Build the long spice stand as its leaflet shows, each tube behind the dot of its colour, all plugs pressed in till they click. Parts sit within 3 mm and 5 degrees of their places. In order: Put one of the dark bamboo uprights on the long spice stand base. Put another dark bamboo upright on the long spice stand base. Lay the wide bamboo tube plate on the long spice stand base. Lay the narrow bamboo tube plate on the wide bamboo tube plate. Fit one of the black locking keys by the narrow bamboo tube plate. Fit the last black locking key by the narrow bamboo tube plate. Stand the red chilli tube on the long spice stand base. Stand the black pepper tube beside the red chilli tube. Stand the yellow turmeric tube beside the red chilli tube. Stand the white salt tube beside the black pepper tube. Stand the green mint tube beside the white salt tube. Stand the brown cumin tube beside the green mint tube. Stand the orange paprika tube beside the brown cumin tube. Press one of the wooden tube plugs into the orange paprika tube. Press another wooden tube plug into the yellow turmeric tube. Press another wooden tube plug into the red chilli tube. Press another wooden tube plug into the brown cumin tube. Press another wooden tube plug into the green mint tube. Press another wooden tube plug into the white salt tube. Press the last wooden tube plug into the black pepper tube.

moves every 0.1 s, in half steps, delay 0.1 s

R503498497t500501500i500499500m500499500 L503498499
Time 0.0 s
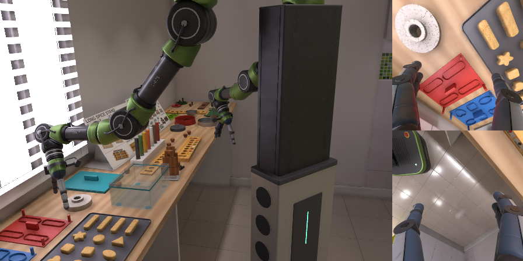C517 R534639676500600500447500585126t500425646i512574647m488574647e561553618 L372639522500600500553500415126t500575645i512426647m488426647e444566512

R503498503504492506500t500509500i500491500m500491500
R504498514510478514500t500512500i500488500m500488500
R509494524517458525500t500511499i500489499m500489499
R515486529525440532500t500510499i500490499m500490499 Lt500499500i500501500m500501500
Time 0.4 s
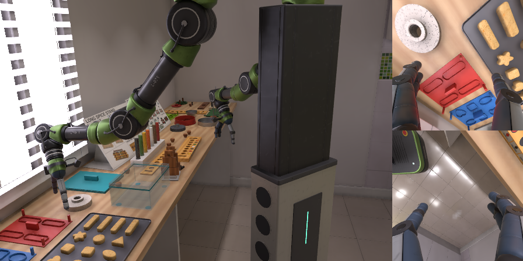C517 R534638678494600504439493579108t500437646i512562647m488562647e563556615 L372639522500600500553500415126t500575645i512426647m488426647e444566512

R526472524531426532500t500511500i500489500m500489500 L507494505504510501500t500491500i500509500m500509500
R538460511534416529500t500512500i500488500m500488500 L510490514508524503500t500488500i500512500m500512500
R551444494535412521500t500512500i500488500m500488500 L515482524511544504500t500489500i500511500m500511500
R565432476537408511500t500512500i500488500m500488500 L522472533515564505500t500489500i500511500m500511500
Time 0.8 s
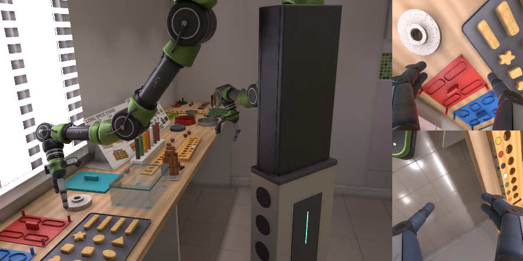C517 R537634681475596512418472550084t500449645i512550647m488550647e570566606 L372638524500600502547502412112t500565646i512436647m488436647e445567512

R580420458536408500500t500512500i500488500m500488500 L530464536513578505500t500489500i500511500m500511500
R596412442536410489500t500512500i500488500m500488500 L539456533511586504500t500489500i500511500m500511500
R607404429533416478500t500512500i500488500m500488500 L545448524505590504500t500489500i500511500m500511500
R610400420529422470500t500512500i500488500m500488500 L552442514501592504500t500489500i500511500m500511500
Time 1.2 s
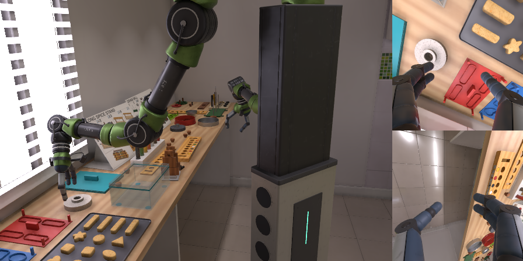C517 R549622675467593516406467499055t500463646i512536647m488536647e579578588 L376633530500600510507510401086t500552646i512449647m488449647e455573511

R612400416527430465500t500512500i500488500m500488500 L554436502494590506500t500489500i500511500m500511500
R611402413521438463500t500509498i500493499m500493499 L558432493489588507500t500489500i500511500m500511500
R598414420519452464500t500503500i500497500m500497500 L553436487485576506500t500489500i500512500m500512500
R580430435512464470500t500508498i500494499m500494499 L545446486485562506500t500499500i500501500m500501500
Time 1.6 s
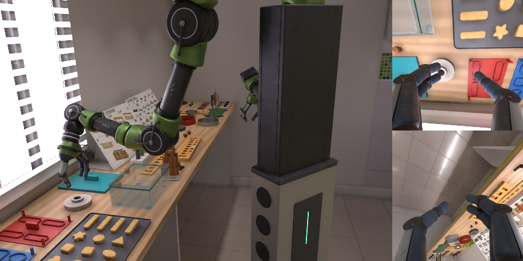C517 R566606663478595519410487459030t500476645i512524646m488524646e587584571 L385623530501600507459506409059t500539646i512462647m488462647e468579508

R554452455508478477500t500517494i500486496m500486496 L530462487488542504500t500489498i500508499m500508499
R530474474505488487500t500504499i500496499m500496499 Lt500495500i500505500m500505500
Rt500493502i500504501m500504501 L508492496t500490498i500509499m500509499
R503496497501498498500 Lt500479494i500518496m500518496
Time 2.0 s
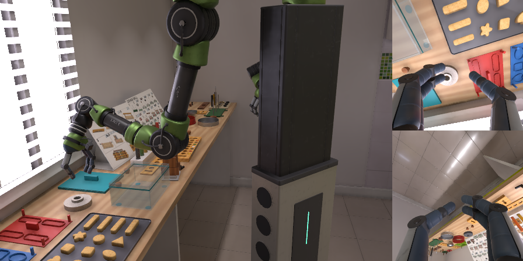C517 R575599656486597522415500448013t500486642i512516644m488516644e590585562 L389617528500600500439500421043t500530645i512470647m488470647e476582506

R503498499 L503498499t500501500i500501500m500501500
Rt500498501 Li500495501m500495501
hold
hold
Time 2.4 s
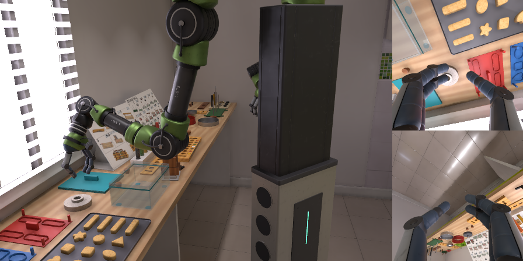C517 R575598656487597522415500447028t500477645i512522646m488522646e590585561 L390617528500600500438500421039t500528645i512473646m488473646e476582506

hold
R503500497 L503498497
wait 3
R503498499 B497498506
L503498499 B490494521
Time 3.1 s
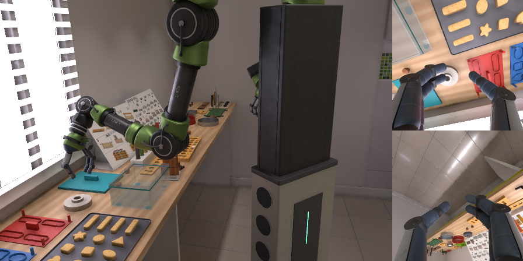C517 R576599655487597522415500447028t500477645i512522646m488522646e590585561 L390617528500600500439500421041t500530645i512471646m488471646e476582506

B483488538
B478484550
B476483551
B479486543
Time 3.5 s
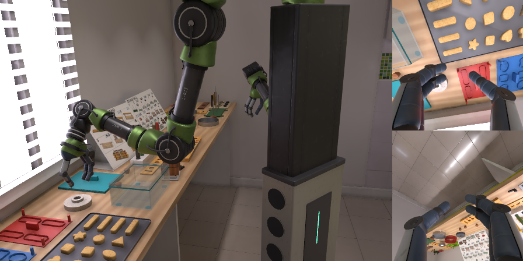C517 R566598653484597520422500437028t500477645i512522646m488522646e593585561 L397617504500600500449500414041t500530645i512471646m488471646e488582490

B487492527
B497498514
B505503518
B510507534
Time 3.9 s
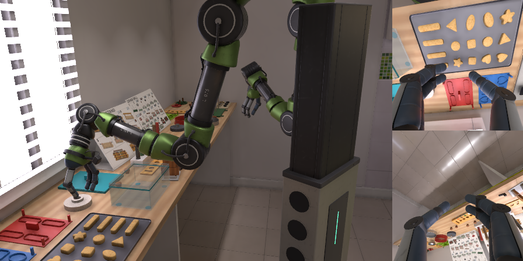C517 R563598650482596519427500432028t500477645i512522646m488522646e593585561 L405616490499600500455500411041t500530645i512471646m488471646e492582485

B512509548
B512510552
B510509547
B507507534
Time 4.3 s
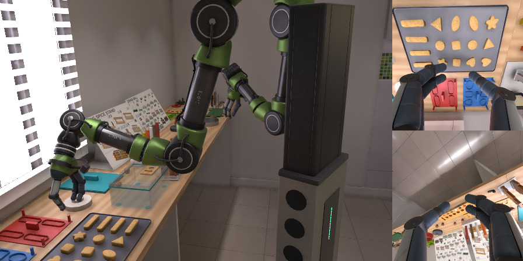C517 R532599650480597516437500422028t500477645i512522646m488522646e576585565 L399617468500600500468500405041t500530645i512471646m488471646e489582474

B503503517
B503502514
B506503527
B510505544
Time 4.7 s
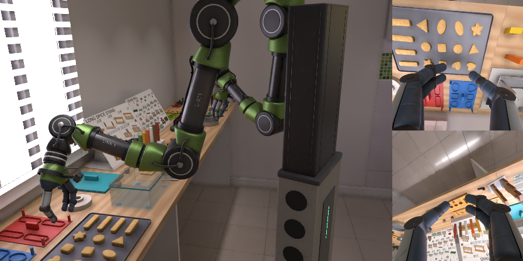C517 R521598646479597515443500418028t500477645i512522646m488522646e570585566 L400616456500600500475500403041t500530645i512471646m488471646e488582469

B511506552
B511507550
B509506539
B505503521
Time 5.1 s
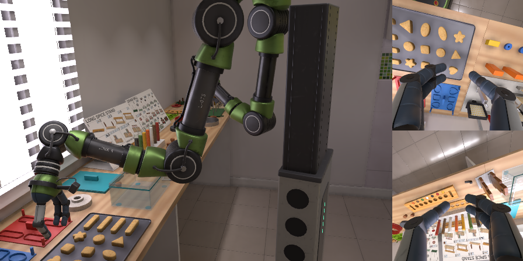C517 R494599640477597511455500411028t500477645i512522646m488522646e555585567 L402617434500600500489500401041t500530645i512471646m488471646e488582459

B501501513
B500501522
B500501539
B500502550
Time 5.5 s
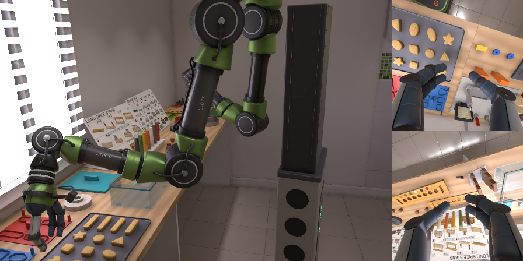C517 R487598636476597510460500408028t500477645i512522646m488522646e553585566 L406616426500600500494500400041t500530645i512471646m488471646e490582456

B500503551
B500503543
B500502527
hold
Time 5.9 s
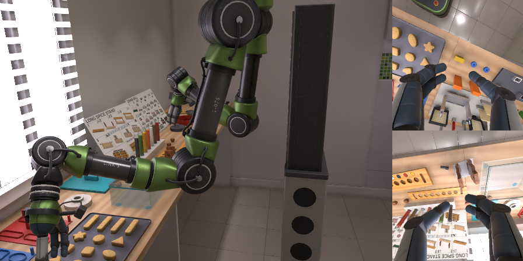C517 R466598622475597507474500403028t500477645i512522646m488522646e542585564 L418617402500600500509500400041t500530645i512471646m488471646e498582445

hold
hold
hold
hold
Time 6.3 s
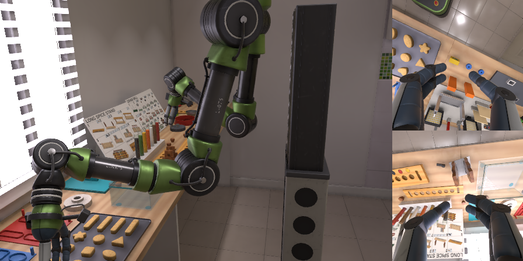C517 R466598622475597506475500403028t500477645i512522646m488522646e542585564 L420616402500600500510500400041t500530645i512471646m488471646e498582445

hold
hold
hold
hold
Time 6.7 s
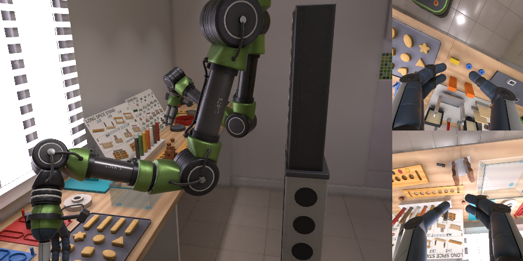C517 R466598622475597507475500403028t500477645i512522646m488522646e542585564 L419617402500600500510500400041t500530645i512471646m488471646e498582445

hold
hold
hold
hold
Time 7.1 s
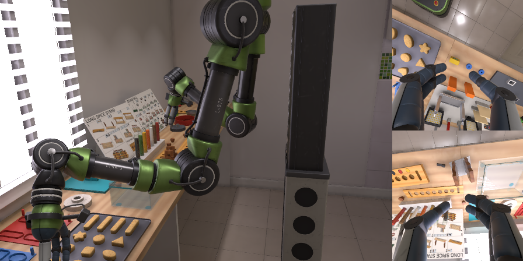C517 R466599622475597506475500403028t500477645i512522646m488522646e542585564 L420617402500600500510500400041t500530645i512471646m488471646e498582445

R498522487500494500500
R497548473500488500500
R492580455500480500500
R492598444499474502500
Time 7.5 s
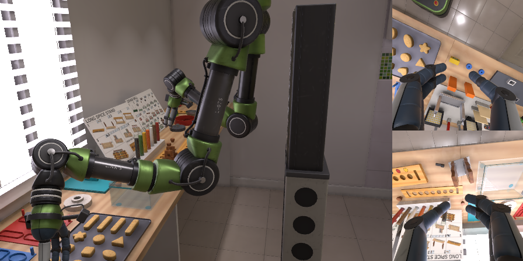C517 R466601621475597506477500403028t500477645i512522646m488522646e544585563 L420617402500600500510500400041t500530645i512471646m488471647e498582445

R491594446499476502500
R494576456499480502500
R497548472
hold
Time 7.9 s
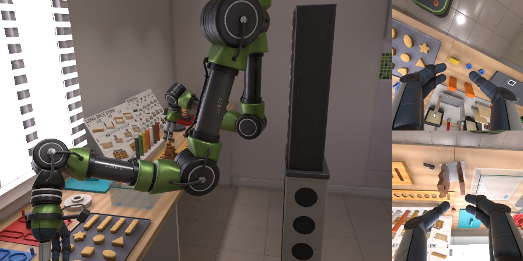C517 R464616613475597503490500401028t500477645i512522646m488522646e552586559 L420617402500600500510500400041t500530645i512471646m488471647e498582445

R500510494500496500500
R501502498
hold
hold
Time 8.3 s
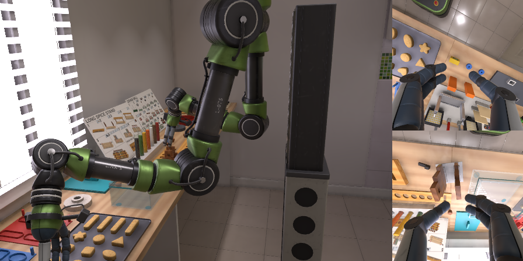C517 R464619611474597502493500400028t500477645i512522646m488522646e553585558 L420617402500600500510500400041t500530645i512471646m488471647e498582445

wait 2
R502518501499500502500
R500536500499498502500
R502550501
R502552501t500504500i500497500m500497500
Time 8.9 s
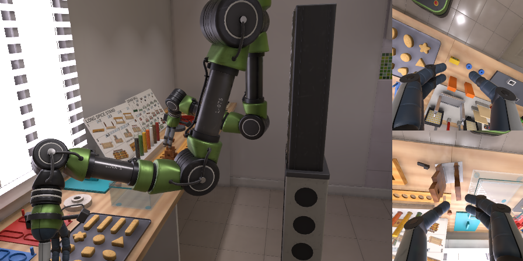C517 R463622611474597501494500400028t500477645i512522646m488522646e554585558 L420617402500600500510500400041t500530645i512471646m488471646e498582445

R502544501t500505500i500496500m500496500
R502536501t500505500
Rt500505500i500496500m500496500
Rt500505500i500496500m500496500
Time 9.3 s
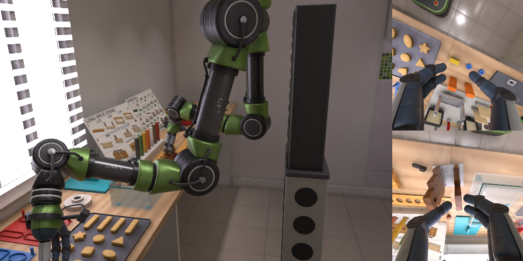C517 R463629611474597501494500400019t500482645i512518646m488518646e555585557 L420617402500600500510500400041t500530645i512471646m488471646e498582445

Rt500505500m500496500
Rt500505500i500496500m500496500
Rt500505500i500496500m500496500
Rt500501500i500496500m500496500
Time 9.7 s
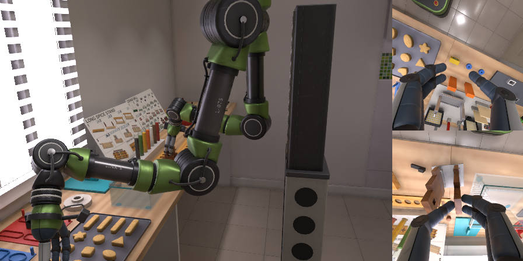C517 R463630611474597501494500400010t500488646i512514646m488514646e555585557 L420617402500600500510500400041t500530645i512471646m488471646e498582445

Rt500504498i500498499m500497499
Rt500512494i500492497m500492497
R502498501t500520490i500487494m500487494
R502484501t500520489i500485493m500485493
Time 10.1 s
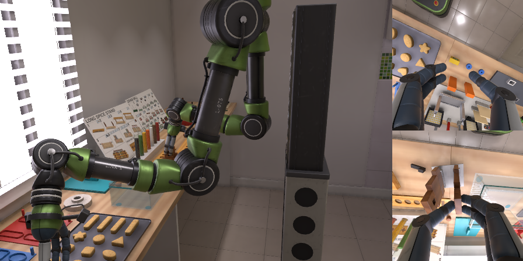C517 R463630611474597501494500400007t500489645i512514646m488513646e555585557 L420617402500600500510500400041t500530645i512471646m488471646e498582445

R502468501t500519490i500484493
R502450501
R503434499i500485494
R502410501
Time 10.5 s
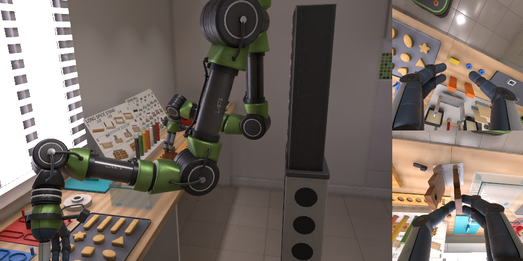C517 R463624611474596501494500400006t500490644i512513646m488513646e554585558 L420617402500600500510500400041t500530645i512471646m488471646e498582445

R504386501
R504364508
R507354522
R513366555500502500500
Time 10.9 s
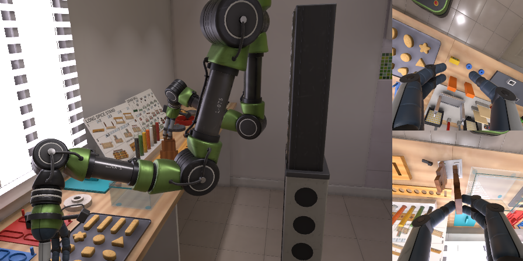C517 R463607611473596502494500400006t500490644i512513646m488513646e551586559 L420617402500600500510500400041t500530645i512471646m488471646e498582445

R521392592498506499500
R529430624496508501500
R534462647496510501500
R536484659497512501500
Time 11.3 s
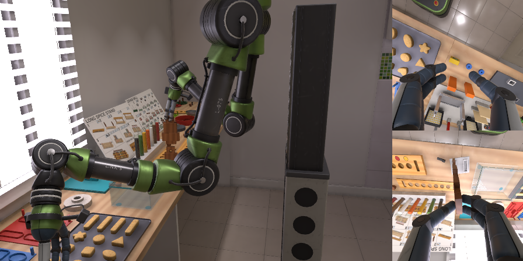C517 R466591625473596501491498400006t500490644i512513646m488513646e540585566 L420617402500600500510500400041t500530645i512471646m488471646e498582445

R537494661498512499500
R535500660498512499500
R535508656498512499500
R532532640499512502500
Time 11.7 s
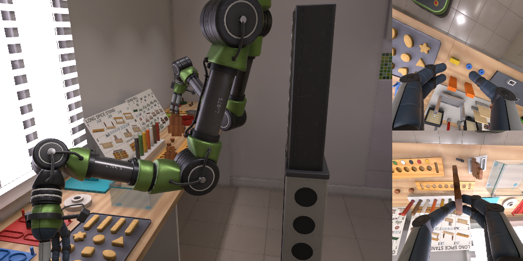C517 R471590651474596500485496401006t500490644i512513646m488513646e533583578 L420617402500600500510500400041t500530645i512471646m488471646e498582445

R527560617
R520588583
R512606551
R507616523t500517492i500484493m500484493
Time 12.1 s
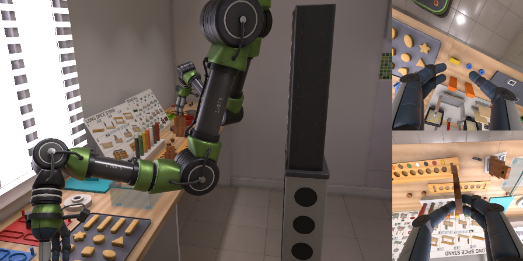C517 R475600669473596500481495402006t500490644i512513646m488513646e531580586 L420617402500600500510500400041t500530645i512471646m488471646e498582445

R502616505
R501604498
R501586496
R501556496
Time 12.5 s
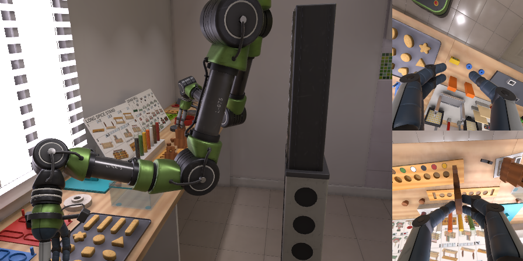C517 R475617671473596501481495402006t500490644i512513646m488513646e533581584 L420617402500600500510500400041t500530645i512471646m488471647e498582445

R503530497
hold
hold
hold
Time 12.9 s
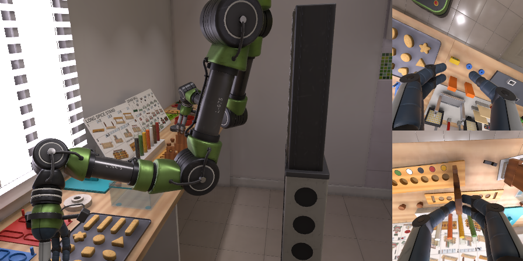C517 R475623671473596501481496402006t500490644i512513646m488513646e534582582 L420617402500600500510500400041t500530645i512471646m488471647e498582445

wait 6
R501496498
hold
hold
hold
hold
R500502500
R500508500498500499500
R499510497
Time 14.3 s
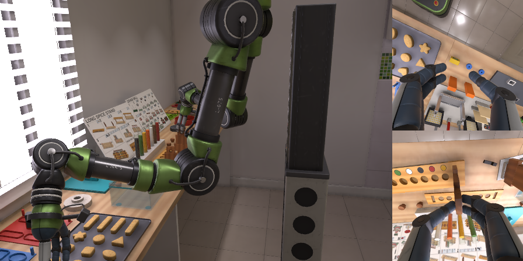C517 R475623671473596501481496402006t500490644i512513646m488513646e534582582 L420617402500600500510500400041t500530645i512471646m488471647e498582445

R499512497
R501512498500498500500
R501512498
R503512499
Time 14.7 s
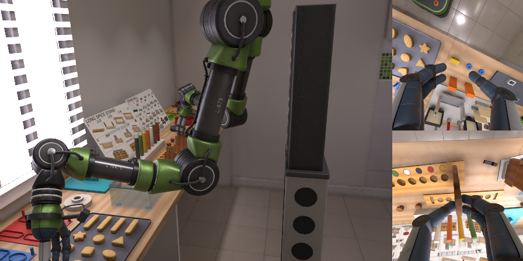C517 R474625671473596500481495402006t500490644i512513646m488513646e534582582 L420617402500600500510500400041t500530645i512471646m488471647e498582445

R503512499
R503514499
R503514499
R503512499
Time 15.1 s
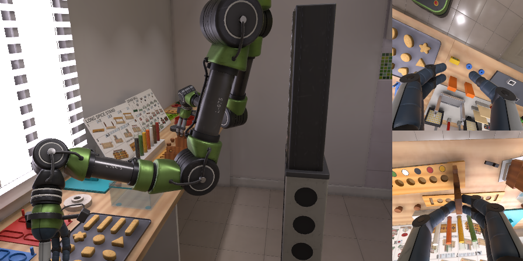C517 R474627671473596500482495402006t500490644i512513646m488513646e534582582 L420617402500600500510500400041t500530645i512471646m488471646e498582445

R503512499
R503512499
R503512499i500483492m500483492
hold
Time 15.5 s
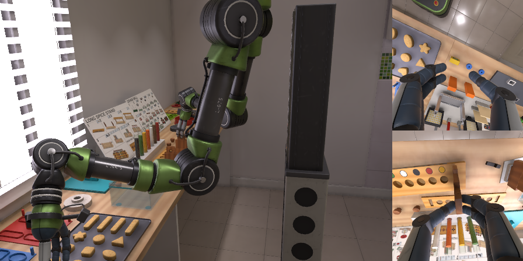C517 R474629671473596500482495402006t500490644i512513646m488513646e534582582 L420617402500600500510500400041t500530645i512471646m488471646e498582445

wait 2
Rt500513495i500487495m500487495
Rt500504498i500496498m500496498
Rt500499500i500501500m500501500
Rt500498500i500502500m500502500
Rt500497500i500503500m500503500
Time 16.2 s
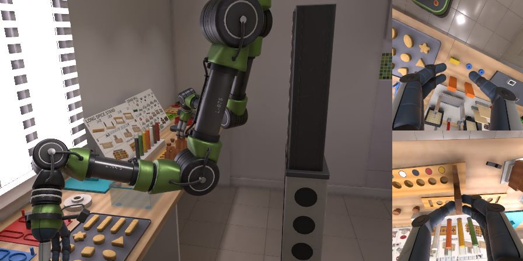C517 R474630671473596500482495402008t500489645i512514646m488514646e534582582 L420617402500600500510500400041t500530645i512471646m488471646e498582445

R500500500t500496500i500504500m500504500
Rt500491500i500507500m500507500
Ri500504500m500505500
hold
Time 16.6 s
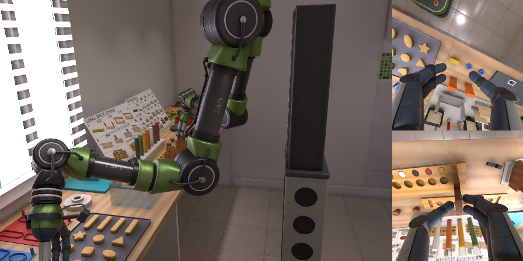C517 R474631671473596500482495402021t500481645i512520646m488520646e534582582 L420617402500600500510500400041t500530645i512471646m488471646e498582445

R503498499t500498501
Ri500501501
hold
R503496499
R503478499
R501458496t500499500
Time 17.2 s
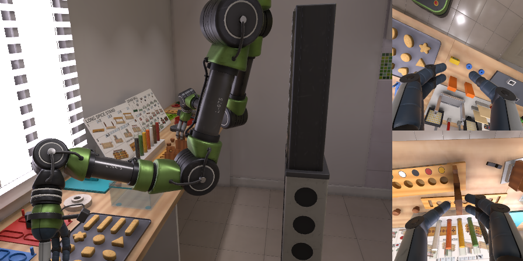C517 R474630671473596500482495402027t500478646i512522647m488521646e534582582 L420617402500600500510500400041t500530645i512471646m488471646e498582445

R499442485
R493438466500498500500
R486452425503494499500
R476470386503492499500
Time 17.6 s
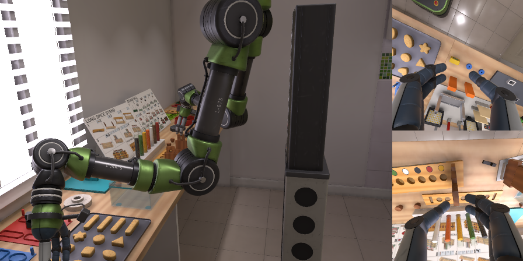C517 R474622668473596501482496402027t500477646i512522647m488521646e535583580 L420617402500600500510500400041t500530645i512471646m488471646e498582445

R471486357503490499500
R469492345504490499500
R470494343504488499500
R472496350503490499500
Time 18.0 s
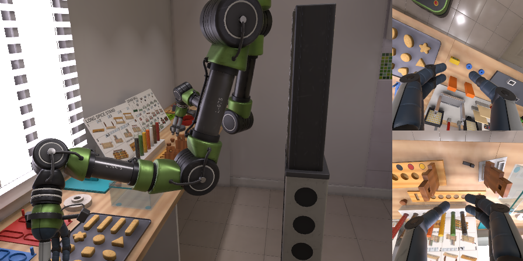C517 R469619646474597502487498401028t500477646i512522647m488521646e542585567 L420617402500600500510500400041t500530645i512471646m488471647e498582445

R476496373502490501500
R482498405
R489498441
hold
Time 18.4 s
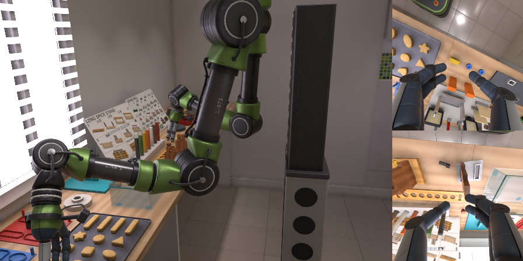C517 R465619628474597502492500400028t500477646i512522647m488521646e547586561 L420617402500600500510500400041t500530645i512471646m488471646e498582445

R500500489498498499500
hold
R503500499
R503498499500500500500
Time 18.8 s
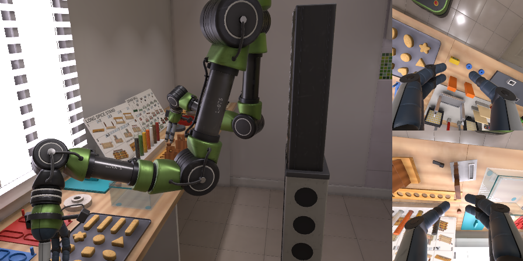C517 R464619624474597502493500400028t500477646i512522647m488521646e548586561 L420617402500600500510500400041t500530645i512471646m488471646e498582445

hold
hold
R502500501
hold
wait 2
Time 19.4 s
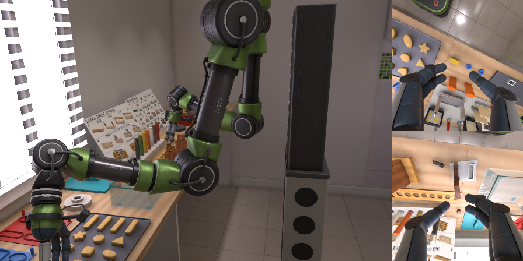C517 R464619624474597502493500400028t500477646i512522647m488521646e548586561 L420617402500600500510500400041t500530645i512471646m488471646e498582445

R504516501
R504534501
R506548500
R504552499t500505500i500495500m500497501
R504544501t500506500i500494500m500496501
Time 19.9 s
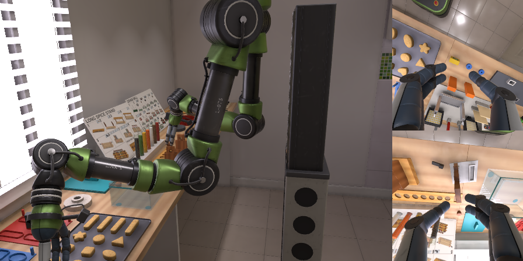C517 R465624624474597502493500400027t500477646i512522647m488521646e549586560 L420617402500600500510500400041t500530645i512471646m488471647e498582445

R502534501t500506500i500494500m500496501
R502520501t500506500i500494500m500494500
Rt500506500i500494500m500494500
Rt500506500i500494500m500493500
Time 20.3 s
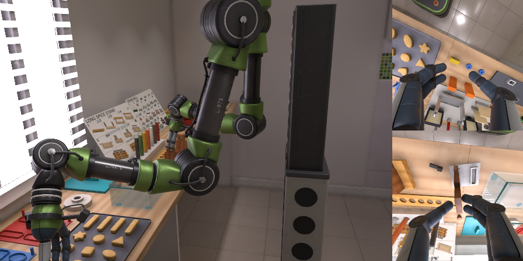C517 R465629624474597502493500400015t500484646i512515647m488517647e550586559 L420617402500600500510500400041t500530645i512471646m488471646e498582445

Rt500506500i500497500m500494500
Rt500505498i500496498m500496498
Rt500512494i500489495m500491495
Rt500519489i500484492m500485492
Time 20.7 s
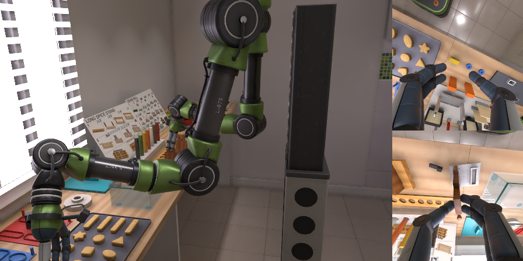C517 R465630624474597502493500400008t500488646i512512647m488513647e550586559 L420617402500600500510500400041t500530645i512471646m488471646e498582445

R502500501t500521488i500482492m500483492
Rt500520489
hold
R502492501
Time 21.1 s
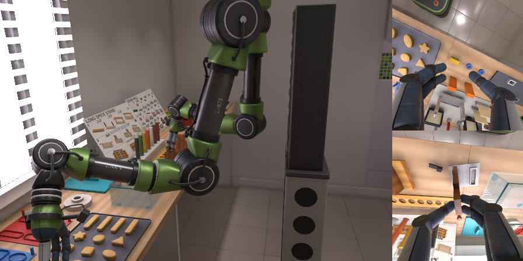C517 R465630624474597502493500400006t500489645i512512647m488512646e550586559 L420617402500600500510500400041t500530645i512471646m488471646e498582445

R502478501
R502460501
R502446501
R502426501
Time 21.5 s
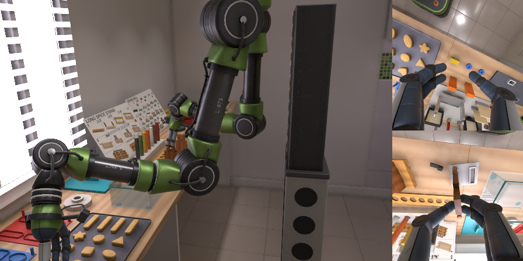C517 R465626624474597502492500400006t500489645i512512647m488512646e550586560 L420617402500600500510500400041t500530645i512471646m488471646e498582445

R502402501
R503378503
R506360508
R508358530
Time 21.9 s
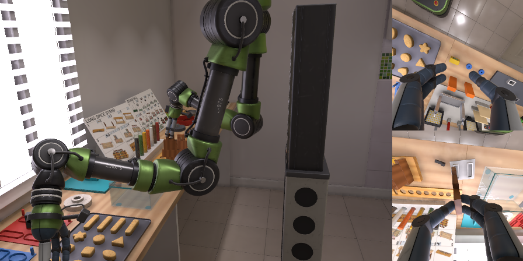C517 R465611625474597502493500400006t500489644i512512647m488512646e547586561 L420617402500600500510500400041t500530645i512471646m488471646e498582445

R518376565500502500500
R523406603497504501500
R530442633497506501500
R533470649496508501500
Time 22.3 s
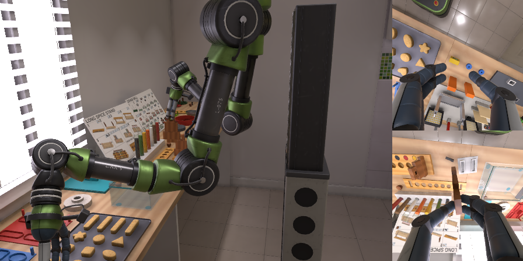C517 R466592635474596502491499400006t500489644i512512647m488512646e538585569 L420617402500600500510500400041t500530645i512471646m488471646e498582445

R537488657498508499500
R538494659498508499500
R538496659500508500500
R536496659500508500500t500519491i500482492
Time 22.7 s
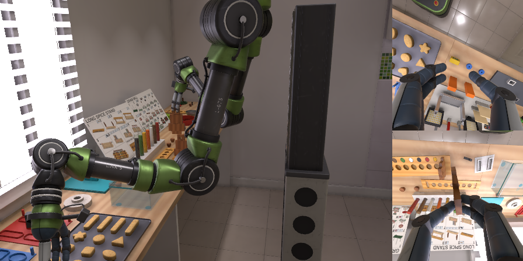C517 R472590660474597500487497401006t500489644i512512647m488512646e530581582 L420617402500600500510500400041t500530645i512471646m488471646e498582445

R536498659500508500500
R536498659499508502500
R535498656499510502500
R530506633499508502500
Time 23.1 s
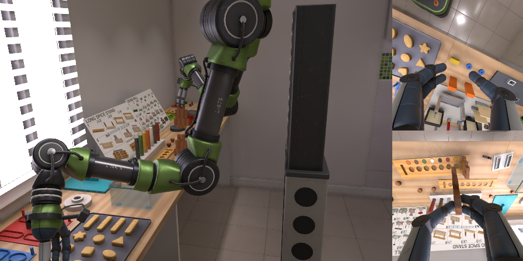C517 R477590688474596500483495402006t500489645i512512647m488512646e526572602 L420617402500600500510500400041t500530645i512471646m488471647e498582445

R522522595500506500500
R513530553
R507524522
R502512505
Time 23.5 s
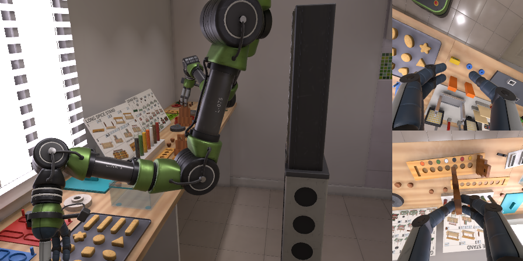C517 R480593701474596500480494402006t500489645i512512647m488512646e526568610 L420616402500600500510500400041t500530645i512471646m488471646e498582445

hold
hold
hold
hold
B500494500
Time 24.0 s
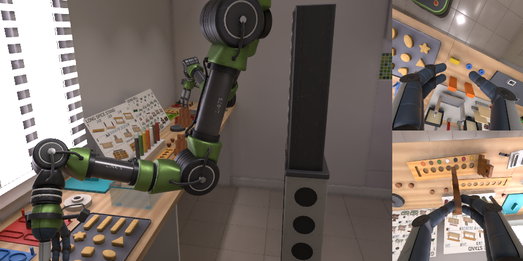C517 R480595701474597501480495402006t500489645i512512647m488512646e526568610 L420617402500600500510500400041t500530645i512471646m488471646e498582445

B500483500
B500470501
B500459501
B500451501
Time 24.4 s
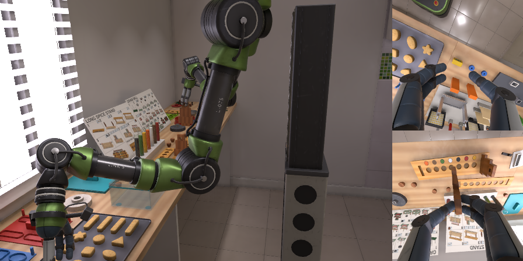C517 R481593706474597501480496402006t500489645i512512647m488512646e527568616 L421618407500600501510501401041t500530645i512471646m488471647e499582452

B500446501
B501445501
B501448501
Rt500518491i500481491 B500454501
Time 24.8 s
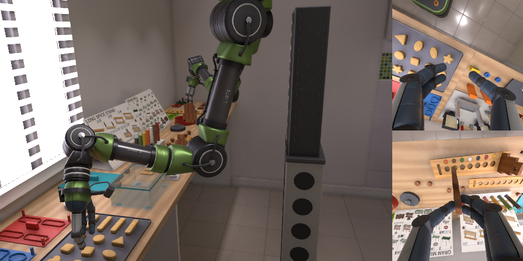C517 R487595730474596500480495402006t500489645i512512647m488512646e533568638 L427616431500600499510500401041t500530645i512471646m488471646e505582474

B500463501
B500474501
B500486500
hold
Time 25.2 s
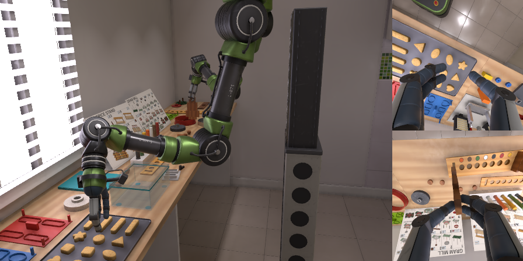C517 R490595747474596500481495402006t500489645i512512647m488512646e537569655 L432616447500600499511499401041t500530645i512471646m488471647e509582491

hold
hold
hold
hold
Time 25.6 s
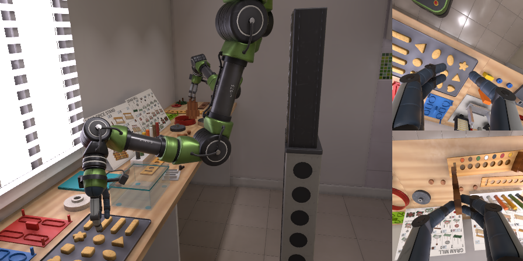C517 R490594745474597501481496402006t500489645i512512647m488512646e537568655 L431617446500600500511500401041t500530645i512471646m488471647e509582491

hold
hold
hold
hold
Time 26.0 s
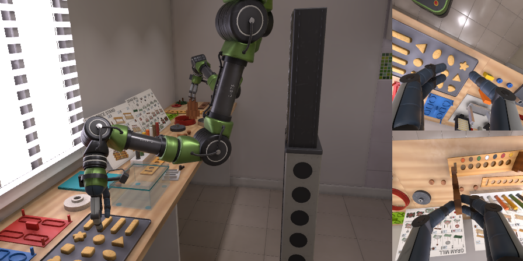C517 R490595747474596500481495402006t500489645i512512647m488512646e537568655 L432616447500600500511500401041t500530645i512471646m488471646e509582491

R502500494
R502528494
R502564494
R501606492498500499500
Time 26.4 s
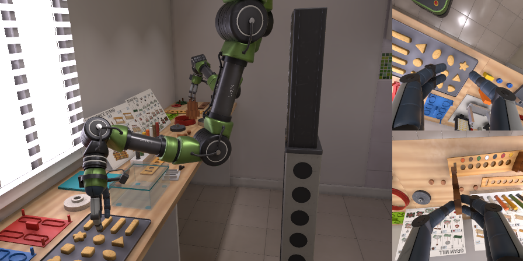C517 R490596746474596501481495402006t500489645i512512647m488512646e537568655 L432617447500600500511500401041t500530645i512471646m488471646e509582491

R500632489
R500626487
R500604487
R501564490499500502500
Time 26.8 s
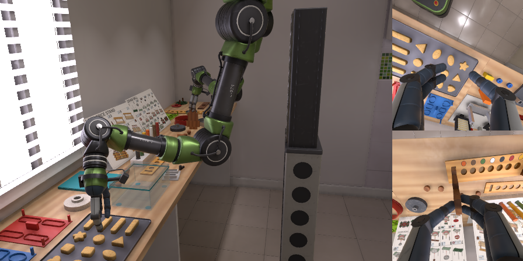C517 R490616745474597499481494402006t500489645i512512647m488512646e538572650 L432616447500600500511500401041t500530645i512471646m488471646e509582491

R502532494
hold
R503502497500500500500
hold
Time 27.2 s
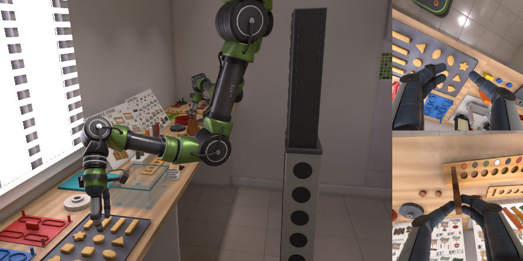C517 R490622744474596499481494402006t500489645i512512647m488512646e539572650 L432617447500600500511500401041t500530645i512471646m488471646e509582491

R501498498
R501498498
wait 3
R503502499
R502506501
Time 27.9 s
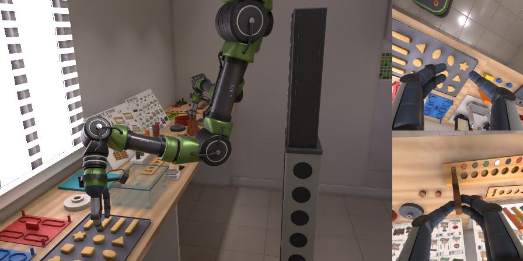C517 R490622744474597499481494402006t500489645i512512647m488512646e539572650 L432617447500600500511500401041t500530645i512471646m488471647e509582491

R502510501
R499510502
R500512500
R500512500
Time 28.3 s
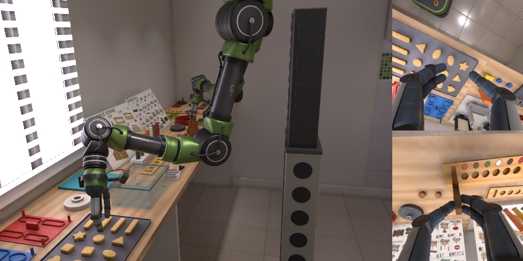C517 R490625745474597499481494402006t500489645i512512647m488512646e539572650 L432617447500600500511500401041t500530645i512471646m488471646e509582491

R503510499
R503510499
R503512499
R503512499t500517492i500480490
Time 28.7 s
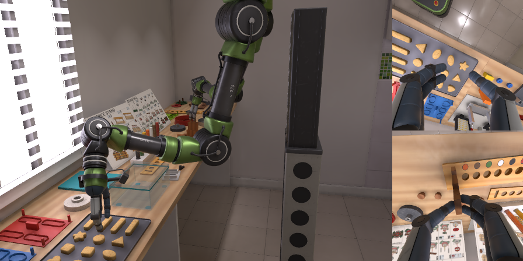C517 R490626745474597499481494402006t500489645i512512647m488512646e539572650 L432617447500600500511500401041t500530645i512471646m488471646e509582491

R501512498
R501512498
R501512496
R503512497
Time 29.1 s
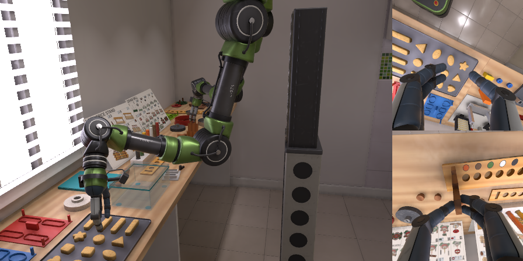C517 R489629745474597499481494402006t500489645i512511646m488512646e538572650 L432617447500600500511500401041t500530645i512471646m488471646e509582491

hold
hold
hold
Rt500513495i500485494m500487495
Rt500505498i500495498m500495498
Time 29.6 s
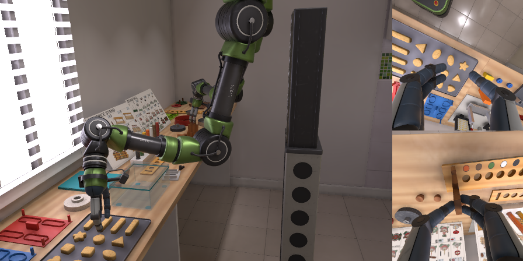C517 R490630745474597499481494402007t500488645i512512647m488512646e539572650 L432617447500600500511500401041t500530645i512471646m488471646e509582491

Rt500499500i500501500m500501500
Rt500498500i500502500m500502500
Rt500497500i500503500m500503500
Rt500496500i500504500m500504500
Rt500492500i500508500m500507500
R501498498
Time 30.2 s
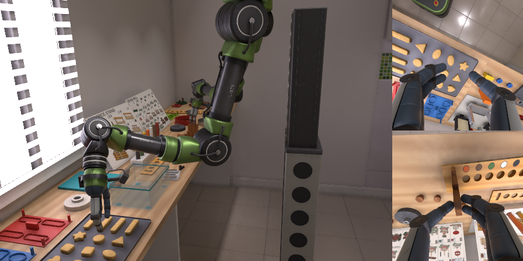C517 R490630745474597499481494402014t500485645i512515647m488516647e539572650 L432617447500600500511500401041t500530645i512471646m488471646e509582491

hold
hold
hold
hold
R503494499
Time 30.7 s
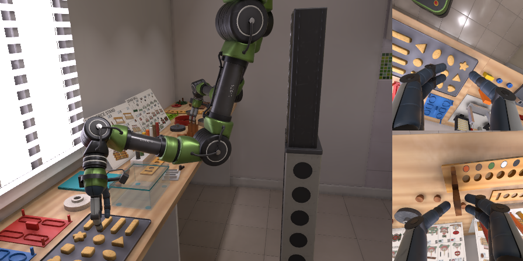C517 R490630745474597499481494402027t500478645i512522647m488521647e539572650 L432617447500600500511500401041t500530645i512471646m488471646e509582491

R503476499
R497456497t500497500i500502500m500503500
R479442482499500497500
R455438465499500496500m500502500
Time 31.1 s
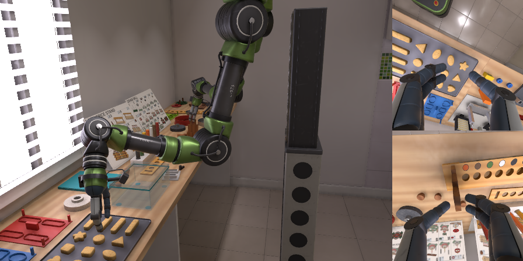C517 R489627744474597499481494402029t500476645i512523647m488523647e539572650 L432617447500600500511500401041t500530645i512471646m488471647e509582491

R424432444499500491500
R400428427500500489500
R385422418500500487500
R380420412501502485500
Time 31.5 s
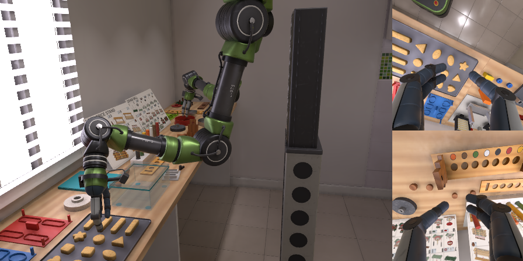C517 R475615734479598499480495402032t500475645i512524647m488524647e532571647 L432617447500600500511500401041t500530645i512471646m488471647e509582491

R378420411501502485500
R379420409498502487500 L500494500500502500500
R378420411498502487500 L489472502500516500500
R378420411498502487500 L473442505500536500500
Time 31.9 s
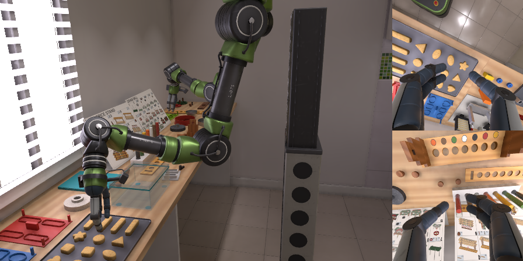C517 R458604722486599500479497402032t500475645i512524647m488524647e523568645 L431616447500600500510500400041t500530645i512471646m488471646e509582491

R378420411500500487500 L452406511500558500500
R378420411501500485500 L436378514500576500500
R380420412500500487500 L427360515500586500500
R385424416500502487500 L425356514500588500500
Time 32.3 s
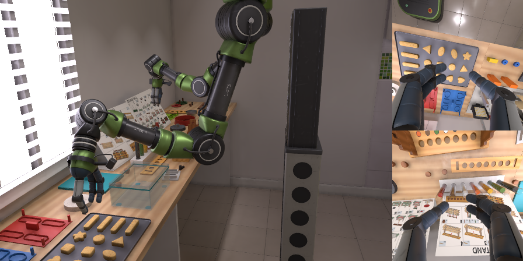C517 R438592709494600500478498402032t500475645i512524647m488524647e508561644 L424602449500600500479500402041t500530645i512471646m488471647e505581490

R406434429500502489500 L437374512500578500500
R428448445499502491500 L452402511500562500500
R457466466 L472438507501538503500
L490468505501520503500
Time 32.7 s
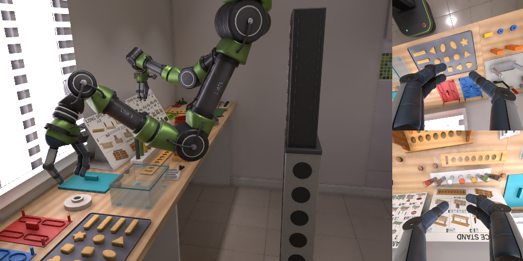C517 R423582698500600500477500403032t500475645i512524647m488524647e495549641 L413583451501600500441500419041t500530645i512471646m488471646e493576486

L499486502
hold
hold
hold
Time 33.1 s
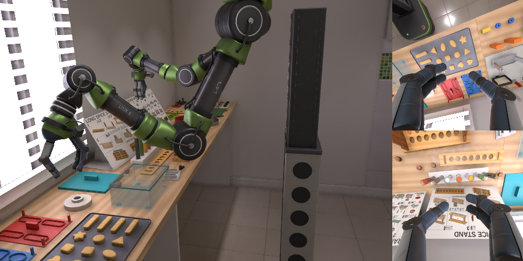C517 R422580696500600499477499403032t500475645i512524647m488524647e492547641 L412580451500600500437500422041t500530645i512471646m488471647e491575485

R503500499
hold
hold
L503500499
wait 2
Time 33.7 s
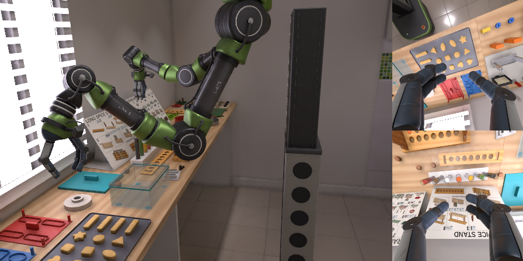C517 R422581696500600499477499403032t500475645i512524647m488524647e492547641 L412581451500600500437500422041t500530645i512471646m488471647e491575485

hold
L502498501 B500499500
B500496500
B500491500
B501486500
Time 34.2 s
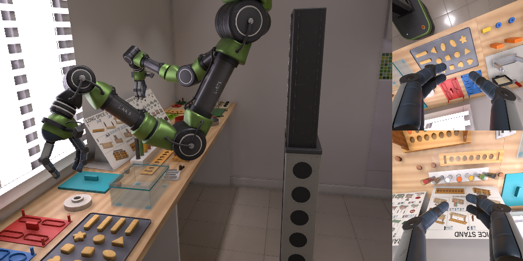C517 R422580697500600500477500403032t500475645i512524647m488524647e493547643 L412581452500600500437500422041t500530645i512471646m488471647e491575487

B501481500
B501477500
B502472500
B502468500
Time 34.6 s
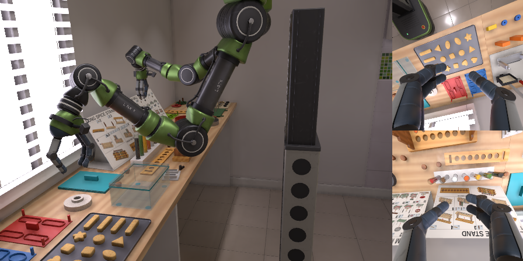C517 R423581706500600499477499403032t500475645i512524647m488524647e494547649 L414581461500600500437500422041t500530645i512471646m488471646e493575494

B502464500
B502460500
B502456500
B503453500
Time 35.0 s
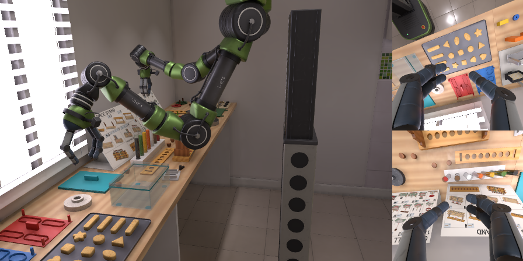C517 R427580724500600500477500403032t500475645i512524647m488524647e498547669 L417581479500600500437500422041t500530645i512471646m488471647e497575514

B503449500
B503445501
B503442501
B503440500
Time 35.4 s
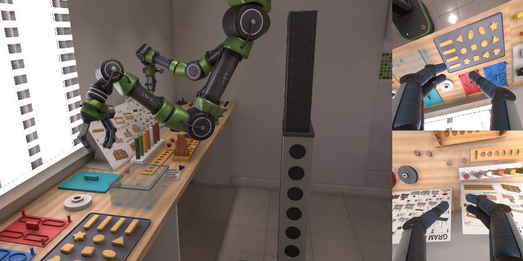C517 R431581747500600499477500403032t500475645i512524647m488524647e502547692 L422581502500600500437500422041t500530645i512471646m488471646e501575537

B503438500
B504436500
B504433500
B504432500
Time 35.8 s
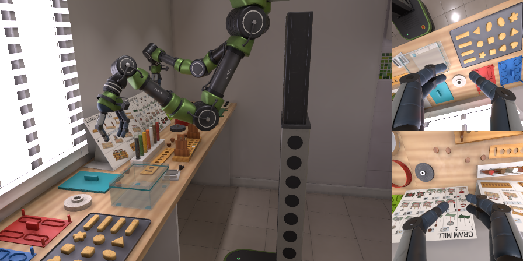C517 R436580774500600499477500403032t500475645i512524647m488524647e507547720 L427581529500600500437500422041t500530645i512471646m488471646e506575564

B504431501
B504429500
B503428500
B504428500
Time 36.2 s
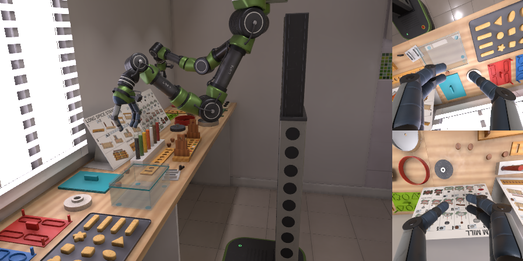C517 R441581801500600499477499403032t500475645i512524647m488524647e511547742 L432581556500600500437500422041t500530645i512471646m488471647e511575586

B504429500
B504429500
B504429501
B504430501
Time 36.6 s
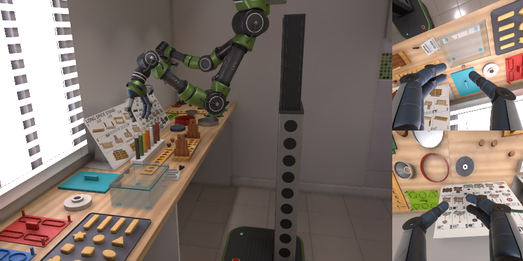C517 R448581835500600499478499403032t500475645i512524647m488524647e518547780 L439581590500600500437500422041t500530645i512471646m488471646e518575625

B503432500
B503433500
B504434500
B504437500
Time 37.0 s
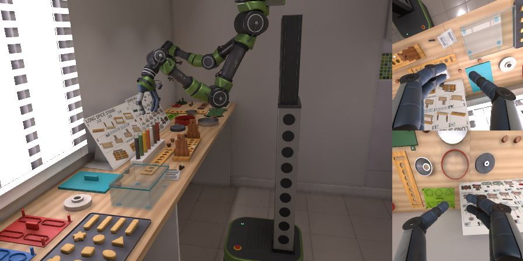C517 R453581864500600499478499403032t500475645i512524647m488524647e524547809 L445580619500600500437500422041t500530645i512471646m488471646e523575654

B503439500
B503442500
B503445501
B503448501
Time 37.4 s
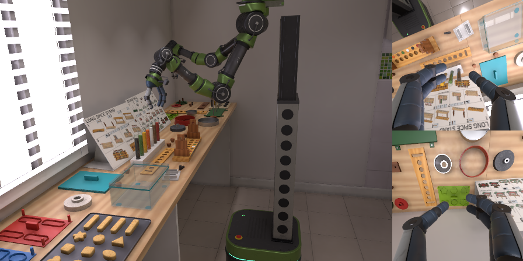C517 R458581889500600499478499403032t500475645i512524647m488524647e529547834 L449580644500600500437500422041t500530645i512471646m488471646e528575679

B503451500
B502455500
B502459500
B502463500
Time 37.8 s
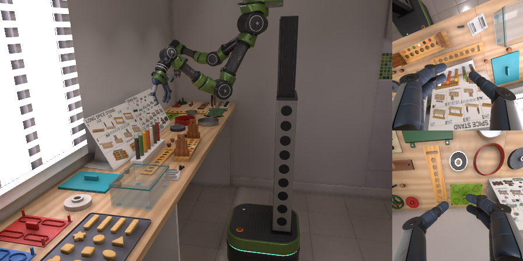C517 R461581909500600499478499402032t500475645i512524647m488524647e532547854 L453580664500600500437500422041t500530645i512471646m488471646e532575698

B502467500
B502471500
B501475500
B501480500
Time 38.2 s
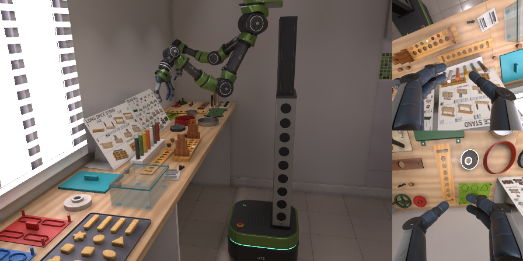C517 R464581921500600499478499403032t500475645i512524647m488524647e534547864 L455580675500600500437500422041t500530645i512471646m488471647e534575708

B501485500
B501490500
B500494500
hold
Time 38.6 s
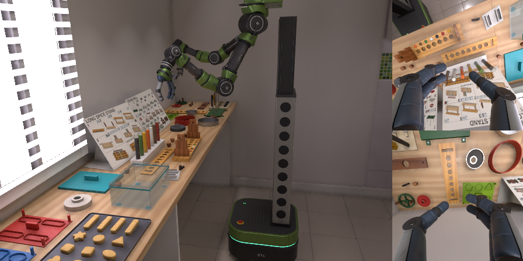C517 R465581927500600499478499403032t500475645i512524647m488524647e535547871 L456580681500600500437500422041t500530645i512471646m488471646e535575715

hold
hold
hold
hold
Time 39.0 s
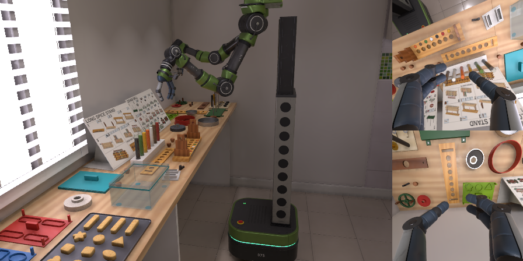C517 R465581926500600499478499402032t500475645i512524647m488524647e536547871 L456581681500600500437500422041t500530645i512471646m488471647e535575716

hold
R504502501 L504500501
R504508499e497506501 L503508499e497508501
R503520499e497518501 L503522499e497522501
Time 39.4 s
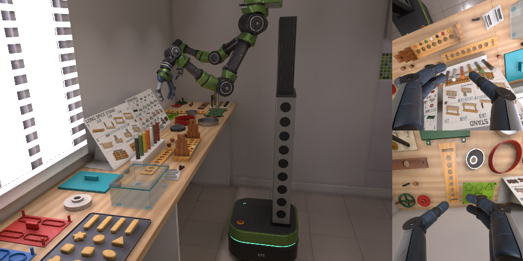C517 R465581926500600499478499403032t500475645i512524647m488524647e536547871 L456581681500600500437500422041t500530645i512471646m488471647e535575716

R503534499e496534501 L503536499e496536501
R503550499e496544501 L502550501e497548501
R502562501e498552499 L502562501e501556503
R502566501e498554499 L502566501e501558503
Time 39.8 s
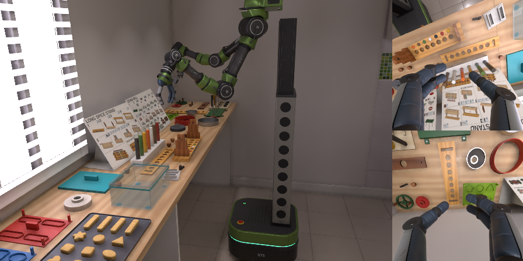C517 R465588926500600499478499402032t500475645i512524647m488524647e536554871 L456588681500600500437500422041t500530645i512471646m488471647e536582716

R503562499e497554501 L504562501e501558503
R504558499e497554501 L504558499e499556502
R504556499e497552501 L503556499e497556501
R504556499e497552501 L503556499e497556501
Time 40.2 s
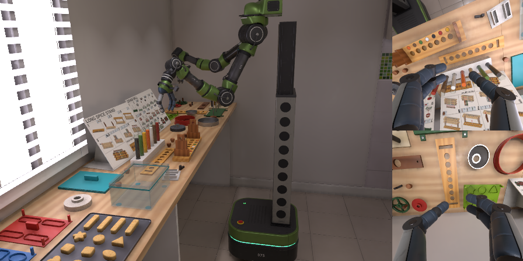C517 R465597926500600499478499402032t500475645i512524647m488524647e536561871 L457597681500600500437500422041t500530645i512471646m488471647e536589716

R503552499e496550501 L503554499e496554501
R503554499e496550501 L502554501e496554501
R502554501e496550501 L502554501e496554501
R502554501e497552501 L502554501e496554501
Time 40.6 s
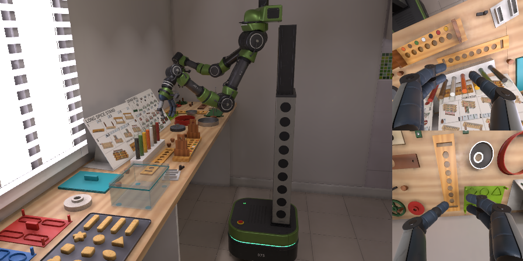C517 R465607926500600499478499403032t500475645i512524647m488524647e536572871 L456607681500600500437500422041t500530645i512471646m488471647e536600716

R502552501e496552501 L503552499e496554501
R503552499e497552501 L503552499e496556501
R503554499e497552501 L503554499e497556501
R503554499e497552501 L502554501e497556501
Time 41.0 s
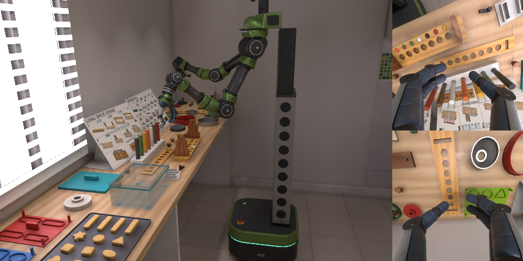C517 R465615926500600499478499403032t500475645i512524647m488524647e536579871 L456615681500600500437500422041t500530645i512471646m488471646e536607716

R503554499e497552501 L502554501e496554501
R504548499e496550501 L502548501e494554500
R504536501e495542502 L502536501e492546499
R502520501
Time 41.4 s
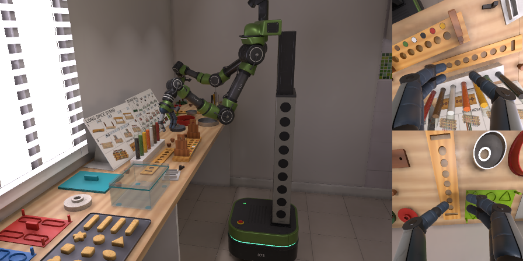C517 R465623926500600499478499403032t500475645i512524647m488524647e536588871 L456623681500600500437500422041t500530645i512471646m488471647e536616716

R502508501 L503508499
hold
L504502499
hold
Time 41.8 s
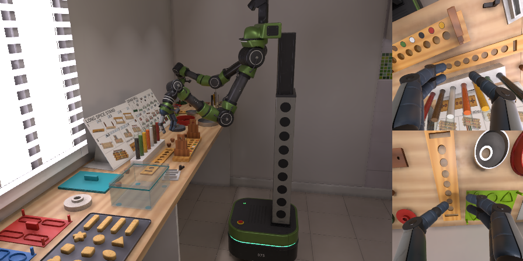C517 R465625926500600499478499403032t500475645i512524647m488524647e535591871 L456625681500600500437500422041t500530645i512471646m488471647e535619716

hold
hold
R506530502
R511562506
R516604510500502500500
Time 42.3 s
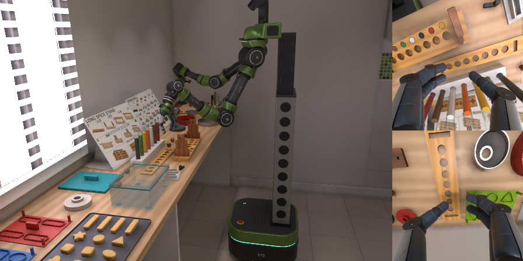C517 R465626926500600499478499402032t500475645i512524647m488524647e536591871 L457625681500600500437500422041t500530645i512471646m488471647e535619716

R517628512
R517624512502502501500
R514602509
R511564506
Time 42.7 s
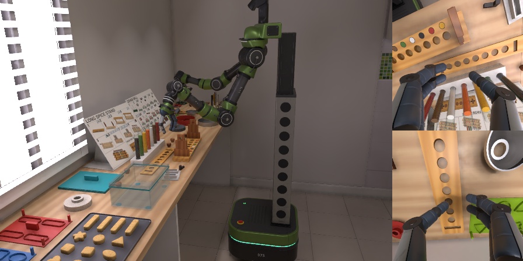C517 R467646928501600500477500403032t500475645i512524647m488524647e539596871 L457625681500600500437500422041t500530645i512471646m488471647e535619716

hold
hold
hold
hold
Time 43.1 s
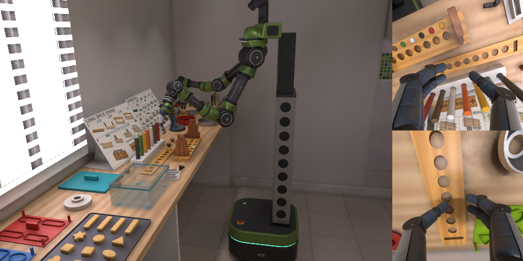C517 R468652929500600500477500403032t500475645i512524647m488524647e540597871 L457625681500600500437500422041t500530645i512471646m488471647e535619716

hold
hold
R503498499
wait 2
R501516498
R501534498499502502500
R501548498
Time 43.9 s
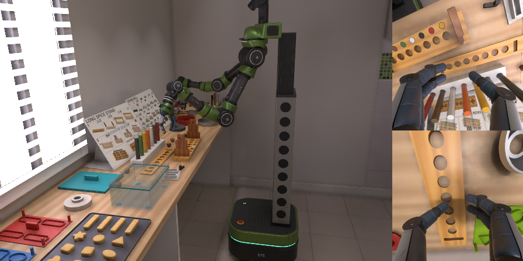C517 R468653929500600500477500403032t500475645i512524647m488524647e540597871 L457625681500600500437500422041t500530645i512471646m488471647e535619716

R501550498
R503544499500500500500
R503534499
R503520499
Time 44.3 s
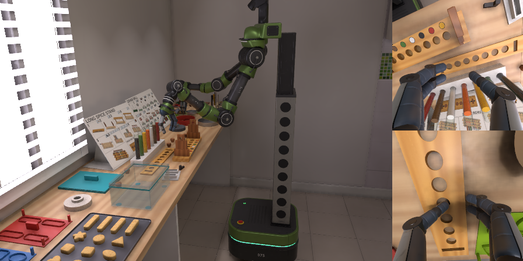C517 R467661929500600500476500403032t500475645i512524647m488524647e539596871 L457625681500600500437500422041t500530645i512471646m488471647e535619716

hold
Rt500504500i500496500m500496500
Rm500495500
Ri500495500
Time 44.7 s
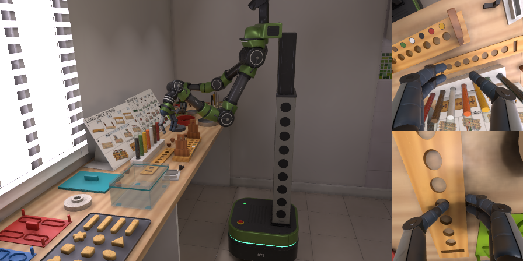C517 R467662929500600500476500403030t500476645i512523646m488523646e539595871 L457625681500600500437500422041t500530645i512471646m488471647e535619716

Rt500504500i500495500m500500501
Rt500506499i500496499m500496499
Rt500518493i500487495m500486495
Rt500528486i500478491m500477491
Rt500529485i500476490m500475490
Rt500523489i500478491m500478491
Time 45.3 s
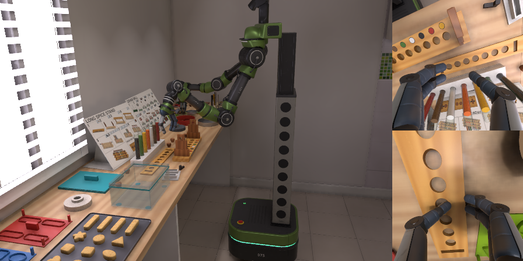C517 R467662929500600500476500403022t500481643i512520646m488520646e539595871 L457625681500600500437500422041t500530645i512471646m488471646e535619716

R504512499t500519492m500478491
Rm500478491
Rt500520492
Rt500519491i500485495m500484494
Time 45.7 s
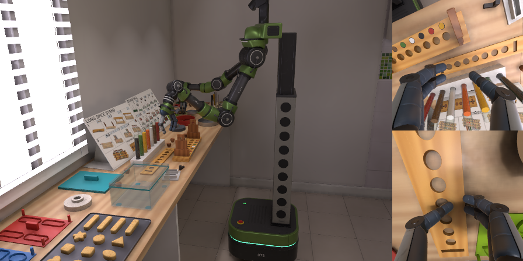C517 R467661928500600500476500403016t500483642i512516644m488517644e539595871 L457625681500600500437500422041t500530645i512471646m488471646e535619716

hold
Rt500521490i500484494m500484494
hold
Rt500522490i500483494m500482494
Rt500523489m500482493
Rt500524488i500482493m500481493
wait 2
R504508501
R504502501
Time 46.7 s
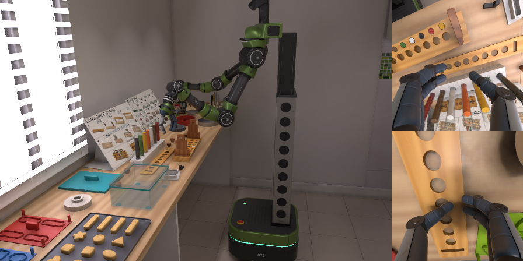C517 R467661928500600500476500403015t500484642i512516644m488516644e539595871 L457625681500600500437500422041t500530645i512471646m488471647e535619716

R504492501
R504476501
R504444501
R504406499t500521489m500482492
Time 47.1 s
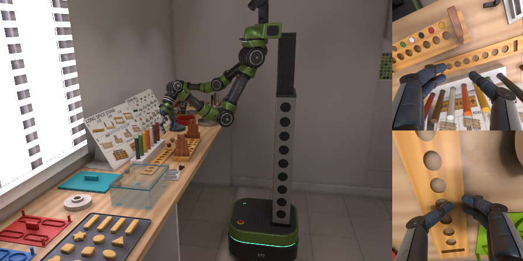C517 R467660929500600499476499403015t500484642i512516645m488516645e539596871 L456626681500600500437500422041t500530645i512471646m488471647e535619716

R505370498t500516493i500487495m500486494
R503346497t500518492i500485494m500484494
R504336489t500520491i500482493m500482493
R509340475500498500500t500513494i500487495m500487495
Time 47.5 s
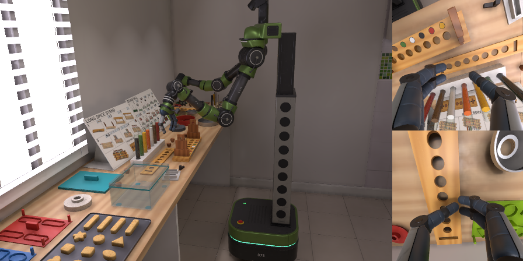C517 R467640929499600500476500403000t500498637i512505641m488505641e539595871 L457625681500600500437500422041t500530645i512471646m488471647e535619716

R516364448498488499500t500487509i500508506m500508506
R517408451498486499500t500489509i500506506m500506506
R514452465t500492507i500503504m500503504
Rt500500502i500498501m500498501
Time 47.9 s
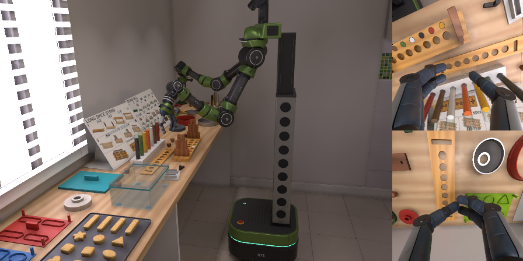C517 R469621923499600500480500402000t500492643i512509645m488509645e538596869 L456625681500600500437500422041t500530645i512471646m488471647e535619716

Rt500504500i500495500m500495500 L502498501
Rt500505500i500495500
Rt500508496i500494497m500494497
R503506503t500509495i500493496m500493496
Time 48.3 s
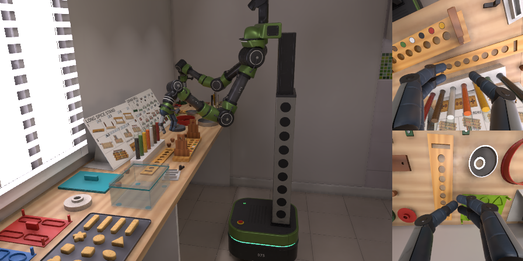C517 R469619921500600500482500402000t500493645i512506647m488506647e538596869 L457625681500600500437500422041t500530645i512471646m488471647e535619716

R501528509500504500500t500500498i500502499m500501499
R500556517500508500500t500486501i500514501m500514501
R498592529500512500500t500480503i500519502m500520502
R496618537500514500500t500483502i500517501
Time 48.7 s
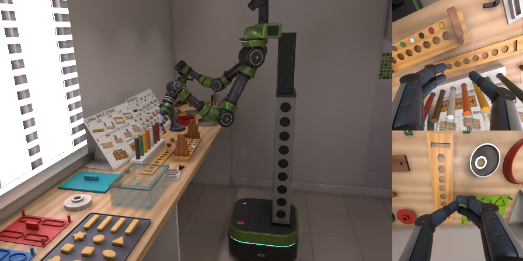C517 R469622922500600499481499402000t500492643i512507645m488507645e539596869 L457625681500600500437500422041t500530645i512471646m488471647e535619716

R496632541502516501500
R497628539502516501500t500496500i500504500m500504500
R497606533502514501500
R500578523502510501500
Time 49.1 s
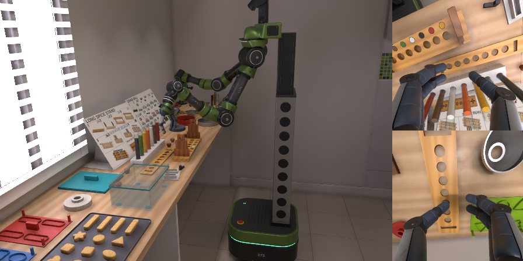C517 R468644929500600500472500404031t500475645i512524646m488524647e539595872 L456625681500600500437500422041t500530645i512471646m488471646e535619716

R502546513
hold
R504506501499502502500
R502500501
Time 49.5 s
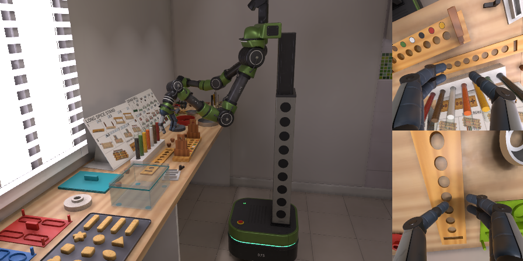C517 R468652931500600500469500405032t500475645i512524646m488524647e538594873 L456625681500600500437500422041t500530645i512471646m488471647e535619716

hold
hold
hold
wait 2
R503516499
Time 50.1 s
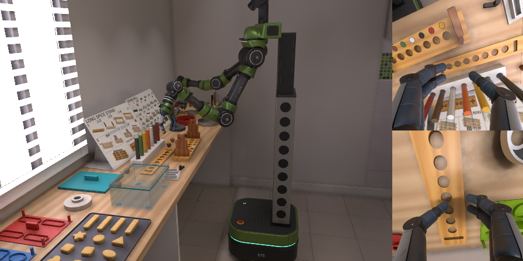C517 R468652932500600500468500405032t500475645i512524646m488524647e538593873 L456625681500600500437500422041t500530645i512471646m488471647e535619716

R500534500
R500548500501500498500
R501550498
R503544499
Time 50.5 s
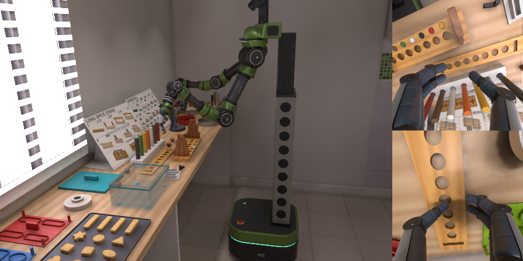C517 R467658932501600500468500405032t500475645i512524646m488524647e537591873 L457625681500600500437500422041t500530645i512471646m488471647e535619716

R503534499
R504520499
hold
Rt500504500i500496500m500496500
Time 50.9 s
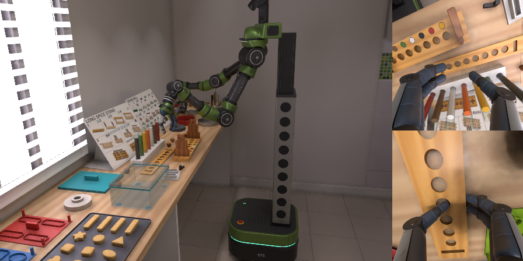C517 R467662932500600500468500405032t500475645i512524646m488524646e536590874 L457625681500600500437500422041t500530645i512471646m488471646e535619716

R504510499500500500500
Rt500505500m500495500
Rt500505500i500501500m500495500
Rt500506498i500496499m500496499
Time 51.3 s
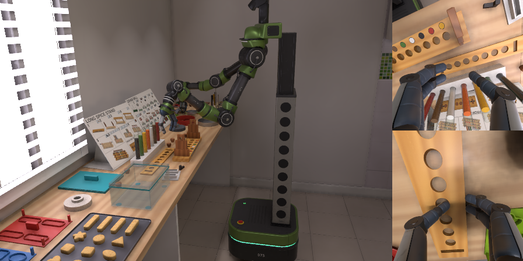C517 R467661932500600501468501405028t500478646i512523646m488522647e536590874 L457625681500600500437500422041t500530645i512471646m488471647e535619716

Rt500517493i500486496m500487496
Rt500527486i500477491m500478491
Rt500528486i500476491m500476491
Rt500521491i500479492m500479492
Rt500517493i500478492m500478492
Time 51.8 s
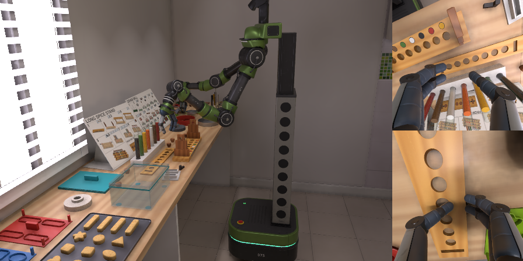C517 R467661932500600501468501405019t500484642i512521646m488521646e536590874 L457625681500600500437500422041t500530645i512471646m488471646e535619716

Rt500518493
Rt500519492i500478491m500478491
hold
Rt500521491i500477490m500477490
hold
Rt500522490i500476490m500476490
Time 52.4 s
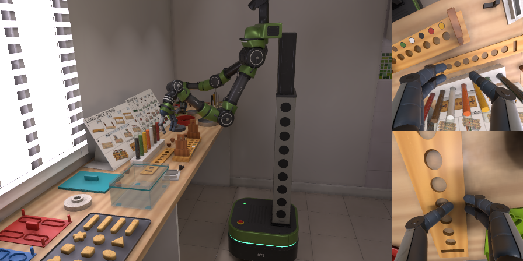C517 R467661931500600501468501405019t500484642i512519645m488519645e536590874 L457625681500600500437500422041t500530645i512471646m488471647e535619716

hold
Rt500522489i500483494m500483494
hold
Rt500524488i500482493m500482493
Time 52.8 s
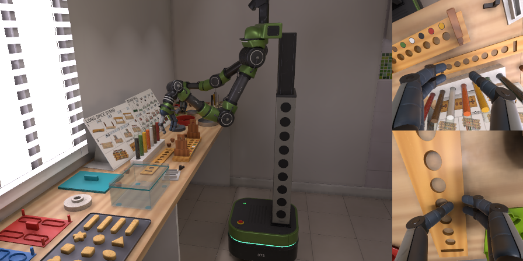C517 R467661931500600500468500405015t500484642i512516644m488516644e536590874 L457625681500600500437500422041t500530645i512471646m488471646e535619716

hold
hold
R501502503500500500500
hold
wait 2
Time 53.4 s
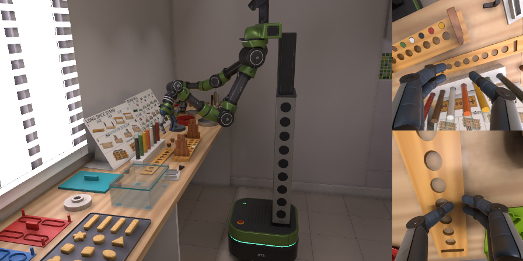C517 R467661932500600500468500405015t500484643i512516644m488516644e536590874 L456625681500600500437500422041t500530645i512471646m488471647e535619716

hold
R504502499
R503498499500500500500
hold
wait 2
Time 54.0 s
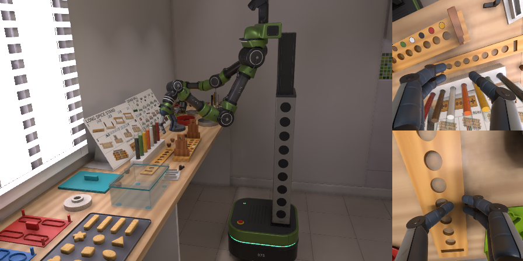C517 R467661932500600500468500405015t500484643i512516644m488516644e536590874 L456625681500600500437500422041t500530645i512471646m488471647e535619716

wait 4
Rt500523488
Rt500515493i500488496m500488496
Rt500501500i500501500m500500501
Rt500491503i500508502m500508502
Rt500489503i500509502m500509502
Rt500488503i500508502m500510502
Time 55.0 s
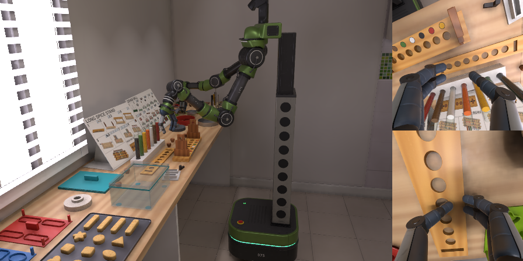C517 R467661932500600500468500405026t500478645i512521646m488521646e536590874 L457625681500600500437500422041t500530645i512471646m488471647e535619716

Ri500503501m500504501
Rt500499500i500501500m500501500
Rt500502500
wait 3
R504502499
R506514500
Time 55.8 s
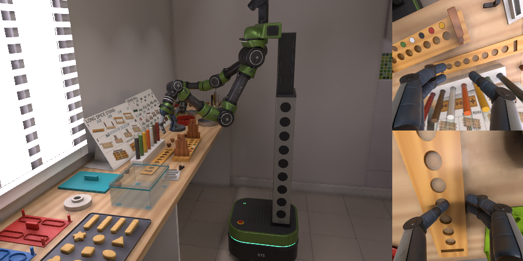C517 R467661932500600500468500405033t500474646i512525647m488525647e536590874 L457625681500600500437500422041t500530645i512471646m488471647e535619716

R509524499
R510524497
R508524496t500499500
R508524496499500497500m500499500
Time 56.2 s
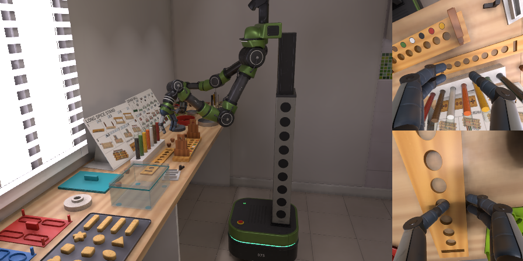C517 R467661932499600501468500405033t500475645i512524646m488525646e536590874 L457625681500600500437500422041t500530645i512471646m488471646e535619716

hold
hold
Ri500501501m500500501
Rt500502499i500499500m500499500
Rt500506499i500496500m500496500
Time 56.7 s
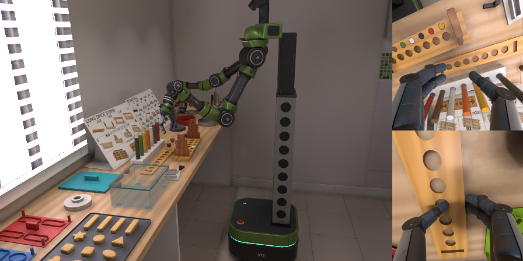C517 R467662932500600501468501405033t500474645i512524646m488524646e535589874 L457625681500600500437500422041t500530645i512471646m488471647e535619716

Rt500512496i500492498m500491498
Rt500522492i500484495m500484495
Rt500518493i500485496m500485496
Rt500515495i500487497
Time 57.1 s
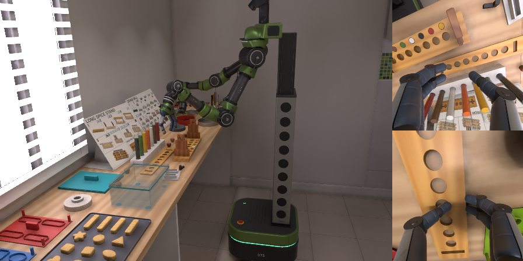C517 R466662931499600500468500405023t500481643i512522645m488522645e535589874 L457625681500600500437500422041t500530645i512471646m488471646e535619716

Rt500510497i500490498m500490498
Rt500506499i500493499m500493499
Rt500501500i500496500m500496500
Rt500499501i500499501m500498501
hold
R510520501
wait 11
R510518501m500499500
Ri500499500m500499500
R510516501i500499500m500499500
hold
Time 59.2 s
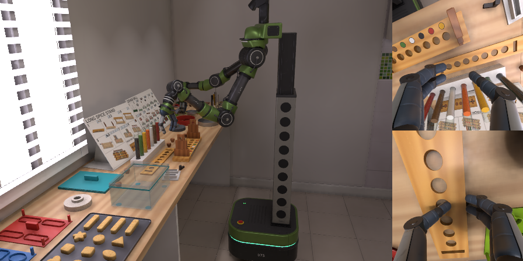C517 R467662931500600500468500405026t500480643i512523645m488523645e536589874 L457625681500600500437500422041t500530645i512471646m488471646e535619716

R508516501i500499500m500499500
Ri500499501m500499501
Rt500512496i500490498m500490498
Rt500523489i500481494m500481494
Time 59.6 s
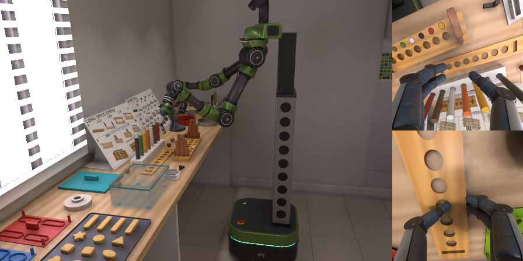C517 R467662931500600500468500405026t500480643i512523645m488523645e535589874 L457625681500600500437500422041t500530645i512471646m488471646e535619716

Rt500526487i500478492m500478492
Rt500520491i500481494m500480494
Rt500514495i500483495m500483495
Rm500482495
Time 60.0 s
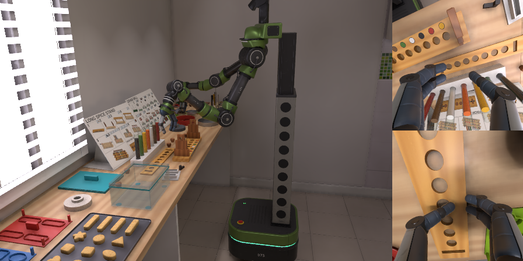C517 R467662932500600501468501405018t500486640i512522645m488522645e535589874 L457625681500600500437500422041t500530645i512471646m488471647e535619716

Rt500515494i500482494m500482494
hold
Rt500517493i500481493m500480493
hold
Rt500518492i500479493m500479493
hold
Rt500520491i500478492m500478492
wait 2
R508514501
R508508501
R506504500
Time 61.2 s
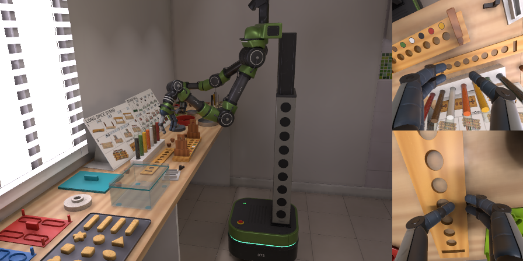C517 R467662931500600501468501405018t500486641i512521645m488522645e535589874 L457625681500600500437500422041t500530645i512471646m488471646e535619716

R506500500
R506494500
R506490500
R504488499t500522489i500480493m500480493
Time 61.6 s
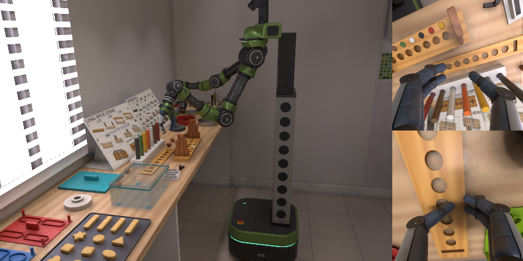C517 R467661931500600500468500405015t500486642i512518644m488517644e536591874 L456625681500600500437500422041t500530645i512471646m488471647e535619716

R503486499t500523488m500481493
R501482498
R501480498
hold
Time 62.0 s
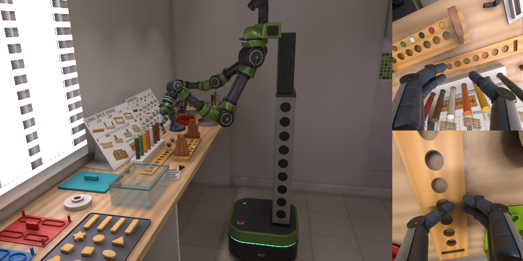C517 R467659932500600500468500405015t500486642i512518645m488518645e536591873 L456625681500600500437500422041t500530645i512471646m488471647e535619716

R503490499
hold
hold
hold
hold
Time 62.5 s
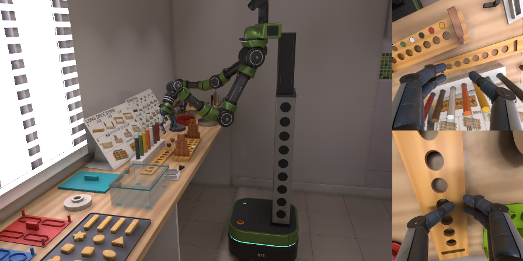C517 R467658931500600500468500405015t500486642i512518645m488518645e536591873 L456625681500600500437500422041t500530645i512471646m488471647e535619716

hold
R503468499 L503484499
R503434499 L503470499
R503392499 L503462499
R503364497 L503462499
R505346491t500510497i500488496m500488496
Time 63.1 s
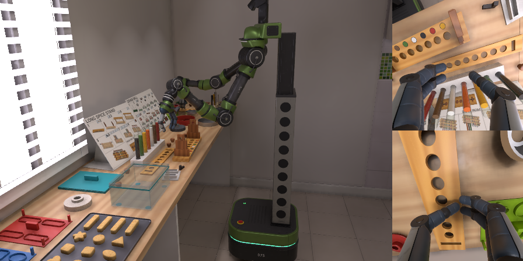C517 R466650932500600500468500405000t500501635i512506641m488506641e537592873 L456622681500600500437500422041t500530645i512471646m488471647e534618715

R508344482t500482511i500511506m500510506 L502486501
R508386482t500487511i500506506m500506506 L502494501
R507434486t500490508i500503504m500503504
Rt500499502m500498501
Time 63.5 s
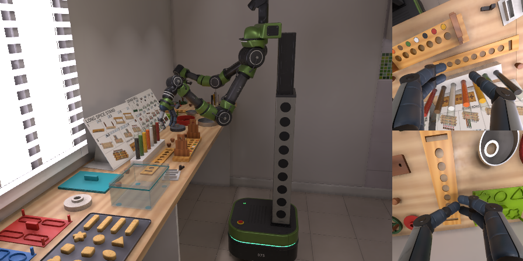C517 R467627930500600501468501405002t500492643i512511645m488510645e536591873 L457619681500600500437500422041t500530645i512471646m488471647e532617715

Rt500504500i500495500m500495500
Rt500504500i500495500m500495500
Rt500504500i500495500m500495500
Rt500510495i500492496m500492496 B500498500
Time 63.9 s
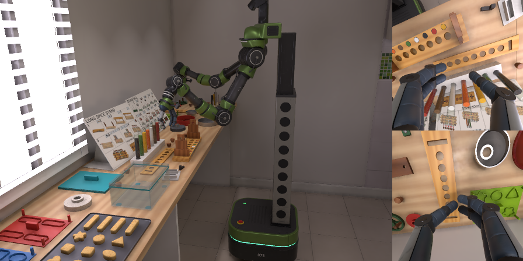C517 R467624929500600500468500405000t500493645i512507647m488507647e536590873 L457619681500600500437500422041t500530645i512471646m488471647e532617715

Rt500521487i500483491m500483491 B500488499
Rt500528481i500477487m500477487 B500474499
Rt500520488i500483492m500483492 B500466499
Rt500511494i500490495m500490495 B500469498
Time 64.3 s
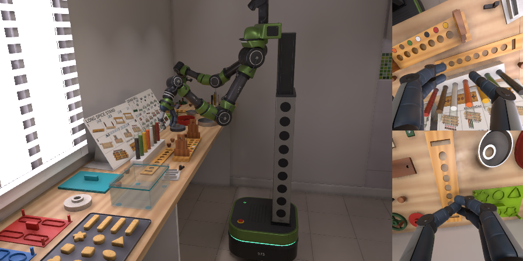C517 R468623932501600501468501405000t500500642i512502644m488501644e537590878 L457620685500600501437501422041t500530645i512471646m488471646e533617720

Rt500504498i500496498m500496498 B500482498
Rt500498501i500501500m500501500
Rt500495502i500503501m500503501
Ri500503501m500503501
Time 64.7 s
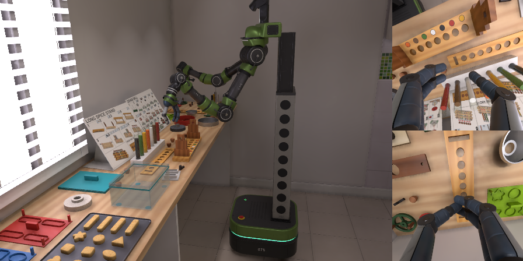C517 R472625946500600499467499406000t500500642i512502645m488502645e540590887 L460618699499600499437499422041t500530645i512471646m488471647e535617729

Rt500496501
hold
Rt500496501i500502501m500502501
hold
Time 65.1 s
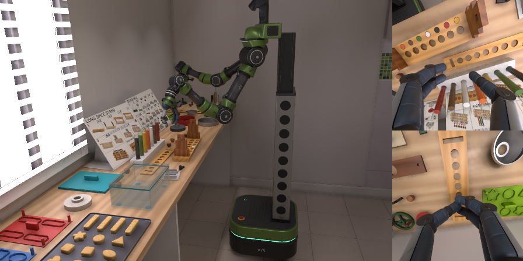C517 R471624942500600500467500405000t500498642i512504645m488503645e539590886 L459619695500600500437500422041t500530645i512471646m488471647e535617728

hold
Rm500503501
Ri500502501
hold
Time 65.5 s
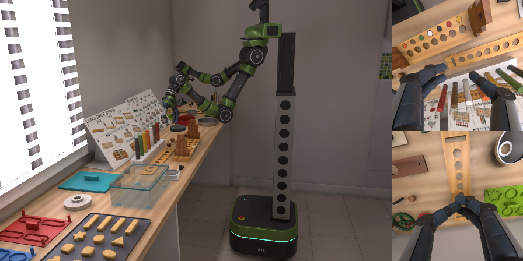C517 R471624943500600500467500406000t500497642i512504646m488503646e539590886 L459619695500600500437500422041t500530645i512471646m488471647e535617729

Rt500497501
hold
R503506499t500498501i500502500
R499524491t500492502i500508501m500507501
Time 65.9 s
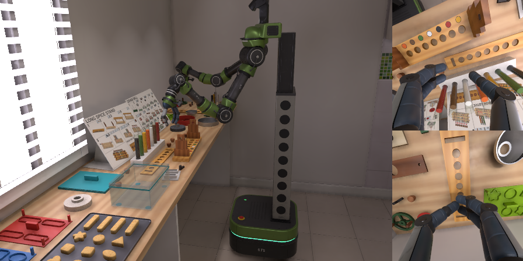C517 R471624943500600500467500405000t500494643i512505646m488506646e539590886 L459619695500600500437500422041t500530645i512471646m488471647e535617728

R495550483t500484502i500516501m500515501
R493580477t500482501i500518500m500518500
R491600471500498500500i500513500
R489610471m500507500
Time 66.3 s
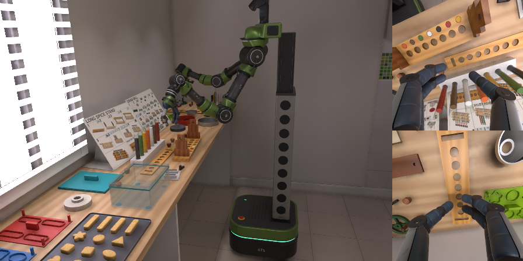C517 R470633940501600500467500405026t500478645i512521647m488520647e540593884 L459619695500600500437500422041t500530645i512471646m488471647e535617728

R489606471499498502500i500502500
R492588474
R496562482t500501501i500499500m500499500
R500534489
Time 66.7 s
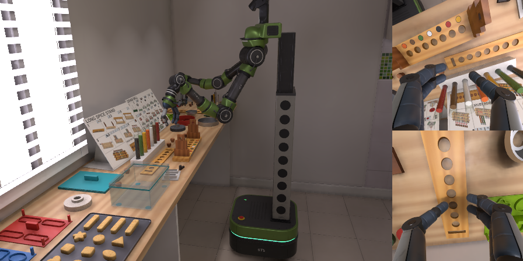C517 R468647936501600500468500405033t500474645i512525647m488525647e541595882 L459619695500600500437500422041t500530645i512471646m488471647e535617728

hold
hold
hold
hold
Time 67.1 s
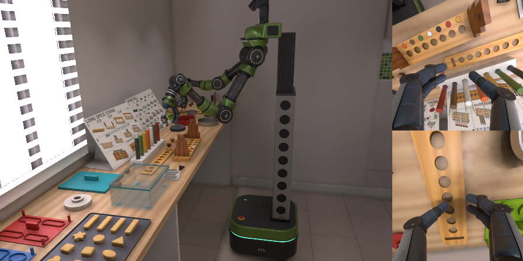C517 R468652935500600500468500405032t500475646i512524647m488524647e541595881 L459619695500600500437500422041t500530645i512471646m488471646e535617728

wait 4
R501516498
R499536497
R499548497
R499550497
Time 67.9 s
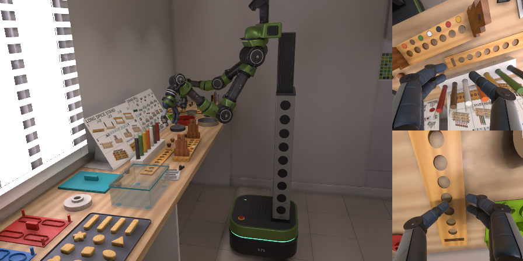C517 R468655935500600500468500405031t500475646i512524647m488524647e540595881 L459619695500600500437500422041t500530645i512471646m488471646e535617728

R501544498
R503534499
R504520499
hold
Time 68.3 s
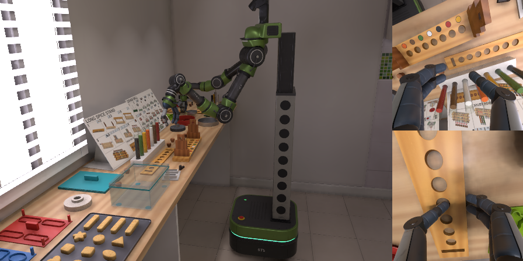C517 R467661935500600500468500405031t500475646i512524647m488524647e539593882 L459619695500600500437500422041t500530645i512471646m488471647e535617728

R504512499t500505500i500495500m500495500
Rt500506500
Ri500494500m500498500
R504512499t500502499i500499499m500498499
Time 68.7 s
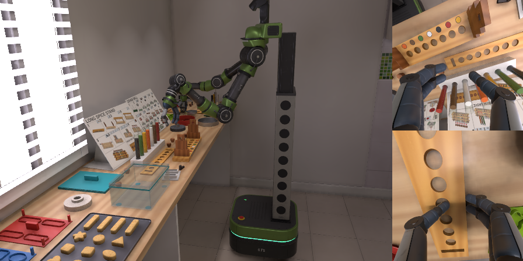C517 R467661935500600500468500405028t500477646i512522647m488522647e539593882 L459619695500600500437500422041t500530645i512471646m488471647e535617728

Rt500513495i500490497m500489497
Rt500525489i500481493m500480493
Rt500532483i500474489m500474489
Rt500527487i500477491m500477491
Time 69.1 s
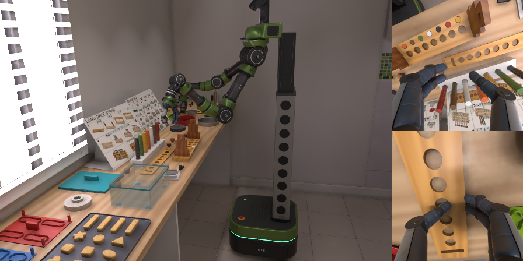C517 R467662935500600500468500405022t500481644i512520646m488520646e539593882 L459619695500600500437500422041t500530645i512471646m488471647e535617728

Rt500518493i500479492m500479492
Rt500518493m500478492
Rt500519492i500478491m500477491
hold
Rt500521491i500478491
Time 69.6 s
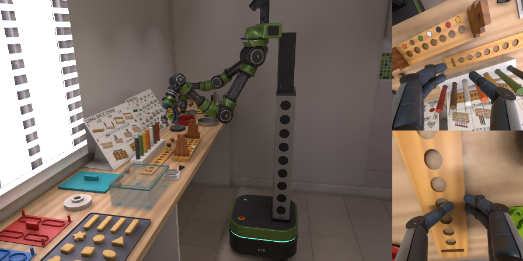C517 R467661935500600501468501405019t500484643i512519646m488519646e539593882 L459619695500600500437500422041t500530645i512471646m488471647e535617728

hold
Rt500520492i500482494m500479492
Rt500521490m500484494
hold
Rt500523489i500483494m500483494
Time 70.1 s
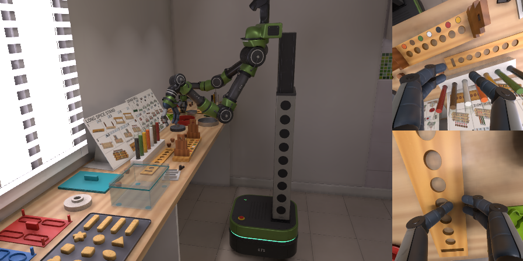C517 R467661934500600500468500405015t500483643i512516644m488516645e539593882 L459619695500600500437500422041t500530645i512471646m488471647e535617728

hold
Rt500524488i500482493m500482493
hold
Rt500525487i500481492m500480492
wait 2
R504512501501498498500
R504506501499498496500
R501502503
R501496503499498496500
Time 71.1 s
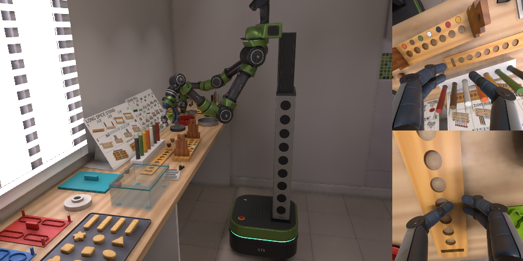C517 R467661934501600499468500405015t500484643i512516645m488516645e539592882 L459619695500600500437500422041t500530645i512471646m488471647e535617728

R502492501499498496500
R502488501499500496500
R503484499500500494500t500523489i500483493m500482493
R503480499t500518492i500487495m500486495
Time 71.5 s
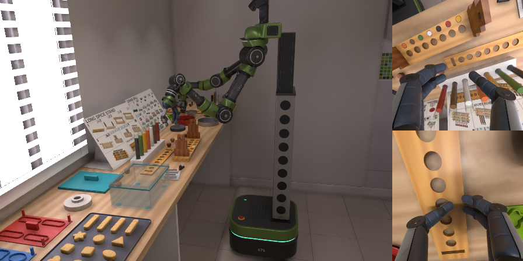C517 R467660935503600499468500405015t500484643i512516645m488516645e538591882 L459619695500600500437500422041t500530645i512471646m488471646e535617728

R508482496499500496500t500517493m500487495
R515484494i500487495
R524490491499500497500t500518491i500486494m500485494
R530494492t500521489i500484493m500483493
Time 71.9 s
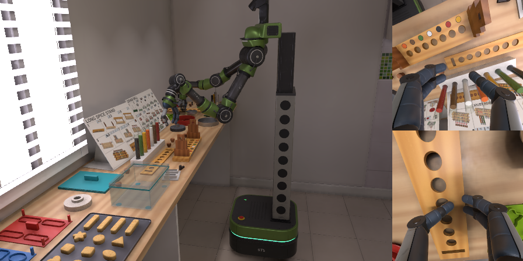C517 R468658934505600498468500405015t500485643i512516645m488517645e537590882 L459619695500600500437500422041t500530645i512471646m488471647e535617728

R534496488t500524488i500481492m500480492
R534496488t500525486i500480491m500479491
R536498489
R536498489
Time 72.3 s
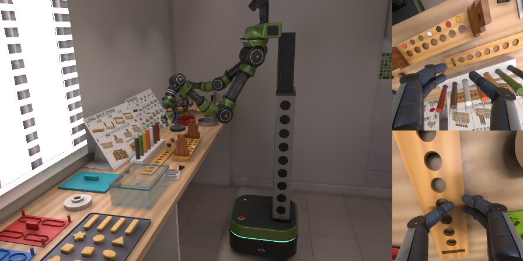C517 R473657932506600498468500405015t500485643i512516645m488517645e543598880 L459619695500600500437500422041t500530645i512471646m488471647e535617728

R536498489
R531500490501500503500
R526504492
R519508494502500505500
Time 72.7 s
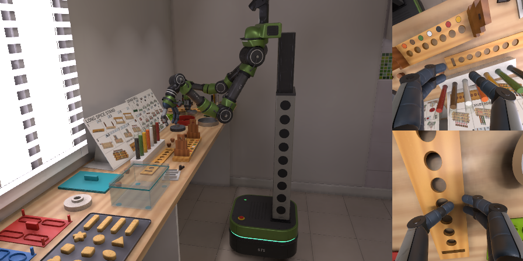C517 R477658931505600498468500405015t500485643i512516645m488517645e547602878 L459619695500600500437500422041t500530645i512471646m488471647e535617728

R510506497
hold
hold
hold
hold
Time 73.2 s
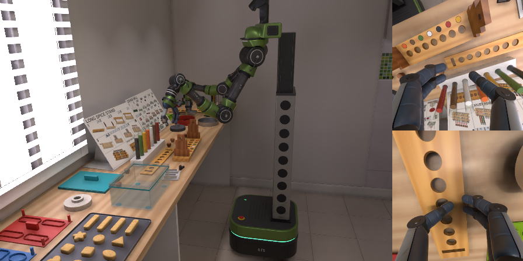C517 R479659931504600499468500405015t500485643i512516645m488517645e550605877 L459619695500600500437500422041t500530645i512471646m488471647e535617728

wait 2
R502500501t500522488i500482492m500482492
R502502501t500510496i500493497m500492497
Rt500495501i500504500m500504500
Rt500489502i500509501m500508501
Rt500487503i500510502m500510502
R504502499t500489502m500507501
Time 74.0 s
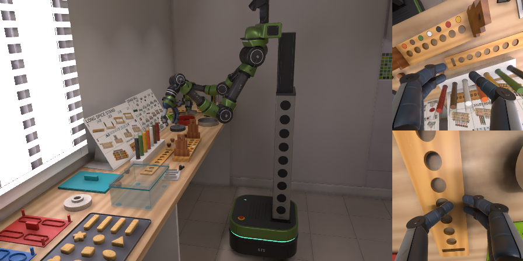C517 R479659931503600499468500405021t500481644i512519645m488519645e549605877 L459619695500600500437500422041t500530645i512471646m488471647e535617728

Rt500497501i500502501
Rt500501500m500501500
R503502499m500499500
R502506501m500499500
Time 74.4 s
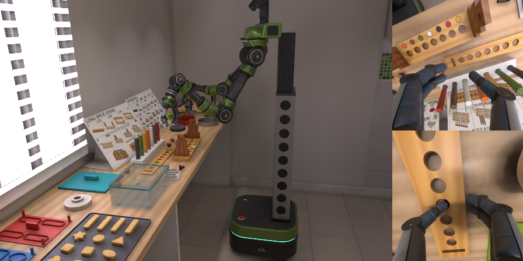C517 R479659931503600499468500405035t500473646i512525647m488526647e550606877 L459619695500600500437500422041t500530645i512471646m488471646e535617728

R502510501
R502510501
hold
hold
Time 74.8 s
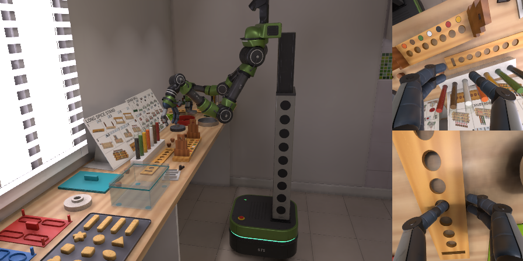C517 R479661931503600499468500405034t500473646i512525647m488525647e550606877 L459619695500600500437500422041t500530645i512471646m488471647e535617728

hold
Rt500505500i500495500m500496500
Ri500494500m500495500
Rt500506500i500494500m500495500
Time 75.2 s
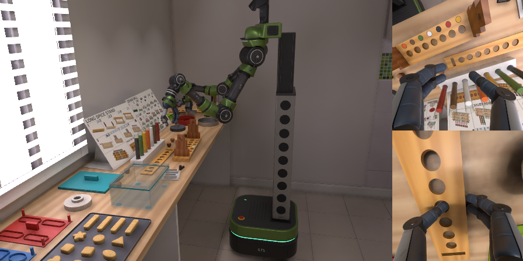C517 R479661931503600499468500405029t500476646i512522647m488523647e550606877 L459619695500600500437500422041t500530645i512471646m488471646e535617728

Rt500500499i500499500m500499500
Rt500513495i500490496m500491497
Rt500524489i500481492m500482493
Rt500532484i500474489m500475490
hold
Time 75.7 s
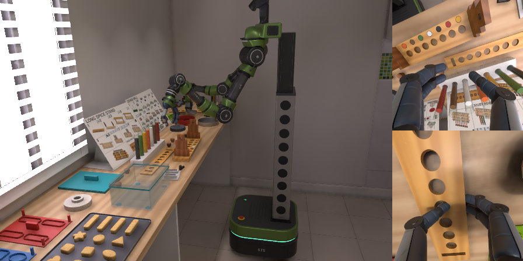C517 R479661931503600499468500405024t500479644i512520646m488521646e550606877 L459619695500600500437500422041t500530645i512471646m488471647e535617728

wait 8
R502488501
R502478501
R502464501
R504448501
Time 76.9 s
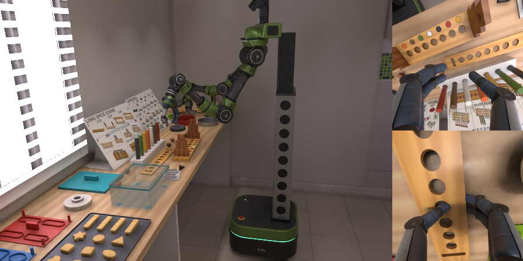C517 R479660931503600499468500405024t500479644i512520646m488521646e550606877 L459619695500600500437500422041t500530645i512471646m488471647e535617728

R504416499
R503386499
R503358499
R502342501
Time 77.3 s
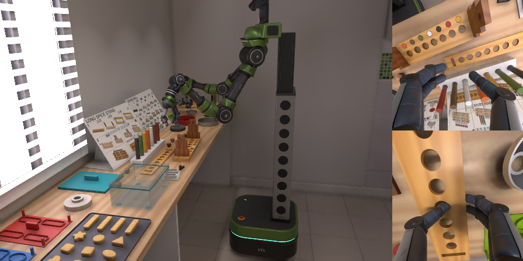C517 R479649931503600499468500405024t500479644i512520646m488521646e549605877 L459619695500600500437500422041t500530645i512471646m488471647e535617728

R503334499
R502338494498496499500
R496364463496480501500
R488400424494460500500t500529486i500474489m500476490
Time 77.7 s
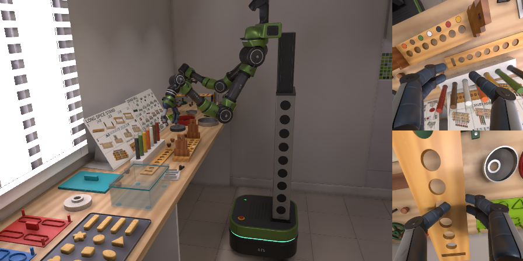C517 R479621930503600499469500405024t500479644i512520646m488521646e543599880 L459619695500600500437500422041t500530645i512471646m488471646e535617728

R483442384491440501500
R484472357491424501500
R489492342494414500500
R498498336496408501500
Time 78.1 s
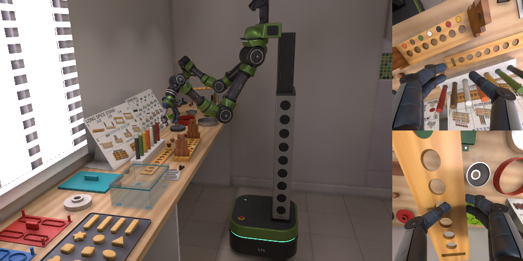C517 R476612913503600496501496400024t500479644i512520646m488521646e544603871 L459619695500600500437500422041t500530645i512471646m488471647e535617728

R507498339497406501500
R518496343499404502500
R527494349503404503500
R533498357506408506500
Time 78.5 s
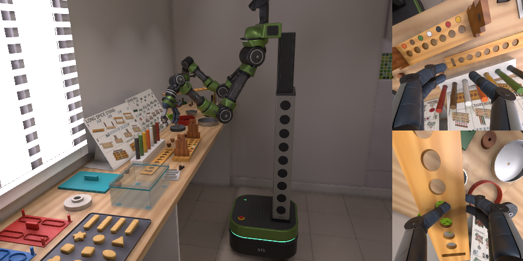C517 R476612890505600497545495411024t500479644i512520646m488521646e548609862 L459619695500600500437500422041t500530645i512471646m488471647e535617728

R531524386506424506500
R526552420504446506500
R518570455503468503500
R509572480
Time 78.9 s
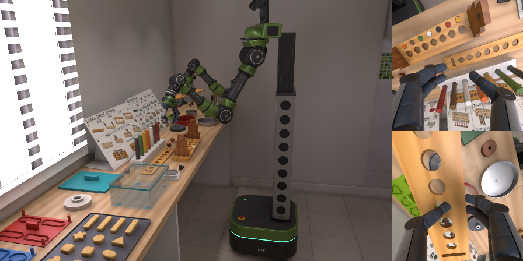C517 R481616869502600502580500441024t500479644i512520646m488521646e560618853 L459619695500600500437500422041t500530645i512471646m488471647e535617728

R505552493
hold
hold
hold
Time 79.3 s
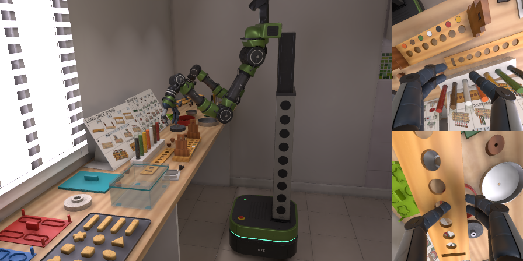C517 R481624868502600503583500444024t500479644i512520646m488521646e564620852 L459619695500600500437500422041t500530645i512471646m488471647e535617728

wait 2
R503498503
hold
R502498505
hold
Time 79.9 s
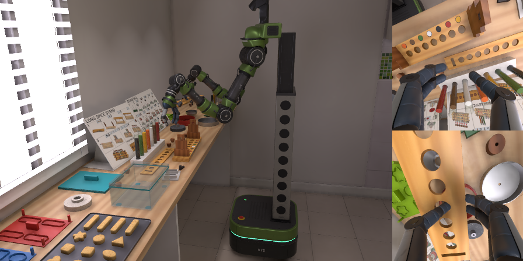C517 R481625868502600503583500444024t500479644i512520646m488521646e565620852 L459619695500600500437500422041t500530645i512471646m488471647e535617728

R503498503
hold
hold
R504496501 L504494501
R504488501e497488501 L504486501e498488499
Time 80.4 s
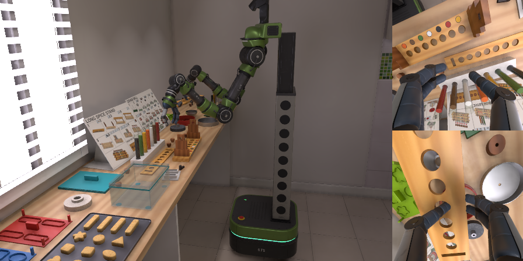C517 R481625868502600503583500444024t500479644i512520646m488521646e565620852 L459619695500600500437500422041t500530645i512471646m488471647e535617728

R502474501e497474501 L502474501e498476499
R502458501e497458501 L502460501e500460500
R502446501e496448501 L502446501e497448501
R504432501e491440501 L504432501e494440500
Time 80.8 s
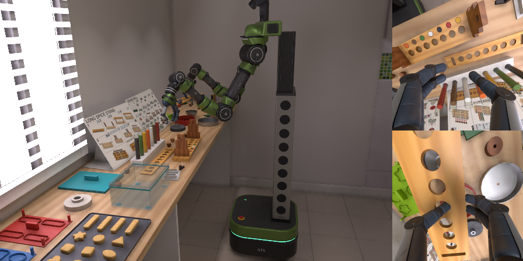C517 R481620868502600503583500444024t500479644i512520646m488521646e565617852 L459615695500600500437500422041t500530645i512471646m488471646e535614728

R504430501t500528487i500474488m500475489e491438501 L504430501e492438499
R504434501e493440502 L504434501e494440500
R504440501e496442501 L502440501e496442501
R502442501e496442501 L502440501e497442501
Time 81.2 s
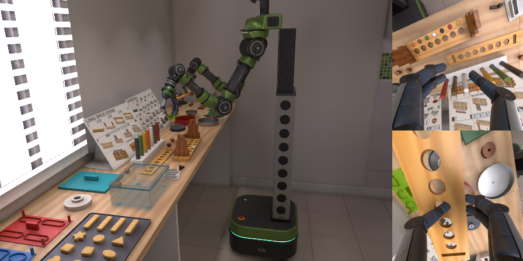C517 R481610868502600503583500444024t500479644i512520646m488520646e564608852 L459604695500600500437500422041t500530645i512471646m488471646e534605728

R502444501e497442501 L502444501e499442502
R504442501e497442501 L504442501e499442502
R504442501e497442501 L504442501e499442502
R504440501e497442501 L504440501e497442501
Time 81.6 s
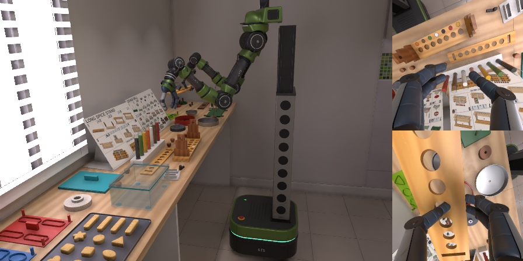C517 R481600868502600503583500444024t500479644i512520646m488520646e564597852 L459594695500600500437500422041t500530645i512471646m488471647e534594728

R504442501e497442501 L504442501e497442501
R504444501e497442501 L504444501e499444502
R504444501e497442501 L504444501e499444502
R501442503e496442501 L504442501e497442501
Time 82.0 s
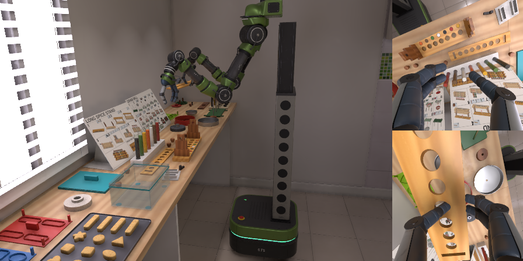C517 R481592868502600503583500444024t500479644i512520646m488520646e564590852 L459587695500600500437500422041t500530645i512471646m488471647e534587728

R501442503e496442501 L502442501e497442501
R502442501e497442501 L501442503e497442501
R504450501e502444501 L501450503e501444503
R504460501e504452499 L504460501e505452504
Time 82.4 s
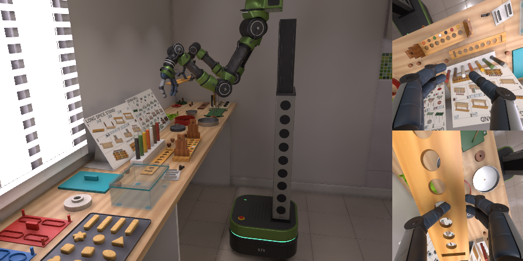C517 R481583868502600503583500444024t500479644i512520646m488520646e564581852 L459578695500600500437500422041t500530645i512471646m488471647e534578728

L504476501
hold
hold
hold
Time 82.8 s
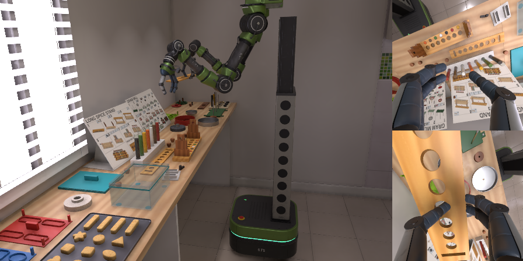C517 R481580868502600503583500444024t500479644i512520646m488520646e565575852 L459574695500600500437500422041t500530645i512471646m488471647e535573728

hold
L504496501 B499503500
B498509500
B495517500
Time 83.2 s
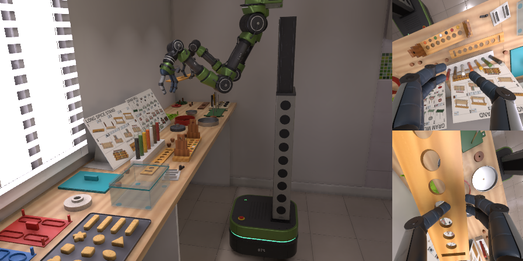C517 R481580867502600503583500444024t500479644i512520646m488520646e565575851 L459574694500600500437500422041t500530645i512471646m488471646e535573727

B493525501
B491533501
B490539501
B488545500
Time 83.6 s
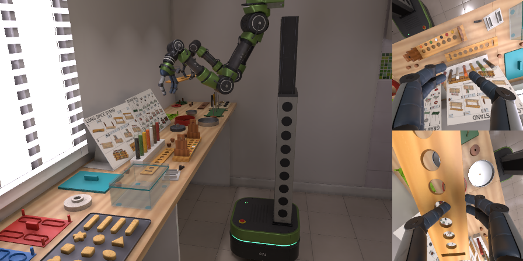C517 R482580856501600502583500444024t500479644i512520646m488520646e565575841 L460574682500600500437500422041t500530645i512471646m488471647e535573717

B487550500
B486554501
B485557501
B484560501
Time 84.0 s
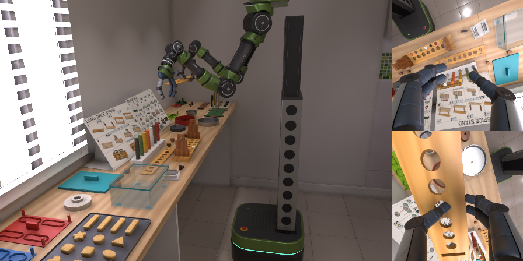C517 R482580832502600503583500444024t500479644i512520646m488520646e565575819 L460574659500600500437500422041t500530645i512471646m488471647e536573695

B483562501
B483563501
B483563501
B484561501
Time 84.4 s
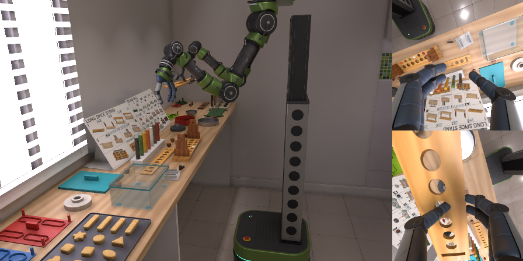C517 R482580803502600503583500445024t500479644i512520646m488520646e566575792 L461574630500600500438500422041t500530645i512471646m488471647e537572667

B484558501
B485555501
B486551501
B488545501
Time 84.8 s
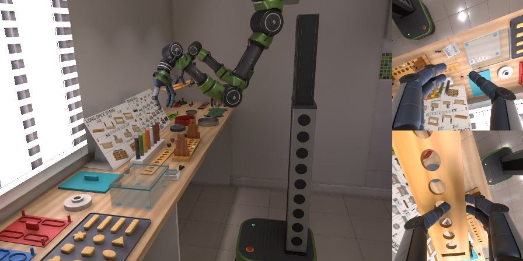C517 R482580777502600503583500445024t500479644i512520646m488520646e566575765 L462574603500600500438500422041t500530645i512471646m488471647e537572641

B490539501
B491534500
B493527500
B495519500
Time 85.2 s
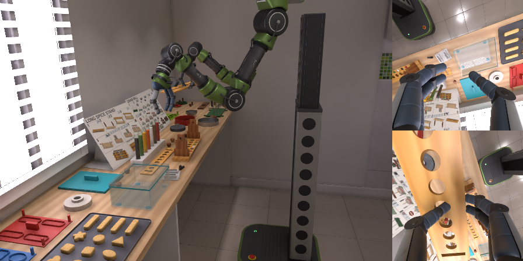C517 R483580758502600503584500445024t500479644i512520646m488520646e567575744 L463574585500600500438500422041t500530645i512471646m488471647e538572620

B497511500
hold
hold
hold
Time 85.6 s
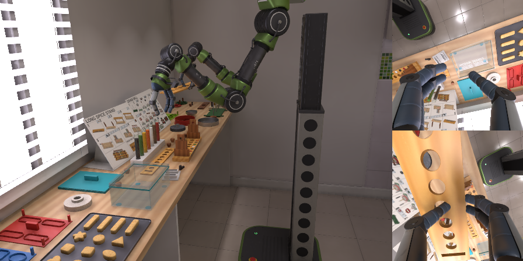C517 R483580755502600503584500445024t500479644i512520646m488520646e567575741 L463574582500600500438500422041t500530645i512471646m488471647e538572617

hold
hold
hold
R503496497
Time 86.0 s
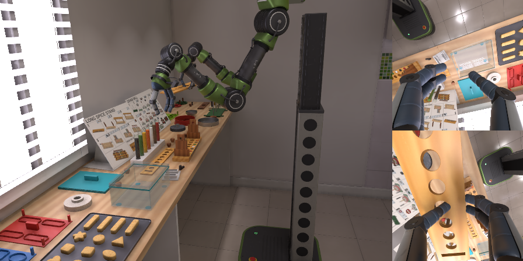C517 R483580756502600503584500445024t500479644i512520646m488520646e567575741 L463574583500600500438500422041t500530645i512471646m488471646e538572617

Rt500528488i500474488
hold
hold
R500518483500496500500
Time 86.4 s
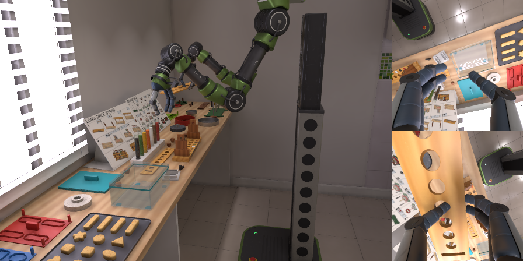C517 R483580756502600503584500445024t500479645i512519646m488520646e567575741 L463574582500600500438500422041t500530645i512471646m488471647e538572617

R494540458500490500500
R490568426498484499500
R484588406497478501500
R482602392497476501500
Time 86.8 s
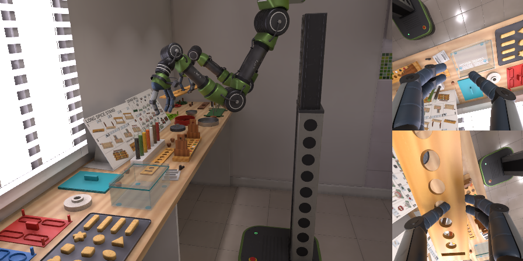C517 R481587748502600503586500450024t500479645i512519646m488520645e569576739 L463574582500600500438500422041t500530645i512471646m488471646e538572617

R481608385497474501500
R479612385496472501500
R479614383496472501500
R481612385495474502500
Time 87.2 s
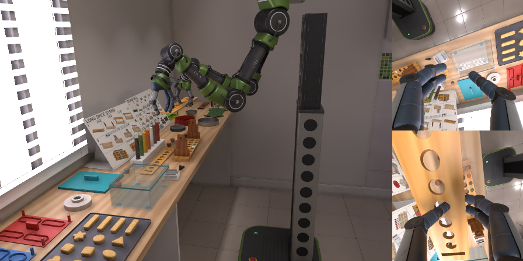C517 R477606728502600501593499465024t500478645i512519646m488520645e574578733 L463574582500600500438500422041t500530645i512471646m488471647e538572617

R481606390495474502500
R486588406497478503500
R489568428497484501500
R494540456497490501500
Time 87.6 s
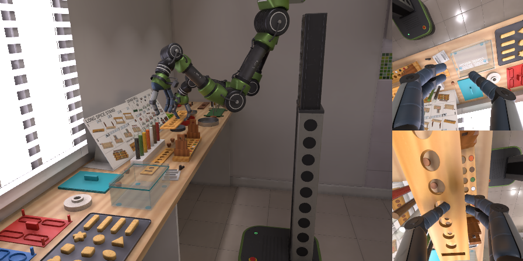C517 R474620713502600500597498476024t500478645i512519646m488520645e574578730 L463574582500600500438500422041t500530645i512471646m488471646e538572617

hold
hold
R503500499
hold
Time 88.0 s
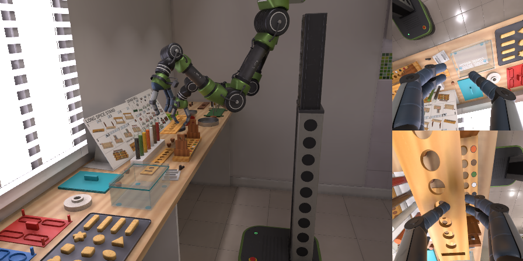C517 R474624709502600500598498479024t500478645i512519646m488520645e573578729 L463574582500600500438500422041t500530645i512471646m488471647e538572617

hold
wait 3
R531498496501500504500
R558498491501500509500
R586500483502500513500
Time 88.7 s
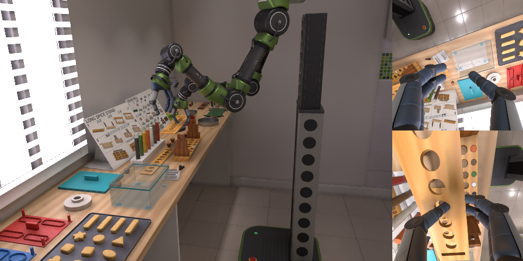C517 R474624709501600499598499479024t500478645i512519646m488520645e574578729 L463574582500600500438500422041t500530645i512471646m488471647e538572617

R595504482504500514500
R577518485502500511500
R549532492
R522542497
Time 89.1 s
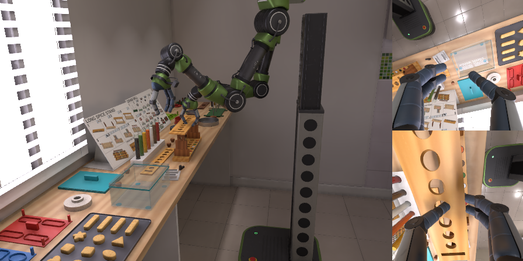C517 R488626706494600501597507479024t500478645i512519646m488520645e590583732 L463574582500600500438500422041t500530645i512471646m488471646e538572617

R507546498
R502542501
R504532501
R506522502
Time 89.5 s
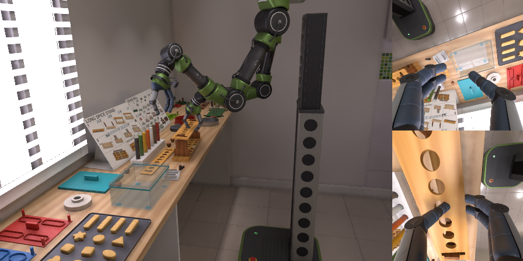C517 R489632706493600501597507479024t500478645i512519646m488520645e591583732 L463574582500600500438500422041t500530645i512471646m488471647e538572617

R506514502
hold
hold
R499500502
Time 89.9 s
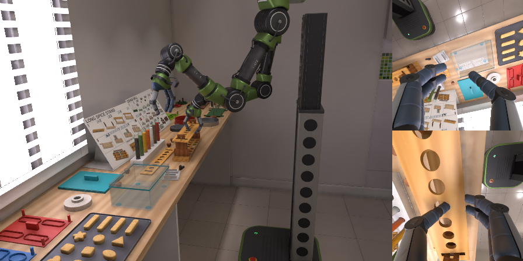C517 R490636706493600501597507479024t500478645i512519646m488520645e592584732 L463574582500600500438500422041t500530645i512471646m488471647e538572617

R497500501
hold
R499498502
R499498504
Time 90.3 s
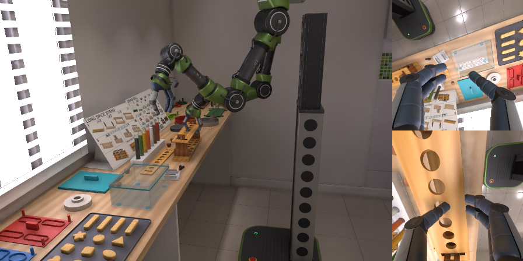C517 R489636706493600501597507479024t500478645i512519646m488520645e591583732 L463574582500600500438500422041t500530645i512471646m488471647e538572617

R497500503500500500500
R497500503499500496500
R497500501498500493500
R499502502498500493500
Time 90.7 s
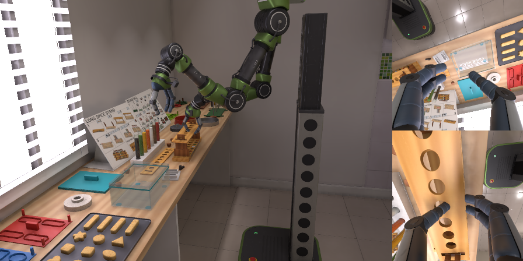C517 R489636706494600501597506479024t500478645i512519646m488520645e591583732 L463574582500600500438500422041t500530645i512471646m488471646e538572617

R504504501498500493500
hold
hold
R504500501
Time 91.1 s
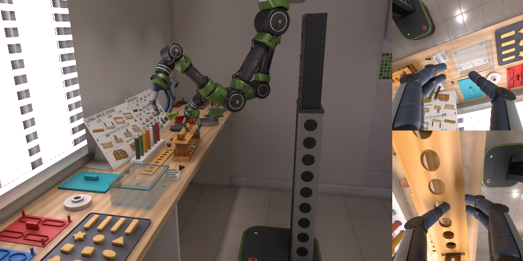C517 R489637706498600500598502479024t500478645i512519646m488520645e589583731 L463574582500600500438500422041t500530645i512471646m488471646e538572617

hold
hold
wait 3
R504514501
R504532501
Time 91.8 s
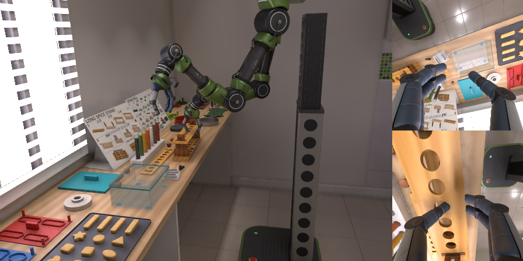C517 R489637706498600500598502479024t500478645i512519646m488520645e589583731 L463574582500600500438500422041t500530645i512471646m488471647e538572617

R504546501
R502548501t500522491i500481492m500481492
R502542501t500508498i500493498m500493498
R502530501t500499500i500501500m500501500
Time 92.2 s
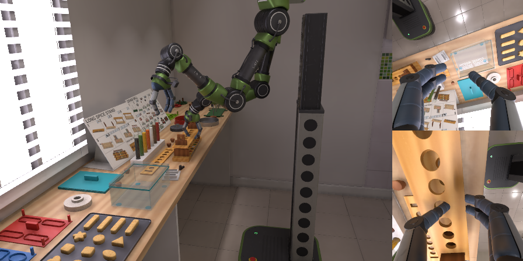C517 R489645706499600500598501479025t500478645i512520646m488520645e588583731 L463574582500600500438500422041t500530645i512471646m488471647e538572617

R502518501t500499500i500501500
Rm500501500
hold
R503500503
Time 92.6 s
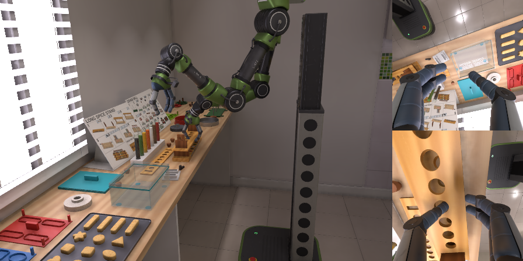C517 R489648706498600500598502479029t500476645i512521646m488522646e588583731 L463574582500600500438500422041t500530645i512471646m488471646e538572617

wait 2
Rt500498499i500503500m500503500
hold
Rm500502500
Rt500499500i500502500m500501500
R502486501t500502501i500497500m500497501
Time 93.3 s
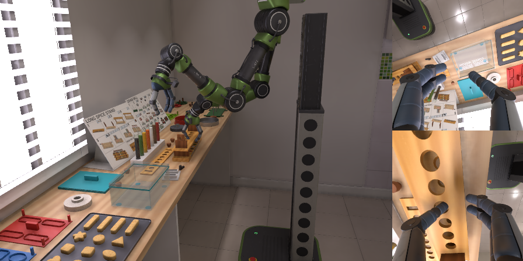C517 R489648706498600500598502479033t500474644i512524646m488524646e588583731 L463574582500600500438500422041t500530645i512471646m488471647e538572617

R502466501
R487444495500506500500t500503501m500496501
R460428486500514500500t500502500m500498500
R432418476501522498500t500511496i500492498m500491497
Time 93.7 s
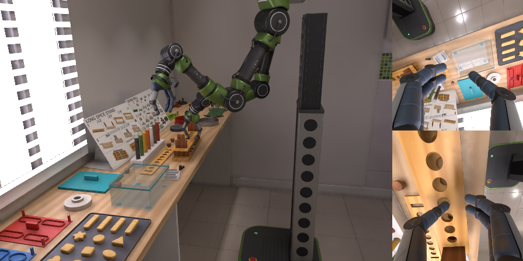C517 R487641705498600500597502476027t500477645i512521646m488521647e586582730 L463574582500600500438500422041t500530645i512471646m488471647e538572617

R413412470501528498500t500504499i500498500m500496499
R415418470501528498500t500509497i500493498m500492498
R428430475501524498500t500496502i500503501m500504501
R453450484500516500500
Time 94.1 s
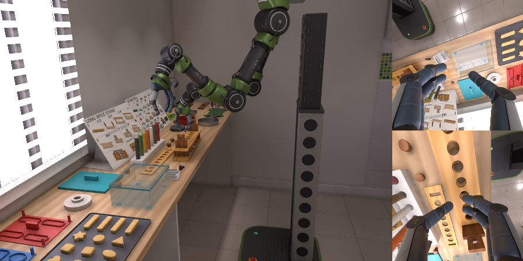C517 R475630701499600500593501464014t500484643i512516645m488515645e575578726 L463574582500600500438500422041t500530645i512471646m488471647e538572617

R475470491500510500500
Rm500503501
hold
hold
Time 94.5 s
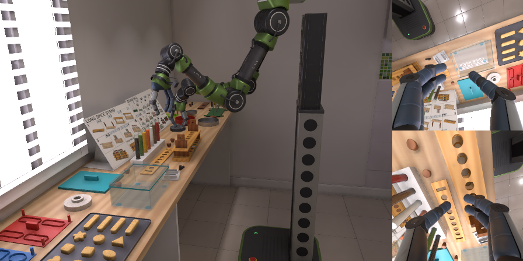C517 R470625699500600501591501458024t500479645i512520646m488520646e567574723 L463574582500600500438500422041t500530645i512471646m488471647e538573617

hold
hold
hold
hold
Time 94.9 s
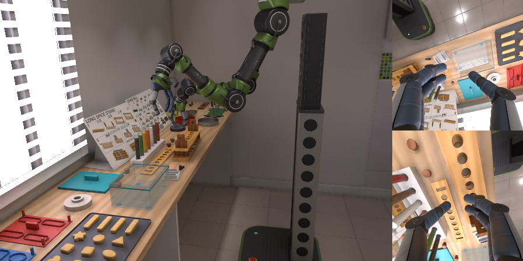C517 R470625699500600501591501458024t500479645i512520646m488520647e567574723 L463574582500600500438500422041t500530645i512471646m488471647e538572617

R502498501
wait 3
B503503503
R504498501 B512511512
B523522523
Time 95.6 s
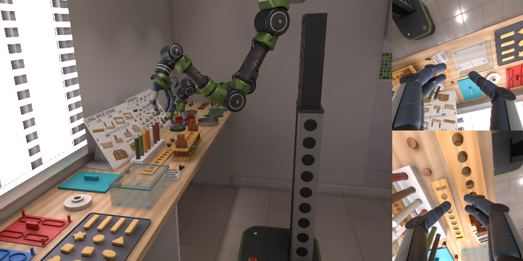C517 R468625696499600500592501460024t500479645i512520646m488520647e564574720 L463573580499600500439499421041t500530645i512471646m488471647e537572614

B532531532
B537536537
B537536538
B532531533
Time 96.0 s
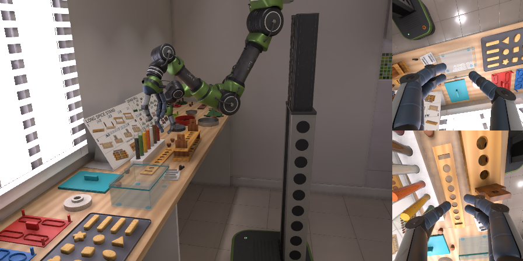C517 R448626669500600501595500470024t500479645i512520646m488520647e542574704 L454575552500600500448500415041t500530645i512471646m488471647e526572595

B523522523
B510511511
hold
hold
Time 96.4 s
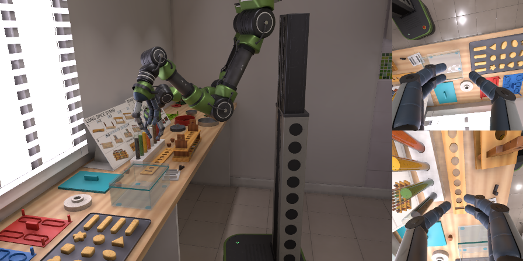C517 R441625656500600501596500474024t500479645i512520646m488520647e535575697 L453575539500600501451501413041t500530645i512471646m488471647e523573587

hold
hold
hold
hold
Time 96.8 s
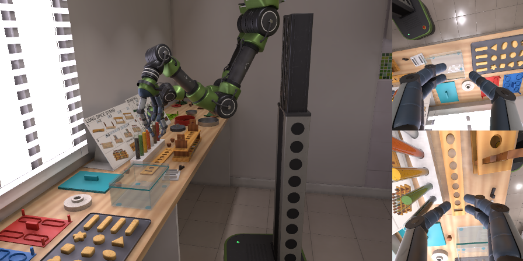C517 R443625658499600500596501474024t500479645i512520646m488520647e535574697 L455573542500600500451500413042t500530645i512471646m488471647e523572587

hold
hold
hold
hold
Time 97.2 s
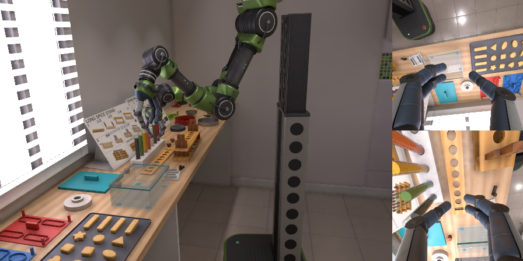C517 R442625657500600501596501474024t500479645i512520646m488520647e535574696 L454574541500600500451500413042t500530645i512471646m488471647e523573587

hold
hold
hold
R506530500
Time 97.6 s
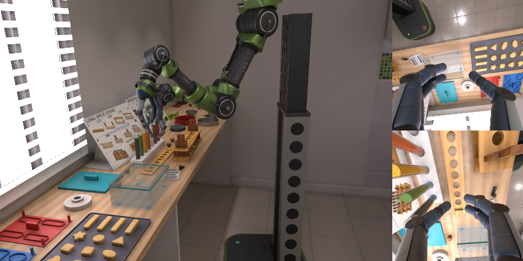C517 R442625657500600501596501474024t500479645i512520646m488520647e535574696 L454574541500600500451500413042t500530645i512471646m488471646e523572587

R514562503
R520604503
R523626500
R522622499498500499500
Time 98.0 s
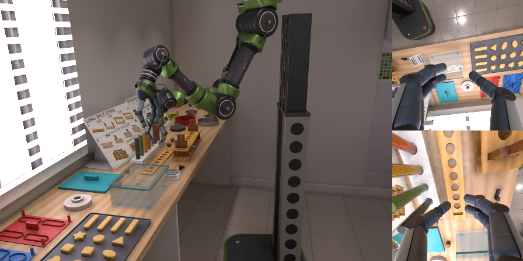C517 R444635657500600501596500473024t500479645i512520646m488520647e535574697 L454574541500600500451500413042t500530645i512471646m488471646e523572587

R520600498
R513564500
hold
hold
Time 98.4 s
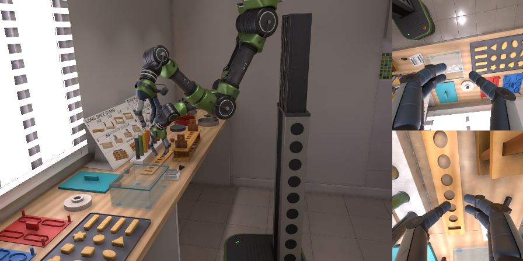C517 R446651657500600500596500473024t500479645i512520646m488520647e535574696 L454574541500600500451500413041t500530645i512471646m488471647e523572587

hold
hold
hold
R502498501
hold
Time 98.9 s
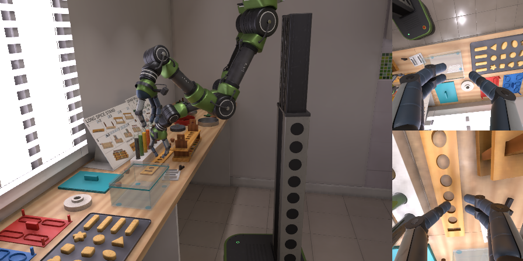C517 R447652657500600500596500473024t500479645i512520646m488520647e535574696 L454574541500600500451500413042t500530645i512471646m488471647e523572587

hold
hold
R501520503
R501542504
R499552504
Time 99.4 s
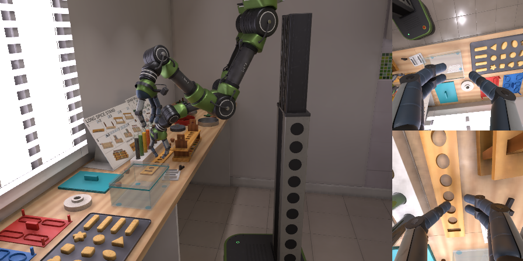C517 R446654657500600500596500473024t500479645i512520646m488520647e534574695 L454574541500600500451500413042t500530645i512471646m488471647e523572587

R499546502
R498532493
R498518482
R494508475
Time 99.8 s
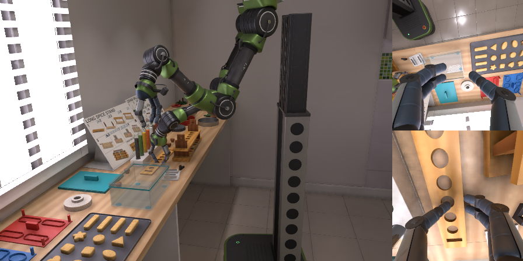C517 R446661656500600500596500473024t500479645i512520646m488520647e531571693 L454574541500600500451500413042t500530645i512471646m488471647e523572587

R494502468
R493500466
R493498466
R494498468t500499501
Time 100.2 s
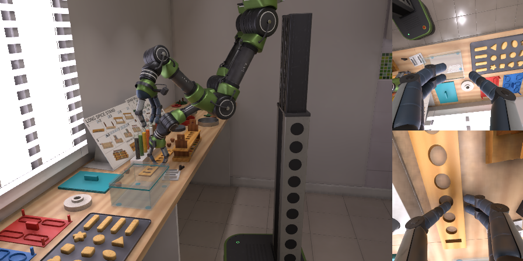C517 R444661651500600500596500473024t500479645i512520646m488520647e526567688 L454574541500600500451500413042t500530645i512471646m488471647e523572587

R495496473
R497484484
R502470501t500501500
R509458522t500505498i500497499m500496499
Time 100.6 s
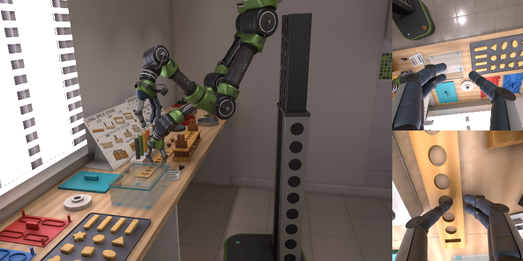C517 R443660647500600500596500473025t500478646i512520646m488520647e524564686 L454574541500600500451500413042t500530645i512471646m488471646e523572587

R517454544t500510496i500493498m500492498
R523458557t500514495i500490497m500489497
R523462557t500499501i500501501m500500501
R517474542t500493503m500505502
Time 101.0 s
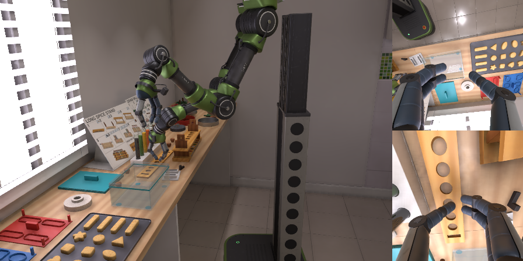C517 R445654653500600500596500473006t500489642i512513644m488512645e531571692 L454574541500600500451500413042t500530645i512471646m488471647e523572587

hold
R505494510
hold
hold
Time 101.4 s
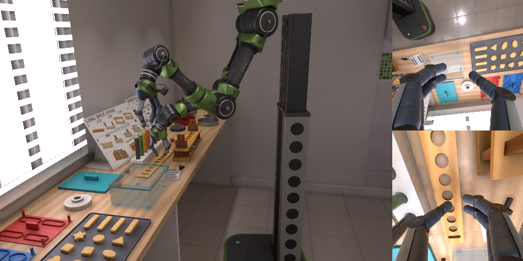C517 R447651657500600500596500474020t500481645i512518646m488518647e536574696 L454574541500600500451500413042t500530645i512471646m488471647e523572587

hold
hold
hold
hold
hold
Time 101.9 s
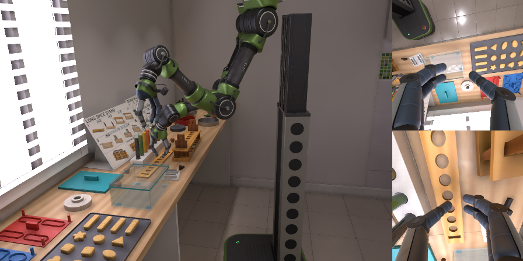C517 R447651657500600500596500473020t500481645i512518646m488518647e536574696 L454574541500600500451500413042t500530645i512471646m488471647e523572587

R501518504
R500536506
R500550506
R501552504
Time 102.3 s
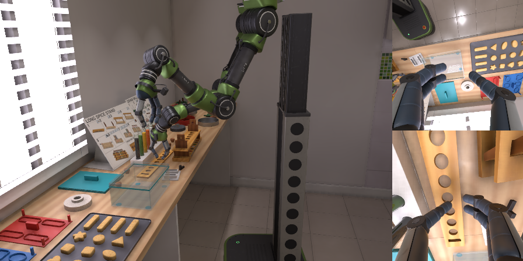C517 R447655657500600500596500473020t500481645i512518646m488518647e535574696 L454574541500600500451500413042t500530645i512471646m488471647e523572587

R501544504
R503534503
R501520503
hold
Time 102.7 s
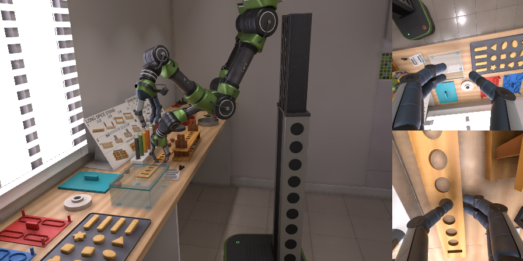C517 R446661658500600500596500473020t500481645i512518646m488519647e532572694 L454574541500600500451500413042t500530645i512471646m488471647e523572587

Rt500503500i500496500m500496500
Rt500504500m500495500
Ri500496500
R505510504t500504500i500501500m500495500
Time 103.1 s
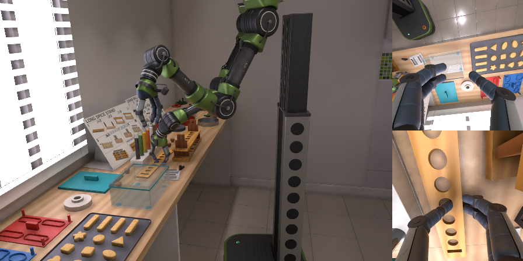C517 R446661658500600500596500474016t500483645i512517646m488517646e531572694 L455574541500600500451500413042t500530645i512471646m488471647e523572587

Rt500504499i500496499m500496499
Rt500516493i500487495m500487495
Rt500526485i500478490m500478490
Rt500528483i500476489m500476489
Rt500522488i500479491m500479491
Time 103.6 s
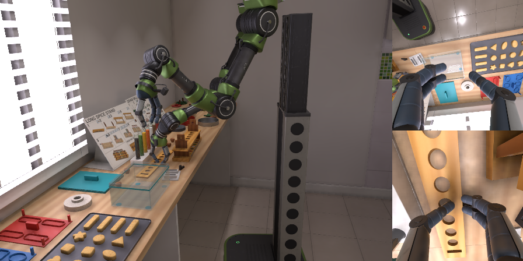C517 R446662658500600500596500474008t500489642i512515645m488515646e531572694 L454574541500600500451500413042t500530645i512471646m488471646e523572587

Rt500517492
R508510503501500498500
Rt500518491i500478490m500478490
hold
Rt500520490m500477489
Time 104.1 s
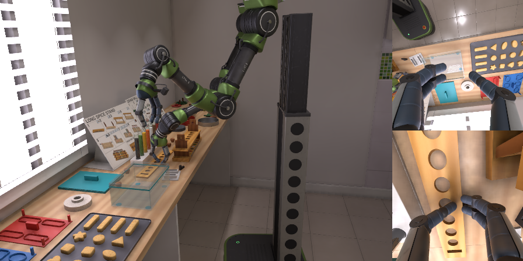C517 R446661658499600500596501473007t500490641i512514645m488514646e531572694 L455574541500600500451500413042t500530645i512471646m488471646e523572587

Ri500477489 L501498503
hold
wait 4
R505506504t500522488i500481492m500480491
R503502503
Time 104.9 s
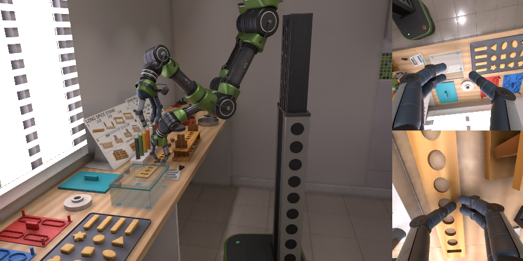C517 R446661658500600500596500473004t500489642i512510644m488510644e531572694 L455574541500600500451500413042t500530645i512471646m488471646e523572587

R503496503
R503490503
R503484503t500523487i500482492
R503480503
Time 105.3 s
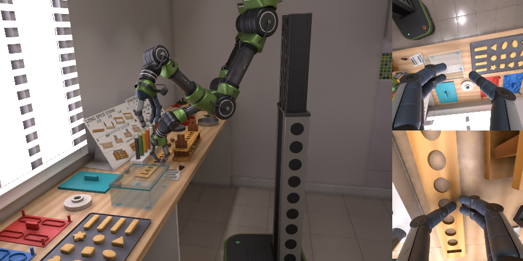C517 R446661658501600500596500473004t500490642i512510644m488510644e532572694 L454574541500600500451500413042t500530645i512471646m488471646e523572587

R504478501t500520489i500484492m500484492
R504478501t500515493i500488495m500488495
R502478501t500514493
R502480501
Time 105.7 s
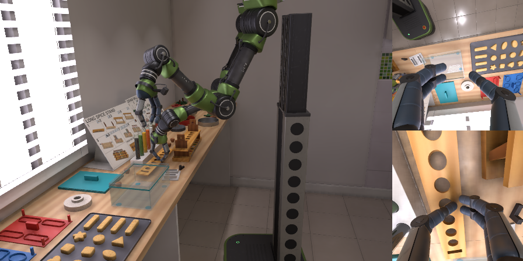C517 R446657658500600500596500473003t500491642i512511645m488511645e534573695 L455574541500600500451500413042t500530645i512471646m488471646e523572587

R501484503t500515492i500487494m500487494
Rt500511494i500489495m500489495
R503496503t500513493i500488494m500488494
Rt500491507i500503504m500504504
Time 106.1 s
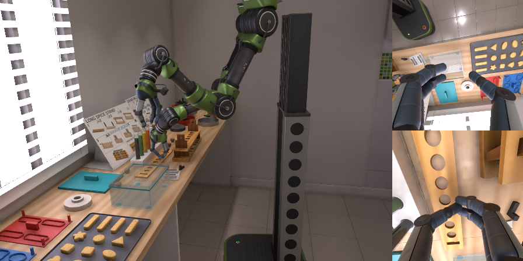C517 R446655658500600500596500473000t500500638i512504642m488504642e534574696 L454574541500600500451500413042t500530645i512471646m488471647e523572587

Rt500491508m500504505
Rt500493506i500502503m500502503
R499498502t500488502i500510501m500510501
R492498504t500486500i500514500m500513500
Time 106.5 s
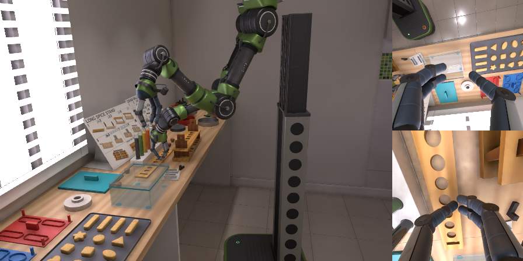C517 R446656658500600500596500473002t500490645i512508646m488509646e534574696 L454574541500600500451500413042t500530645i512471646m488471646e523572587

R487498506i500512500
R490498505t500494500
hold
hold
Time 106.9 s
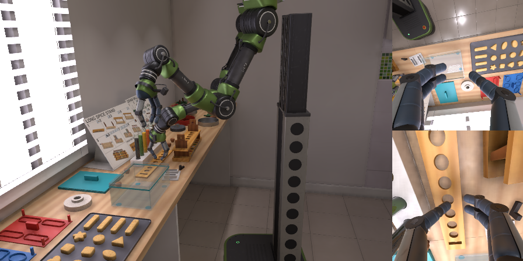C517 R445656658500600500596500473024t500479645i512520646m488520646e533573695 L454574541500600500451500413042t500530645i512471646m488471647e523572587

hold
R501498503
R501504503
R501518503
R504530501
R509532499
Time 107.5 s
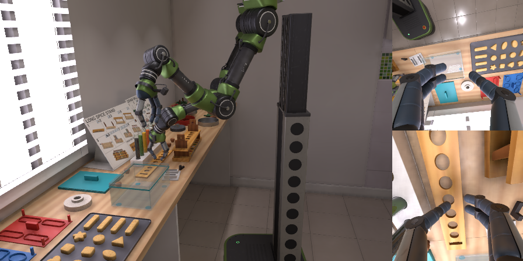C517 R444656658500600500596500473024t500479645i512520646m488520646e532572695 L454574541500600500451500413042t500530645i512471646m488471647e523572587

R516526497
R523516495
R529506495
R531500496
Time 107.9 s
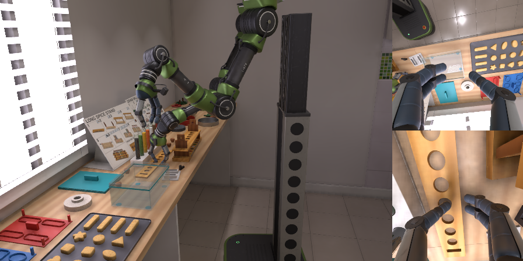C517 R446661658500600500596500473024t500479645i512520646m488520646e532572694 L454574541500600500451500413042t500530645i512471646m488471647e523572587

R527496497
R516486497
R502476501t500493500i500507500m500507500
R488470504t500483500i500515500m500515500
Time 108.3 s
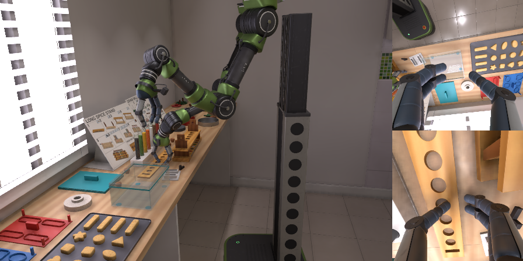C517 R450660657500600500596500473025t500478645i512520646m488521646e536574695 L454574541500600500451500413042t500530645i512471646m488471646e523572587

R478470509t500479500i500521500m500521500
R471474511
R471478511
R480486508t500498500
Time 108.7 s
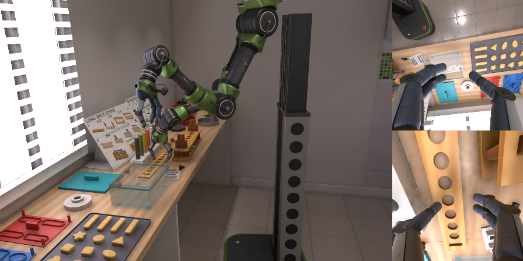C517 R446656658500600500596500473066t500458645i512540647m488540647e533573695 L454574541500600500451500413042t500530645i512471646m488471647e523572587

hold
hold
hold
hold
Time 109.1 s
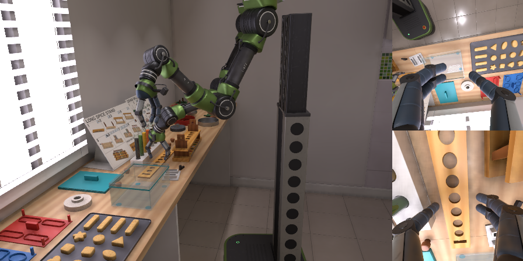C517 R444655658500600500596500473069t500457645i512542646m488542646e532573695 L454574541500600500451500413042t500530645i512471646m488471647e523572587

R501498503
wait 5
R497508503499502502500
R492518506
R492528506
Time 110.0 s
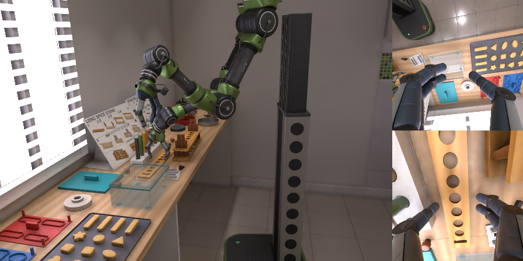C517 R444655658500600500596500473069t500457645i512542646m488542646e532572695 L454574541500600500451500413042t500530645i512471646m488471647e523572587

R496532505
R501530503
R504524501
hold
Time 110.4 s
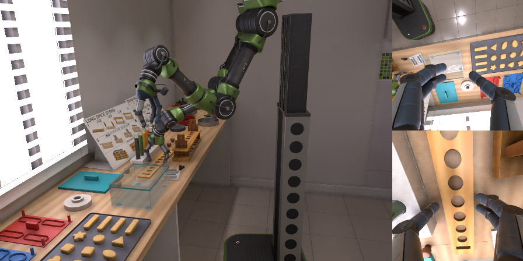C517 R442660659500600500596500472068t500457645i512542646m488542646e529570694 L454574541500600500451500413042t500530645i512471646m488471646e523572587

hold
Rt500504500i500496500m500496500
Rt500505500i500495500m500495500
Rt500505500
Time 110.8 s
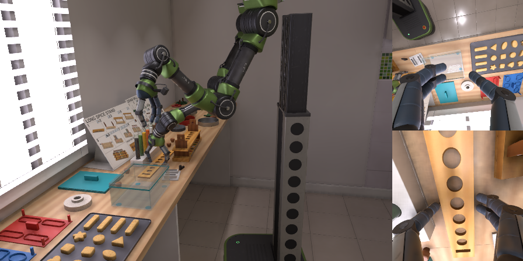C517 R443662659500600500596500473067t500458645i512542646m488542646e528570693 L455574541500600500451500413042t500530645i512471646m488471646e523572587

Rt500499500i500495500m500495500
Ri500495500m500495500
Rm500500501
Ri500495500
hold
Rt500504500i500498500m500497500
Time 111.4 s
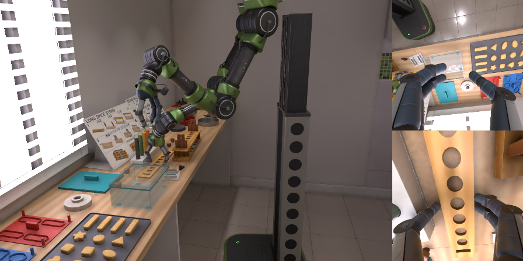C517 R442662659500600500596500473063t500459645i512538646m488540646e528569693 L454574541500600500451500413042t500530645i512471646m488471647e523572587

Rt500508499i500496500m500494500
Rt500511498i500493499m500491499
Rt500510499i500492499m500491499
Rt500510499i500490499m500491499
R503502503
hold
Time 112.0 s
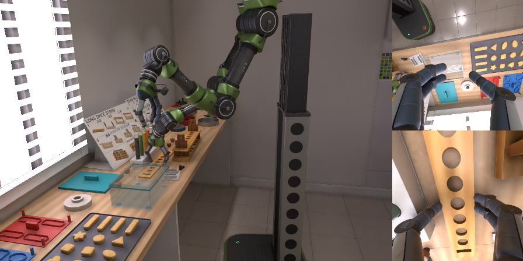C517 R442662659500600500596500473059t500462645i512538646m488538646e528569693 L454574541500600500451500413042t500530645i512471646m488471646e523572587

hold
hold
hold
hold
hold
hold
hold
R501498503500500500500
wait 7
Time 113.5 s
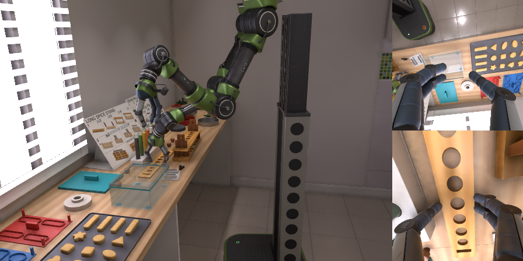C517 R442661659500600500596500473060t500461645i512538647m488538646e528570693 L454574541500600500451500413042t500530645i512471646m488471647e523572587

Rt500507500i500493500m500494500
Rt500502500i500498500m500498500
Rt500499500i500501500m500501500
Rt500498500i500502500m500502500
Rt500497500i500503500m500503500
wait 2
Ri500502500
Ri500502500
Rt500498500i500502500
Rm500501500
R503502503499500497500
R503504503498500495500t500498499i500500499
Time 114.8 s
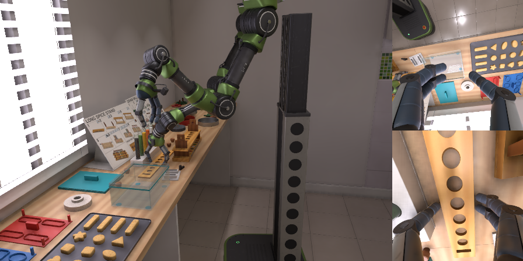C517 R442662659500600500596500473066t500459645i512542646m488541646e528569693 L454574541500600500451500413042t500530645i512471646m488471647e523572587

Ri500499500
hold
Rt500498500
Rt500500501m500499500
Rt500505501i500495500m500495500
Rt500506501
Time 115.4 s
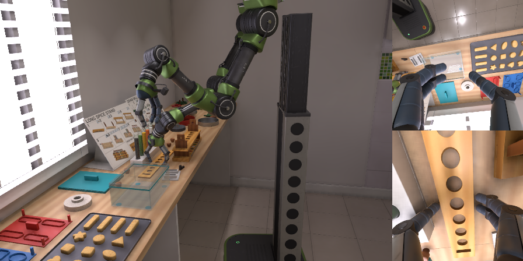C517 R442662659501600499596499473066t500458645i512541646m488541646e527569693 L454574541500600500451500413042t500530645i512471646m488471647e523572587

R503504503i500495500m500495500
Rt500501500i500499500m500499500
Rt500505500i500497500m500497500
Rt500509499i500494499m500494499
Rt500511499i500492499m500492499
hold
Rt500511499i500492500m500492500
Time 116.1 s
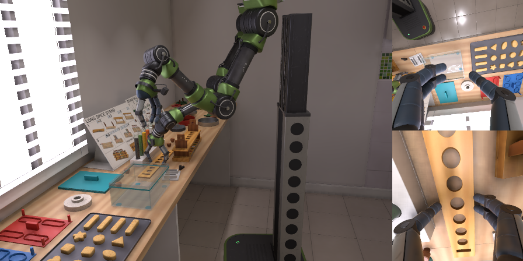C517 R442662659501600499596499473059t500461645i512537647m488538647e527569693 L454574541500600500451500413042t500530645i512471646m488471647e523572587

hold
Ri500492499m500492499
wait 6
R505502504
R505498504
R505494504
R504490501
R502486501
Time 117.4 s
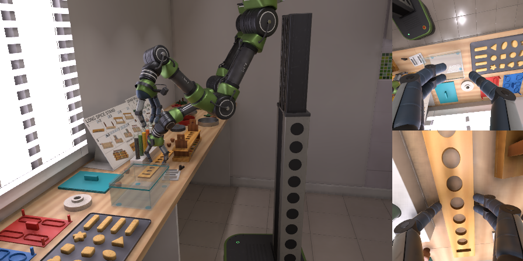C517 R442661659502600499596498473058t500462645i512537646m488537646e527569693 L454574541500600500451500413042t500530645i512471646m488471647e523572587

R502484501t500508499i500494499m500494499
R503488503t500505500i500496500m500496500
R501486503t500503500i500496500m500496500
Rt500505500i500494500m500494500
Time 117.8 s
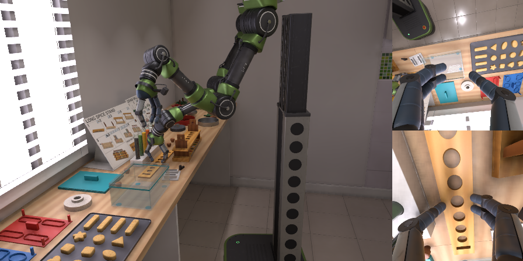C517 R442659659502600499596498473044t500470644i512531646m488531646e528570693 L454574541500600500451500413042t500530645i512471646m488471647e523573587

Rt500506499i500494500m500494500
R502496501t500502501i500498501m500498501
Rt500502501i500497501m500497501
Rt500502501i500497501m500497501
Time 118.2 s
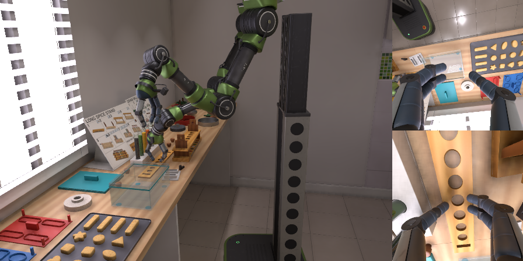C517 R442658659502600499596497473033t500475645i512525646m488526646e528570694 L454574541500600500451500413042t500530645i512471646m488471647e523572587

Rt500504500i500496500m500496500
R503498503t500504500i500495500m500495500
Rt500504500i500495500m500495500
Rt500504500i500495500m500495500
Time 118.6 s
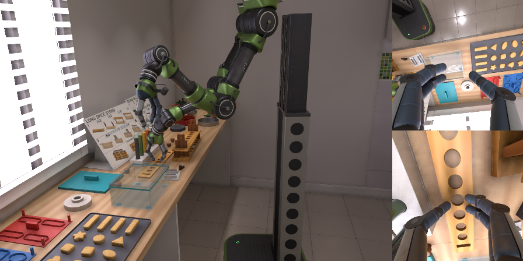C517 R442658659502600499596498473023t500480645i512520647m488520647e528570694 L454574541500600500451500413042t500530645i512471646m488471646e523572587

Rt500504500i500495500m500495500
Rt500504500i500495500m500495500
Rt500504500i500495500m500495500
Rt500504500i500495500m500495500
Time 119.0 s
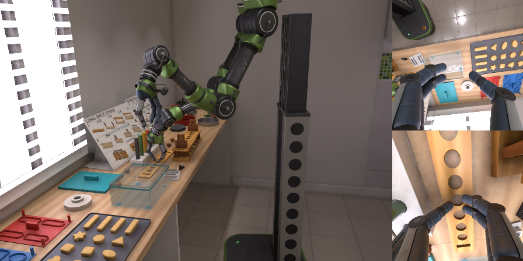C517 R442658659502600499596498473012t500485645i512514647m488514647e528570694 L454574541500600500451500413042t500530645i512471646m488471646e523572587

Rt500504500i500495500m500495500
Rt500504501i500495500m500495500
Rt500504501i500495500m500495500
Rt500504500i500495500m500495500
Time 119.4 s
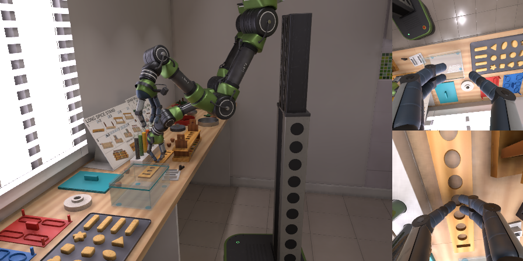C517 R442658659502600499596497473002t500489646i512508647m488509647e528570694 L454574541500600500451500413042t500530645i512471646m488471647e523572587

R504498501t500496500i500505500m500505500
R509498499t500490500i500512500m500511500
R518498498501498503500
R524498498i500507500
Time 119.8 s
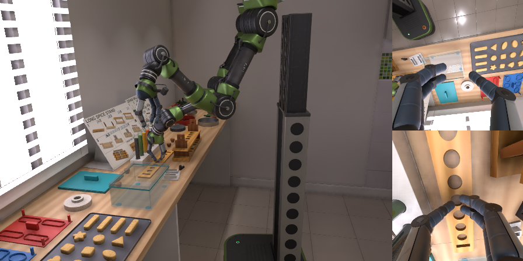C517 R442658659502600499596498473012t500484646i512514647m488514647e529570694 L454574541500600500451500413042t500530645i512471646m488471647e523572587

R527496497501498503500
R527496497501498504500
R525496496
R518498498
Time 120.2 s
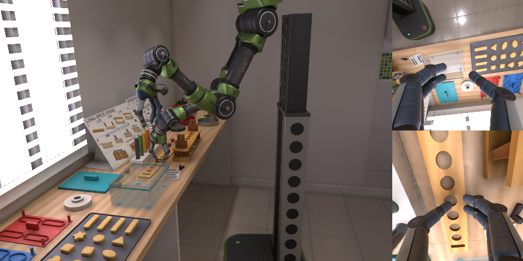C517 R446658658500600500597499474020t500481646i512518647m488518647e533573695 L454574541500600500451500413042t500530645i512471646m488471647e523572587

hold
R506504502
R504512501
R504516501
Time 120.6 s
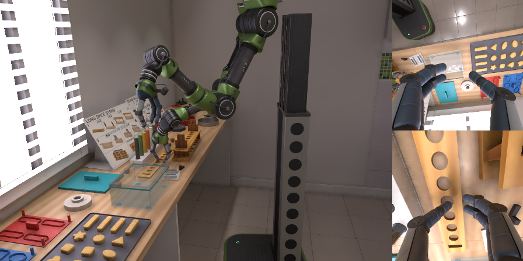C517 R448659657500600500597500474020t500481646i512518647m488518647e535574696 L454574541500600500451500413042t500530645i512471646m488471647e523572587

R502516501
hold
R503506503
R503502503
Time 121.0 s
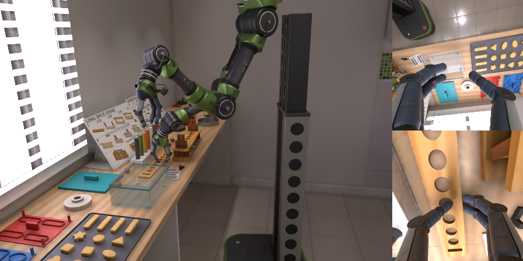C517 R448661657500600500597500474020t500481646i512518647m488518647e534573695 L454574541500600500451500413042t500530645i512471646m488471647e523572587

hold
hold
Rt500506500i500495500m500494500
hold
Rt500506500i500495500m500494500
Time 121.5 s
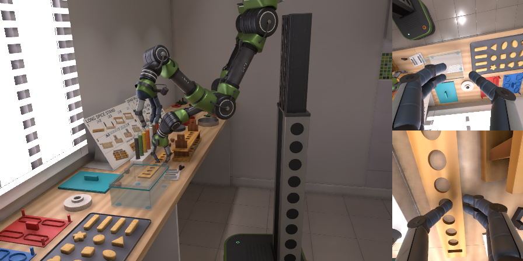C517 R448661657500600500597500474018t500482646i512517647m488517647e534573695 L454574541500600500451500413042t500530645i512471646m488471647e523572587

Rt500506497i500495498m500495498
Rt500518491i500486494m500486493
Rt500528483i500478489m500477488
Ri500478489m500477488
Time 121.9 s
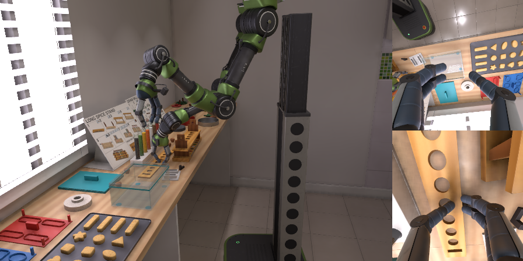C517 R448661657500600500597500474003t500491643i512511645m488511645e534573695 L454574541500600500451500413042t500530645i512471646m488471647e523572587

Rt500521488i500483492m500483492
Rm500482492
Rt500522487i500482492
Rt500523486i500482491m500481491
hold
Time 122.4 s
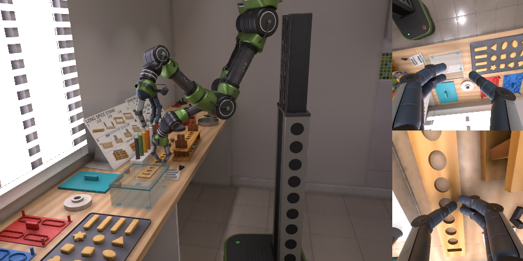C517 R448661657500600500597500474003t500490643i512511645m488511645e534573695 L454574541500600500451500413042t500530645i512471646m488471647e523572587

Rt500524485i500480490m500480490
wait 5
R504500501
R504496501
R502492501
R501488503
R501484503
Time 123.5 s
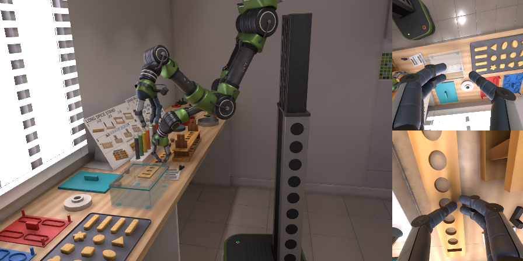C517 R448661657500600500597500474003t500491643i512511645m488511645e534573695 L454574541500600500451500413042t500530645i512471646m488471647e523572587

R503482503
R504484501
R502484501
hold
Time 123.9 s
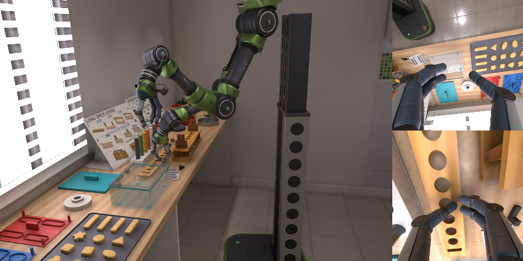C517 R448658658500600500597500474003t500491643i512511645m488511645e535574696 L454574541500600500451500413042t500530645i512471646m488471646e523572587

hold
hold
hold
hold
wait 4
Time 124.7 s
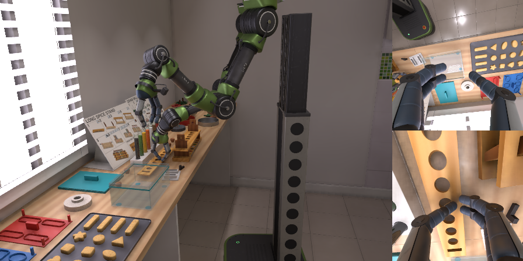C517 R448657657500600500597500474003t500491643i512511645m488511645e535574696 L454574541500600500451500413042t500530645i512471646m488471647e523572587

R501490503
R501482503
R503474503
R504468501
R504460501
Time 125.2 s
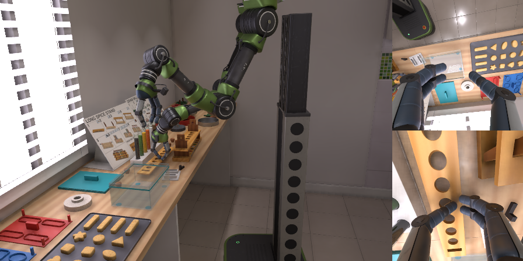C517 R448655657500600500597500474003t500491643i512511645m488511645e536575696 L454574541500600500451500413042t500530645i512471646m488471647e523572587

R504452501
R502440501
R502430501
R501424503
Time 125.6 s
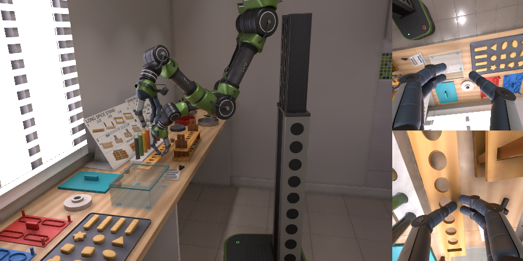C517 R448647657500600500597500474003t500491643i512511645m488511645e538576698 L454574541500600500451500413042t500530645i512471646m488471647e523572587

R503422503
R505420510
R509422516
R516426527
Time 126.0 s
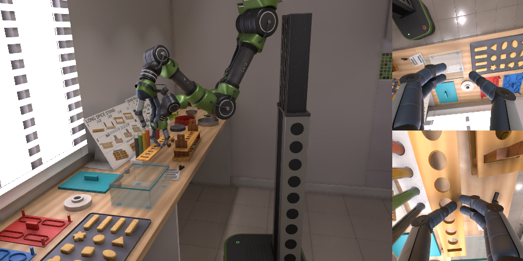C517 R448635658500600500597500474003t500491643i512511645m488511645e540577699 L454574541500600500451500413042t500530645i512471646m488471647e523572587

R520434539
R527446552500498500500
R530460561
R534474567501496498500
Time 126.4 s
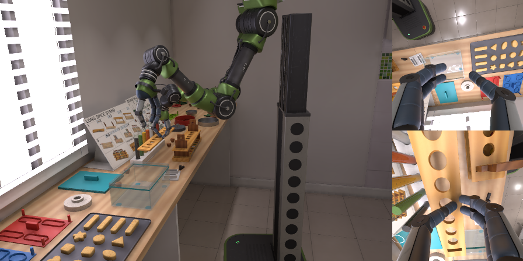C517 R450626663500600500597500474003t500491643i512511645m488511645e543578701 L454574541500600500451500413042t500530645i512471646m488471647e523572587

R535484571
R536490572501496498500
R536494574
R536496572
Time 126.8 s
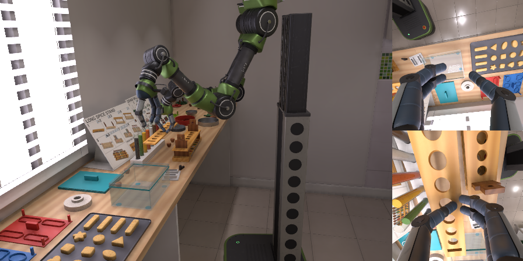C517 R455623673500600500597500476003t500491643i512511645m488511645e549581707 L454574541500600500451500413042t500530645i512471646m488471647e523572587

R536496574500498500500
R538496573
R538496574501496498500
R538496574
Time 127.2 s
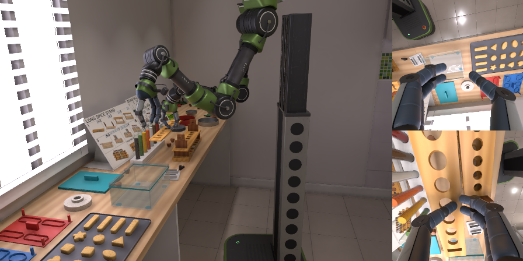C517 R461622685500600500597499477003t500491643i512511645m488511645e556584712 L454574541500600500451500413042t500530645i512471646m488471647e523572587

R536496574
R536496572498498499500
R536496572498498499500
R534496567
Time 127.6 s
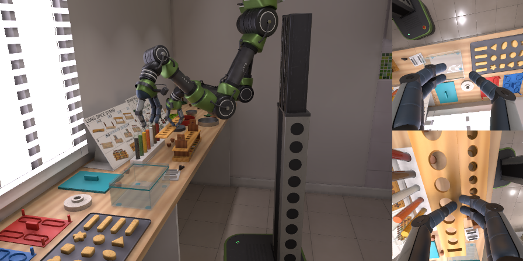C517 R466622696501600500598499479003t500491643i512511645m488511645e564585716 L454574541500600500451500413042t500530645i512471646m488471646e523572587

R531496562500498500500
R527498552
R522498541
R514498526
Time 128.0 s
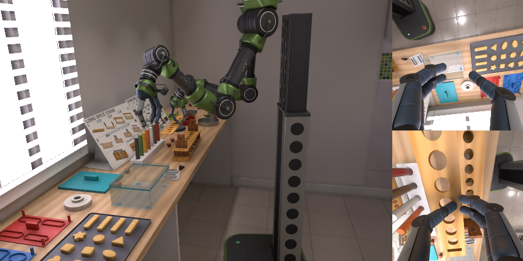C517 R471621706502600499598498480003t500491643i512511645m488511645e570585718 L454574541500600500451500413042t500530645i512471646m488471647e523572587

hold
R504498506
hold
hold
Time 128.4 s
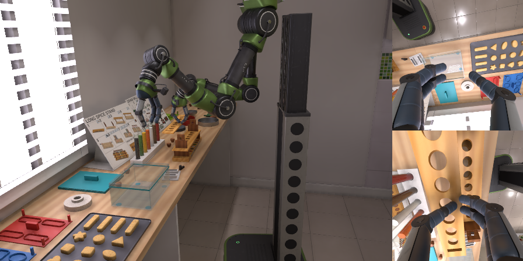C517 R472621709502600499598498480003t500491643i512511645m488511645e572585719 L454574541500600500451500413042t500530645i512471646m488471647e523572587

hold
R504498501500498500500
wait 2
R501498503500500500500
hold
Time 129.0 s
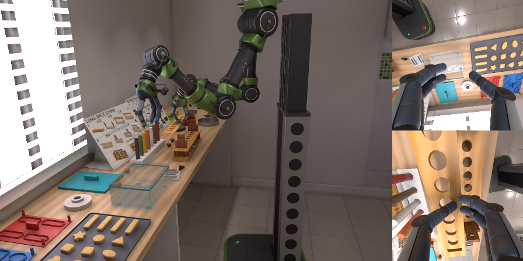C517 R472621709502600499598498481003t500491643i512511645m488511645e572585719 L454574541500600500451500413042t500530645i512471646m488471647e523572587

hold
hold
R520500498501500503500
R536502493501500504500
R554502491500500506500
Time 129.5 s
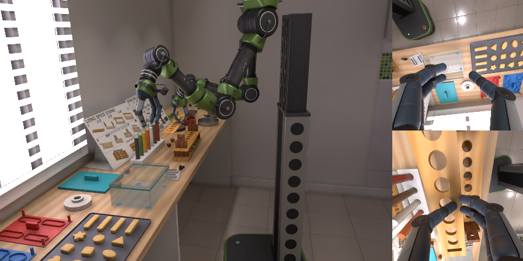C517 R473621709502600499598498481003t500491643i512511645m488511645e572585719 L454574541500600500451500413042t500530645i512471646m488471646e523572587

R563502490502500507500
R565502489502502507500
R561504489502500507500
R549506492
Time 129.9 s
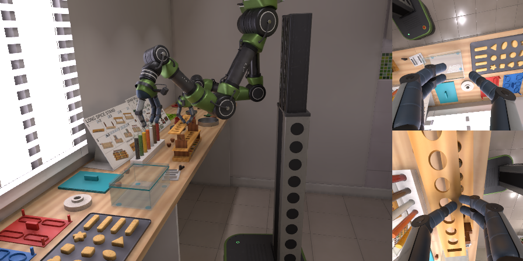C517 R481622707498600500598502480003t500491643i512511645m488511645e582585721 L454574541500600500451500413042t500530645i512471646m488471647e523572587

R535510495
R522512497499500502500
R511512500
R506510500
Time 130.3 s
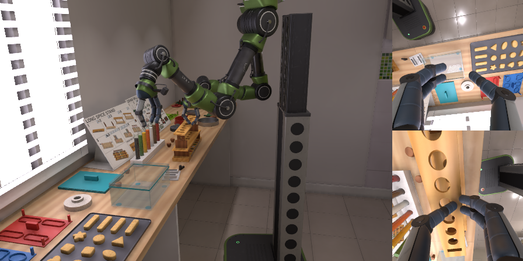C517 R488623706496600501598504481003t500491643i512511645m488511645e590584723 L454574541500600500451500413042t500530645i512471646m488471647e523572587

R504510501
hold
hold
hold
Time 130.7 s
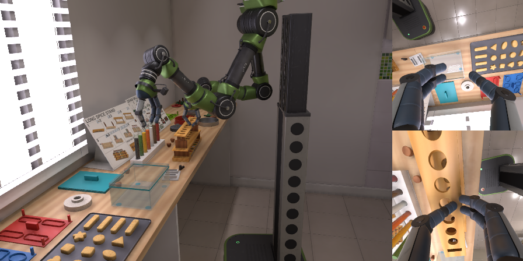C517 R488625706496600500598504480003t500491643i512511645m488511645e591584723 L454574541500600500451500413042t500530645i512471646m488471647e523572587

R499500502
R497502501
R497502503
R497500503
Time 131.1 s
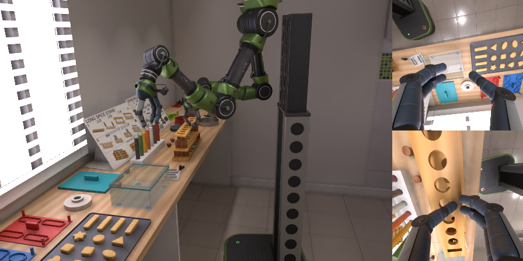C517 R488626706496600500598504480003t500491643i512511645m488511645e590584723 L454574541500600500451500413042t500530645i512471646m488471647e523572587

R497500503
R497500503500500494500
R495502502498500489500
R497504501498500489500
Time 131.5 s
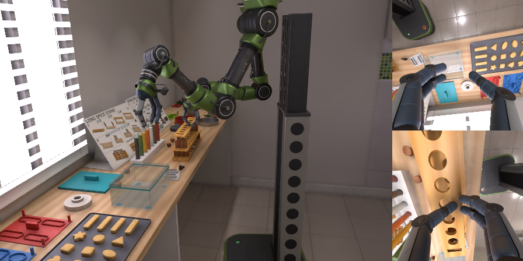C517 R487626706498600500598502480003t500491643i512511645m488511645e588584722 L454574541500600500451500413042t500530645i512471646m488471647e523572587

R502504501497500490500
hold
hold
R504500501
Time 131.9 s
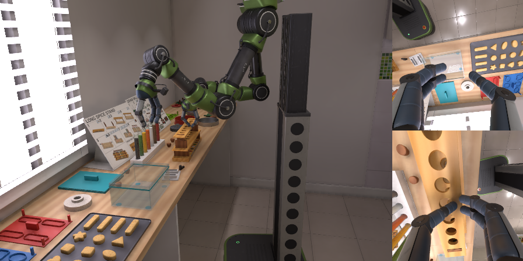C517 R487627706503600499598497480003t500491643i512511645m488511645e586584722 L454574541500600500451500413042t500530645i512471646m488471647e523572587

hold
hold
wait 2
R502510501
R502520501
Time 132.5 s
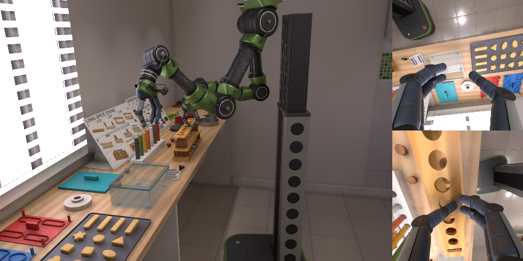C517 R487627706503600499598497480003t500491643i512511645m488511645e586584722 L454574541500600500451500413042t500530645i512471646m488471646e523572587

R502526501
R502526501i500480490
R501522503500500500500t500517491i500486494m500486494
R503518503t500502499i500498499m500497499
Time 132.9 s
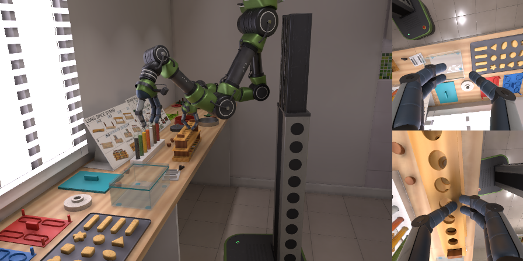C517 R487631706503600499598497480003t500491643i512511645m488511645e587584722 L454574541500600500451500413042t500530645i512471646m488471647e523572587

R503512503t500491502i500506501m500506501
Rt500489503i500508502m500507502
Rt500488503i500509502m500509502
R502502501t500495501
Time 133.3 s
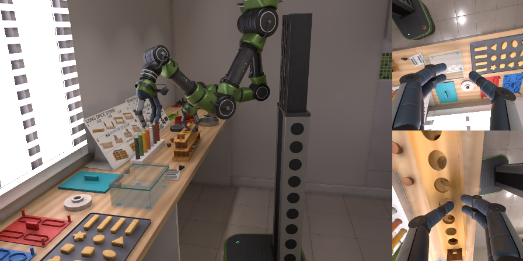C517 R487633706503600499598497480016t500483645i512516646m488516646e587584722 L454574541500600500451500413042t500530645i512471646m488471647e523572587

Rt500499500i500501500m500502500
Rt500501500i500499500m500499500
R502494501
R502474501t500501500
R503452499500502500500
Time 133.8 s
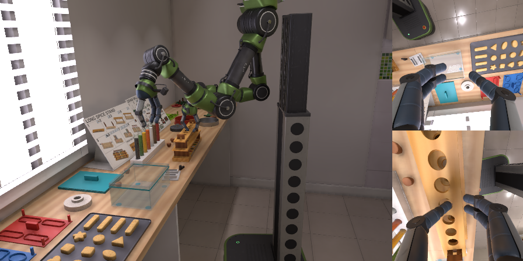C517 R487633706503600499598497480021t500480645i512518647m488518647e587584722 L454574541500600500451500413042t500530645i512471646m488471647e523572587

R498434480500508500500t500504499i500497499m500497499
R494428458500516500500t500501500i500499500m500499500
R483446416500528500500t500504499i500497499m500496499
R476468381502540501500t500499500i500500501m500501500
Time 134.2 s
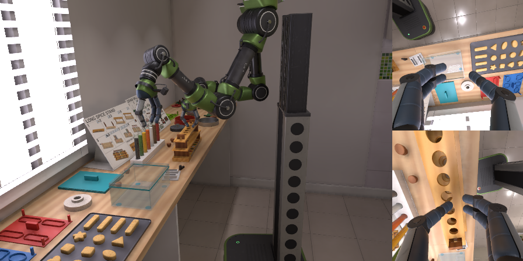C517 R486624704503600499597497477017t500483645i512517646m488517646e584585722 L454574541500600500451500413042t500530645i512471646m488471647e523572587

R470486356502548501500m500501500
R469494345501552503500i500501500
R468496341501554503500
R469496339501556503500
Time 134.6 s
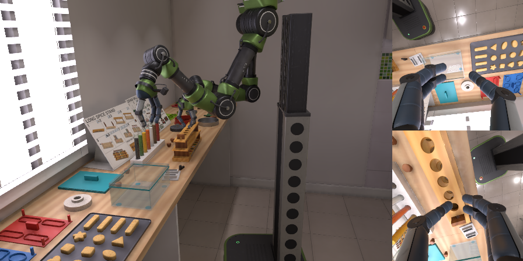C517 R481621680502600499587498452018t500482645i512517647m488517646e565585714 L454574541500600500451500413042t500530645i512471646m488471646e523572587

R471496340501556503500
R470498342501556503500
R472506350501556503500
R474518362499556502500
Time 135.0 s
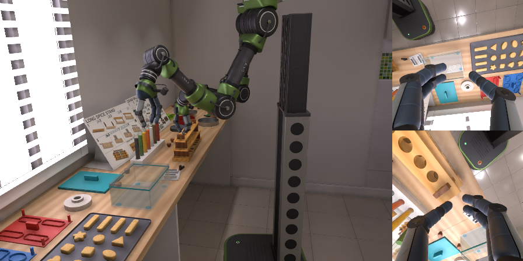C517 R477621658501600500571499430018t500482645i512517646m488517646e553581701 L454574541500600500451500413042t500530645i512471646m488471647e523572587

R479548389499542502500
R486576419
R492598455
R498606480
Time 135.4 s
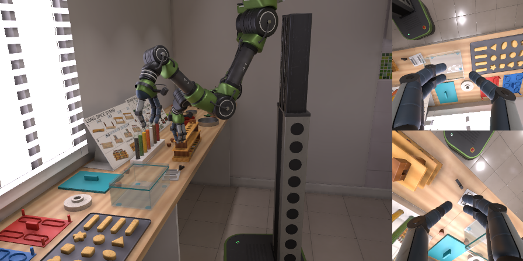C517 R472629637500600501551501414018t500482645i512517646m488517646e540572684 L454574541500600500451500413042t500530645i512471646m488471647e523572587

R502598494
R504582501
R504552501
hold
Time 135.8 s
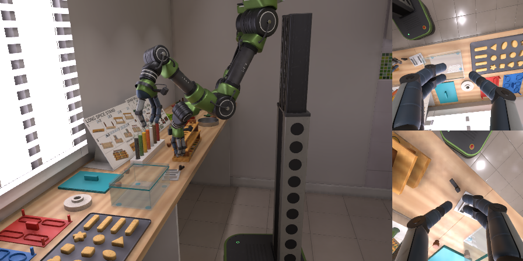C517 R472643635500600501551500414018t500482645i512517646m488517646e539571682 L454574541500600500451500413042t500530645i512471646m488471646e523573587

hold
hold
R503500503
hold
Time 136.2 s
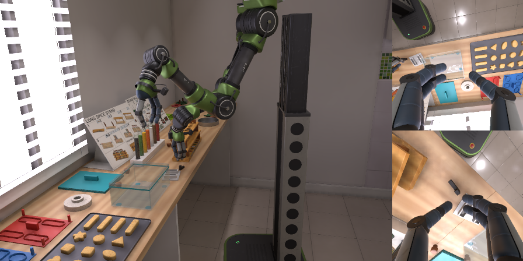C517 R472647635500600500551500414018t500482645i512517646m488517646e539570682 L454574541500600500451500413042t500530645i512471646m488471647e523572587

hold
R501520503
R501542504
R501560504
R501564503t500503500i500497500m500496500
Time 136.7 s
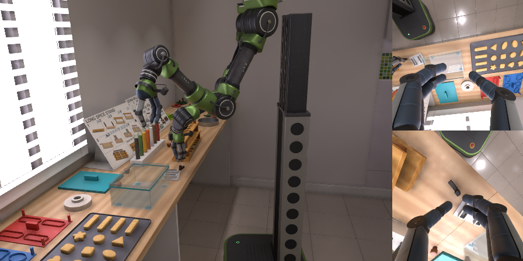C517 R472650635500600500551500414018t500482645i512517646m488517646e538570681 L454574541500600500451500413042t500530645i512471646m488471647e523572587

R502554501t500504500i500496500
R503542503i500496500m500495500
R503524503t500504500i500496500m500495500
R503512503t500504500i500496500m500495500
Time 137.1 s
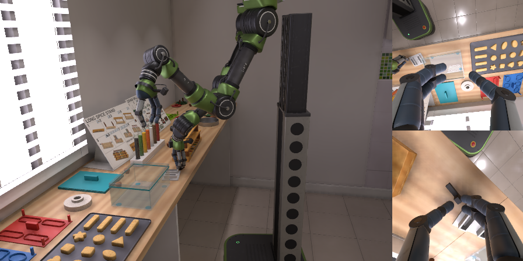C517 R472660635500600500551500414011t500485645i512513646m488513646e534566677 L454574541500600500451500413042t500530645i512471646m488471646e523572587

Rt500504500i500496500m500495500
Rt500504500i500495500m500495500
Rt500499500i500501500m500495500
Rt500502499i500498499m500499499
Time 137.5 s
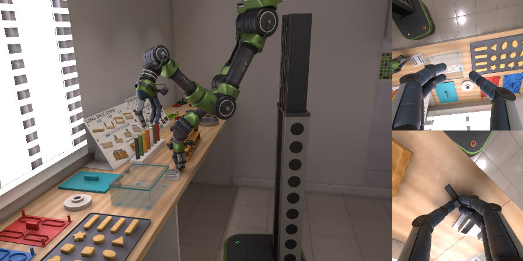C517 R472661635500600500551500414003t500489645i512510647m488507647e534565677 L454574541500600500451500413042t500530645i512471646m488471647e523572587

Rt500507497i500494497m500496498
Rt500512495i500490496m500494496
Ri500490496m500494497
Ri500488496m500495498
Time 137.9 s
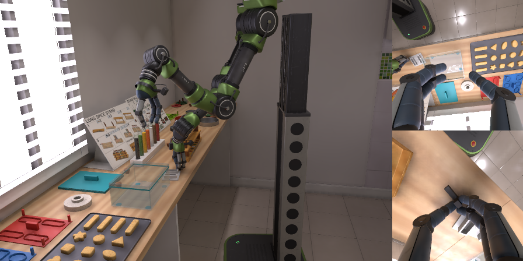C517 R472661635500600500551500414000t500491644i512511646m488503645e534565677 L454574541500600500451500413042t500530645i512471646m488471647e523572587

Ri500488495
Ri500487495
hold
hold
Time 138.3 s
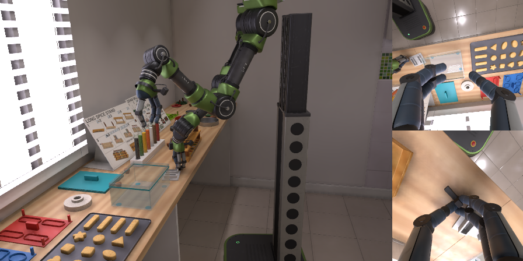C517 R472661635500600500551500414000t500492644i512511647m488501644e534565677 L454574541500600500451500413042t500530645i512471646m488471647e523572587

hold
R503496503
hold
hold
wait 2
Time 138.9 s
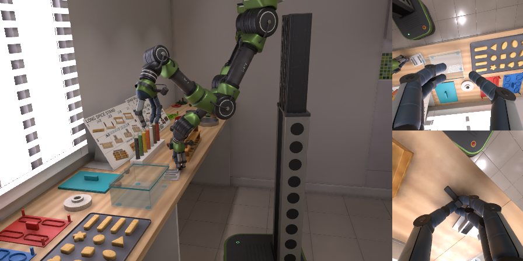C517 R472661635500600500551500414000t500492644i512511647m488501644e534566677 L454574541500600500451500413042t500530645i512471646m488471647e523572587

R503484503
R503466503
R501436503
R503410503
R504382501
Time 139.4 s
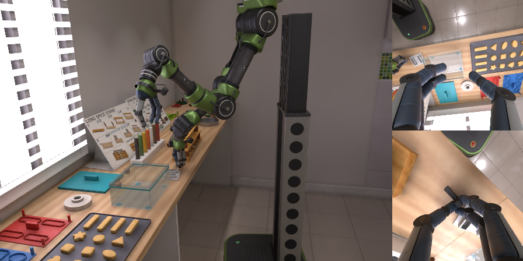C517 R472656635500600500551500414000t500492644i512511647m488501644e536568679 L454574541500600500451500413042t500530645i512471646m488471646e523572587

R503362503
R502350511499498497500
R499352527499494496500t500508497i500486494
R496382566498484489500
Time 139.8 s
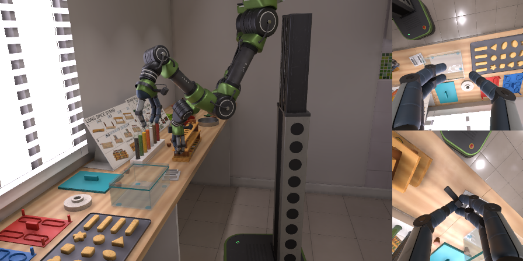C517 R472636636500600500551500414000t500492644i512511647m488501644e540572684 L454574541500600500451500413042t500530645i512471646m488471646e523572587

R490420602496472482500
R490472621495468479500
R489512617494468481500
R493540582496478486500
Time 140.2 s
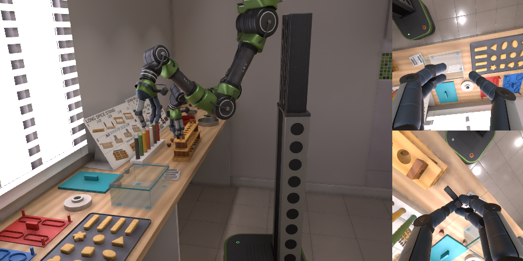C517 R470622648508600498561494421000t500492644i512510647m488501644e542576692 L454574541500600500451500413042t500530645i512471646m488471646e523572587

R497552546
R500542517
R502524505500498500500
hold
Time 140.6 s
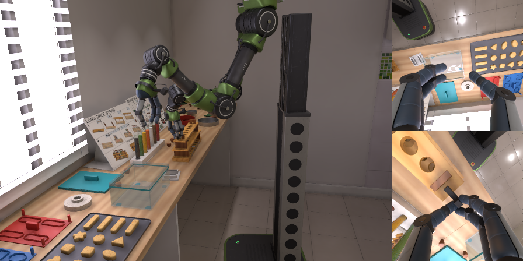C517 R469628658514599497567488427000t500492644i512510647m488501644e543578697 L454574541500600500451500413042t500530645i512471646m488471646e523572587

hold
hold
hold
hold
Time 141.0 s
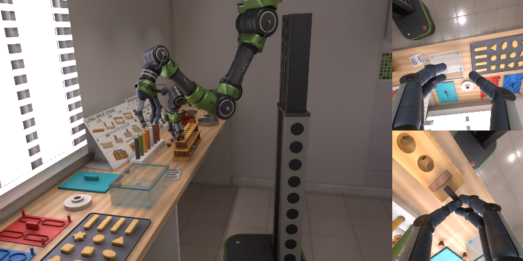C517 R469630658514599497568488427000t500492644i512510647m488501644e544578698 L454574541500600500451500413042t500530645i512471646m488471646e523572587

hold
hold
hold
hold
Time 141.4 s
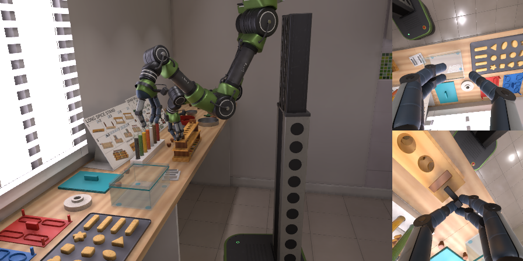C517 R469630658514599497568488427000t500492644i512510647m488501644e544578698 L454574541500600500451500413042t500530645i512471646m488471646e523572587

R504500506500498500500
R508502507502496501500
R509504510
R509504511501496503500
R508502513
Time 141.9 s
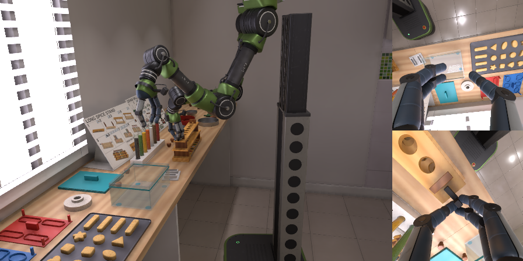C517 R470630659514599498569489428000t500492644i512510647m488501644e545578698 L454574541500600500451500413042t500530645i512471646m488471646e523572587

R506502515
R506500515
R506498515
R506498515
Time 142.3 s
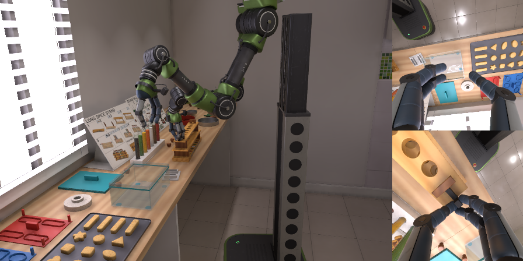C517 R471631661513599498569490429000t500492644i512510647m488501644e546579700 L454574541500600500451500413042t500530645i512471646m488471647e523572587

R506498515t500508497i500485493
hold
hold
hold
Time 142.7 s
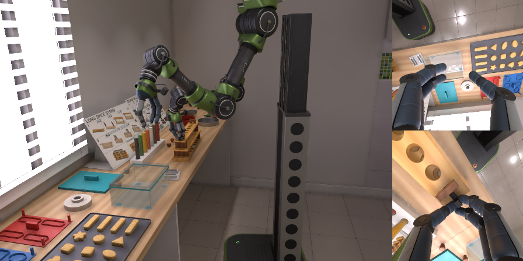C517 R471630662513599498570490429000t500491644i512510647m488501644e547580701 L454574541500600500451500413042t500530645i512471646m488471647e523572587

hold
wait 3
Rt500504498i500492497m500498499
Rt500501500i500499500m500499500
Rt500498500i500501500m500502500
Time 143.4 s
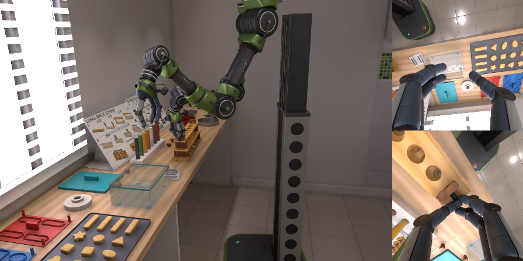C517 R471630663513599498570490429000t500491645i512511647m488501644e547580701 L454574541500600500451500413042t500530645i512471646m488471647e523572587

Rt500497500i500503500m500503500
Rt500496500i500504499m500504500
Rt500493500i500506499m500511501
Ri500504500m500511502
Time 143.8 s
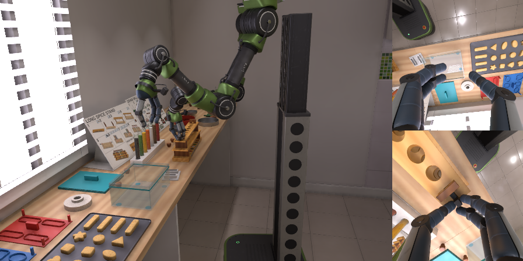C517 R471630663513599498570490429007t500486645i512515646m488506644e547580701 L454574541500600500451500413042t500530645i512471646m488471647e523572587

Rm500510502
hold
Rt500499501m500504501
hold
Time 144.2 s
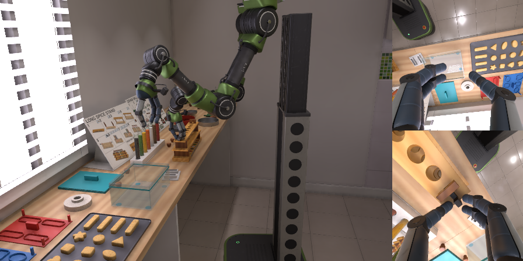C517 R471630663513599498570490429018t500482646i512517647m488516646e547580701 L454574541500600500451500413042t500530645i512471647m488471647e523572587

hold
R500500494500500506500
R496500480501502522500
R489498477503502527500
R477498486503500522500
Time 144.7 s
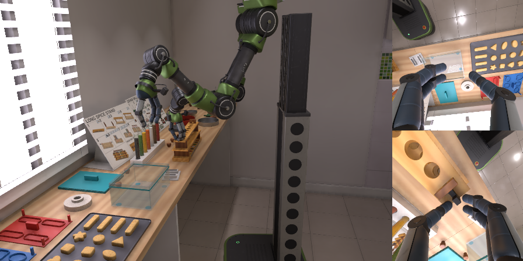C517 R471631661507600499570494428018t500482646i512517647m488517646e548580701 L454574541500600500451500413042t500530645i512471646m488471646e523572587

R474498502
R483498513
R493498521
R503498522
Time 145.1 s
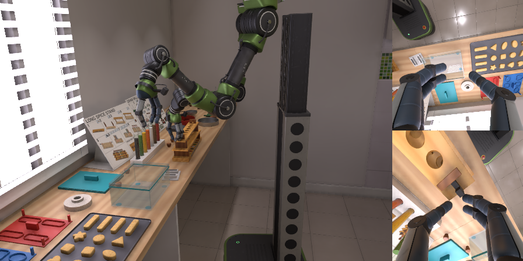C517 R467630661500600500570500429018t500482646i512517647m488517646e548580700 L454574541500600500451500413042t500530645i512471646m488471647e523572587

R507498523
R507500522
R506500519
hold
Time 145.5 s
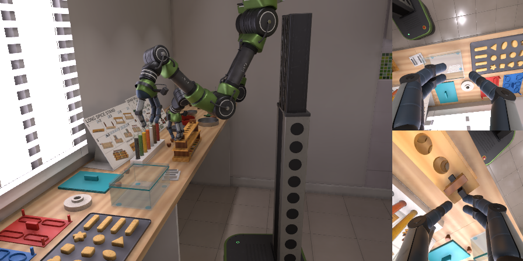C517 R467630664500600500570500429018t500482646i512517647m488517646e550581702 L454574541500600500451500413042t500530645i512471646m488471647e523572587

hold
hold
hold
R501486492
R498470482t500497500i500503500m500503500
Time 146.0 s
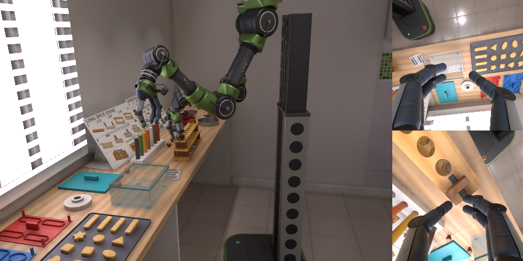C517 R467631665500600500570500429018t500482646i512517647m488517646e550581702 L454574541500600500451500413042t500530645i512471646m488471647e523572587

R493448478500496500500
R488430481500492500500m500503500
R472406484500478500500
R455386482500464500500
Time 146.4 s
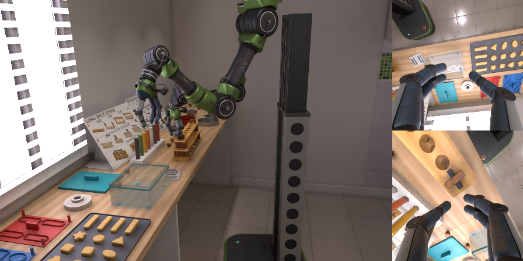C517 R466622661500600500572500430024t500479646i512520647m488520646e547579700 L454574541500600500451500413042t500530645i512471646m488471647e523572587

R443376482500456500500
R438374483500454500500
R448392486500458500500
R462416489500468500500
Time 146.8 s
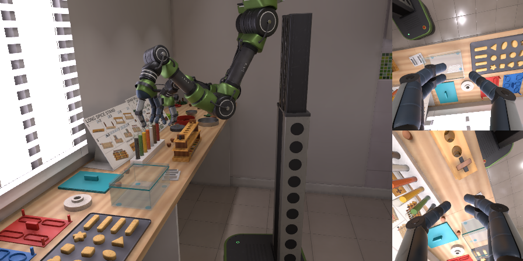C517 R458606658500600500584500446024t500479646i512520647m488520646e540576696 L454574541500600500451500413042t500530645i512471646m488471646e523572587

R477448494500480500500
hold
hold
hold
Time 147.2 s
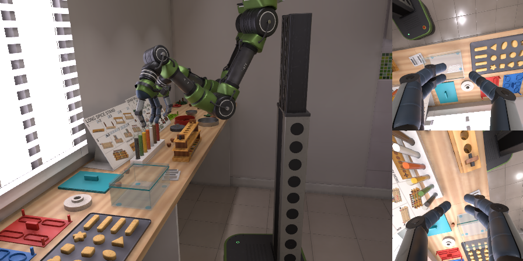C517 R453596657501600500591499458024t500479646i512520647m488520646e535573694 L454574541500600500451500413042t500530645i512471646m488471647e523572587

hold
hold
B500496500
B499488499
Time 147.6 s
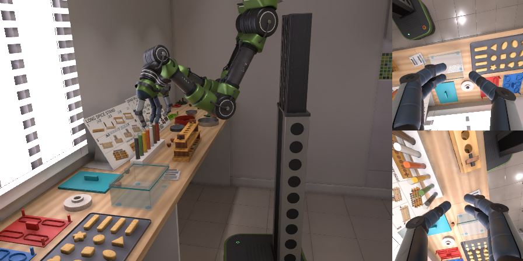C517 R452595657501600500591499459024t500479646i512520647m488520646e535573693 L454574541500600500451500413042t500530645i512471646m488471647e523572587

B497479498
B496470497
R506496513 B496462496
B495455495
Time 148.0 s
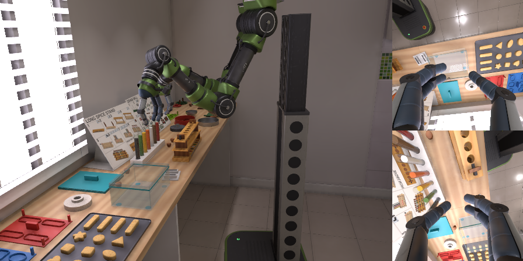C517 R454595667501600500591500458024t500479646i512520647m488520646e537573702 L455574551500600501451500413041t500530645i512471646m488471647e524573596

B494449495
B494444495
B493439494
B492435493
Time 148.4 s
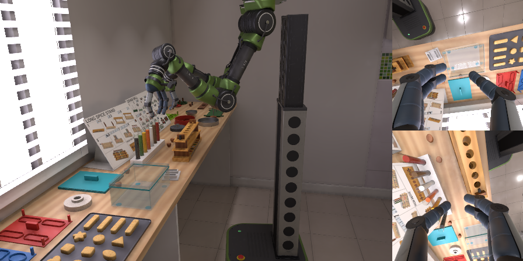C517 R459595693501600500590499457024t500479646i512520647m488520646e541573724 L458574577500600500449500414042t500530645i512471646m488471646e527573618

B492432493
B492431493
B492430493
B492431494
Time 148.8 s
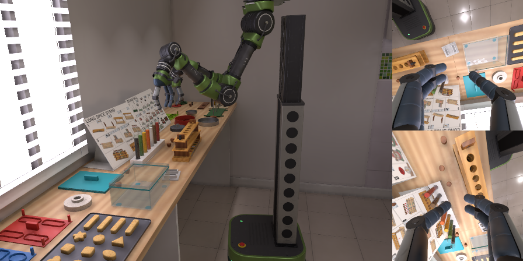C517 R466595729501600500589499455024t500479646i512520647m488520646e550573762 L463574614500600500447500415042t500530645i512471646m488471647e533573656

B492433494
B492436494
B493440494
B494445494
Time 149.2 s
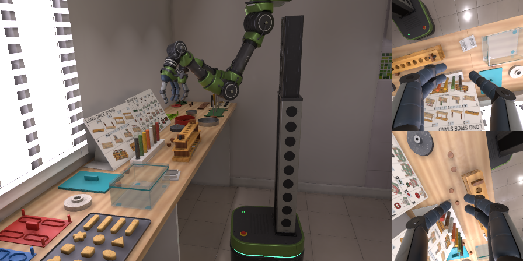C517 R472595756501600500588499453024t500479646i512520647m488520646e555573783 L467574640500600500446500416042t500530645i512471646m488471647e537572678

B494450495
B495457496
B496464496
B497472497
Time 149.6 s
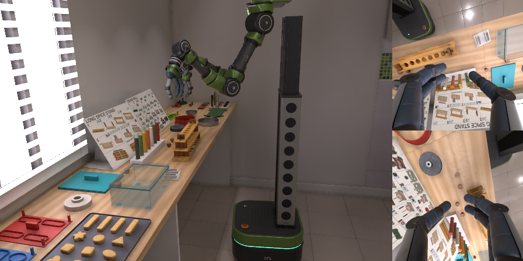C517 R478595780501600500588499452024t500479646i512520647m488520646e562573809 L471574665500600500445500417042t500530645i512471646m488471647e542572704

B498481498
B499490499
B500495500
B500493500
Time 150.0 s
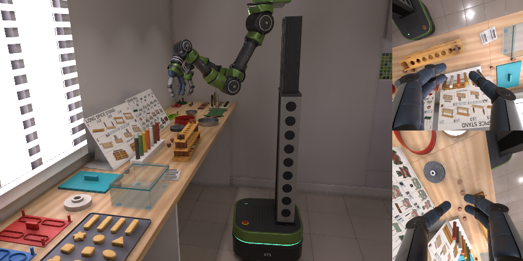C517 R479595786501600500587499451024t500479646i512520647m488520646e564573815 L472574671500600500444500417042t500530645i512471646m488471647e544572710

B500485499
B499476497
B499467497
R507498517497500501500 B499459496
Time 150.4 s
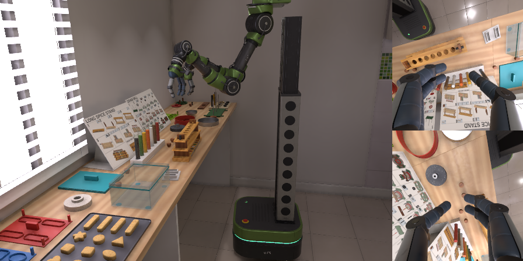C517 R480595792501600501587500451024t500479646i512520647m488520646e565573821 L472575676500600501444501417041t500530645i512471646m488471647e544573716

B499452496
B499447495
B499442494
B499437494
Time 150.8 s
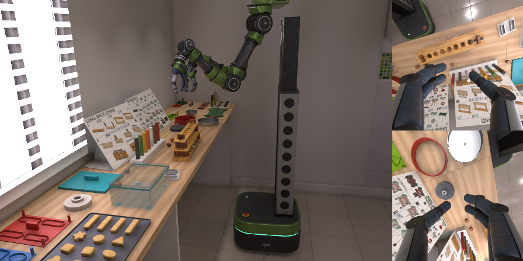C517 R484595817500600500587500450024t500479646i512520647m488520646e570574842 L475574702500600500443500418042t500530645i512471646m488471647e547573737

B499434494
B498431494
B498430493
B498429493
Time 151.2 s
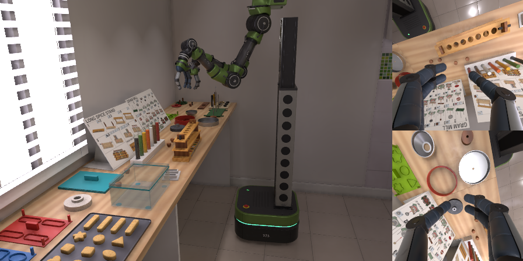C517 R491595852500600500585500448024t500479646i512520647m488520646e577573878 L479574737500600500441500419041t500530645i512471646m488471647e553573774

B499430493
B499432494
B499436494
B498440494
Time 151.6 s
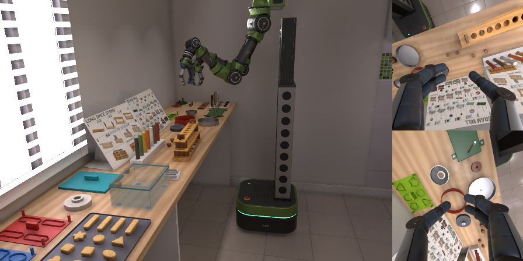C517 R497595880500600500585500447024t500479646i512520647m488520646e583573901 L483574765500600500440500420042t500530645i512471646m488471647e556572797

B499444495
B499450496
B499457496
B499465496
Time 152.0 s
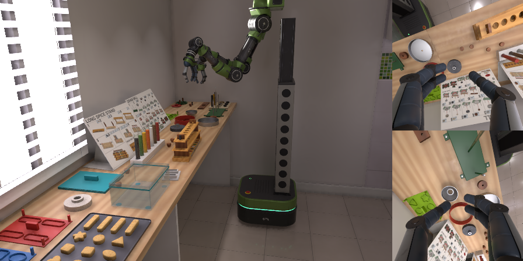C517 R503595905500600499584500445024t500479646i512520647m488520646e589573926 L487574790500600500439500421042t500530645i512471646m488471647e561572822

B500472497
B500481498
B500490499
hold
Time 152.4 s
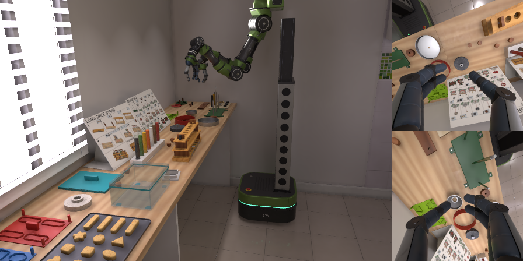C517 R505595917500600499583499445024t500479646i512520647m488520646e593573939 L489574803500600500438500422042t500530645i512471646m488471647e564572836

hold
hold
hold
hold
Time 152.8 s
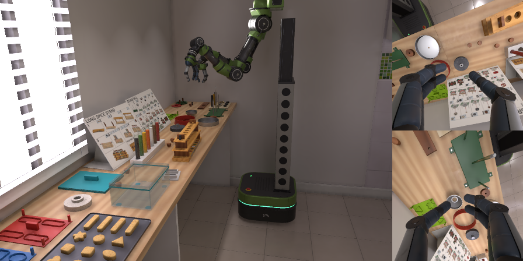C517 R505595915500600500583500445024t500479646i512520647m488520646e593573939 L488574801500600500438500422041t500530645i512471646m488471647e564572836

hold
R503502503 L503500503
R503510499e496510499 L503512499e498512499
R503526499e496526499 L503528499e498526499
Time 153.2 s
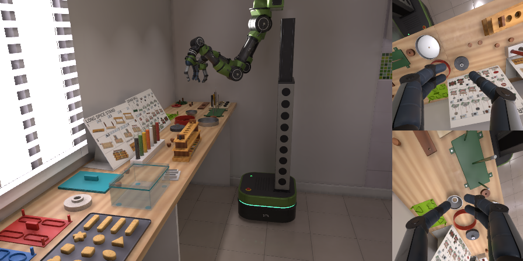C517 R505595917500600500583500445024t500479646i512520647m488520646e593573939 L488574802500600500438500422042t500530645i512471646m488471646e564572836

R503544499e498542499 L503544499e500544500
R502560501e500552500 L504558501e502554501
R503564503e500556500 L503562503e502558501
R503564503e500558500 L503562503e502558501
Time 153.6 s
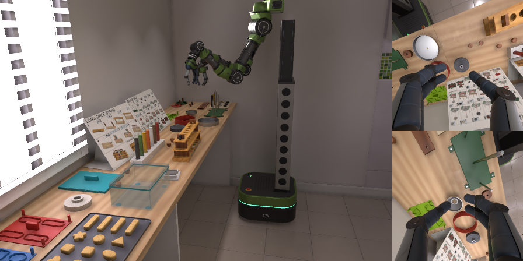C517 R505603916500600500583500445024t500479646i512520647m488520646e593579939 L488582801500600500438500422042t500530645i512471646m488471647e564578836

R503558503e498556499 L503558503e500558500
R504558501e498556499 L504558501e500556500
R502554501e498556499 L504554501e498556499
R502554501e498556499 L504554501e498556499
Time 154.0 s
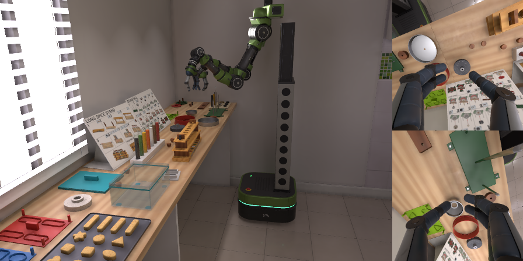C517 R505613916500600500583500445024t500479646i512520647m488520646e593588939 L488592802500600500438500422041t500530645i512471646m488471647e565588836

R502552501e496556499 L504552501e496556499
R503554503e496556499 L501552503e496556499
R503548503e496556499 L501548503e494554498
R503536503e494548498 L503536503e491546497
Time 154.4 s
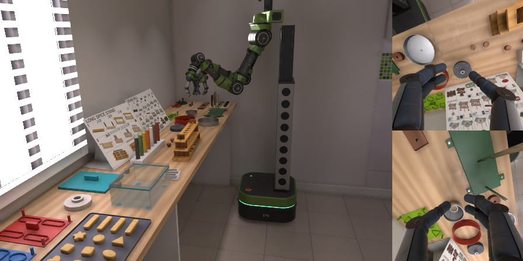C517 R505621916500600500583500445024t500479646i512520647m488520646e593597939 L488600802500600500438500422042t500530645i512471646m488471647e565597836

L504520501
R502508501
hold
hold
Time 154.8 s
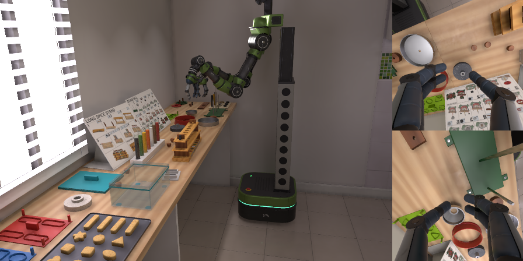C517 R505625916500600500583500445024t500479646i512520647m488520646e592603939 L488604802500600500438500422042t500530645i512471646m488471647e564602836

R504500501
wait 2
R489498500490514503500
R475498500477528507500
R454496499462546512500
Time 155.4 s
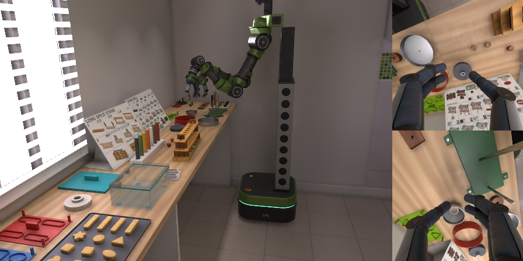C517 R504625916500600497581499442024t500479646i512520647m488520646e592603939 L488604802500600500438500422042t500530645i512471646m488471647e564603836

R439496498450560516500
R427492502445570519500
R423490507440574519500
R423484515441578518500
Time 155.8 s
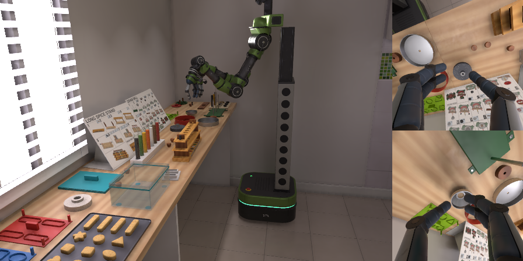C517 R494625915487596474560487421024t500479646i512520647m488520646e589602941 L488604802500600500438500422042t500530645i512471646m488471647e564603836

R424480524442580516500
R422476534442580516500
R422474543442580516500
R423474552444582514500
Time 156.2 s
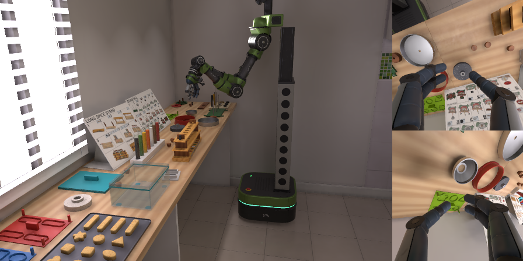C517 R481621918463582456524462411024t500479646i512520647m488520646e585600945 L488604802500600500438500422042t500530645i512471646m488471646e564603836

R426474561445582511500
R429474571446584509500
R432474580446584509500
R438474588446584509500
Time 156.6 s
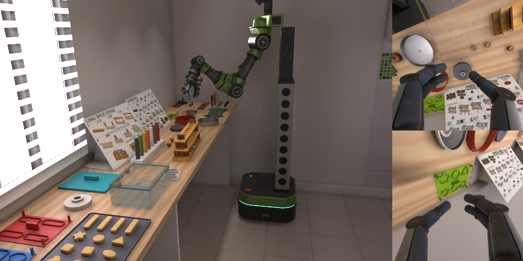C517 R468617927438565456489437423024t500479646i512520647m488520646e582599950 L488604802500600500438500422042t500530645i512471646m488471646e564603836

R445478597447584507500
R451480604447584505500
R458484608446584502500
R466488611446584502500
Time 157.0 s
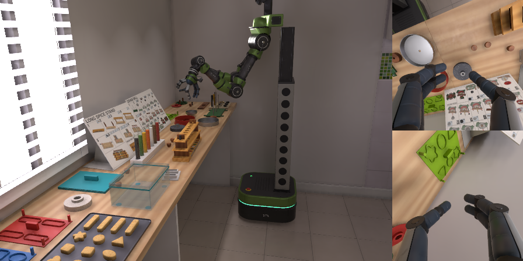C517 R457613944417550475461417462024t500479646i512520647m488520646e579597955 L488604802500600500438500422042t500530645i512471646m488471647e564603836

R473492615447586501500
R480496618448586499500
R488498619448586497500
R497504618448584497500
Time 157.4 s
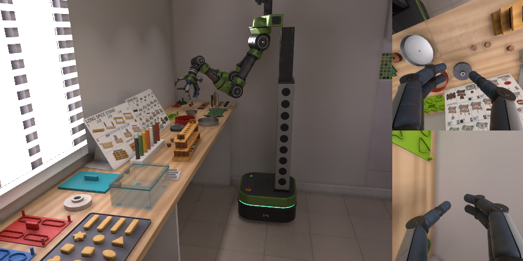C517 R453612963412547502453412508024t500479646i512520647m488520646e576595960 L488604802500600500438500422042t500530645i512471646m488471646e564603836

R504508616449584495500
R514512613449584493500
R519514610448584492500
R526518607448586490500
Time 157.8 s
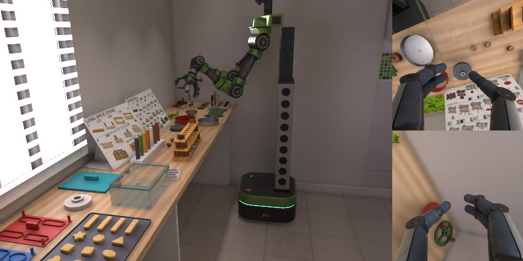C517 R453614980419553525462420547024t500479646i512520647m488520646e575594964 L488604802500600500438500422042t500530645i512471646m488471646e564603836

R533522600446584490500
R540522592447584488500
R542522587447584488500
R547522578446582485500
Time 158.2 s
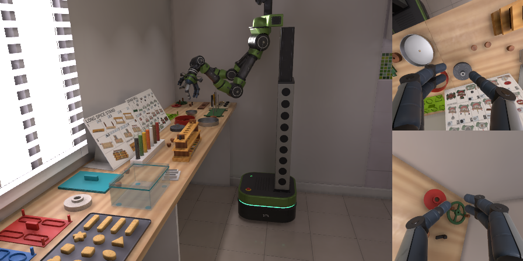C517 R458618996438567541488441580024t500479646i512520647m488520646e573592970 L488604802500600500438500422042t500530645i512471646m488471647e564603836

R552524571446582485500
R554522563445582483500
R555520555445580483500
R554516546443580482500
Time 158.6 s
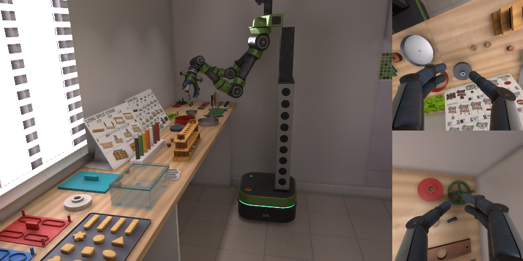C517 R466622999464584540524466591024t500479646i512520647m488520646e572590976 L488604802500600500438500422042t500530645i512471646m488471646e564603836

R555512538443578480500
R555510532441578480500
R555514525441576480500
R550530520447568482500
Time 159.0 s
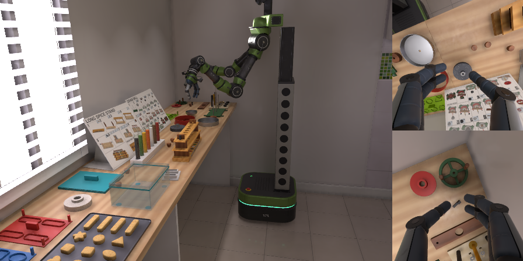C517 R475625999488597522559489580024t500479646i512520647m488520646e571587982 L488604802500600500438500422042t500530645i512471646m488471646e564603836

R540550514457556485500
R526578509472538490500
R516598503 L502498501
R508600501
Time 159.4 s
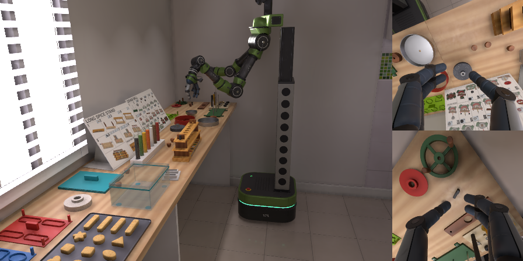C517 R481636999499600501580500560024t500479646i512520647m488520646e574587987 L489604802500600500438500422042t500530645i512471646m488471647e564603836

R504588499498502499500
R504558501
hold
hold
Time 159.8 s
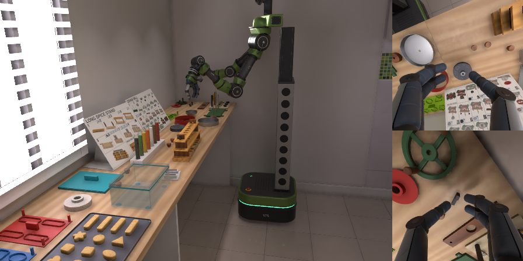C517 R481647999500600500581500559024t500479646i512520647m488520646e574587987 L488604802500600500438500422042t500530645i512471646m488471647e564603836

hold
hold
hold
R503498499
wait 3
R503498499
R501498496
hold
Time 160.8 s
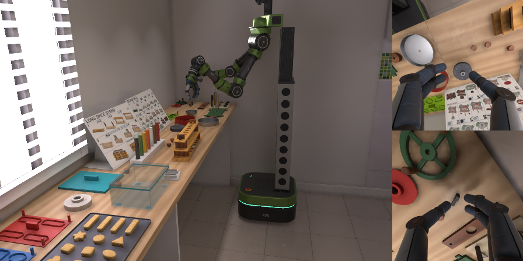C517 R482647999500600500581500559024t500479646i512520647m488520646e574587987 L488604802500600500438500422042t500530645i512471646m488471646e564603836

hold
hold
hold
R503520499
R501542496500502500500
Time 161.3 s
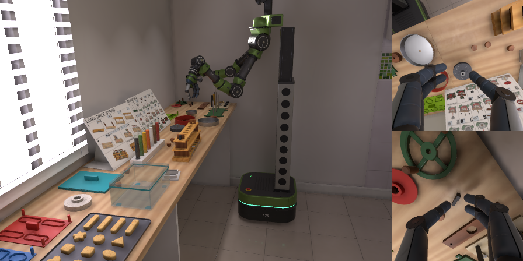C517 R481647999500600500581500559024t500479646i512520647m488520646e574587987 L488604802500600500438500422042t500530645i512471646m488471646e564603836

R501560496
R501564496t500505500i500495500m500496500
R503554499t500506500i500494500m500495500
R504542499t500506500i500494500
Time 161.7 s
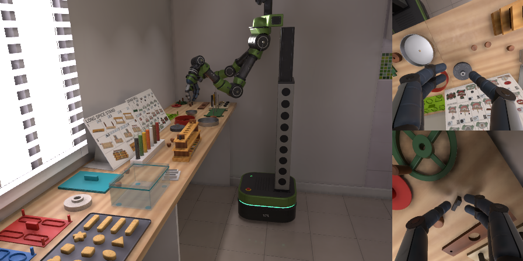C517 R481655999500600500581500558023t500480646i512519647m488519646e573586987 L488604802500600500438500422042t500530645i512471646m488471646e564603836

R504524499t500506500i500494500m500495500
R504512499t500506500i500494500m500495500
Rt500506500i500494500m500495500
Rt500506500i500494500m500495500
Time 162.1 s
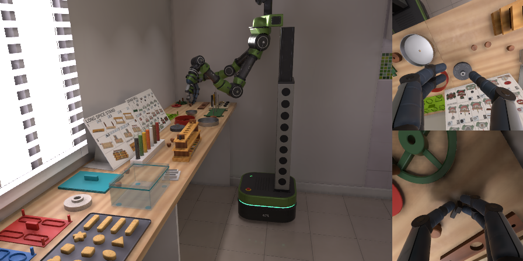C517 R481661999500600500581500558008t500488646i512512647m488513647e572586988 L488604802500600500438500422042t500530645i512471646m488471647e564603836

Rt500501500i500494500m500499500
Rt500505497i500497498m500496498
Rt500509495i500495497m500492497
Rt500513493i500493495m500489495
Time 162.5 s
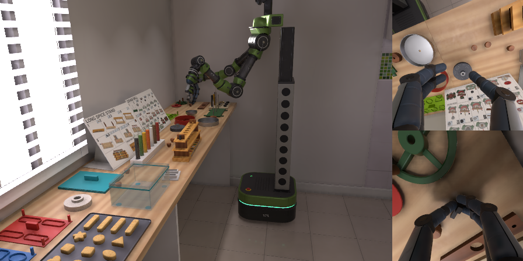C517 R481661999500600500581500558001t500491646i512505647m488512647e572585988 L488604802500600500438500422042t500530645i512471646m488471647e564603836

Rt500511495i500495497
Ri500496498m500488495
Rm500487495
Rt500509497
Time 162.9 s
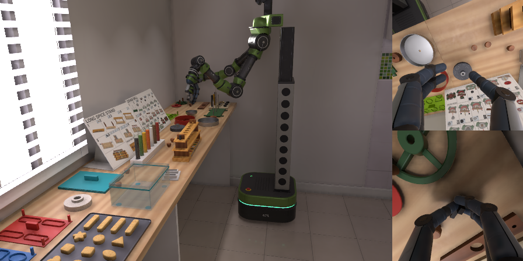C517 R481661999500600500581500558000t500494644i512502644m488512647e572585988 L488604802500600500438500422042t500530645i512471646m488471647e564603836

R502496501
R502482501
R502460501
R503426499i500496498m500486494
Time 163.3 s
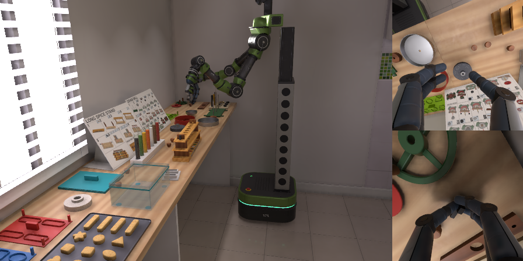C517 R481661999500600500581500558000t500494645i512502644m488512647e572585988 L488604802500600500438500422042t500530645i512471646m488471647e564603836

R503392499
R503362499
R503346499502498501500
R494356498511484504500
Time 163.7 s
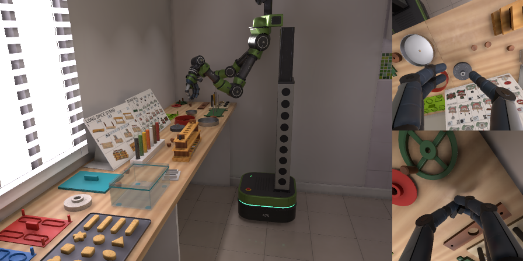C517 R481646999499600500581500558000t500494645i512502644m488512647e574588987 L488604802500600500438500422042t500530645i512471646m488471647e564603836

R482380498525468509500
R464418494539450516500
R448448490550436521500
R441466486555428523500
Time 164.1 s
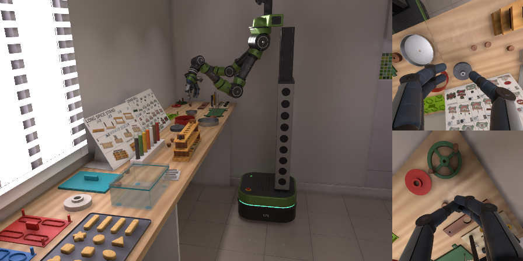C517 R477625999492599514570496572000t500496644i512503644m488507645e572586984 L488604802500600500438500422042t500530645i512471646m488471646e564603836

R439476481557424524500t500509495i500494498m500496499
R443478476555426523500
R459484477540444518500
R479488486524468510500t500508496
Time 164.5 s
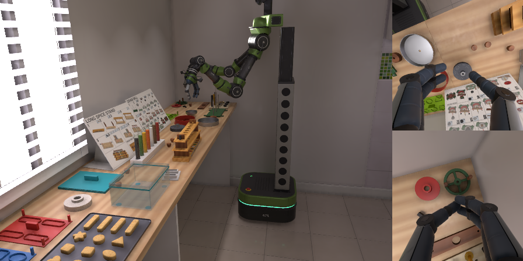C517 R467621999470589535538477590000t500497643i512503645m488505644e571587980 L488604802500600500438500422042t500530645i512471646m488471647e564603836

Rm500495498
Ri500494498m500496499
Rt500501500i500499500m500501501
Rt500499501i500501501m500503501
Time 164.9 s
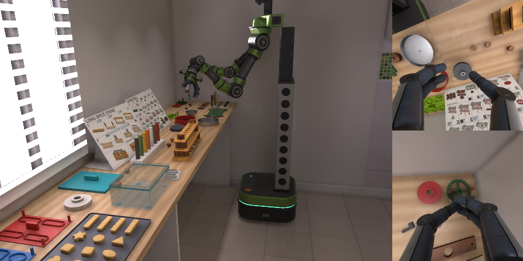C517 R465620999464585538530472591000t500497644i512504645m488505645e571588979 L488604802500600500438500422042t500530645i512471646m488471647e564603836

R501496498504496501500t500498501i500502501
R493490491511484504500t500494501i500506501m500506501
R481482483522468510500t500487501i500512501m500511501
R466474471535450514500t500484501i500515501m500513501
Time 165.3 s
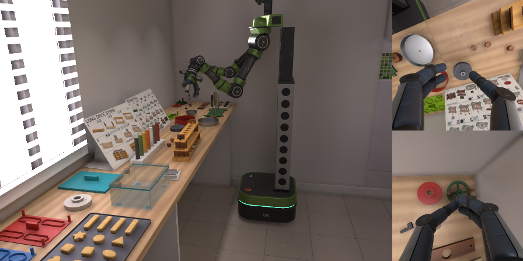C517 R464620999461583539526469591000t500492645i512507646m488509646e571588978 L488604802500600500438500422042t500530645i512471646m488471646e564603836

R457468460547436518500
R454464450552426520500
R456462444554422521500
R458462437554420521500
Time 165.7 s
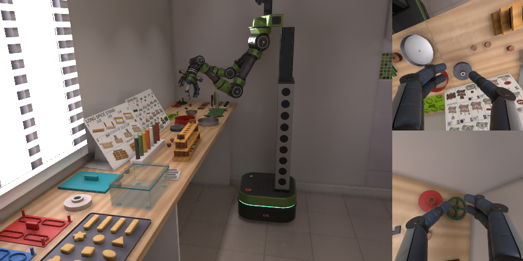C517 R456614999440569541499449586025t500478646i512520647m488520647e571589975 L488604802500600500438500422042t500530645i512471646m488471646e564603836

R465464431555420519500
R469466424555420519500
R474468417555420517500
R480470411555420517500
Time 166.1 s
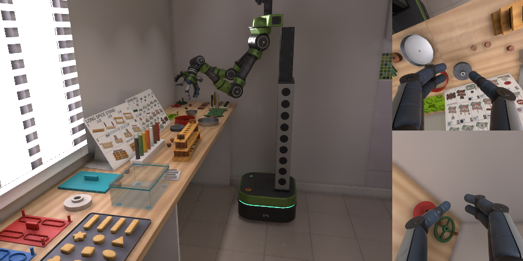C517 R450609992418550527473425560026t500478646i512521647m488521647e572591971 L488604802500600500438500422042t500530645i512471646m488471647e564603836

R488474407556418515500
R497478406557418513500
R504482404557418513500
R511488402556420511500
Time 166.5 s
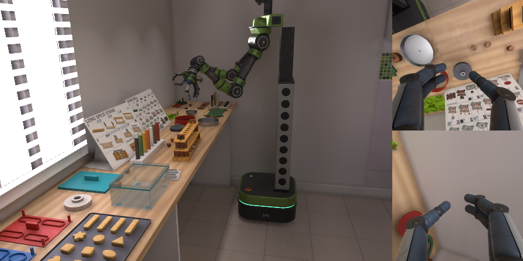C517 R447604976408539501462409519026t500478646i512521647m488521647e574593967 L488604802500600500438500422042t500530645i512471646m488471646e564603836

R517494402556420511500
R525500405556420509500
R532504407556418509500
R539508412557418507500
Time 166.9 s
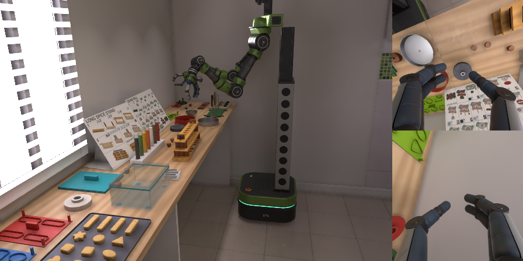C517 R450604958413538469471409469026t500478646i512521647m488521647e575594963 L488604802500600500438500422042t500530645i512471646m488471647e564603836

R545512418557420505500
R550516424560420504500
R553520432560420504500
R558524437559420501500
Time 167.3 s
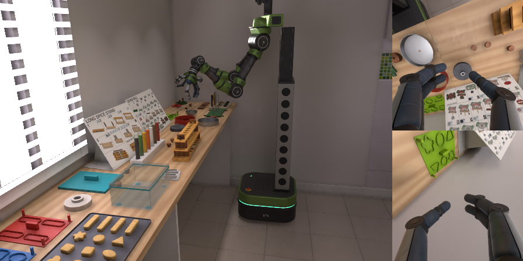C517 R456606946428548450492422438026t500478646i512521647m488521647e576595961 L488604802500600500438500422042t500530645i512471646m488471647e564603836

R561526445559420501500
R564528455559420499500
R565528465559422499500
R566526474562422498500
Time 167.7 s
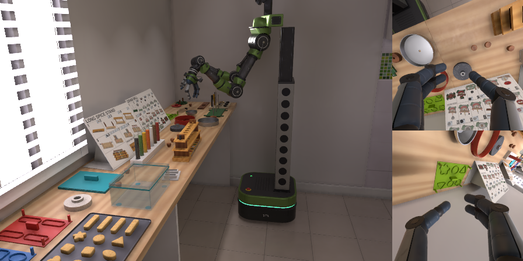C517 R468611936455568442529450418026t500478646i512521647m488521647e578597956 L488604802500600500438500422042t500530645i512471646m488471647e564603836

R565526482563422496500
R564524493563422496500
R563522501563424494500
R561518508563424494500
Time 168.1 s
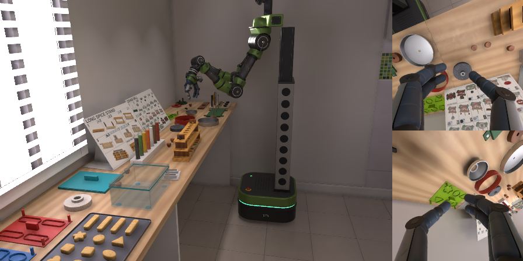C517 R478616934479587455562476425026t500478646i512521647m488521647e580598953 L488604802500600500438500422042t500530645i512471646m488471646e564603836

R556514515564426493500
R553510523565426491500
R548506525560432491500
R538502524551442492500
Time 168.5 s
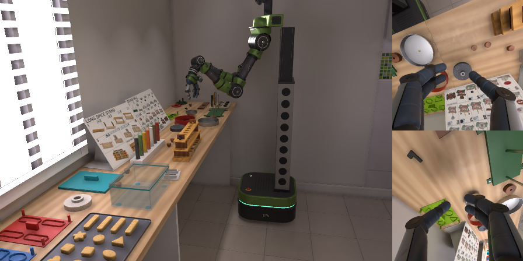C517 R486618937494598480585494447026t500478646i512521647m488521647e581599951 L488604802500600500438500422042t500530645i512471646m488471647e564603836

R529500519538458494500
R517498512522474497500
R510500508511488498500
hold
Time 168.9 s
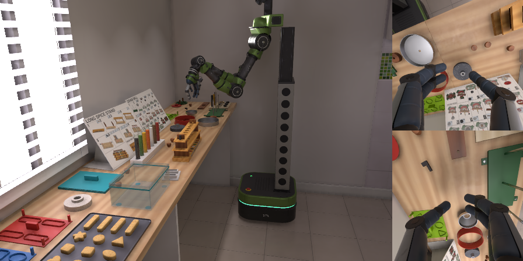C517 R490619940500600499595500467026t500478646i512521647m488521647e584600949 L488604802500600500438500422042t500530645i512471646m488471647e564603836

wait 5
R503498503
hold
hold
hold
R504500501 B499500502
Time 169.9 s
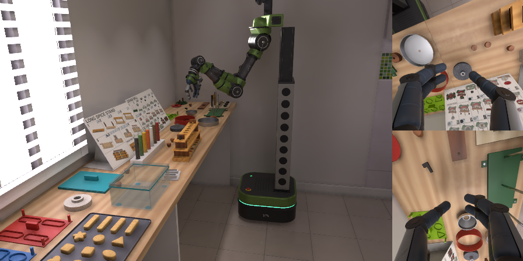C517 R490619941500600500595500468026t500478646i512521647m488521647e584600949 L488604802500600500438500422042t500530645i512471646m488471647e564603836

B495500513
B489500530
B483500546
R510494497 B478501557
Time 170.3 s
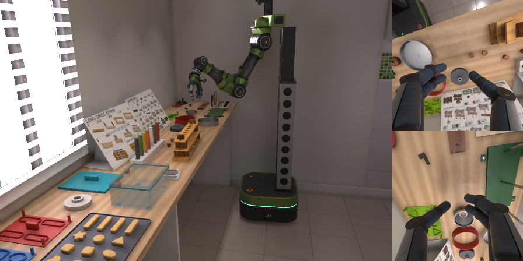C517 R490619931501600500597499474026t500478646i512521647m488521647e584600946 L497604792500600500443500418042t500530645i512471646m488471646e569603832

B476501562
B477500559
B482500549
B488500534
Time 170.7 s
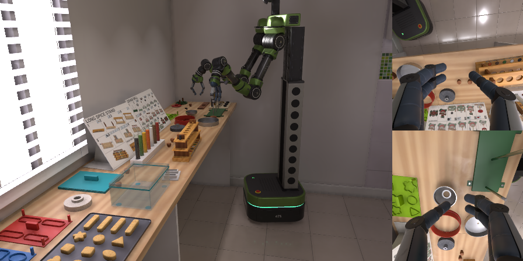C517 R500618898500600501600500493026t500478646i512521647m488521647e587600931 L533604763499600501460500409042t500530645i512471646m488471647e596603816

B494500517
B497501512
B494502523
B489503541
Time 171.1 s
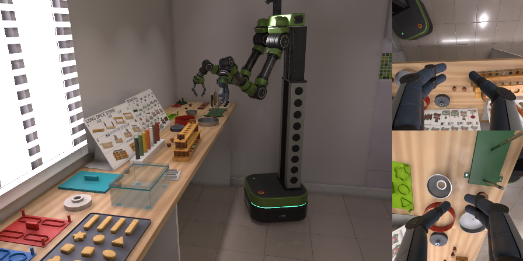C517 R500620890501600500600499499026t500478646i512521647m488521647e587600926 L541604758500600500465500406042t500530645i512471646m488471646e603602813

B485504555
B483505561
B483505560
B485504552
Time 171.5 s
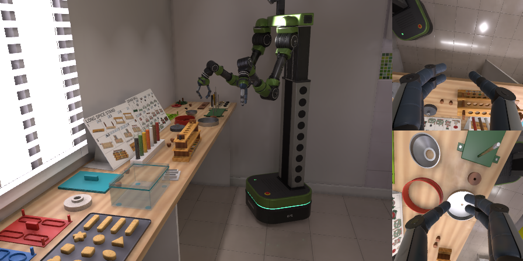C517 R513618861500600501599500516026t500478646i512521647m488521647e591600913 L576604737499600500482500402042t500530645i512471646m488471646e626603803

B489502538
B494501521
B499500512
B501499519
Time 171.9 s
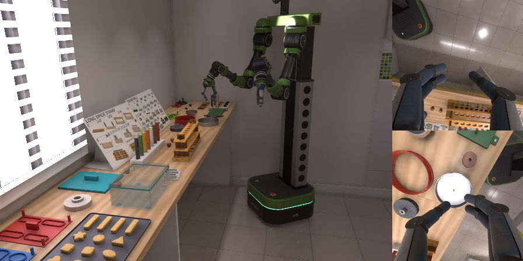C517 R518619850500600501597500524026t500478646i512521647m488521647e593600907 L591604732499600500490500401042t500530645i512471646m488471647e636602801

B500499536
B499499551
B499499559
B499498561
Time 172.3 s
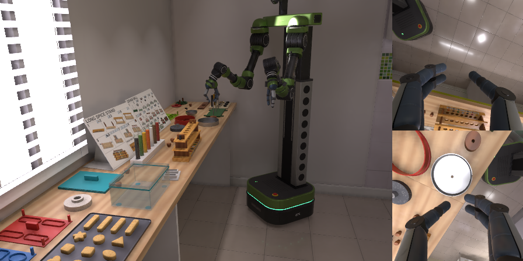C517 R524619833500600500594500535026t500478646i512521647m488521647e592600900 L610604724500600500501500400042t500530645i512471646m488471647e645603799

B499498555
B499499542
B500499525
B500499512
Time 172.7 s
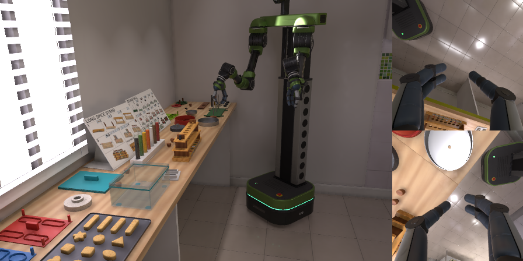C517 R536619813500600501587500549026t500478646i512521647m488521647e593600888 L638604718499600500516500401042t500530645i512471646m488471647e663603797

B501497516
B503494533
B505491549
B505490558
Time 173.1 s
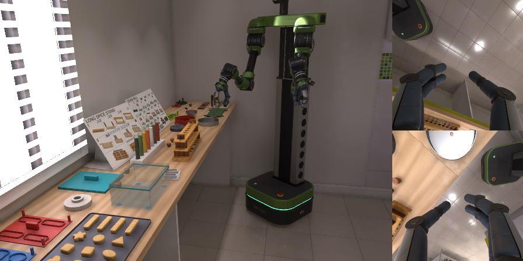C517 R542619803500600500582500557026t500478646i512521647m488521647e591600882 L652604718500600500525500403042t500530645i512471646m488471647e670603798

B505490561
B505491556
B504492545
B502495529
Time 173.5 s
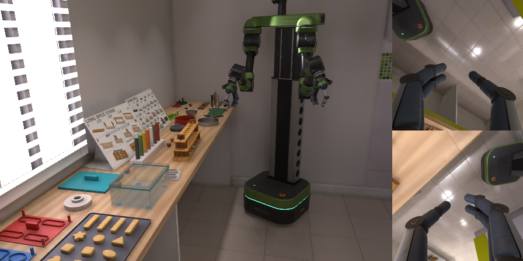C517 R554619787500600501573500569026t500478646i512521647m488521647e591600874 L676604719500600500540500408042t500530645i512471646m488471647e680603801

hold
hold
hold
hold
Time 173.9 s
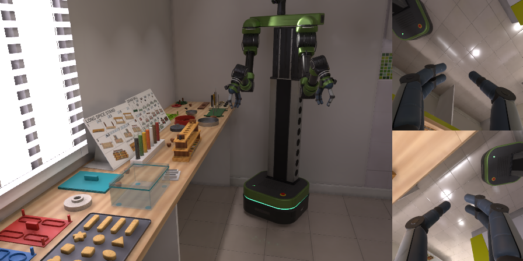C517 R557619783500600501570500571026t500478646i512521647m488521647e591600871 L681604720500600500543500410042t500530645i512471646m488471647e683603803

R491490495494514492500
R483478488487530483500
R470464477476548472500
R460452469468562464500
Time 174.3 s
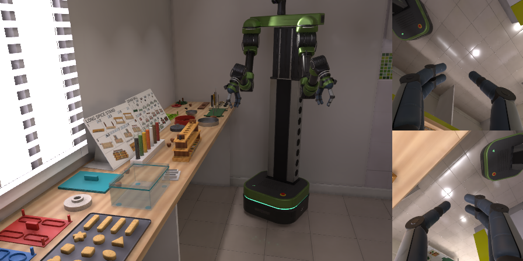C517 R556617782505600497577499564026t500478646i512521647m488521647e590600870 L681604720500600500543500410042t500530645i512471646m488471647e683603803

R447444465466572458500
R438438464464578458500
R430434465462580457500
R420432468462582457500
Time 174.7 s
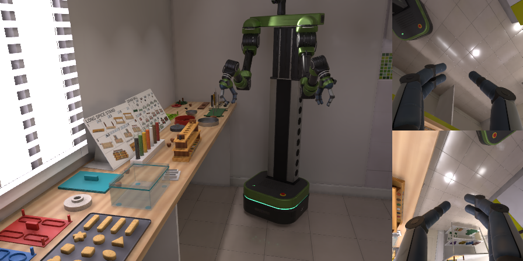C517 R548609775521594473594488532026t500478646i512521647m488521647e584596867 L681604720500600500543500410042t500530645i512471646m488471647e683603803

R409430475462582457500
R401426480464582458500
R392426488464582458500
R384426493464582458500
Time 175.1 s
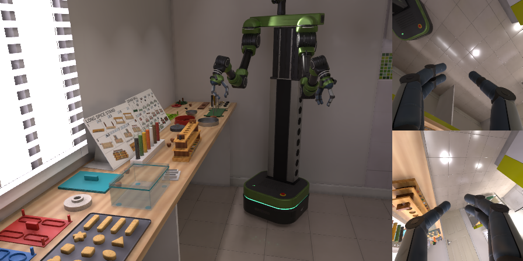C517 R532596770522578442593465488026t500478646i512521647m488521647e573590865 L681604720500600500543500410042t500530645i512471646m488471647e683603803

R376428504463584460500
R368430514465584460500
R362432526465584460500
R358436537467584461500
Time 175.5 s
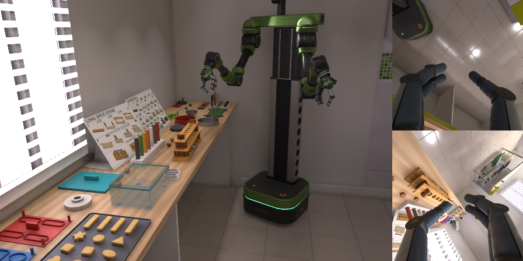C517 R514586769508563423574444462026t500478646i512521647m488521647e567587865 L681604720500600500543500410042t500530645i512471646m488471647e683603803

R354438549466584463500
R354446561468582464500
R356450573470580464500
R359458582470580464500
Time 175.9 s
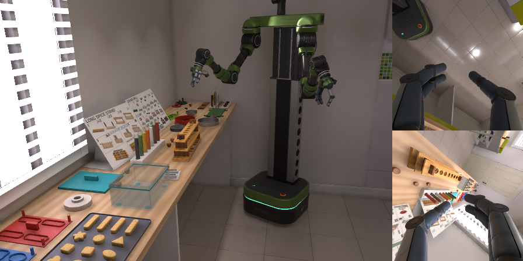C517 R490576776482549415538424448026t500478646i512521647m488521647e557583867 L681604720500600500543500410042t500530645i512471646m488471646e683603803

R362464592472578465500
R368472600473576467500
R373478608475576468500
R380482615475574468500
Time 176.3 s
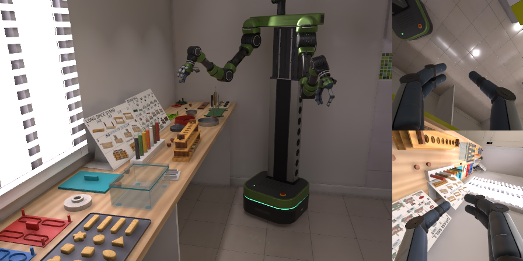C517 R465570792453542423496411454026t500478646i512521647m488521647e547579873 L681604720500600500543500410042t500530645i512471646m488471647e683603803

R385490623477574469500
R393494630476572471500
R400500637478570471500
R407506639478570471500
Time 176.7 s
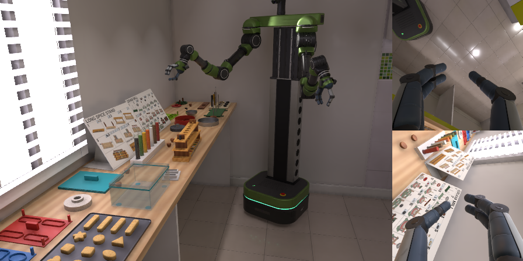C517 R447569812432543441466410473026t500478646i512521647m488521647e540576880 L681604720500600500543500410042t500530645i512471646m488471647e683603803

R416512644479568469500
R423518649481568470500
R432522652481566470500
R442526655482566473500
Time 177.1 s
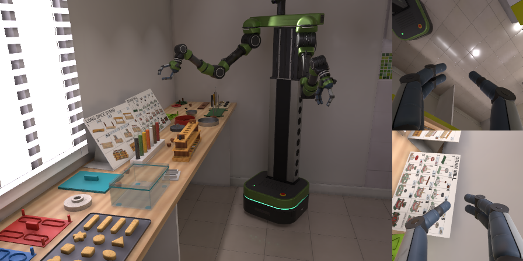C517 R433572836422550463446416500026t500478646i512521647m488521647e534574888 L681604720500600500543500410042t500530645i512471646m488471646e683603803

R452532657482564473500
R458536659483564471500
R468542660483562471500
R474544660483562471500
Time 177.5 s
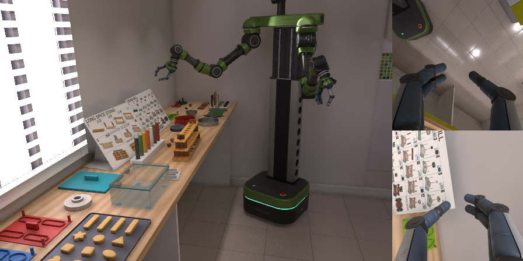C517 R426577858421559483439425525026t500478646i512521647m488521647e531574895 L681604720500600500543500410042t500530645i512471646m488471647e683603803

R484550662485560471500
R493552661485560471500
R502556659485558471500
R509560658485558471500
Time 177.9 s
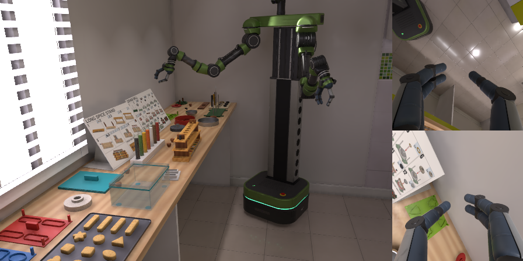C517 R423587887431572504442440555026t500478646i512521647m488521647e528574908 L680604720500600500543500410042t500530645i512471646m488471647e683603803

R518564655485556471500
R525566653485554471500
R535570650484552473500
R540572647484552473500
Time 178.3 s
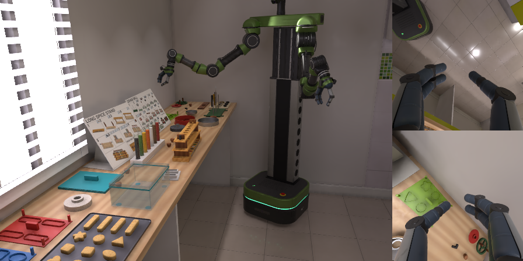C517 R427598912446583516453454576026t500478646i512521647m488521647e529576918 L680604720500600500543500410042t500530645i512471646m488471647e683603803

R549576644482552473500
R555578640482550473500
R563582634482548473500
R569586630482546473500
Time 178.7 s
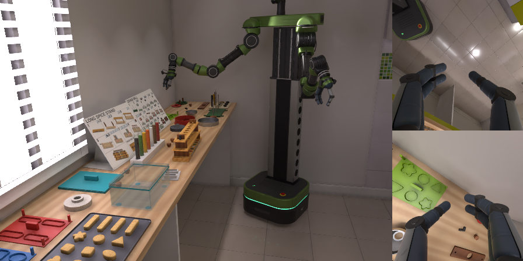C517 R435611934465591520470468590026t500478646i512521647m488521647e532579929 L680604720500600500543500410042t500530645i512471646m488471646e683603803

R578588624482544473500
R583590620481544474500
R590594612479542476500
R595594605479540476500
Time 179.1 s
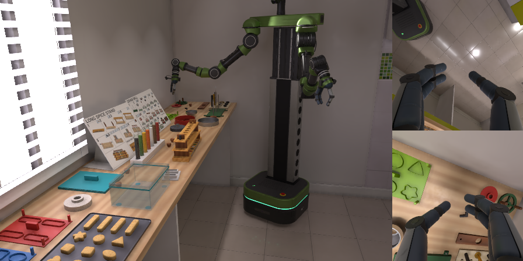C517 R446624951481597518487480597026t500478646i512521647m488521647e535582937 L680604720500600500543500410042t500530645i512471646m488471647e683602803

R600596596478538478500
R599592587479536480500
R588582569482530483500
R569562551485522488500
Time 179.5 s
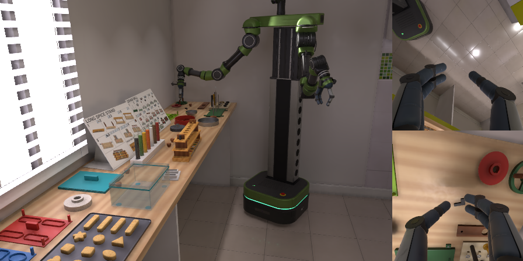C517 R461639967496600508506492599026t500478646i512521647m488521647e543587945 L680604721500600500543500410042t500530645i512471646m488471647e683602803

R545538530492514493500
R524518515
hold
hold
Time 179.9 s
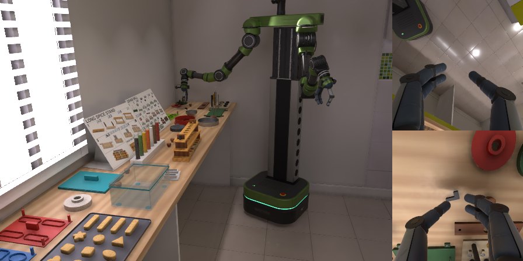C517 R468646971501600504514496599026t500478646i512521647m488521647e548590949 L680604720500600500543500410042t500530645i512471646m488471647e683602803

R504498501
hold
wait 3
R503496497
hold
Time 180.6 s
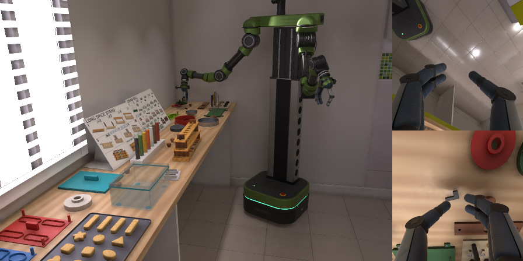C517 R468646972501600504514496599026t500478646i512521647m488521647e548590949 L680604720500600500543500410042t500530645i512471646m488471646e683602803

hold
hold
hold
R505518498498502499500
R508540496498504499500
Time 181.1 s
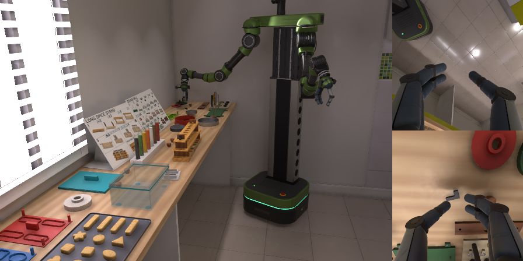C517 R468646971501600504514496599026t500478646i512521647m488521647e548590949 L680604720500600500543500410042t500530645i512471646m488471647e683602803

R508556496498506499500
R507560498
R505558498
R504552499
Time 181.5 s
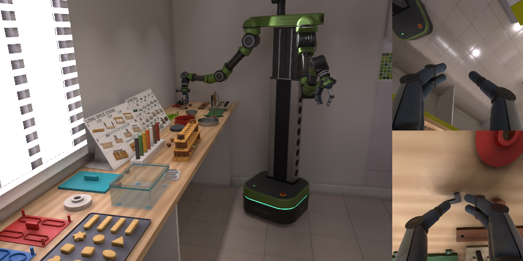C517 R469654970501600503516497599026t500478646i512521647m488521647e548591948 L680604720500600500543500410042t500530645i512471646m488471647e683602803

R504542499
R504532501
hold
R502508501
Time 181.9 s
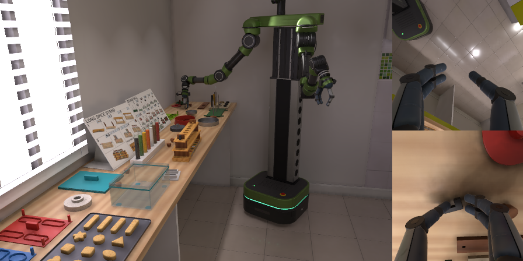C517 R469661970501600503517497599026t500478646i512521647m488521647e548590949 L680604720500600500543500410042t500530645i512471646m488471647e683602803

hold
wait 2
Rt500505500i500494500m500495500
hold
Ri500494500m500495500
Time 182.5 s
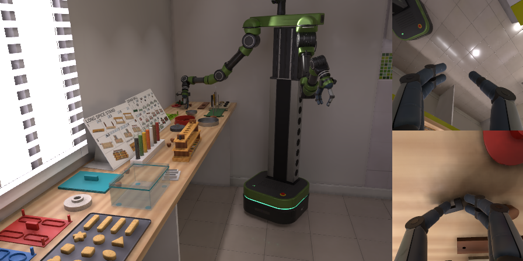C517 R469661970501600502517498599024t500479645i512520647m488520647e548590949 L681604720500600500543500410042t500530645i512471646m488471647e683602803

Rt500505500i500494500m500495500
Rt500505500i500494500m500495500
Ri500494499m500495500
Rt500505500i500494499m500494500
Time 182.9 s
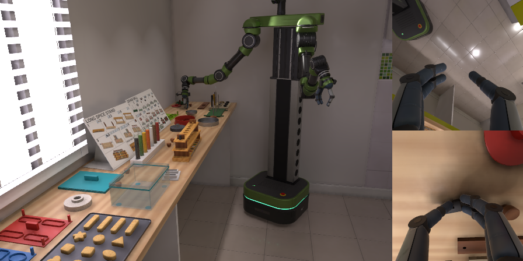C517 R469661970501600502516498599011t500484645i512511647m488513647e548590949 L681604720500600500543500410042t500530645i512471646m488471647e683602803

Rt500499500i500494500m500499500
Rt500501500i500499500m500498499
Rt500504498i500499499m500496498
Rt500507498i500497498m500494498
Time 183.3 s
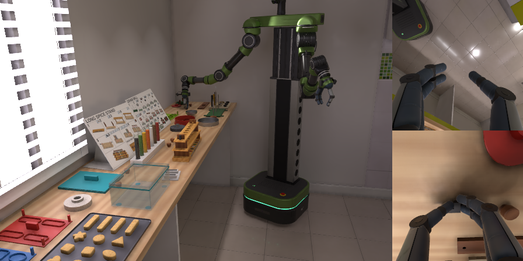C517 R469661970501600502517498599008t500484645i512506647m488512647e548590949 L681604720500600500543500410042t500530645i512471646m488471647e683602803

hold
Rt500506498i500498499m500494498
hold
hold
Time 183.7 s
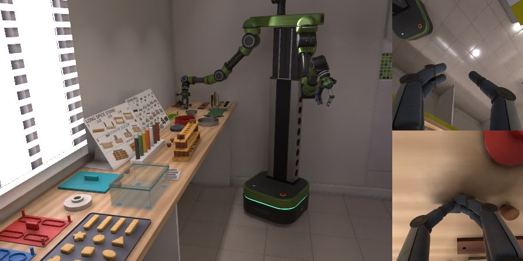C517 R469661970501600502517497599004t500486645i512504645m488511647e548590949 L681604720500600500543500410042t500530645i512471646m488471647e683602803

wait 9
R504502501
R504498501
R504494501
R504490501
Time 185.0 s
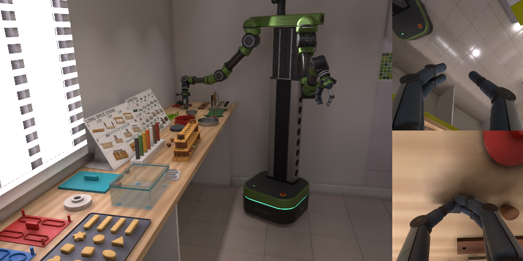C517 R469662970501600503517497599004t500486645i512504645m488511647e548590949 L681604720500600500543500410042t500530645i512471646m488471646e683602803

R504486501t500504499
R502484501t500501500i500502501m500495498
R502482501
R502482501
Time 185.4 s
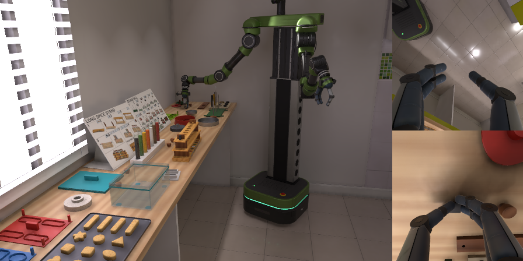C517 R469660970501600503517497599005t500486645i512505645m488512647e548591949 L680604720500600500543500410042t500530645i512471646m488471647e683602803

R502482501
R502482501
hold
hold
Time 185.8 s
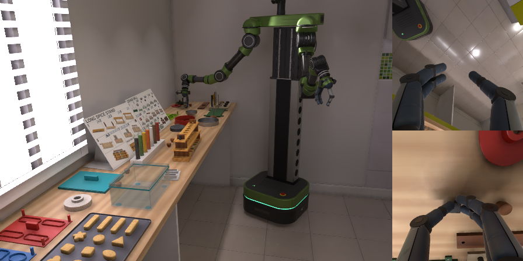C517 R469658970501600503517497599006t500486645i512505646m488511647e548591948 L680604720500600500543500410042t500530645i512471646m488471646e683602803

R504496499
hold
hold
hold
hold
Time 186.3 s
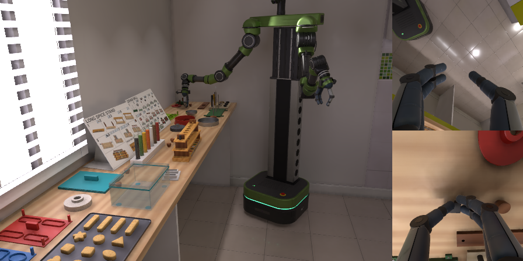C517 R469657970501600503517497599006t500486645i512505646m488511647e549591948 L680604720500600500543500410042t500530645i512471646m488471647e683602803

R502478501
R499458496
R490440480
R478434459501498498500
R466432433502496494500
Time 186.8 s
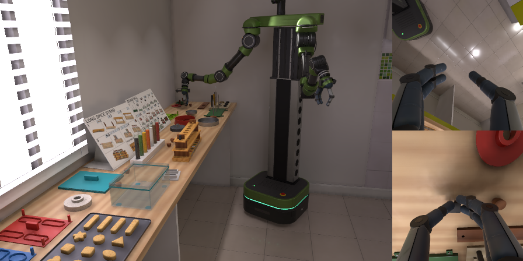C517 R469652970501600503517497599006t500486645i512505646m488511647e549591948 L680604721500600500543500410042t500530645i512471646m488471647e683602803

R456432415501494492500
R449434402503494492500
R451436396502494494500
R455438391502494494500
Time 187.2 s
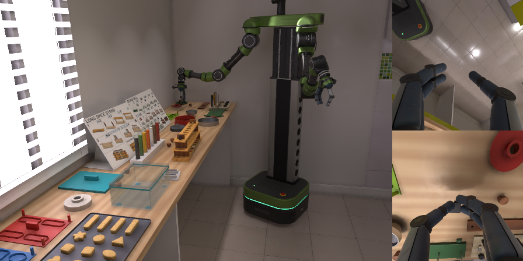C517 R461641956505600504514495599006t500486645i512505646m488511647e541587942 L680604720500600500543500410042t500530645i512471646m488471646e683602803

R460438389501494496500
R464440384501494496500
R469442383503494499500
R474446381504494499500
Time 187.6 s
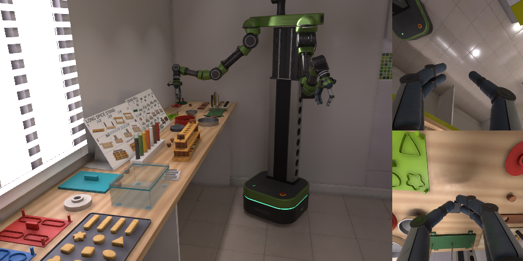C517 R454631938507600506510494599006t500486645i512505646m488511647e536583934 L680604720500600500543500410042t500530645i512471646m488471647e683602803

R479448378504494499500
R484452376504494501500
R488454375503494503500
R493458373502494505500
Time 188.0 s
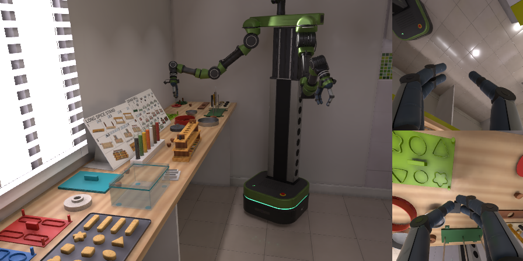C517 R451624921507599508507491599006t500486645i512505646m488511647e533581927 L680604720500600500543500410042t500530645i512471646m488471647e683603803

R498462372504494508500
R505468370503494510500
R509472370502492511500
R516480370502492513500
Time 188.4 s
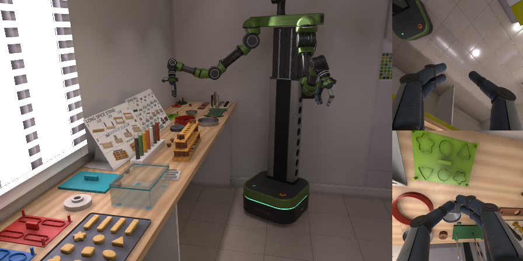C517 R449618898503599511504489599006t500486645i512505646m488511647e533581914 L680604720500600500543500410042t500530645i512471646m488471646e683603803

R522486370500492517500
R528494370499492521500
R534500372498490525500
R543510375496488528500
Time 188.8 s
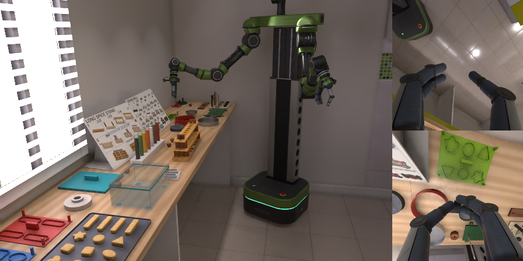C517 R452616880495599512501488599006t500486645i512505646m488511647e536584907 L680604720500600500543500410042t500530645i512471646m488471647e683603803

R551516378493484532500
R561524386491482537500
R572530391489478543500
R585536402488474547500t500503499
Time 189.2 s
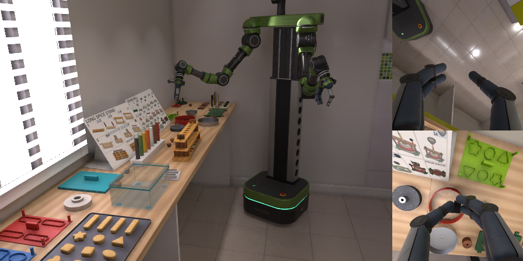C517 R458618860477597508495491599006t500486645i512505646m488511647e547592900 L681604720500600500543500410042t500530645i512471646m488471647e683603803

R594536412486468552500
R607532425485464554500
R615528436485462556500t500504499
R623518450484460554500i500499499m500495498
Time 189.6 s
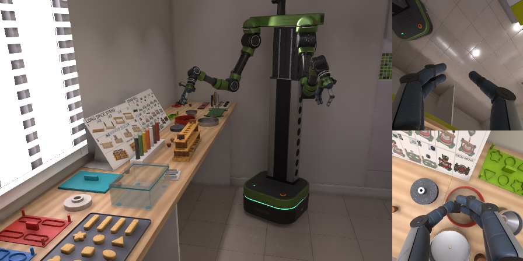C517 R474624843449586494479494598006t500486645i512505646m488511647e573608903 L681604720500600500543500410042t500530645i512471646m488471647e683603803

R626512459484460554500t500505498i500498499m500494498
R630502467482460551500t500506498m500493497
R631498471481462548500i500498499m500492497
R632492478482462545500t500507498i500498499m500491497
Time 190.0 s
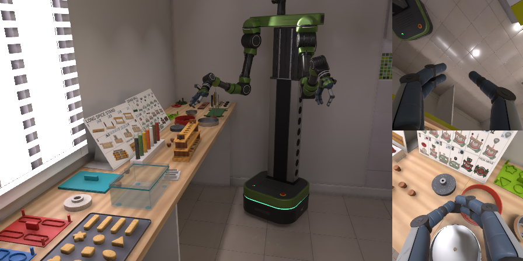C517 R491626836431569476462494592004t500487645i512504645m488512647e591614911 L681604720500600500543500410042t500530645i512471646m488471647e683603803

R631488482483464543500
R623484488482466538500
R613484491483470532500i500498500m500490496
R591486494485476524500
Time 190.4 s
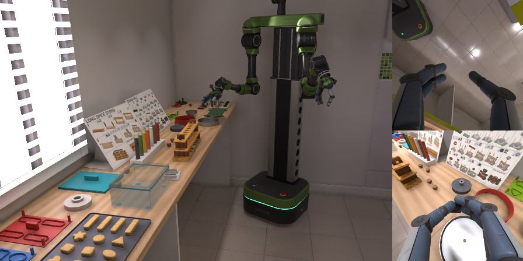C517 R514624832424546454444491583002t500488645i512502644m488512647e613615927 L681604720500600500543500410042t500530645i512471646m488471646e683602803

R569490496488482517500
R542494500492490512500
Rt500504499i500502501m500491497
Rt500501499i500504501m500493497
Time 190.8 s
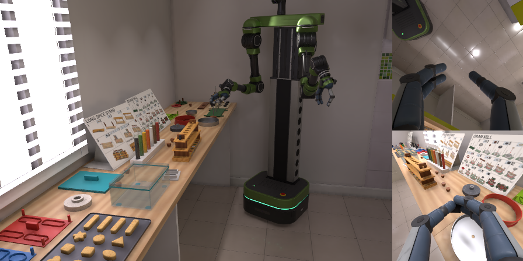C517 R524622831425535444438490578002t500488645i512501644m488512647e619613933 L681604720500600500543500410042t500530645i512471646m488471646e683602803

hold
Rt500502499
Rm500495498
hold
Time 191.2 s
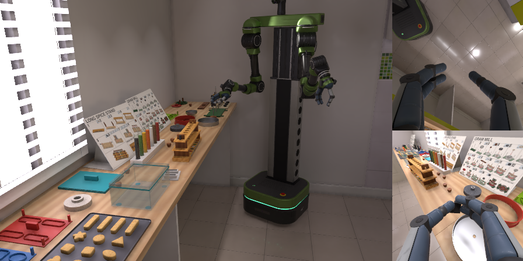C517 R525622831425534444438490578005t500486645i512505645m488511647e619613933 L681604720500600500543500410042t500530645i512471646m488471647e683602803

hold
hold
hold
R499500504
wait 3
B501501499
B506506490
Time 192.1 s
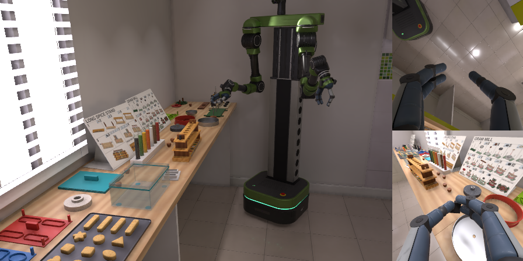C517 R525622831425534444438490578005t500486645i512505645m488511647e619613933 L681604720500600500543500410042t500530645i512471646m488471647e683602802

B514515474
B524525457
B532531445
B536534440
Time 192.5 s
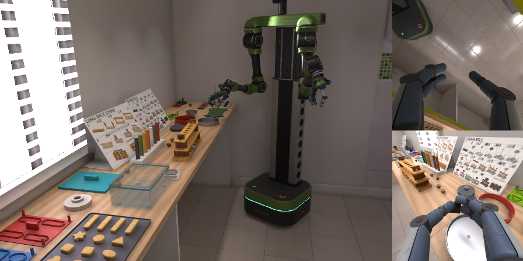C517 R519622835419534453447490584005t500486645i512505645m488511647e624613924 L661603707499600499532500405042t500530645i512471646m488471647e673602787

B534533441
B528529450
B520520464
B510509482
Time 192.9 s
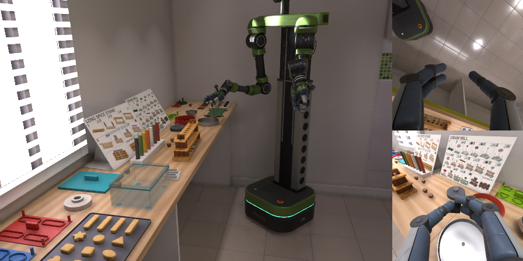C517 R511622837413535466460489591005t500486645i512505645m488511647e630613912 L632605689500600500517500402041t500530645i512471646m488471647e657603769

B505505488
B510512478
B520522461
B528530448
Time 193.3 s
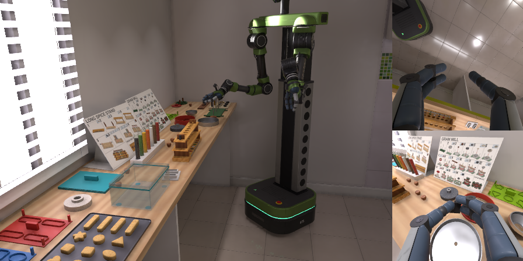C517 R510621844411534470465491593005t500486645i512505645m488511647e631613909 L623602690499600499512499401042t500530645i512471646m488471646e653603766

B533535440
B533535439
B529531445
B522523457
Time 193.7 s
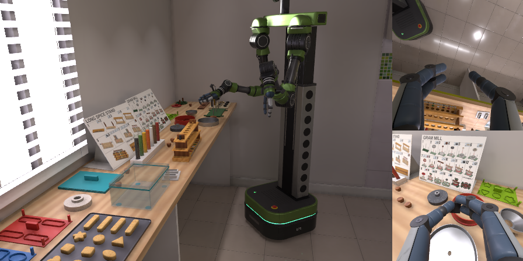C517 R501622847407535488484489598005t500486645i512505645m488511647e635613891 L583605674500600501493501400041t500530645i512471646m488471647e626602747

B513514473
B505506487
B505510485
B510521470
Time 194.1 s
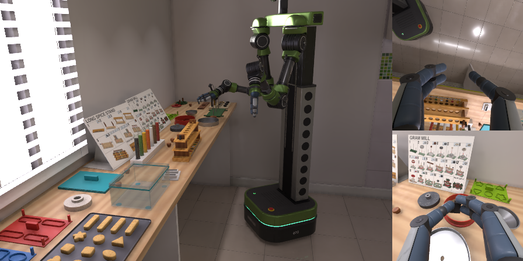C517 R501622853406534493489490599005t500486645i512505645m488511647e636613887 L572604676500600500487500401041t500530645i512471646m488471647e619603744

B517533453
B521540443
B523543438
B522540441
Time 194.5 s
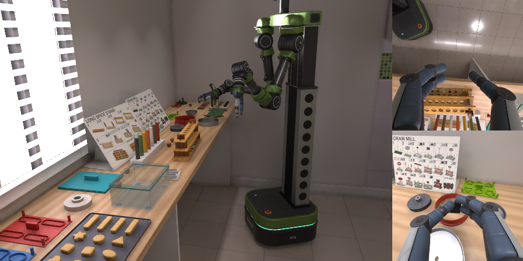C517 R501622858406534507504490599005t500486645i512505645m488511647e639613876 L547604673500600500473500404041t500530645i512471646m488471647e605602735

B519533450
B513523465
B506511482
B501508488
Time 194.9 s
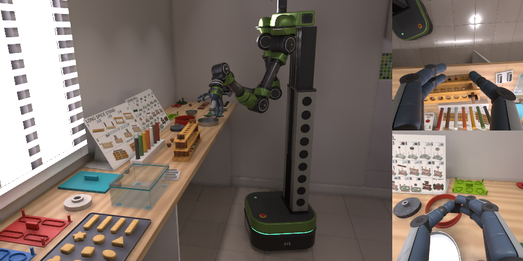C517 R501622863408535520517490598005t500486645i512505645m488511647e641613861 L522605673500600500460500408042t500530645i512471646m488471647e587603727

B501517478
B503531460
B505543446
B506549439
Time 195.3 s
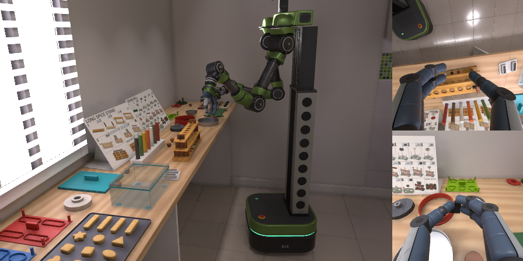C517 R508622869410534527526491596005t500486645i512505645m488511647e645613853 L511603678499600499452499412042t500530645i512471646m488471647e580603724

B506548440
B505541448
B504530461
Rt500504499m500496499 B502516478
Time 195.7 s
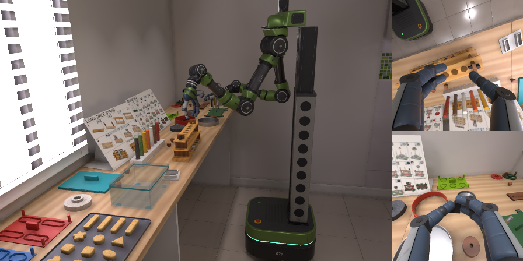C517 R515622868416534542541489590005t500486645i512505645m488511647e649613833 L487605679500600501438501421041t500530645i512471646m488471647e563602716

hold
hold
hold
hold
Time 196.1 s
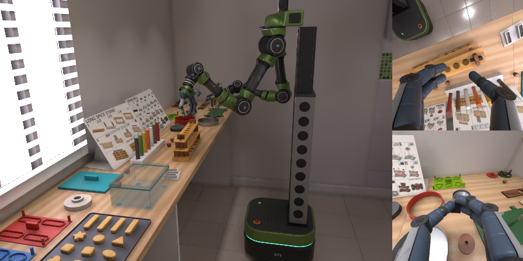C517 R518622871417534544544490589005t500487645i512505645m488512647e650613828 L485604683500600500436500423042t500530645i512471646m488471647e560603715

hold
hold
hold
hold
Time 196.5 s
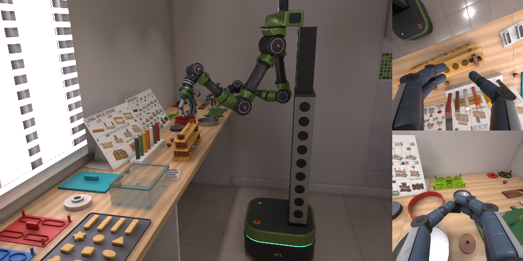C517 R517622870417534544543490589005t500487645i512505645m488512647e650613829 L484604682500600500437500423041t500530645i512471646m488471647e560602715

R504500499
R505504479500494500500
R506508451500488500500
R510516417502478501500
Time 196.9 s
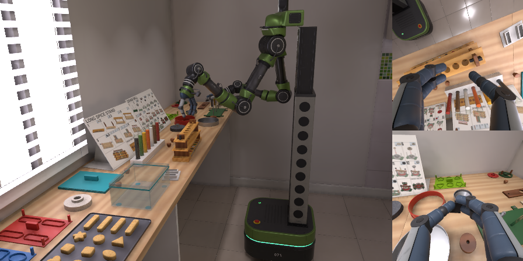C517 R518623868416534542541490590005t500487645i512505645m488512647e651613828 L484604682500600500437500423042t500530645i512471646m488471647e560602715

R513520390501472503500
R514524374501468503500
R515526365501466503500i500499500m500494498
R516528362502464501500t500504499m500493498
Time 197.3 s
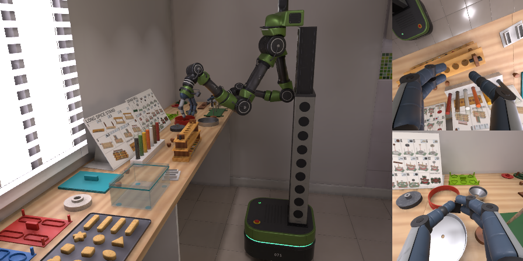C517 R519626849410533529527489596005t500487645i512505645m488512647e658612830 L484604682500600500437500423042t500530645i512471646m488471647e560602715

R516528362502462501500t500505498i500498499m500492497
R514528361501460503500t500506498i500498499
R513532365501458503500t500507497i500498499m500491497
R510544372501464503500t500508497i500498499m500490496
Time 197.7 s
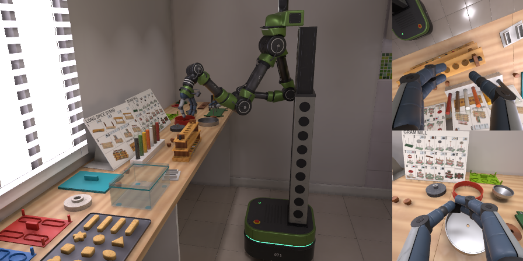C517 R521630829406532513510488599003t500487645i512503645m488512647e661611834 L484604682500600500437500423042t500530645i512471646m488471647e560602715

R508556386500474500500t500507497
R503570406
R498580425500492500500
R496586444
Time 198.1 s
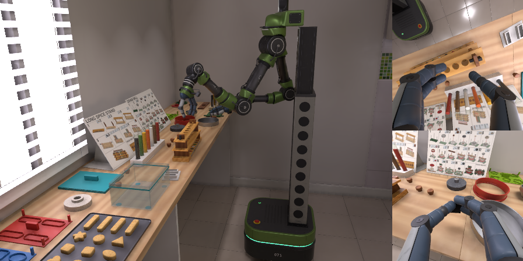C517 R521639811405532501496488599002t500488645i512502644m488512647e660611839 L484604682500600500437500423042t500530645i512471646m488471647e560602715

R494586456t500505498m500490496
R495578465t500503499i500502501m500492497
R497564473t500501500i500503502m500493498
R500542483
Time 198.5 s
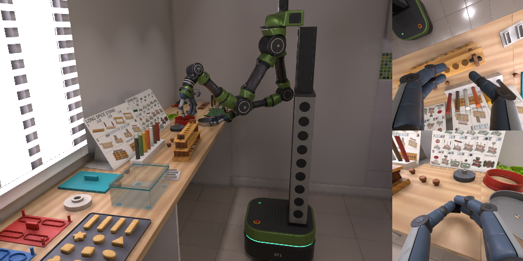C517 R520653803405532500495487599003t500487645i512502644m488512647e655613841 L484604682500600500437500423042t500530645i512471646m488471646e560602715

hold
Rt500503499m500494498
R502502501
hold
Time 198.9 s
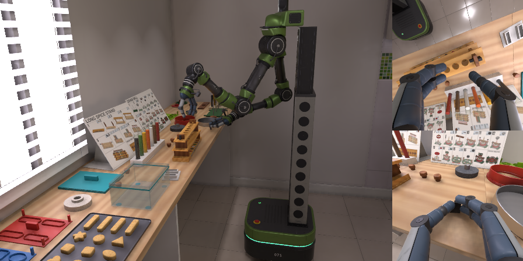C517 R520657802405532499495488599005t500486646i512504646m488511647e652613841 L484604682500600500437500423042t500530645i512471646m488471646e560602715

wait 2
R502500501
R502504501
R502506501
R504510501
R504510501
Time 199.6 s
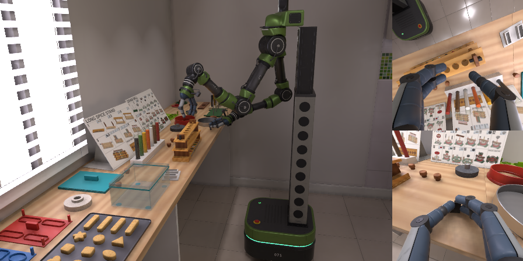C517 R520657802405532499495487599005t500486646i512504646m488511647e652613841 L484604682500600500437500423042t500530645i512471646m488471646e560602715

R504510501
R502510501
R502510501
R502510501
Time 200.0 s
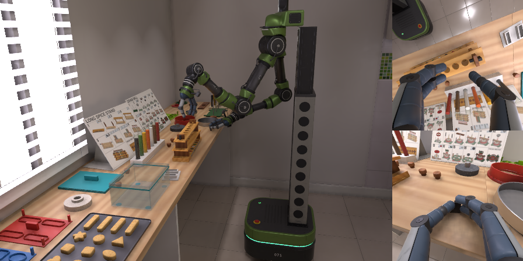C517 R520659802405532499495487599005t500486646i512504646m488511647e652613841 L484604682500600500437500423042t500530645i512471646m488471647e560602715

R502510501
R502498501t500505498i500499499m500494497
hold
Rm500493497
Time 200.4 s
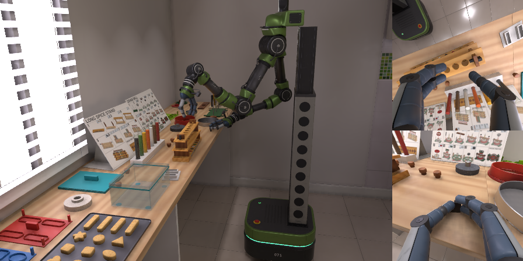C517 R520660802405532499495487599004t500486645i512504645m488511647e651613841 L484604682500600500437500423042t500530645i512471647m488471647e560602715

hold
hold
hold
Rt500503499m500495498
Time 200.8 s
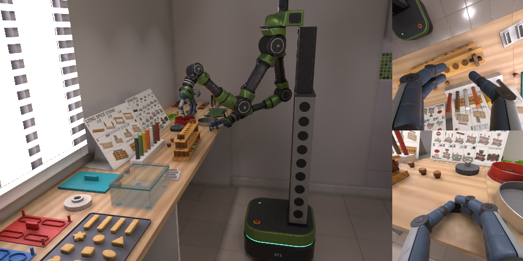C517 R520660802405532499495487599004t500487645i512503645m488511647e652613841 L484604682500600500437500423042t500530645i512471646m488471647e560602715

R501500503t500501500m500499500
Rt500499500i500501500m500501500
Rt500497500i500503500m500502500
R502500501t500496499i500504500m500503499
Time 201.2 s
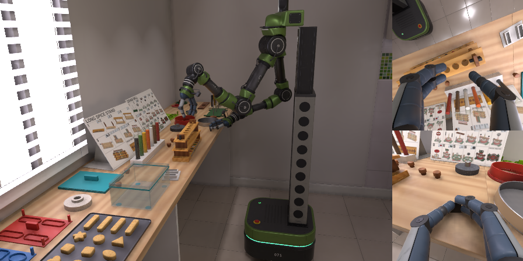C517 R520660802405532499495488599006t500486645i512504645m488513648e651613841 L484604682500600500437500423042t500530645i512471646m488471647e560602715

Rt500494500i500508501m500506500
Rt500491500i500516501m500510499
Rt500494501m500508500
Ri500510501
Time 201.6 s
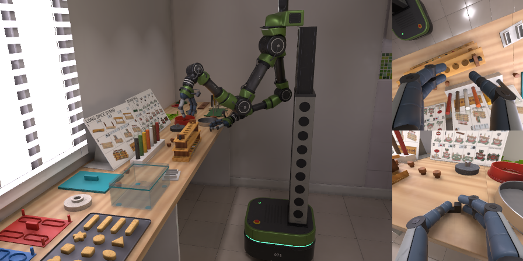C517 R520660802405532499495488599019t500479645i512512645m488518647e651613841 L484604682500600500437500423042t500530645i512471646m488471647e560602715

R502496501t500498500i500505501
R502488501
R504476501
R506462502i500501500
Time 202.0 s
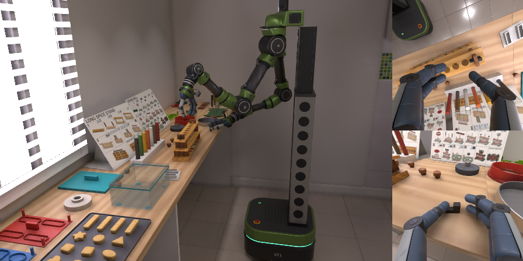C517 R520659802405532499495487599030t500476645i512522646m488523647e652613841 L484604682500600500437500423042t500530645i512471646m488471647e560602715

R510452501
R521442501t500501500
R527434501
R532434500
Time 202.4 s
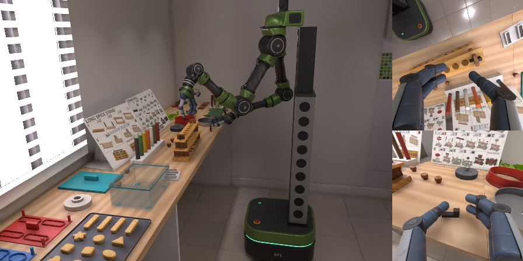C517 R521651802405532499495487599030t500476645i512523646m488523647e656612842 L484604682500600500437500423042t500530645i512471646m488471647e560602715

R529442502
R521460501
hold
R506490500
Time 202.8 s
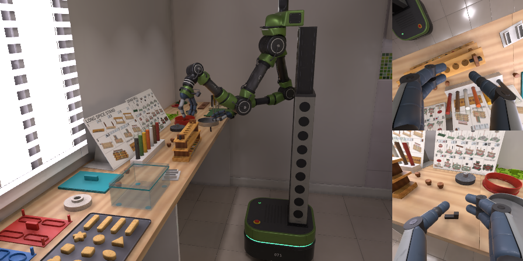C517 R525644802405532499495488599030t500476645i512523646m488523647e659611844 L484604682500600500437500423042t500530645i512471646m488471647e560602715

hold
hold
hold
hold
R501490503514494507500t500498500i500502500m500502500
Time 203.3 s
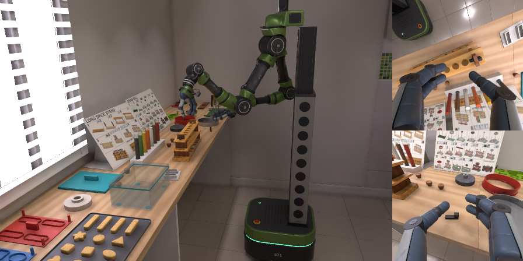C517 R526642802405532499495487599030t500476645i512523646m488523647e660611844 L484604682500600500437500423042t500530645i512471646m488471647e560602715

R497482503529486514500
R495470502548474525500
R493462502563466532500
R492458499572460536500
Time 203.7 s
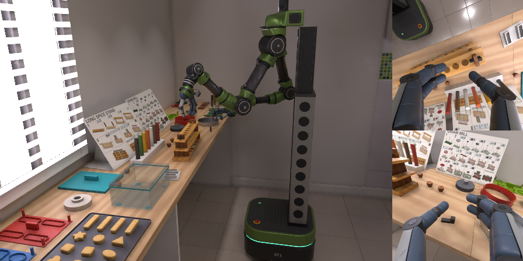C517 R525639802403524496488470595033t500474645i512524647m488525647e660611843 L484604682500600500437500423042t500530645i512471646m488471646e560602715

R492456497578458538500 L504498506t500497500i500504500m500504500
R494458494578456538500 L511502529500502500500t500496500i500505500m500505500
R496460492579454536500 L519508562500504500500t500496500i500505500m500505500
R499464491579452534500 L530516602500508500500t500496500i500505500m500505500
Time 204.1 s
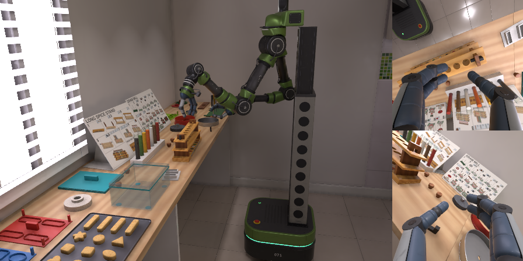C517 R523632801402509480479431570033t500474645i512525647m488525647e659611841 L485604684500600500436500423035t500527645i512475646m488475646e560603715

R502468494580452532500 L539520632500510500500t500496500i500505500m500505500
R505472498580450532500 L545524651500512500500t500496500
R506476502579450529500 L548524661500512500500t500497499i500503499m500503499
R508482507580448526500 L547526663500512500500t500489496i500509497m500509497
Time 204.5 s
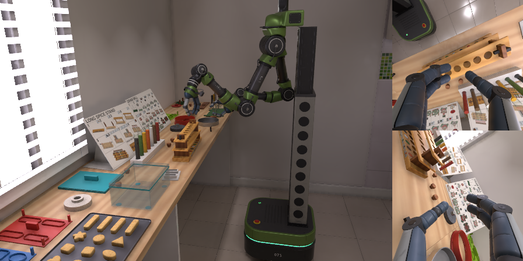C517 R524627799411506454482404522033t500474645i512525647m488525647e656613839 L491608708500600500432500427025t500522645i512480646m488480646e569608726

R511488512581448524500 L547526663500512500500t500498500i500502500m500502500
R512490521579448521500 L547528663500512500500t500493498i500506499m500506499
R515494529581448517500 L549528663501512498500t500505503i500496502m500496502
R518498540582446514500 L549528663503512499500t500504502i500496501m500496501
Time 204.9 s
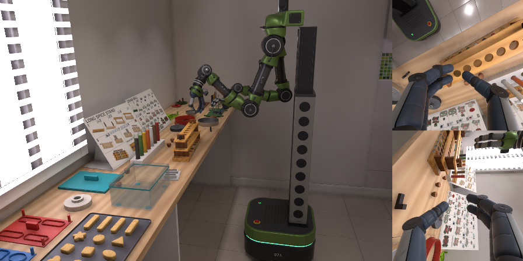C517 R525625801424518437493402481033t500474645i512525647m488525647e652613837 L497612730499600499427499431014t500516643i512485645m488485645e576611732

R518500551583446512500 L549526665503512499500
R520504564582446507500 L547528663502512501500
R522504576582446503500 L547526663500512500500
R525504587581446498500 L547526663500512500500
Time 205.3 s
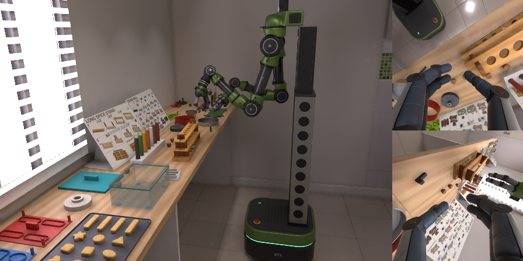C517 R528626809442544431511421440033t500474645i512525647m488525647e646614836 L504617756499600499423499436023t500521645i512480646m488480646e582612739

R527502598582446495500 L547526664503512499500
R528500609582446490500 L547528664503514499500
R530498621583446486500 L548532661503514499500
R531494631582446482500 L543548644502512501500
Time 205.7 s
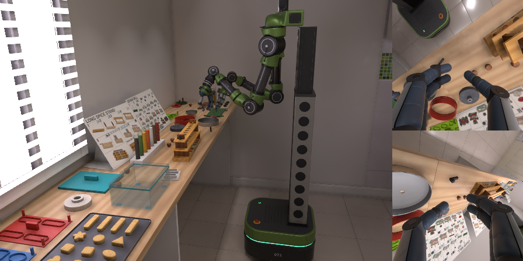C517 R533628827466577446534457416033t500474645i512525647m488525647e636615836 L512622786500600499418499442023t500521645i512480646m488480646e583611748

R532490640582448478500 L536568621502508501500
R532486645579450473500 L526592583
R530484644576454469500 L516606546
R525484623565460472500 L508604520
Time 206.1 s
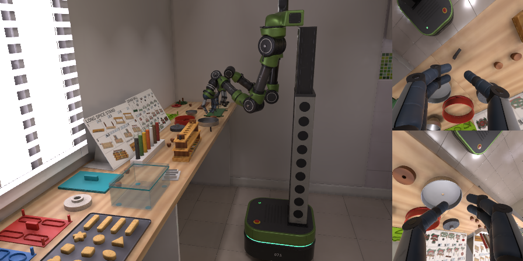C517 R539627851488597478555488417033t500474645i512525647m488525647e628615837 L517635802499600499416499445023t500521645i512480646m488480646e585610752

R520486596550470477500 L505590504
R513490560532482486500 L503558499
L503530499
R504496512508496496500
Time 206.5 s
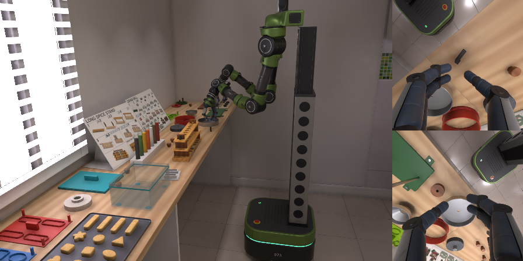C517 R541625863499600498564499423033t500474645i512525647m488525647e625615837 L517646803500600500416499445023t500521645i512480646m488480646e587611750

hold
hold
hold
hold
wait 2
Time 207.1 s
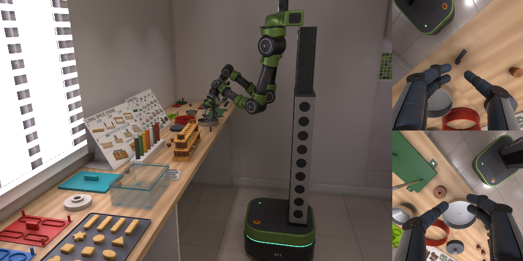C517 R541625864501600500565500424033t500474645i512525647m488525647e624615837 L517647803499600500416499445023t500521645i512480646m488480646e588611749

R501498496 L501498496
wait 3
L499520496501502498500
L499542496501504498500
L500562494
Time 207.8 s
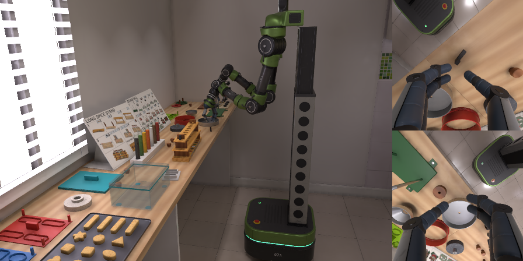C517 R541625864501600500565500424033t500474645i512525647m488525647e624615837 L517648802500600500416500446023t500521645i512480646m488480646e588612749

L499566496t500496500i500504500m500504500
L501558498t500495500
L503546499t500495500i500505500m500505500
L503528499t500495500i500505500m500505500
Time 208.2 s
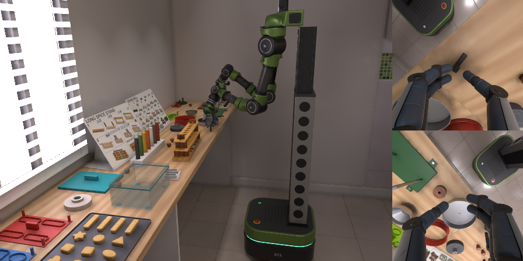C517 R541625864501600500565500424033t500474645i512525647m488525647e624615837 L517657802500600500415500447018t500518645i512483646m488483646e589612748

L503514499t500495500i500505500m500505500
Lt500495500i500505500m500505500
Lt500495500i500505500m500505500
Lt500495500i500505500m500505500
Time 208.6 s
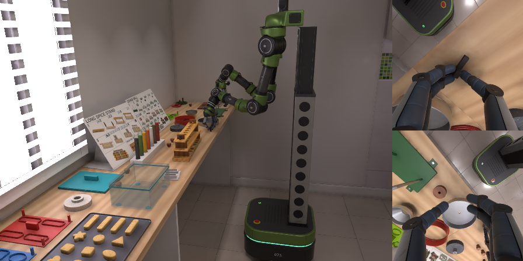C517 R541625864501600500565500424033t500474645i512525647m488525647e624615837 L517661802500600500415500447006t500512645i512488647m488488647e589612747

Lt500501500i500500499m500505500
Lt500498499i500502499m500502500
Lt500494497i500506498m500502498
Lt500488495i500509497m500505497
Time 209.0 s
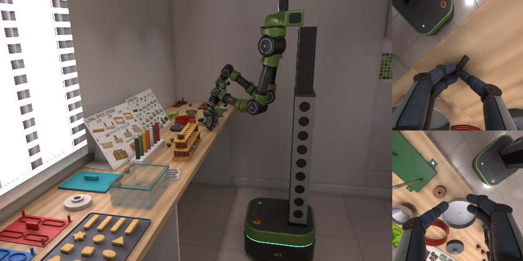C517 R541625864501600500565500424033t500474645i512525647m488525647e624615837 L517661802500600500415500447002t500510646i512489647m488494647e589612747

Lt500486494i500512495m500507496
Lt500489495i500513495
Li500514494
hold
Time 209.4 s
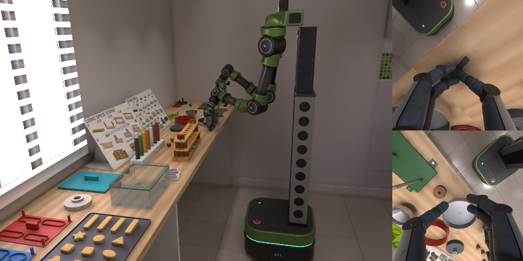C517 R541625864501600500565500424033t500474645i512525647m488525647e624615837 L517661802500600500415500447000t500507644i512488647m488497644e589612747

L501490498
L501482498
L501470498
L503462499
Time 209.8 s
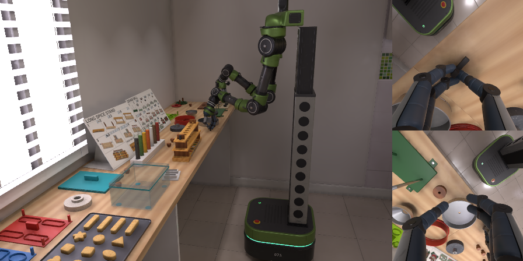C517 R541625864501600500565500424033t500474645i512525647m488525647e624615837 L517659802500600500415500447000t500507644i512488647m488498644e589612747

L503442499
L503422499
L501394498
L496374492
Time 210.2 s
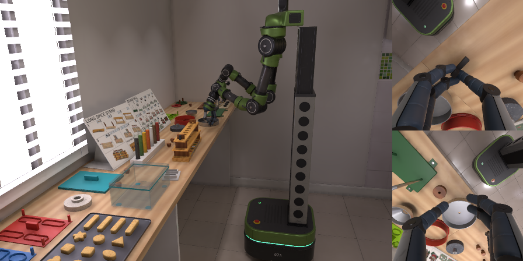C517 R541625864501600500565500424033t500474645i512525647m488525647e624615837 L517650802500600500415500447000t500507644i512488647m488498644e588612748

L484366473
L470372447499502497500
L450402413498508493500t500492497i500515494
R501500496 L434436386498512489500
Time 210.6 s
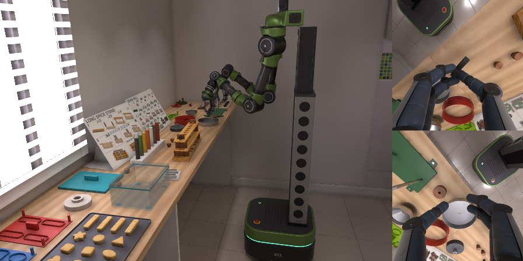C517 R541625864501600500565500424033t500474645i512525647m488525647e624615837 L513628795501600500415501448000t500507644i512488647m488498644e583610751

L423466367496514486500
L419484362498514487500
L420494360498514489500
R503498499 L424500366498514489500
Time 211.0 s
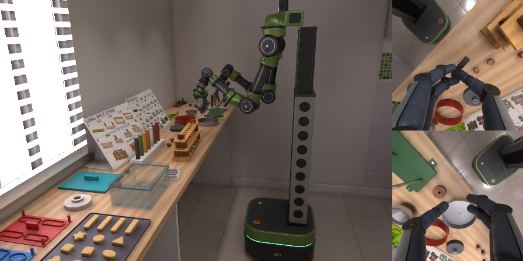C517 R541625864501600500565500424033t500474645i512525647m488525647e624615837 L500624774509600499411508455000t500507645i512489647m488498644e576609746

L433506383499512491500
L444514404498510493500
L465528437
L482534466
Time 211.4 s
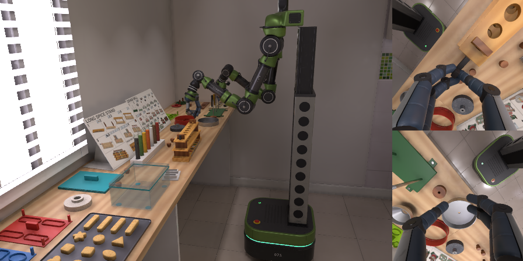C517 R541625864501600500565500424033t500474645i512525647m488525647e624615837 L491625759514599498409512460000t500507645i512489647m488498644e572608742

L496528486
L501516496
hold
hold
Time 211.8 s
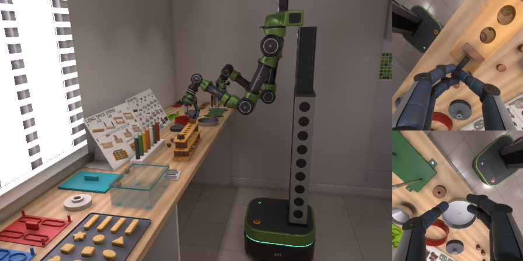C517 R541625864501600500565500424033t500474645i512525647m488525647e624615837 L490630756514599497409512460000t500507645i512489647m488498644e572609740

hold
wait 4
L501502498513502492500
L497506497535504478500i500515493m500503499
L494508492551504469500
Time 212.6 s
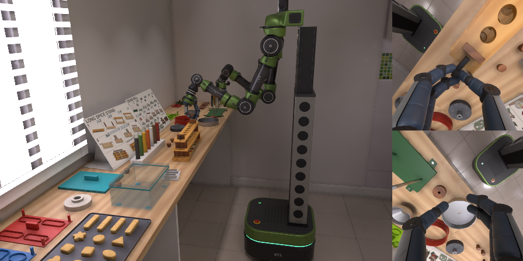C517 R541625864501600500565500424033t500474645i512525647m488525647e624615837 L490630757516599500409515461000t500507645i512489647m488498644e571608739

L493508489559504465500
L494504487550504473500
L496502486
L504498501489500507500
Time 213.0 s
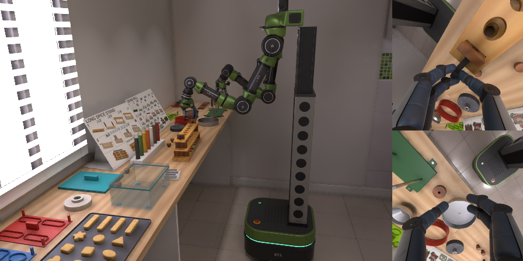C517 R541625864501600500565500424033t500474645i512525647m488525647e624615837 L489631756533591527413540471000t500507645i512489647m488498644e565606734

L506498506
hold
hold
hold
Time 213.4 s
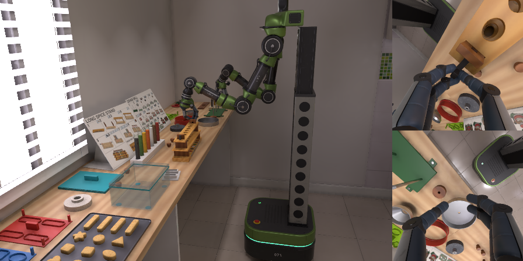C517 R541625864501600500565500424033t500474645i512525647m488525647e624615837 L489631756529593521412534468000t500507645i512489647m488498644e567607736

hold
L504496508
L504496512503500499500
L503496510513500492500
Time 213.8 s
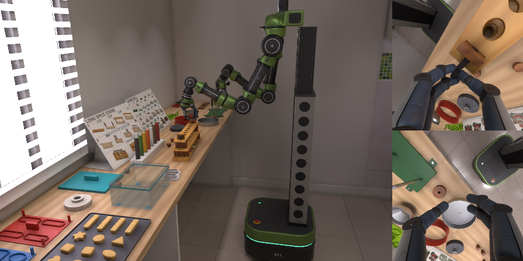C517 R541625864501600500565500424033t500474645i512525647m488525647e624615837 L489631756529594520412534468000t500507645i512489647m488498644e567607736

L501496503522500486500
L499496496521500488500
hold
hold
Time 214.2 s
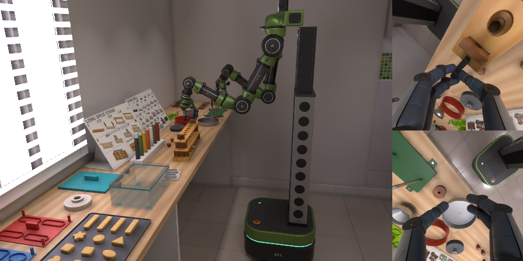C517 R541625864501600500565500424033t500474645i512525647m488525647e624615837 L489630758534590529414542472000t500507645i512489647m488498644e564606735

hold
hold
hold
hold
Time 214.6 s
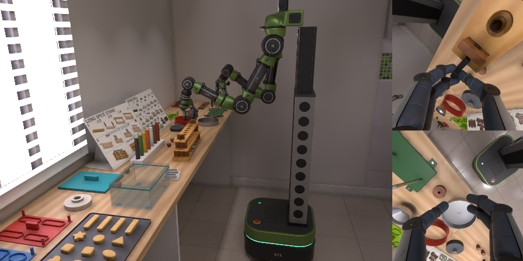C517 R541625864501600500565500424033t500474645i512525647m488525647e624615837 L489630757534589530414543472000t500507645i512489647m488498644e564606735

hold
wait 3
L504500501
hold
hold
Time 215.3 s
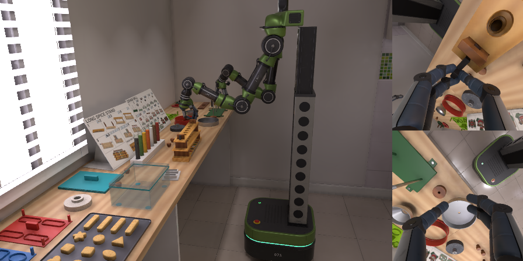C517 R541625864501600500565500424033t500474645i512525647m488525647e624615837 L489630758534589530414543472000t500507645i512489647m488498644e564606735

L502502501
L502506501497500501500
L503510499496498501500
L503512499494498500500
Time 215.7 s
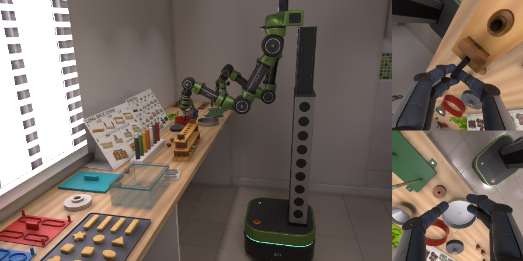C517 R541625864501600500565500424033t500474645i512525647m488525647e624615837 L489631758534589529414542472000t500507645i512489647m488498644e565606735

L502510494494498500500t500493497i500516493m500504498
L501508492
L502496501502500501500
hold
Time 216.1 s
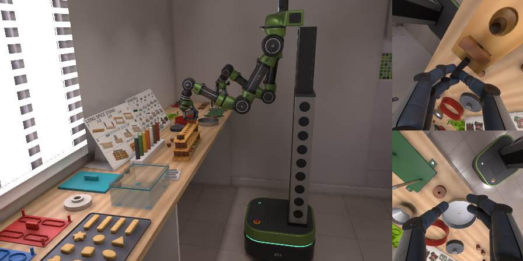C517 R541625864501600500565500424033t500474645i512525647m488525647e624615837 L489632757534590527414541470000t500507645i512489647m488498644e565606735

hold
hold
hold
hold
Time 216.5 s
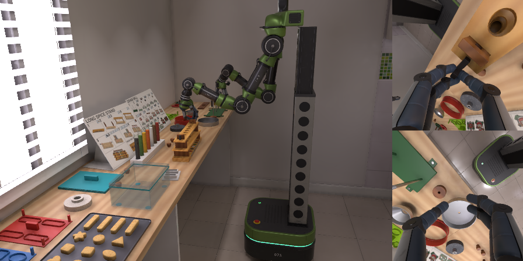C517 R541625864501600500565500424033t500474645i512525647m488525647e624615837 L489632758534590528414542471000t500508645i512489647m488498644e565606735

L501502498
L501506496498500499500
L500508494
L501506490497500501500
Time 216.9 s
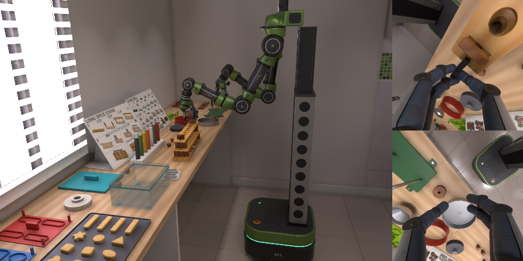C517 R541625864501600500565500424033t500474645i512525647m488525647e624615837 L489632757534590528414542470000t500508645i512489647m488498644e565606735

L500504487m500505497
L499504485
L503500499
hold
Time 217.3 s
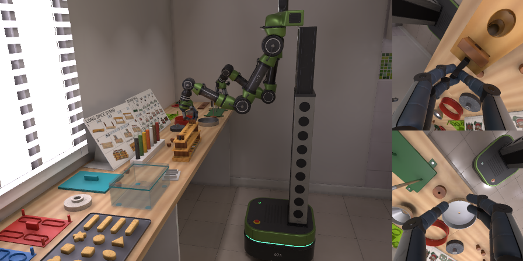C517 R541625864501600500565500424033t500474645i512525647m488525647e624615837 L489632756534590527414541470000t500507645i512489647m488498644e565606735

hold
hold
L502502501
hold
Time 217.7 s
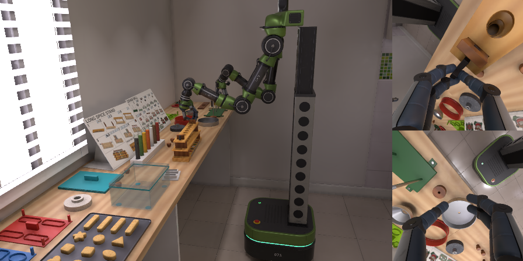C517 R541625864501600500565500424033t500474645i512525647m488525647e624615837 L489632756534590527414541470000t500507645i512489647m488498644e565606735

hold
L504504506
L506502513500498500500
L507502515
hold
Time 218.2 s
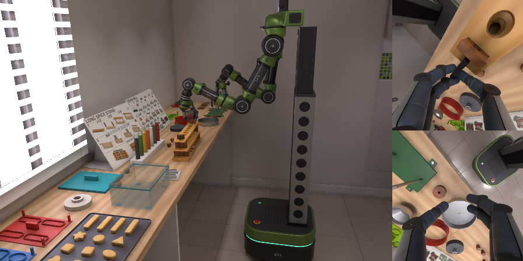C517 R541625864501600500565500424033t500474645i512525647m488525647e624615837 L489632758533590527414541469000t500508645i512489647m488498644e565606735

hold
hold
hold
hold
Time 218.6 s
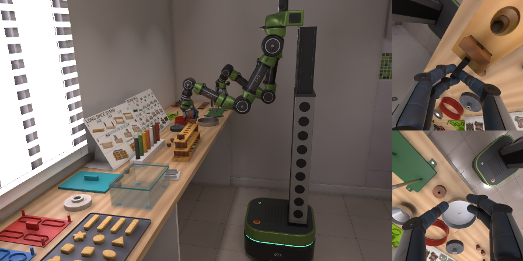C517 R541625864501600500565500424033t500474645i512525647m488525647e624615837 L489632759533590527414541469000t500508645i512489647m488498644e565606736

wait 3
L503500499
L502498494503502503500
L501498490507502505500
L503496486510502508500
L501496485512502508500
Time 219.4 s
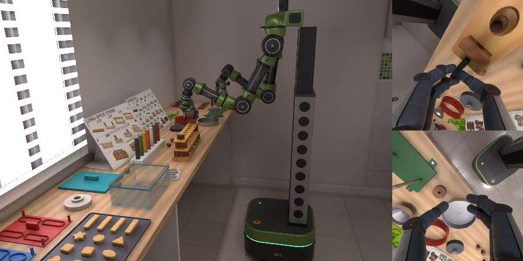C517 R541625864501600500565500424033t500474645i512525647m488525647e624615837 L489632758532590529413540471000t500508645i512489647m488498644e566607735

L501496485511502510500
L501496485511502510500
L501496484510502508500
L501496485508502507500
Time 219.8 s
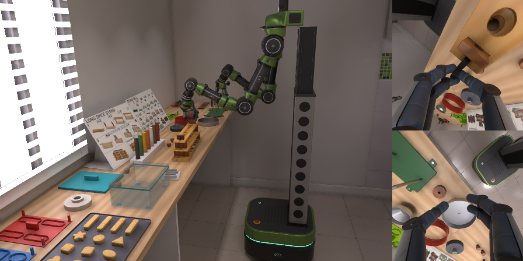C517 R541625864501600500565500424033t500474645i512525647m488525647e624615837 L489631756528590534411537474000t500508645i512489647m488498644e569608733

L499498485
L499500485
L501500485
L501500485
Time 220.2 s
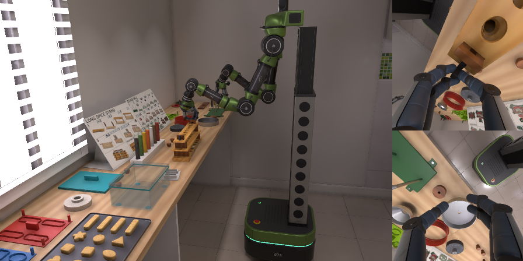C517 R541625864501600500565500424033t500474645i512525647m488525647e624615837 L489631754526590536410536475000t500508645i512489647m488499643e569608732

L501500485
L502498501
hold
Lm500506497
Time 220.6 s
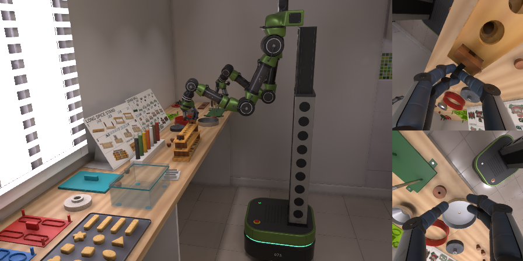C517 R541625864501600500565500424033t500474645i512525647m488525647e624615837 L489631753526590536410536475000t500508645i512489647m488499643e569608731

hold
hold
hold
L505496510
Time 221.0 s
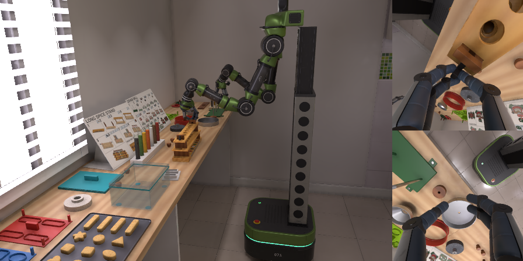C517 R541625864501600500565500424033t500474645i512525647m488525647e624615837 L489631753526590536410536475000t500508645i512489647m488499643e569608732

L508492520502500501500t500495498i500512495m500502499
L508492520
Lt500494498
hold
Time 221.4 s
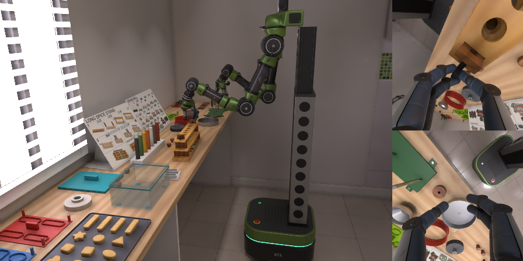C517 R541625864501600500565500424033t500474645i512525647m488525647e624615837 L489630755526590536410536475000t500508645i512490647m488499643e570608732

L504498501
hold
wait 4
L503500497509504503500
L506502496518508504500
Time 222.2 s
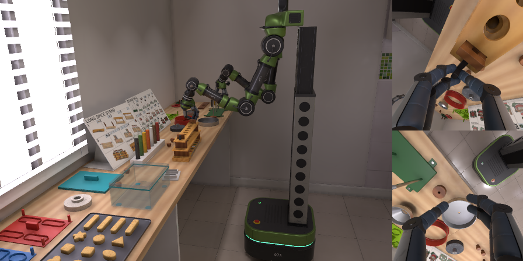C517 R541625864501600500565500424033t500474645i512525647m488525647e624615837 L490630756526589536410536476000t500508645i512490647m488499643e570608732

L506502494518508504500
hold
hold
hold
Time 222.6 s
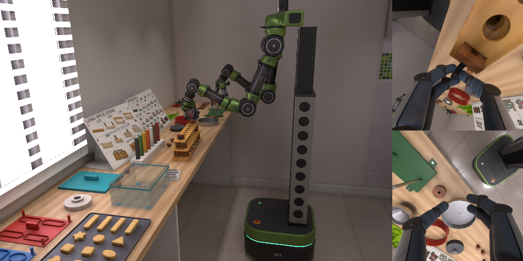C517 R541625864501600500565500424033t500474645i512525647m488525647e624615837 L490630755526587542409536482000t500508645i512490647m488499644e571609731

hold
hold
L501498498
L502498494
L501498492
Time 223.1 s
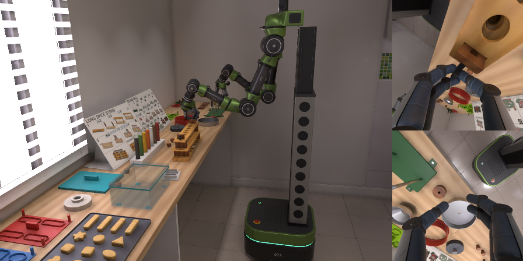C517 R541625864501600500565500424033t500474645i512525647m488525647e624615837 L490630755526587543408536482000t500508645i512490647m488499644e572609731

L501500492
L499500491
L499500491
L500498489
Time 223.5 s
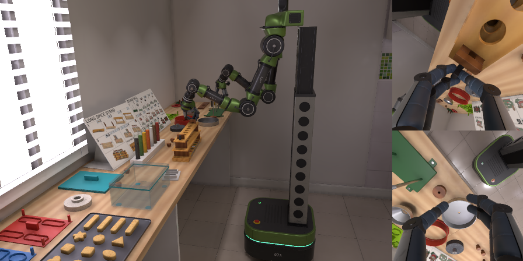C517 R541625864501600500565500424033t500474645i512525647m488525647e624615837 L490630754526587543408536482000t500508645i512490647m488499644e571609730

L501498490
hold
hold
hold
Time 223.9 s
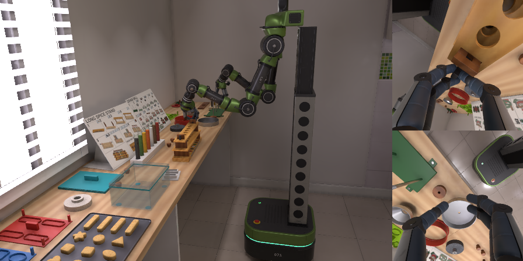C517 R541625864501600500565500424033t500474645i512525647m488525647e624615837 L489630752526587543408536482000t500508645i512490647m488499644e571609730

hold
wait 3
Lt500497499i500506498m500501500
Lt500501500i500501500m500501500
Lt500502500i500499500m500498500
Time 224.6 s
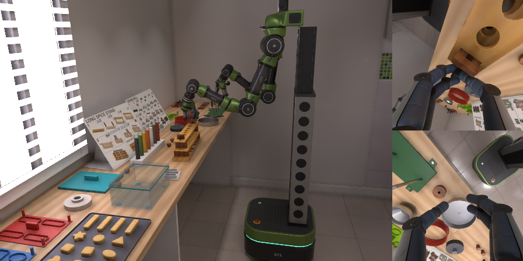C517 R541625864501600500565500424033t500474645i512525647m488525647e624615837 L490630752526587543408536482000t500509645i512489647m488499644e571609730

Lt500503500i500497500m500497500
Lt500504500i500496500m500495500
Lt500508500i500493499m500490501
Lt500509500i500495499m500489502
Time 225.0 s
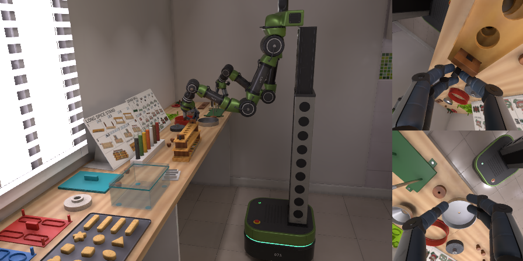C517 R541625864501600500565500424033t500474645i512525647m488525647e624615837 L490630752526587543408536482004t500512645i512486647m488495644e571609730

Lt500509500i500498499m500491502
L500500500m500494502
Lt500506501i500501500
hold
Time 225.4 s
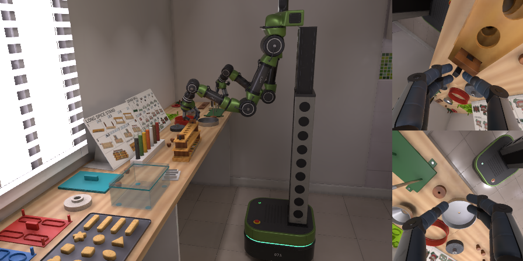C517 R541625864501600500565500424033t500474645i512525647m488525647e624615837 L489630752526587543408536482017t500518644i512483646m488484647e571609730

Lt500505502m500499500
L502500505
L504498518
L507498528487498508500t500505502
L510498533463496521500t500504502
L510500533439492534500t500504502
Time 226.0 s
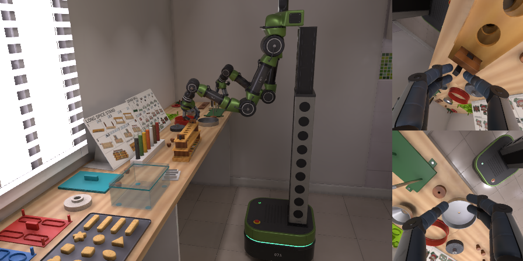C517 R541625864501600500565500424033t500474645i512525647m488525647e624615837 L490630754525587542408535481019t500519645i512483646m488484646e571609730

L508500530427492540500t500501501
L497496522434492538500t500497499
L483496513455496527500t500496499
L474498502
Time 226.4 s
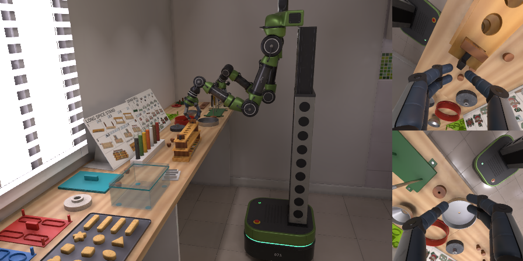C517 R541625864501600500565500424033t500474645i512525647m488525647e624615837 L490631758506599510405509470021t500521646i512483646m488483646e578611737

L478500490
L485500482
L493500478
L499498478
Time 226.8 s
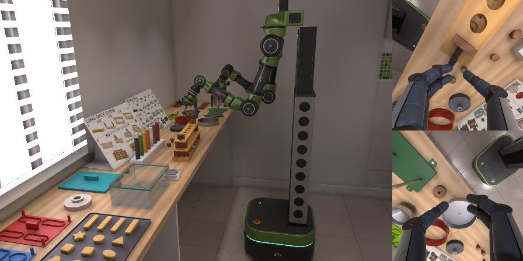C517 R541625864501600500565500424033t500474645i512525647m488525647e624615837 L486630757500600500405500469018t500519646i512483646m488483646e577611738

L500498481
L498498480
L498500480
L498500482
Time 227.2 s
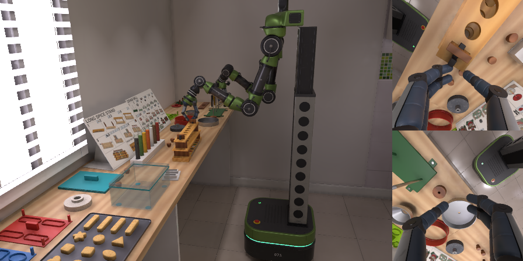C517 R541625864501600500565500424033t500474645i512525647m488525647e624615837 L485630754500600500405500469018t500519646i512483646m488483646e577611737

hold
L502492501
L506480515
L506466519
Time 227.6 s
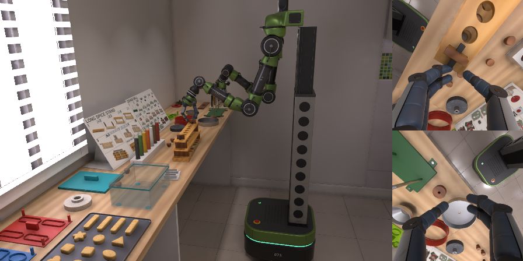C517 R541625864501600500565500424033t500474645i512525647m488525647e624615837 L485630752500600500405500469018t500519646i512483646m488483646e577611737

L506454519
L504456512
hold
hold
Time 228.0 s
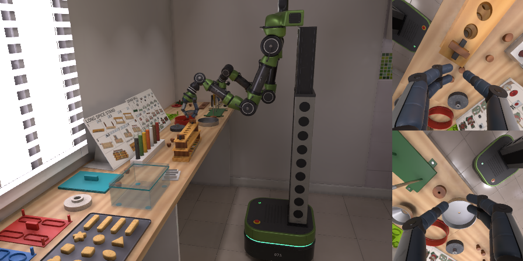C517 R541625864501600500565500424033t500474645i512525647m488525647e624615837 L485625755500600500405500469018t500519646i512483646m488483646e575610738

hold
hold
L503498499
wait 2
L484482509t500508500i500492500m500492500
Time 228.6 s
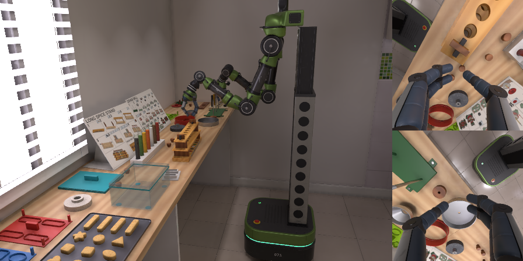C517 R541625864501600500565500424033t500474645i512525647m488525647e624615837 L485623755500600500405500469018t500519646i512483646m488483646e574610739

L461464520
L433440534m500493500
L410424545
L399414552
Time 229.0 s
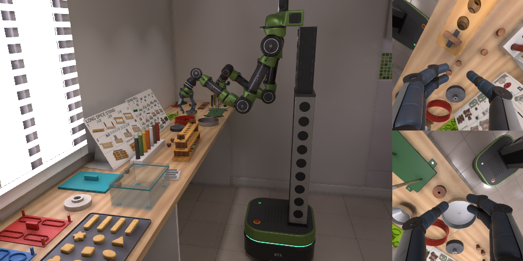C517 R541625864501600500565500424033t500474645i512525647m488525647e624615837 L477616760500600500405500469033t500526646i512475646m488476646e564605742

L399412552
L415422543
L438440533
L464462519
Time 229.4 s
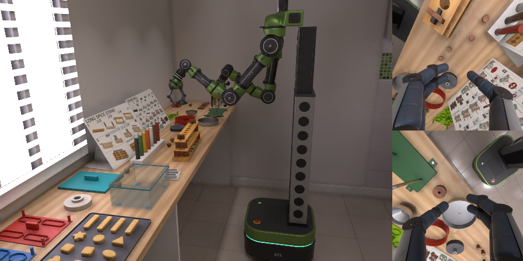C517 R541625864501600500565500424033t500474645i512525647m488525647e624615837 L463605766501600500405500469034t500526646i512475646m488475647e551596748

hold
hold
L500496500
hold
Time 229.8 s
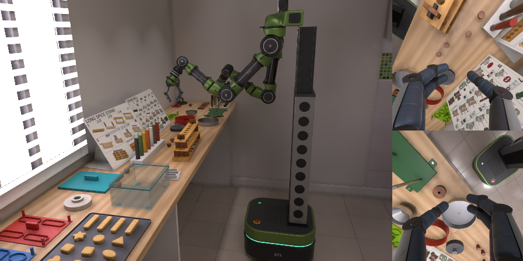C517 R541625864501600500565500424033t500474645i512525647m488525647e625615837 L460601768500600500405500469034t500526646i512475646m488475647e546591750

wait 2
R503488499e497490501 L503488499e499488502
R503472499e497474501 L503472499e499472502
R503452499e496456501 L503452499e497454501
R503438499e493446502 L503438499e497444503
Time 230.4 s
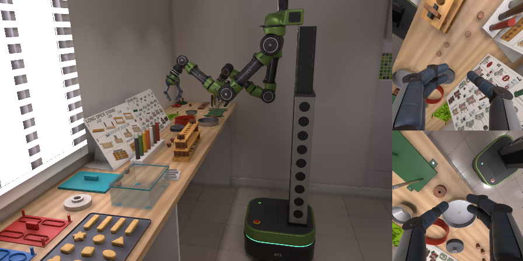C517 R541623864501600500565500424033t500474645i512525647m488525647e624614837 L459599768500600500405500469034t500526646i512475646m488475647e546590750

R503432499e491442501 L503432499e495438502
R502436501e493442502 L502436501e497440503
R502448501e500444500 L502448501e500444500
Re504456499 L502466501e503460499
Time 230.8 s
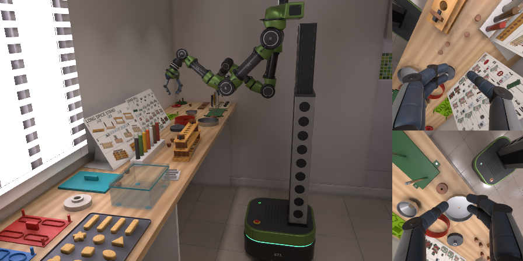C517 R541612864500600500565500424033t500474645i512525647m488525647e624603838 L459588768500600500405500469034t500526646i512475646m488475647e545579750

R503484499
R503494499 L503494499
hold
L503498499
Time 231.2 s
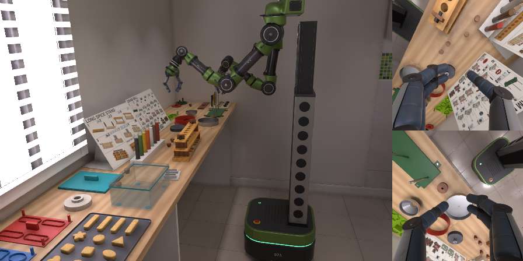C517 R541610864501600500565500424033t500474645i512525647m488525647e625600837 L459586768500600500405500469034t500526646i512475646m488475647e546576750

hold
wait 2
B500504500
B501511500
B503519500
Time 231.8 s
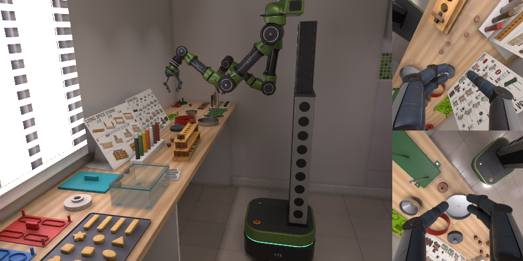C517 R541610863501600500565499424033t500474645i512525647m488525647e624600837 L459586768500600500405500469034t500526646i512475646m488475647e546576749

B504527500
B504536500
B505543500
B506549500
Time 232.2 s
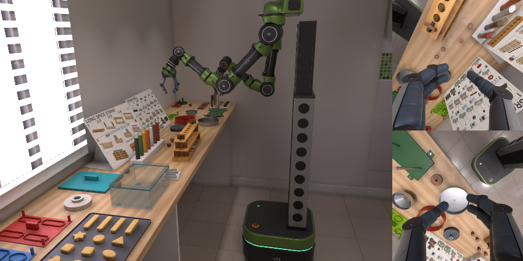C517 R535610849501600500565499424033t500474645i512525647m488525647e618600822 L453586753500600500405500469034t500526646i512475646m488475647e540576734

B506554500
B507559500
B507563501
B508566501
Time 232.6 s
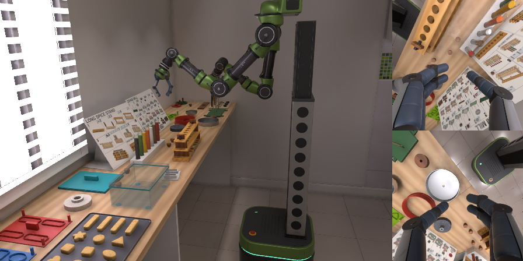C517 R528610828501600500565500424033t500474645i512525647m488525647e612600805 L446586733500600500405500469034t500526646i512475646m488475647e533576717

B508567500
B508567500
B508567500
B508566501
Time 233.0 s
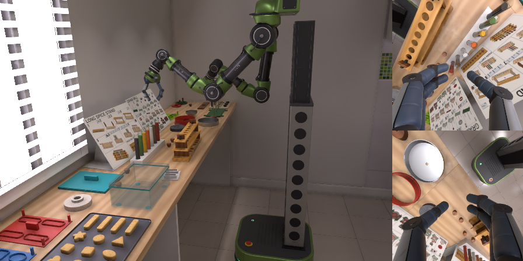C517 R517610800501600500565500424033t500474645i512525647m488525647e601600777 L435586704500600500405500469034t500526646i512475646m488475647e523576690

B507563500
B507559500
B507555500
B506550501
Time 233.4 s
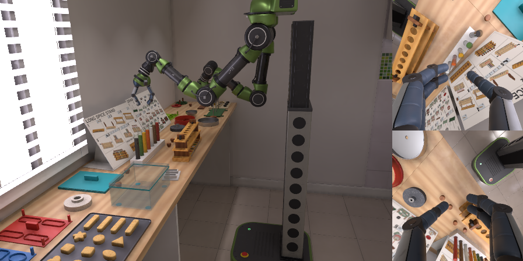C517 R507610774501600500565500424033t500474645i512525647m488525647e591600751 L425586679500600500405500469034t500526646i512475646m488475647e513576664

B505543500
B504536500
B503528500
B502520500
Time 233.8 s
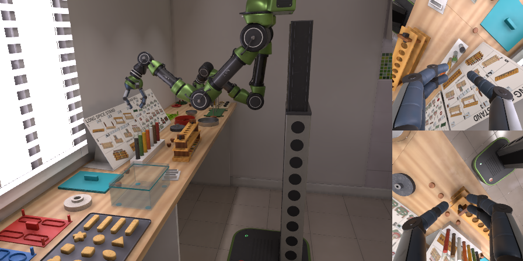C517 R500610756501600500565500424033t500474645i512525647m488525647e584600731 L418586660500600500405500469034t500526646i512475646m488475647e505576643

B502512500
hold
hold
hold
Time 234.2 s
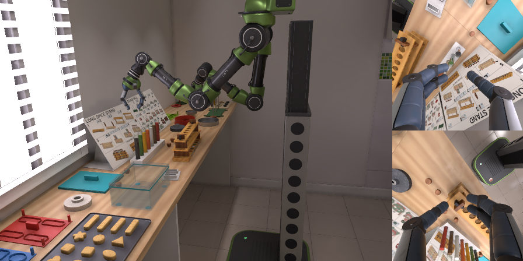C517 R499610754501600500565500424033t500474645i512525647m488525647e582600728 L417586658500600500405500469034t500526646i512475646m488475647e504576640

hold
hold
hold
R481500489500498500500
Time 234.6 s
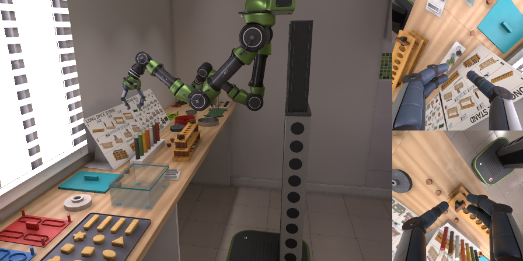C517 R499610754501600500565500424033t500474645i512525647m488525647e582600728 L417586658500600500405500469034t500526646i512475646m488475647e504576640

R456504480500494500500
R422506469500490500500
R396508459500488500500
R377510451499486502500
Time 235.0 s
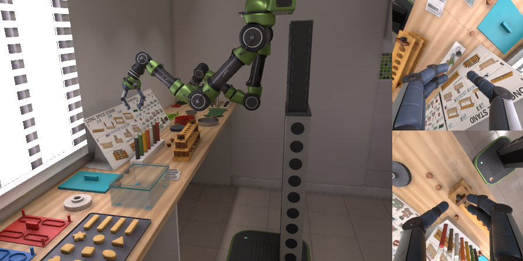C517 R491611751501600500568500426033t500474645i512525647m488525647e578599728 L417586658500600500405500469034t500526646i512475646m488475647e504576640

R367510445499484502500 L501502498
R362510441499482502500 L501520496
R360510441499482502500 L502544494500502500500
R359510443499482502500 L503576492500504500500
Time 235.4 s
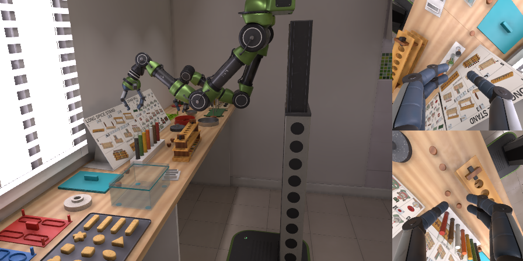C517 R467613742501600500575499433033t500474645i512525647m488525647e557594727 L417589658500600500405500469034t500526646i512475646m488475647e505577640

R361510443499482502500 L501602490
R367510445499484502500 L502616488500504500500
R378508449501486503500 L500616487502504501500
R400506459501488504500 L501598490502504501500
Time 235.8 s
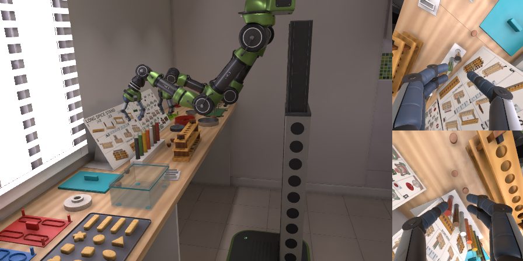C517 R445615733502600500580499440033t500474645i512525647m488525647e541586725 L417606657501600500404500471034t500526646i512475646m488475647e510582637

R426504468499490504500 L503574492
R457502483 L503544497
hold
hold
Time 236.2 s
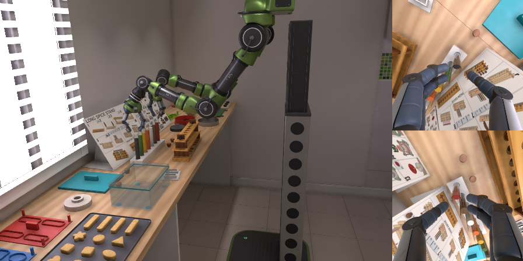C517 R435615729501600500583500444033t500474645i512525647m488525647e534581723 L417615656500600500404501472034t500526646i512475646m488475646e513584635

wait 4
R503498499
hold
R504498501 L502496501
hold
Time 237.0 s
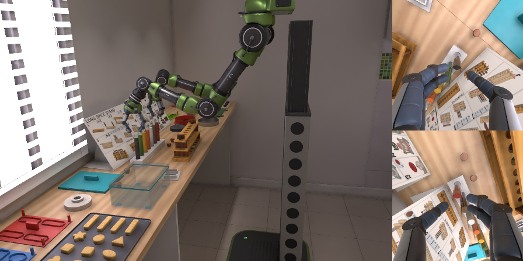C517 R435615729500600500583500444033t500474645i512525647m488525647e534581723 L417616656500600501404500472034t500526646i512475646m488475647e513584635

hold
hold
R501518504 L501520504
R498540506502500501500 L500542506498502499500
R498558506 L500560506
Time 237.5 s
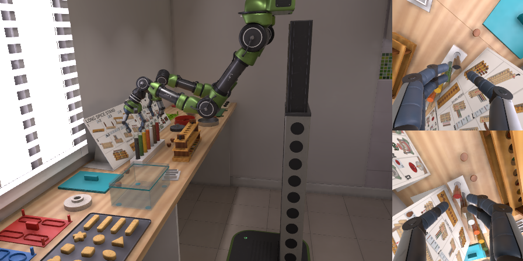C517 R435617729500600500583500444033t500474645i512525647m488525647e534581724 L416617656500600500404500472034t500526646i512475646m488475647e513584635

R501564504t500504500i500496500m500495500 L501564504t500495500i500504500m500504500
R501558503i500495500m500494500 L502556501t500494500m500505500
R504546501t500504500i500495500m500494500 L503544499t500494500i500504500
Rt500504500i500495500m500494500 L503526499t500494500i500504500m500505500
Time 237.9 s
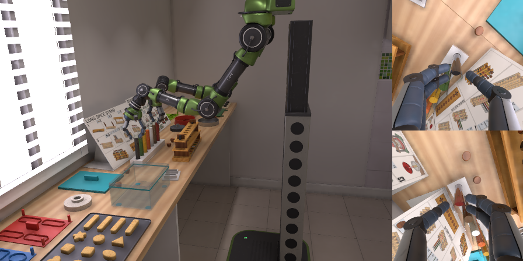C517 R434626730500600500583500444028t500477645i512522647m488522647e535582724 L416626657501600500404501473028t500523646i512478646m488478647e514585635

R504512499t500504500i500495500m500494500 Lt500494500i500504500m500505500
Rt500504500i500495500m500494500 Lt500494500i500504500m500505500
Rt500504500i500495500m500494499 Lt500497500i500504500m500505500
Rt500501500i500499500m500498499 Lt500496498i500502499m500503499
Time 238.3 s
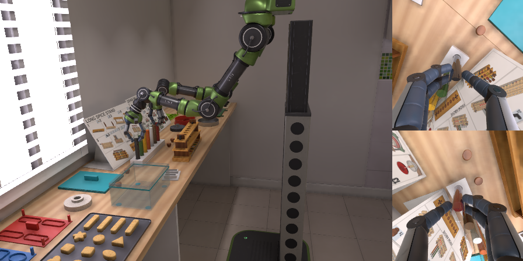C517 R435629730500600501583501444017t500481646i512516647m488515647e536583724 L416629657500600500404500473017t500517646i512482647m488483647e515585635

Rt500507497i500496498m500494497 Lt500490495i500507497m500507497
Rt500513494i500491496m500490496 Lt500483492i500511496m500512495
Rt500517493i500487495m500486495 Li500512496m500513495
Li500512496
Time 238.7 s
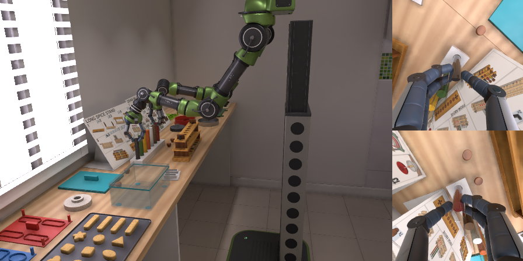C517 R435629730500600501583500444015t500483644i512515646m488514647e536583724 L416629657501600500404501473014t500514645i512482646m488483646e515585635

Rt500515494
R502496501m500487495
R502482501
R502464501
R502444501
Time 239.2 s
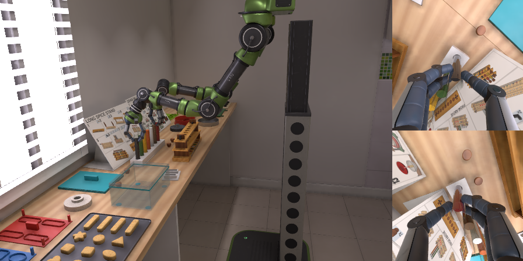C517 R435629730500600500583500444014t500483644i512515646m488514647e536583724 L416629657501600500404501473014t500514645i512482646m488484646e515585635

R502428501
R502404501
R505380498
R518364485
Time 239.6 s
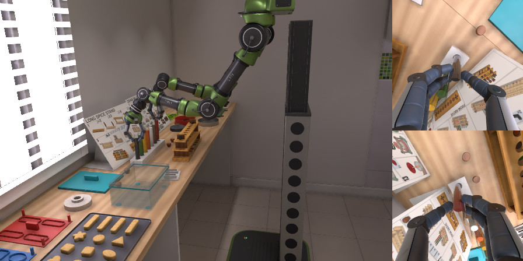C517 R434616730499600501583501444014t500483644i512515646m488514647e533581724 L416629657501600500404501473014t500514645i512482646m488484646e515585635

R535360466500496500500
R565390434501486498500
R592428407499474496500
R611464386499466496500
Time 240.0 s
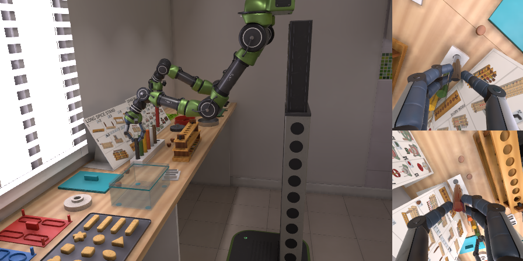C517 R440596724499600501585501447014t500483644i512515646m488514647e534581720 L416629657501600500404501473014t500514645i512482646m488484646e515585635

R620484379499464496500
R624494376501466496500
R624500376501466498500
R620502381501468498500
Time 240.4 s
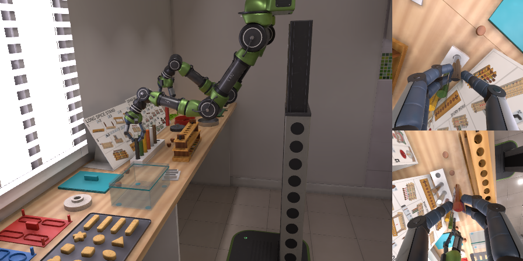C517 R458593705500600501593500464014t500483644i512515646m488514647e545588714 L416629656501600500404501473014t500514645i512482646m488484646e515585635

R610504390499468497500
R583518419
R554532449499486497500
R530532474
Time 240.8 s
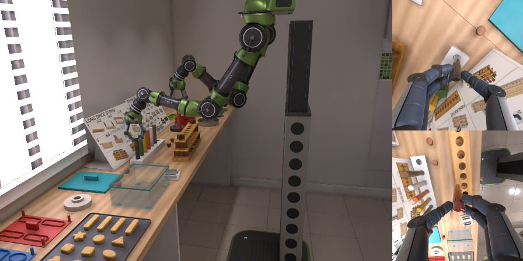C517 R474595689501600501598500478014t500483644i512515646m488514647e555592711 L416629656501600500404501473014t500514645i512482646m488484646e515585635

hold
hold
L504496501
L504484501
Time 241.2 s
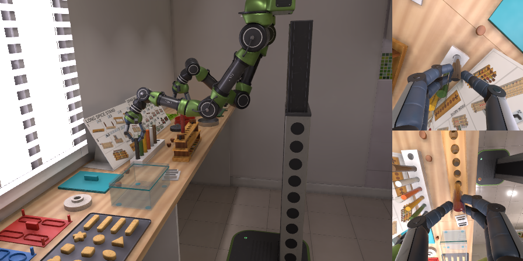C517 R476598687501600501598499480014t500483644i512515646m488514647e557593711 L416629657501600500404501473014t500514645i512482646m488484646e515585635

L504468501
L502454501
L502452501
L502464501
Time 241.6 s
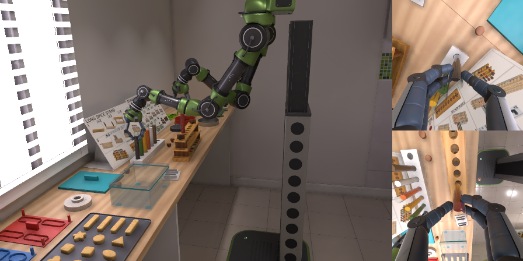C517 R476598687501600501598499480014t500483644i512515646m488514647e557593711 L416626657500600500404500473014t500514645i512482646m488484646e514585635

L502478501
hold
hold
hold
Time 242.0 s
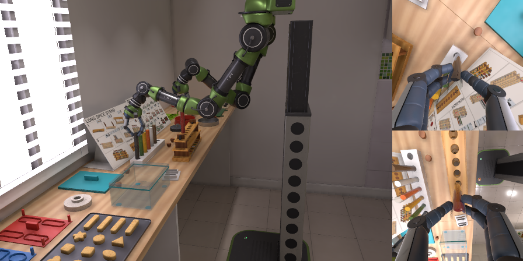C517 R476598687501600501598499480014t500483644i512515646m488514647e557593711 L416622657501600500404500473014t500514644i512482646m488483646e514584635

Lt500486494i500513495m500514494
hold
hold
hold
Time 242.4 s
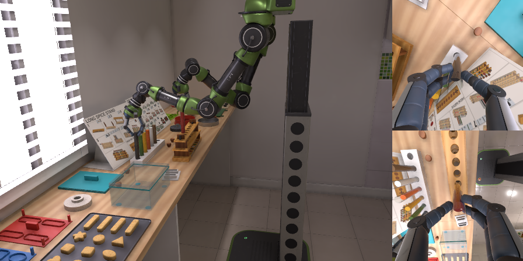C517 R476598687501600501598499480014t500483644i512515646m488514647e557593711 L416621657501600500404500473014t500515645i512483646m488484646e514584636

R501500503
hold
hold
R504498501
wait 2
R503500503
R504502506
R507504509499500497500
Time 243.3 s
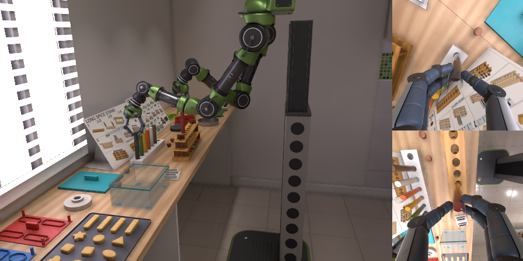C517 R476598687501600501598499480014t500483644i512515646m488514647e557593711 L416621657501600500404500473014t500515645i512483646m488484646e514584636

R509506510
R507508509
R506510506
R504512506
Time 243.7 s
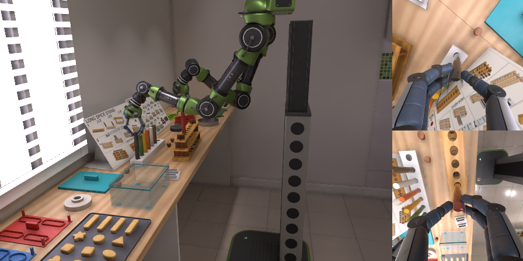C517 R477599688502600501598498480014t500483644i512515646m488514647e558593712 L416621657501600500404500473014t500515645i512483646m488484646e514584636

R505512504
R504512501
R504512501
R502510501
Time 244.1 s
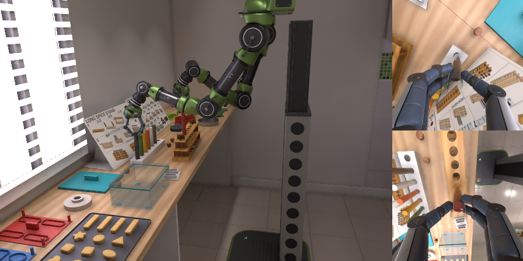C517 R477601689503600501598497480014t500483644i512515646m488514647e559594713 L416621657501600500404500473014t500515645i512483646m488484646e514584636

Rt500514495i500487495
hold
hold
hold
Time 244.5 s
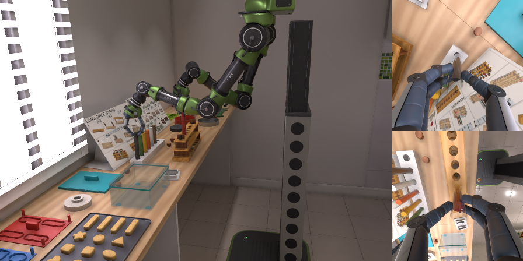C517 R477603689503600501598498480014t500483645i512515646m488514647e560594713 L416621657501600500404500473014t500515645i512483646m488484646e514584636

R504522499
R504544499500502500500
R504566499
R502574501
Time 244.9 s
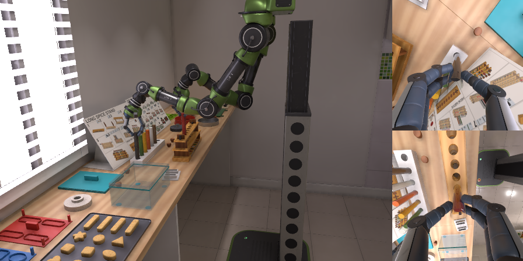C517 R477608689503600501598497479014t500483645i512515646m488514647e562595714 L416621657501600500404500473014t500515645i512483646m488484646e514584636

R502578501499500502500
R502580501 Lt500487495
R504570501
R504560501
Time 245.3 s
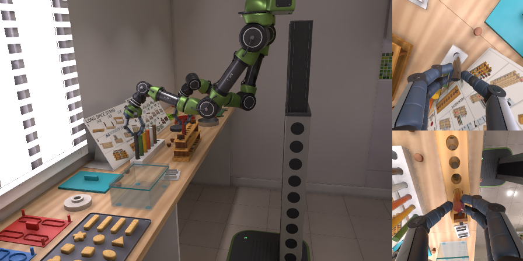C517 R477619689503600501598498479014t500483645i512515646m488514647e566596716 L416621657501600500404500473014t500515645i512483646m488484646e514584636

R504550501
R502542501
R502528501
hold
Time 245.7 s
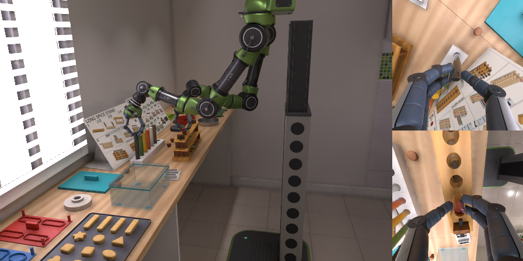C517 R477628689502600500598498479014t500483645i512515646m488514647e569597717 L416621657501600500404500473014t500515645i512483646m488484646e514584636

hold
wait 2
R504500501t500511496i500490496m500490496
R504502501t500504499i500496499m500496499
Rt500499500i500501500m500501500
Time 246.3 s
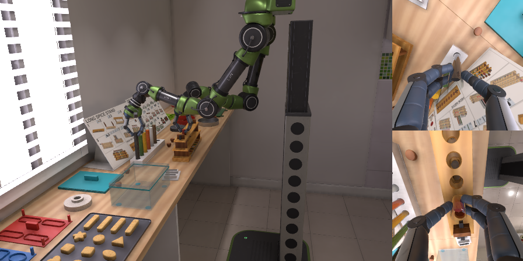C517 R477629689502600500598498479015t500482645i512515646m488514647e570597718 L416621657501600500404500473014t500515645i512483646m488484646e514584636

Rt500498500i500502500m500502500 L502492501
Rt500497500i500503500m500503500 L502472501
R502496501t500496500i500504500m500504500 L502442501
R502478501t500493500i500508500m500509500 L502404501
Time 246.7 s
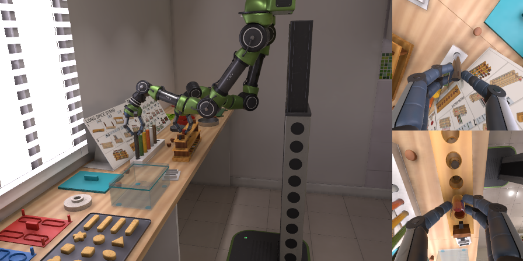C517 R477629689502600500598498479021t500480645i512518646m488517647e570597718 L416619657500600500404500473014t500515645i512483646m488484646e513584636

R502456501t500495500i500506500 L509376499
R506440506497502501500 L532370494
R513438517498504499500 L560382491
R530454548500512500500i500501500 L595418508500506500500
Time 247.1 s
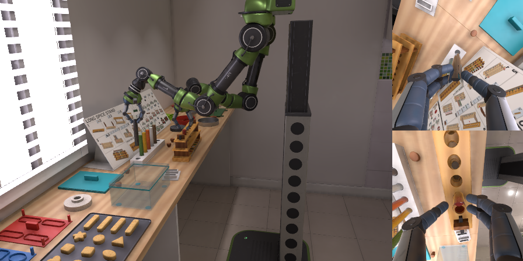C517 R478622690502600500598498479033t500474645i512524647m488525647e569597717 L419599656500600500404500473014t500515645i512483646m488484646e510582637

R550474581500520500500 L618454532498514499500
R568490610501528503500 L622482570499524497500
R577496626501532503500 L617494602499532497500
R580500636501532503500 L610498623499536496500
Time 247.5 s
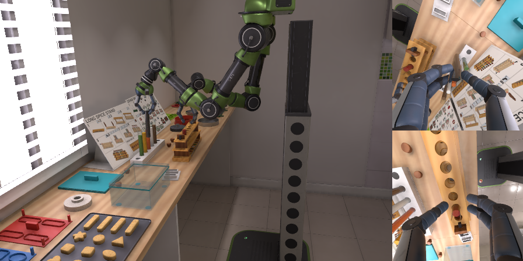C517 R485619702501600499595499468034t500474645i512525647m488525647e574598721 L435594662500600500402500481014t500515645i512483646m488484646e517586638

R580500636502532501500 L605500632499538496500
R577500631502532501500 L602500633499538496500
R571500618502530501500 L603500631499538497500
R560500597502524501500 L604500627499538497500
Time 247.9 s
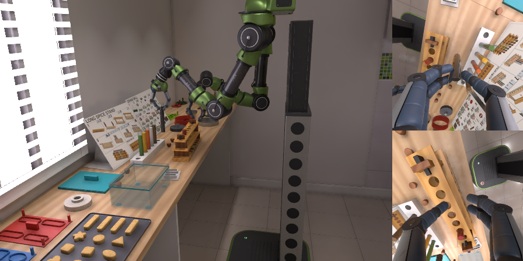C517 R497619723500600499588499452034t500474645i512525647m488525647e588600726 L451594683501600499400501501014t500515645i512483646m488484646e525589644

R547500571502518501500 L608498616499538497500
R529500544 L618500581501528498500
L623502543
L599518513
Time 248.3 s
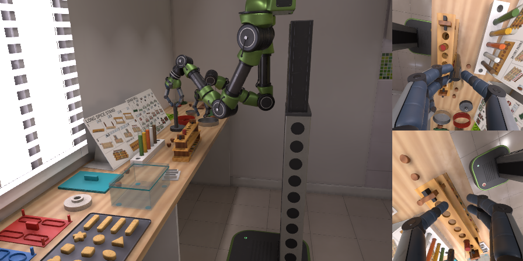C517 R504619735500600499583500444034t500474645i512525647m488525647e597600726 L471594700501600497402502520014t500515645i512483646m488484646e535591649

R503498499 L564530499
L531528496
L512518496
hold
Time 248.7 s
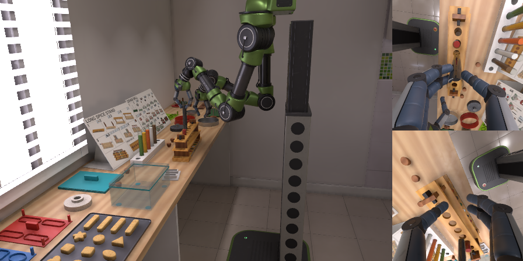C517 R504619735500600500583500444034t500474645i512525647m488525647e597600726 L479598701501600498402502521014t500515645i512483646m488484646e540593646

hold
hold
hold
hold
hold
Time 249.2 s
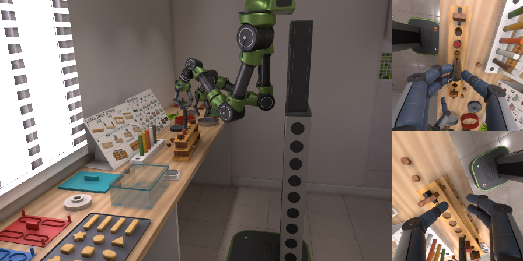C517 R504619735500600500583500444034t500474645i512525647m488525647e597600727 L479598701502600498402502521014t500515645i512483646m488484646e541593646

hold
hold
hold
R501498496
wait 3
L501500496
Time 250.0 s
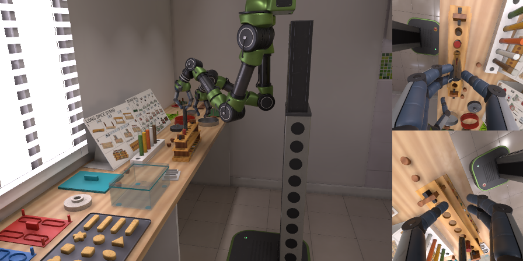C517 R504619735500600500583500444034t500474645i512525647m488525647e597600727 L479598700502600498402502521014t500515645i512483646m488484646e541593646

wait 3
L501500496
L501504492
L501506490
L502508488
L501508490
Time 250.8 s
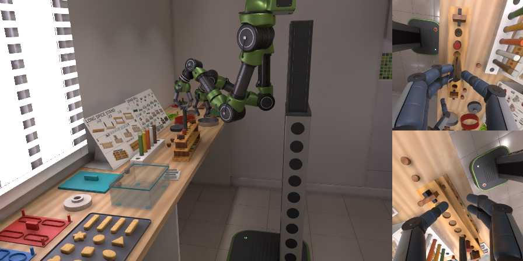C517 R504619735500600500583500444034t500474645i512525647m488525647e597600727 L478599699502600498402502521014t500515645i512483646m488484646e541594644

L501510492
L501512496
L501512498
L503512499
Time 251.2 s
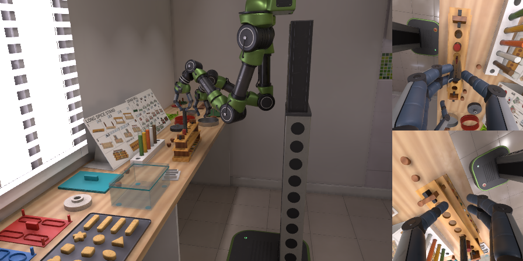C517 R504619735500600500583500444034t500474645i512525647m488525647e597600727 L478601698502600498402502521014t500515645i512483646m488484646e542594643

L503512499
hold
hold
hold
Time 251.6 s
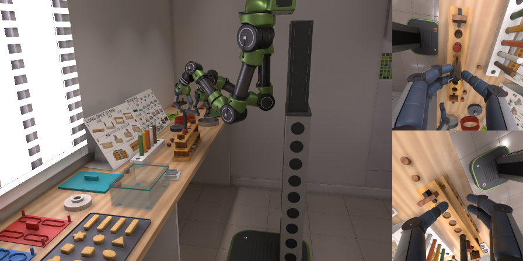C517 R504619735500600500583500444034t500474645i512525647m488525647e597600727 L478603698502600498402502521014t500515645i512483646m488484646e543595643

hold
L501520498
L501544498
L503566499
L503574497
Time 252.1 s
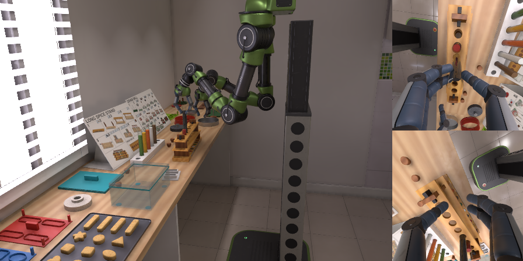C517 R504619735500600500583500444034t500474645i512525647m488525647e597600727 L478607699502600498402502521014t500515645i512483646m488484646e544596641

L503578497
L503578497
L501570498
L501560498
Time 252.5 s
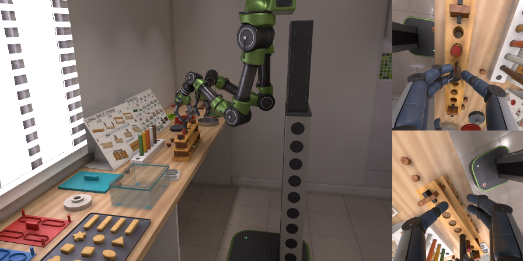C517 R504619735500600500583500444034t500474645i512525647m488525647e597600727 L478618698502600498402502521014t500515645i512483646m488484646e547597637

L501550498
L503542499
L503528499502500501500
hold
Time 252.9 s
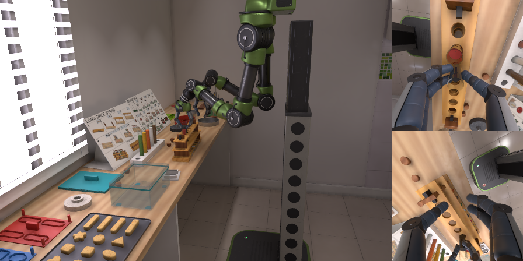C517 R504619735500600500583500444034t500474645i512525647m488525647e597600727 L478628698502600498402502521014t500515645i512483646m488484646e550598635

hold
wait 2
L503500499t500490496i500510496m500510496
L501502498t500497499i500504499m500503499
Lt500501500i500499500m500499500
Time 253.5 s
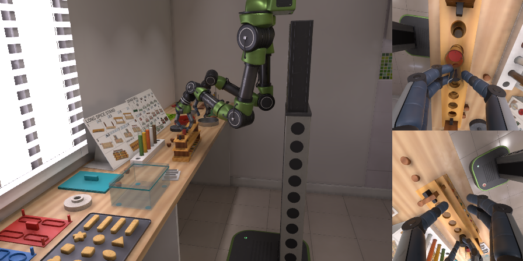C517 R504619735500600500583500444034t500474645i512525647m488525647e597600727 L478629698502600499402502521015t500515645i512483646m488484646e550598634

Lt500502500i500498500m500498500
Lt500503500i500497500m500497500
L503496499t500504500i500496500m500496500
L503476499t500508500i500492500m500492500
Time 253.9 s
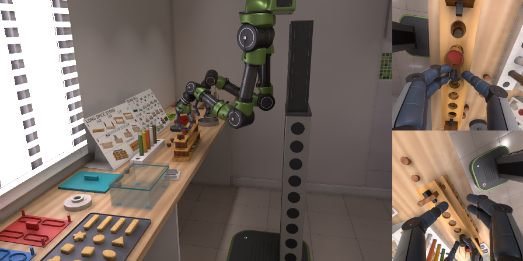C517 R504619735500600500583500444034t500474645i512525647m488525647e597600727 L478629698502600499402502521022t500519645i512479646m488480646e550598634

L503454499m500494500
L503430499i500498500
L497420497500498500500i500501501
L472420488500494500500i500501501
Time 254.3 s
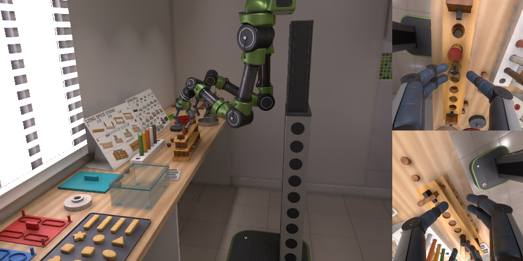C517 R504619735500600500583500444034t500474645i512525647m488525647e597600727 L478620698502600499402502521034t500526645i512475646m488475646e548597636

L441430480500490500500
L403452468500484500500
L375472459500480500500m500500501
L356488452501476503500
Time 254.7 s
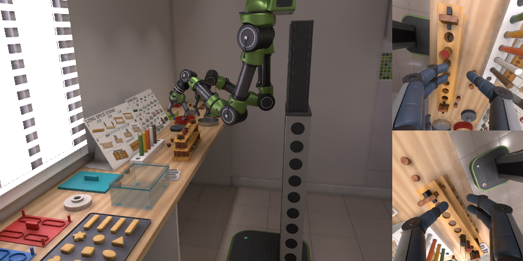C517 R504619735500600500583500444034t500474645i512525647m488525647e597600727 L465612695502600499401502514034t500526645i512475647m488474646e539594641

L350494450501476503500
L348498449501476503500
L348498449501476503500
L356498452501476504500
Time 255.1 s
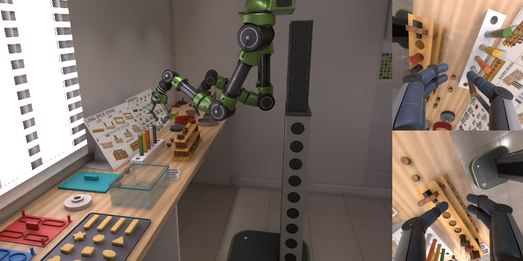C517 R504619735500600500583500444034t500474645i512525647m488525647e597600727 L444611688502600500400502502034t500526645i512475647m488474647e529590643

L370502455501476504500
L404514467
L442528478
L474526489
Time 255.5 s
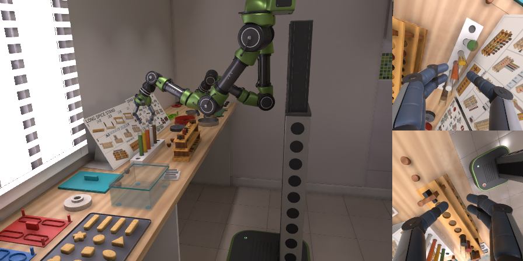C517 R504619735500600500583500444034t500474645i512525647m488525647e597600727 L424613682501600500400501491034t500526645i512475647m488475647e516583645

L491516495
hold
hold
R500500500
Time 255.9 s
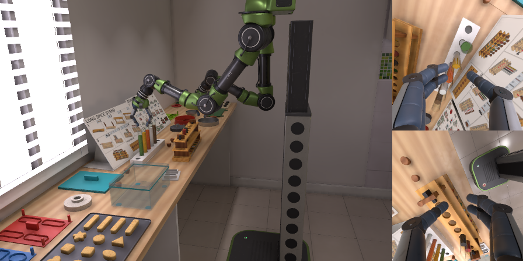C517 R504619735500600500583500444034t500474645i512525647m488525647e597600727 L422615681500600500401500490034t500526645i512475647m488475647e514582644

hold
hold
hold
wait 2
L502520501500498500500
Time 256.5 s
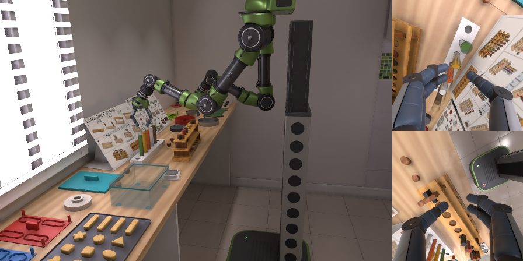C517 R504619735500600500583500444034t500474645i512525647m488525647e597600727 L422616681500600500400500490034t500526645i512475647m488475647e514582644

L504542501
L504560501
L504564499t500497501i500505500m500505500
L503556499t500496501m500506500
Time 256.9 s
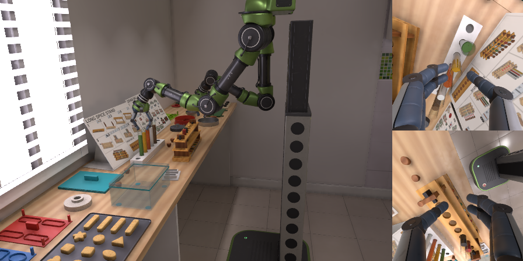C517 R504619735500600500583500444034t500474645i512525647m488525647e597600727 L422622681500600500401500489034t500526645i512475647m488475647e515583644

L503544499t500495500i500505500m500506500
L503526499t500494500i500505500m500506500
Lt500494500i500505500m500506500
L503504499t500494500i500505500m500506500
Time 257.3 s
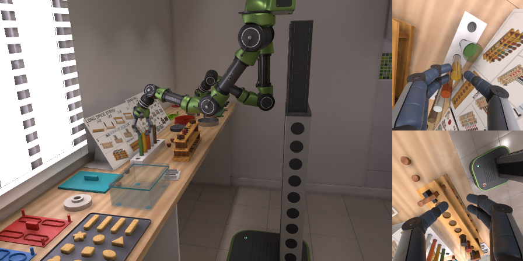C517 R504619735500600500583500444034t500474645i512525647m488525647e597600727 L422629681500600500401500489021t500519646i512481647m488482647e516584644

Lt500499500i500506500m500506500
Lt500494497i500505498m500505498
Lt500487494i500509496m500509496
Lt500481491i500512494m500512494
Li500512495
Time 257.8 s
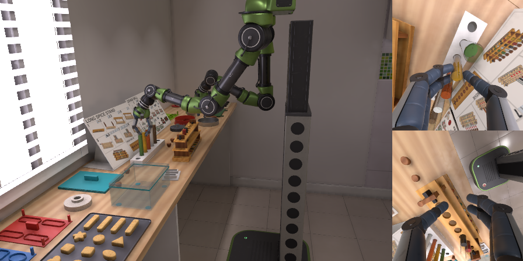C517 R504619735500600500583500444034t500474645i512525647m488525647e597600727 L422629681500600500401500489015t500517645i512484646m488485647e516584643

Lt500484493m500513495
Li500513495
L503494499
L501482498
L501466498
L501450498
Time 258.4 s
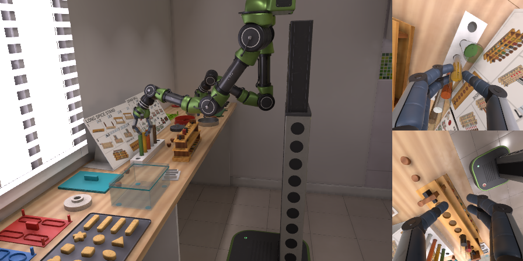C517 R504619735500600500583500444034t500474645i512525647m488525647e597600727 L422629681500600500401500489014t500516644i512484646m488485646e516584644

L503436499
L503416499
L504394499
L515372501
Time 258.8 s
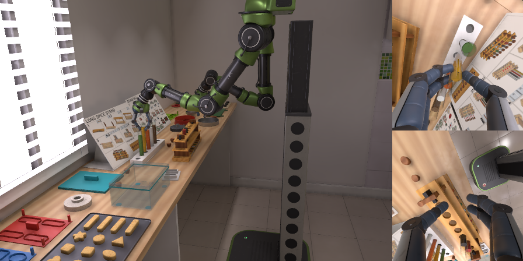C517 R504619735500600500583500444034t500474645i512525647m488525647e597600727 L422620681500600500401500489014t500516644i512484646m488485646e515583644

L532362500500502500500
L570382501501510498500
L608414499499518497500
L640450500499524497500
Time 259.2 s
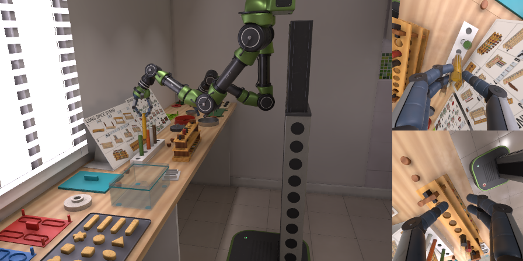C517 R504619735500600500583500444034t500474645i512525647m488525647e597600727 L428598681500600501400500492014t500516644i512484646m488485646e515582646

L657476499499528497500
L665492500499528496500
L665498500499528496500
L659502500499526496500
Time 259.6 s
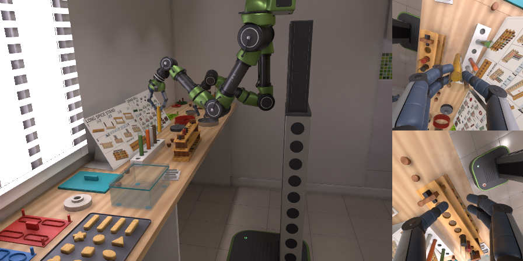C517 R504619735500600500583500444034t500474645i512525647m488525647e597600727 L449594681500600500400500504014t500516644i512484646m488485646e525589643

L644504499499524496500
L606518499499518497500
L566532498
L532530499
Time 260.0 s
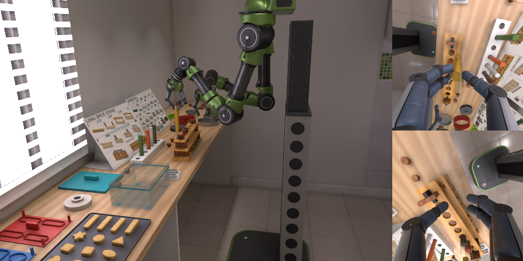C517 R504619735500600500583500444034t500474645i512525647m488525647e597600727 L473595682501600500402501518014t500516644i512484646m488485646e541596637

L515520499501502498500
hold
hold
hold
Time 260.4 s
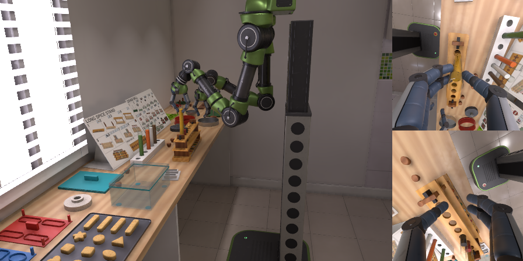C517 R504619735500600500583500444034t500474645i512525647m488525647e596600726 L475598681502600500402502519014t500516644i512484646m488485646e543596636

hold
Lt500485495
hold
hold
L501500498
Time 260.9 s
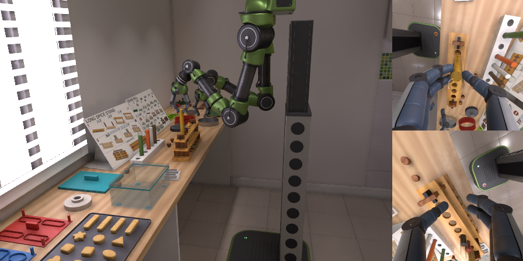C517 R504619735500600500583500444034t500474645i512525647m488525647e597600727 L475598681502600500402502519014t500516645i512484646m488485646e543596636

L499502496501500498500
L501506492
L500508489499500497500
L501508490499500497500
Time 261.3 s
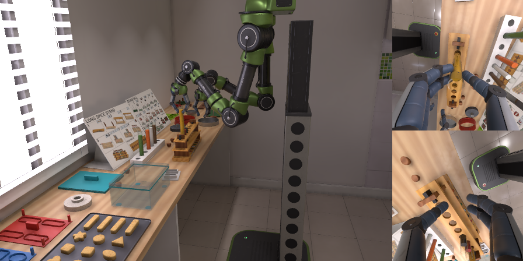C517 R504619735500600500583500444034t500474645i512525647m488525647e597600727 L475599681503600500402503519014t500516645i512484646m488485646e543597635

L500510494
L501512496
L501512496
L503512499
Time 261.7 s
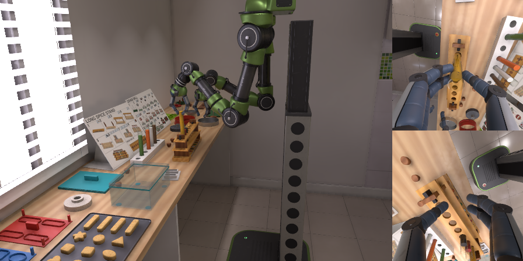C517 R504619735500600500583500444034t500474645i512525647m488525647e597600727 L475601680504600499402504519014t500516645i512484646m488485646e544597635

L503512499
L503510499
hold
hold
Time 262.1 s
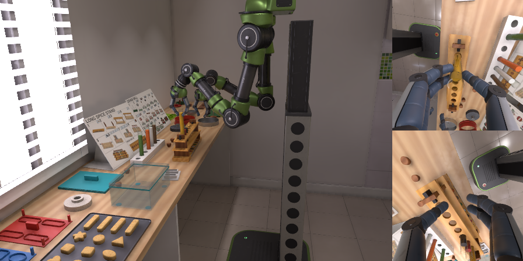C517 R504619735500600500583500444034t500474645i512525647m488525647e597600727 L475603680504600499402504519014t500516645i512484646m488485646e545597634

hold
hold
L503522499
L503544499500502500500
L503566499
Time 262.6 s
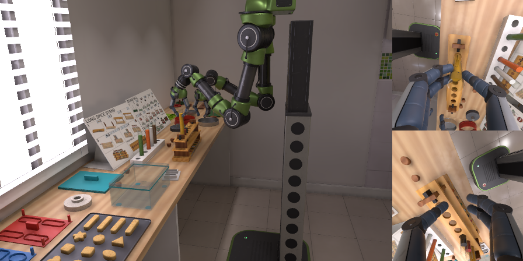C517 R504619735500600500583500444034t500474645i512525647m488525647e597600727 L475606680504600499402504519014t500516645i512484646m488485646e546598633

L503574499
L503578497
L503578497502500501500
L503570499
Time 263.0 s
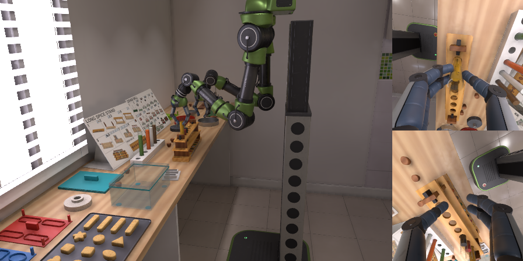C517 R504619735500600500583500444034t500474645i512525647m488525647e597600727 L475618680504600499402504520014t500516645i512484646m488485646e551599629

L503560499
L503550499
L503542499
L503528499
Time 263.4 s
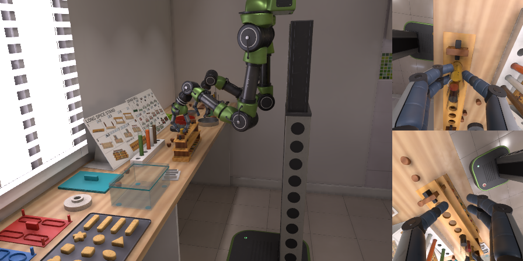C517 R504619735500600500583500444034t500474645i512525647m488525647e597600727 L475627680504600500402504520014t500516645i512484646m488485647e554599626

hold
hold
hold
hold
L503500499t500489496i500510496m500511496
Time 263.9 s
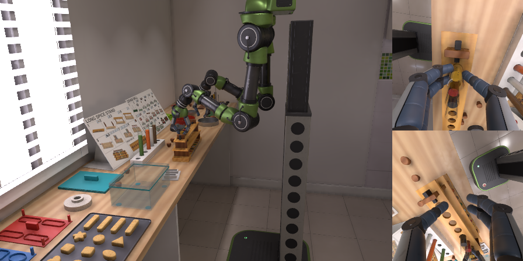C517 R504619735500600500583500444034t500474645i512525647m488525647e596600727 L475629680504600500402504520015t500517645i512483646m488485647e555599626

L503502499t500496499i500504499m500504499
Lt500501500i500499500m500499500
Lt500502500i500498500m500498500
Lt500503500i500497500m500497500
L501496498t500504500i500496500m500496500
L501476498t500507500i500492500m500492500
L500448500t500506500i500495500
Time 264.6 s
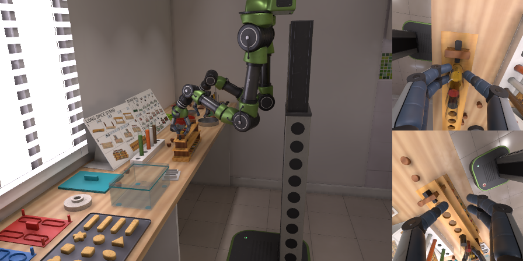C517 R504619735500600500583500444034t500474645i512525647m488525647e596600727 L475629680504600500402504520022t500520645i512480646m488482647e555599626

L502424501
L497410503
L466418520500498500500
L427434540499494502500
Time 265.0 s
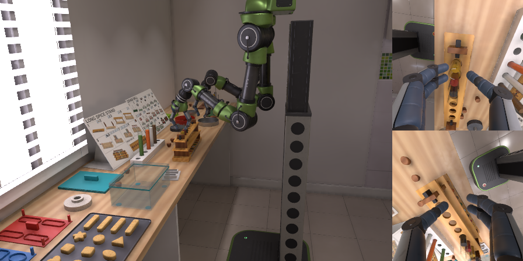C517 R504619735500600500583500444034t500474645i512525647m488525647e596600727 L475620680504600500402504520033t500526645i512475647m488475647e552599628

L388460561499492502500
L366478574499490502500
L354490578501488504500
L352494580501488504500
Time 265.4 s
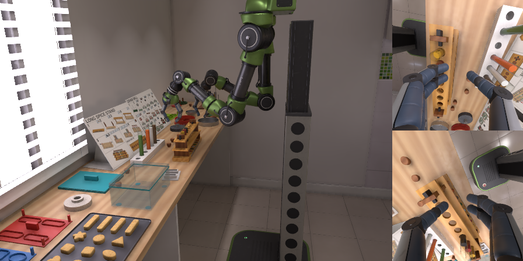C517 R504619735500600500583500444034t500474645i512525647m488525647e596600726 L460612688503600500401503517033t500526645i512475647m488475647e537594639

L356496579500488506500
L367498572502488507500
L401514554
L436528533
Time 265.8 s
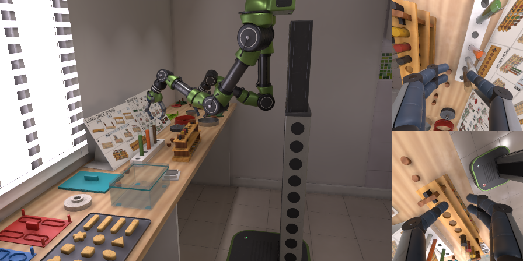C517 R504619735500600500583500444034t500474645i512525647m488525647e597600727 L437611701502600500401502510033t500526645i512475647m488475647e520583651

L469528517501498503500
hold
hold
L503502499
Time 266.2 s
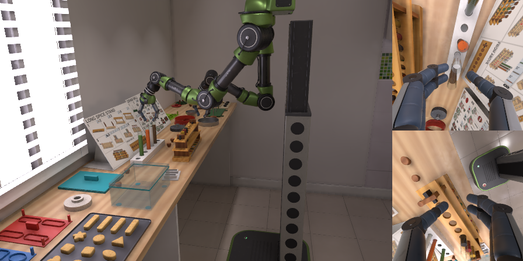C517 R504619735500600500583500444034t500474645i512525647m488525647e597600727 L428615705501600500400501508033t500526645i512475647m488475647e514578654

hold
hold
hold
hold
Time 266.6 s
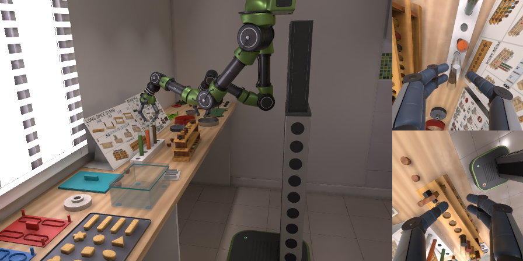C517 R504619735500600500583500444034t500474645i512525647m488525647e597600727 L428616705500600500400500508033t500526645i512475647m488475647e515578654

L503520499
L503542499500498500500
L503560499
L503562499t500496500i500504500m500505500
L503556499t500495500i500505500m500506500
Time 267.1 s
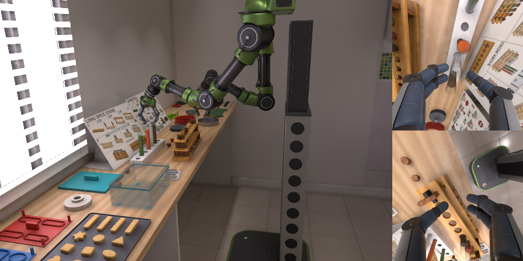C517 R504619735500600500583500444034t500474645i512525647m488525647e597600727 L428621705500600500400500507033t500526645i512475647m488475647e515579654

L503544499t500495500i500505500m500506500
L503526499t500495500i500505500m500506500
Lt500495500i500505500m500506500
Lt500495500i500505500m500506500
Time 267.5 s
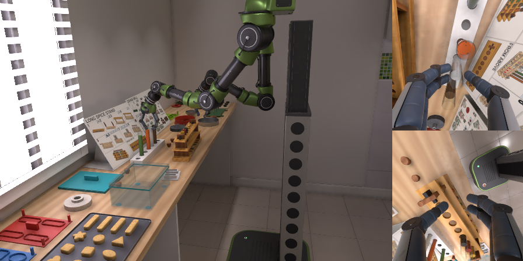C517 R504619735500600500583500444034t500474645i512525647m488525647e597600727 L428629705500600500400500507020t500519645i512481647m488482647e516580654

Lt500501500i500505500m500503500
Lt500494498i500504499m500505498
Lt500487495i500508497m500509496
Lt500481492i500511495m500512495
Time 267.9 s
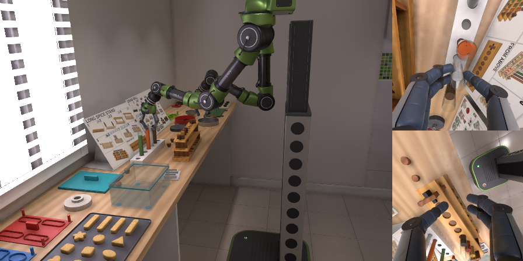C517 R504619735500600500583500444034t500474645i512525647m488525647e597600727 L428629705500600500400500507016t500518645i512484647m488485647e516580654

Lt500483493i500512495m500512495
Li500513495m500514495
hold
L503496499
L501484498
L501468498
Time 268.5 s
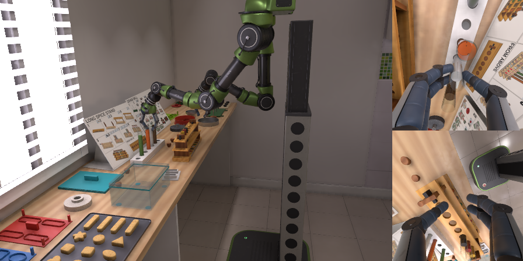C517 R504619735500600500583500444034t500474645i512525647m488525647e597600727 L428629705500600500400500507014t500516645i512484646m488485647e516580654

L501450498
L503436499
L503416499
L504394499
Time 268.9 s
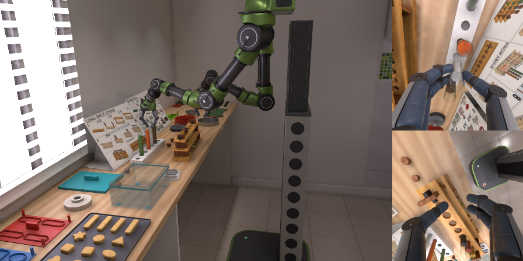C517 R504619735500600500583500444034t500474645i512525647m488525647e597600727 L428623705500600500400500507014t500516645i512484646m488485647e516579654

L513372500
L530362500
L567382502500504500500
L606412505499508497500
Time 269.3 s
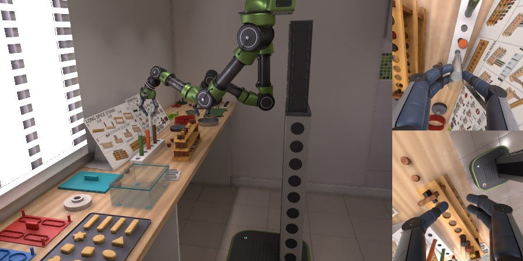C517 R504619735500600500583500444034t500474645i512525647m488525647e597600727 L430605705500600500400500507014t500516645i512484646m488485647e514577656

L639448508499510497500
L655474510499512497500
L664490510499512497500
L664498510499512496500
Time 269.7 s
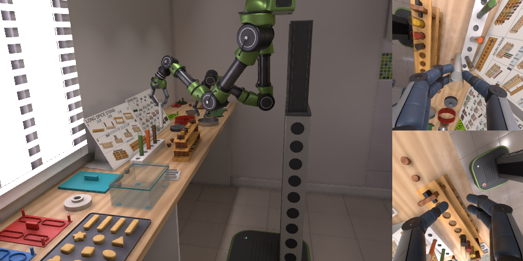C517 R504619735500600500583500444034t500474645i512525647m488525647e597600727 L451594707500600500401500512014t500516645i512484646m488485647e525584655

L658502508499512496500
L643506507499510496500
L607520503
L567532502499504497500
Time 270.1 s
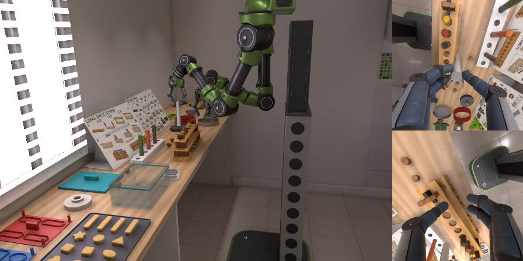C517 R504619735500600500583500444034t500474645i512525647m488525647e597600727 L475594709501600500402501518014t500516645i512484646m488486647e537590652

L534530499
R502498501500502500500
R507498517500510500500
R513498541500520500500 L503502499
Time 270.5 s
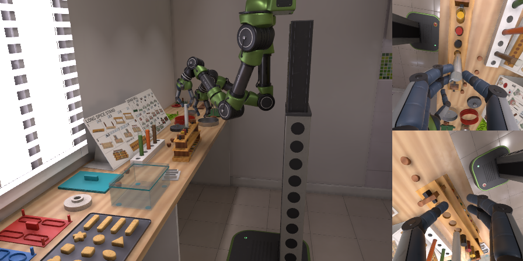C517 R504619735500600500583500444034t500474645i512525647m488525647e596600727 L481598709502600500402502520014t500516645i512484646m488486647e540592650

R521500567500530500500
R525498581500536500500
R524498578500534500500
R518498563502528501500
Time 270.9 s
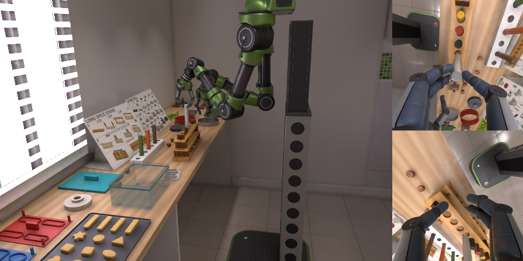C517 R506619744500600499574500433034t500474645i512525647m488525647e597600726 L481598709502600500402502520014t500516645i512484646m488486647e540592650

R512498540502518501500
hold
hold
hold
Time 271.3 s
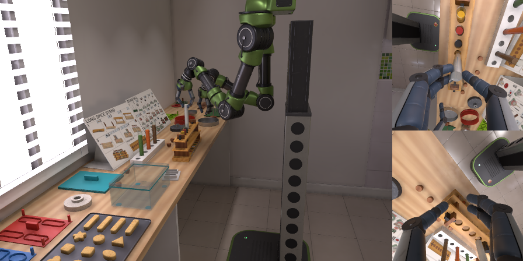C517 R508619752499600499565500424034t500474645i512525647m488525647e597600725 L481598709502600500402502520014t500516645i512484646m488486647e540592650

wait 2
L500500494
L499504491501500498500
L500506489
L500508487503500499500
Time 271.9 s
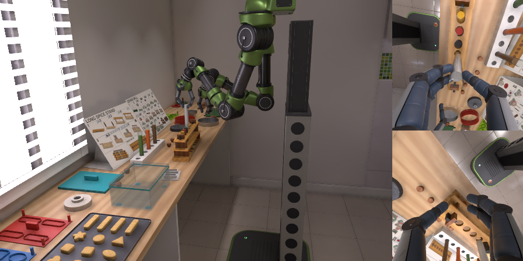C517 R508619752500600500565500424034t500474645i512525647m488525647e597600725 L481599709503600500402503520014t500516645i512484646m488486647e540592649

L500508489
L501510492
L501510496
L501512496
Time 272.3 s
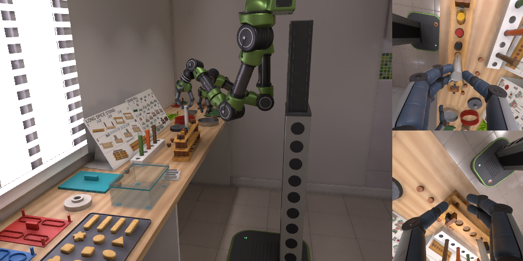C517 R508619752500600500565500424034t500474645i512525647m488525647e597600725 L480600707503600501402503520014t500516645i512484646m488486647e541593648

L501512498
L503512499
L503508499
hold
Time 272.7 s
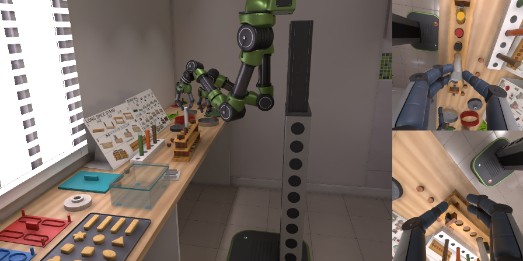C517 R508619752500600500565500424034t500474645i512525647m488525647e597600725 L480602707503600501402503520014t500516645i512484646m488486647e541593647

hold
hold
L501522496
L501544496
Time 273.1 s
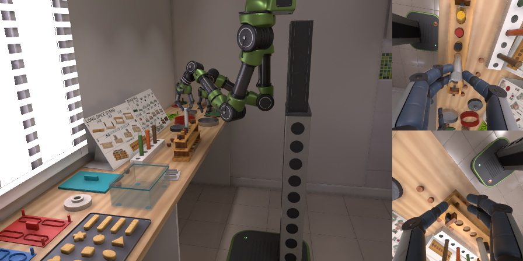C517 R508619752500600500565500424034t500474645i512525647m488525647e597600725 L480603707503600501402503520014t500516645i512484646m488486647e541593647

L503566497501502498500
L503574499
L503578499
L501578498
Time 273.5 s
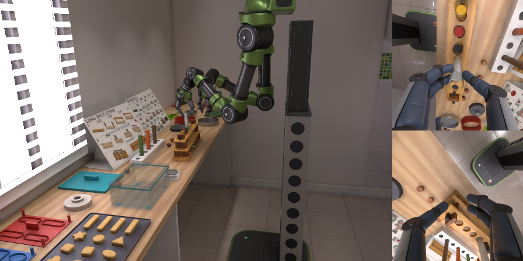C517 R508619752500600500565500424034t500474645i512525647m488525647e597600725 L480613707504600501402504520014t500516645i512484646m488486647e544595644

L501570496
L503560497
L503550497
L503542497
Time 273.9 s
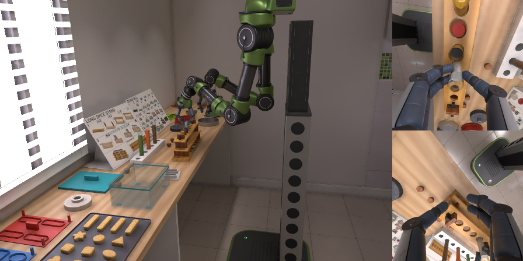C517 R508619752500600500565500424034t500474645i512525647m488525647e597600725 L480624707504600501402504521014t500516645i512484646m488486647e547596640

L501526498
Lt500485494i500514494m500514494
L501504498
hold
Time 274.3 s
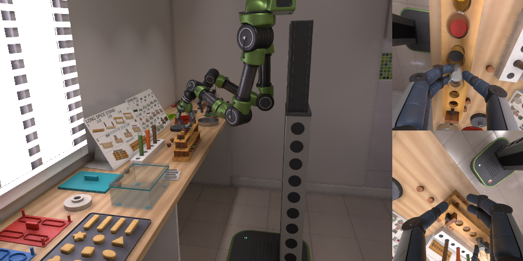C517 R508619752500600500565500424034t500474645i512525647m488525647e597600725 L480629707504600501402504521014t500516645i512484646m488486647e548597639

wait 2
L503500499t500492498i500507498m500507498
L503502499t500501500i500501500m500501500
Lt500501500i500499500m500499500
Lt500502500i500497500m500497500
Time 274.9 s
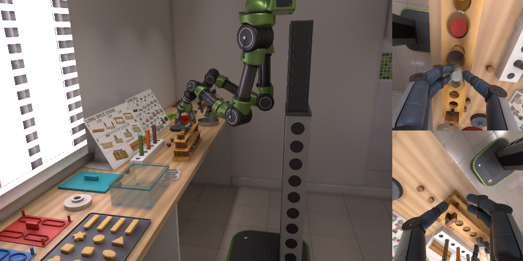C517 R508619752500600500565500424034t500474645i512525647m488525647e597600725 L480629707504600501402504521016t500517645i512484647m488485647e548597639

Lt500503500i500496500m500496500
L501496496t500507500i500492500m500491500
L501476496m500492500
L501452498i500496500
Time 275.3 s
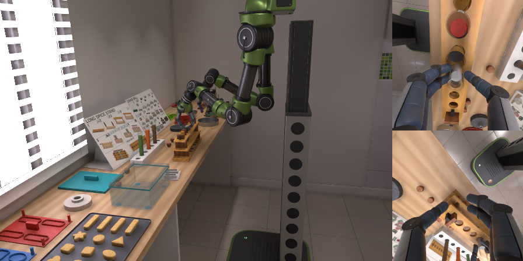C517 R508619752500600500565500424034t500474645i512525647m488525647e597600725 L480629707504600501402504521024t500522645i512479647m488480647e548597639

L503430499
L497418497500498500500t500501500
L474420483500494500500
L447430465499488502500
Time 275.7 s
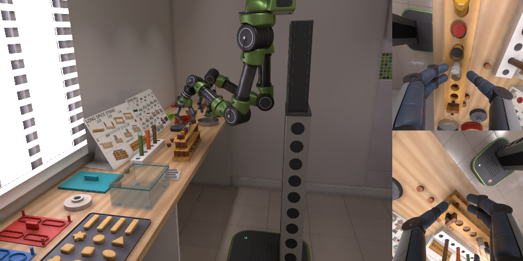C517 R508619752500600500565500424034t500474645i512525647m488525647e597600725 L480619707504600501402503520033t500526645i512475647m488475647e545596642

L412452442499480502500
L388474425497474501500
L373490416497470501500
L366496411499470502500
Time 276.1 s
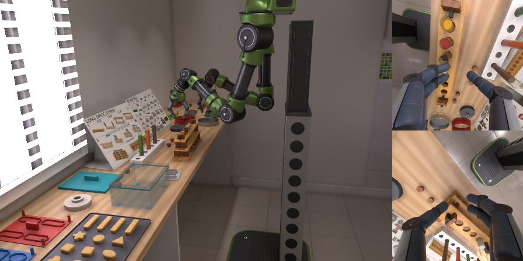C517 R508619752500600500565500424034t500474645i512525647m488525647e597600725 L469612700503600501401503511034t500526645i512475647m488475647e539594643

L364498410499470504500
L364498410499470504500
L366498411499468504500
L366498411499468504500
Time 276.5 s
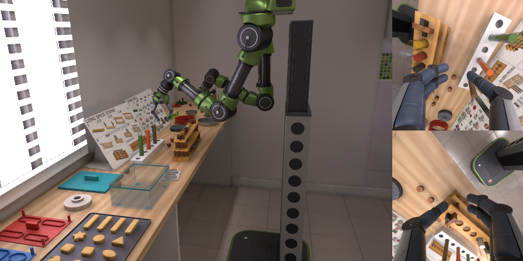C517 R508619752500600500565500424034t500474645i512525647m488525647e597600725 L447611686503600501400503495034t500526645i512475647m488475647e529590643

R503500499 L371498413499468504500
L383502421499472504500
L416514443499480504500
L449528465
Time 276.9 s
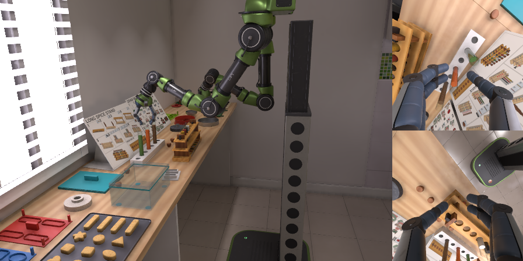C517 R508619752500600500565500424034t500474645i512525647m488525647e597600725 L426611673502600501403502478034t500526645i512475647m488475647e516584642

L478526484
hold
hold
L503502499
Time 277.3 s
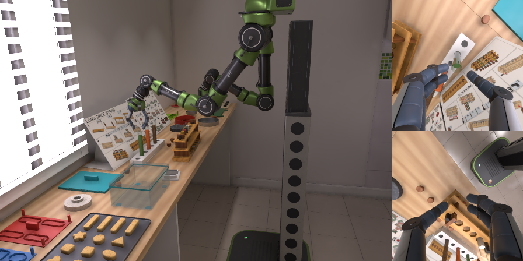C517 R508619752500600500565500424034t500474645i512525647m488525647e597600725 L419615669500600500404501473034t500526645i512475647m488475647e513583641

hold
hold
hold
hold
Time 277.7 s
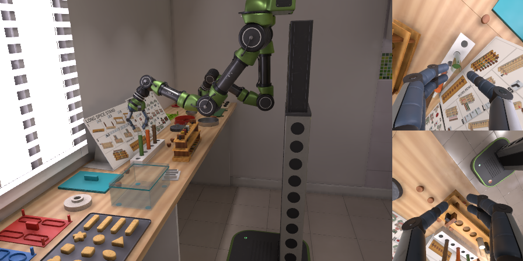C517 R508619752500600500565500424034t500474645i512525647m488525647e597600725 L419616669500600500404500473034t500526645i512475647m488475647e513583641

L503520499
L503540499
L503558499
L503562499t500496500i500504500m500505500
L503556499t500495500i500505500m500506500
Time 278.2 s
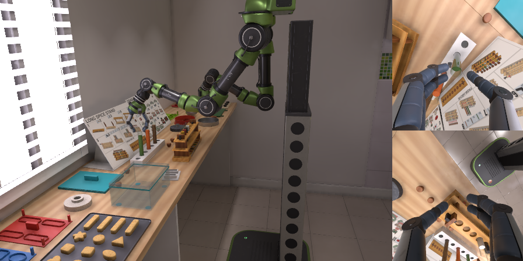C517 R508619752500600500565500424034t500474645i512525647m488525647e597600725 L419621669500600500404500473034t500526645i512475647m488475647e514583640

L503544499i500505500m500506500
L503526499t500495500i500505500m500506500
Lt500495500i500505500m500506500
Lt500495500i500505500m500506500
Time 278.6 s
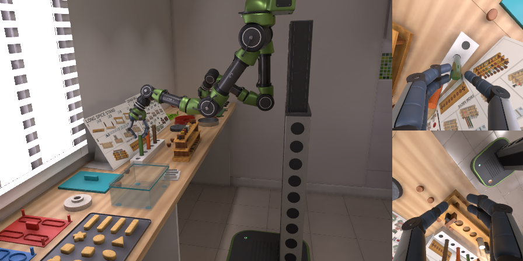C517 R508619752500600500565500424034t500474645i512525647m488525647e597600725 L419628668500600500404500473022t500521645i512481647m488481647e515584640

Lt500501500i500505500m500503499
Lt500497499i500503499m500504498
Lt500490496i500506497m500508497
Lt500483493i500510496m500511496
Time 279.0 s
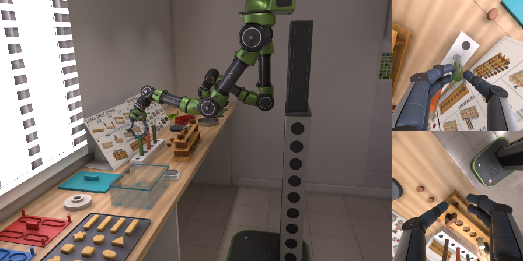C517 R508619752500600500565500424034t500474645i512525647m488525647e597600725 L419629669500600500404500473017t500519646i512485647m488485647e515584640

Lt500482492i500511495m500513495
Lt500484493i500512495
Lt500485494
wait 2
L500482500
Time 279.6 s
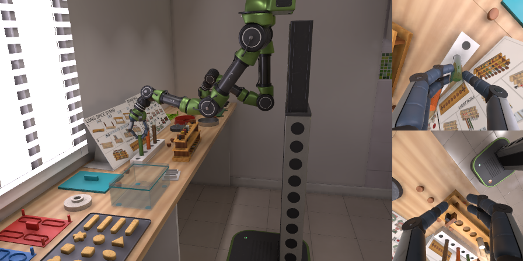C517 R508619752500600500565500424034t500474645i512525647m488525647e597600725 L419629669500600500404500473014t500516644i512485646m488485646e515584640

L500466500
L500446500
L503432499
L503406499
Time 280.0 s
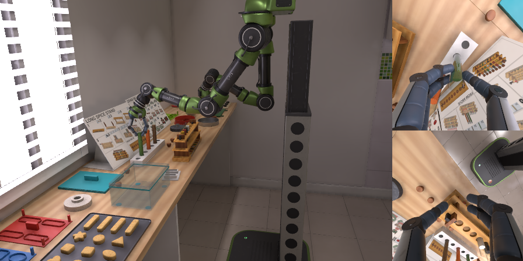C517 R508619752500600500565500424034t500474645i512525647m488525647e597600725 L419624669500600500404500473014t500516644i512485646m488485646e515584640

L504384499
L515366512
L533360528
L560386559498512499500
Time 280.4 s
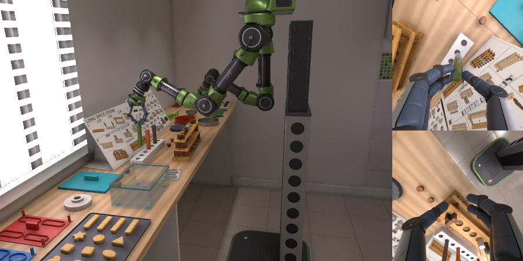C517 R508619752500600500565500424034t500474645i512525647m488525647e597600725 L421603670500600500404500473014t500516644i512485646m488485646e511581642

L587422585499524497500
L607460605499532497500
L619482615499534497500
L622492619501534498500
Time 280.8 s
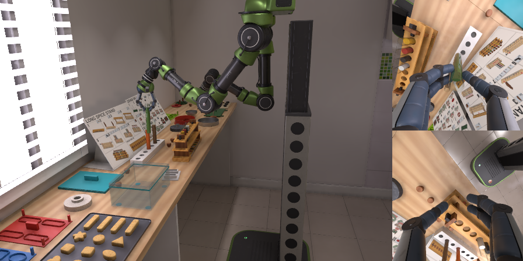C517 R508619752500600500565500424034t500474645i512525647m488525647e597600725 L433594683500600500401500485014t500516644i512485646m488485646e514581647

L622498619501534498500
L622498619501532496500
L622500619501532496500
L623498615501534496500
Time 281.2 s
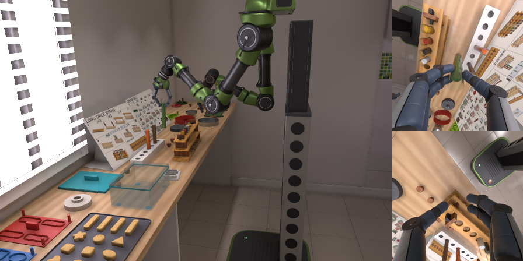C517 R508619752500600500565500424034t500474645i512525647m488525647e597600725 L454594705501600500400501505014t500516644i512485646m488485646e525584655

L624498607501532498500
L631498573501524498500
L632502540
L606516511
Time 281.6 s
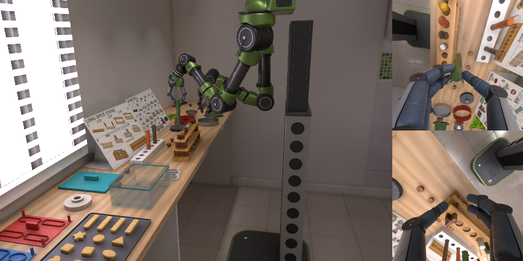C517 R508619752500600500565500424034t500474645i512525647m488525647e597600725 L472594718502600499402502519014t500516644i512485646m488485646e531585659

L568530498
L534528493
hold
hold
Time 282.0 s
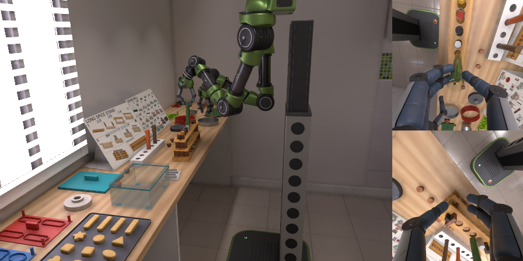C517 R508619752500600500565500424034t500474645i512525647m488525647e597600725 L483597718502600500402502520014t500516644i512485646m488485646e539589656

L503502499
hold
hold
hold
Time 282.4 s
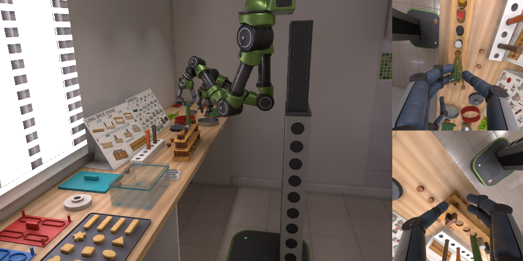C517 R508619752500600500565500424034t500474645i512525647m488525647e597600725 L483598719502600500402502520014t500516644i512485646m488485646e539590655

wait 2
L499500496
L501502492502502501500
L500506489
L500508487504502499500
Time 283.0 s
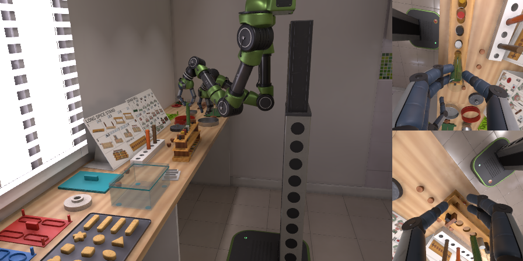C517 R508619752500600500565500424034t500474645i512525647m488525647e597600725 L483598718502600500402502520014t500516644i512485646m488485646e539590655

L500508489
L500510489
L500512494
L501512496
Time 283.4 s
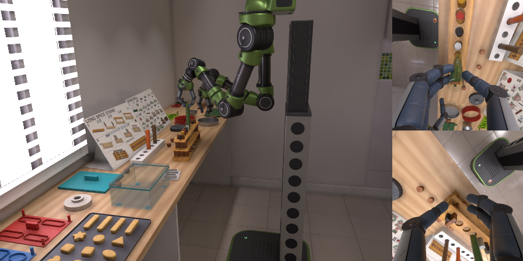C517 R508619752500600500565500424034t500474645i512525647m488525647e597600725 L483600717502600501402502521014t500516644i512485646m488485646e540591653

L501512496
L503512497
L503510497
L503506499
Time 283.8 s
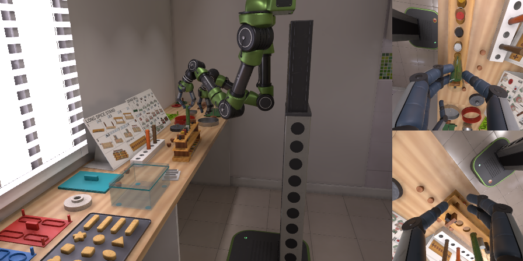C517 R508619752500600500565500424034t500474645i512525647m488525647e597600725 L482602717503600501402502521014t500516644i512485646m488485646e541591652

hold
L501500498
hold
hold
L503520497
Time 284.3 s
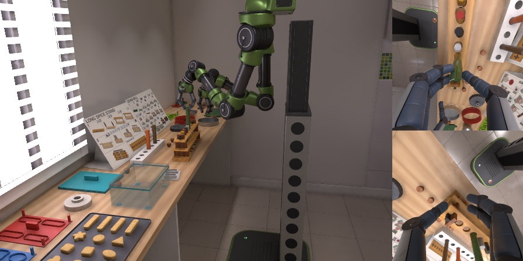C517 R508619752500600500565500424034t500474645i512525647m488525647e597600725 L482603717503600501402502521014t500516644i512485646m488485646e541592651

L503544497
L503564497500498500500
L503574497
L503578499
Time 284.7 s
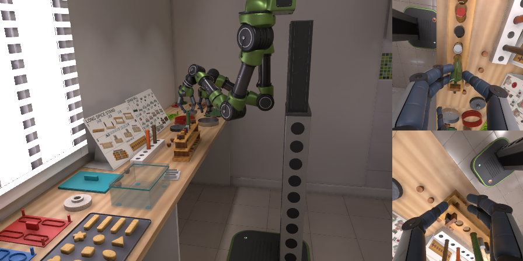C517 R508619752500600500565500424034t500474645i512525647m488525647e597600725 L483610717503600501402502521014t500516644i512485646m488485646e542593650

L503578499
L503570499
L503560499
L503550497502500501500
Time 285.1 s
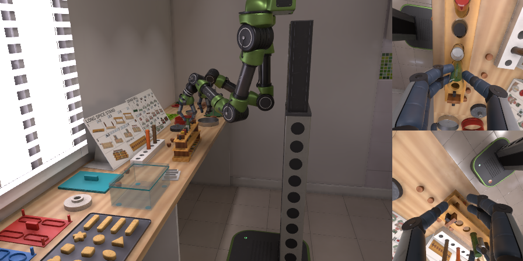C517 R508619752500600500565500424034t500474645i512525647m488525647e597600725 L483623717503600501402503520014t500516644i512485646m488485646e545595645

L503540497
L501526496
hold
hold
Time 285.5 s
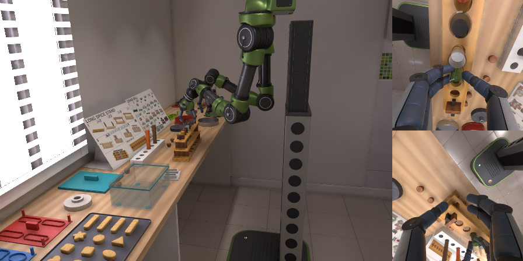C517 R508619752500600500565500424034t500474645i512525647m488525647e597600725 L483628717503600502402502520014t500516644i512485646m488485646e546595644

hold
Lt500486495i500513495m500514494
hold
L503500499t500489496i500510496m500511496
Lt500496499i500503499m500503499
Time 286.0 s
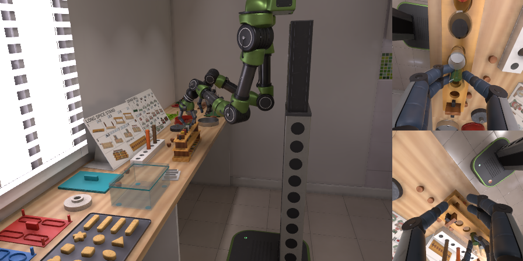C517 R508619752500600500565500424034t500474645i512525647m488525647e597600725 L483629716503600502402502520014t500517644i512485646m488486646e546595644

L501502498t500501500i500499500m500499500
Lt500502500i500498500m500498500
L501500496t500503500i500497500m500497500
Lt500504500i500496500m500496500
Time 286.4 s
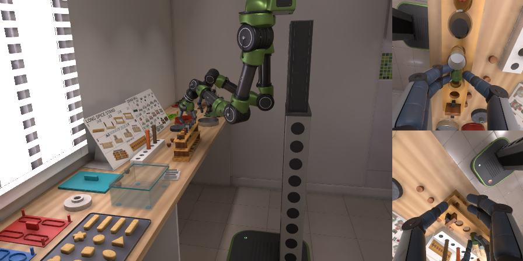C517 R508619752500600500565500424034t500474645i512525647m488525647e597600725 L483629716503600502402502520018t500519645i512483646m488484647e546595643

L503494497t500507500i500492500m500491500
L503474499t500505500i500494500m500493500
L503450499
L501426498
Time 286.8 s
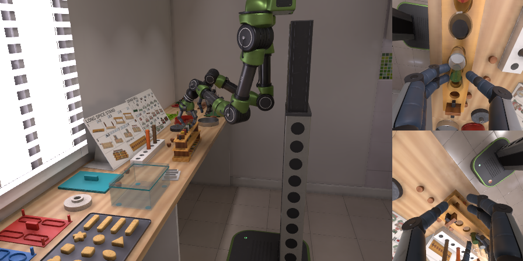C517 R508619752500600500565500424034t500474645i512525647m488525647e597600725 L483628716503600502402502520031t500525645i512477646m488476647e546595643

L494414498
L460420499500496500500t500501501
L420434500498494499500
L379460500497490501500
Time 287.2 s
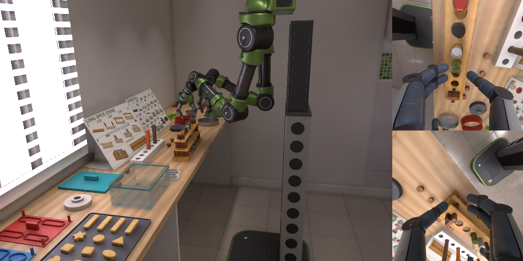C517 R508619752500600500565500424034t500474645i512525647m488525647e597600725 L480615716502600502402502520034t500526645i512475646m488475647e541593649

L354478500497488501500
L339490501499488504500
L335494500499488504500
L337496499499488504500
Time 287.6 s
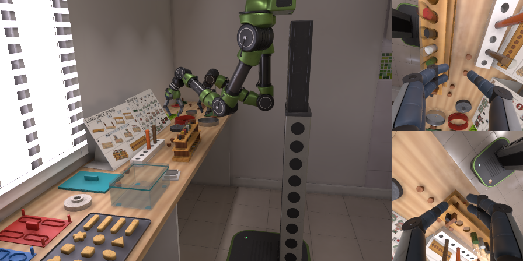C517 R508619752500600500565500424034t500474645i512525647m488525647e597600725 L457612717502600501401502514034t500527646i512475646m488475647e527584656

L350500499501488504500
L389514497501490504500
L431528497
L467528497
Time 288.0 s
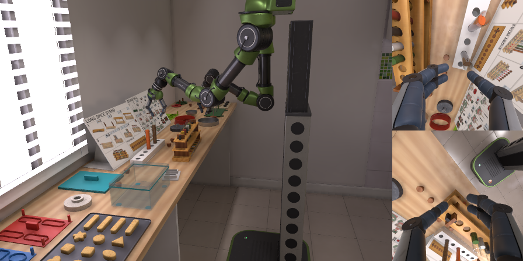C517 R508619752500600500565500424034t500474645i512525647m488525647e597600725 L436612717501600500400501508034t500527646i512475646m488475647e516576660

hold
hold
hold
hold
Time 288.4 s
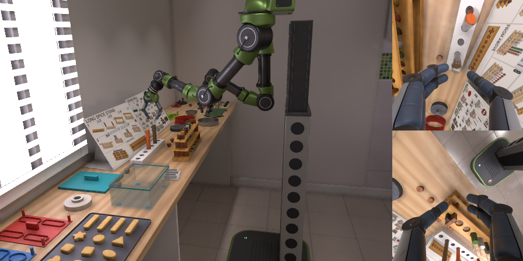C517 R508619752500600500565500424034t500474645i512525647m488525647e597600725 L432615717500600500400500507034t500527646i512475646m488475647e514575661

hold
hold
L501520498
L500540500500502500500
L500558500
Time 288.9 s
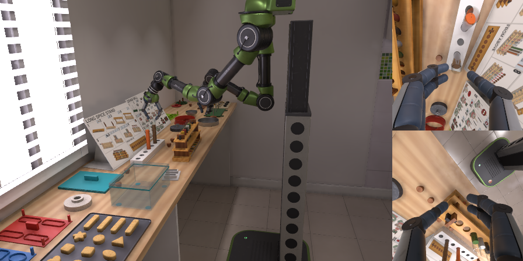C517 R508619752500600500565500424034t500474645i512525647m488525647e597600725 L431617717500600500400500507034t500527646i512475646m488475647e514575661

L501562498t500495500i500504500m500504500
L501556498t500494500m500505500
L501544496t500494500i500504500m500505500
L503526497t500494500i500504500m500505500
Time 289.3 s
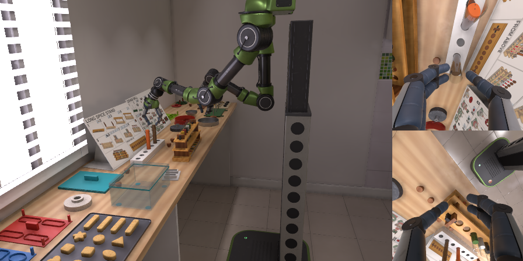C517 R508619752500600500565500424034t500474645i512525647m488525647e597600725 L431627717500600500400500508026t500522646i512478646m488478647e515575660

L503512497t500494500i500504500m500505500
L503504499t500494500i500504500m500505500
Lt500499500i500504500m500505500
Lt500496498i500502499m500503499
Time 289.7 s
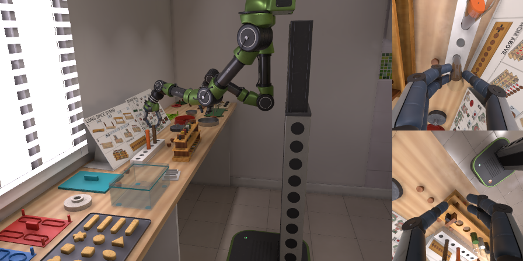C517 R508619752500600500565500424034t500474645i512525647m488525647e597600725 L431629717500600500400500508017t500517646i512482647m488483647e515576660

Lt500489495i500507498m500508497
Lt500482492i500511496m500512495
Li500512495m500513494
Li500513495m500513495
Lt500484493
L501496496i500512496
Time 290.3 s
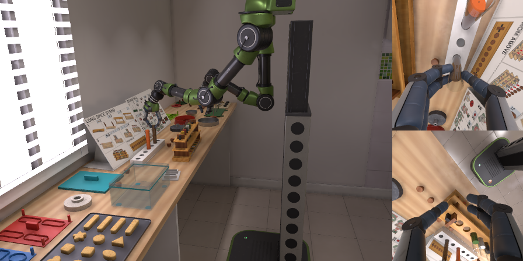C517 R508619752500600500565500424034t500474645i512525647m488525647e597600725 L431629717500600500400500508014t500515645i512483646m488484646e515576660

L501482496
L501466498
L503450499
L503436499
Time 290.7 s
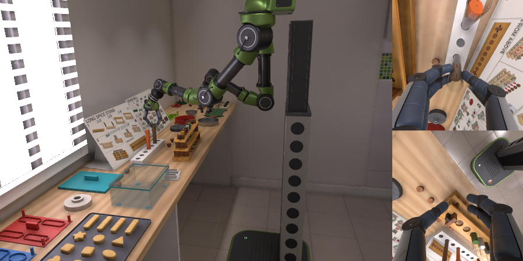C517 R508619752500600500565500424034t500474645i512525647m488525647e597600725 L431627717500600500400500508014t500515645i512483646m488484646e515576660

L503414499
L504390499
L515370501
L532360505
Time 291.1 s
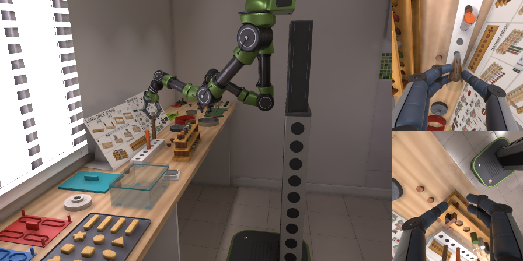C517 R508619752500600500565500424034t500474645i512525647m488525647e597600725 L431613717500600500400500508014t500515645i512483646m488484646e514575661

L572384512498504499500
L610414519498508499500
L642452524499512497500
R504498501500502500500 L658476527499512497500
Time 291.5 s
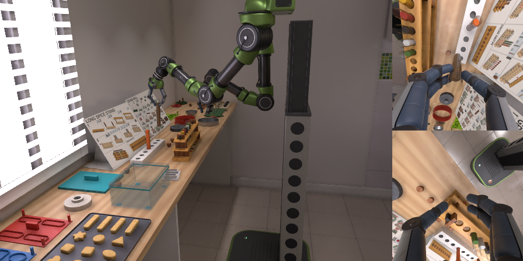C517 R508619752500600500565500424034t500474645i512525647m488525647e597600725 L442595720500600500400500510014t500515645i512483646m488484646e516574663

R507498517500510500500 L663492529499512496500
R512498540500518500500 L663498529499512496500
R518498563500528500500 L657502529499512496500
R521498579500536500500 L644504525499510497500
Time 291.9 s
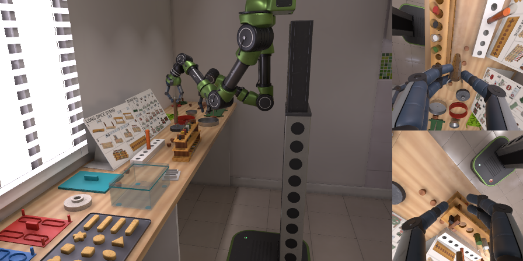C517 R509619756500600500561500420034t500474645i512525647m488525647e597600725 L467593725501600500401501516014t500515645i512483646m488484646e528581663

R522498576500534500500 L606518518499508497500
R519500562503528499500 L568532511
R512500538503518499500 L533530503
hold
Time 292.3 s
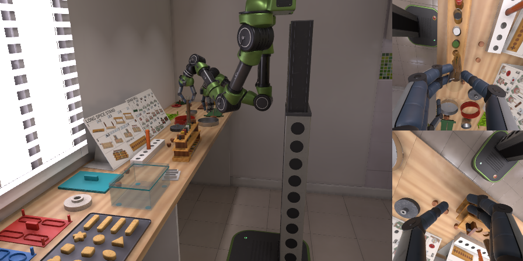C517 R512619768500600499546500411034t500474645i512525647m488525647e594600725 L484597728502600500402502521014t500515645i512483646m488484646e537586662

hold
R502498501 L503502497
hold
hold
hold
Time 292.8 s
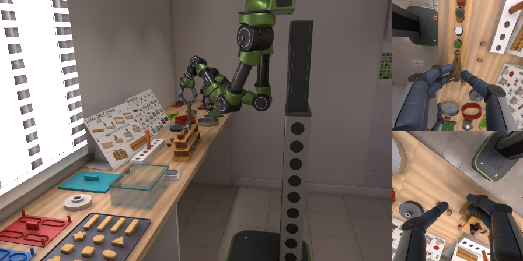C517 R513619769500600500543500410034t500474645i512525647m488525647e593600725 L484598728502600500402502521014t500515645i512483646m488484646e539587661

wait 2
Lt500485494i500513495m500514495
L501498496
R501498496
L502498494
hold
R501498496
hold
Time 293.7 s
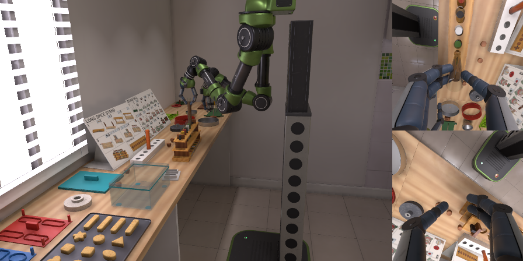C517 R513619769500600500543500410034t500474645i512525647m488525647e593600725 L484598728502600500402502521014t500515645i512483646m488484646e539587661

hold
L501500496
L500502494
L500504489501498498500
L498506487
L500508489
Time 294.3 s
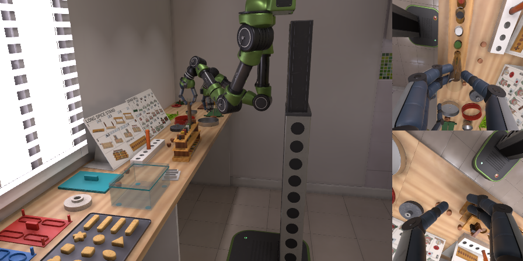C517 R513619769500600500543500410034t500474645i512525647m488525647e593600725 L484599727502600500402502521014t500515645i512483646m488484646e539587660

L499510491
L500510494
L501512496
L501512496
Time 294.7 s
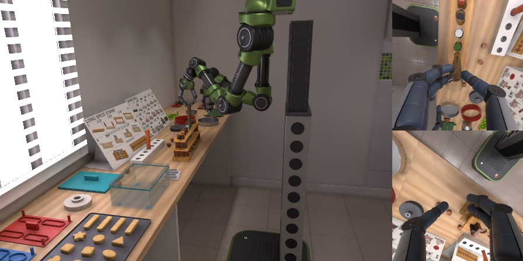C517 R512619769500600500543500410034t500474645i512525647m488525647e593600725 L484600726503600500402503520014t500515645i512483646m488484646e539588659

L503512497
L503510497
hold
hold
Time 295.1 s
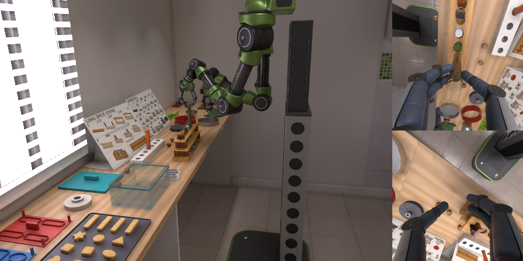C517 R513619769500600500543500410034t500474645i512525647m488525647e593600725 L484602726503600500402503520014t500515645i512483646m488484646e539588658

hold
hold
L501522496
L501544496
L501566496
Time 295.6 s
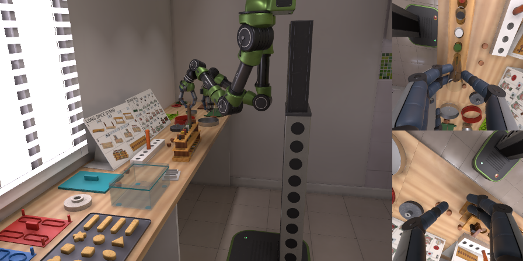C517 R512619769500600500543500410034t500474645i512525647m488525647e593600725 L484605726503600500402503520014t500515645i512483646m488484646e540589657

L501574498502500501500
L501578496
L501578498
L501570496
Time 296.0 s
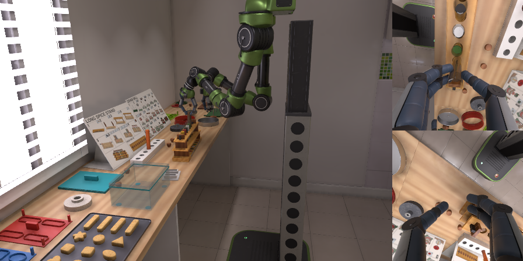C517 R512619769500600500543500410034t500474645i512525647m488525647e593600725 L484615726503600500402503520014t500515645i512483646m488484646e542591654

L501560496
L501548496t500486495i500514495
L503542497
hold
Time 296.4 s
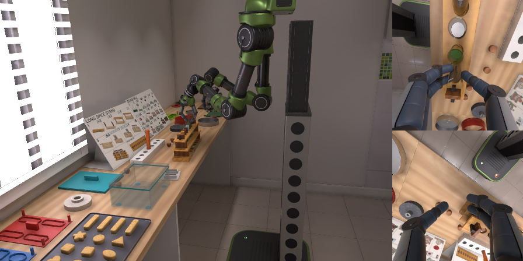C517 R513619769500600500543500410034t500474645i512525647m488525647e593600725 L484625726503600500402503520014t500515645i512483646m488484646e543592652

L503514499
L501504498
hold
hold
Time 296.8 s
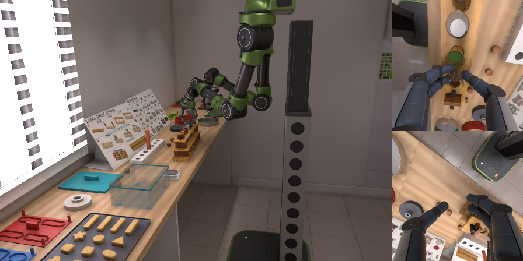C517 R512619769500600500543500410034t500474645i512525647m488525647e593600725 L484629726503600500402503520014t500515645i512484646m488484646e544593651

hold
L501500496t500492498i500507498m500507498
L501502498t500501500i500501500m500501500
Lt500501500i500499500m500499500
Lt500502500i500497500m500497500
Lt500503500i500496500m500496500
L501496496t500509500i500492500m500492500
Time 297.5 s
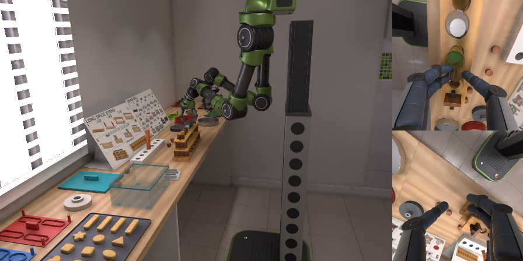C517 R513619769500600500543500410034t500474645i512525647m488525647e593600725 L484629726503600500402503520019t500518646i512481646m488482647e544593651

L501474496i500492500m500493500
L503448497i500497500m500496500
L503422499
L496410494i500501500
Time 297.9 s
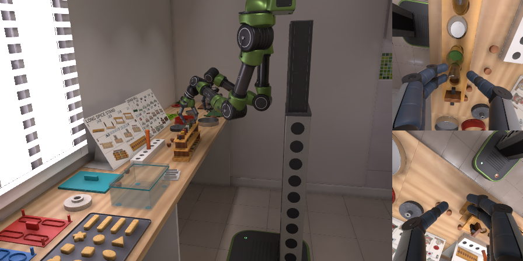C517 R512619769500600500543500410034t500474645i512525647m488525647e593600725 L484625726503600500402503520034t500526646i512474646m488475647e544592651

L464418477500494500500
L425436455500490500500
L387460435499484502500
L366480422499480502500
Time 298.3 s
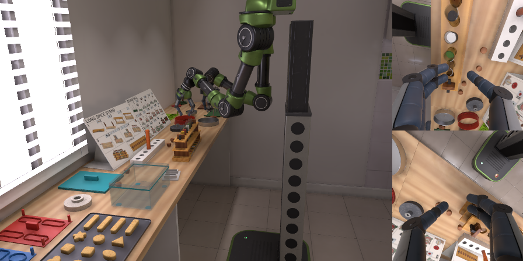C517 R513619769500600500543500410034t500474645i512525647m488525647e593600725 L475612721503600501401503516034t500526646i512475646m488475647e538590654

L354492413499478502500
L351496410499478502500
L349496410499478504500
L351498412499476504500
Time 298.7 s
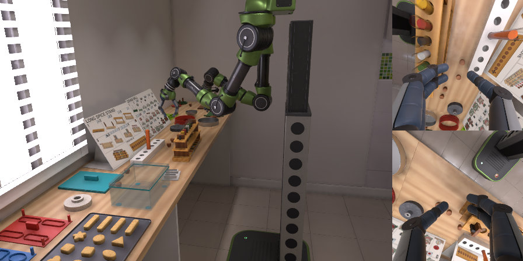C517 R512619769500600500543500410034t500474645i512525647m488525647e593600725 L454611709502600500400502505034t500526646i512475646m488475647e530587653

L354498413501476504500
L365500419501478504500
L399514437501484504500
L437528461
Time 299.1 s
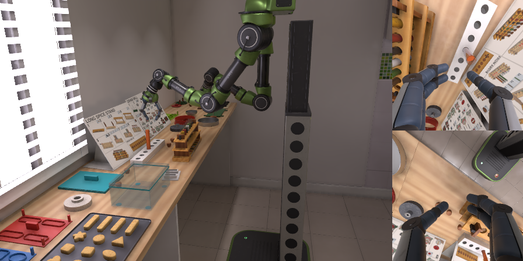C517 R512619769500600500543500410034t500474645i512525647m488525647e593600725 L431612696501600501400501493034t500526646i512475646m488475647e518582651

L471528479
hold
hold
R503498499
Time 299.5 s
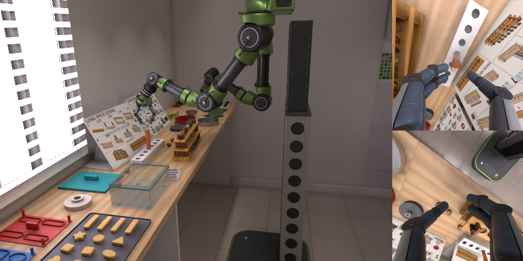C517 R513619769500600500543500410034t500474645i512525647m488525647e593600725 L425615693500600501400500490034t500526646i512475646m488475647e514580650

hold
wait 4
L502498501
hold
L502498501
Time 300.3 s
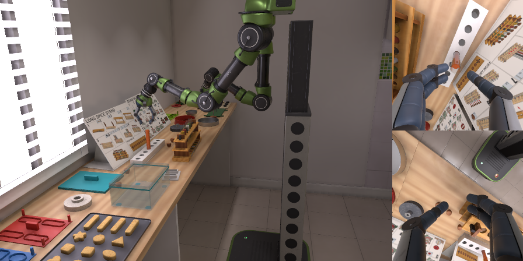C517 R513619769500600500543500410034t500474645i512525647m488525647e593600725 L425616693500600501400500490034t500526646i512475646m488475647e514580650

hold
hold
L504520499
L504542499498500499500
L505560498
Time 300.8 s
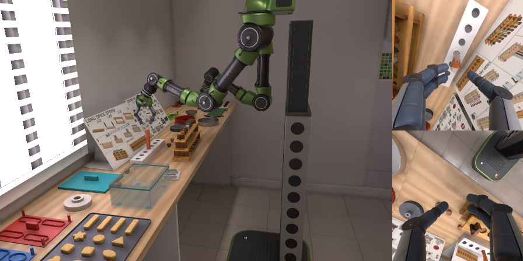C517 R512619769500600500543500410034t500474645i512525647m488525647e593600725 L425616693500600501400500490034t500526646i512475646m488475647e514580650

L503562499t500495500i500504500m500505500
L503554499t500494500
L503542499t500494500i500505500m500505500
L503528497t500494500i500505500m500505500
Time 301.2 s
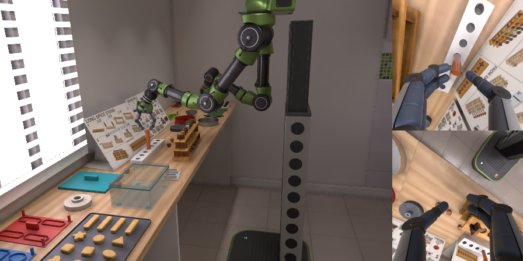C517 R512619769500600500543500410034t500474645i512525647m488525647e593600725 L425626693500600500400500490026t500522646i512478646m488479647e516581649

Lt500494500i500505500m500505500
Lt500494500i500505500m500505500
Lt500499500i500499500m500506500
L503500499t500496498i500503499m500503499
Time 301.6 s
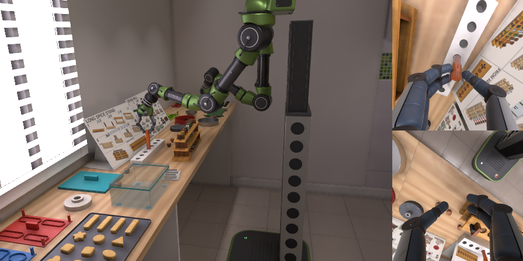C517 R513619769500600500543500410034t500474645i512525647m488525647e593600725 L425629693500600500400500490017t500517646i512482647m488483647e516582649

Lt500489495i500508497m500507497
Lt500484493i500512496m500511495
Lt500488495i500510497m500509496
hold
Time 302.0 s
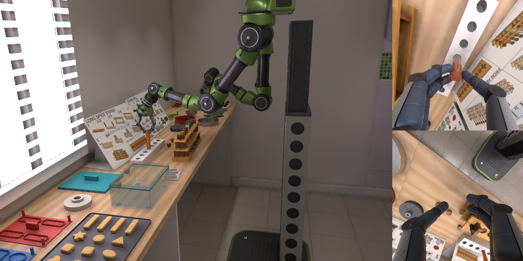C517 R512619769500600500543500410034t500474645i512525647m488525647e593600725 L425629693500600500400500490015t500515645i512483646m488484646e516582649

hold
L501482498
L501464498
L501442498
L503426499
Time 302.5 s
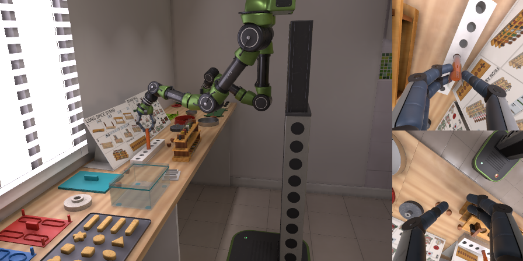C517 R512619769500600500543500410034t500474645i512525647m488525647e593600725 L425626693500600500400500490015t500515645i512483646m488484646e516582649

L503398499
L506374502
L519358517
L543360536501502498500t500488496m500510497
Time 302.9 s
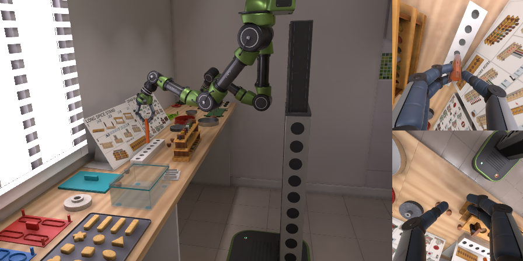C517 R512619769500600500543500410034t500474645i512525647m488525647e593600725 L426608694500600500401500490015t500515645i512482646m488484646e513579651

L574394566501510498500t500487495i500512496m500511496
L601432592499520497500t500485494i500513495m500512495
L621468610499524497500t500484493i500514495m500513495
L629486617499526497500
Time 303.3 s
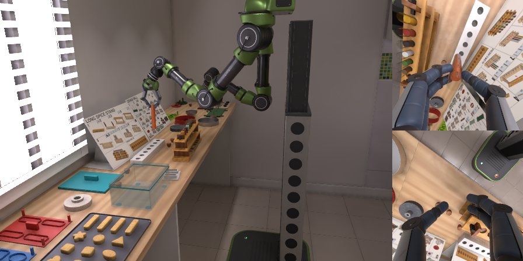C517 R512619769500600500543500410034t500474645i512525647m488525647e593600725 L439594707500600500400500498014t500515645i512483646m488484646e516578658

L630494619499524497500
L630498619499524497500
L630498619501524498500
R505500498500498500500 L632498614501526498500
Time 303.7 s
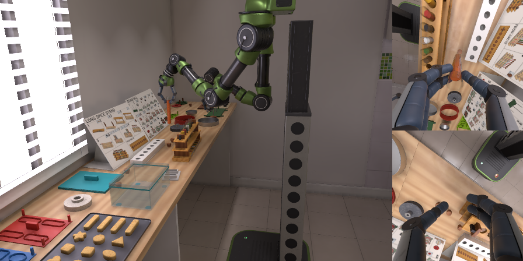C517 R513619769500600500543500410034t500474645i512525647m488525647e593600725 L457594724501600499400501510014t500515645i512483646m488484646e523578664

R522512491500484500500 L639498587501520498500
R543524487500468500500 L640500553
R555532483499460502500 L618510520
R557532482499460502500 L584516502
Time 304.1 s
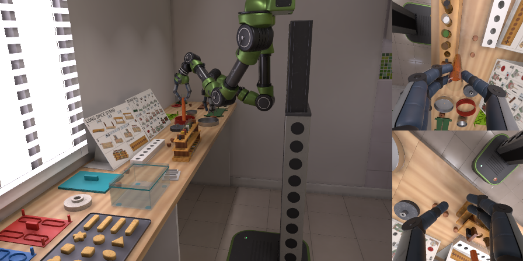C517 R516621769500600500552500415034t500474645i512525647m488525647e597600724 L478594738501600499402501520014t500515645i512483646m488484646e532579670

R541522485499470502500 L547516493
L521510495
hold
L503502499501500498500
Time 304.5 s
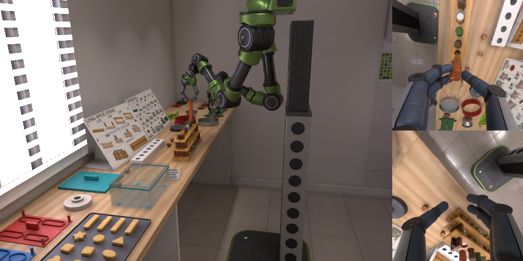C517 R522625766500600499565500424034t500474645i512525647m488525647e607598719 L486596737501600499402502520014t500515645i512483646m488484646e538582668

hold
L503498497
hold
hold
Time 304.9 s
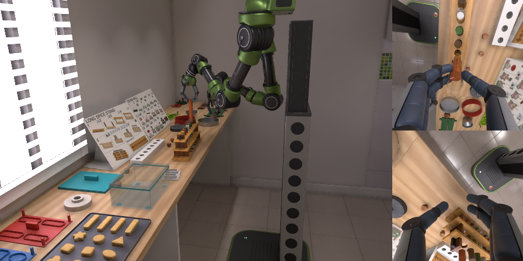C517 R522625767500600499565500424034t500474645i512525647m488525647e607598718 L486596738502600499402502520014t500515645i512483646m488484646e538583668

hold
Lt500485494
hold
hold
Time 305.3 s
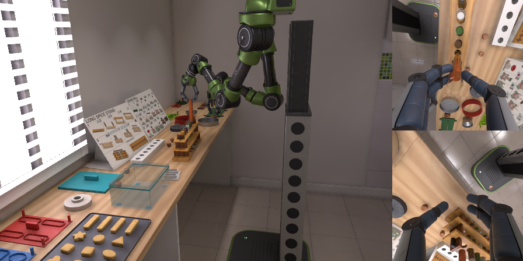C517 R522625767500600499565500424034t500474645i512525647m488525647e607598718 L486596737502600499402502520014t500515645i512483646m488484646e538583668

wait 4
L501498496
hold
hold
L500500494
L499502491
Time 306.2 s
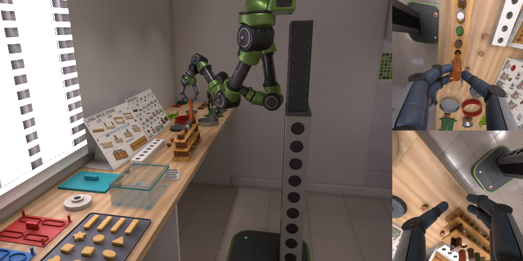C517 R522625767500600499565500424034t500474645i512525647m488525647e607598718 L486596737502600499402502520014t500515645i512483646m488484646e538583668

L498504487498500499500
L498506487
L500510489
L501512492
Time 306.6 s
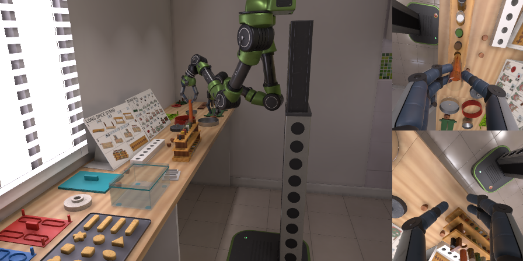C517 R522625767500600499565500424034t500474645i512525647m488525647e607598718 L486598736503600498402503520014t500515645i512483646m488484646e538583667

L500514494t500486494i500515494
L501514496
L501514496
L501514498
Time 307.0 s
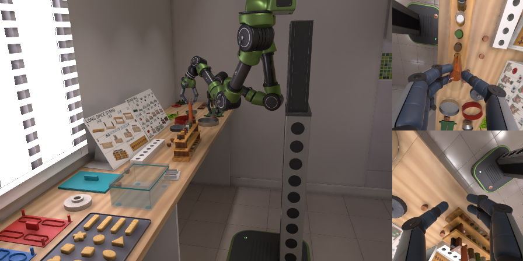C517 R522625767500600499565500424034t500474645i512525647m488525647e607598718 L486600735503600498402503520014t500515645i512483646m488484646e538584666

L501514498
L501512498
L501510496
hold
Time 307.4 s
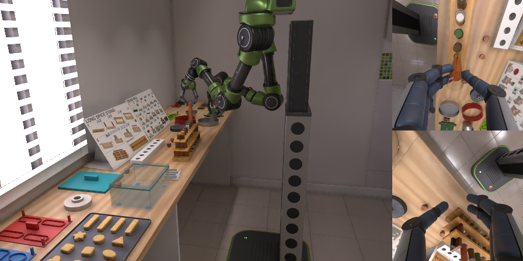C517 R522625767500600499565500424034t500474645i512525647m488525647e607598718 L486602736503600498402503520014t500515645i512483646m488484646e538584665

hold
hold
hold
L503522499
L503544499
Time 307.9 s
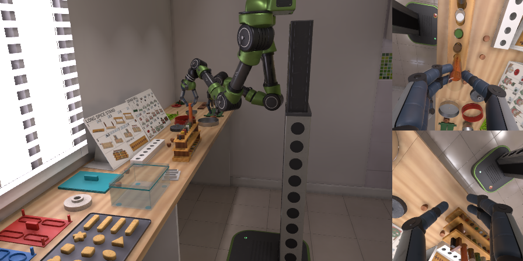C517 R522625767500600499565500424034t500474645i512525647m488525647e607598718 L486603735503600498402503520014t500515645i512483646m488484646e539585665

L503566497
L503574497
L503578499501500498500
L503578499
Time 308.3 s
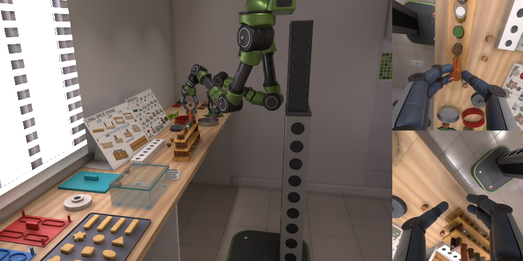C517 R522625767500600499565500424034t500474645i512525647m488525647e607598718 L486613736503600498402503520014t500515645i512483646m488484646e540586662

L501570498
L501560498
L501550496
L503542497
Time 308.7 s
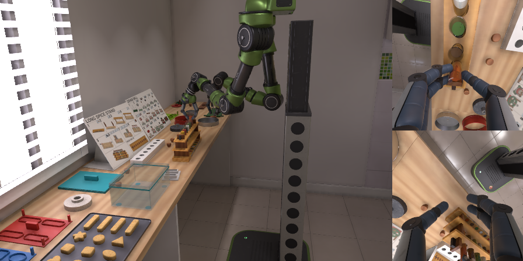C517 R522625767500600499565500424034t500474645i512525647m488525647e607598718 L486624736504600498402504520014t500515645i512483646m488484646e541588660

L503526497
hold
hold
L501500498
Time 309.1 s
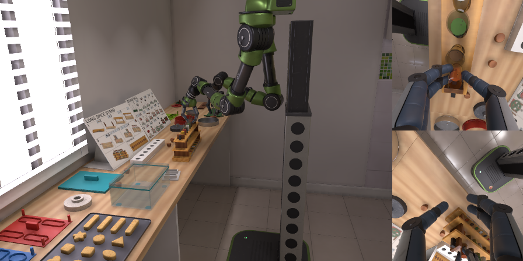C517 R522625767500600499565500424034t500474645i512525647m488525647e607598718 L486629736504600498402504520014t500515645i512483646m488484646e542589659

hold
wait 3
L503500497t500493498i500508498m500507498
L503502497t500501500i500501500m500501500
Lt500501500i500499500m500498500
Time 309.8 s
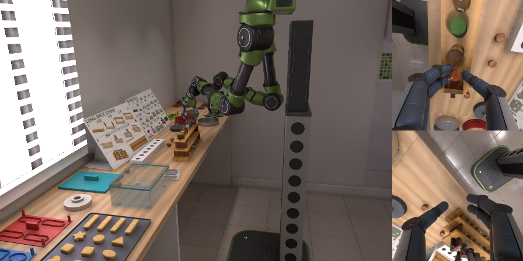C517 R522625767500600499565500424034t500474645i512525647m488525647e607598718 L486629736504600498402504520015t500516645i512483646m488484646e542589659

Lt500502500i500497500m500497500
Lt500503500i500496500m500496500
L501496498t500508500i500493500m500493500
L501474498t500508500
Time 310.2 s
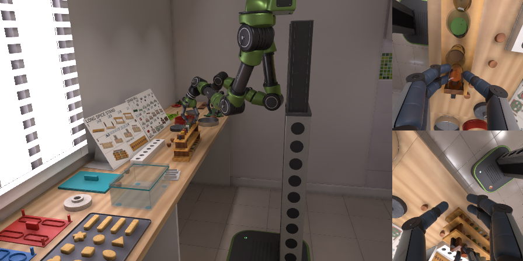C517 R522625767500600499565500424034t500474645i512525647m488525647e607598718 L486629736504600498402504520022t500519645i512479647m488480647e542589659

L501448498i500497500
L501424498
L498412493t500502500i500499500m500498500
L476418464500496500500
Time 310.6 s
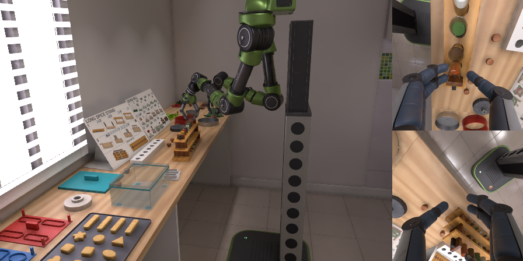C517 R522625767500600499565500424034t500474645i512525647m488525647e607598718 L486620736503600498402504520034t500526645i512475647m488475647e541588660

L450434430500490500500
L423458397499486502500
L408478375499484502500
L399492363499482502500
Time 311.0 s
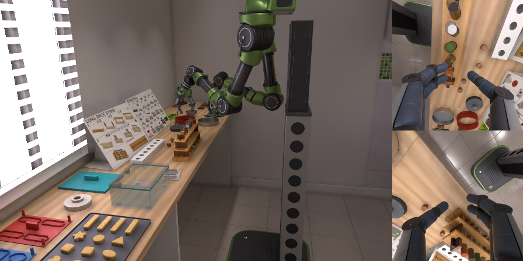C517 R522625767500600499565500424034t500474645i512525647m488525647e607598718 L478612725503600499401503515036t500527645i512474647m488474647e538588658

L396496360499482502500
L396498360499482502500
L396498360499482502500
L396498360501482503500
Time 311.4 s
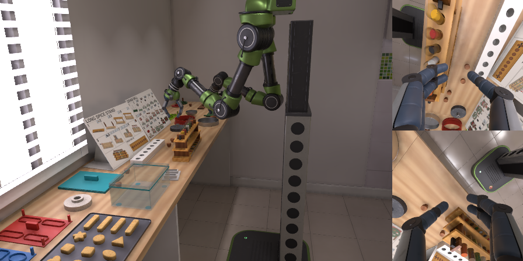C517 R522625767500600499565500424034t500474645i512525647m488525647e607598718 L459611701503600499400503504036t500527645i512474647m488474647e533590647

L394500360501480503500
L395500358499480502500
L395498358499482502500
L396498360499482502500
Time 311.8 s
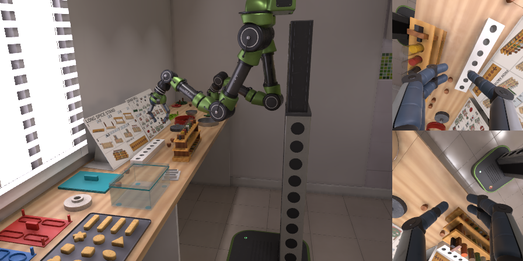C517 R522625767500600499565500424034t500474645i512525647m488525647e607598718 L444611682502600500400502495036t500527645i512474647m488474647e528590642

R497498501t500499501i500501500m500501500 L396498360499482502500
R475500510500502500500 L396498360499482502500
R446500521500504500500t500499500 L396498360501480504500
R408500538500506500500 L397504363501478504500
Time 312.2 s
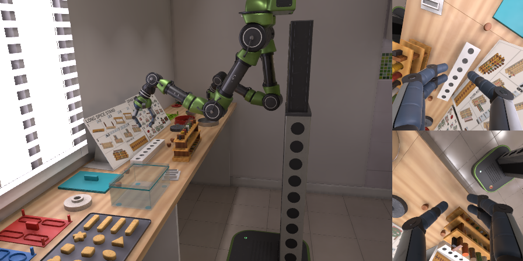C517 R520625767500600499565500424036t500473646i512526647m488526647e606598719 L427611660502600500401502485036t500527645i512474647m488474647e520588636

R377498550500508500500 L400516368501476504500
R354498560500508500500 L414544383499482502500
R347500563502508501500 L429574405499488502500
R354520560502508501500 L455598436
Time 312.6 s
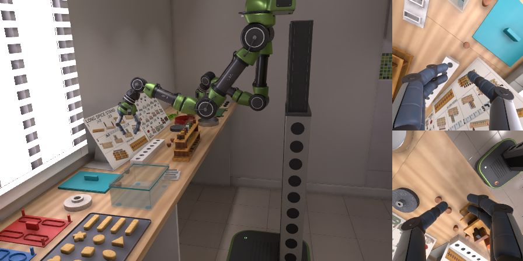C517 R501625775500600499562499421036t500473645i512526647m488526647e589600727 L411615640501600501404501474036t500527645i512474647m488474647e510583630

R374544552502508501500 L475612462
R414576536 L493620483
R452598522 L502620494
R482600509 L504606499
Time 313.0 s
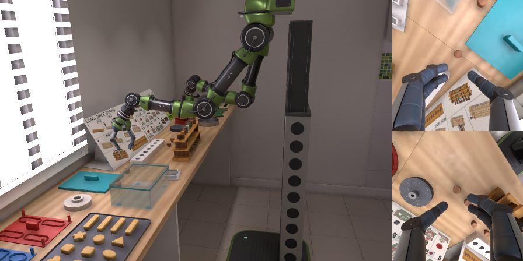C517 R481635783501600500558499419036t500473645i512526647m488526647e569597736 L406636633501600500404501472036t500527645i512474647m488474647e509582626

R497588501 L504586499
R503558499 L504554499
L502528501
hold
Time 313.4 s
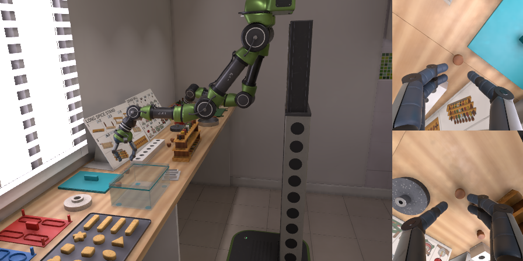C517 R480646784500600500558500419036t500473645i512526647m488526647e570597735 L406647633501600500404501472036t500527645i512474647m488474647e509582626

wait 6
R502500501 L502498501
hold
hold
R502498501
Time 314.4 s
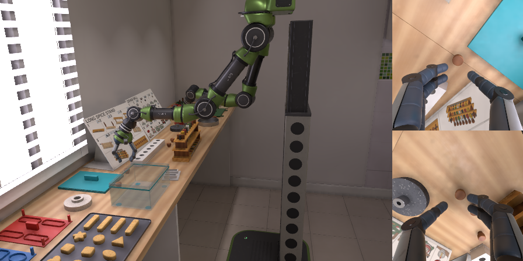C517 R480647784500600500558500419036t500473645i512526647m488526647e570597735 L406647633500600500404500472036t500527645i512474647m488474647e509582627

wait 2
R505518498 L504516489
R506538494 L505534480499502502500
R506554494 L505550480
R504556495t500504500i500496500m500495500 L503556486t500496500i500504500m500504500
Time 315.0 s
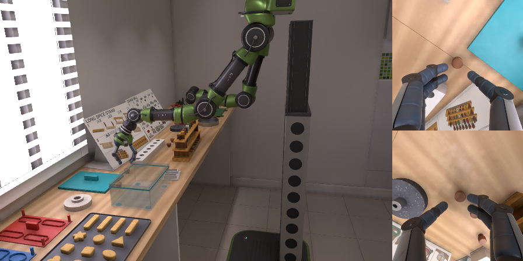C517 R480652783500600500558500419036t500473645i512526647m488526647e570598735 L407651631500600500404500473036t500527645i512474647m488474647e509582626

R503550497i500495500m500494500 L502552494t500495500i500505500m500505500
R503540499t500504500i500495500m500494500 L503540499i500505500m500505500
R503524499t500504500i500495500m500494500 L504524501500500500500t500495500i500505500m500505500
R503512499t500504500i500495500m500494500 L504512501t500495500i500505500m500505500
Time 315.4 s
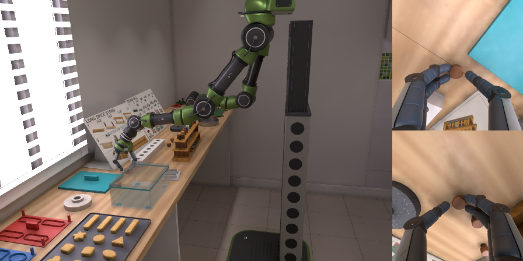C517 R481659783500600500558500419025t500478645i512520647m488520647e571598735 L406659631500600500404500473025t500522645i512479647m488480647e507581626

Rt500504500i500495500m500494500 Lt500495500i500505500m500505500
Rt500499500i500495500m500497499 L503500499t500501500i500501500m500505500
Rt500510496i500492497m500491496 Lt500495498i500505498m500504498
Rt500522490i500484493m500483492 Lt500482493i500513495m500512495
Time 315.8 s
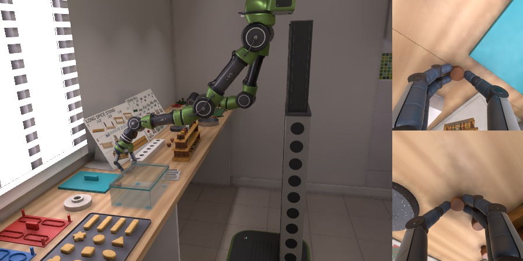C517 R481659783500600500558500419021t500478645i512517647m488516647e571598735 L407659631500600500404500473021t500521646i512481647m488483647e507581626

Rt500531484i500478489m500477489 Lt500476489i500517493m500515493
Rt500529485m500478490 Lt500478490m500515494
R502498501t500528486 Lt500480491i500517494m500516494
Rt500527487i500478490m500477490 Li500518493
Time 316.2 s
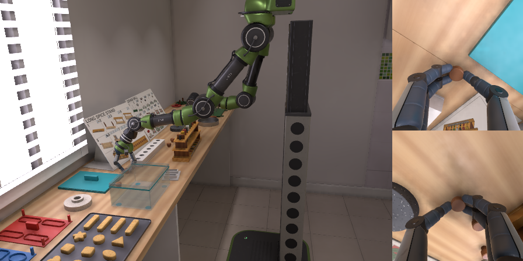C517 R481659783500600500558500419017t500482643i512516646m488515646e571598735 L406659631500600500404500473017t500517644i512482646m488484646e507581626

R502496501 L503496499
R502490501 L503488499
R502480501 L502480501
R503474499 L502474501
R503474499 L502472501
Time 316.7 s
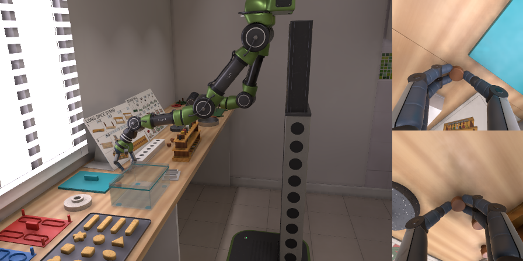C517 R481658783500600500558500419017t500482643i512516646m488515646e571598735 L406658631500600500404500473017t500517644i512482646m488484646e508582626

R503480499
L503488499
L503494499
L503496499
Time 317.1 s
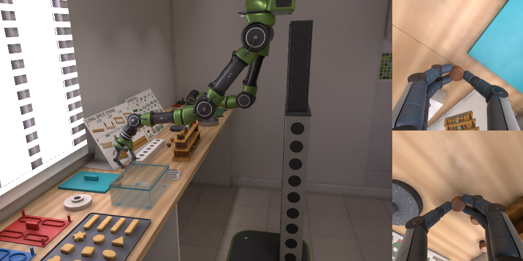C517 R481655783500600500558500419017t500482643i512516646m488515646e571598735 L406655631500600500404500473017t500517644i512482646m488484646e508582626

hold
hold
R502474501
R502448501
R502410501
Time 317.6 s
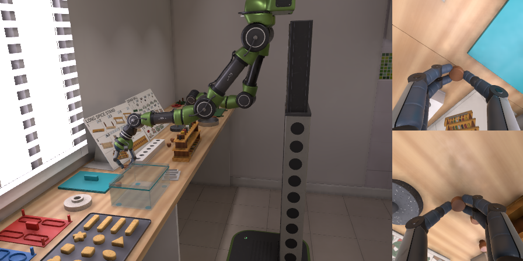C517 R481654783500600500558500419017t500482643i512516646m488515646e571598735 L406655631500600500404500473017t500517644i512482646m488484646e508582626

R501384498
R502362494
R503354484500498500500
R507358460500492500500
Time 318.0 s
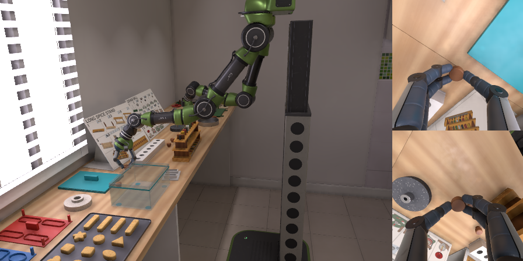C517 R481638783500600500558500419017t500482643i512516646m488515646e570597735 L407655631500600500404500473017t500517644i512482646m488484646e508582626

R512374430499482497500
R515406395497466497500
R517438371496452494500
R521466355496444494500
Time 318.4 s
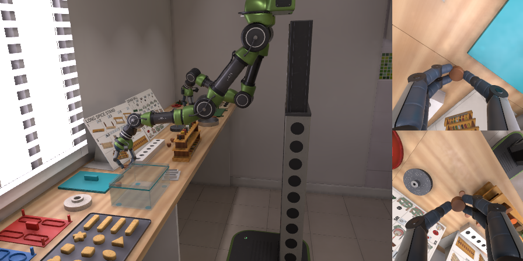C517 R481618774500600500565500424017t500482643i512516646m488515646e568597734 L406655631500600500404500473017t500517644i512482646m488484646e508582626

R521484348496444494500
R520494352496446494500t500526488i500477489m500477489
R518500362495452496500
R515506391495462496500
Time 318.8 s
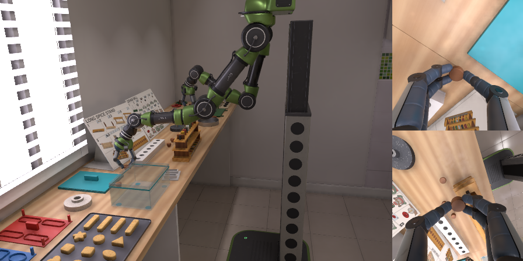C517 R484613751503600499584497446017t500482643i512516646m488515646e573598729 L407655630500600500404500473017t500517644i512482646m488484646e508582626

R513508420495472496500
R508508454
R506506477
hold
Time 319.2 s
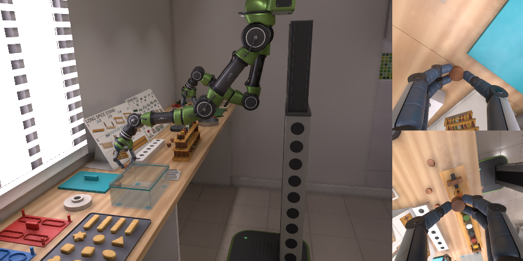C517 R486614736505600498592494462017t500482643i512516646m488515646e576599727 L406655630500600500404500473017t500517644i512482646m488484646e508582626

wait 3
R502498501
hold
hold
R502500501
R504506499
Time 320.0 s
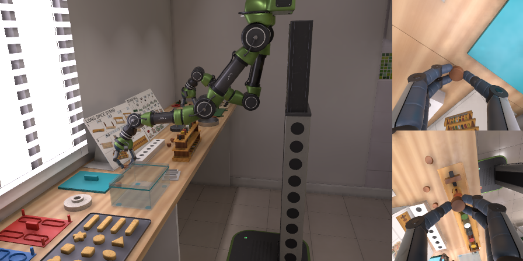C517 R486615735506600497593494463017t500482643i512516646m488515646e576599727 L406655630500600500404500473017t500517644i512482646m488484646e508582626

R504510499 Lt500481492m500517493
R504514499502498501500
R504514499
R503514499
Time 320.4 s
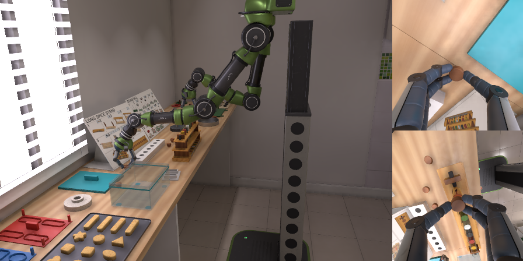C517 R487616735506600498593494463017t500482643i512516646m488515646e577599727 L406655630500600500404500473017t500517644i512482646m488484646e508582626

R502510501
R502506501
hold
hold
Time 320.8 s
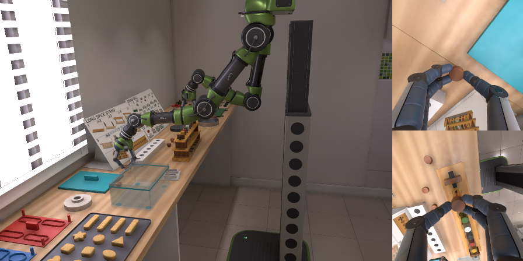C517 R486618735505600498593494464017t500482643i512516646m488515646e578599727 L407655630500600500404500473017t500517644i512482646m488484646e508582626

hold
R503506499
R503512499
R502518501
R502518501
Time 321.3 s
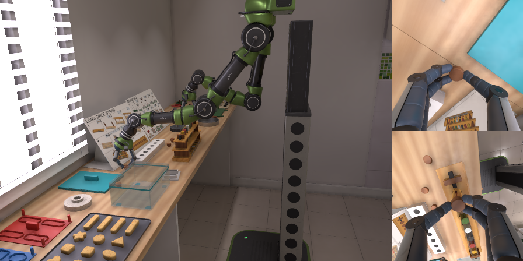C517 R486619735505600498593495464017t500482643i512516646m488515646e578599727 L407655630500600500404500473017t500517644i512482646m488484646e508582626

R504524501
R504528501
R504528501t500527487i500478491
hold
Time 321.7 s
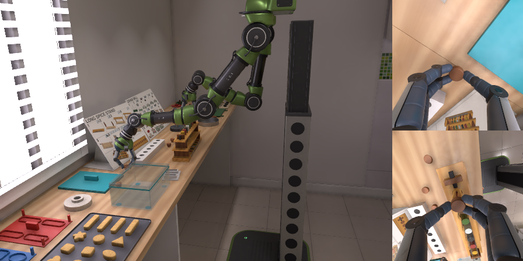C517 R486620735504600498593495464016t500482643i512516645m488515645e578599727 L407655630500600500404500473017t500517644i512482646m488484646e508582626

hold
hold
R506520502t500514495i500488496m500488496 L499472502
R506518502t500499500i500499500m500499500 L501440503
R506514500t500498500i500501500m500501500 L499400502
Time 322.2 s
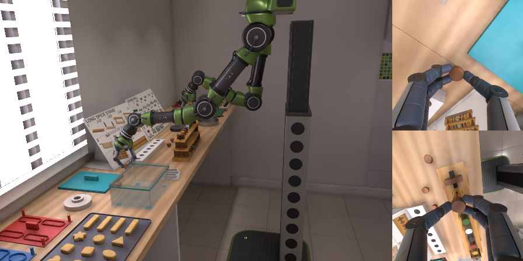C517 R486620735505600498593495464017t500482643i512517645m488516646e578599727 L407653630500600500404500473017t500517644i512482646m488484646e508582626

R504506501t500498500i500502500m500502500 L503368503t500482493i500519492
R504494499t500497500i500503500m500504500 L513346506t500479491i500521491m500519492
R504488499t500495500i500506500m500508500 L527340514t500476489i500523490m500521491
R504474499t500494501i500506500m500508500 L556356534499506497500t500473486i500525488m500523489
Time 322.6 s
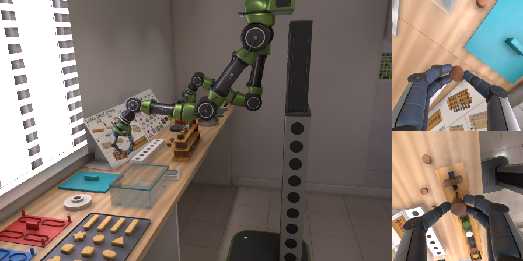C517 R486622735506600498593494464023t500478643i512520646m488518646e579600727 L407633631499600500404499473017t500517644i512482646m488484646e510583625

R502460501t500497502i500505501m500506501 L582380556499512497500
R502448501t500498502 L609420576499522496500
R502448501t500499501 L627454591500530494500t500474487
R502462501i500501500m500501500 L638480597500532494500
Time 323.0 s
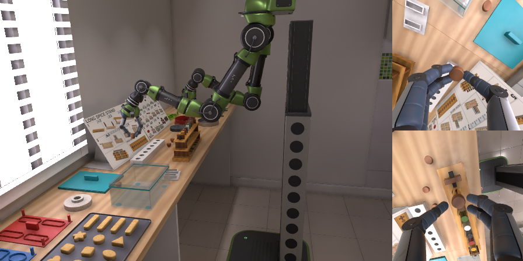C517 R487616735505600498593494464034t500474645i512525647m488525646e577599727 L419615640500600500402500480016t500517644i512483646m488484646e516587628

L641492600500532494500
L644498599500530494500
R504496499 L644500599500528494500
L643502600500528494500
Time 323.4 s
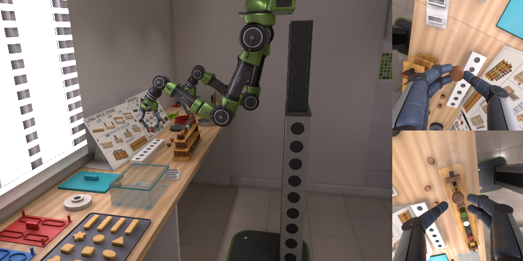C517 R487612735505600498593494464035t500473645i512526647m488526646e575599727 L441613655502600499400502497016t500517644i512483646m488484646e530593630

L641502600502528494500
L636502596501528496500
L628502589501526496500
L606506573499522496500
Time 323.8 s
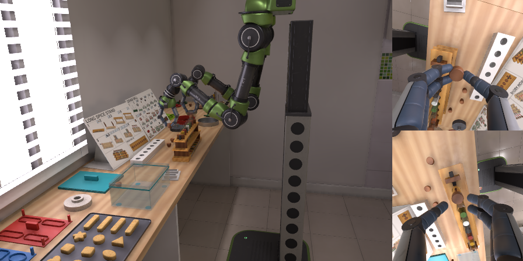C517 R487612735505600498593494464035t500473645i512526647m488526646e575599727 L465613673504600499401504514016t500517644i512483646m488484646e545598631

L579508553501516496500
L546508531
hold
hold
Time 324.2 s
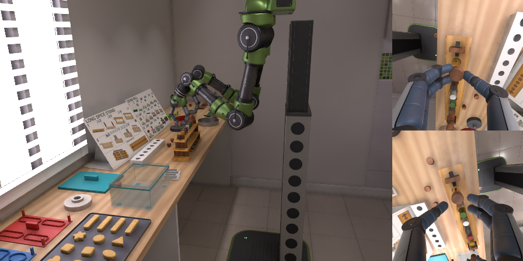C517 R487612735505600498593494464035t500473645i512526647m488526646e575599727 L474614679505600498402505521016t500517644i512483646m488484646e549598630

hold
hold
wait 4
L503502499
L504506499
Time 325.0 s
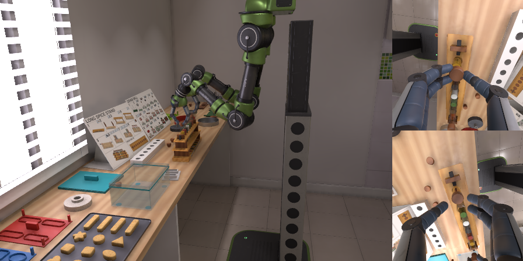C517 R487612735505600498593494464035t500473645i512526647m488526646e575599727 L475615680505600499402506521016t500517644i512483646m488484646e550598630

L506510500
L506512502498500499500
L504514501
L504514499
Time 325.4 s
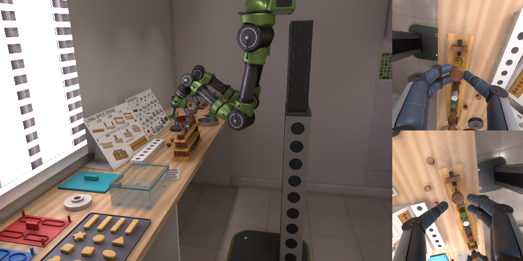C517 R487612735505600498593494464035t500473645i512526647m488526646e575599727 L475617680506600498402506521016t500517644i512483646m488484646e550599630

L503512499
L503508499
hold
hold
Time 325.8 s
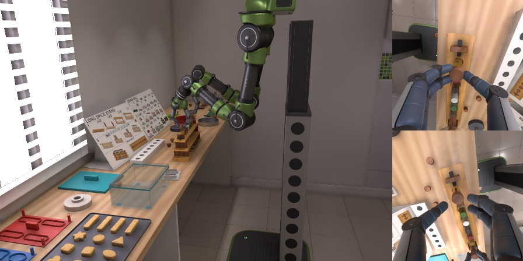C517 R487612735505600498593494464035t500473645i512526647m488526646e575599727 L475618680506600498402506521016t500517644i512483646m488484646e551599629

hold
L503506499
L503512499
L503516499
L503518499
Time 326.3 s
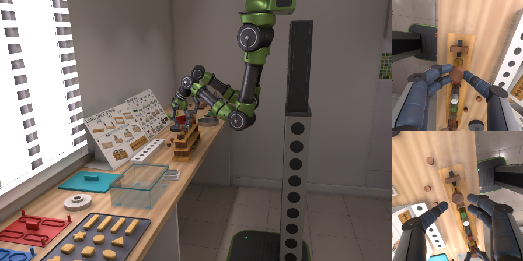C517 R487612735505600498593494464035t500473645i512526647m488526646e575599727 L475619680506600498402506521016t500517644i512483646m488484646e551599629

L503524499
L503528497501500498500
Lt500472485i500523490m500522490
R498500499
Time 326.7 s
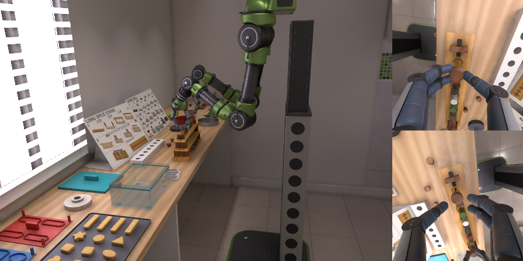C517 R487612735505600498593494464035t500473645i512526647m488526646e575599727 L475620680505600499402505521016t500517644i512483645m488484645e551599629

L503524497
hold
hold
L503520497t500486494i500513496m500512496
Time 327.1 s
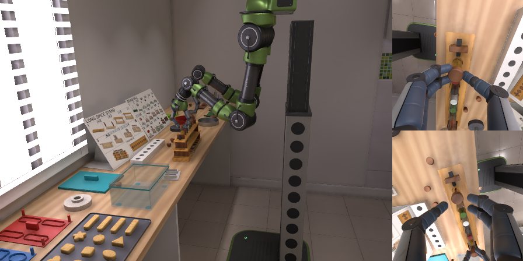C517 R487612735505600498593494464035t500473645i512526647m488526646e575599727 L475620680505600499402506521016t500515643i512481645m488483645e551599629

L503516497t500501500i500501500m500501500
L504512495t500502500i500499500m500499500
L503502497t500503500i500499500m500497500
Lt500503500i500497500m500496500
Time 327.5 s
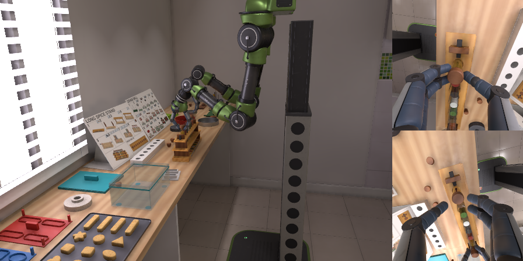C517 R486612736506600498593494464035t500473645i512526647m488526646e574599727 L475622680507600498402507521019t500518643i512480646m488483646e552599628

L504488499t500506501i500495500m500494500
L504474499t500506502m500494501
L503456499t500505502
L496444494500496500500t500504502i500498501m500497501
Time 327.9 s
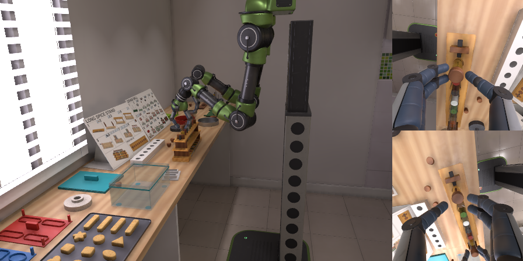C517 R487612735505600498593494464035t500473645i512526647m488526646e575599727 L476619680506600499402506521032t500524645i512475646m488476646e551599629

L487442483500490500500
L463456453497472501500
L439474420496454501500t500501500
L417490391494438500500
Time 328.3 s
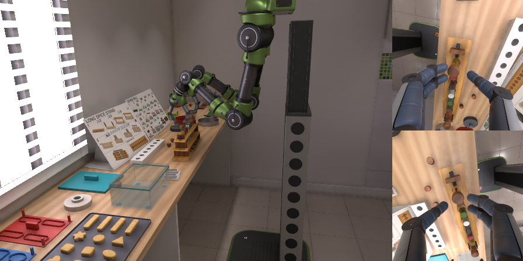C517 R487612736505600498593494464035t500473645i512526647m488526646e575599727 L472612676506600499401506513035t500527646i512474647m488475647e548598631

R502498501500502500500 L402496375493428502500
R496494511499510502500 L396498367493424502500
R488492528501522503500 L395498364491422501500
R475492553501542503500 L395500364491422501500
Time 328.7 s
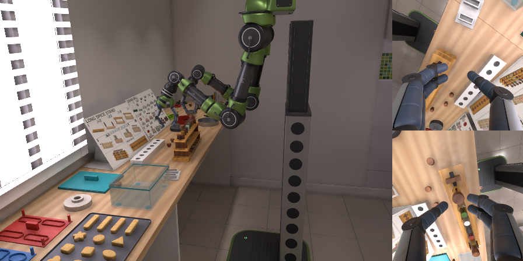C517 R486612736505600498592495461035t500473645i512526647m488526646e574599727 L457611657507600498404506474036t500527646i512474647m488475647e540596631

R465494577503560503500 L395500364491422501500
R456496595505572504500 L393498363490422503500
R454498603504580506500 L395498364490422503500
R456504595504580506500 L402498373490420503500
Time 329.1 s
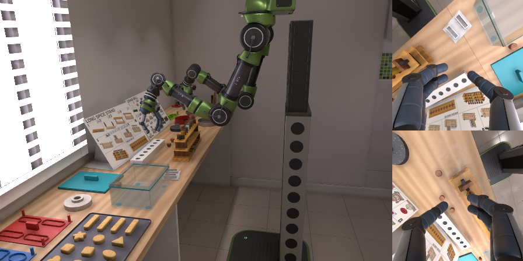C517 R480611748503600498575496434035t500473645i512526647m488526646e568597729 L440611636508600497423504436036t500527646i512474647m488475647e527592629

R462514584504574506500 L413504385490422503500
R474540563505554504500 L429530405493442502500
R483566543 L447558428495466502500
R493574525 L469574455497484501500
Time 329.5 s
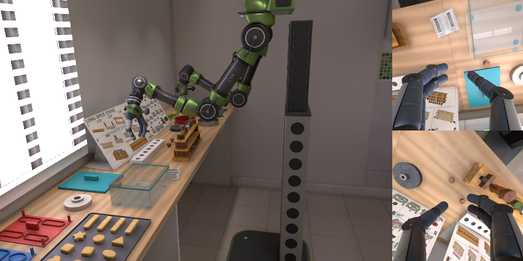C517 R474615761500600499546499411035t500473645i512526647m488526646e560595732 L426614618509600497453501412036t500527646i512474647m488475647e512585626

R498564512 L486570478
R502542505 L497550490
R502522501
hold
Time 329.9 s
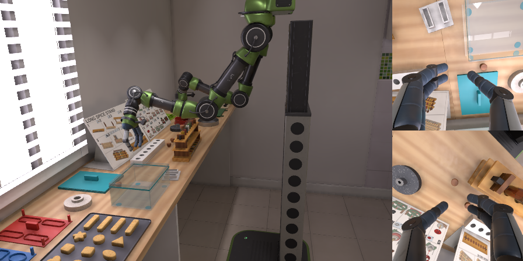C517 R473624763500600500543500410035t500473645i512526647m488526646e562595732 L423624614509600496457500410036t500527646i512474647m488475647e511584624

L502502501
hold
hold
B501501500
B505508500
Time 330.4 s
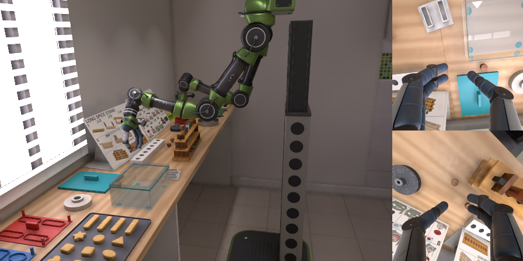C517 R473625763500600500543500410035t500473645i512526647m488526646e562596732 L423625614508600496457500410036t500527646i512474647m488475647e511584624

B513521500
B520534500
B524540501
B523538501
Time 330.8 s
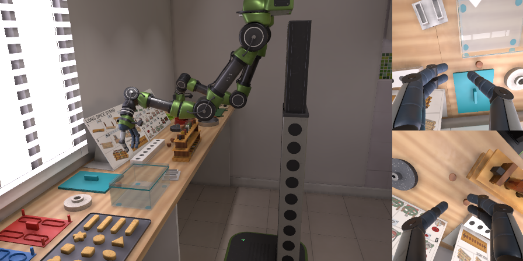C517 R465625756499600499543500410035t500473645i512526647m488526646e551595721 L415624606508600495456499410036t500527646i512474647m488475647e500584614

B518529501
B508514500
hold
hold
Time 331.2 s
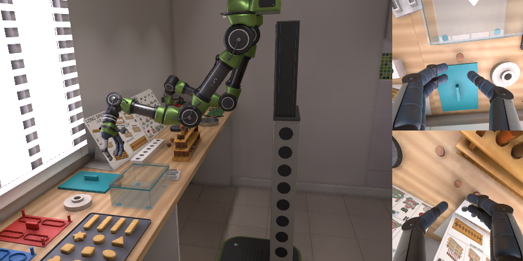C517 R453625744500600501544501410035t500473645i512526647m488526646e545596715 L404627594509600497457501410036t500527646i512474647m488475647e494584607

hold
hold
hold
hold
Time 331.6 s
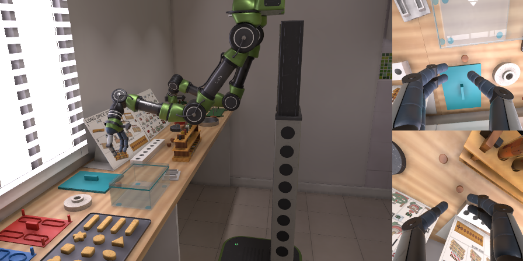C517 R458625748499600499543500410035t500473645i512526647m488526646e546596715 L408624599508600496457499410036t500527646i512474647m488475647e495584608

hold
hold
hold
hold
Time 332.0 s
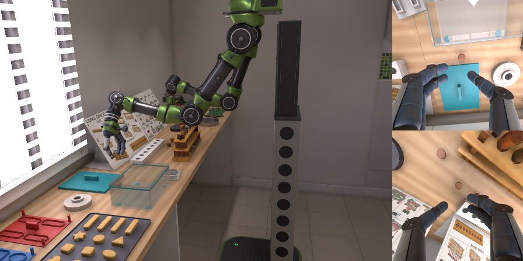C517 R456625746500600500543500410035t500473645i512526647m488526646e545596715 L406625596509600496457500410036t500527646i512474647m488475647e494584607

hold
hold
hold
R501524498 L499524496
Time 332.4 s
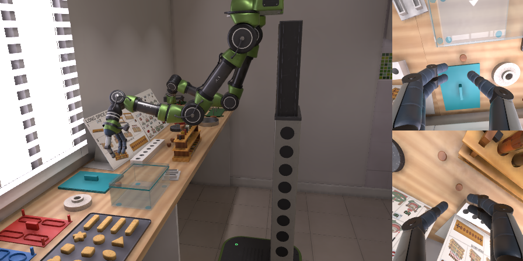C517 R456625747499600500543500410035t500473645i512526647m488526646e545596715 L406625597508600496457500410036t500527646i512474647m488475647e494584607

R500550500 L499552491
R498586499 L498586489
R494604500 L494606485500502500500
R494600498500498500500 L492602487
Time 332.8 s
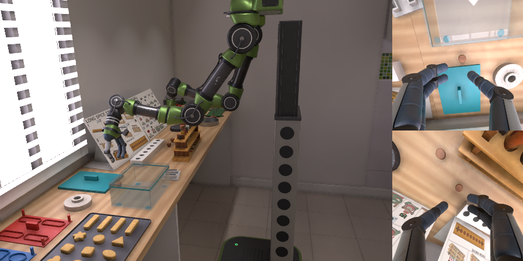C517 R456631746500600500543500410035t500473645i512526647m488526646e546596715 L406631596509600496457500410036t500527646i512474647m488475647e495584607

R496582499 L494584487
R498552499 L498552493
hold
hold
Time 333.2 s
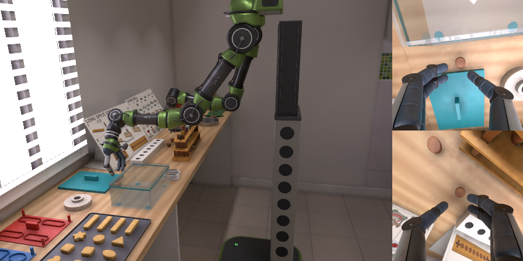C517 R454646746500600500544500410035t500473645i512526647m488526646e547596715 L404646594509600496456500410036t500527646i512474647m488475647e493583606

hold
L503498499
hold
hold
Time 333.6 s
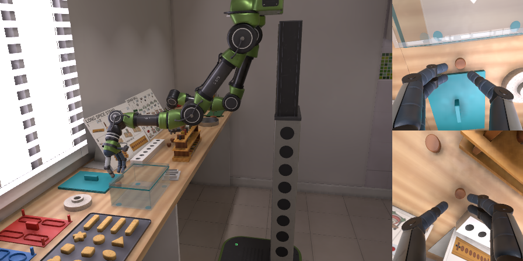C517 R455647746500600500544500410035t500473645i512526647m488526646e548596715 L404647594509600496456500410036t500527646i512474647m488475647e494584606

R506518496 L505514487
R508538494501502498500 L510530478
R511554493 L510548478
R506558496t500504500i500496500m500496500 L506556487t500496500i500505500m500504500
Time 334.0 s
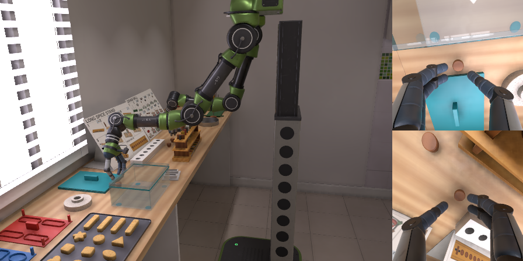C517 R455650746500600500544500410035t500473645i512526647m488526646e548596714 L405650592509600496456500410036t500527646i512474647m488475647e494584606

R504550499t500505500i500495500m500495500 L504554495t500495500m500505500
R502540501i500495500 L503544499t500495500i500506500m500505500
R502524501t500505500i500495500m500495500 Lt500495500i500506500m500505500
R502512501t500505500i500495500m500495500 L504512501t500495500i500506500m500505500
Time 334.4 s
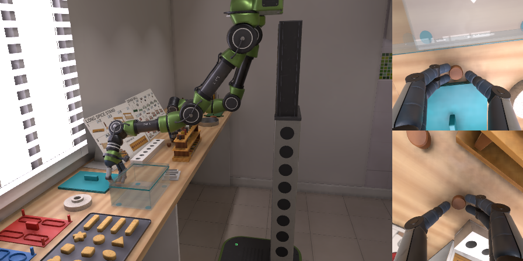C517 R455659745501600500543500410025t500479645i512521647m488521646e548596714 L405659591509600496456500410024t500521646i512480647m488480647e492583605

Rt500505500i500495500m500495500 Lt500495500i500506500m500505500
Rt500499500i500499500m500495500 Lt500499500i500501500m500501500
Rt500506498i500495499m500496499 Lt500488495i500509496m500509496
Rt500518492i500486495m500488495 Lt500477489i500518492m500517493
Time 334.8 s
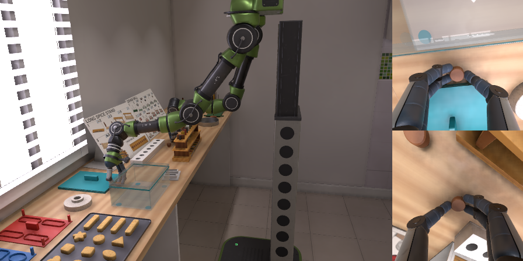C517 R455659745501600500543500410021t500480646i512519647m488517647e548596714 L405659591508600496456500410021t500520646i512482647m488482647e492583605

Rt500523489i500483493m500485493 Lt500470483i500524489m500524489
Rt500521490
Rt500521491i500482493m500484494 Lt500472485i500524489
Ri500481492m500483493 Lt500473486
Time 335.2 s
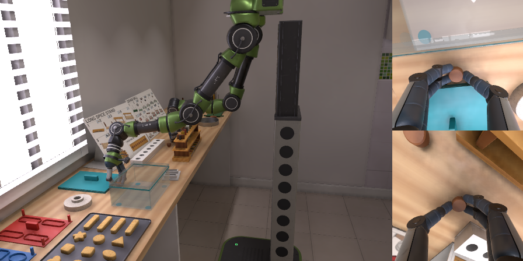C517 R455659745501600500543500410017t500483644i512518647m488517646e548596714 L405659591509600496456500410016t500517644i512483646m488482646e492583605

Rt500521491i500480492m500482493 L503494499
L503480499
Rt500522490i500479491m500481492 L502460501
Rt500523490 L502430501498500499500
Rt500523489i500478491m500480492 L502400501
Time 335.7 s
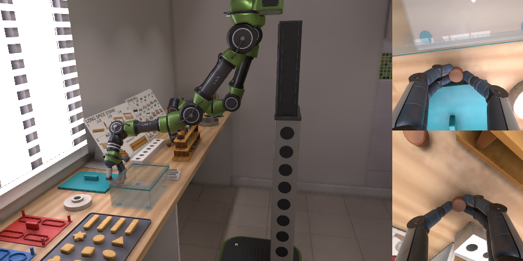C517 R455659745501600500543500410017t500483644i512518647m488517646e548596714 L405657591508600496456500410016t500517644i512483646m488482646e493583605

Rt500524489 L502368501
Ri500477490m500479491 L504346501
Rt500525488 L507334509
L516334520
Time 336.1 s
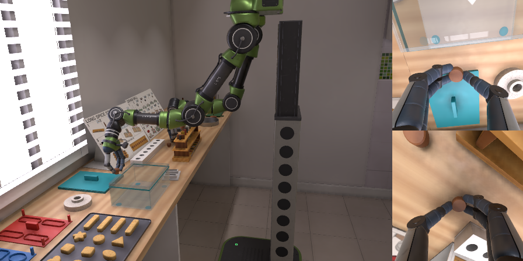C517 R455659745501600500543500410017t500483644i512518647m488517646e548596714 L405639591508600495456499410016t500517644i512483646m488482646e495584605

Ri500476489m500478490 L537350547501506498500
Rt500526487i500475489 L557376575501516498500
Rm500477490 L578416603501536496500
Rt500527486i500475488 L591452623501556496500
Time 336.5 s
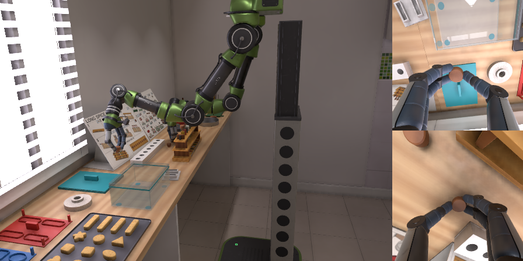C517 R455659745501600500543500410017t500483644i512518646m488517646e548596714 L410613598508600495452499412016t500517644i512483646m488482646e497586609

L602478633501564496500
L605490638501562496500t500474487m500525489
L606496640501558496500
L606500640501556496500
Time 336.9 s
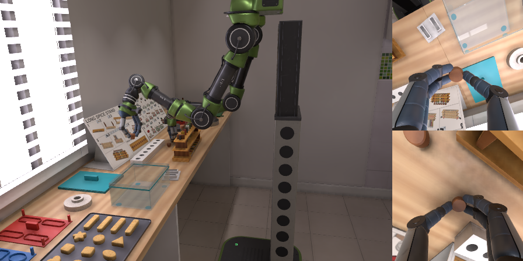C517 R456659745501600500543500410017t500483644i512518646m488517646e548596714 L424609616507599493429500430016t500517644i512483646m488483646e507591613

L606500640501554496500
L606500640502554494500
L606500640504554495500
L608500641503556497500
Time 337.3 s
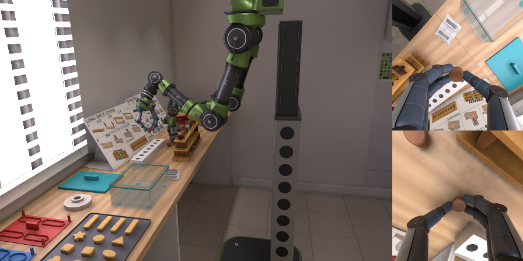C517 R455659746501600500543500410017t500483644i512518646m488517646e548596714 L442609642507599491410502457016t500517644i512483646m488483646e521595618

L608502641503556497500
L607500643503556497500
L605500642503554497500
L604500640501554496500
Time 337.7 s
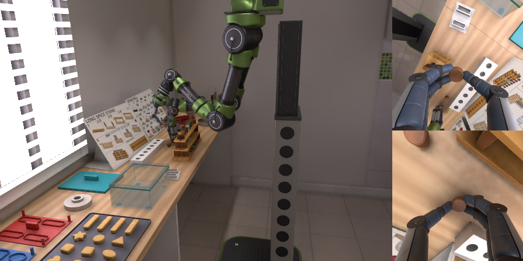C517 R456659746501600500543500410017t500483644i512518646m488517646e548596714 L456609661505599490402503483016t500517644i512483646m488483646e527596620

L600504632501552496500
L590508620501548496500
L565524586503534497500
L540538550
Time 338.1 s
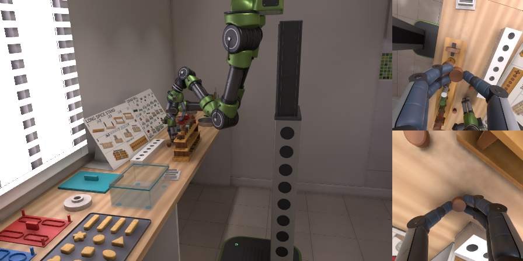C517 R456659746501600500543500410017t500483644i512518646m488517646e548596714 L473609685503599488401505514016t500517644i512483646m488483646e531596627

L520536522
hold
hold
Rt500526487i500474488m500477489
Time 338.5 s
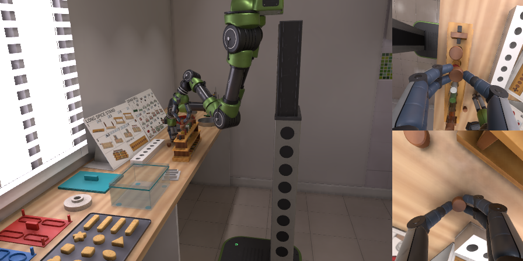C517 R456659746501600500543500410017t500483644i512518646m488517646e548596714 L476614689504599489402506519016t500517644i512483646m488483646e533596626

hold
R503496499
R503486499
R503478499
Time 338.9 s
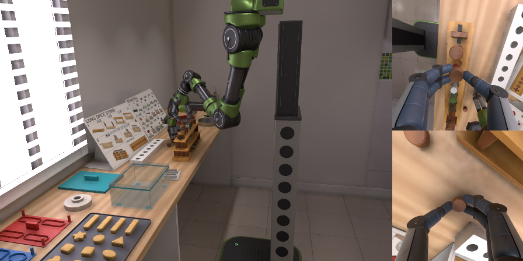C517 R456659746501600500543500410017t500483644i512518646m488516646e548596714 L476615689504599490402506519016t500517644i512483646m488483646e533596626

R501478498
hold
Lt500475488i500525488m500526488
hold
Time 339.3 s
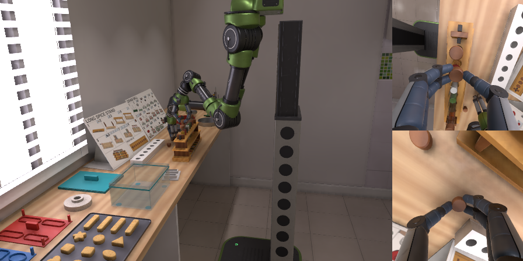C517 R456657746501600500543500410017t500483644i512518646m488516646e548596714 L476615689504599490402506519016t500517644i512483646m488483646e533596626

hold
R503498499 L503500499
L503502499
L505506498
L507508498
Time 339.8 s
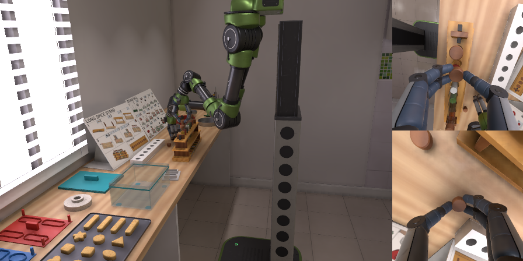C517 R456656746501600500543500410017t500483644i512518646m488516646e548596714 L476615689504599490402506519016t500517644i512484646m488483646e533596626

L507510498
L505510498
L505512498
L503512499
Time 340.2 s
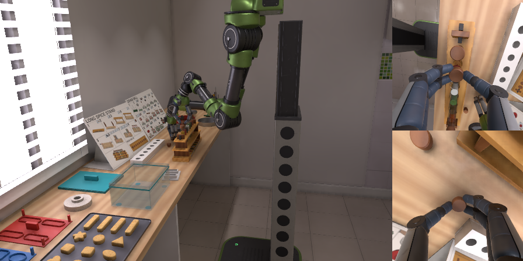C517 R456656746501600500543500410017t500483644i512518646m488516646e548596714 L477617689504599490402506519016t500517644i512484646m488483646e533596625

L503512499
hold
hold
hold
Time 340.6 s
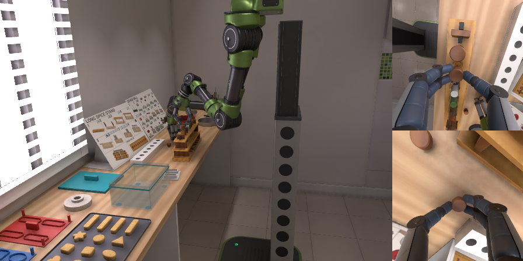C517 R456657746501600500543500410017t500483644i512518646m488516646e548596714 L477618689504599490402506519016t500517644i512484646m488483646e534597624

hold
L503508499
L503516499
L503524497
L501528496
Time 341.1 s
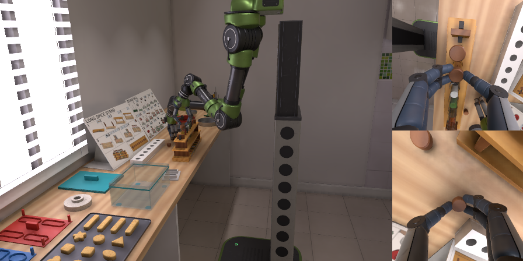C517 R456656746501600500543500410017t500483644i512518646m488516646e548596714 L477619689503599490402505519016t500517644i512484646m488483646e534597624

L501528496
Lt500472485i500523490m500523490
hold
hold
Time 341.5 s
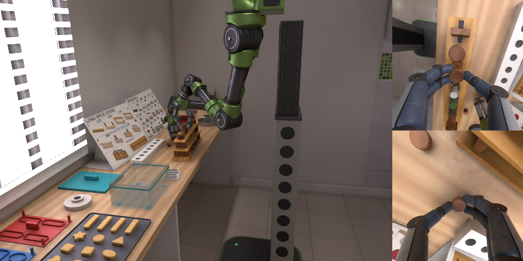C517 R456656745501600500543500410017t500483644i512518646m488516646e548596714 L477620690503599490402505519016t500516643i512484645m488483645e534597624

Rt500526488i500474487
hold
Lt500480491i500518493m500519493
L504520495t500493497i500507498m500507498
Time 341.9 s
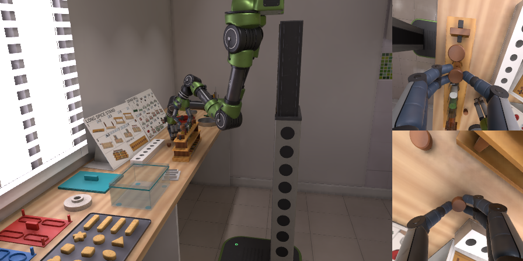C517 R456656746501600500543500410017t500483644i512517646m488516646e548596714 L477620690503599490402505519016t500516643i512483646m488482646e534597624

L504516495t500501500i500499500m500499500
L504510495t500502500i500498500m500499500
R501494498 L503496497t500503500i500497500m500497500
R503472497 L505490498500500500500t500504500i500495500m500496500
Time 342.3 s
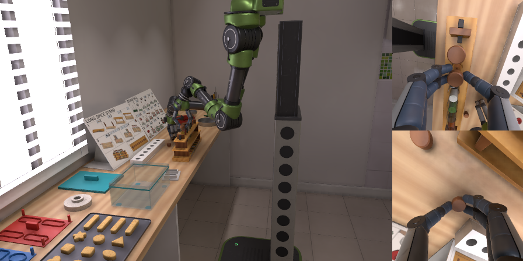C517 R455657746501600500543500410017t500483644i512517646m488516646e548597714 L477622689504599490402506519021t500518643i512481646m488480646e534597623

R503444497 L505490498t500507501i500494500m500495500
R503408499 L503478499t500506502i500495501
R503378499 L501462498t500505502i500496501m500497501
R501356498 L501450498
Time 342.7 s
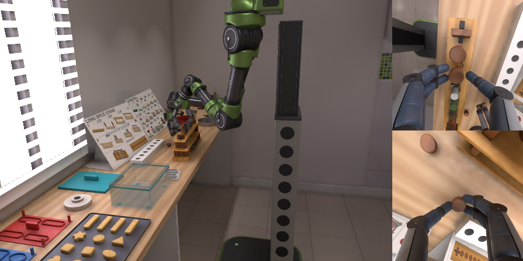C517 R456647746500600500543500410017t500483644i512517646m488516646e548596714 L477620689504599490402506519032t500525644i512476646m488475646e534597623

R503346497500498500500 L501446498502504501500t500502501
R515346488500494500500 L503458497508518503500
R533354480499486497500 L503472497516530503500
R558380461499464497500 L504486495518536504500
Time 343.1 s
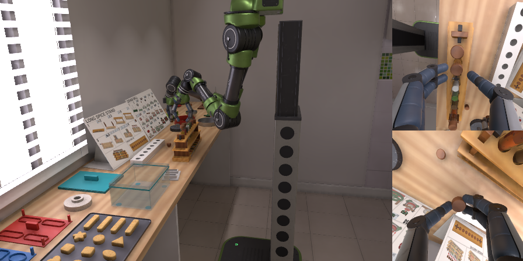C517 R456624745500600500545500411017t500483644i512517646m488516646e545596715 L477613689503600491403505524035t500527645i512474647m488474647e533596625

R580410445498438495500 L502490494516532503500
R603446430496420492500 L501494496512522502500
R615472424496412492500 L503496499
R612492427496416492500
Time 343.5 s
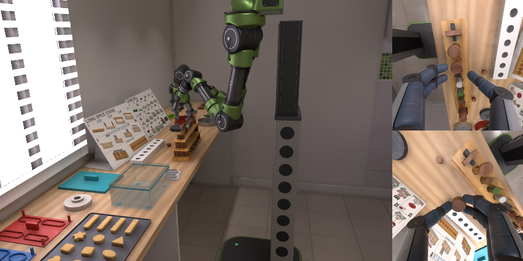C517 R469610737502600499571498429017t500483644i512517646m488516646e551597713 L477611689501600499408501540036t500527646i512474647m488474647e535598620

R599506435496426494500
R567524453497448497500
R540538471
R517534487
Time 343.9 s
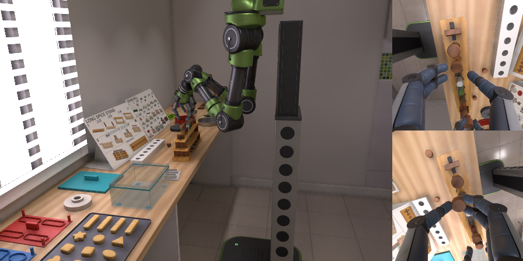C517 R483611727505600500592495460017t500483644i512517646m488516646e568600711 L477611689501600500409501541036t500527646i512474647m488474647e535598620

R506522494
R503510497498500499500
hold
hold
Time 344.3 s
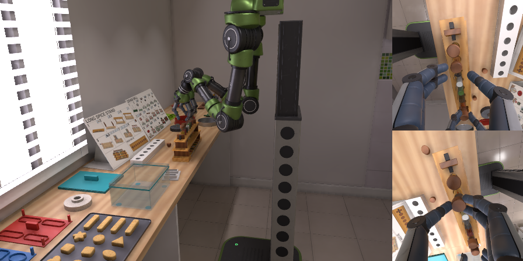C517 R484615726506600499593494463017t500483644i512517646m488516646e572600710 L477611689501600500409501541036t500527646i512474647m488474647e535598620

hold
R503498499
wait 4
L501500496
hold
hold
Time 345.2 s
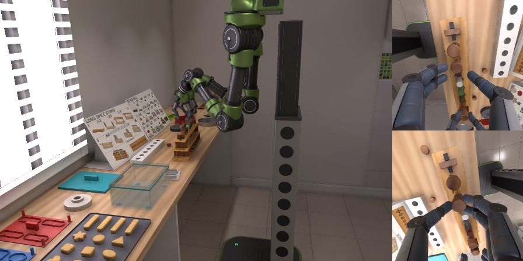C517 R484615726506600499593494462017t500483644i512517646m488516646e572600710 L477611689501600500409501541036t500527646i512474647m488474647e535598620

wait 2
R503504497
R503508497
R505512498
R505514498500498500500
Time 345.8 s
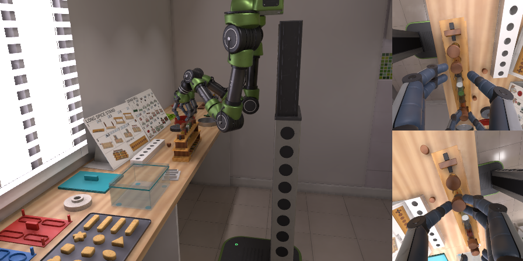C517 R484615726506600499593494462017t500483644i512517646m488516646e573600710 L477611689501600500409501541036t500527646i512474647m488474647e535598619

R503514497
R503512499
R503508499
R503504499
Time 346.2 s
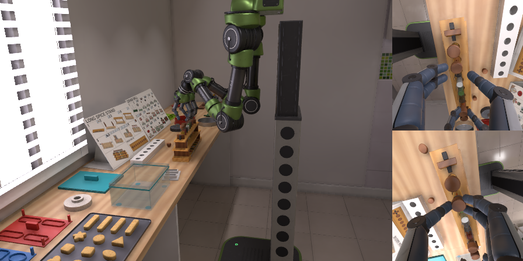C517 R485618726506600499593494463017t500483644i512517646m488516646e574600710 L477611689501600500409501541036t500527646i512474647m488474647e535598619

hold
hold
hold
R501506498
R501512498
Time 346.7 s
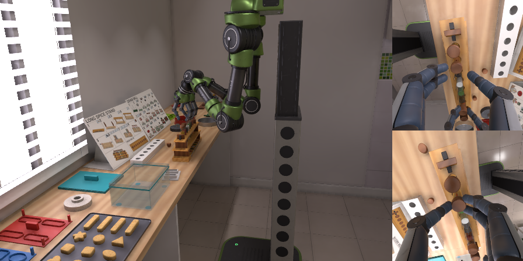C517 R485618726506600499593494463017t500483644i512517646m488516646e574600710 L477611689501600500409501541036t500527646i512474647m488474647e535598619

R501516498
R503518499
R503524499
R504528499
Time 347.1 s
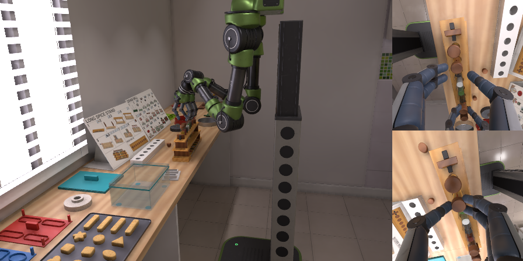C517 R485620726505600499593495463016t500483644i512517645m488516645e575600710 L477611689501600500409500541036t500527646i512474647m488474647e535598619

Rt500529485i500477491m500478491
R504524499
hold
hold
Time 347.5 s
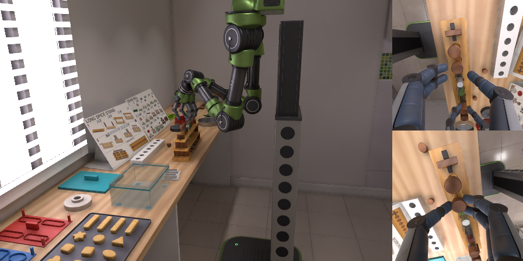C517 R485620726505600499593495463016t500484644i512518645m488516645e575600710 L478611689501600500409500541036t500527646i512474647m488474647e535598619

R503520499t500522490i500482494m500483494
R503516499t500507497i500493498m500494498
R503512499t500499500i500500501m500501500
R503508499t500497500i500501500m500501500
Rt500497500i500502499m500503500
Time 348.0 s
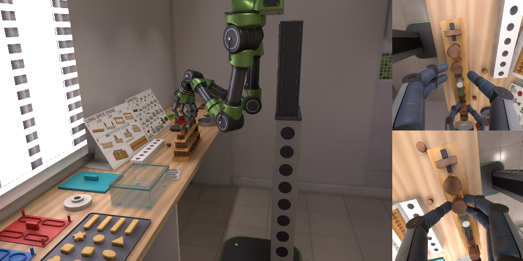C517 R485622726506600499593494463020t500482644i512520647m488517645e576600710 L477611689501600500409501541036t500527646i512474647m488474647e535598620

R505490498t500496500i500503499m500504500
R505474498t500494501i500505500m500506501
R503456497m500506501
R501442503500504500500t500496501i500503501m500505501
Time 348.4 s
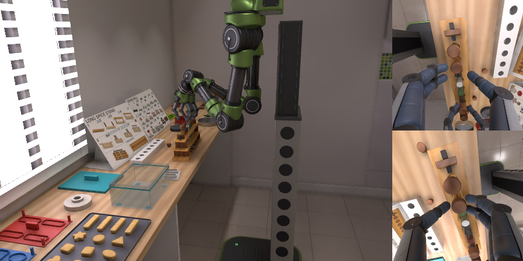C517 R485620726506600499593494463029t500477644i512523646m488522646e576600710 L477611689501600500409500541036t500527646i512474647m488474647e535598620

R497442509500512500500t500497501i500502501
R493456533502534501500
R486474559504558501500
R483488579504578501500
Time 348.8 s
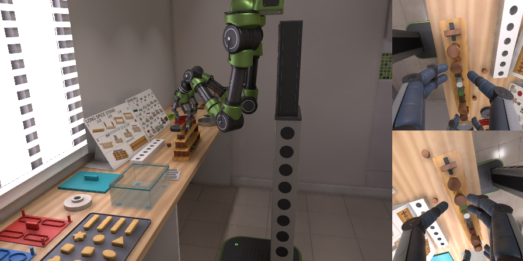C517 R484612729505600498589494454035t500473645i512526647m488525646e570600710 L477611689501600500409501541036t500527646i512474647m488474647e535598619

R479496590504590501500
R477498596505596504500 L503500499
R477498598506600502500
R478500594506600502500
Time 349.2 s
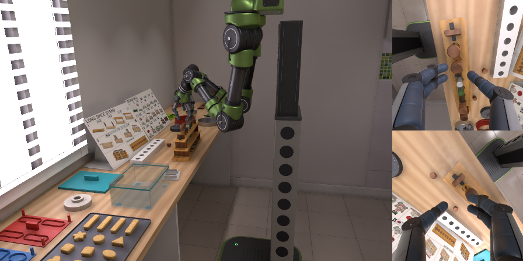C517 R480611743503600497557496418035t500473645i512526647m488525646e562599713 L477611689501600500409501541036t500527646i512474647m488474647e535598619

R480504588506600502500
R481512578506598502500
R484522571506594502500
R485544567506576502500
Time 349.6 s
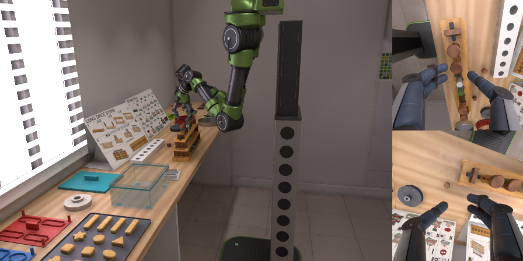C517 R477612757501600498506498400035t500473645i512526647m488525646e551597717 L477611689501600500409501541036t500527646i512474647m488474647e535598619

R487568563506554502500
R490594547
R494610530502514501500
R499618515
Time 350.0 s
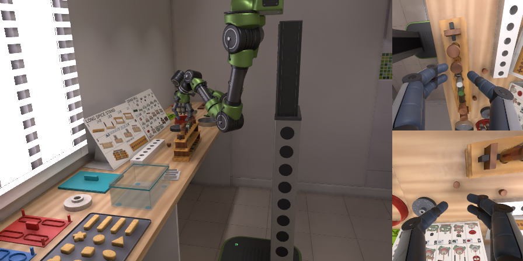C517 R474626767500600500476500403035t500473645i512526647m488525646e547596720 L477611689501600500409501541036t500527646i512474647m488474647e536598619

R501618504
R503604499
R503584497
R503554497
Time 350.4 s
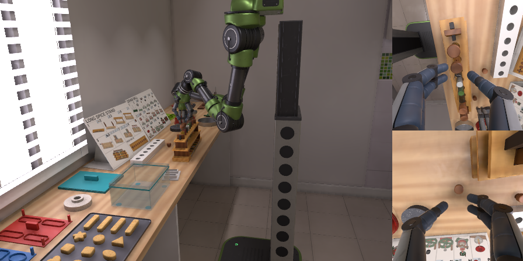C517 R474642768501600500475500403035t500473645i512526647m488525646e549596720 L477611689501600500409501541036t500527646i512474647m488474647e536598619

hold
hold
hold
hold
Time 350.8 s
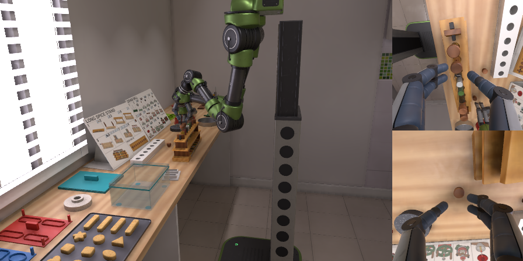C517 R474647768500600500475500403035t500473645i512526647m488525646e550597719 L477611689501600500409501541036t500527646i512474647m488474647e536598619

hold
R501498498
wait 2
R506516496500518500500
R508536494500534500500
R508552494500534500500
R506556496t500504500i500495500m500496500
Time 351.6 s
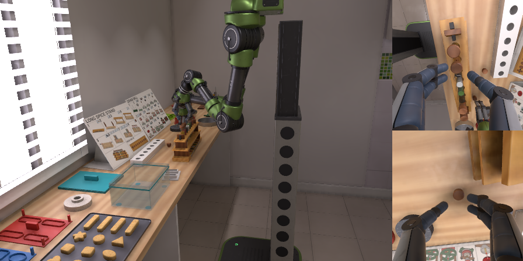C517 R475651768500600500463500407035t500473645i512526647m488525646e549596720 L477611689501600500409501541036t500527646i512474647m488474647e536598619

R505550498
R503540499t500505500i500495500m500495500
R503524499t500505500i500495500m500496500
Rt500504500i500495500m500496500
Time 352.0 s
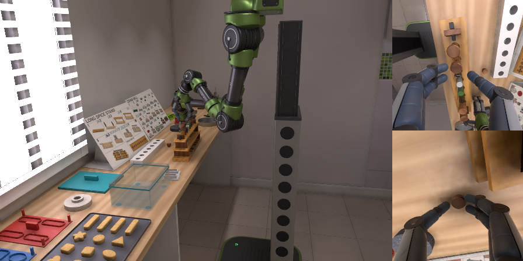C517 R475659768500600500460500409025t500479645i512520647m488520646e548596720 L477611689501600500409501541036t500527646i512474647m488474647e536598619

Rt500504500i500495500m500496500
Rt500499500i500499500m500496500
Rt500499500m500495500
Rt500502500i500497499m500499500
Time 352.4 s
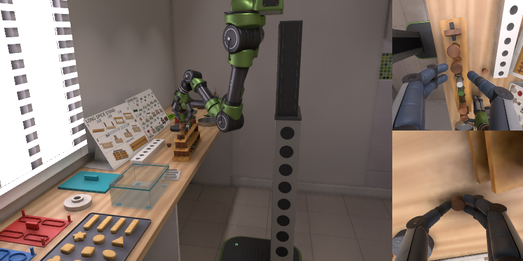C517 R475659768500600500460500409022t500479646i512519647m488517647e548596720 L477611689501600500409501541036t500527646i512474647m488474647e536598619

Rt500514495i500489496m500493497
Rt500523490i500482493m500486494
Rt500523490i500482493m500485494
Ri500480492
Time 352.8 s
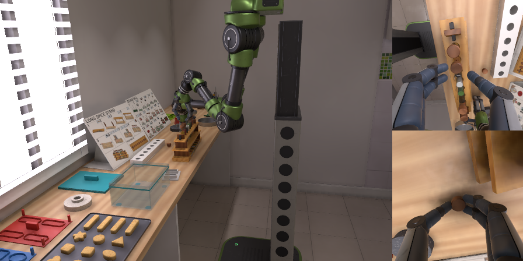C517 R475659768500600500460500409017t500482644i512518647m488515646e548596720 L477611689501600500409501541036t500527646i512474647m488474647e536598619

R501496496t500521490m500484493
R501484498t500522490i500479491
R499466497500496500500i500478491m500484493
R496438501500490500500
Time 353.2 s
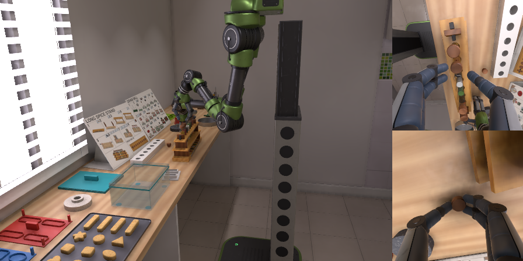C517 R475658768500600500460500408016t500483644i512518647m488515645e548596720 L477611689501600500409501541036t500527646i512474647m488474647e536598619

R489412500499482502500t500523489i500477490m500483493
R487384502497472501500
R489362500497466501500t500524489i500476490
R496348501500460500500t500525487i500475489m500482492
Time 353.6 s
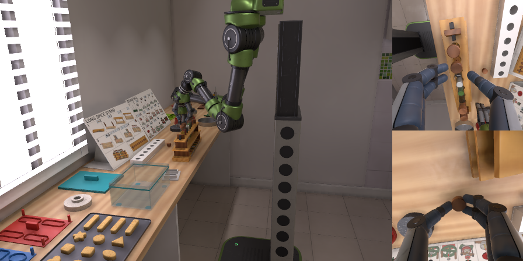C517 R473644768500600499470499405016t500483644i512518647m488514645e548596720 L477611689501600500409501541036t500527646i512474647m488474647e536598619

R504342495500458500500t500527486i500473488m500481492
R514344484503458499500m500481491
R522354467503458499500i500473487
R523392447503446499500
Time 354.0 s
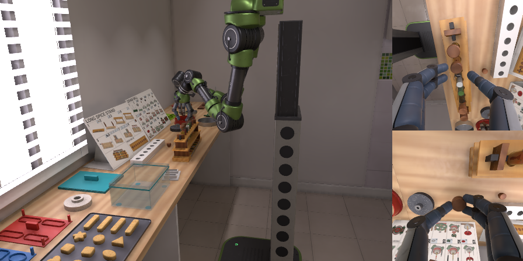C517 R474620767500600499492499400015t500483644i512518647m488514645e547596720 L477611689501600500409501541036t500527646i512474647m488474647e536598619

R521434427499432497500
R521470403497418497500
R520488382497412497500 L502498494499498502500
R521496367497408497500 L501498479499492502500
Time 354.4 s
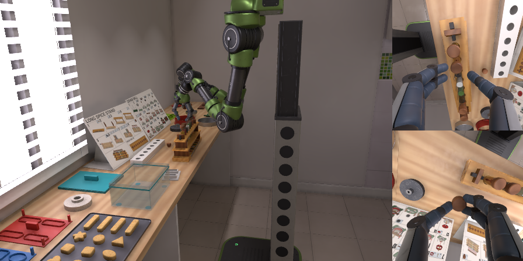C517 R477609755501600499529499404015t500484644i512518647m488513645e551597717 L477611689501600500409501541036t500527646i512474647m488474647e536598619

R521498361496408499500 L500498458500482500500
R521498359494406498500 L496500433500470500500
R521500361494408498500 L495500418500464500500
R521504374494416498500 L495500422500466500500
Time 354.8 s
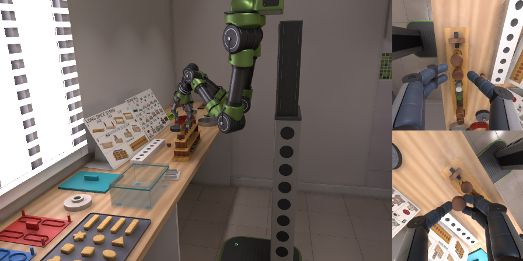C517 R480609734503600499572497430015t500484644i512518647m488513645e561599712 L477611682500600500405500531036t500527646i512474647m488474647e537598617

R517510391496428499500 L497498435500472500500
R514524424496450499500 L499498460498482499500
R509538456
R505534480
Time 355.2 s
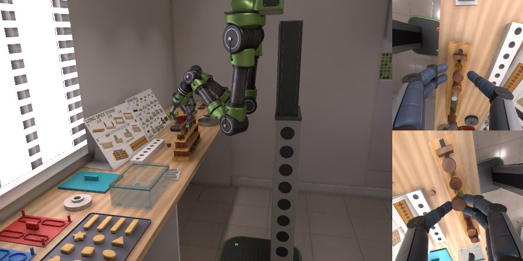C517 R482611718505600499592495461016t500483644i512518647m488515645e568600710 L476611673501600500401501517036t500527646i512474647m488474647e540599612

Rt500521491i500476489m500484494 L501500498
Rt500518493i500478491m500487495
hold
Ri500479491
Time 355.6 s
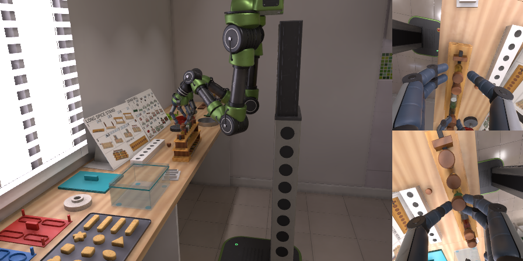C517 R482615716505600499593495464016t500483644i512518647m488515645e571600710 L476611672501600500401501516036t500527646i512474647m488474647e540599612

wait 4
R503502499
R503506499
R504510499
R504512499
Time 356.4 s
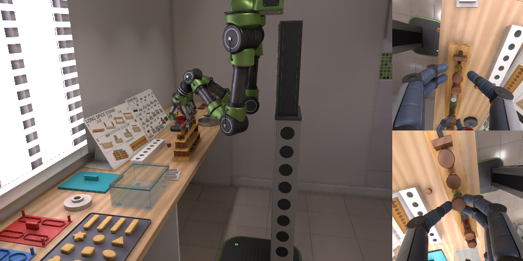C517 R483615716505600498593495464016t500483644i512518647m488515645e572600710 L476611672501600500401501516036t500527646i512474647m488474647e540599612

R503514499
R503514499
R503512499
hold
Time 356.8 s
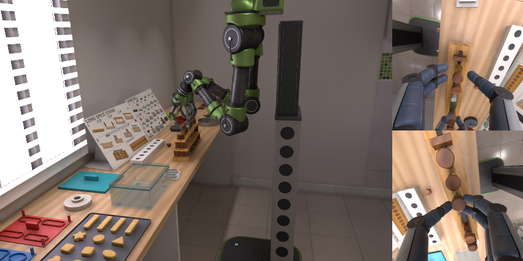C517 R483617716505600498593495464016t500483644i512518647m488515645e573600710 L476611672501600500401501516036t500527646i512474647m488474647e540599612

hold
hold
hold
R503506499
R503512499
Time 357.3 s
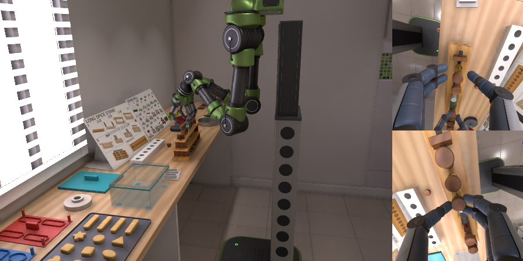C517 R483618716505600498593495464016t500483644i512518647m488515645e574600710 L476611672501600500401501516036t500527646i512474647m488474647e540599612

R503516499
R503518499t500520492i500477490m500486495
R503524499t500523490i500475489m500484494
R503528499t500526487i500473487m500482492
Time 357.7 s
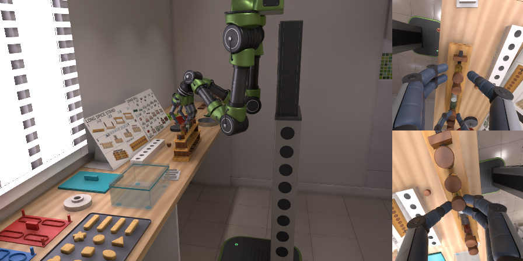C517 R483619716505600499593495464016t500483644i512518646m488514645e574600710 L476611672501600500401501516036t500527646i512474647m488474647e540599612

R503528499t500528485i500475489m500479491
Rm500480491
hold
hold
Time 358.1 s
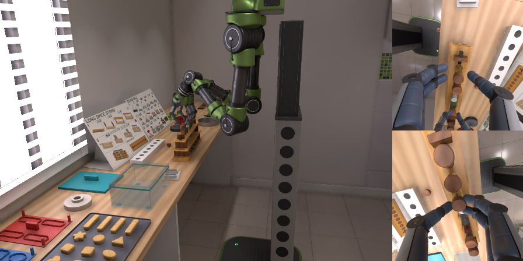C517 R483620716504600499593495464015t500484643i512518646m488515645e574600710 L476611672501600500401501516036t500527646i512474647m488474647e540599612

R504520501t500514495i500486496m500489497
R504518501t500499500i500499500m500499500
R504514501t500498500i500501500m500501500
R502504501t500498500i500501500m500503500
Rt500497500i500503499m500504500
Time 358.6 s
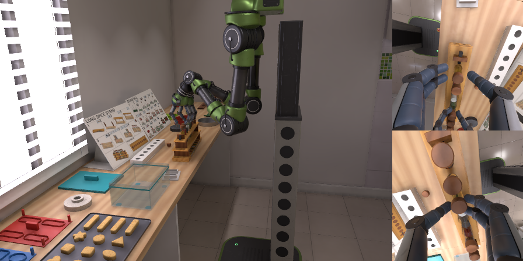C517 R483622717506600498593494464019t500481643i512520646m488516645e575600710 L476612672501600499401501516036t500527646i512474647m488474647e539600612

R503488497t500494501i500505500m500508501
R503474497t500493501i500505500m500507501
R503458499t500495501m500506501
R498444499500502500500t500497501m500504501
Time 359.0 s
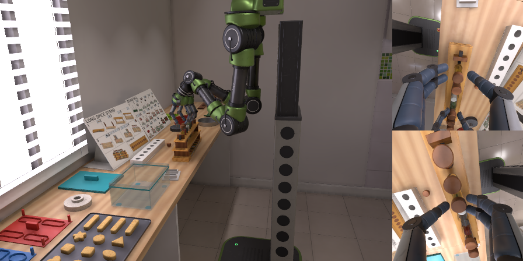C517 R483619716505600498593495464032t500475644i512525646m488523646e574600710 L476611672501600500401501516036t500527646i512474647m488474647e539599612

R491442501500508500500
R470456507502528501500t500499501
R447474511502552501500
R426488517504574501500
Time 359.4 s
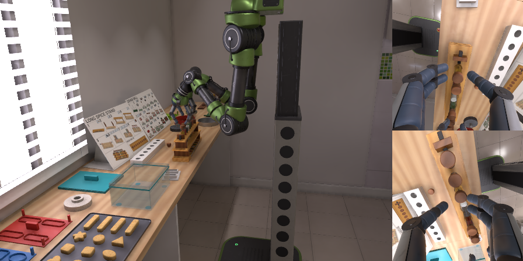C517 R479612717505600498588495453035t500473645i512526646m488525646e566600710 L476611672501600499401501516036t500527646i512474647m488474647e539599612

R415496519503586503500
R409500519505592504500m500501500
R411506520505594504500
R417514520505596504500
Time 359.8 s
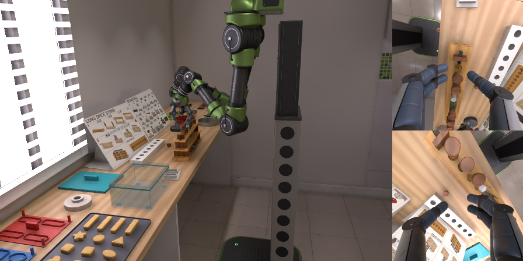C517 R465612721503600498556497417035t500473646i512526646m488526646e549597709 L476611672501600499401501516036t500527646i512474647m488474647e540599612

R426526517505592504500
R435548516505572504500
R445574513505548504500
R463596510503526503500
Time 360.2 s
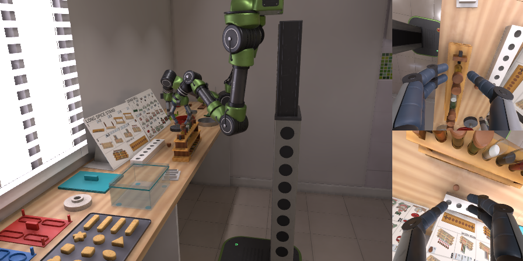C517 R455617723501600499519499402036t500473646i512526646m488526646e539593709 L476611672501600500401501516036t500527646i512474647m488474647e540599612

R479608505
R493614502
R500614500
R503600499
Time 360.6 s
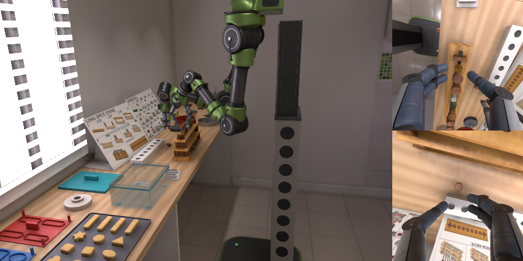C517 R451636724500600500511500401036t500473646i512526646m488526646e538593709 L476611672501600500401501516036t500527646i512474647m488474647e540599612

R503580499
R503550499
R503526499500500500500
hold
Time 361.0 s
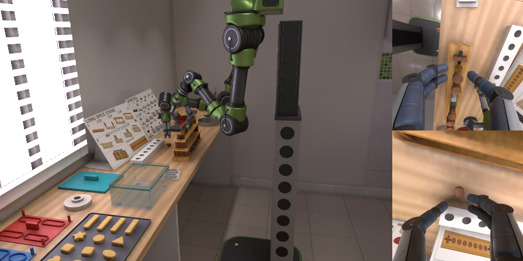C517 R451646724500600500511500401036t500473646i512526646m488526646e539593709 L476611672501600500401501516036t500527646i512474647m488474647e540599612

hold
hold
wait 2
R507518498
R511536498
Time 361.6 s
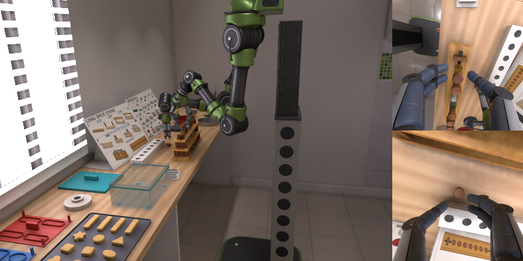C517 R451647724500600500511500401036t500473646i512526646m488526646e539593709 L476611672501600500401501516036t500527646i512474647m488474647e540599612

R511554498
R507556498t500505500i500497500m500496500
R505550498i500496500
R503538499t500505500i500496500m500496500
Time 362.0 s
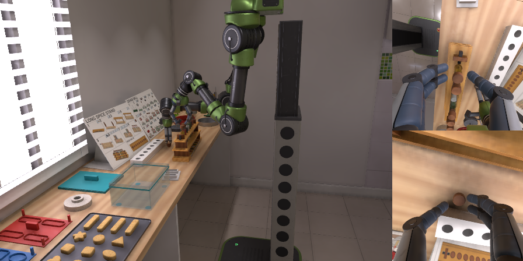C517 R452655724500600500511500401032t500476646i512524646m488524646e540594709 L476611672501600500401501516036t500527646i512474647m488474647e540599612

R501524498t500505500i500496500m500496500
Rt500505500i500496500m500496500
Rt500505500i500496500m500496500
R503500499t500501500i500499500m500496500
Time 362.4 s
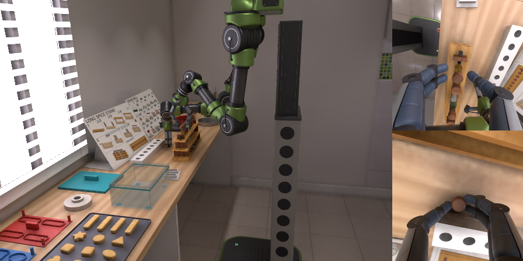C517 R452659724500600500511500401022t500481646i512520646m488520646e540594709 L476611672501600500401501516036t500527646i512474647m488474647e540599612

Rt500502499m500499500
Rt500513495i500491497m500492497
Rt500524489i500483494m500484494
Rt500522490i500483494m500484494
Ri500482493m500483493
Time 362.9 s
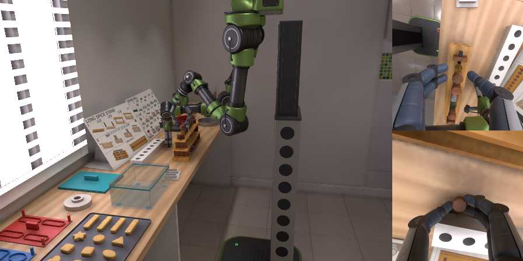C517 R452659724500600500511500401017t500485645i512520646m488518646e540594709 L476611672501600500401501516036t500527646i512474647m488474647e540599612

Ri500481493
R502496501t500521490i500480493m500482493
R502482501i500480492
R502464501t500522489m500481492
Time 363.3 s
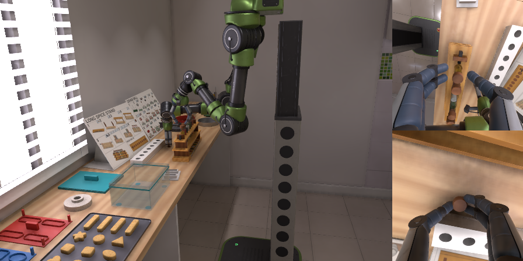C517 R452659724500600500511500401017t500485644i512520646m488518646e540594709 L476611672501600500401501516036t500527646i512474647m488474647e540599612

R503438499i500479492
R501412498t500523489m500480492
R501382498i500478491
R503360499t500525487i500477490m500479491
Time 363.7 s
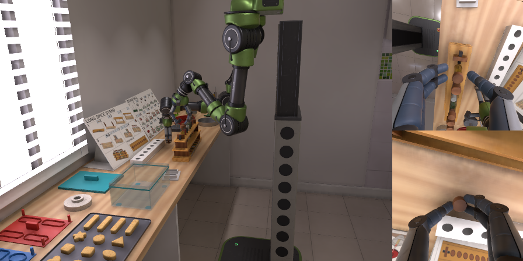C517 R452651724500600500511500401017t500485644i512520646m488518646e540594709 L476611672501600500401501516036t500527646i512474647m488474647e540599612

R503344499t500527485i500475489m500476490
R508342496500498500500
R520354490500486500500
R536376481499470497500t500526486
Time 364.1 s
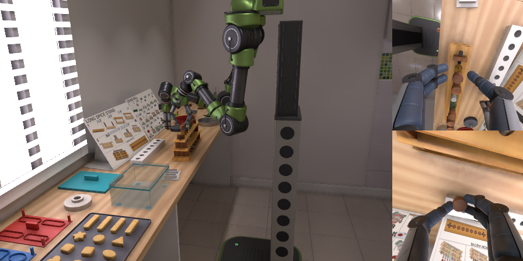C517 R452628724499600500511500401017t500485644i512520646m488518646e538593709 L476611672501600500401501516036t500527646i512474647m488474647e540599612

R550406471497446497500
R563436465497428497500 L507498498502502501500
R573462460497414497500 L523498493502516501500
R582478454497408497500 L544498488500532500500
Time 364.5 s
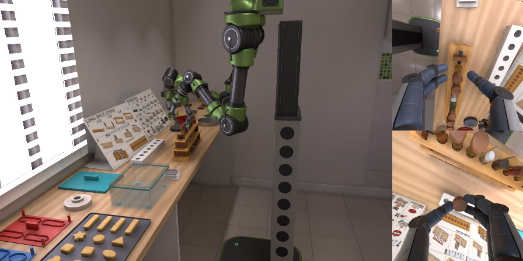C517 R458612720501600499534499406017t500485644i512519646m488518646e541594708 L476611672501600500401501516036t500527646i512474647m488474647e540599612

R585488451497406497500 L556498486500540500500
R585494451497408497500 L556500484500540500500
R576502457497416497500 L538500488500530500500
R565508465497426497500 L522500493
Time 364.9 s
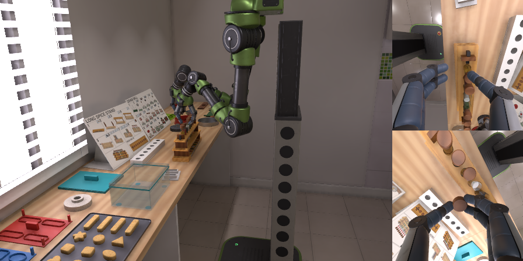C517 R473609712504600498579496439017t500485644i512519646m488518646e559599708 L484611670500600500407501536036t500527646i512474647m488474647e545600605

R545526475497450497500
R526538486496472499500
R513534494
hold
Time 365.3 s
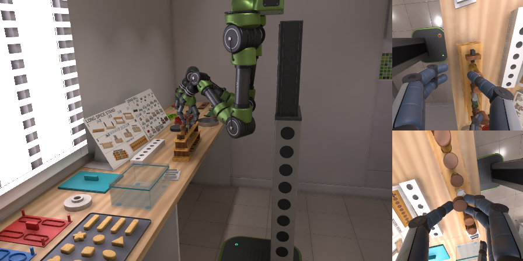C517 R479613708506600498593494463017t500485644i512519646m488518646e567600709 L485611670501600500409501541036t500527646i512474647m488474647e546600604

hold
hold
hold
hold
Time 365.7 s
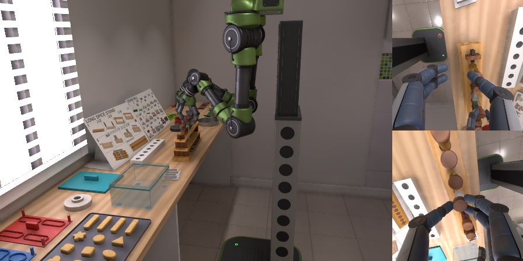C517 R480615708506600498593494464017t500485644i512519646m488518646e568600709 L485611670501600500409501541036t500527646i512474647m488474647e546600604

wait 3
R503502499t500526487i500474488m500476489
R505506498
R507510498502500501500
R507512498
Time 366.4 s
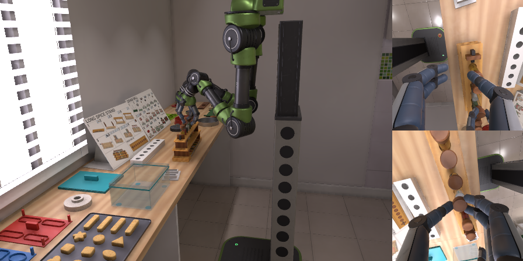C517 R480615708505600498593494464017t500485644i512519646m488518646e569600709 L485611670501600500409501541036t500527646i512474647m488474647e546600604

R504514499
R504514499
R503512499
R503508499
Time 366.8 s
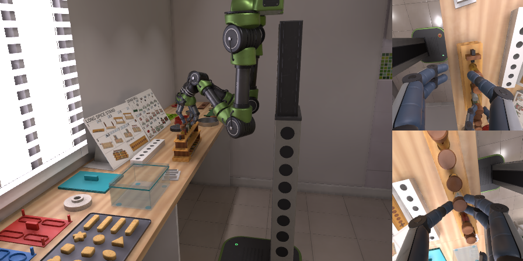C517 R481618708505600498593495464017t500485644i512519646m488518646e570600710 L485611670501600500409501541036t500527646i512474647m488474647e546600604

hold
hold
hold
R503508499
R503518499
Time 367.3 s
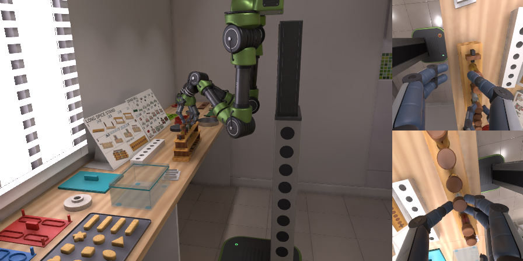C517 R481618708505600498593494464017t500485644i512519646m488518646e571600710 L485611670501600500409501541036t500527646i512474647m488474647e546600604

R503524499
R503528499
R503528499
Rt500528485i500477491m500478491
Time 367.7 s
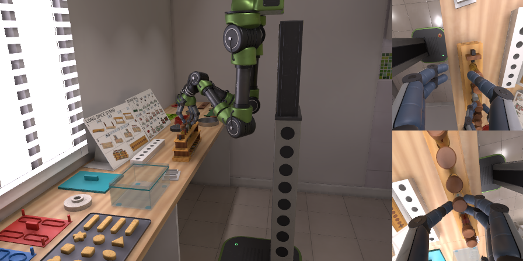C517 R480620707505600498593495464016t500485644i512519645m488518645e572600710 L486611670501600500409501541036t500527646i512474647m488474647e546600604

hold
R504524501
hold
hold
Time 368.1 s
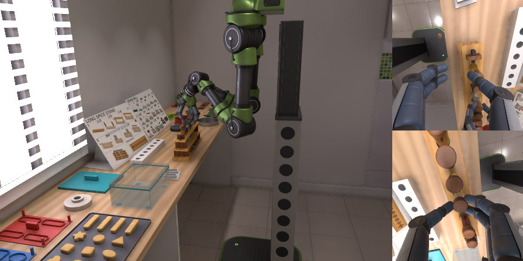C517 R480620707504600498593495464016t500486643i512520645m488518645e572600710 L486611669501600500409501541036t500527646i512474647m488474647e546600604

R504520501t500514494i500487496m500488496
R504516501t500499500i500499500m500499500
R504512501t500498500i500501500m500501500
R502502501t500498500i500501500m500503500
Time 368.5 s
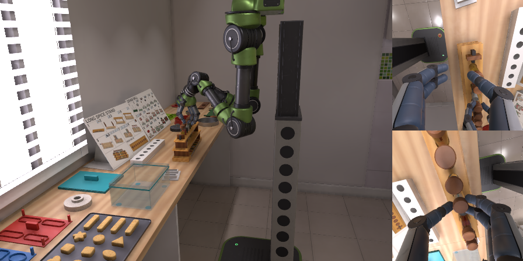C517 R481622708506600498593494464019t500484644i512522646m488519646e572600710 L485612670501600500409501541036t500527646i512474647m488474647e546600604

Rt500497500i500503500m500504500
R503490499t500492501i500505500m500505500
R503474497t500492502i500505501m500504501
R503454499t500493502i500502501m500503501
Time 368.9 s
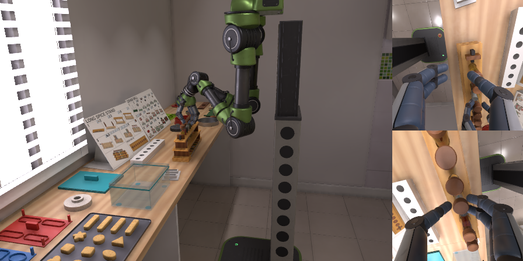C517 R481621708505600498593494464028t500479644i512525646m488523646e572600710 L485611670501600500409501541036t500527646i512474647m488474647e546600604

R496442505500504500500t500496501
R483442518500510500500i500499500
R456458548502526501500m500501500
R428474581503542503500t500499500
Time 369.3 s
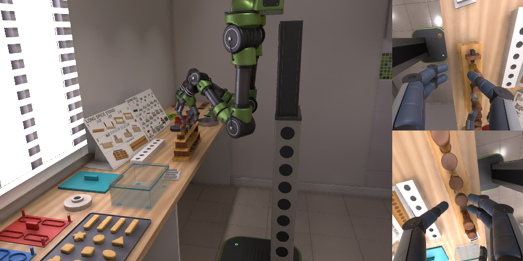C517 R478612710505600498591495459035t500474645i512526647m488525647e565600709 L485611670501600500409501541036t500527646i512474647m488474647e546600604

R404488606503558503500
R390496621503566503500
R385498629505570504500
R385500629505570504500 L503496499
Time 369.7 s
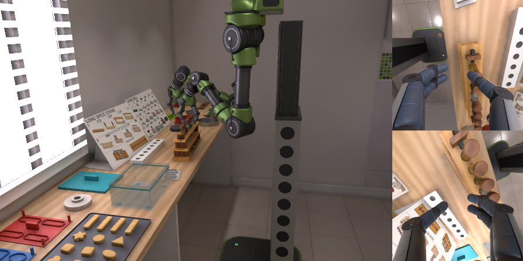C517 R462611728503600498573496431036t500473646i512526647m488526647e548596712 L485611670501600500409501541036t500527646i512474647m488474647e546600604

R393506619506566506500 L503478499
R407516603504556506500 L503456499
R437534571505540504500 L503444499
R467546541503522503500 L504444499
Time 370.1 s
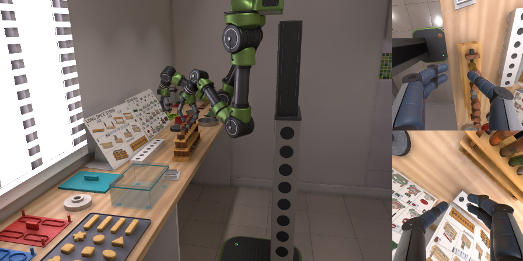C517 R447613744501600499549498413036t500473646i512526647m488526647e535592716 L485608670501600500409501541036t500527646i512474647m488474647e545600605

R488540517 L504460499
R499524504
L503490497
hold
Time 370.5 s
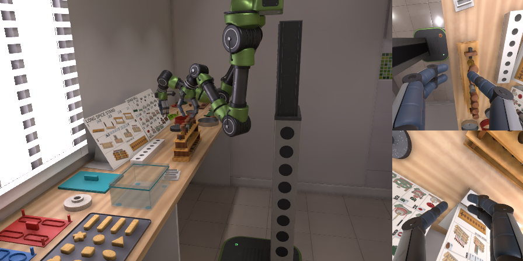C517 R444619747500600500544500410036t500473646i512526647m488526647e532590717 L486601670501600500409501541036t500527646i512474647m488474647e542600609

hold
hold
hold
B500498500
B500494500
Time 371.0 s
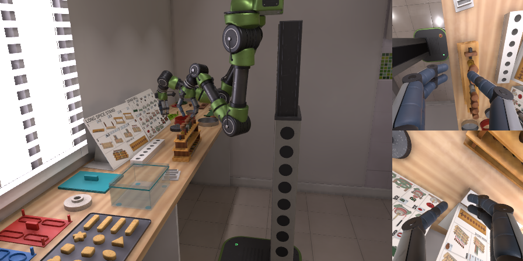C517 R444619747500600500544500410036t500473646i512526647m488526647e533590717 L486601670501600500409501541036t500527646i512474647m488474647e542600609

B500489500
B500484500
B500480500
B500476500
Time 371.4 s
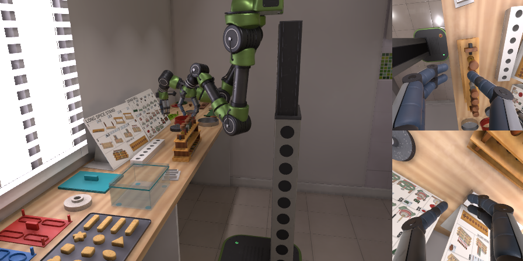C517 R446619753500600500544500410036t500473646i512526647m488526647e534590723 L487601675501600500409501541036t500527646i512474647m488474647e544600616

B500471500
B500467500
B500464500
B500460500
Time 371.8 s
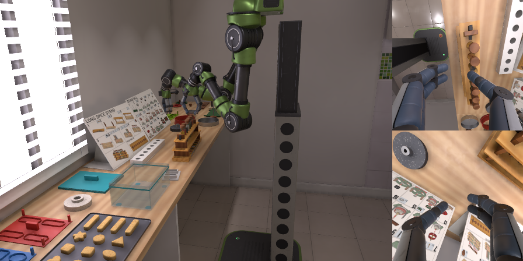C517 R448619765500600500544500410036t500473646i512526647m488526647e537590733 L490601687501600500409501541036t500527646i512474647m488474647e546600625

B500456500
B500452500
B500449500
B500446500
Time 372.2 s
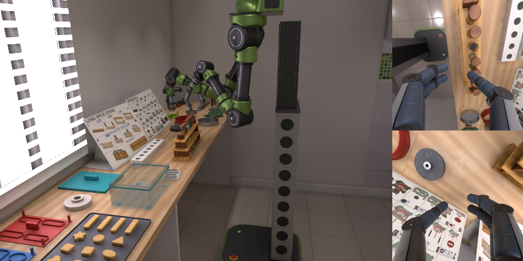C517 R454619786500600500544500410036t500473646i512526647m488526647e543590757 L495601709501600500409501541036t500527646i512474647m488474647e552600649

B500444500
B499441500
B499439500
B500436500
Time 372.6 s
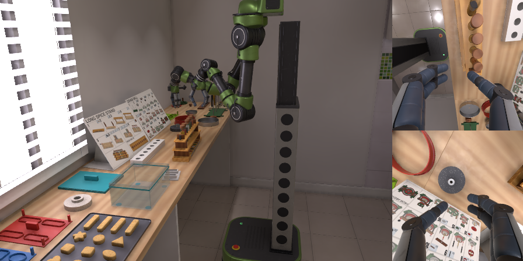C517 R460619811500600500544500410036t500473646i512526647m488526647e549590781 L502601734501600500409501541036t500527646i512474647m488474647e558600673

B500434500
B500433500
B500432500
B500430500
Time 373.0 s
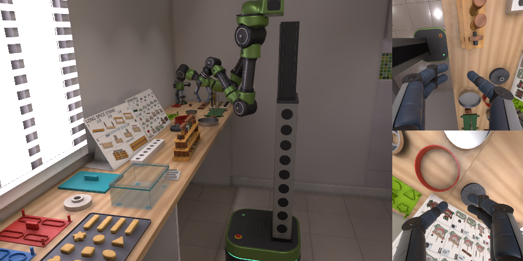C517 R467619840500600500544500410036t500473646i512526647m488526647e556590810 L509601762501600500409501541036t500527646i512474647m488474647e565600702

B500430500
B500430500
B500429500
B500429500
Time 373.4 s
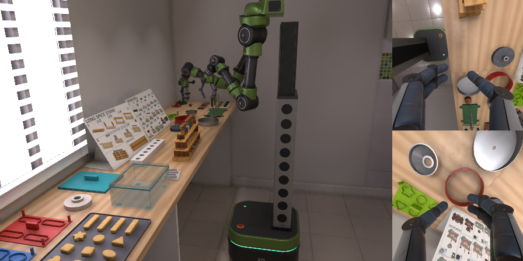C517 R475619869500600500544500410036t500473646i512526647m488526647e563590839 L516601792501600500409501541036t500527646i512474647m488474647e573600732

B500430500
B500431500
B500431500
B500433500
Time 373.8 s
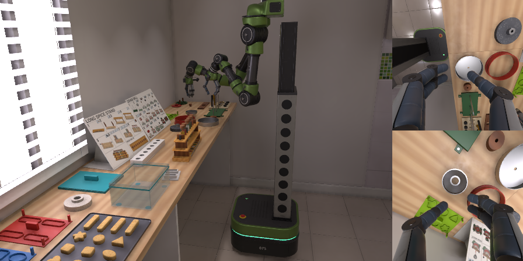C517 R482619899500600500544500410036t500473646i512526647m488526647e571590869 L524601822501600500409501541036t500527646i512474647m488474647e580600761

B500434500
B500436500
B500438501
B499441500
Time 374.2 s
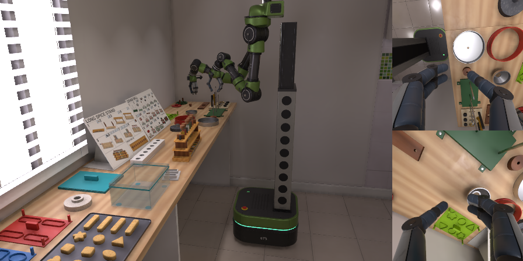C517 R488619923500600500544500410036t500473646i512526647m488526647e576590890 L530601846501600499409501541036t500527646i512474647m488474647e585600782

B499444500
B500447500
B500449500
B500452500
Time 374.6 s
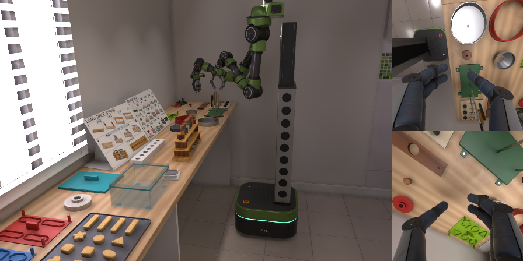C517 R495619949500600500544500410036t500473646i512526647m488526647e584590919 L537601872501600500409501541036t500527646i512474647m488474647e593600811

B500456500
B500460500
B500464500
B500467500
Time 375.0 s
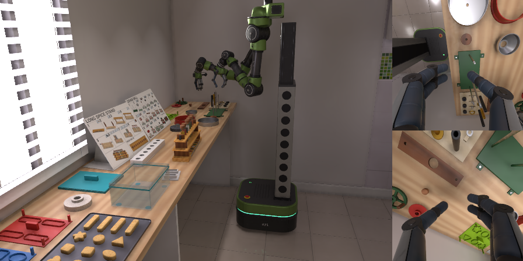C517 R499619965500600500544500410036t500473646i512526647m488526647e587590932 L540601887501600499409501541036t500527646i512474647m488474647e596600825

B500471500
B500476500
B500481500
B500485500
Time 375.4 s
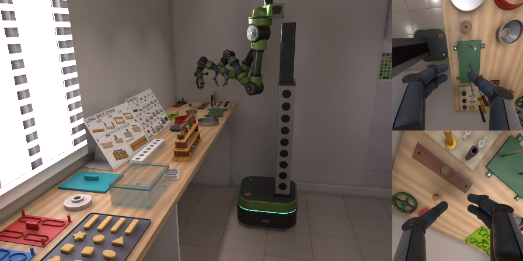C517 R502619977500600500544500410036t500473646i512526647m488526647e590590947 L544601900501600499409501541036t500527646i512474647m488474647e600600839

B500489500
B500493500
hold
hold
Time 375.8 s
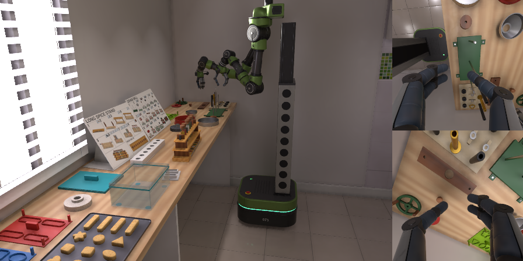C517 R503619980500600500544500410036t500473646i512526647m488526647e591590950 L544601903501600499409501541036t500527646i512474647m488474647e601600842

hold
R478504509500486500500
R450512523500468500500
R413520542500444500500
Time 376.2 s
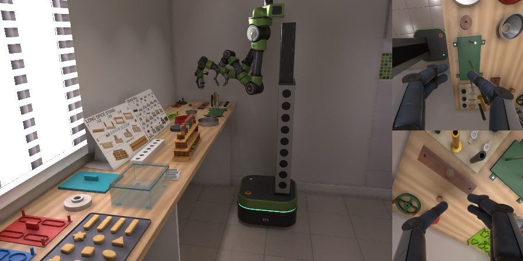C517 R500620981500600500549500413036t500473646i512526647m488526647e589589951 L544601902501600500409501541036t500527646i512474647m488474647e601600842

R391532553500430500500
R389552552501428503500
R403574547501438503500
R436594531501460504500
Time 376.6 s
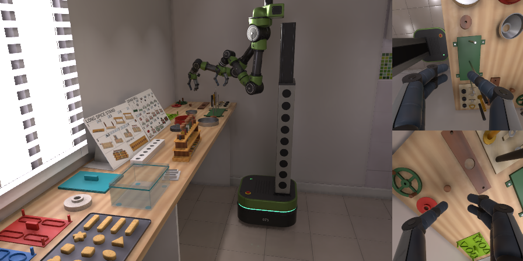C517 R483627989502600500577499437036t500473646i512526647m488526647e579582956 L544601902501600500409501541036t500527646i512474647m488474647e601600842

R465606515
R487600506
R497584501
R503556499
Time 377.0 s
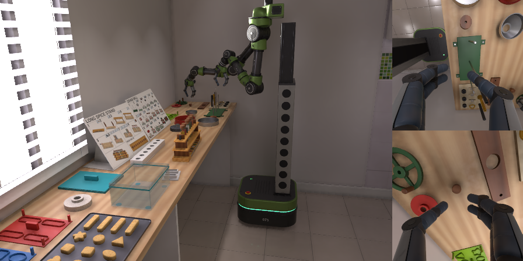C517 R478643991501600500583500444036t500473646i512526647m488526647e576580958 L544601902501600500409501541036t500527646i512474647m488474647e601600842

hold
hold
hold
hold
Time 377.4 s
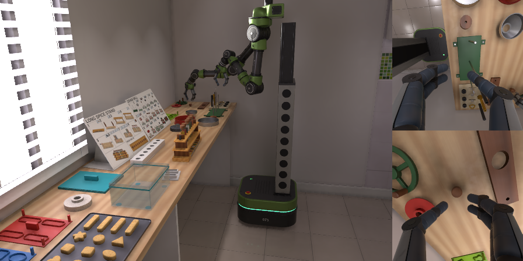C517 R478647991500600500583500444036t500473646i512526647m488526647e576580958 L544601902501600500409501541036t500527646i512474647m488474647e601600842

R501498498500498500500
hold
hold
R503498499500500500500
hold
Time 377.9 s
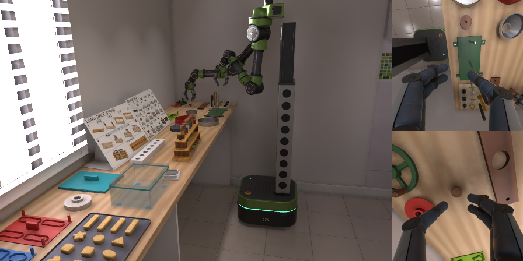C517 R478647991500600500583500444036t500473646i512526647m488526647e576579958 L544601902501600500409501541036t500527646i512474647m488474647e601600842

hold
R502516507
R504534514
R504552514
R503556510t500504500i500496500m500496500
R501550503t500505500i500495500m500495500
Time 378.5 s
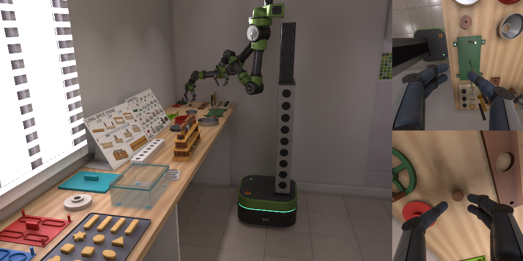C517 R478651993500600500583500444036t500473646i512526647m488526647e575578959 L544601902501600500409501541036t500527646i512474647m488474647e601600842

R503540499t500505500i500495500m500495500
Rt500505500i500495500m500495500
R503512497t500505500i500495500m500495500
Rt500505500i500495500m500495500
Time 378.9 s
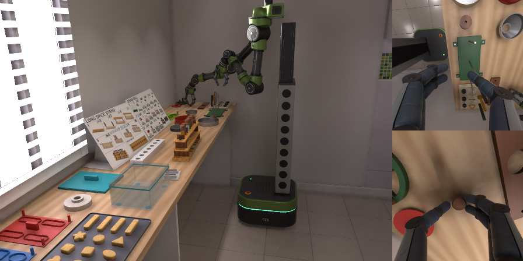C517 R478659993500600500583500444023t500479646i512520647m488520647e572576960 L544601902501600500409501541036t500527646i512474647m488474647e601600842

Rt500501500i500499500m500499500
Rt500511495i500492497m500492497
Rt500523489i500483493m500483493
Rt500530483i500476489m500476489
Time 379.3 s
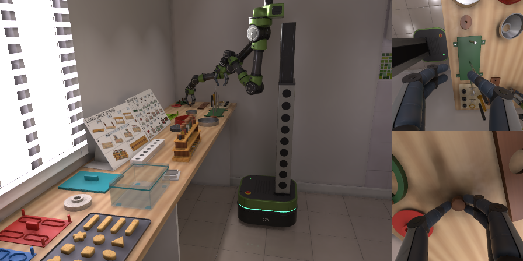C517 R478659993500600500583500444019t500482645i512518646m488518646e572576960 L544601902501600500409501541036t500527646i512474647m488474647e601600842

R503498499t500528485
Rm500476489
hold
R503494499
R503482499
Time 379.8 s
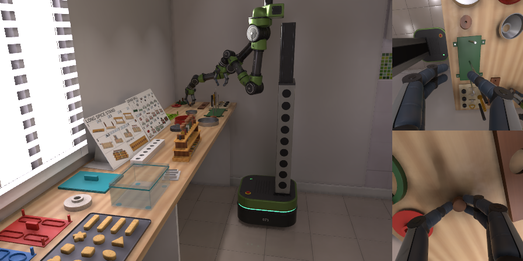C517 R478659993500600500583500444017t500484644i512518646m488518646e572576960 L544601902501600500409501541036t500527646i512474647m488474647e601600842

R503462499
R503432499
R503402499
R502372494
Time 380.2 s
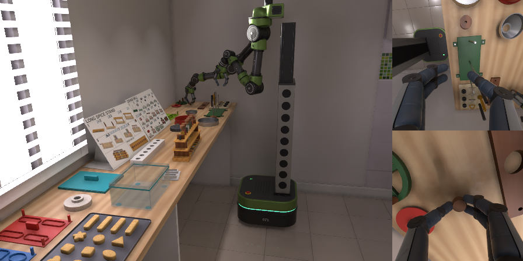C517 R478655993500600500583500444017t500484644i512518646m488518646e574578960 L544601902501600500409501541036t500527646i512474647m488474647e601600842

R505354487t500526487i500476489m500475489
R507352456
R514368422
R519402384
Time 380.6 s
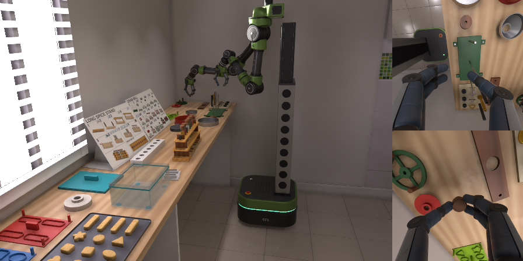C517 R478634992499600500583501444017t500484644i512518646m488518646e577580958 L544601902501600500409501541036t500527646i512474647m488474647e601600842

R524434358 L502500494
R526460340 L498512482500494500500
R526472333 L494526468500488500500
R527480330 L489546447500480500500
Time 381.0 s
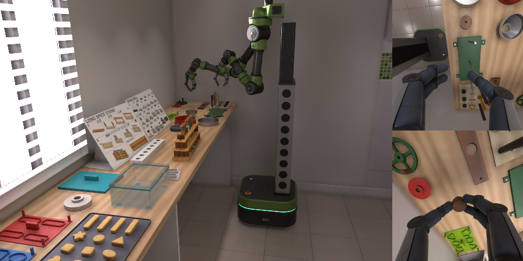C517 R482620969499600500583501444017t500484644i512518646m488518646e581585947 L544602901501600500408501539036t500527646i512474647m488474647e602600840

R529482332 L484560429501474503500
R527484338 L483568422501470503500
R525484348 L483568422501470503500
R521486374 L486556436499474502500
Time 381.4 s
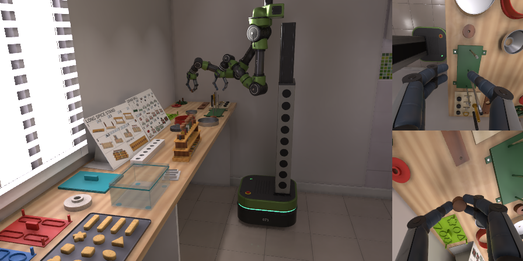C517 R485618945500600500583501444017t500484644i512518646m488518646e583586940 L542610892501600500404501528036t500527646i512474647m488474647e608600833

R518490407 L489544452499480502500
R511494444 L495526471
hold
R503498491
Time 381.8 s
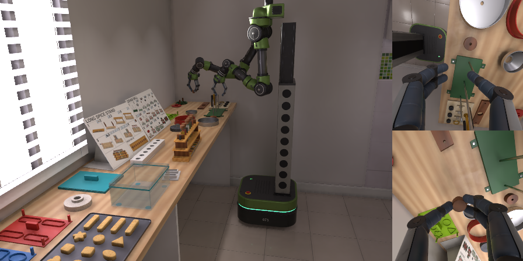C517 R488616928500600501583500444017t500484644i512518646m488518646e584586934 L539618884500600500401500517036t500527646i512474647m488474647e614599828

R503498497
L502498501500500500500
hold
Rt500525488m500475488
B500502500
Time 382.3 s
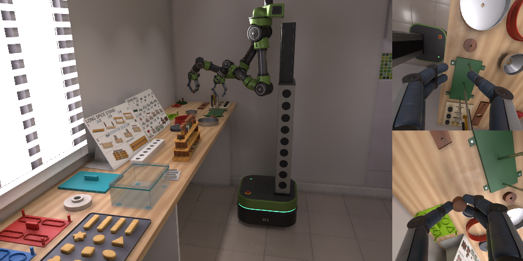C517 R488616927500600500583500444017t500484644i512518646m488518646e584586933 L539619883500600500401500516036t500527646i512474647m488474647e615599827

B499507500
B498512500
B498518500
B497523500
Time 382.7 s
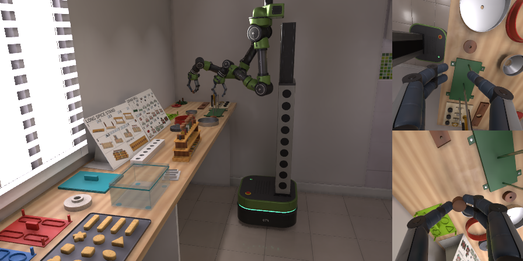C517 R488616924500600500583500444017t500484644i512518646m488518646e583586928 L539619880500600500401500516036t500527646i512474647m488474647e614599823

B496528500
B496532500
B496536499
L501500498 B495540499
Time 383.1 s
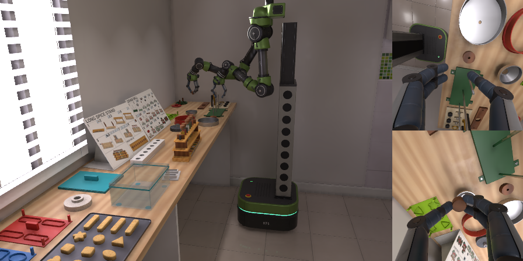C517 R487616913500600500583500444017t500484644i512518646m488518646e582586919 L538619869500600500401500516036t500527646i512474647m488474647e613599813

B494545500
B493549500
B493552500
B493556500
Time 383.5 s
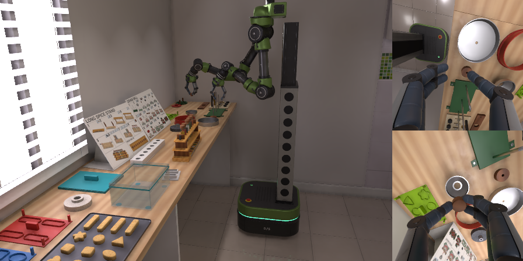C517 R484616894500600500583500444017t500484644i512518646m488518646e580586900 L535619850500600500401500516036t500527646i512474647m488474647e611599794

B492559500
B492561499
B492563499
B492566500
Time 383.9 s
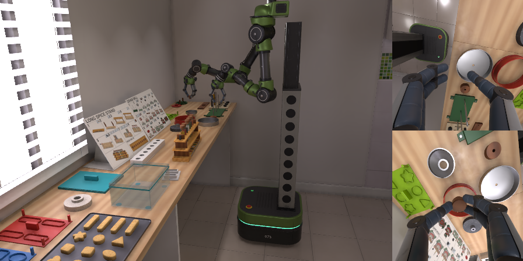C517 R482616869500600500583500444017t500484644i512518646m488518646e577586874 L532619824500600500401500516036t500527646i512474647m488474647e608599769

B491567500
B491568499
B491569499
B491570500
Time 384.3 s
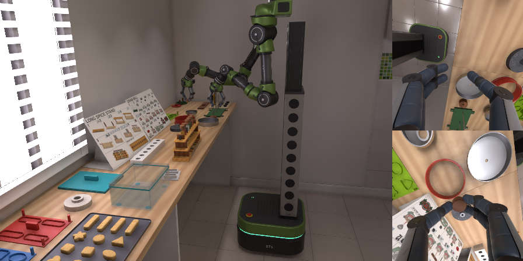C517 R478616840500600500583500444017t500484644i512518646m488518646e574586845 L529619795500600500401500516036t500527646i512474647m488474647e604599740

B491570500
B491569500
B491568500
B491568499
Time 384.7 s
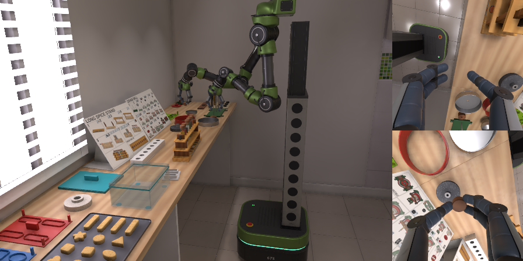C517 R475616809500600500583500444017t500484644i512518646m488518646e570586815 L525619765500600500401500516036t500527646i512474647m488474647e600599709

B491567499
Rt500525489i500476489m500474488 B492564500
B492562500
B492560500
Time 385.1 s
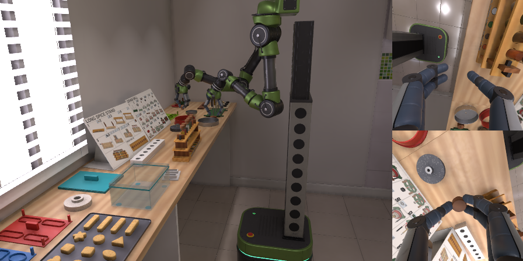C517 R471616780500600500583500444017t500484644i512517646m488517646e567586786 L522619736500600500401500516036t500527646i512474647m488474647e597599680

B492557499
B493553499
B494550500
B494547500
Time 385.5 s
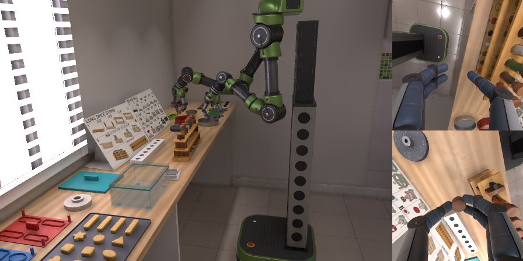C517 R468616753500600500583500444017t500483645i512517646m488517646e563586756 L518619708500600500401500517036t500527646i512474647m488474647e593599650

B495543500
B495538500
B496533500
B496529500
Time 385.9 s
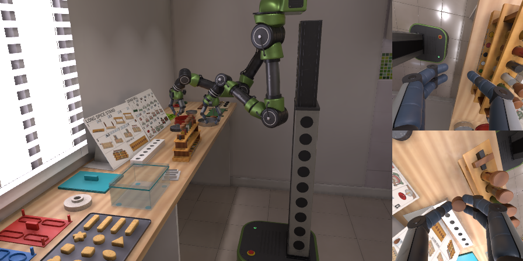C517 R465616735500600500583500444017t500483645i512517646m488517646e561586739 L516619690500600500401500517036t500527646i512474647m488474647e591599633

B497525500
B497520500
B498514500
B499509500
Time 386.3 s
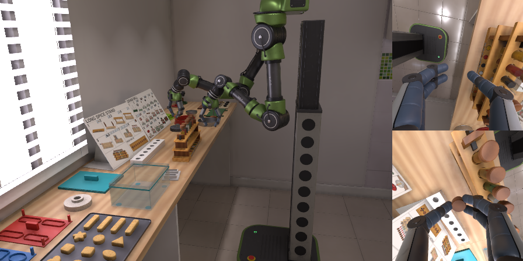C517 R464616725500600500583500444017t500483645i512517646m488517646e560586730 L515619680500600500401500517036t500527646i512474647m488474647e590599624

hold
hold
hold
hold
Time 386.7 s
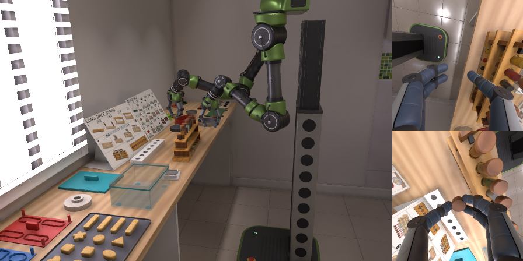C517 R464616724500600500583500444017t500483645i512517646m488517646e560586729 L514619679500600500401500517036t500527646i512474647m488474647e590599623

hold
hold
R503476497 L497506478500492500500
R506458494500498500500 L493514459500482500500
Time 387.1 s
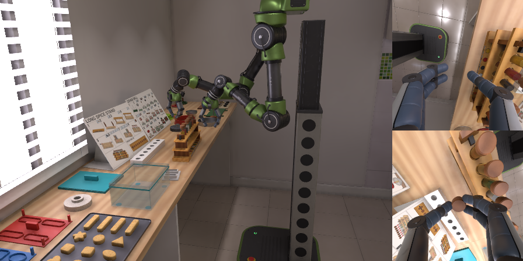C517 R464616724500600500583500444017t500483645i512517646m488517646e560586729 L515619679500600500401500517036t500527646i512474647m488474647e590599623

R519452469499486497500 L486524436500470500500
R539462437499472496500 L483530422500464500500
R556476405498458495500 L485528423500464500500
R567488388498450493500 L488522437499470502500
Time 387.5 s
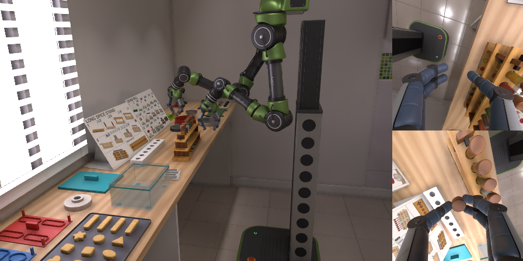C517 R467610718501600500587499451017t500483645i512517646m488517646e561587726 L512623669500600501400500501036t500527646i512474647m488474647e595598621

R566500390496450492500 L493514459
R557510403496454494500
R539526435498468495500 L500502494
R523536464
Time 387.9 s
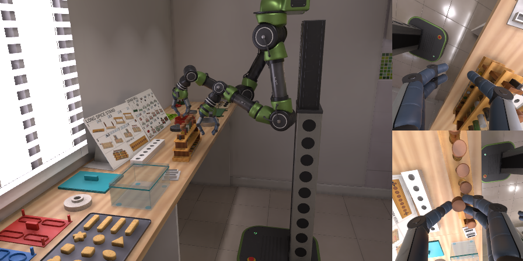C517 R477610701505600499597495475017t500483645i512517646m488517646e566589723 L511625663500600501400500491036t500527646i512474647m488474647e597598621

R512530485
R506518496
hold
hold
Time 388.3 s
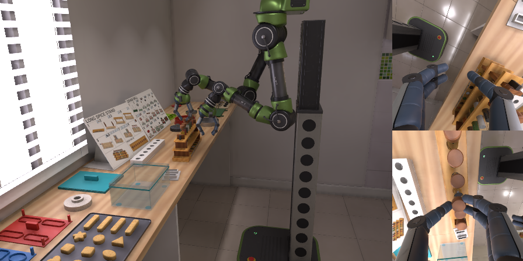C517 R479614698506600499598494480017t500483645i512517646m488517646e568590723 L510625663500600500400500491036t500527646i512474647m488474647e597598621

hold
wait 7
L503498503
hold
hold
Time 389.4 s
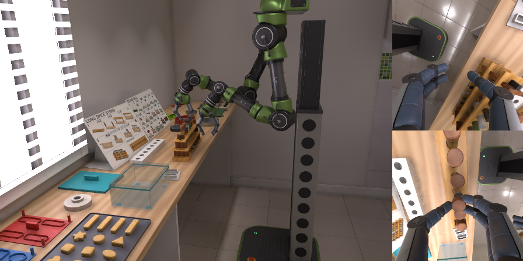C517 R479615698506600499598494480017t500483645i512517646m488517646e568590723 L511625663500600500400500491036t500527646i512474647m488474647e597598621

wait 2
R504500501
R504506501497500501500
R506510502
R506512502
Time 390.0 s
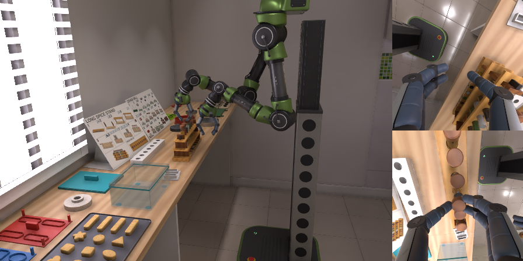C517 R479615698506600499598494480017t500483645i512517646m488517646e568590723 L511625663500600500400500491036t500527646i512474647m488474647e597598621

R504512501
R502514501
R502512501
hold
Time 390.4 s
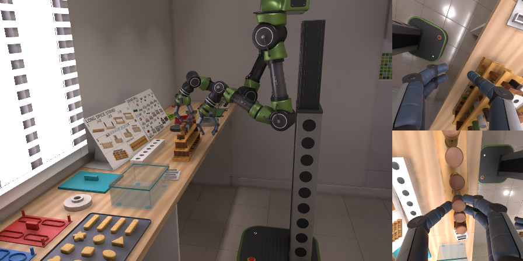C517 R479617698506600498598494480017t500483645i512517646m488517646e569590724 L511625663500600500400500491036t500527646i512474647m488474647e597598621

hold
hold
hold
R502504501
R502512501t500526488m500475487
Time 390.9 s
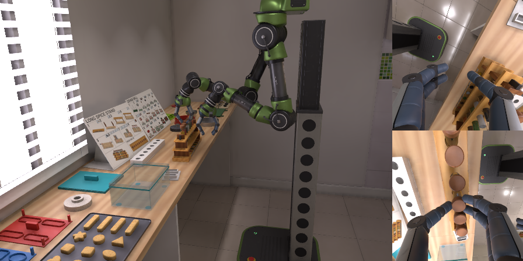C517 R479618698505600498598494480017t500483645i512517646m488517646e570591724 L511625663500600500400500491036t500527646i512474647m488474647e597598621

R504516501
R504520501
R504524501
R504528501
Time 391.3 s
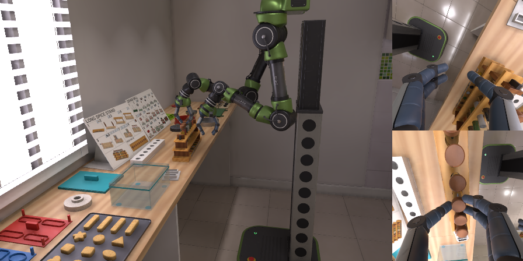C517 R479619698505600498598495480017t500483645i512516645m488516645e570591724 L511625663500600500400500491036t500527646i512474647m488474647e597598621

R504528501t500529484i500479491m500478491
hold
hold
hold
R506520502t500521490i500483494m500483494
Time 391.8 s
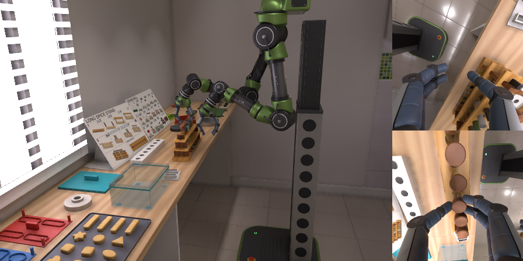C517 R479620698505600498598495480016t500484644i512517645m488517645e570591724 L511625663500600500400500491036t500527646i512474647m488474647e597598621

R506516502t500507497i500494498m500494498
R506512502t500499500i500501500m500500501
R506508502t500498500i500502500m500501500
Rt500497500i500503500m500502499
R504494499t500496500i500504500m500503499
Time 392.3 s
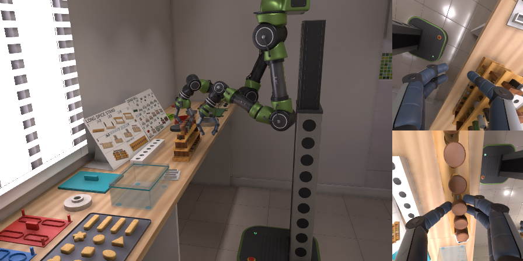C517 R479622698506600498598494480021t500481644i512519645m488520646e570591724 L510625663500600500400500491036t500527646i512474647m488474647e597598621

R504476499t500493501i500505501m500506500 L504498499
R504458499i500505501m500505501
R502440501t500496501
R503432503500502500500t500494501i500506501m500505501
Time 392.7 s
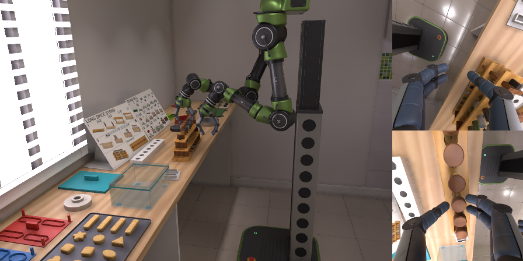C517 R479618698505600498598494480033t500475645i512524646m488525646e569590724 L511625663500600500400500491036t500527646i512474647m488474647e597598621

R513428517500506500500t500487501i500514501m500513501
R532432535500514500500t500483500i500517500m500517500
R560450565501524503500t500487500
R585472591503534503500
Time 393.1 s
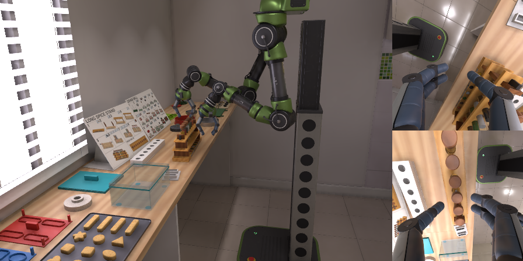C517 R481608700505600498597495478055t500463646i512536647m488536647e568590723 L510625663500600500400500491036t500527646i512474647m488474647e597598621

R602488609503542503500i500503500m500503500
R609496618504546501500
R610498621504548501500
R610500621504548501500 L499496497500498500500t500504500i500496500m500496500
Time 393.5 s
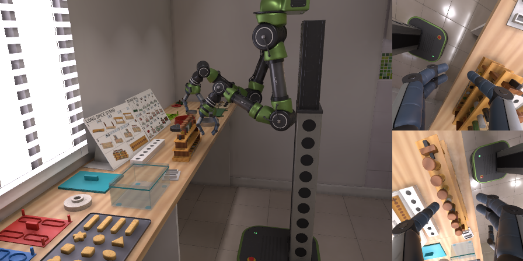C517 R497605717502600498589497455069t500456645i512543646m488543646e582596731 L511625663500600500400500491036t500527646i512474647m488474647e597598621

R610500621504546501500 L487484483500490500500t500512500i500487500m500488500
R609502618504546501500 L470466464500482500500t500516500i500483500m500484500
R601508611504544501500 L452446443500472500500t500513500i500487500
R589516597504538501500 L438434428498464499500
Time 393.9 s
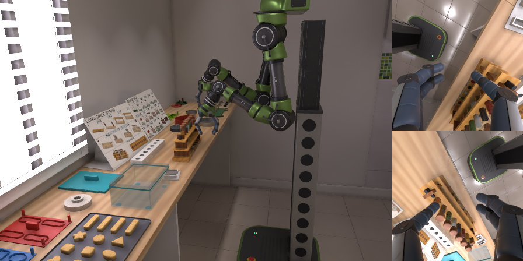C517 R513605736501600499575499434069t500456645i512543646m488543646e597599737 L508622660500600501401500485061t500540646i512461647m488462647e594599624

R562530566502526501500 L441436431498466499500
R536540538 L451446441498470499500
R516534514 L469464462
hold
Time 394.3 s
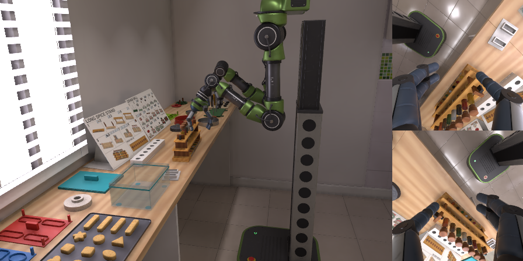C517 R522608747500600499566500425069t500456645i512543646m488543646e606600738 L500613650500600500405500469069t500544646i512458647m488458647e587600629

R504508499
hold
hold
hold
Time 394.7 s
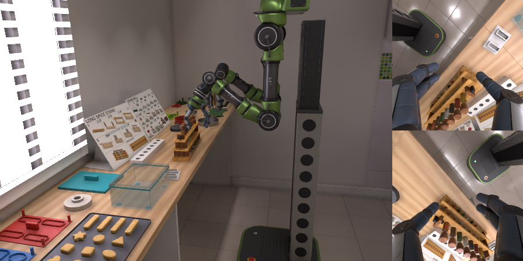C517 R523611747500600500565500424069t500456645i512543646m488543646e608600738 L497611648500600500406500465069t500544646i512457647m488458647e584600630

hold
hold
hold
hold
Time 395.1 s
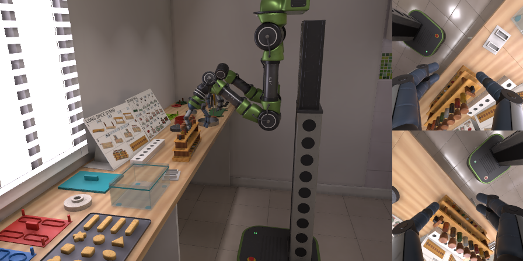C517 R523611747500600500565500424069t500456645i512543646m488543646e608600738 L497611648500600500406500465069t500544646i512457647m488458647e584600630

hold
hold
hold
hold
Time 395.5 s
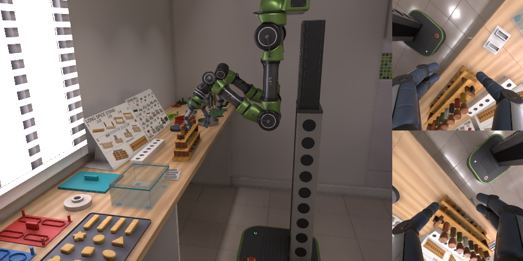C517 R523611747500600500565500424069t500456645i512543646m488543646e608600738 L497611648500600500406500465069t500544646i512457647m488458647e584600630

done
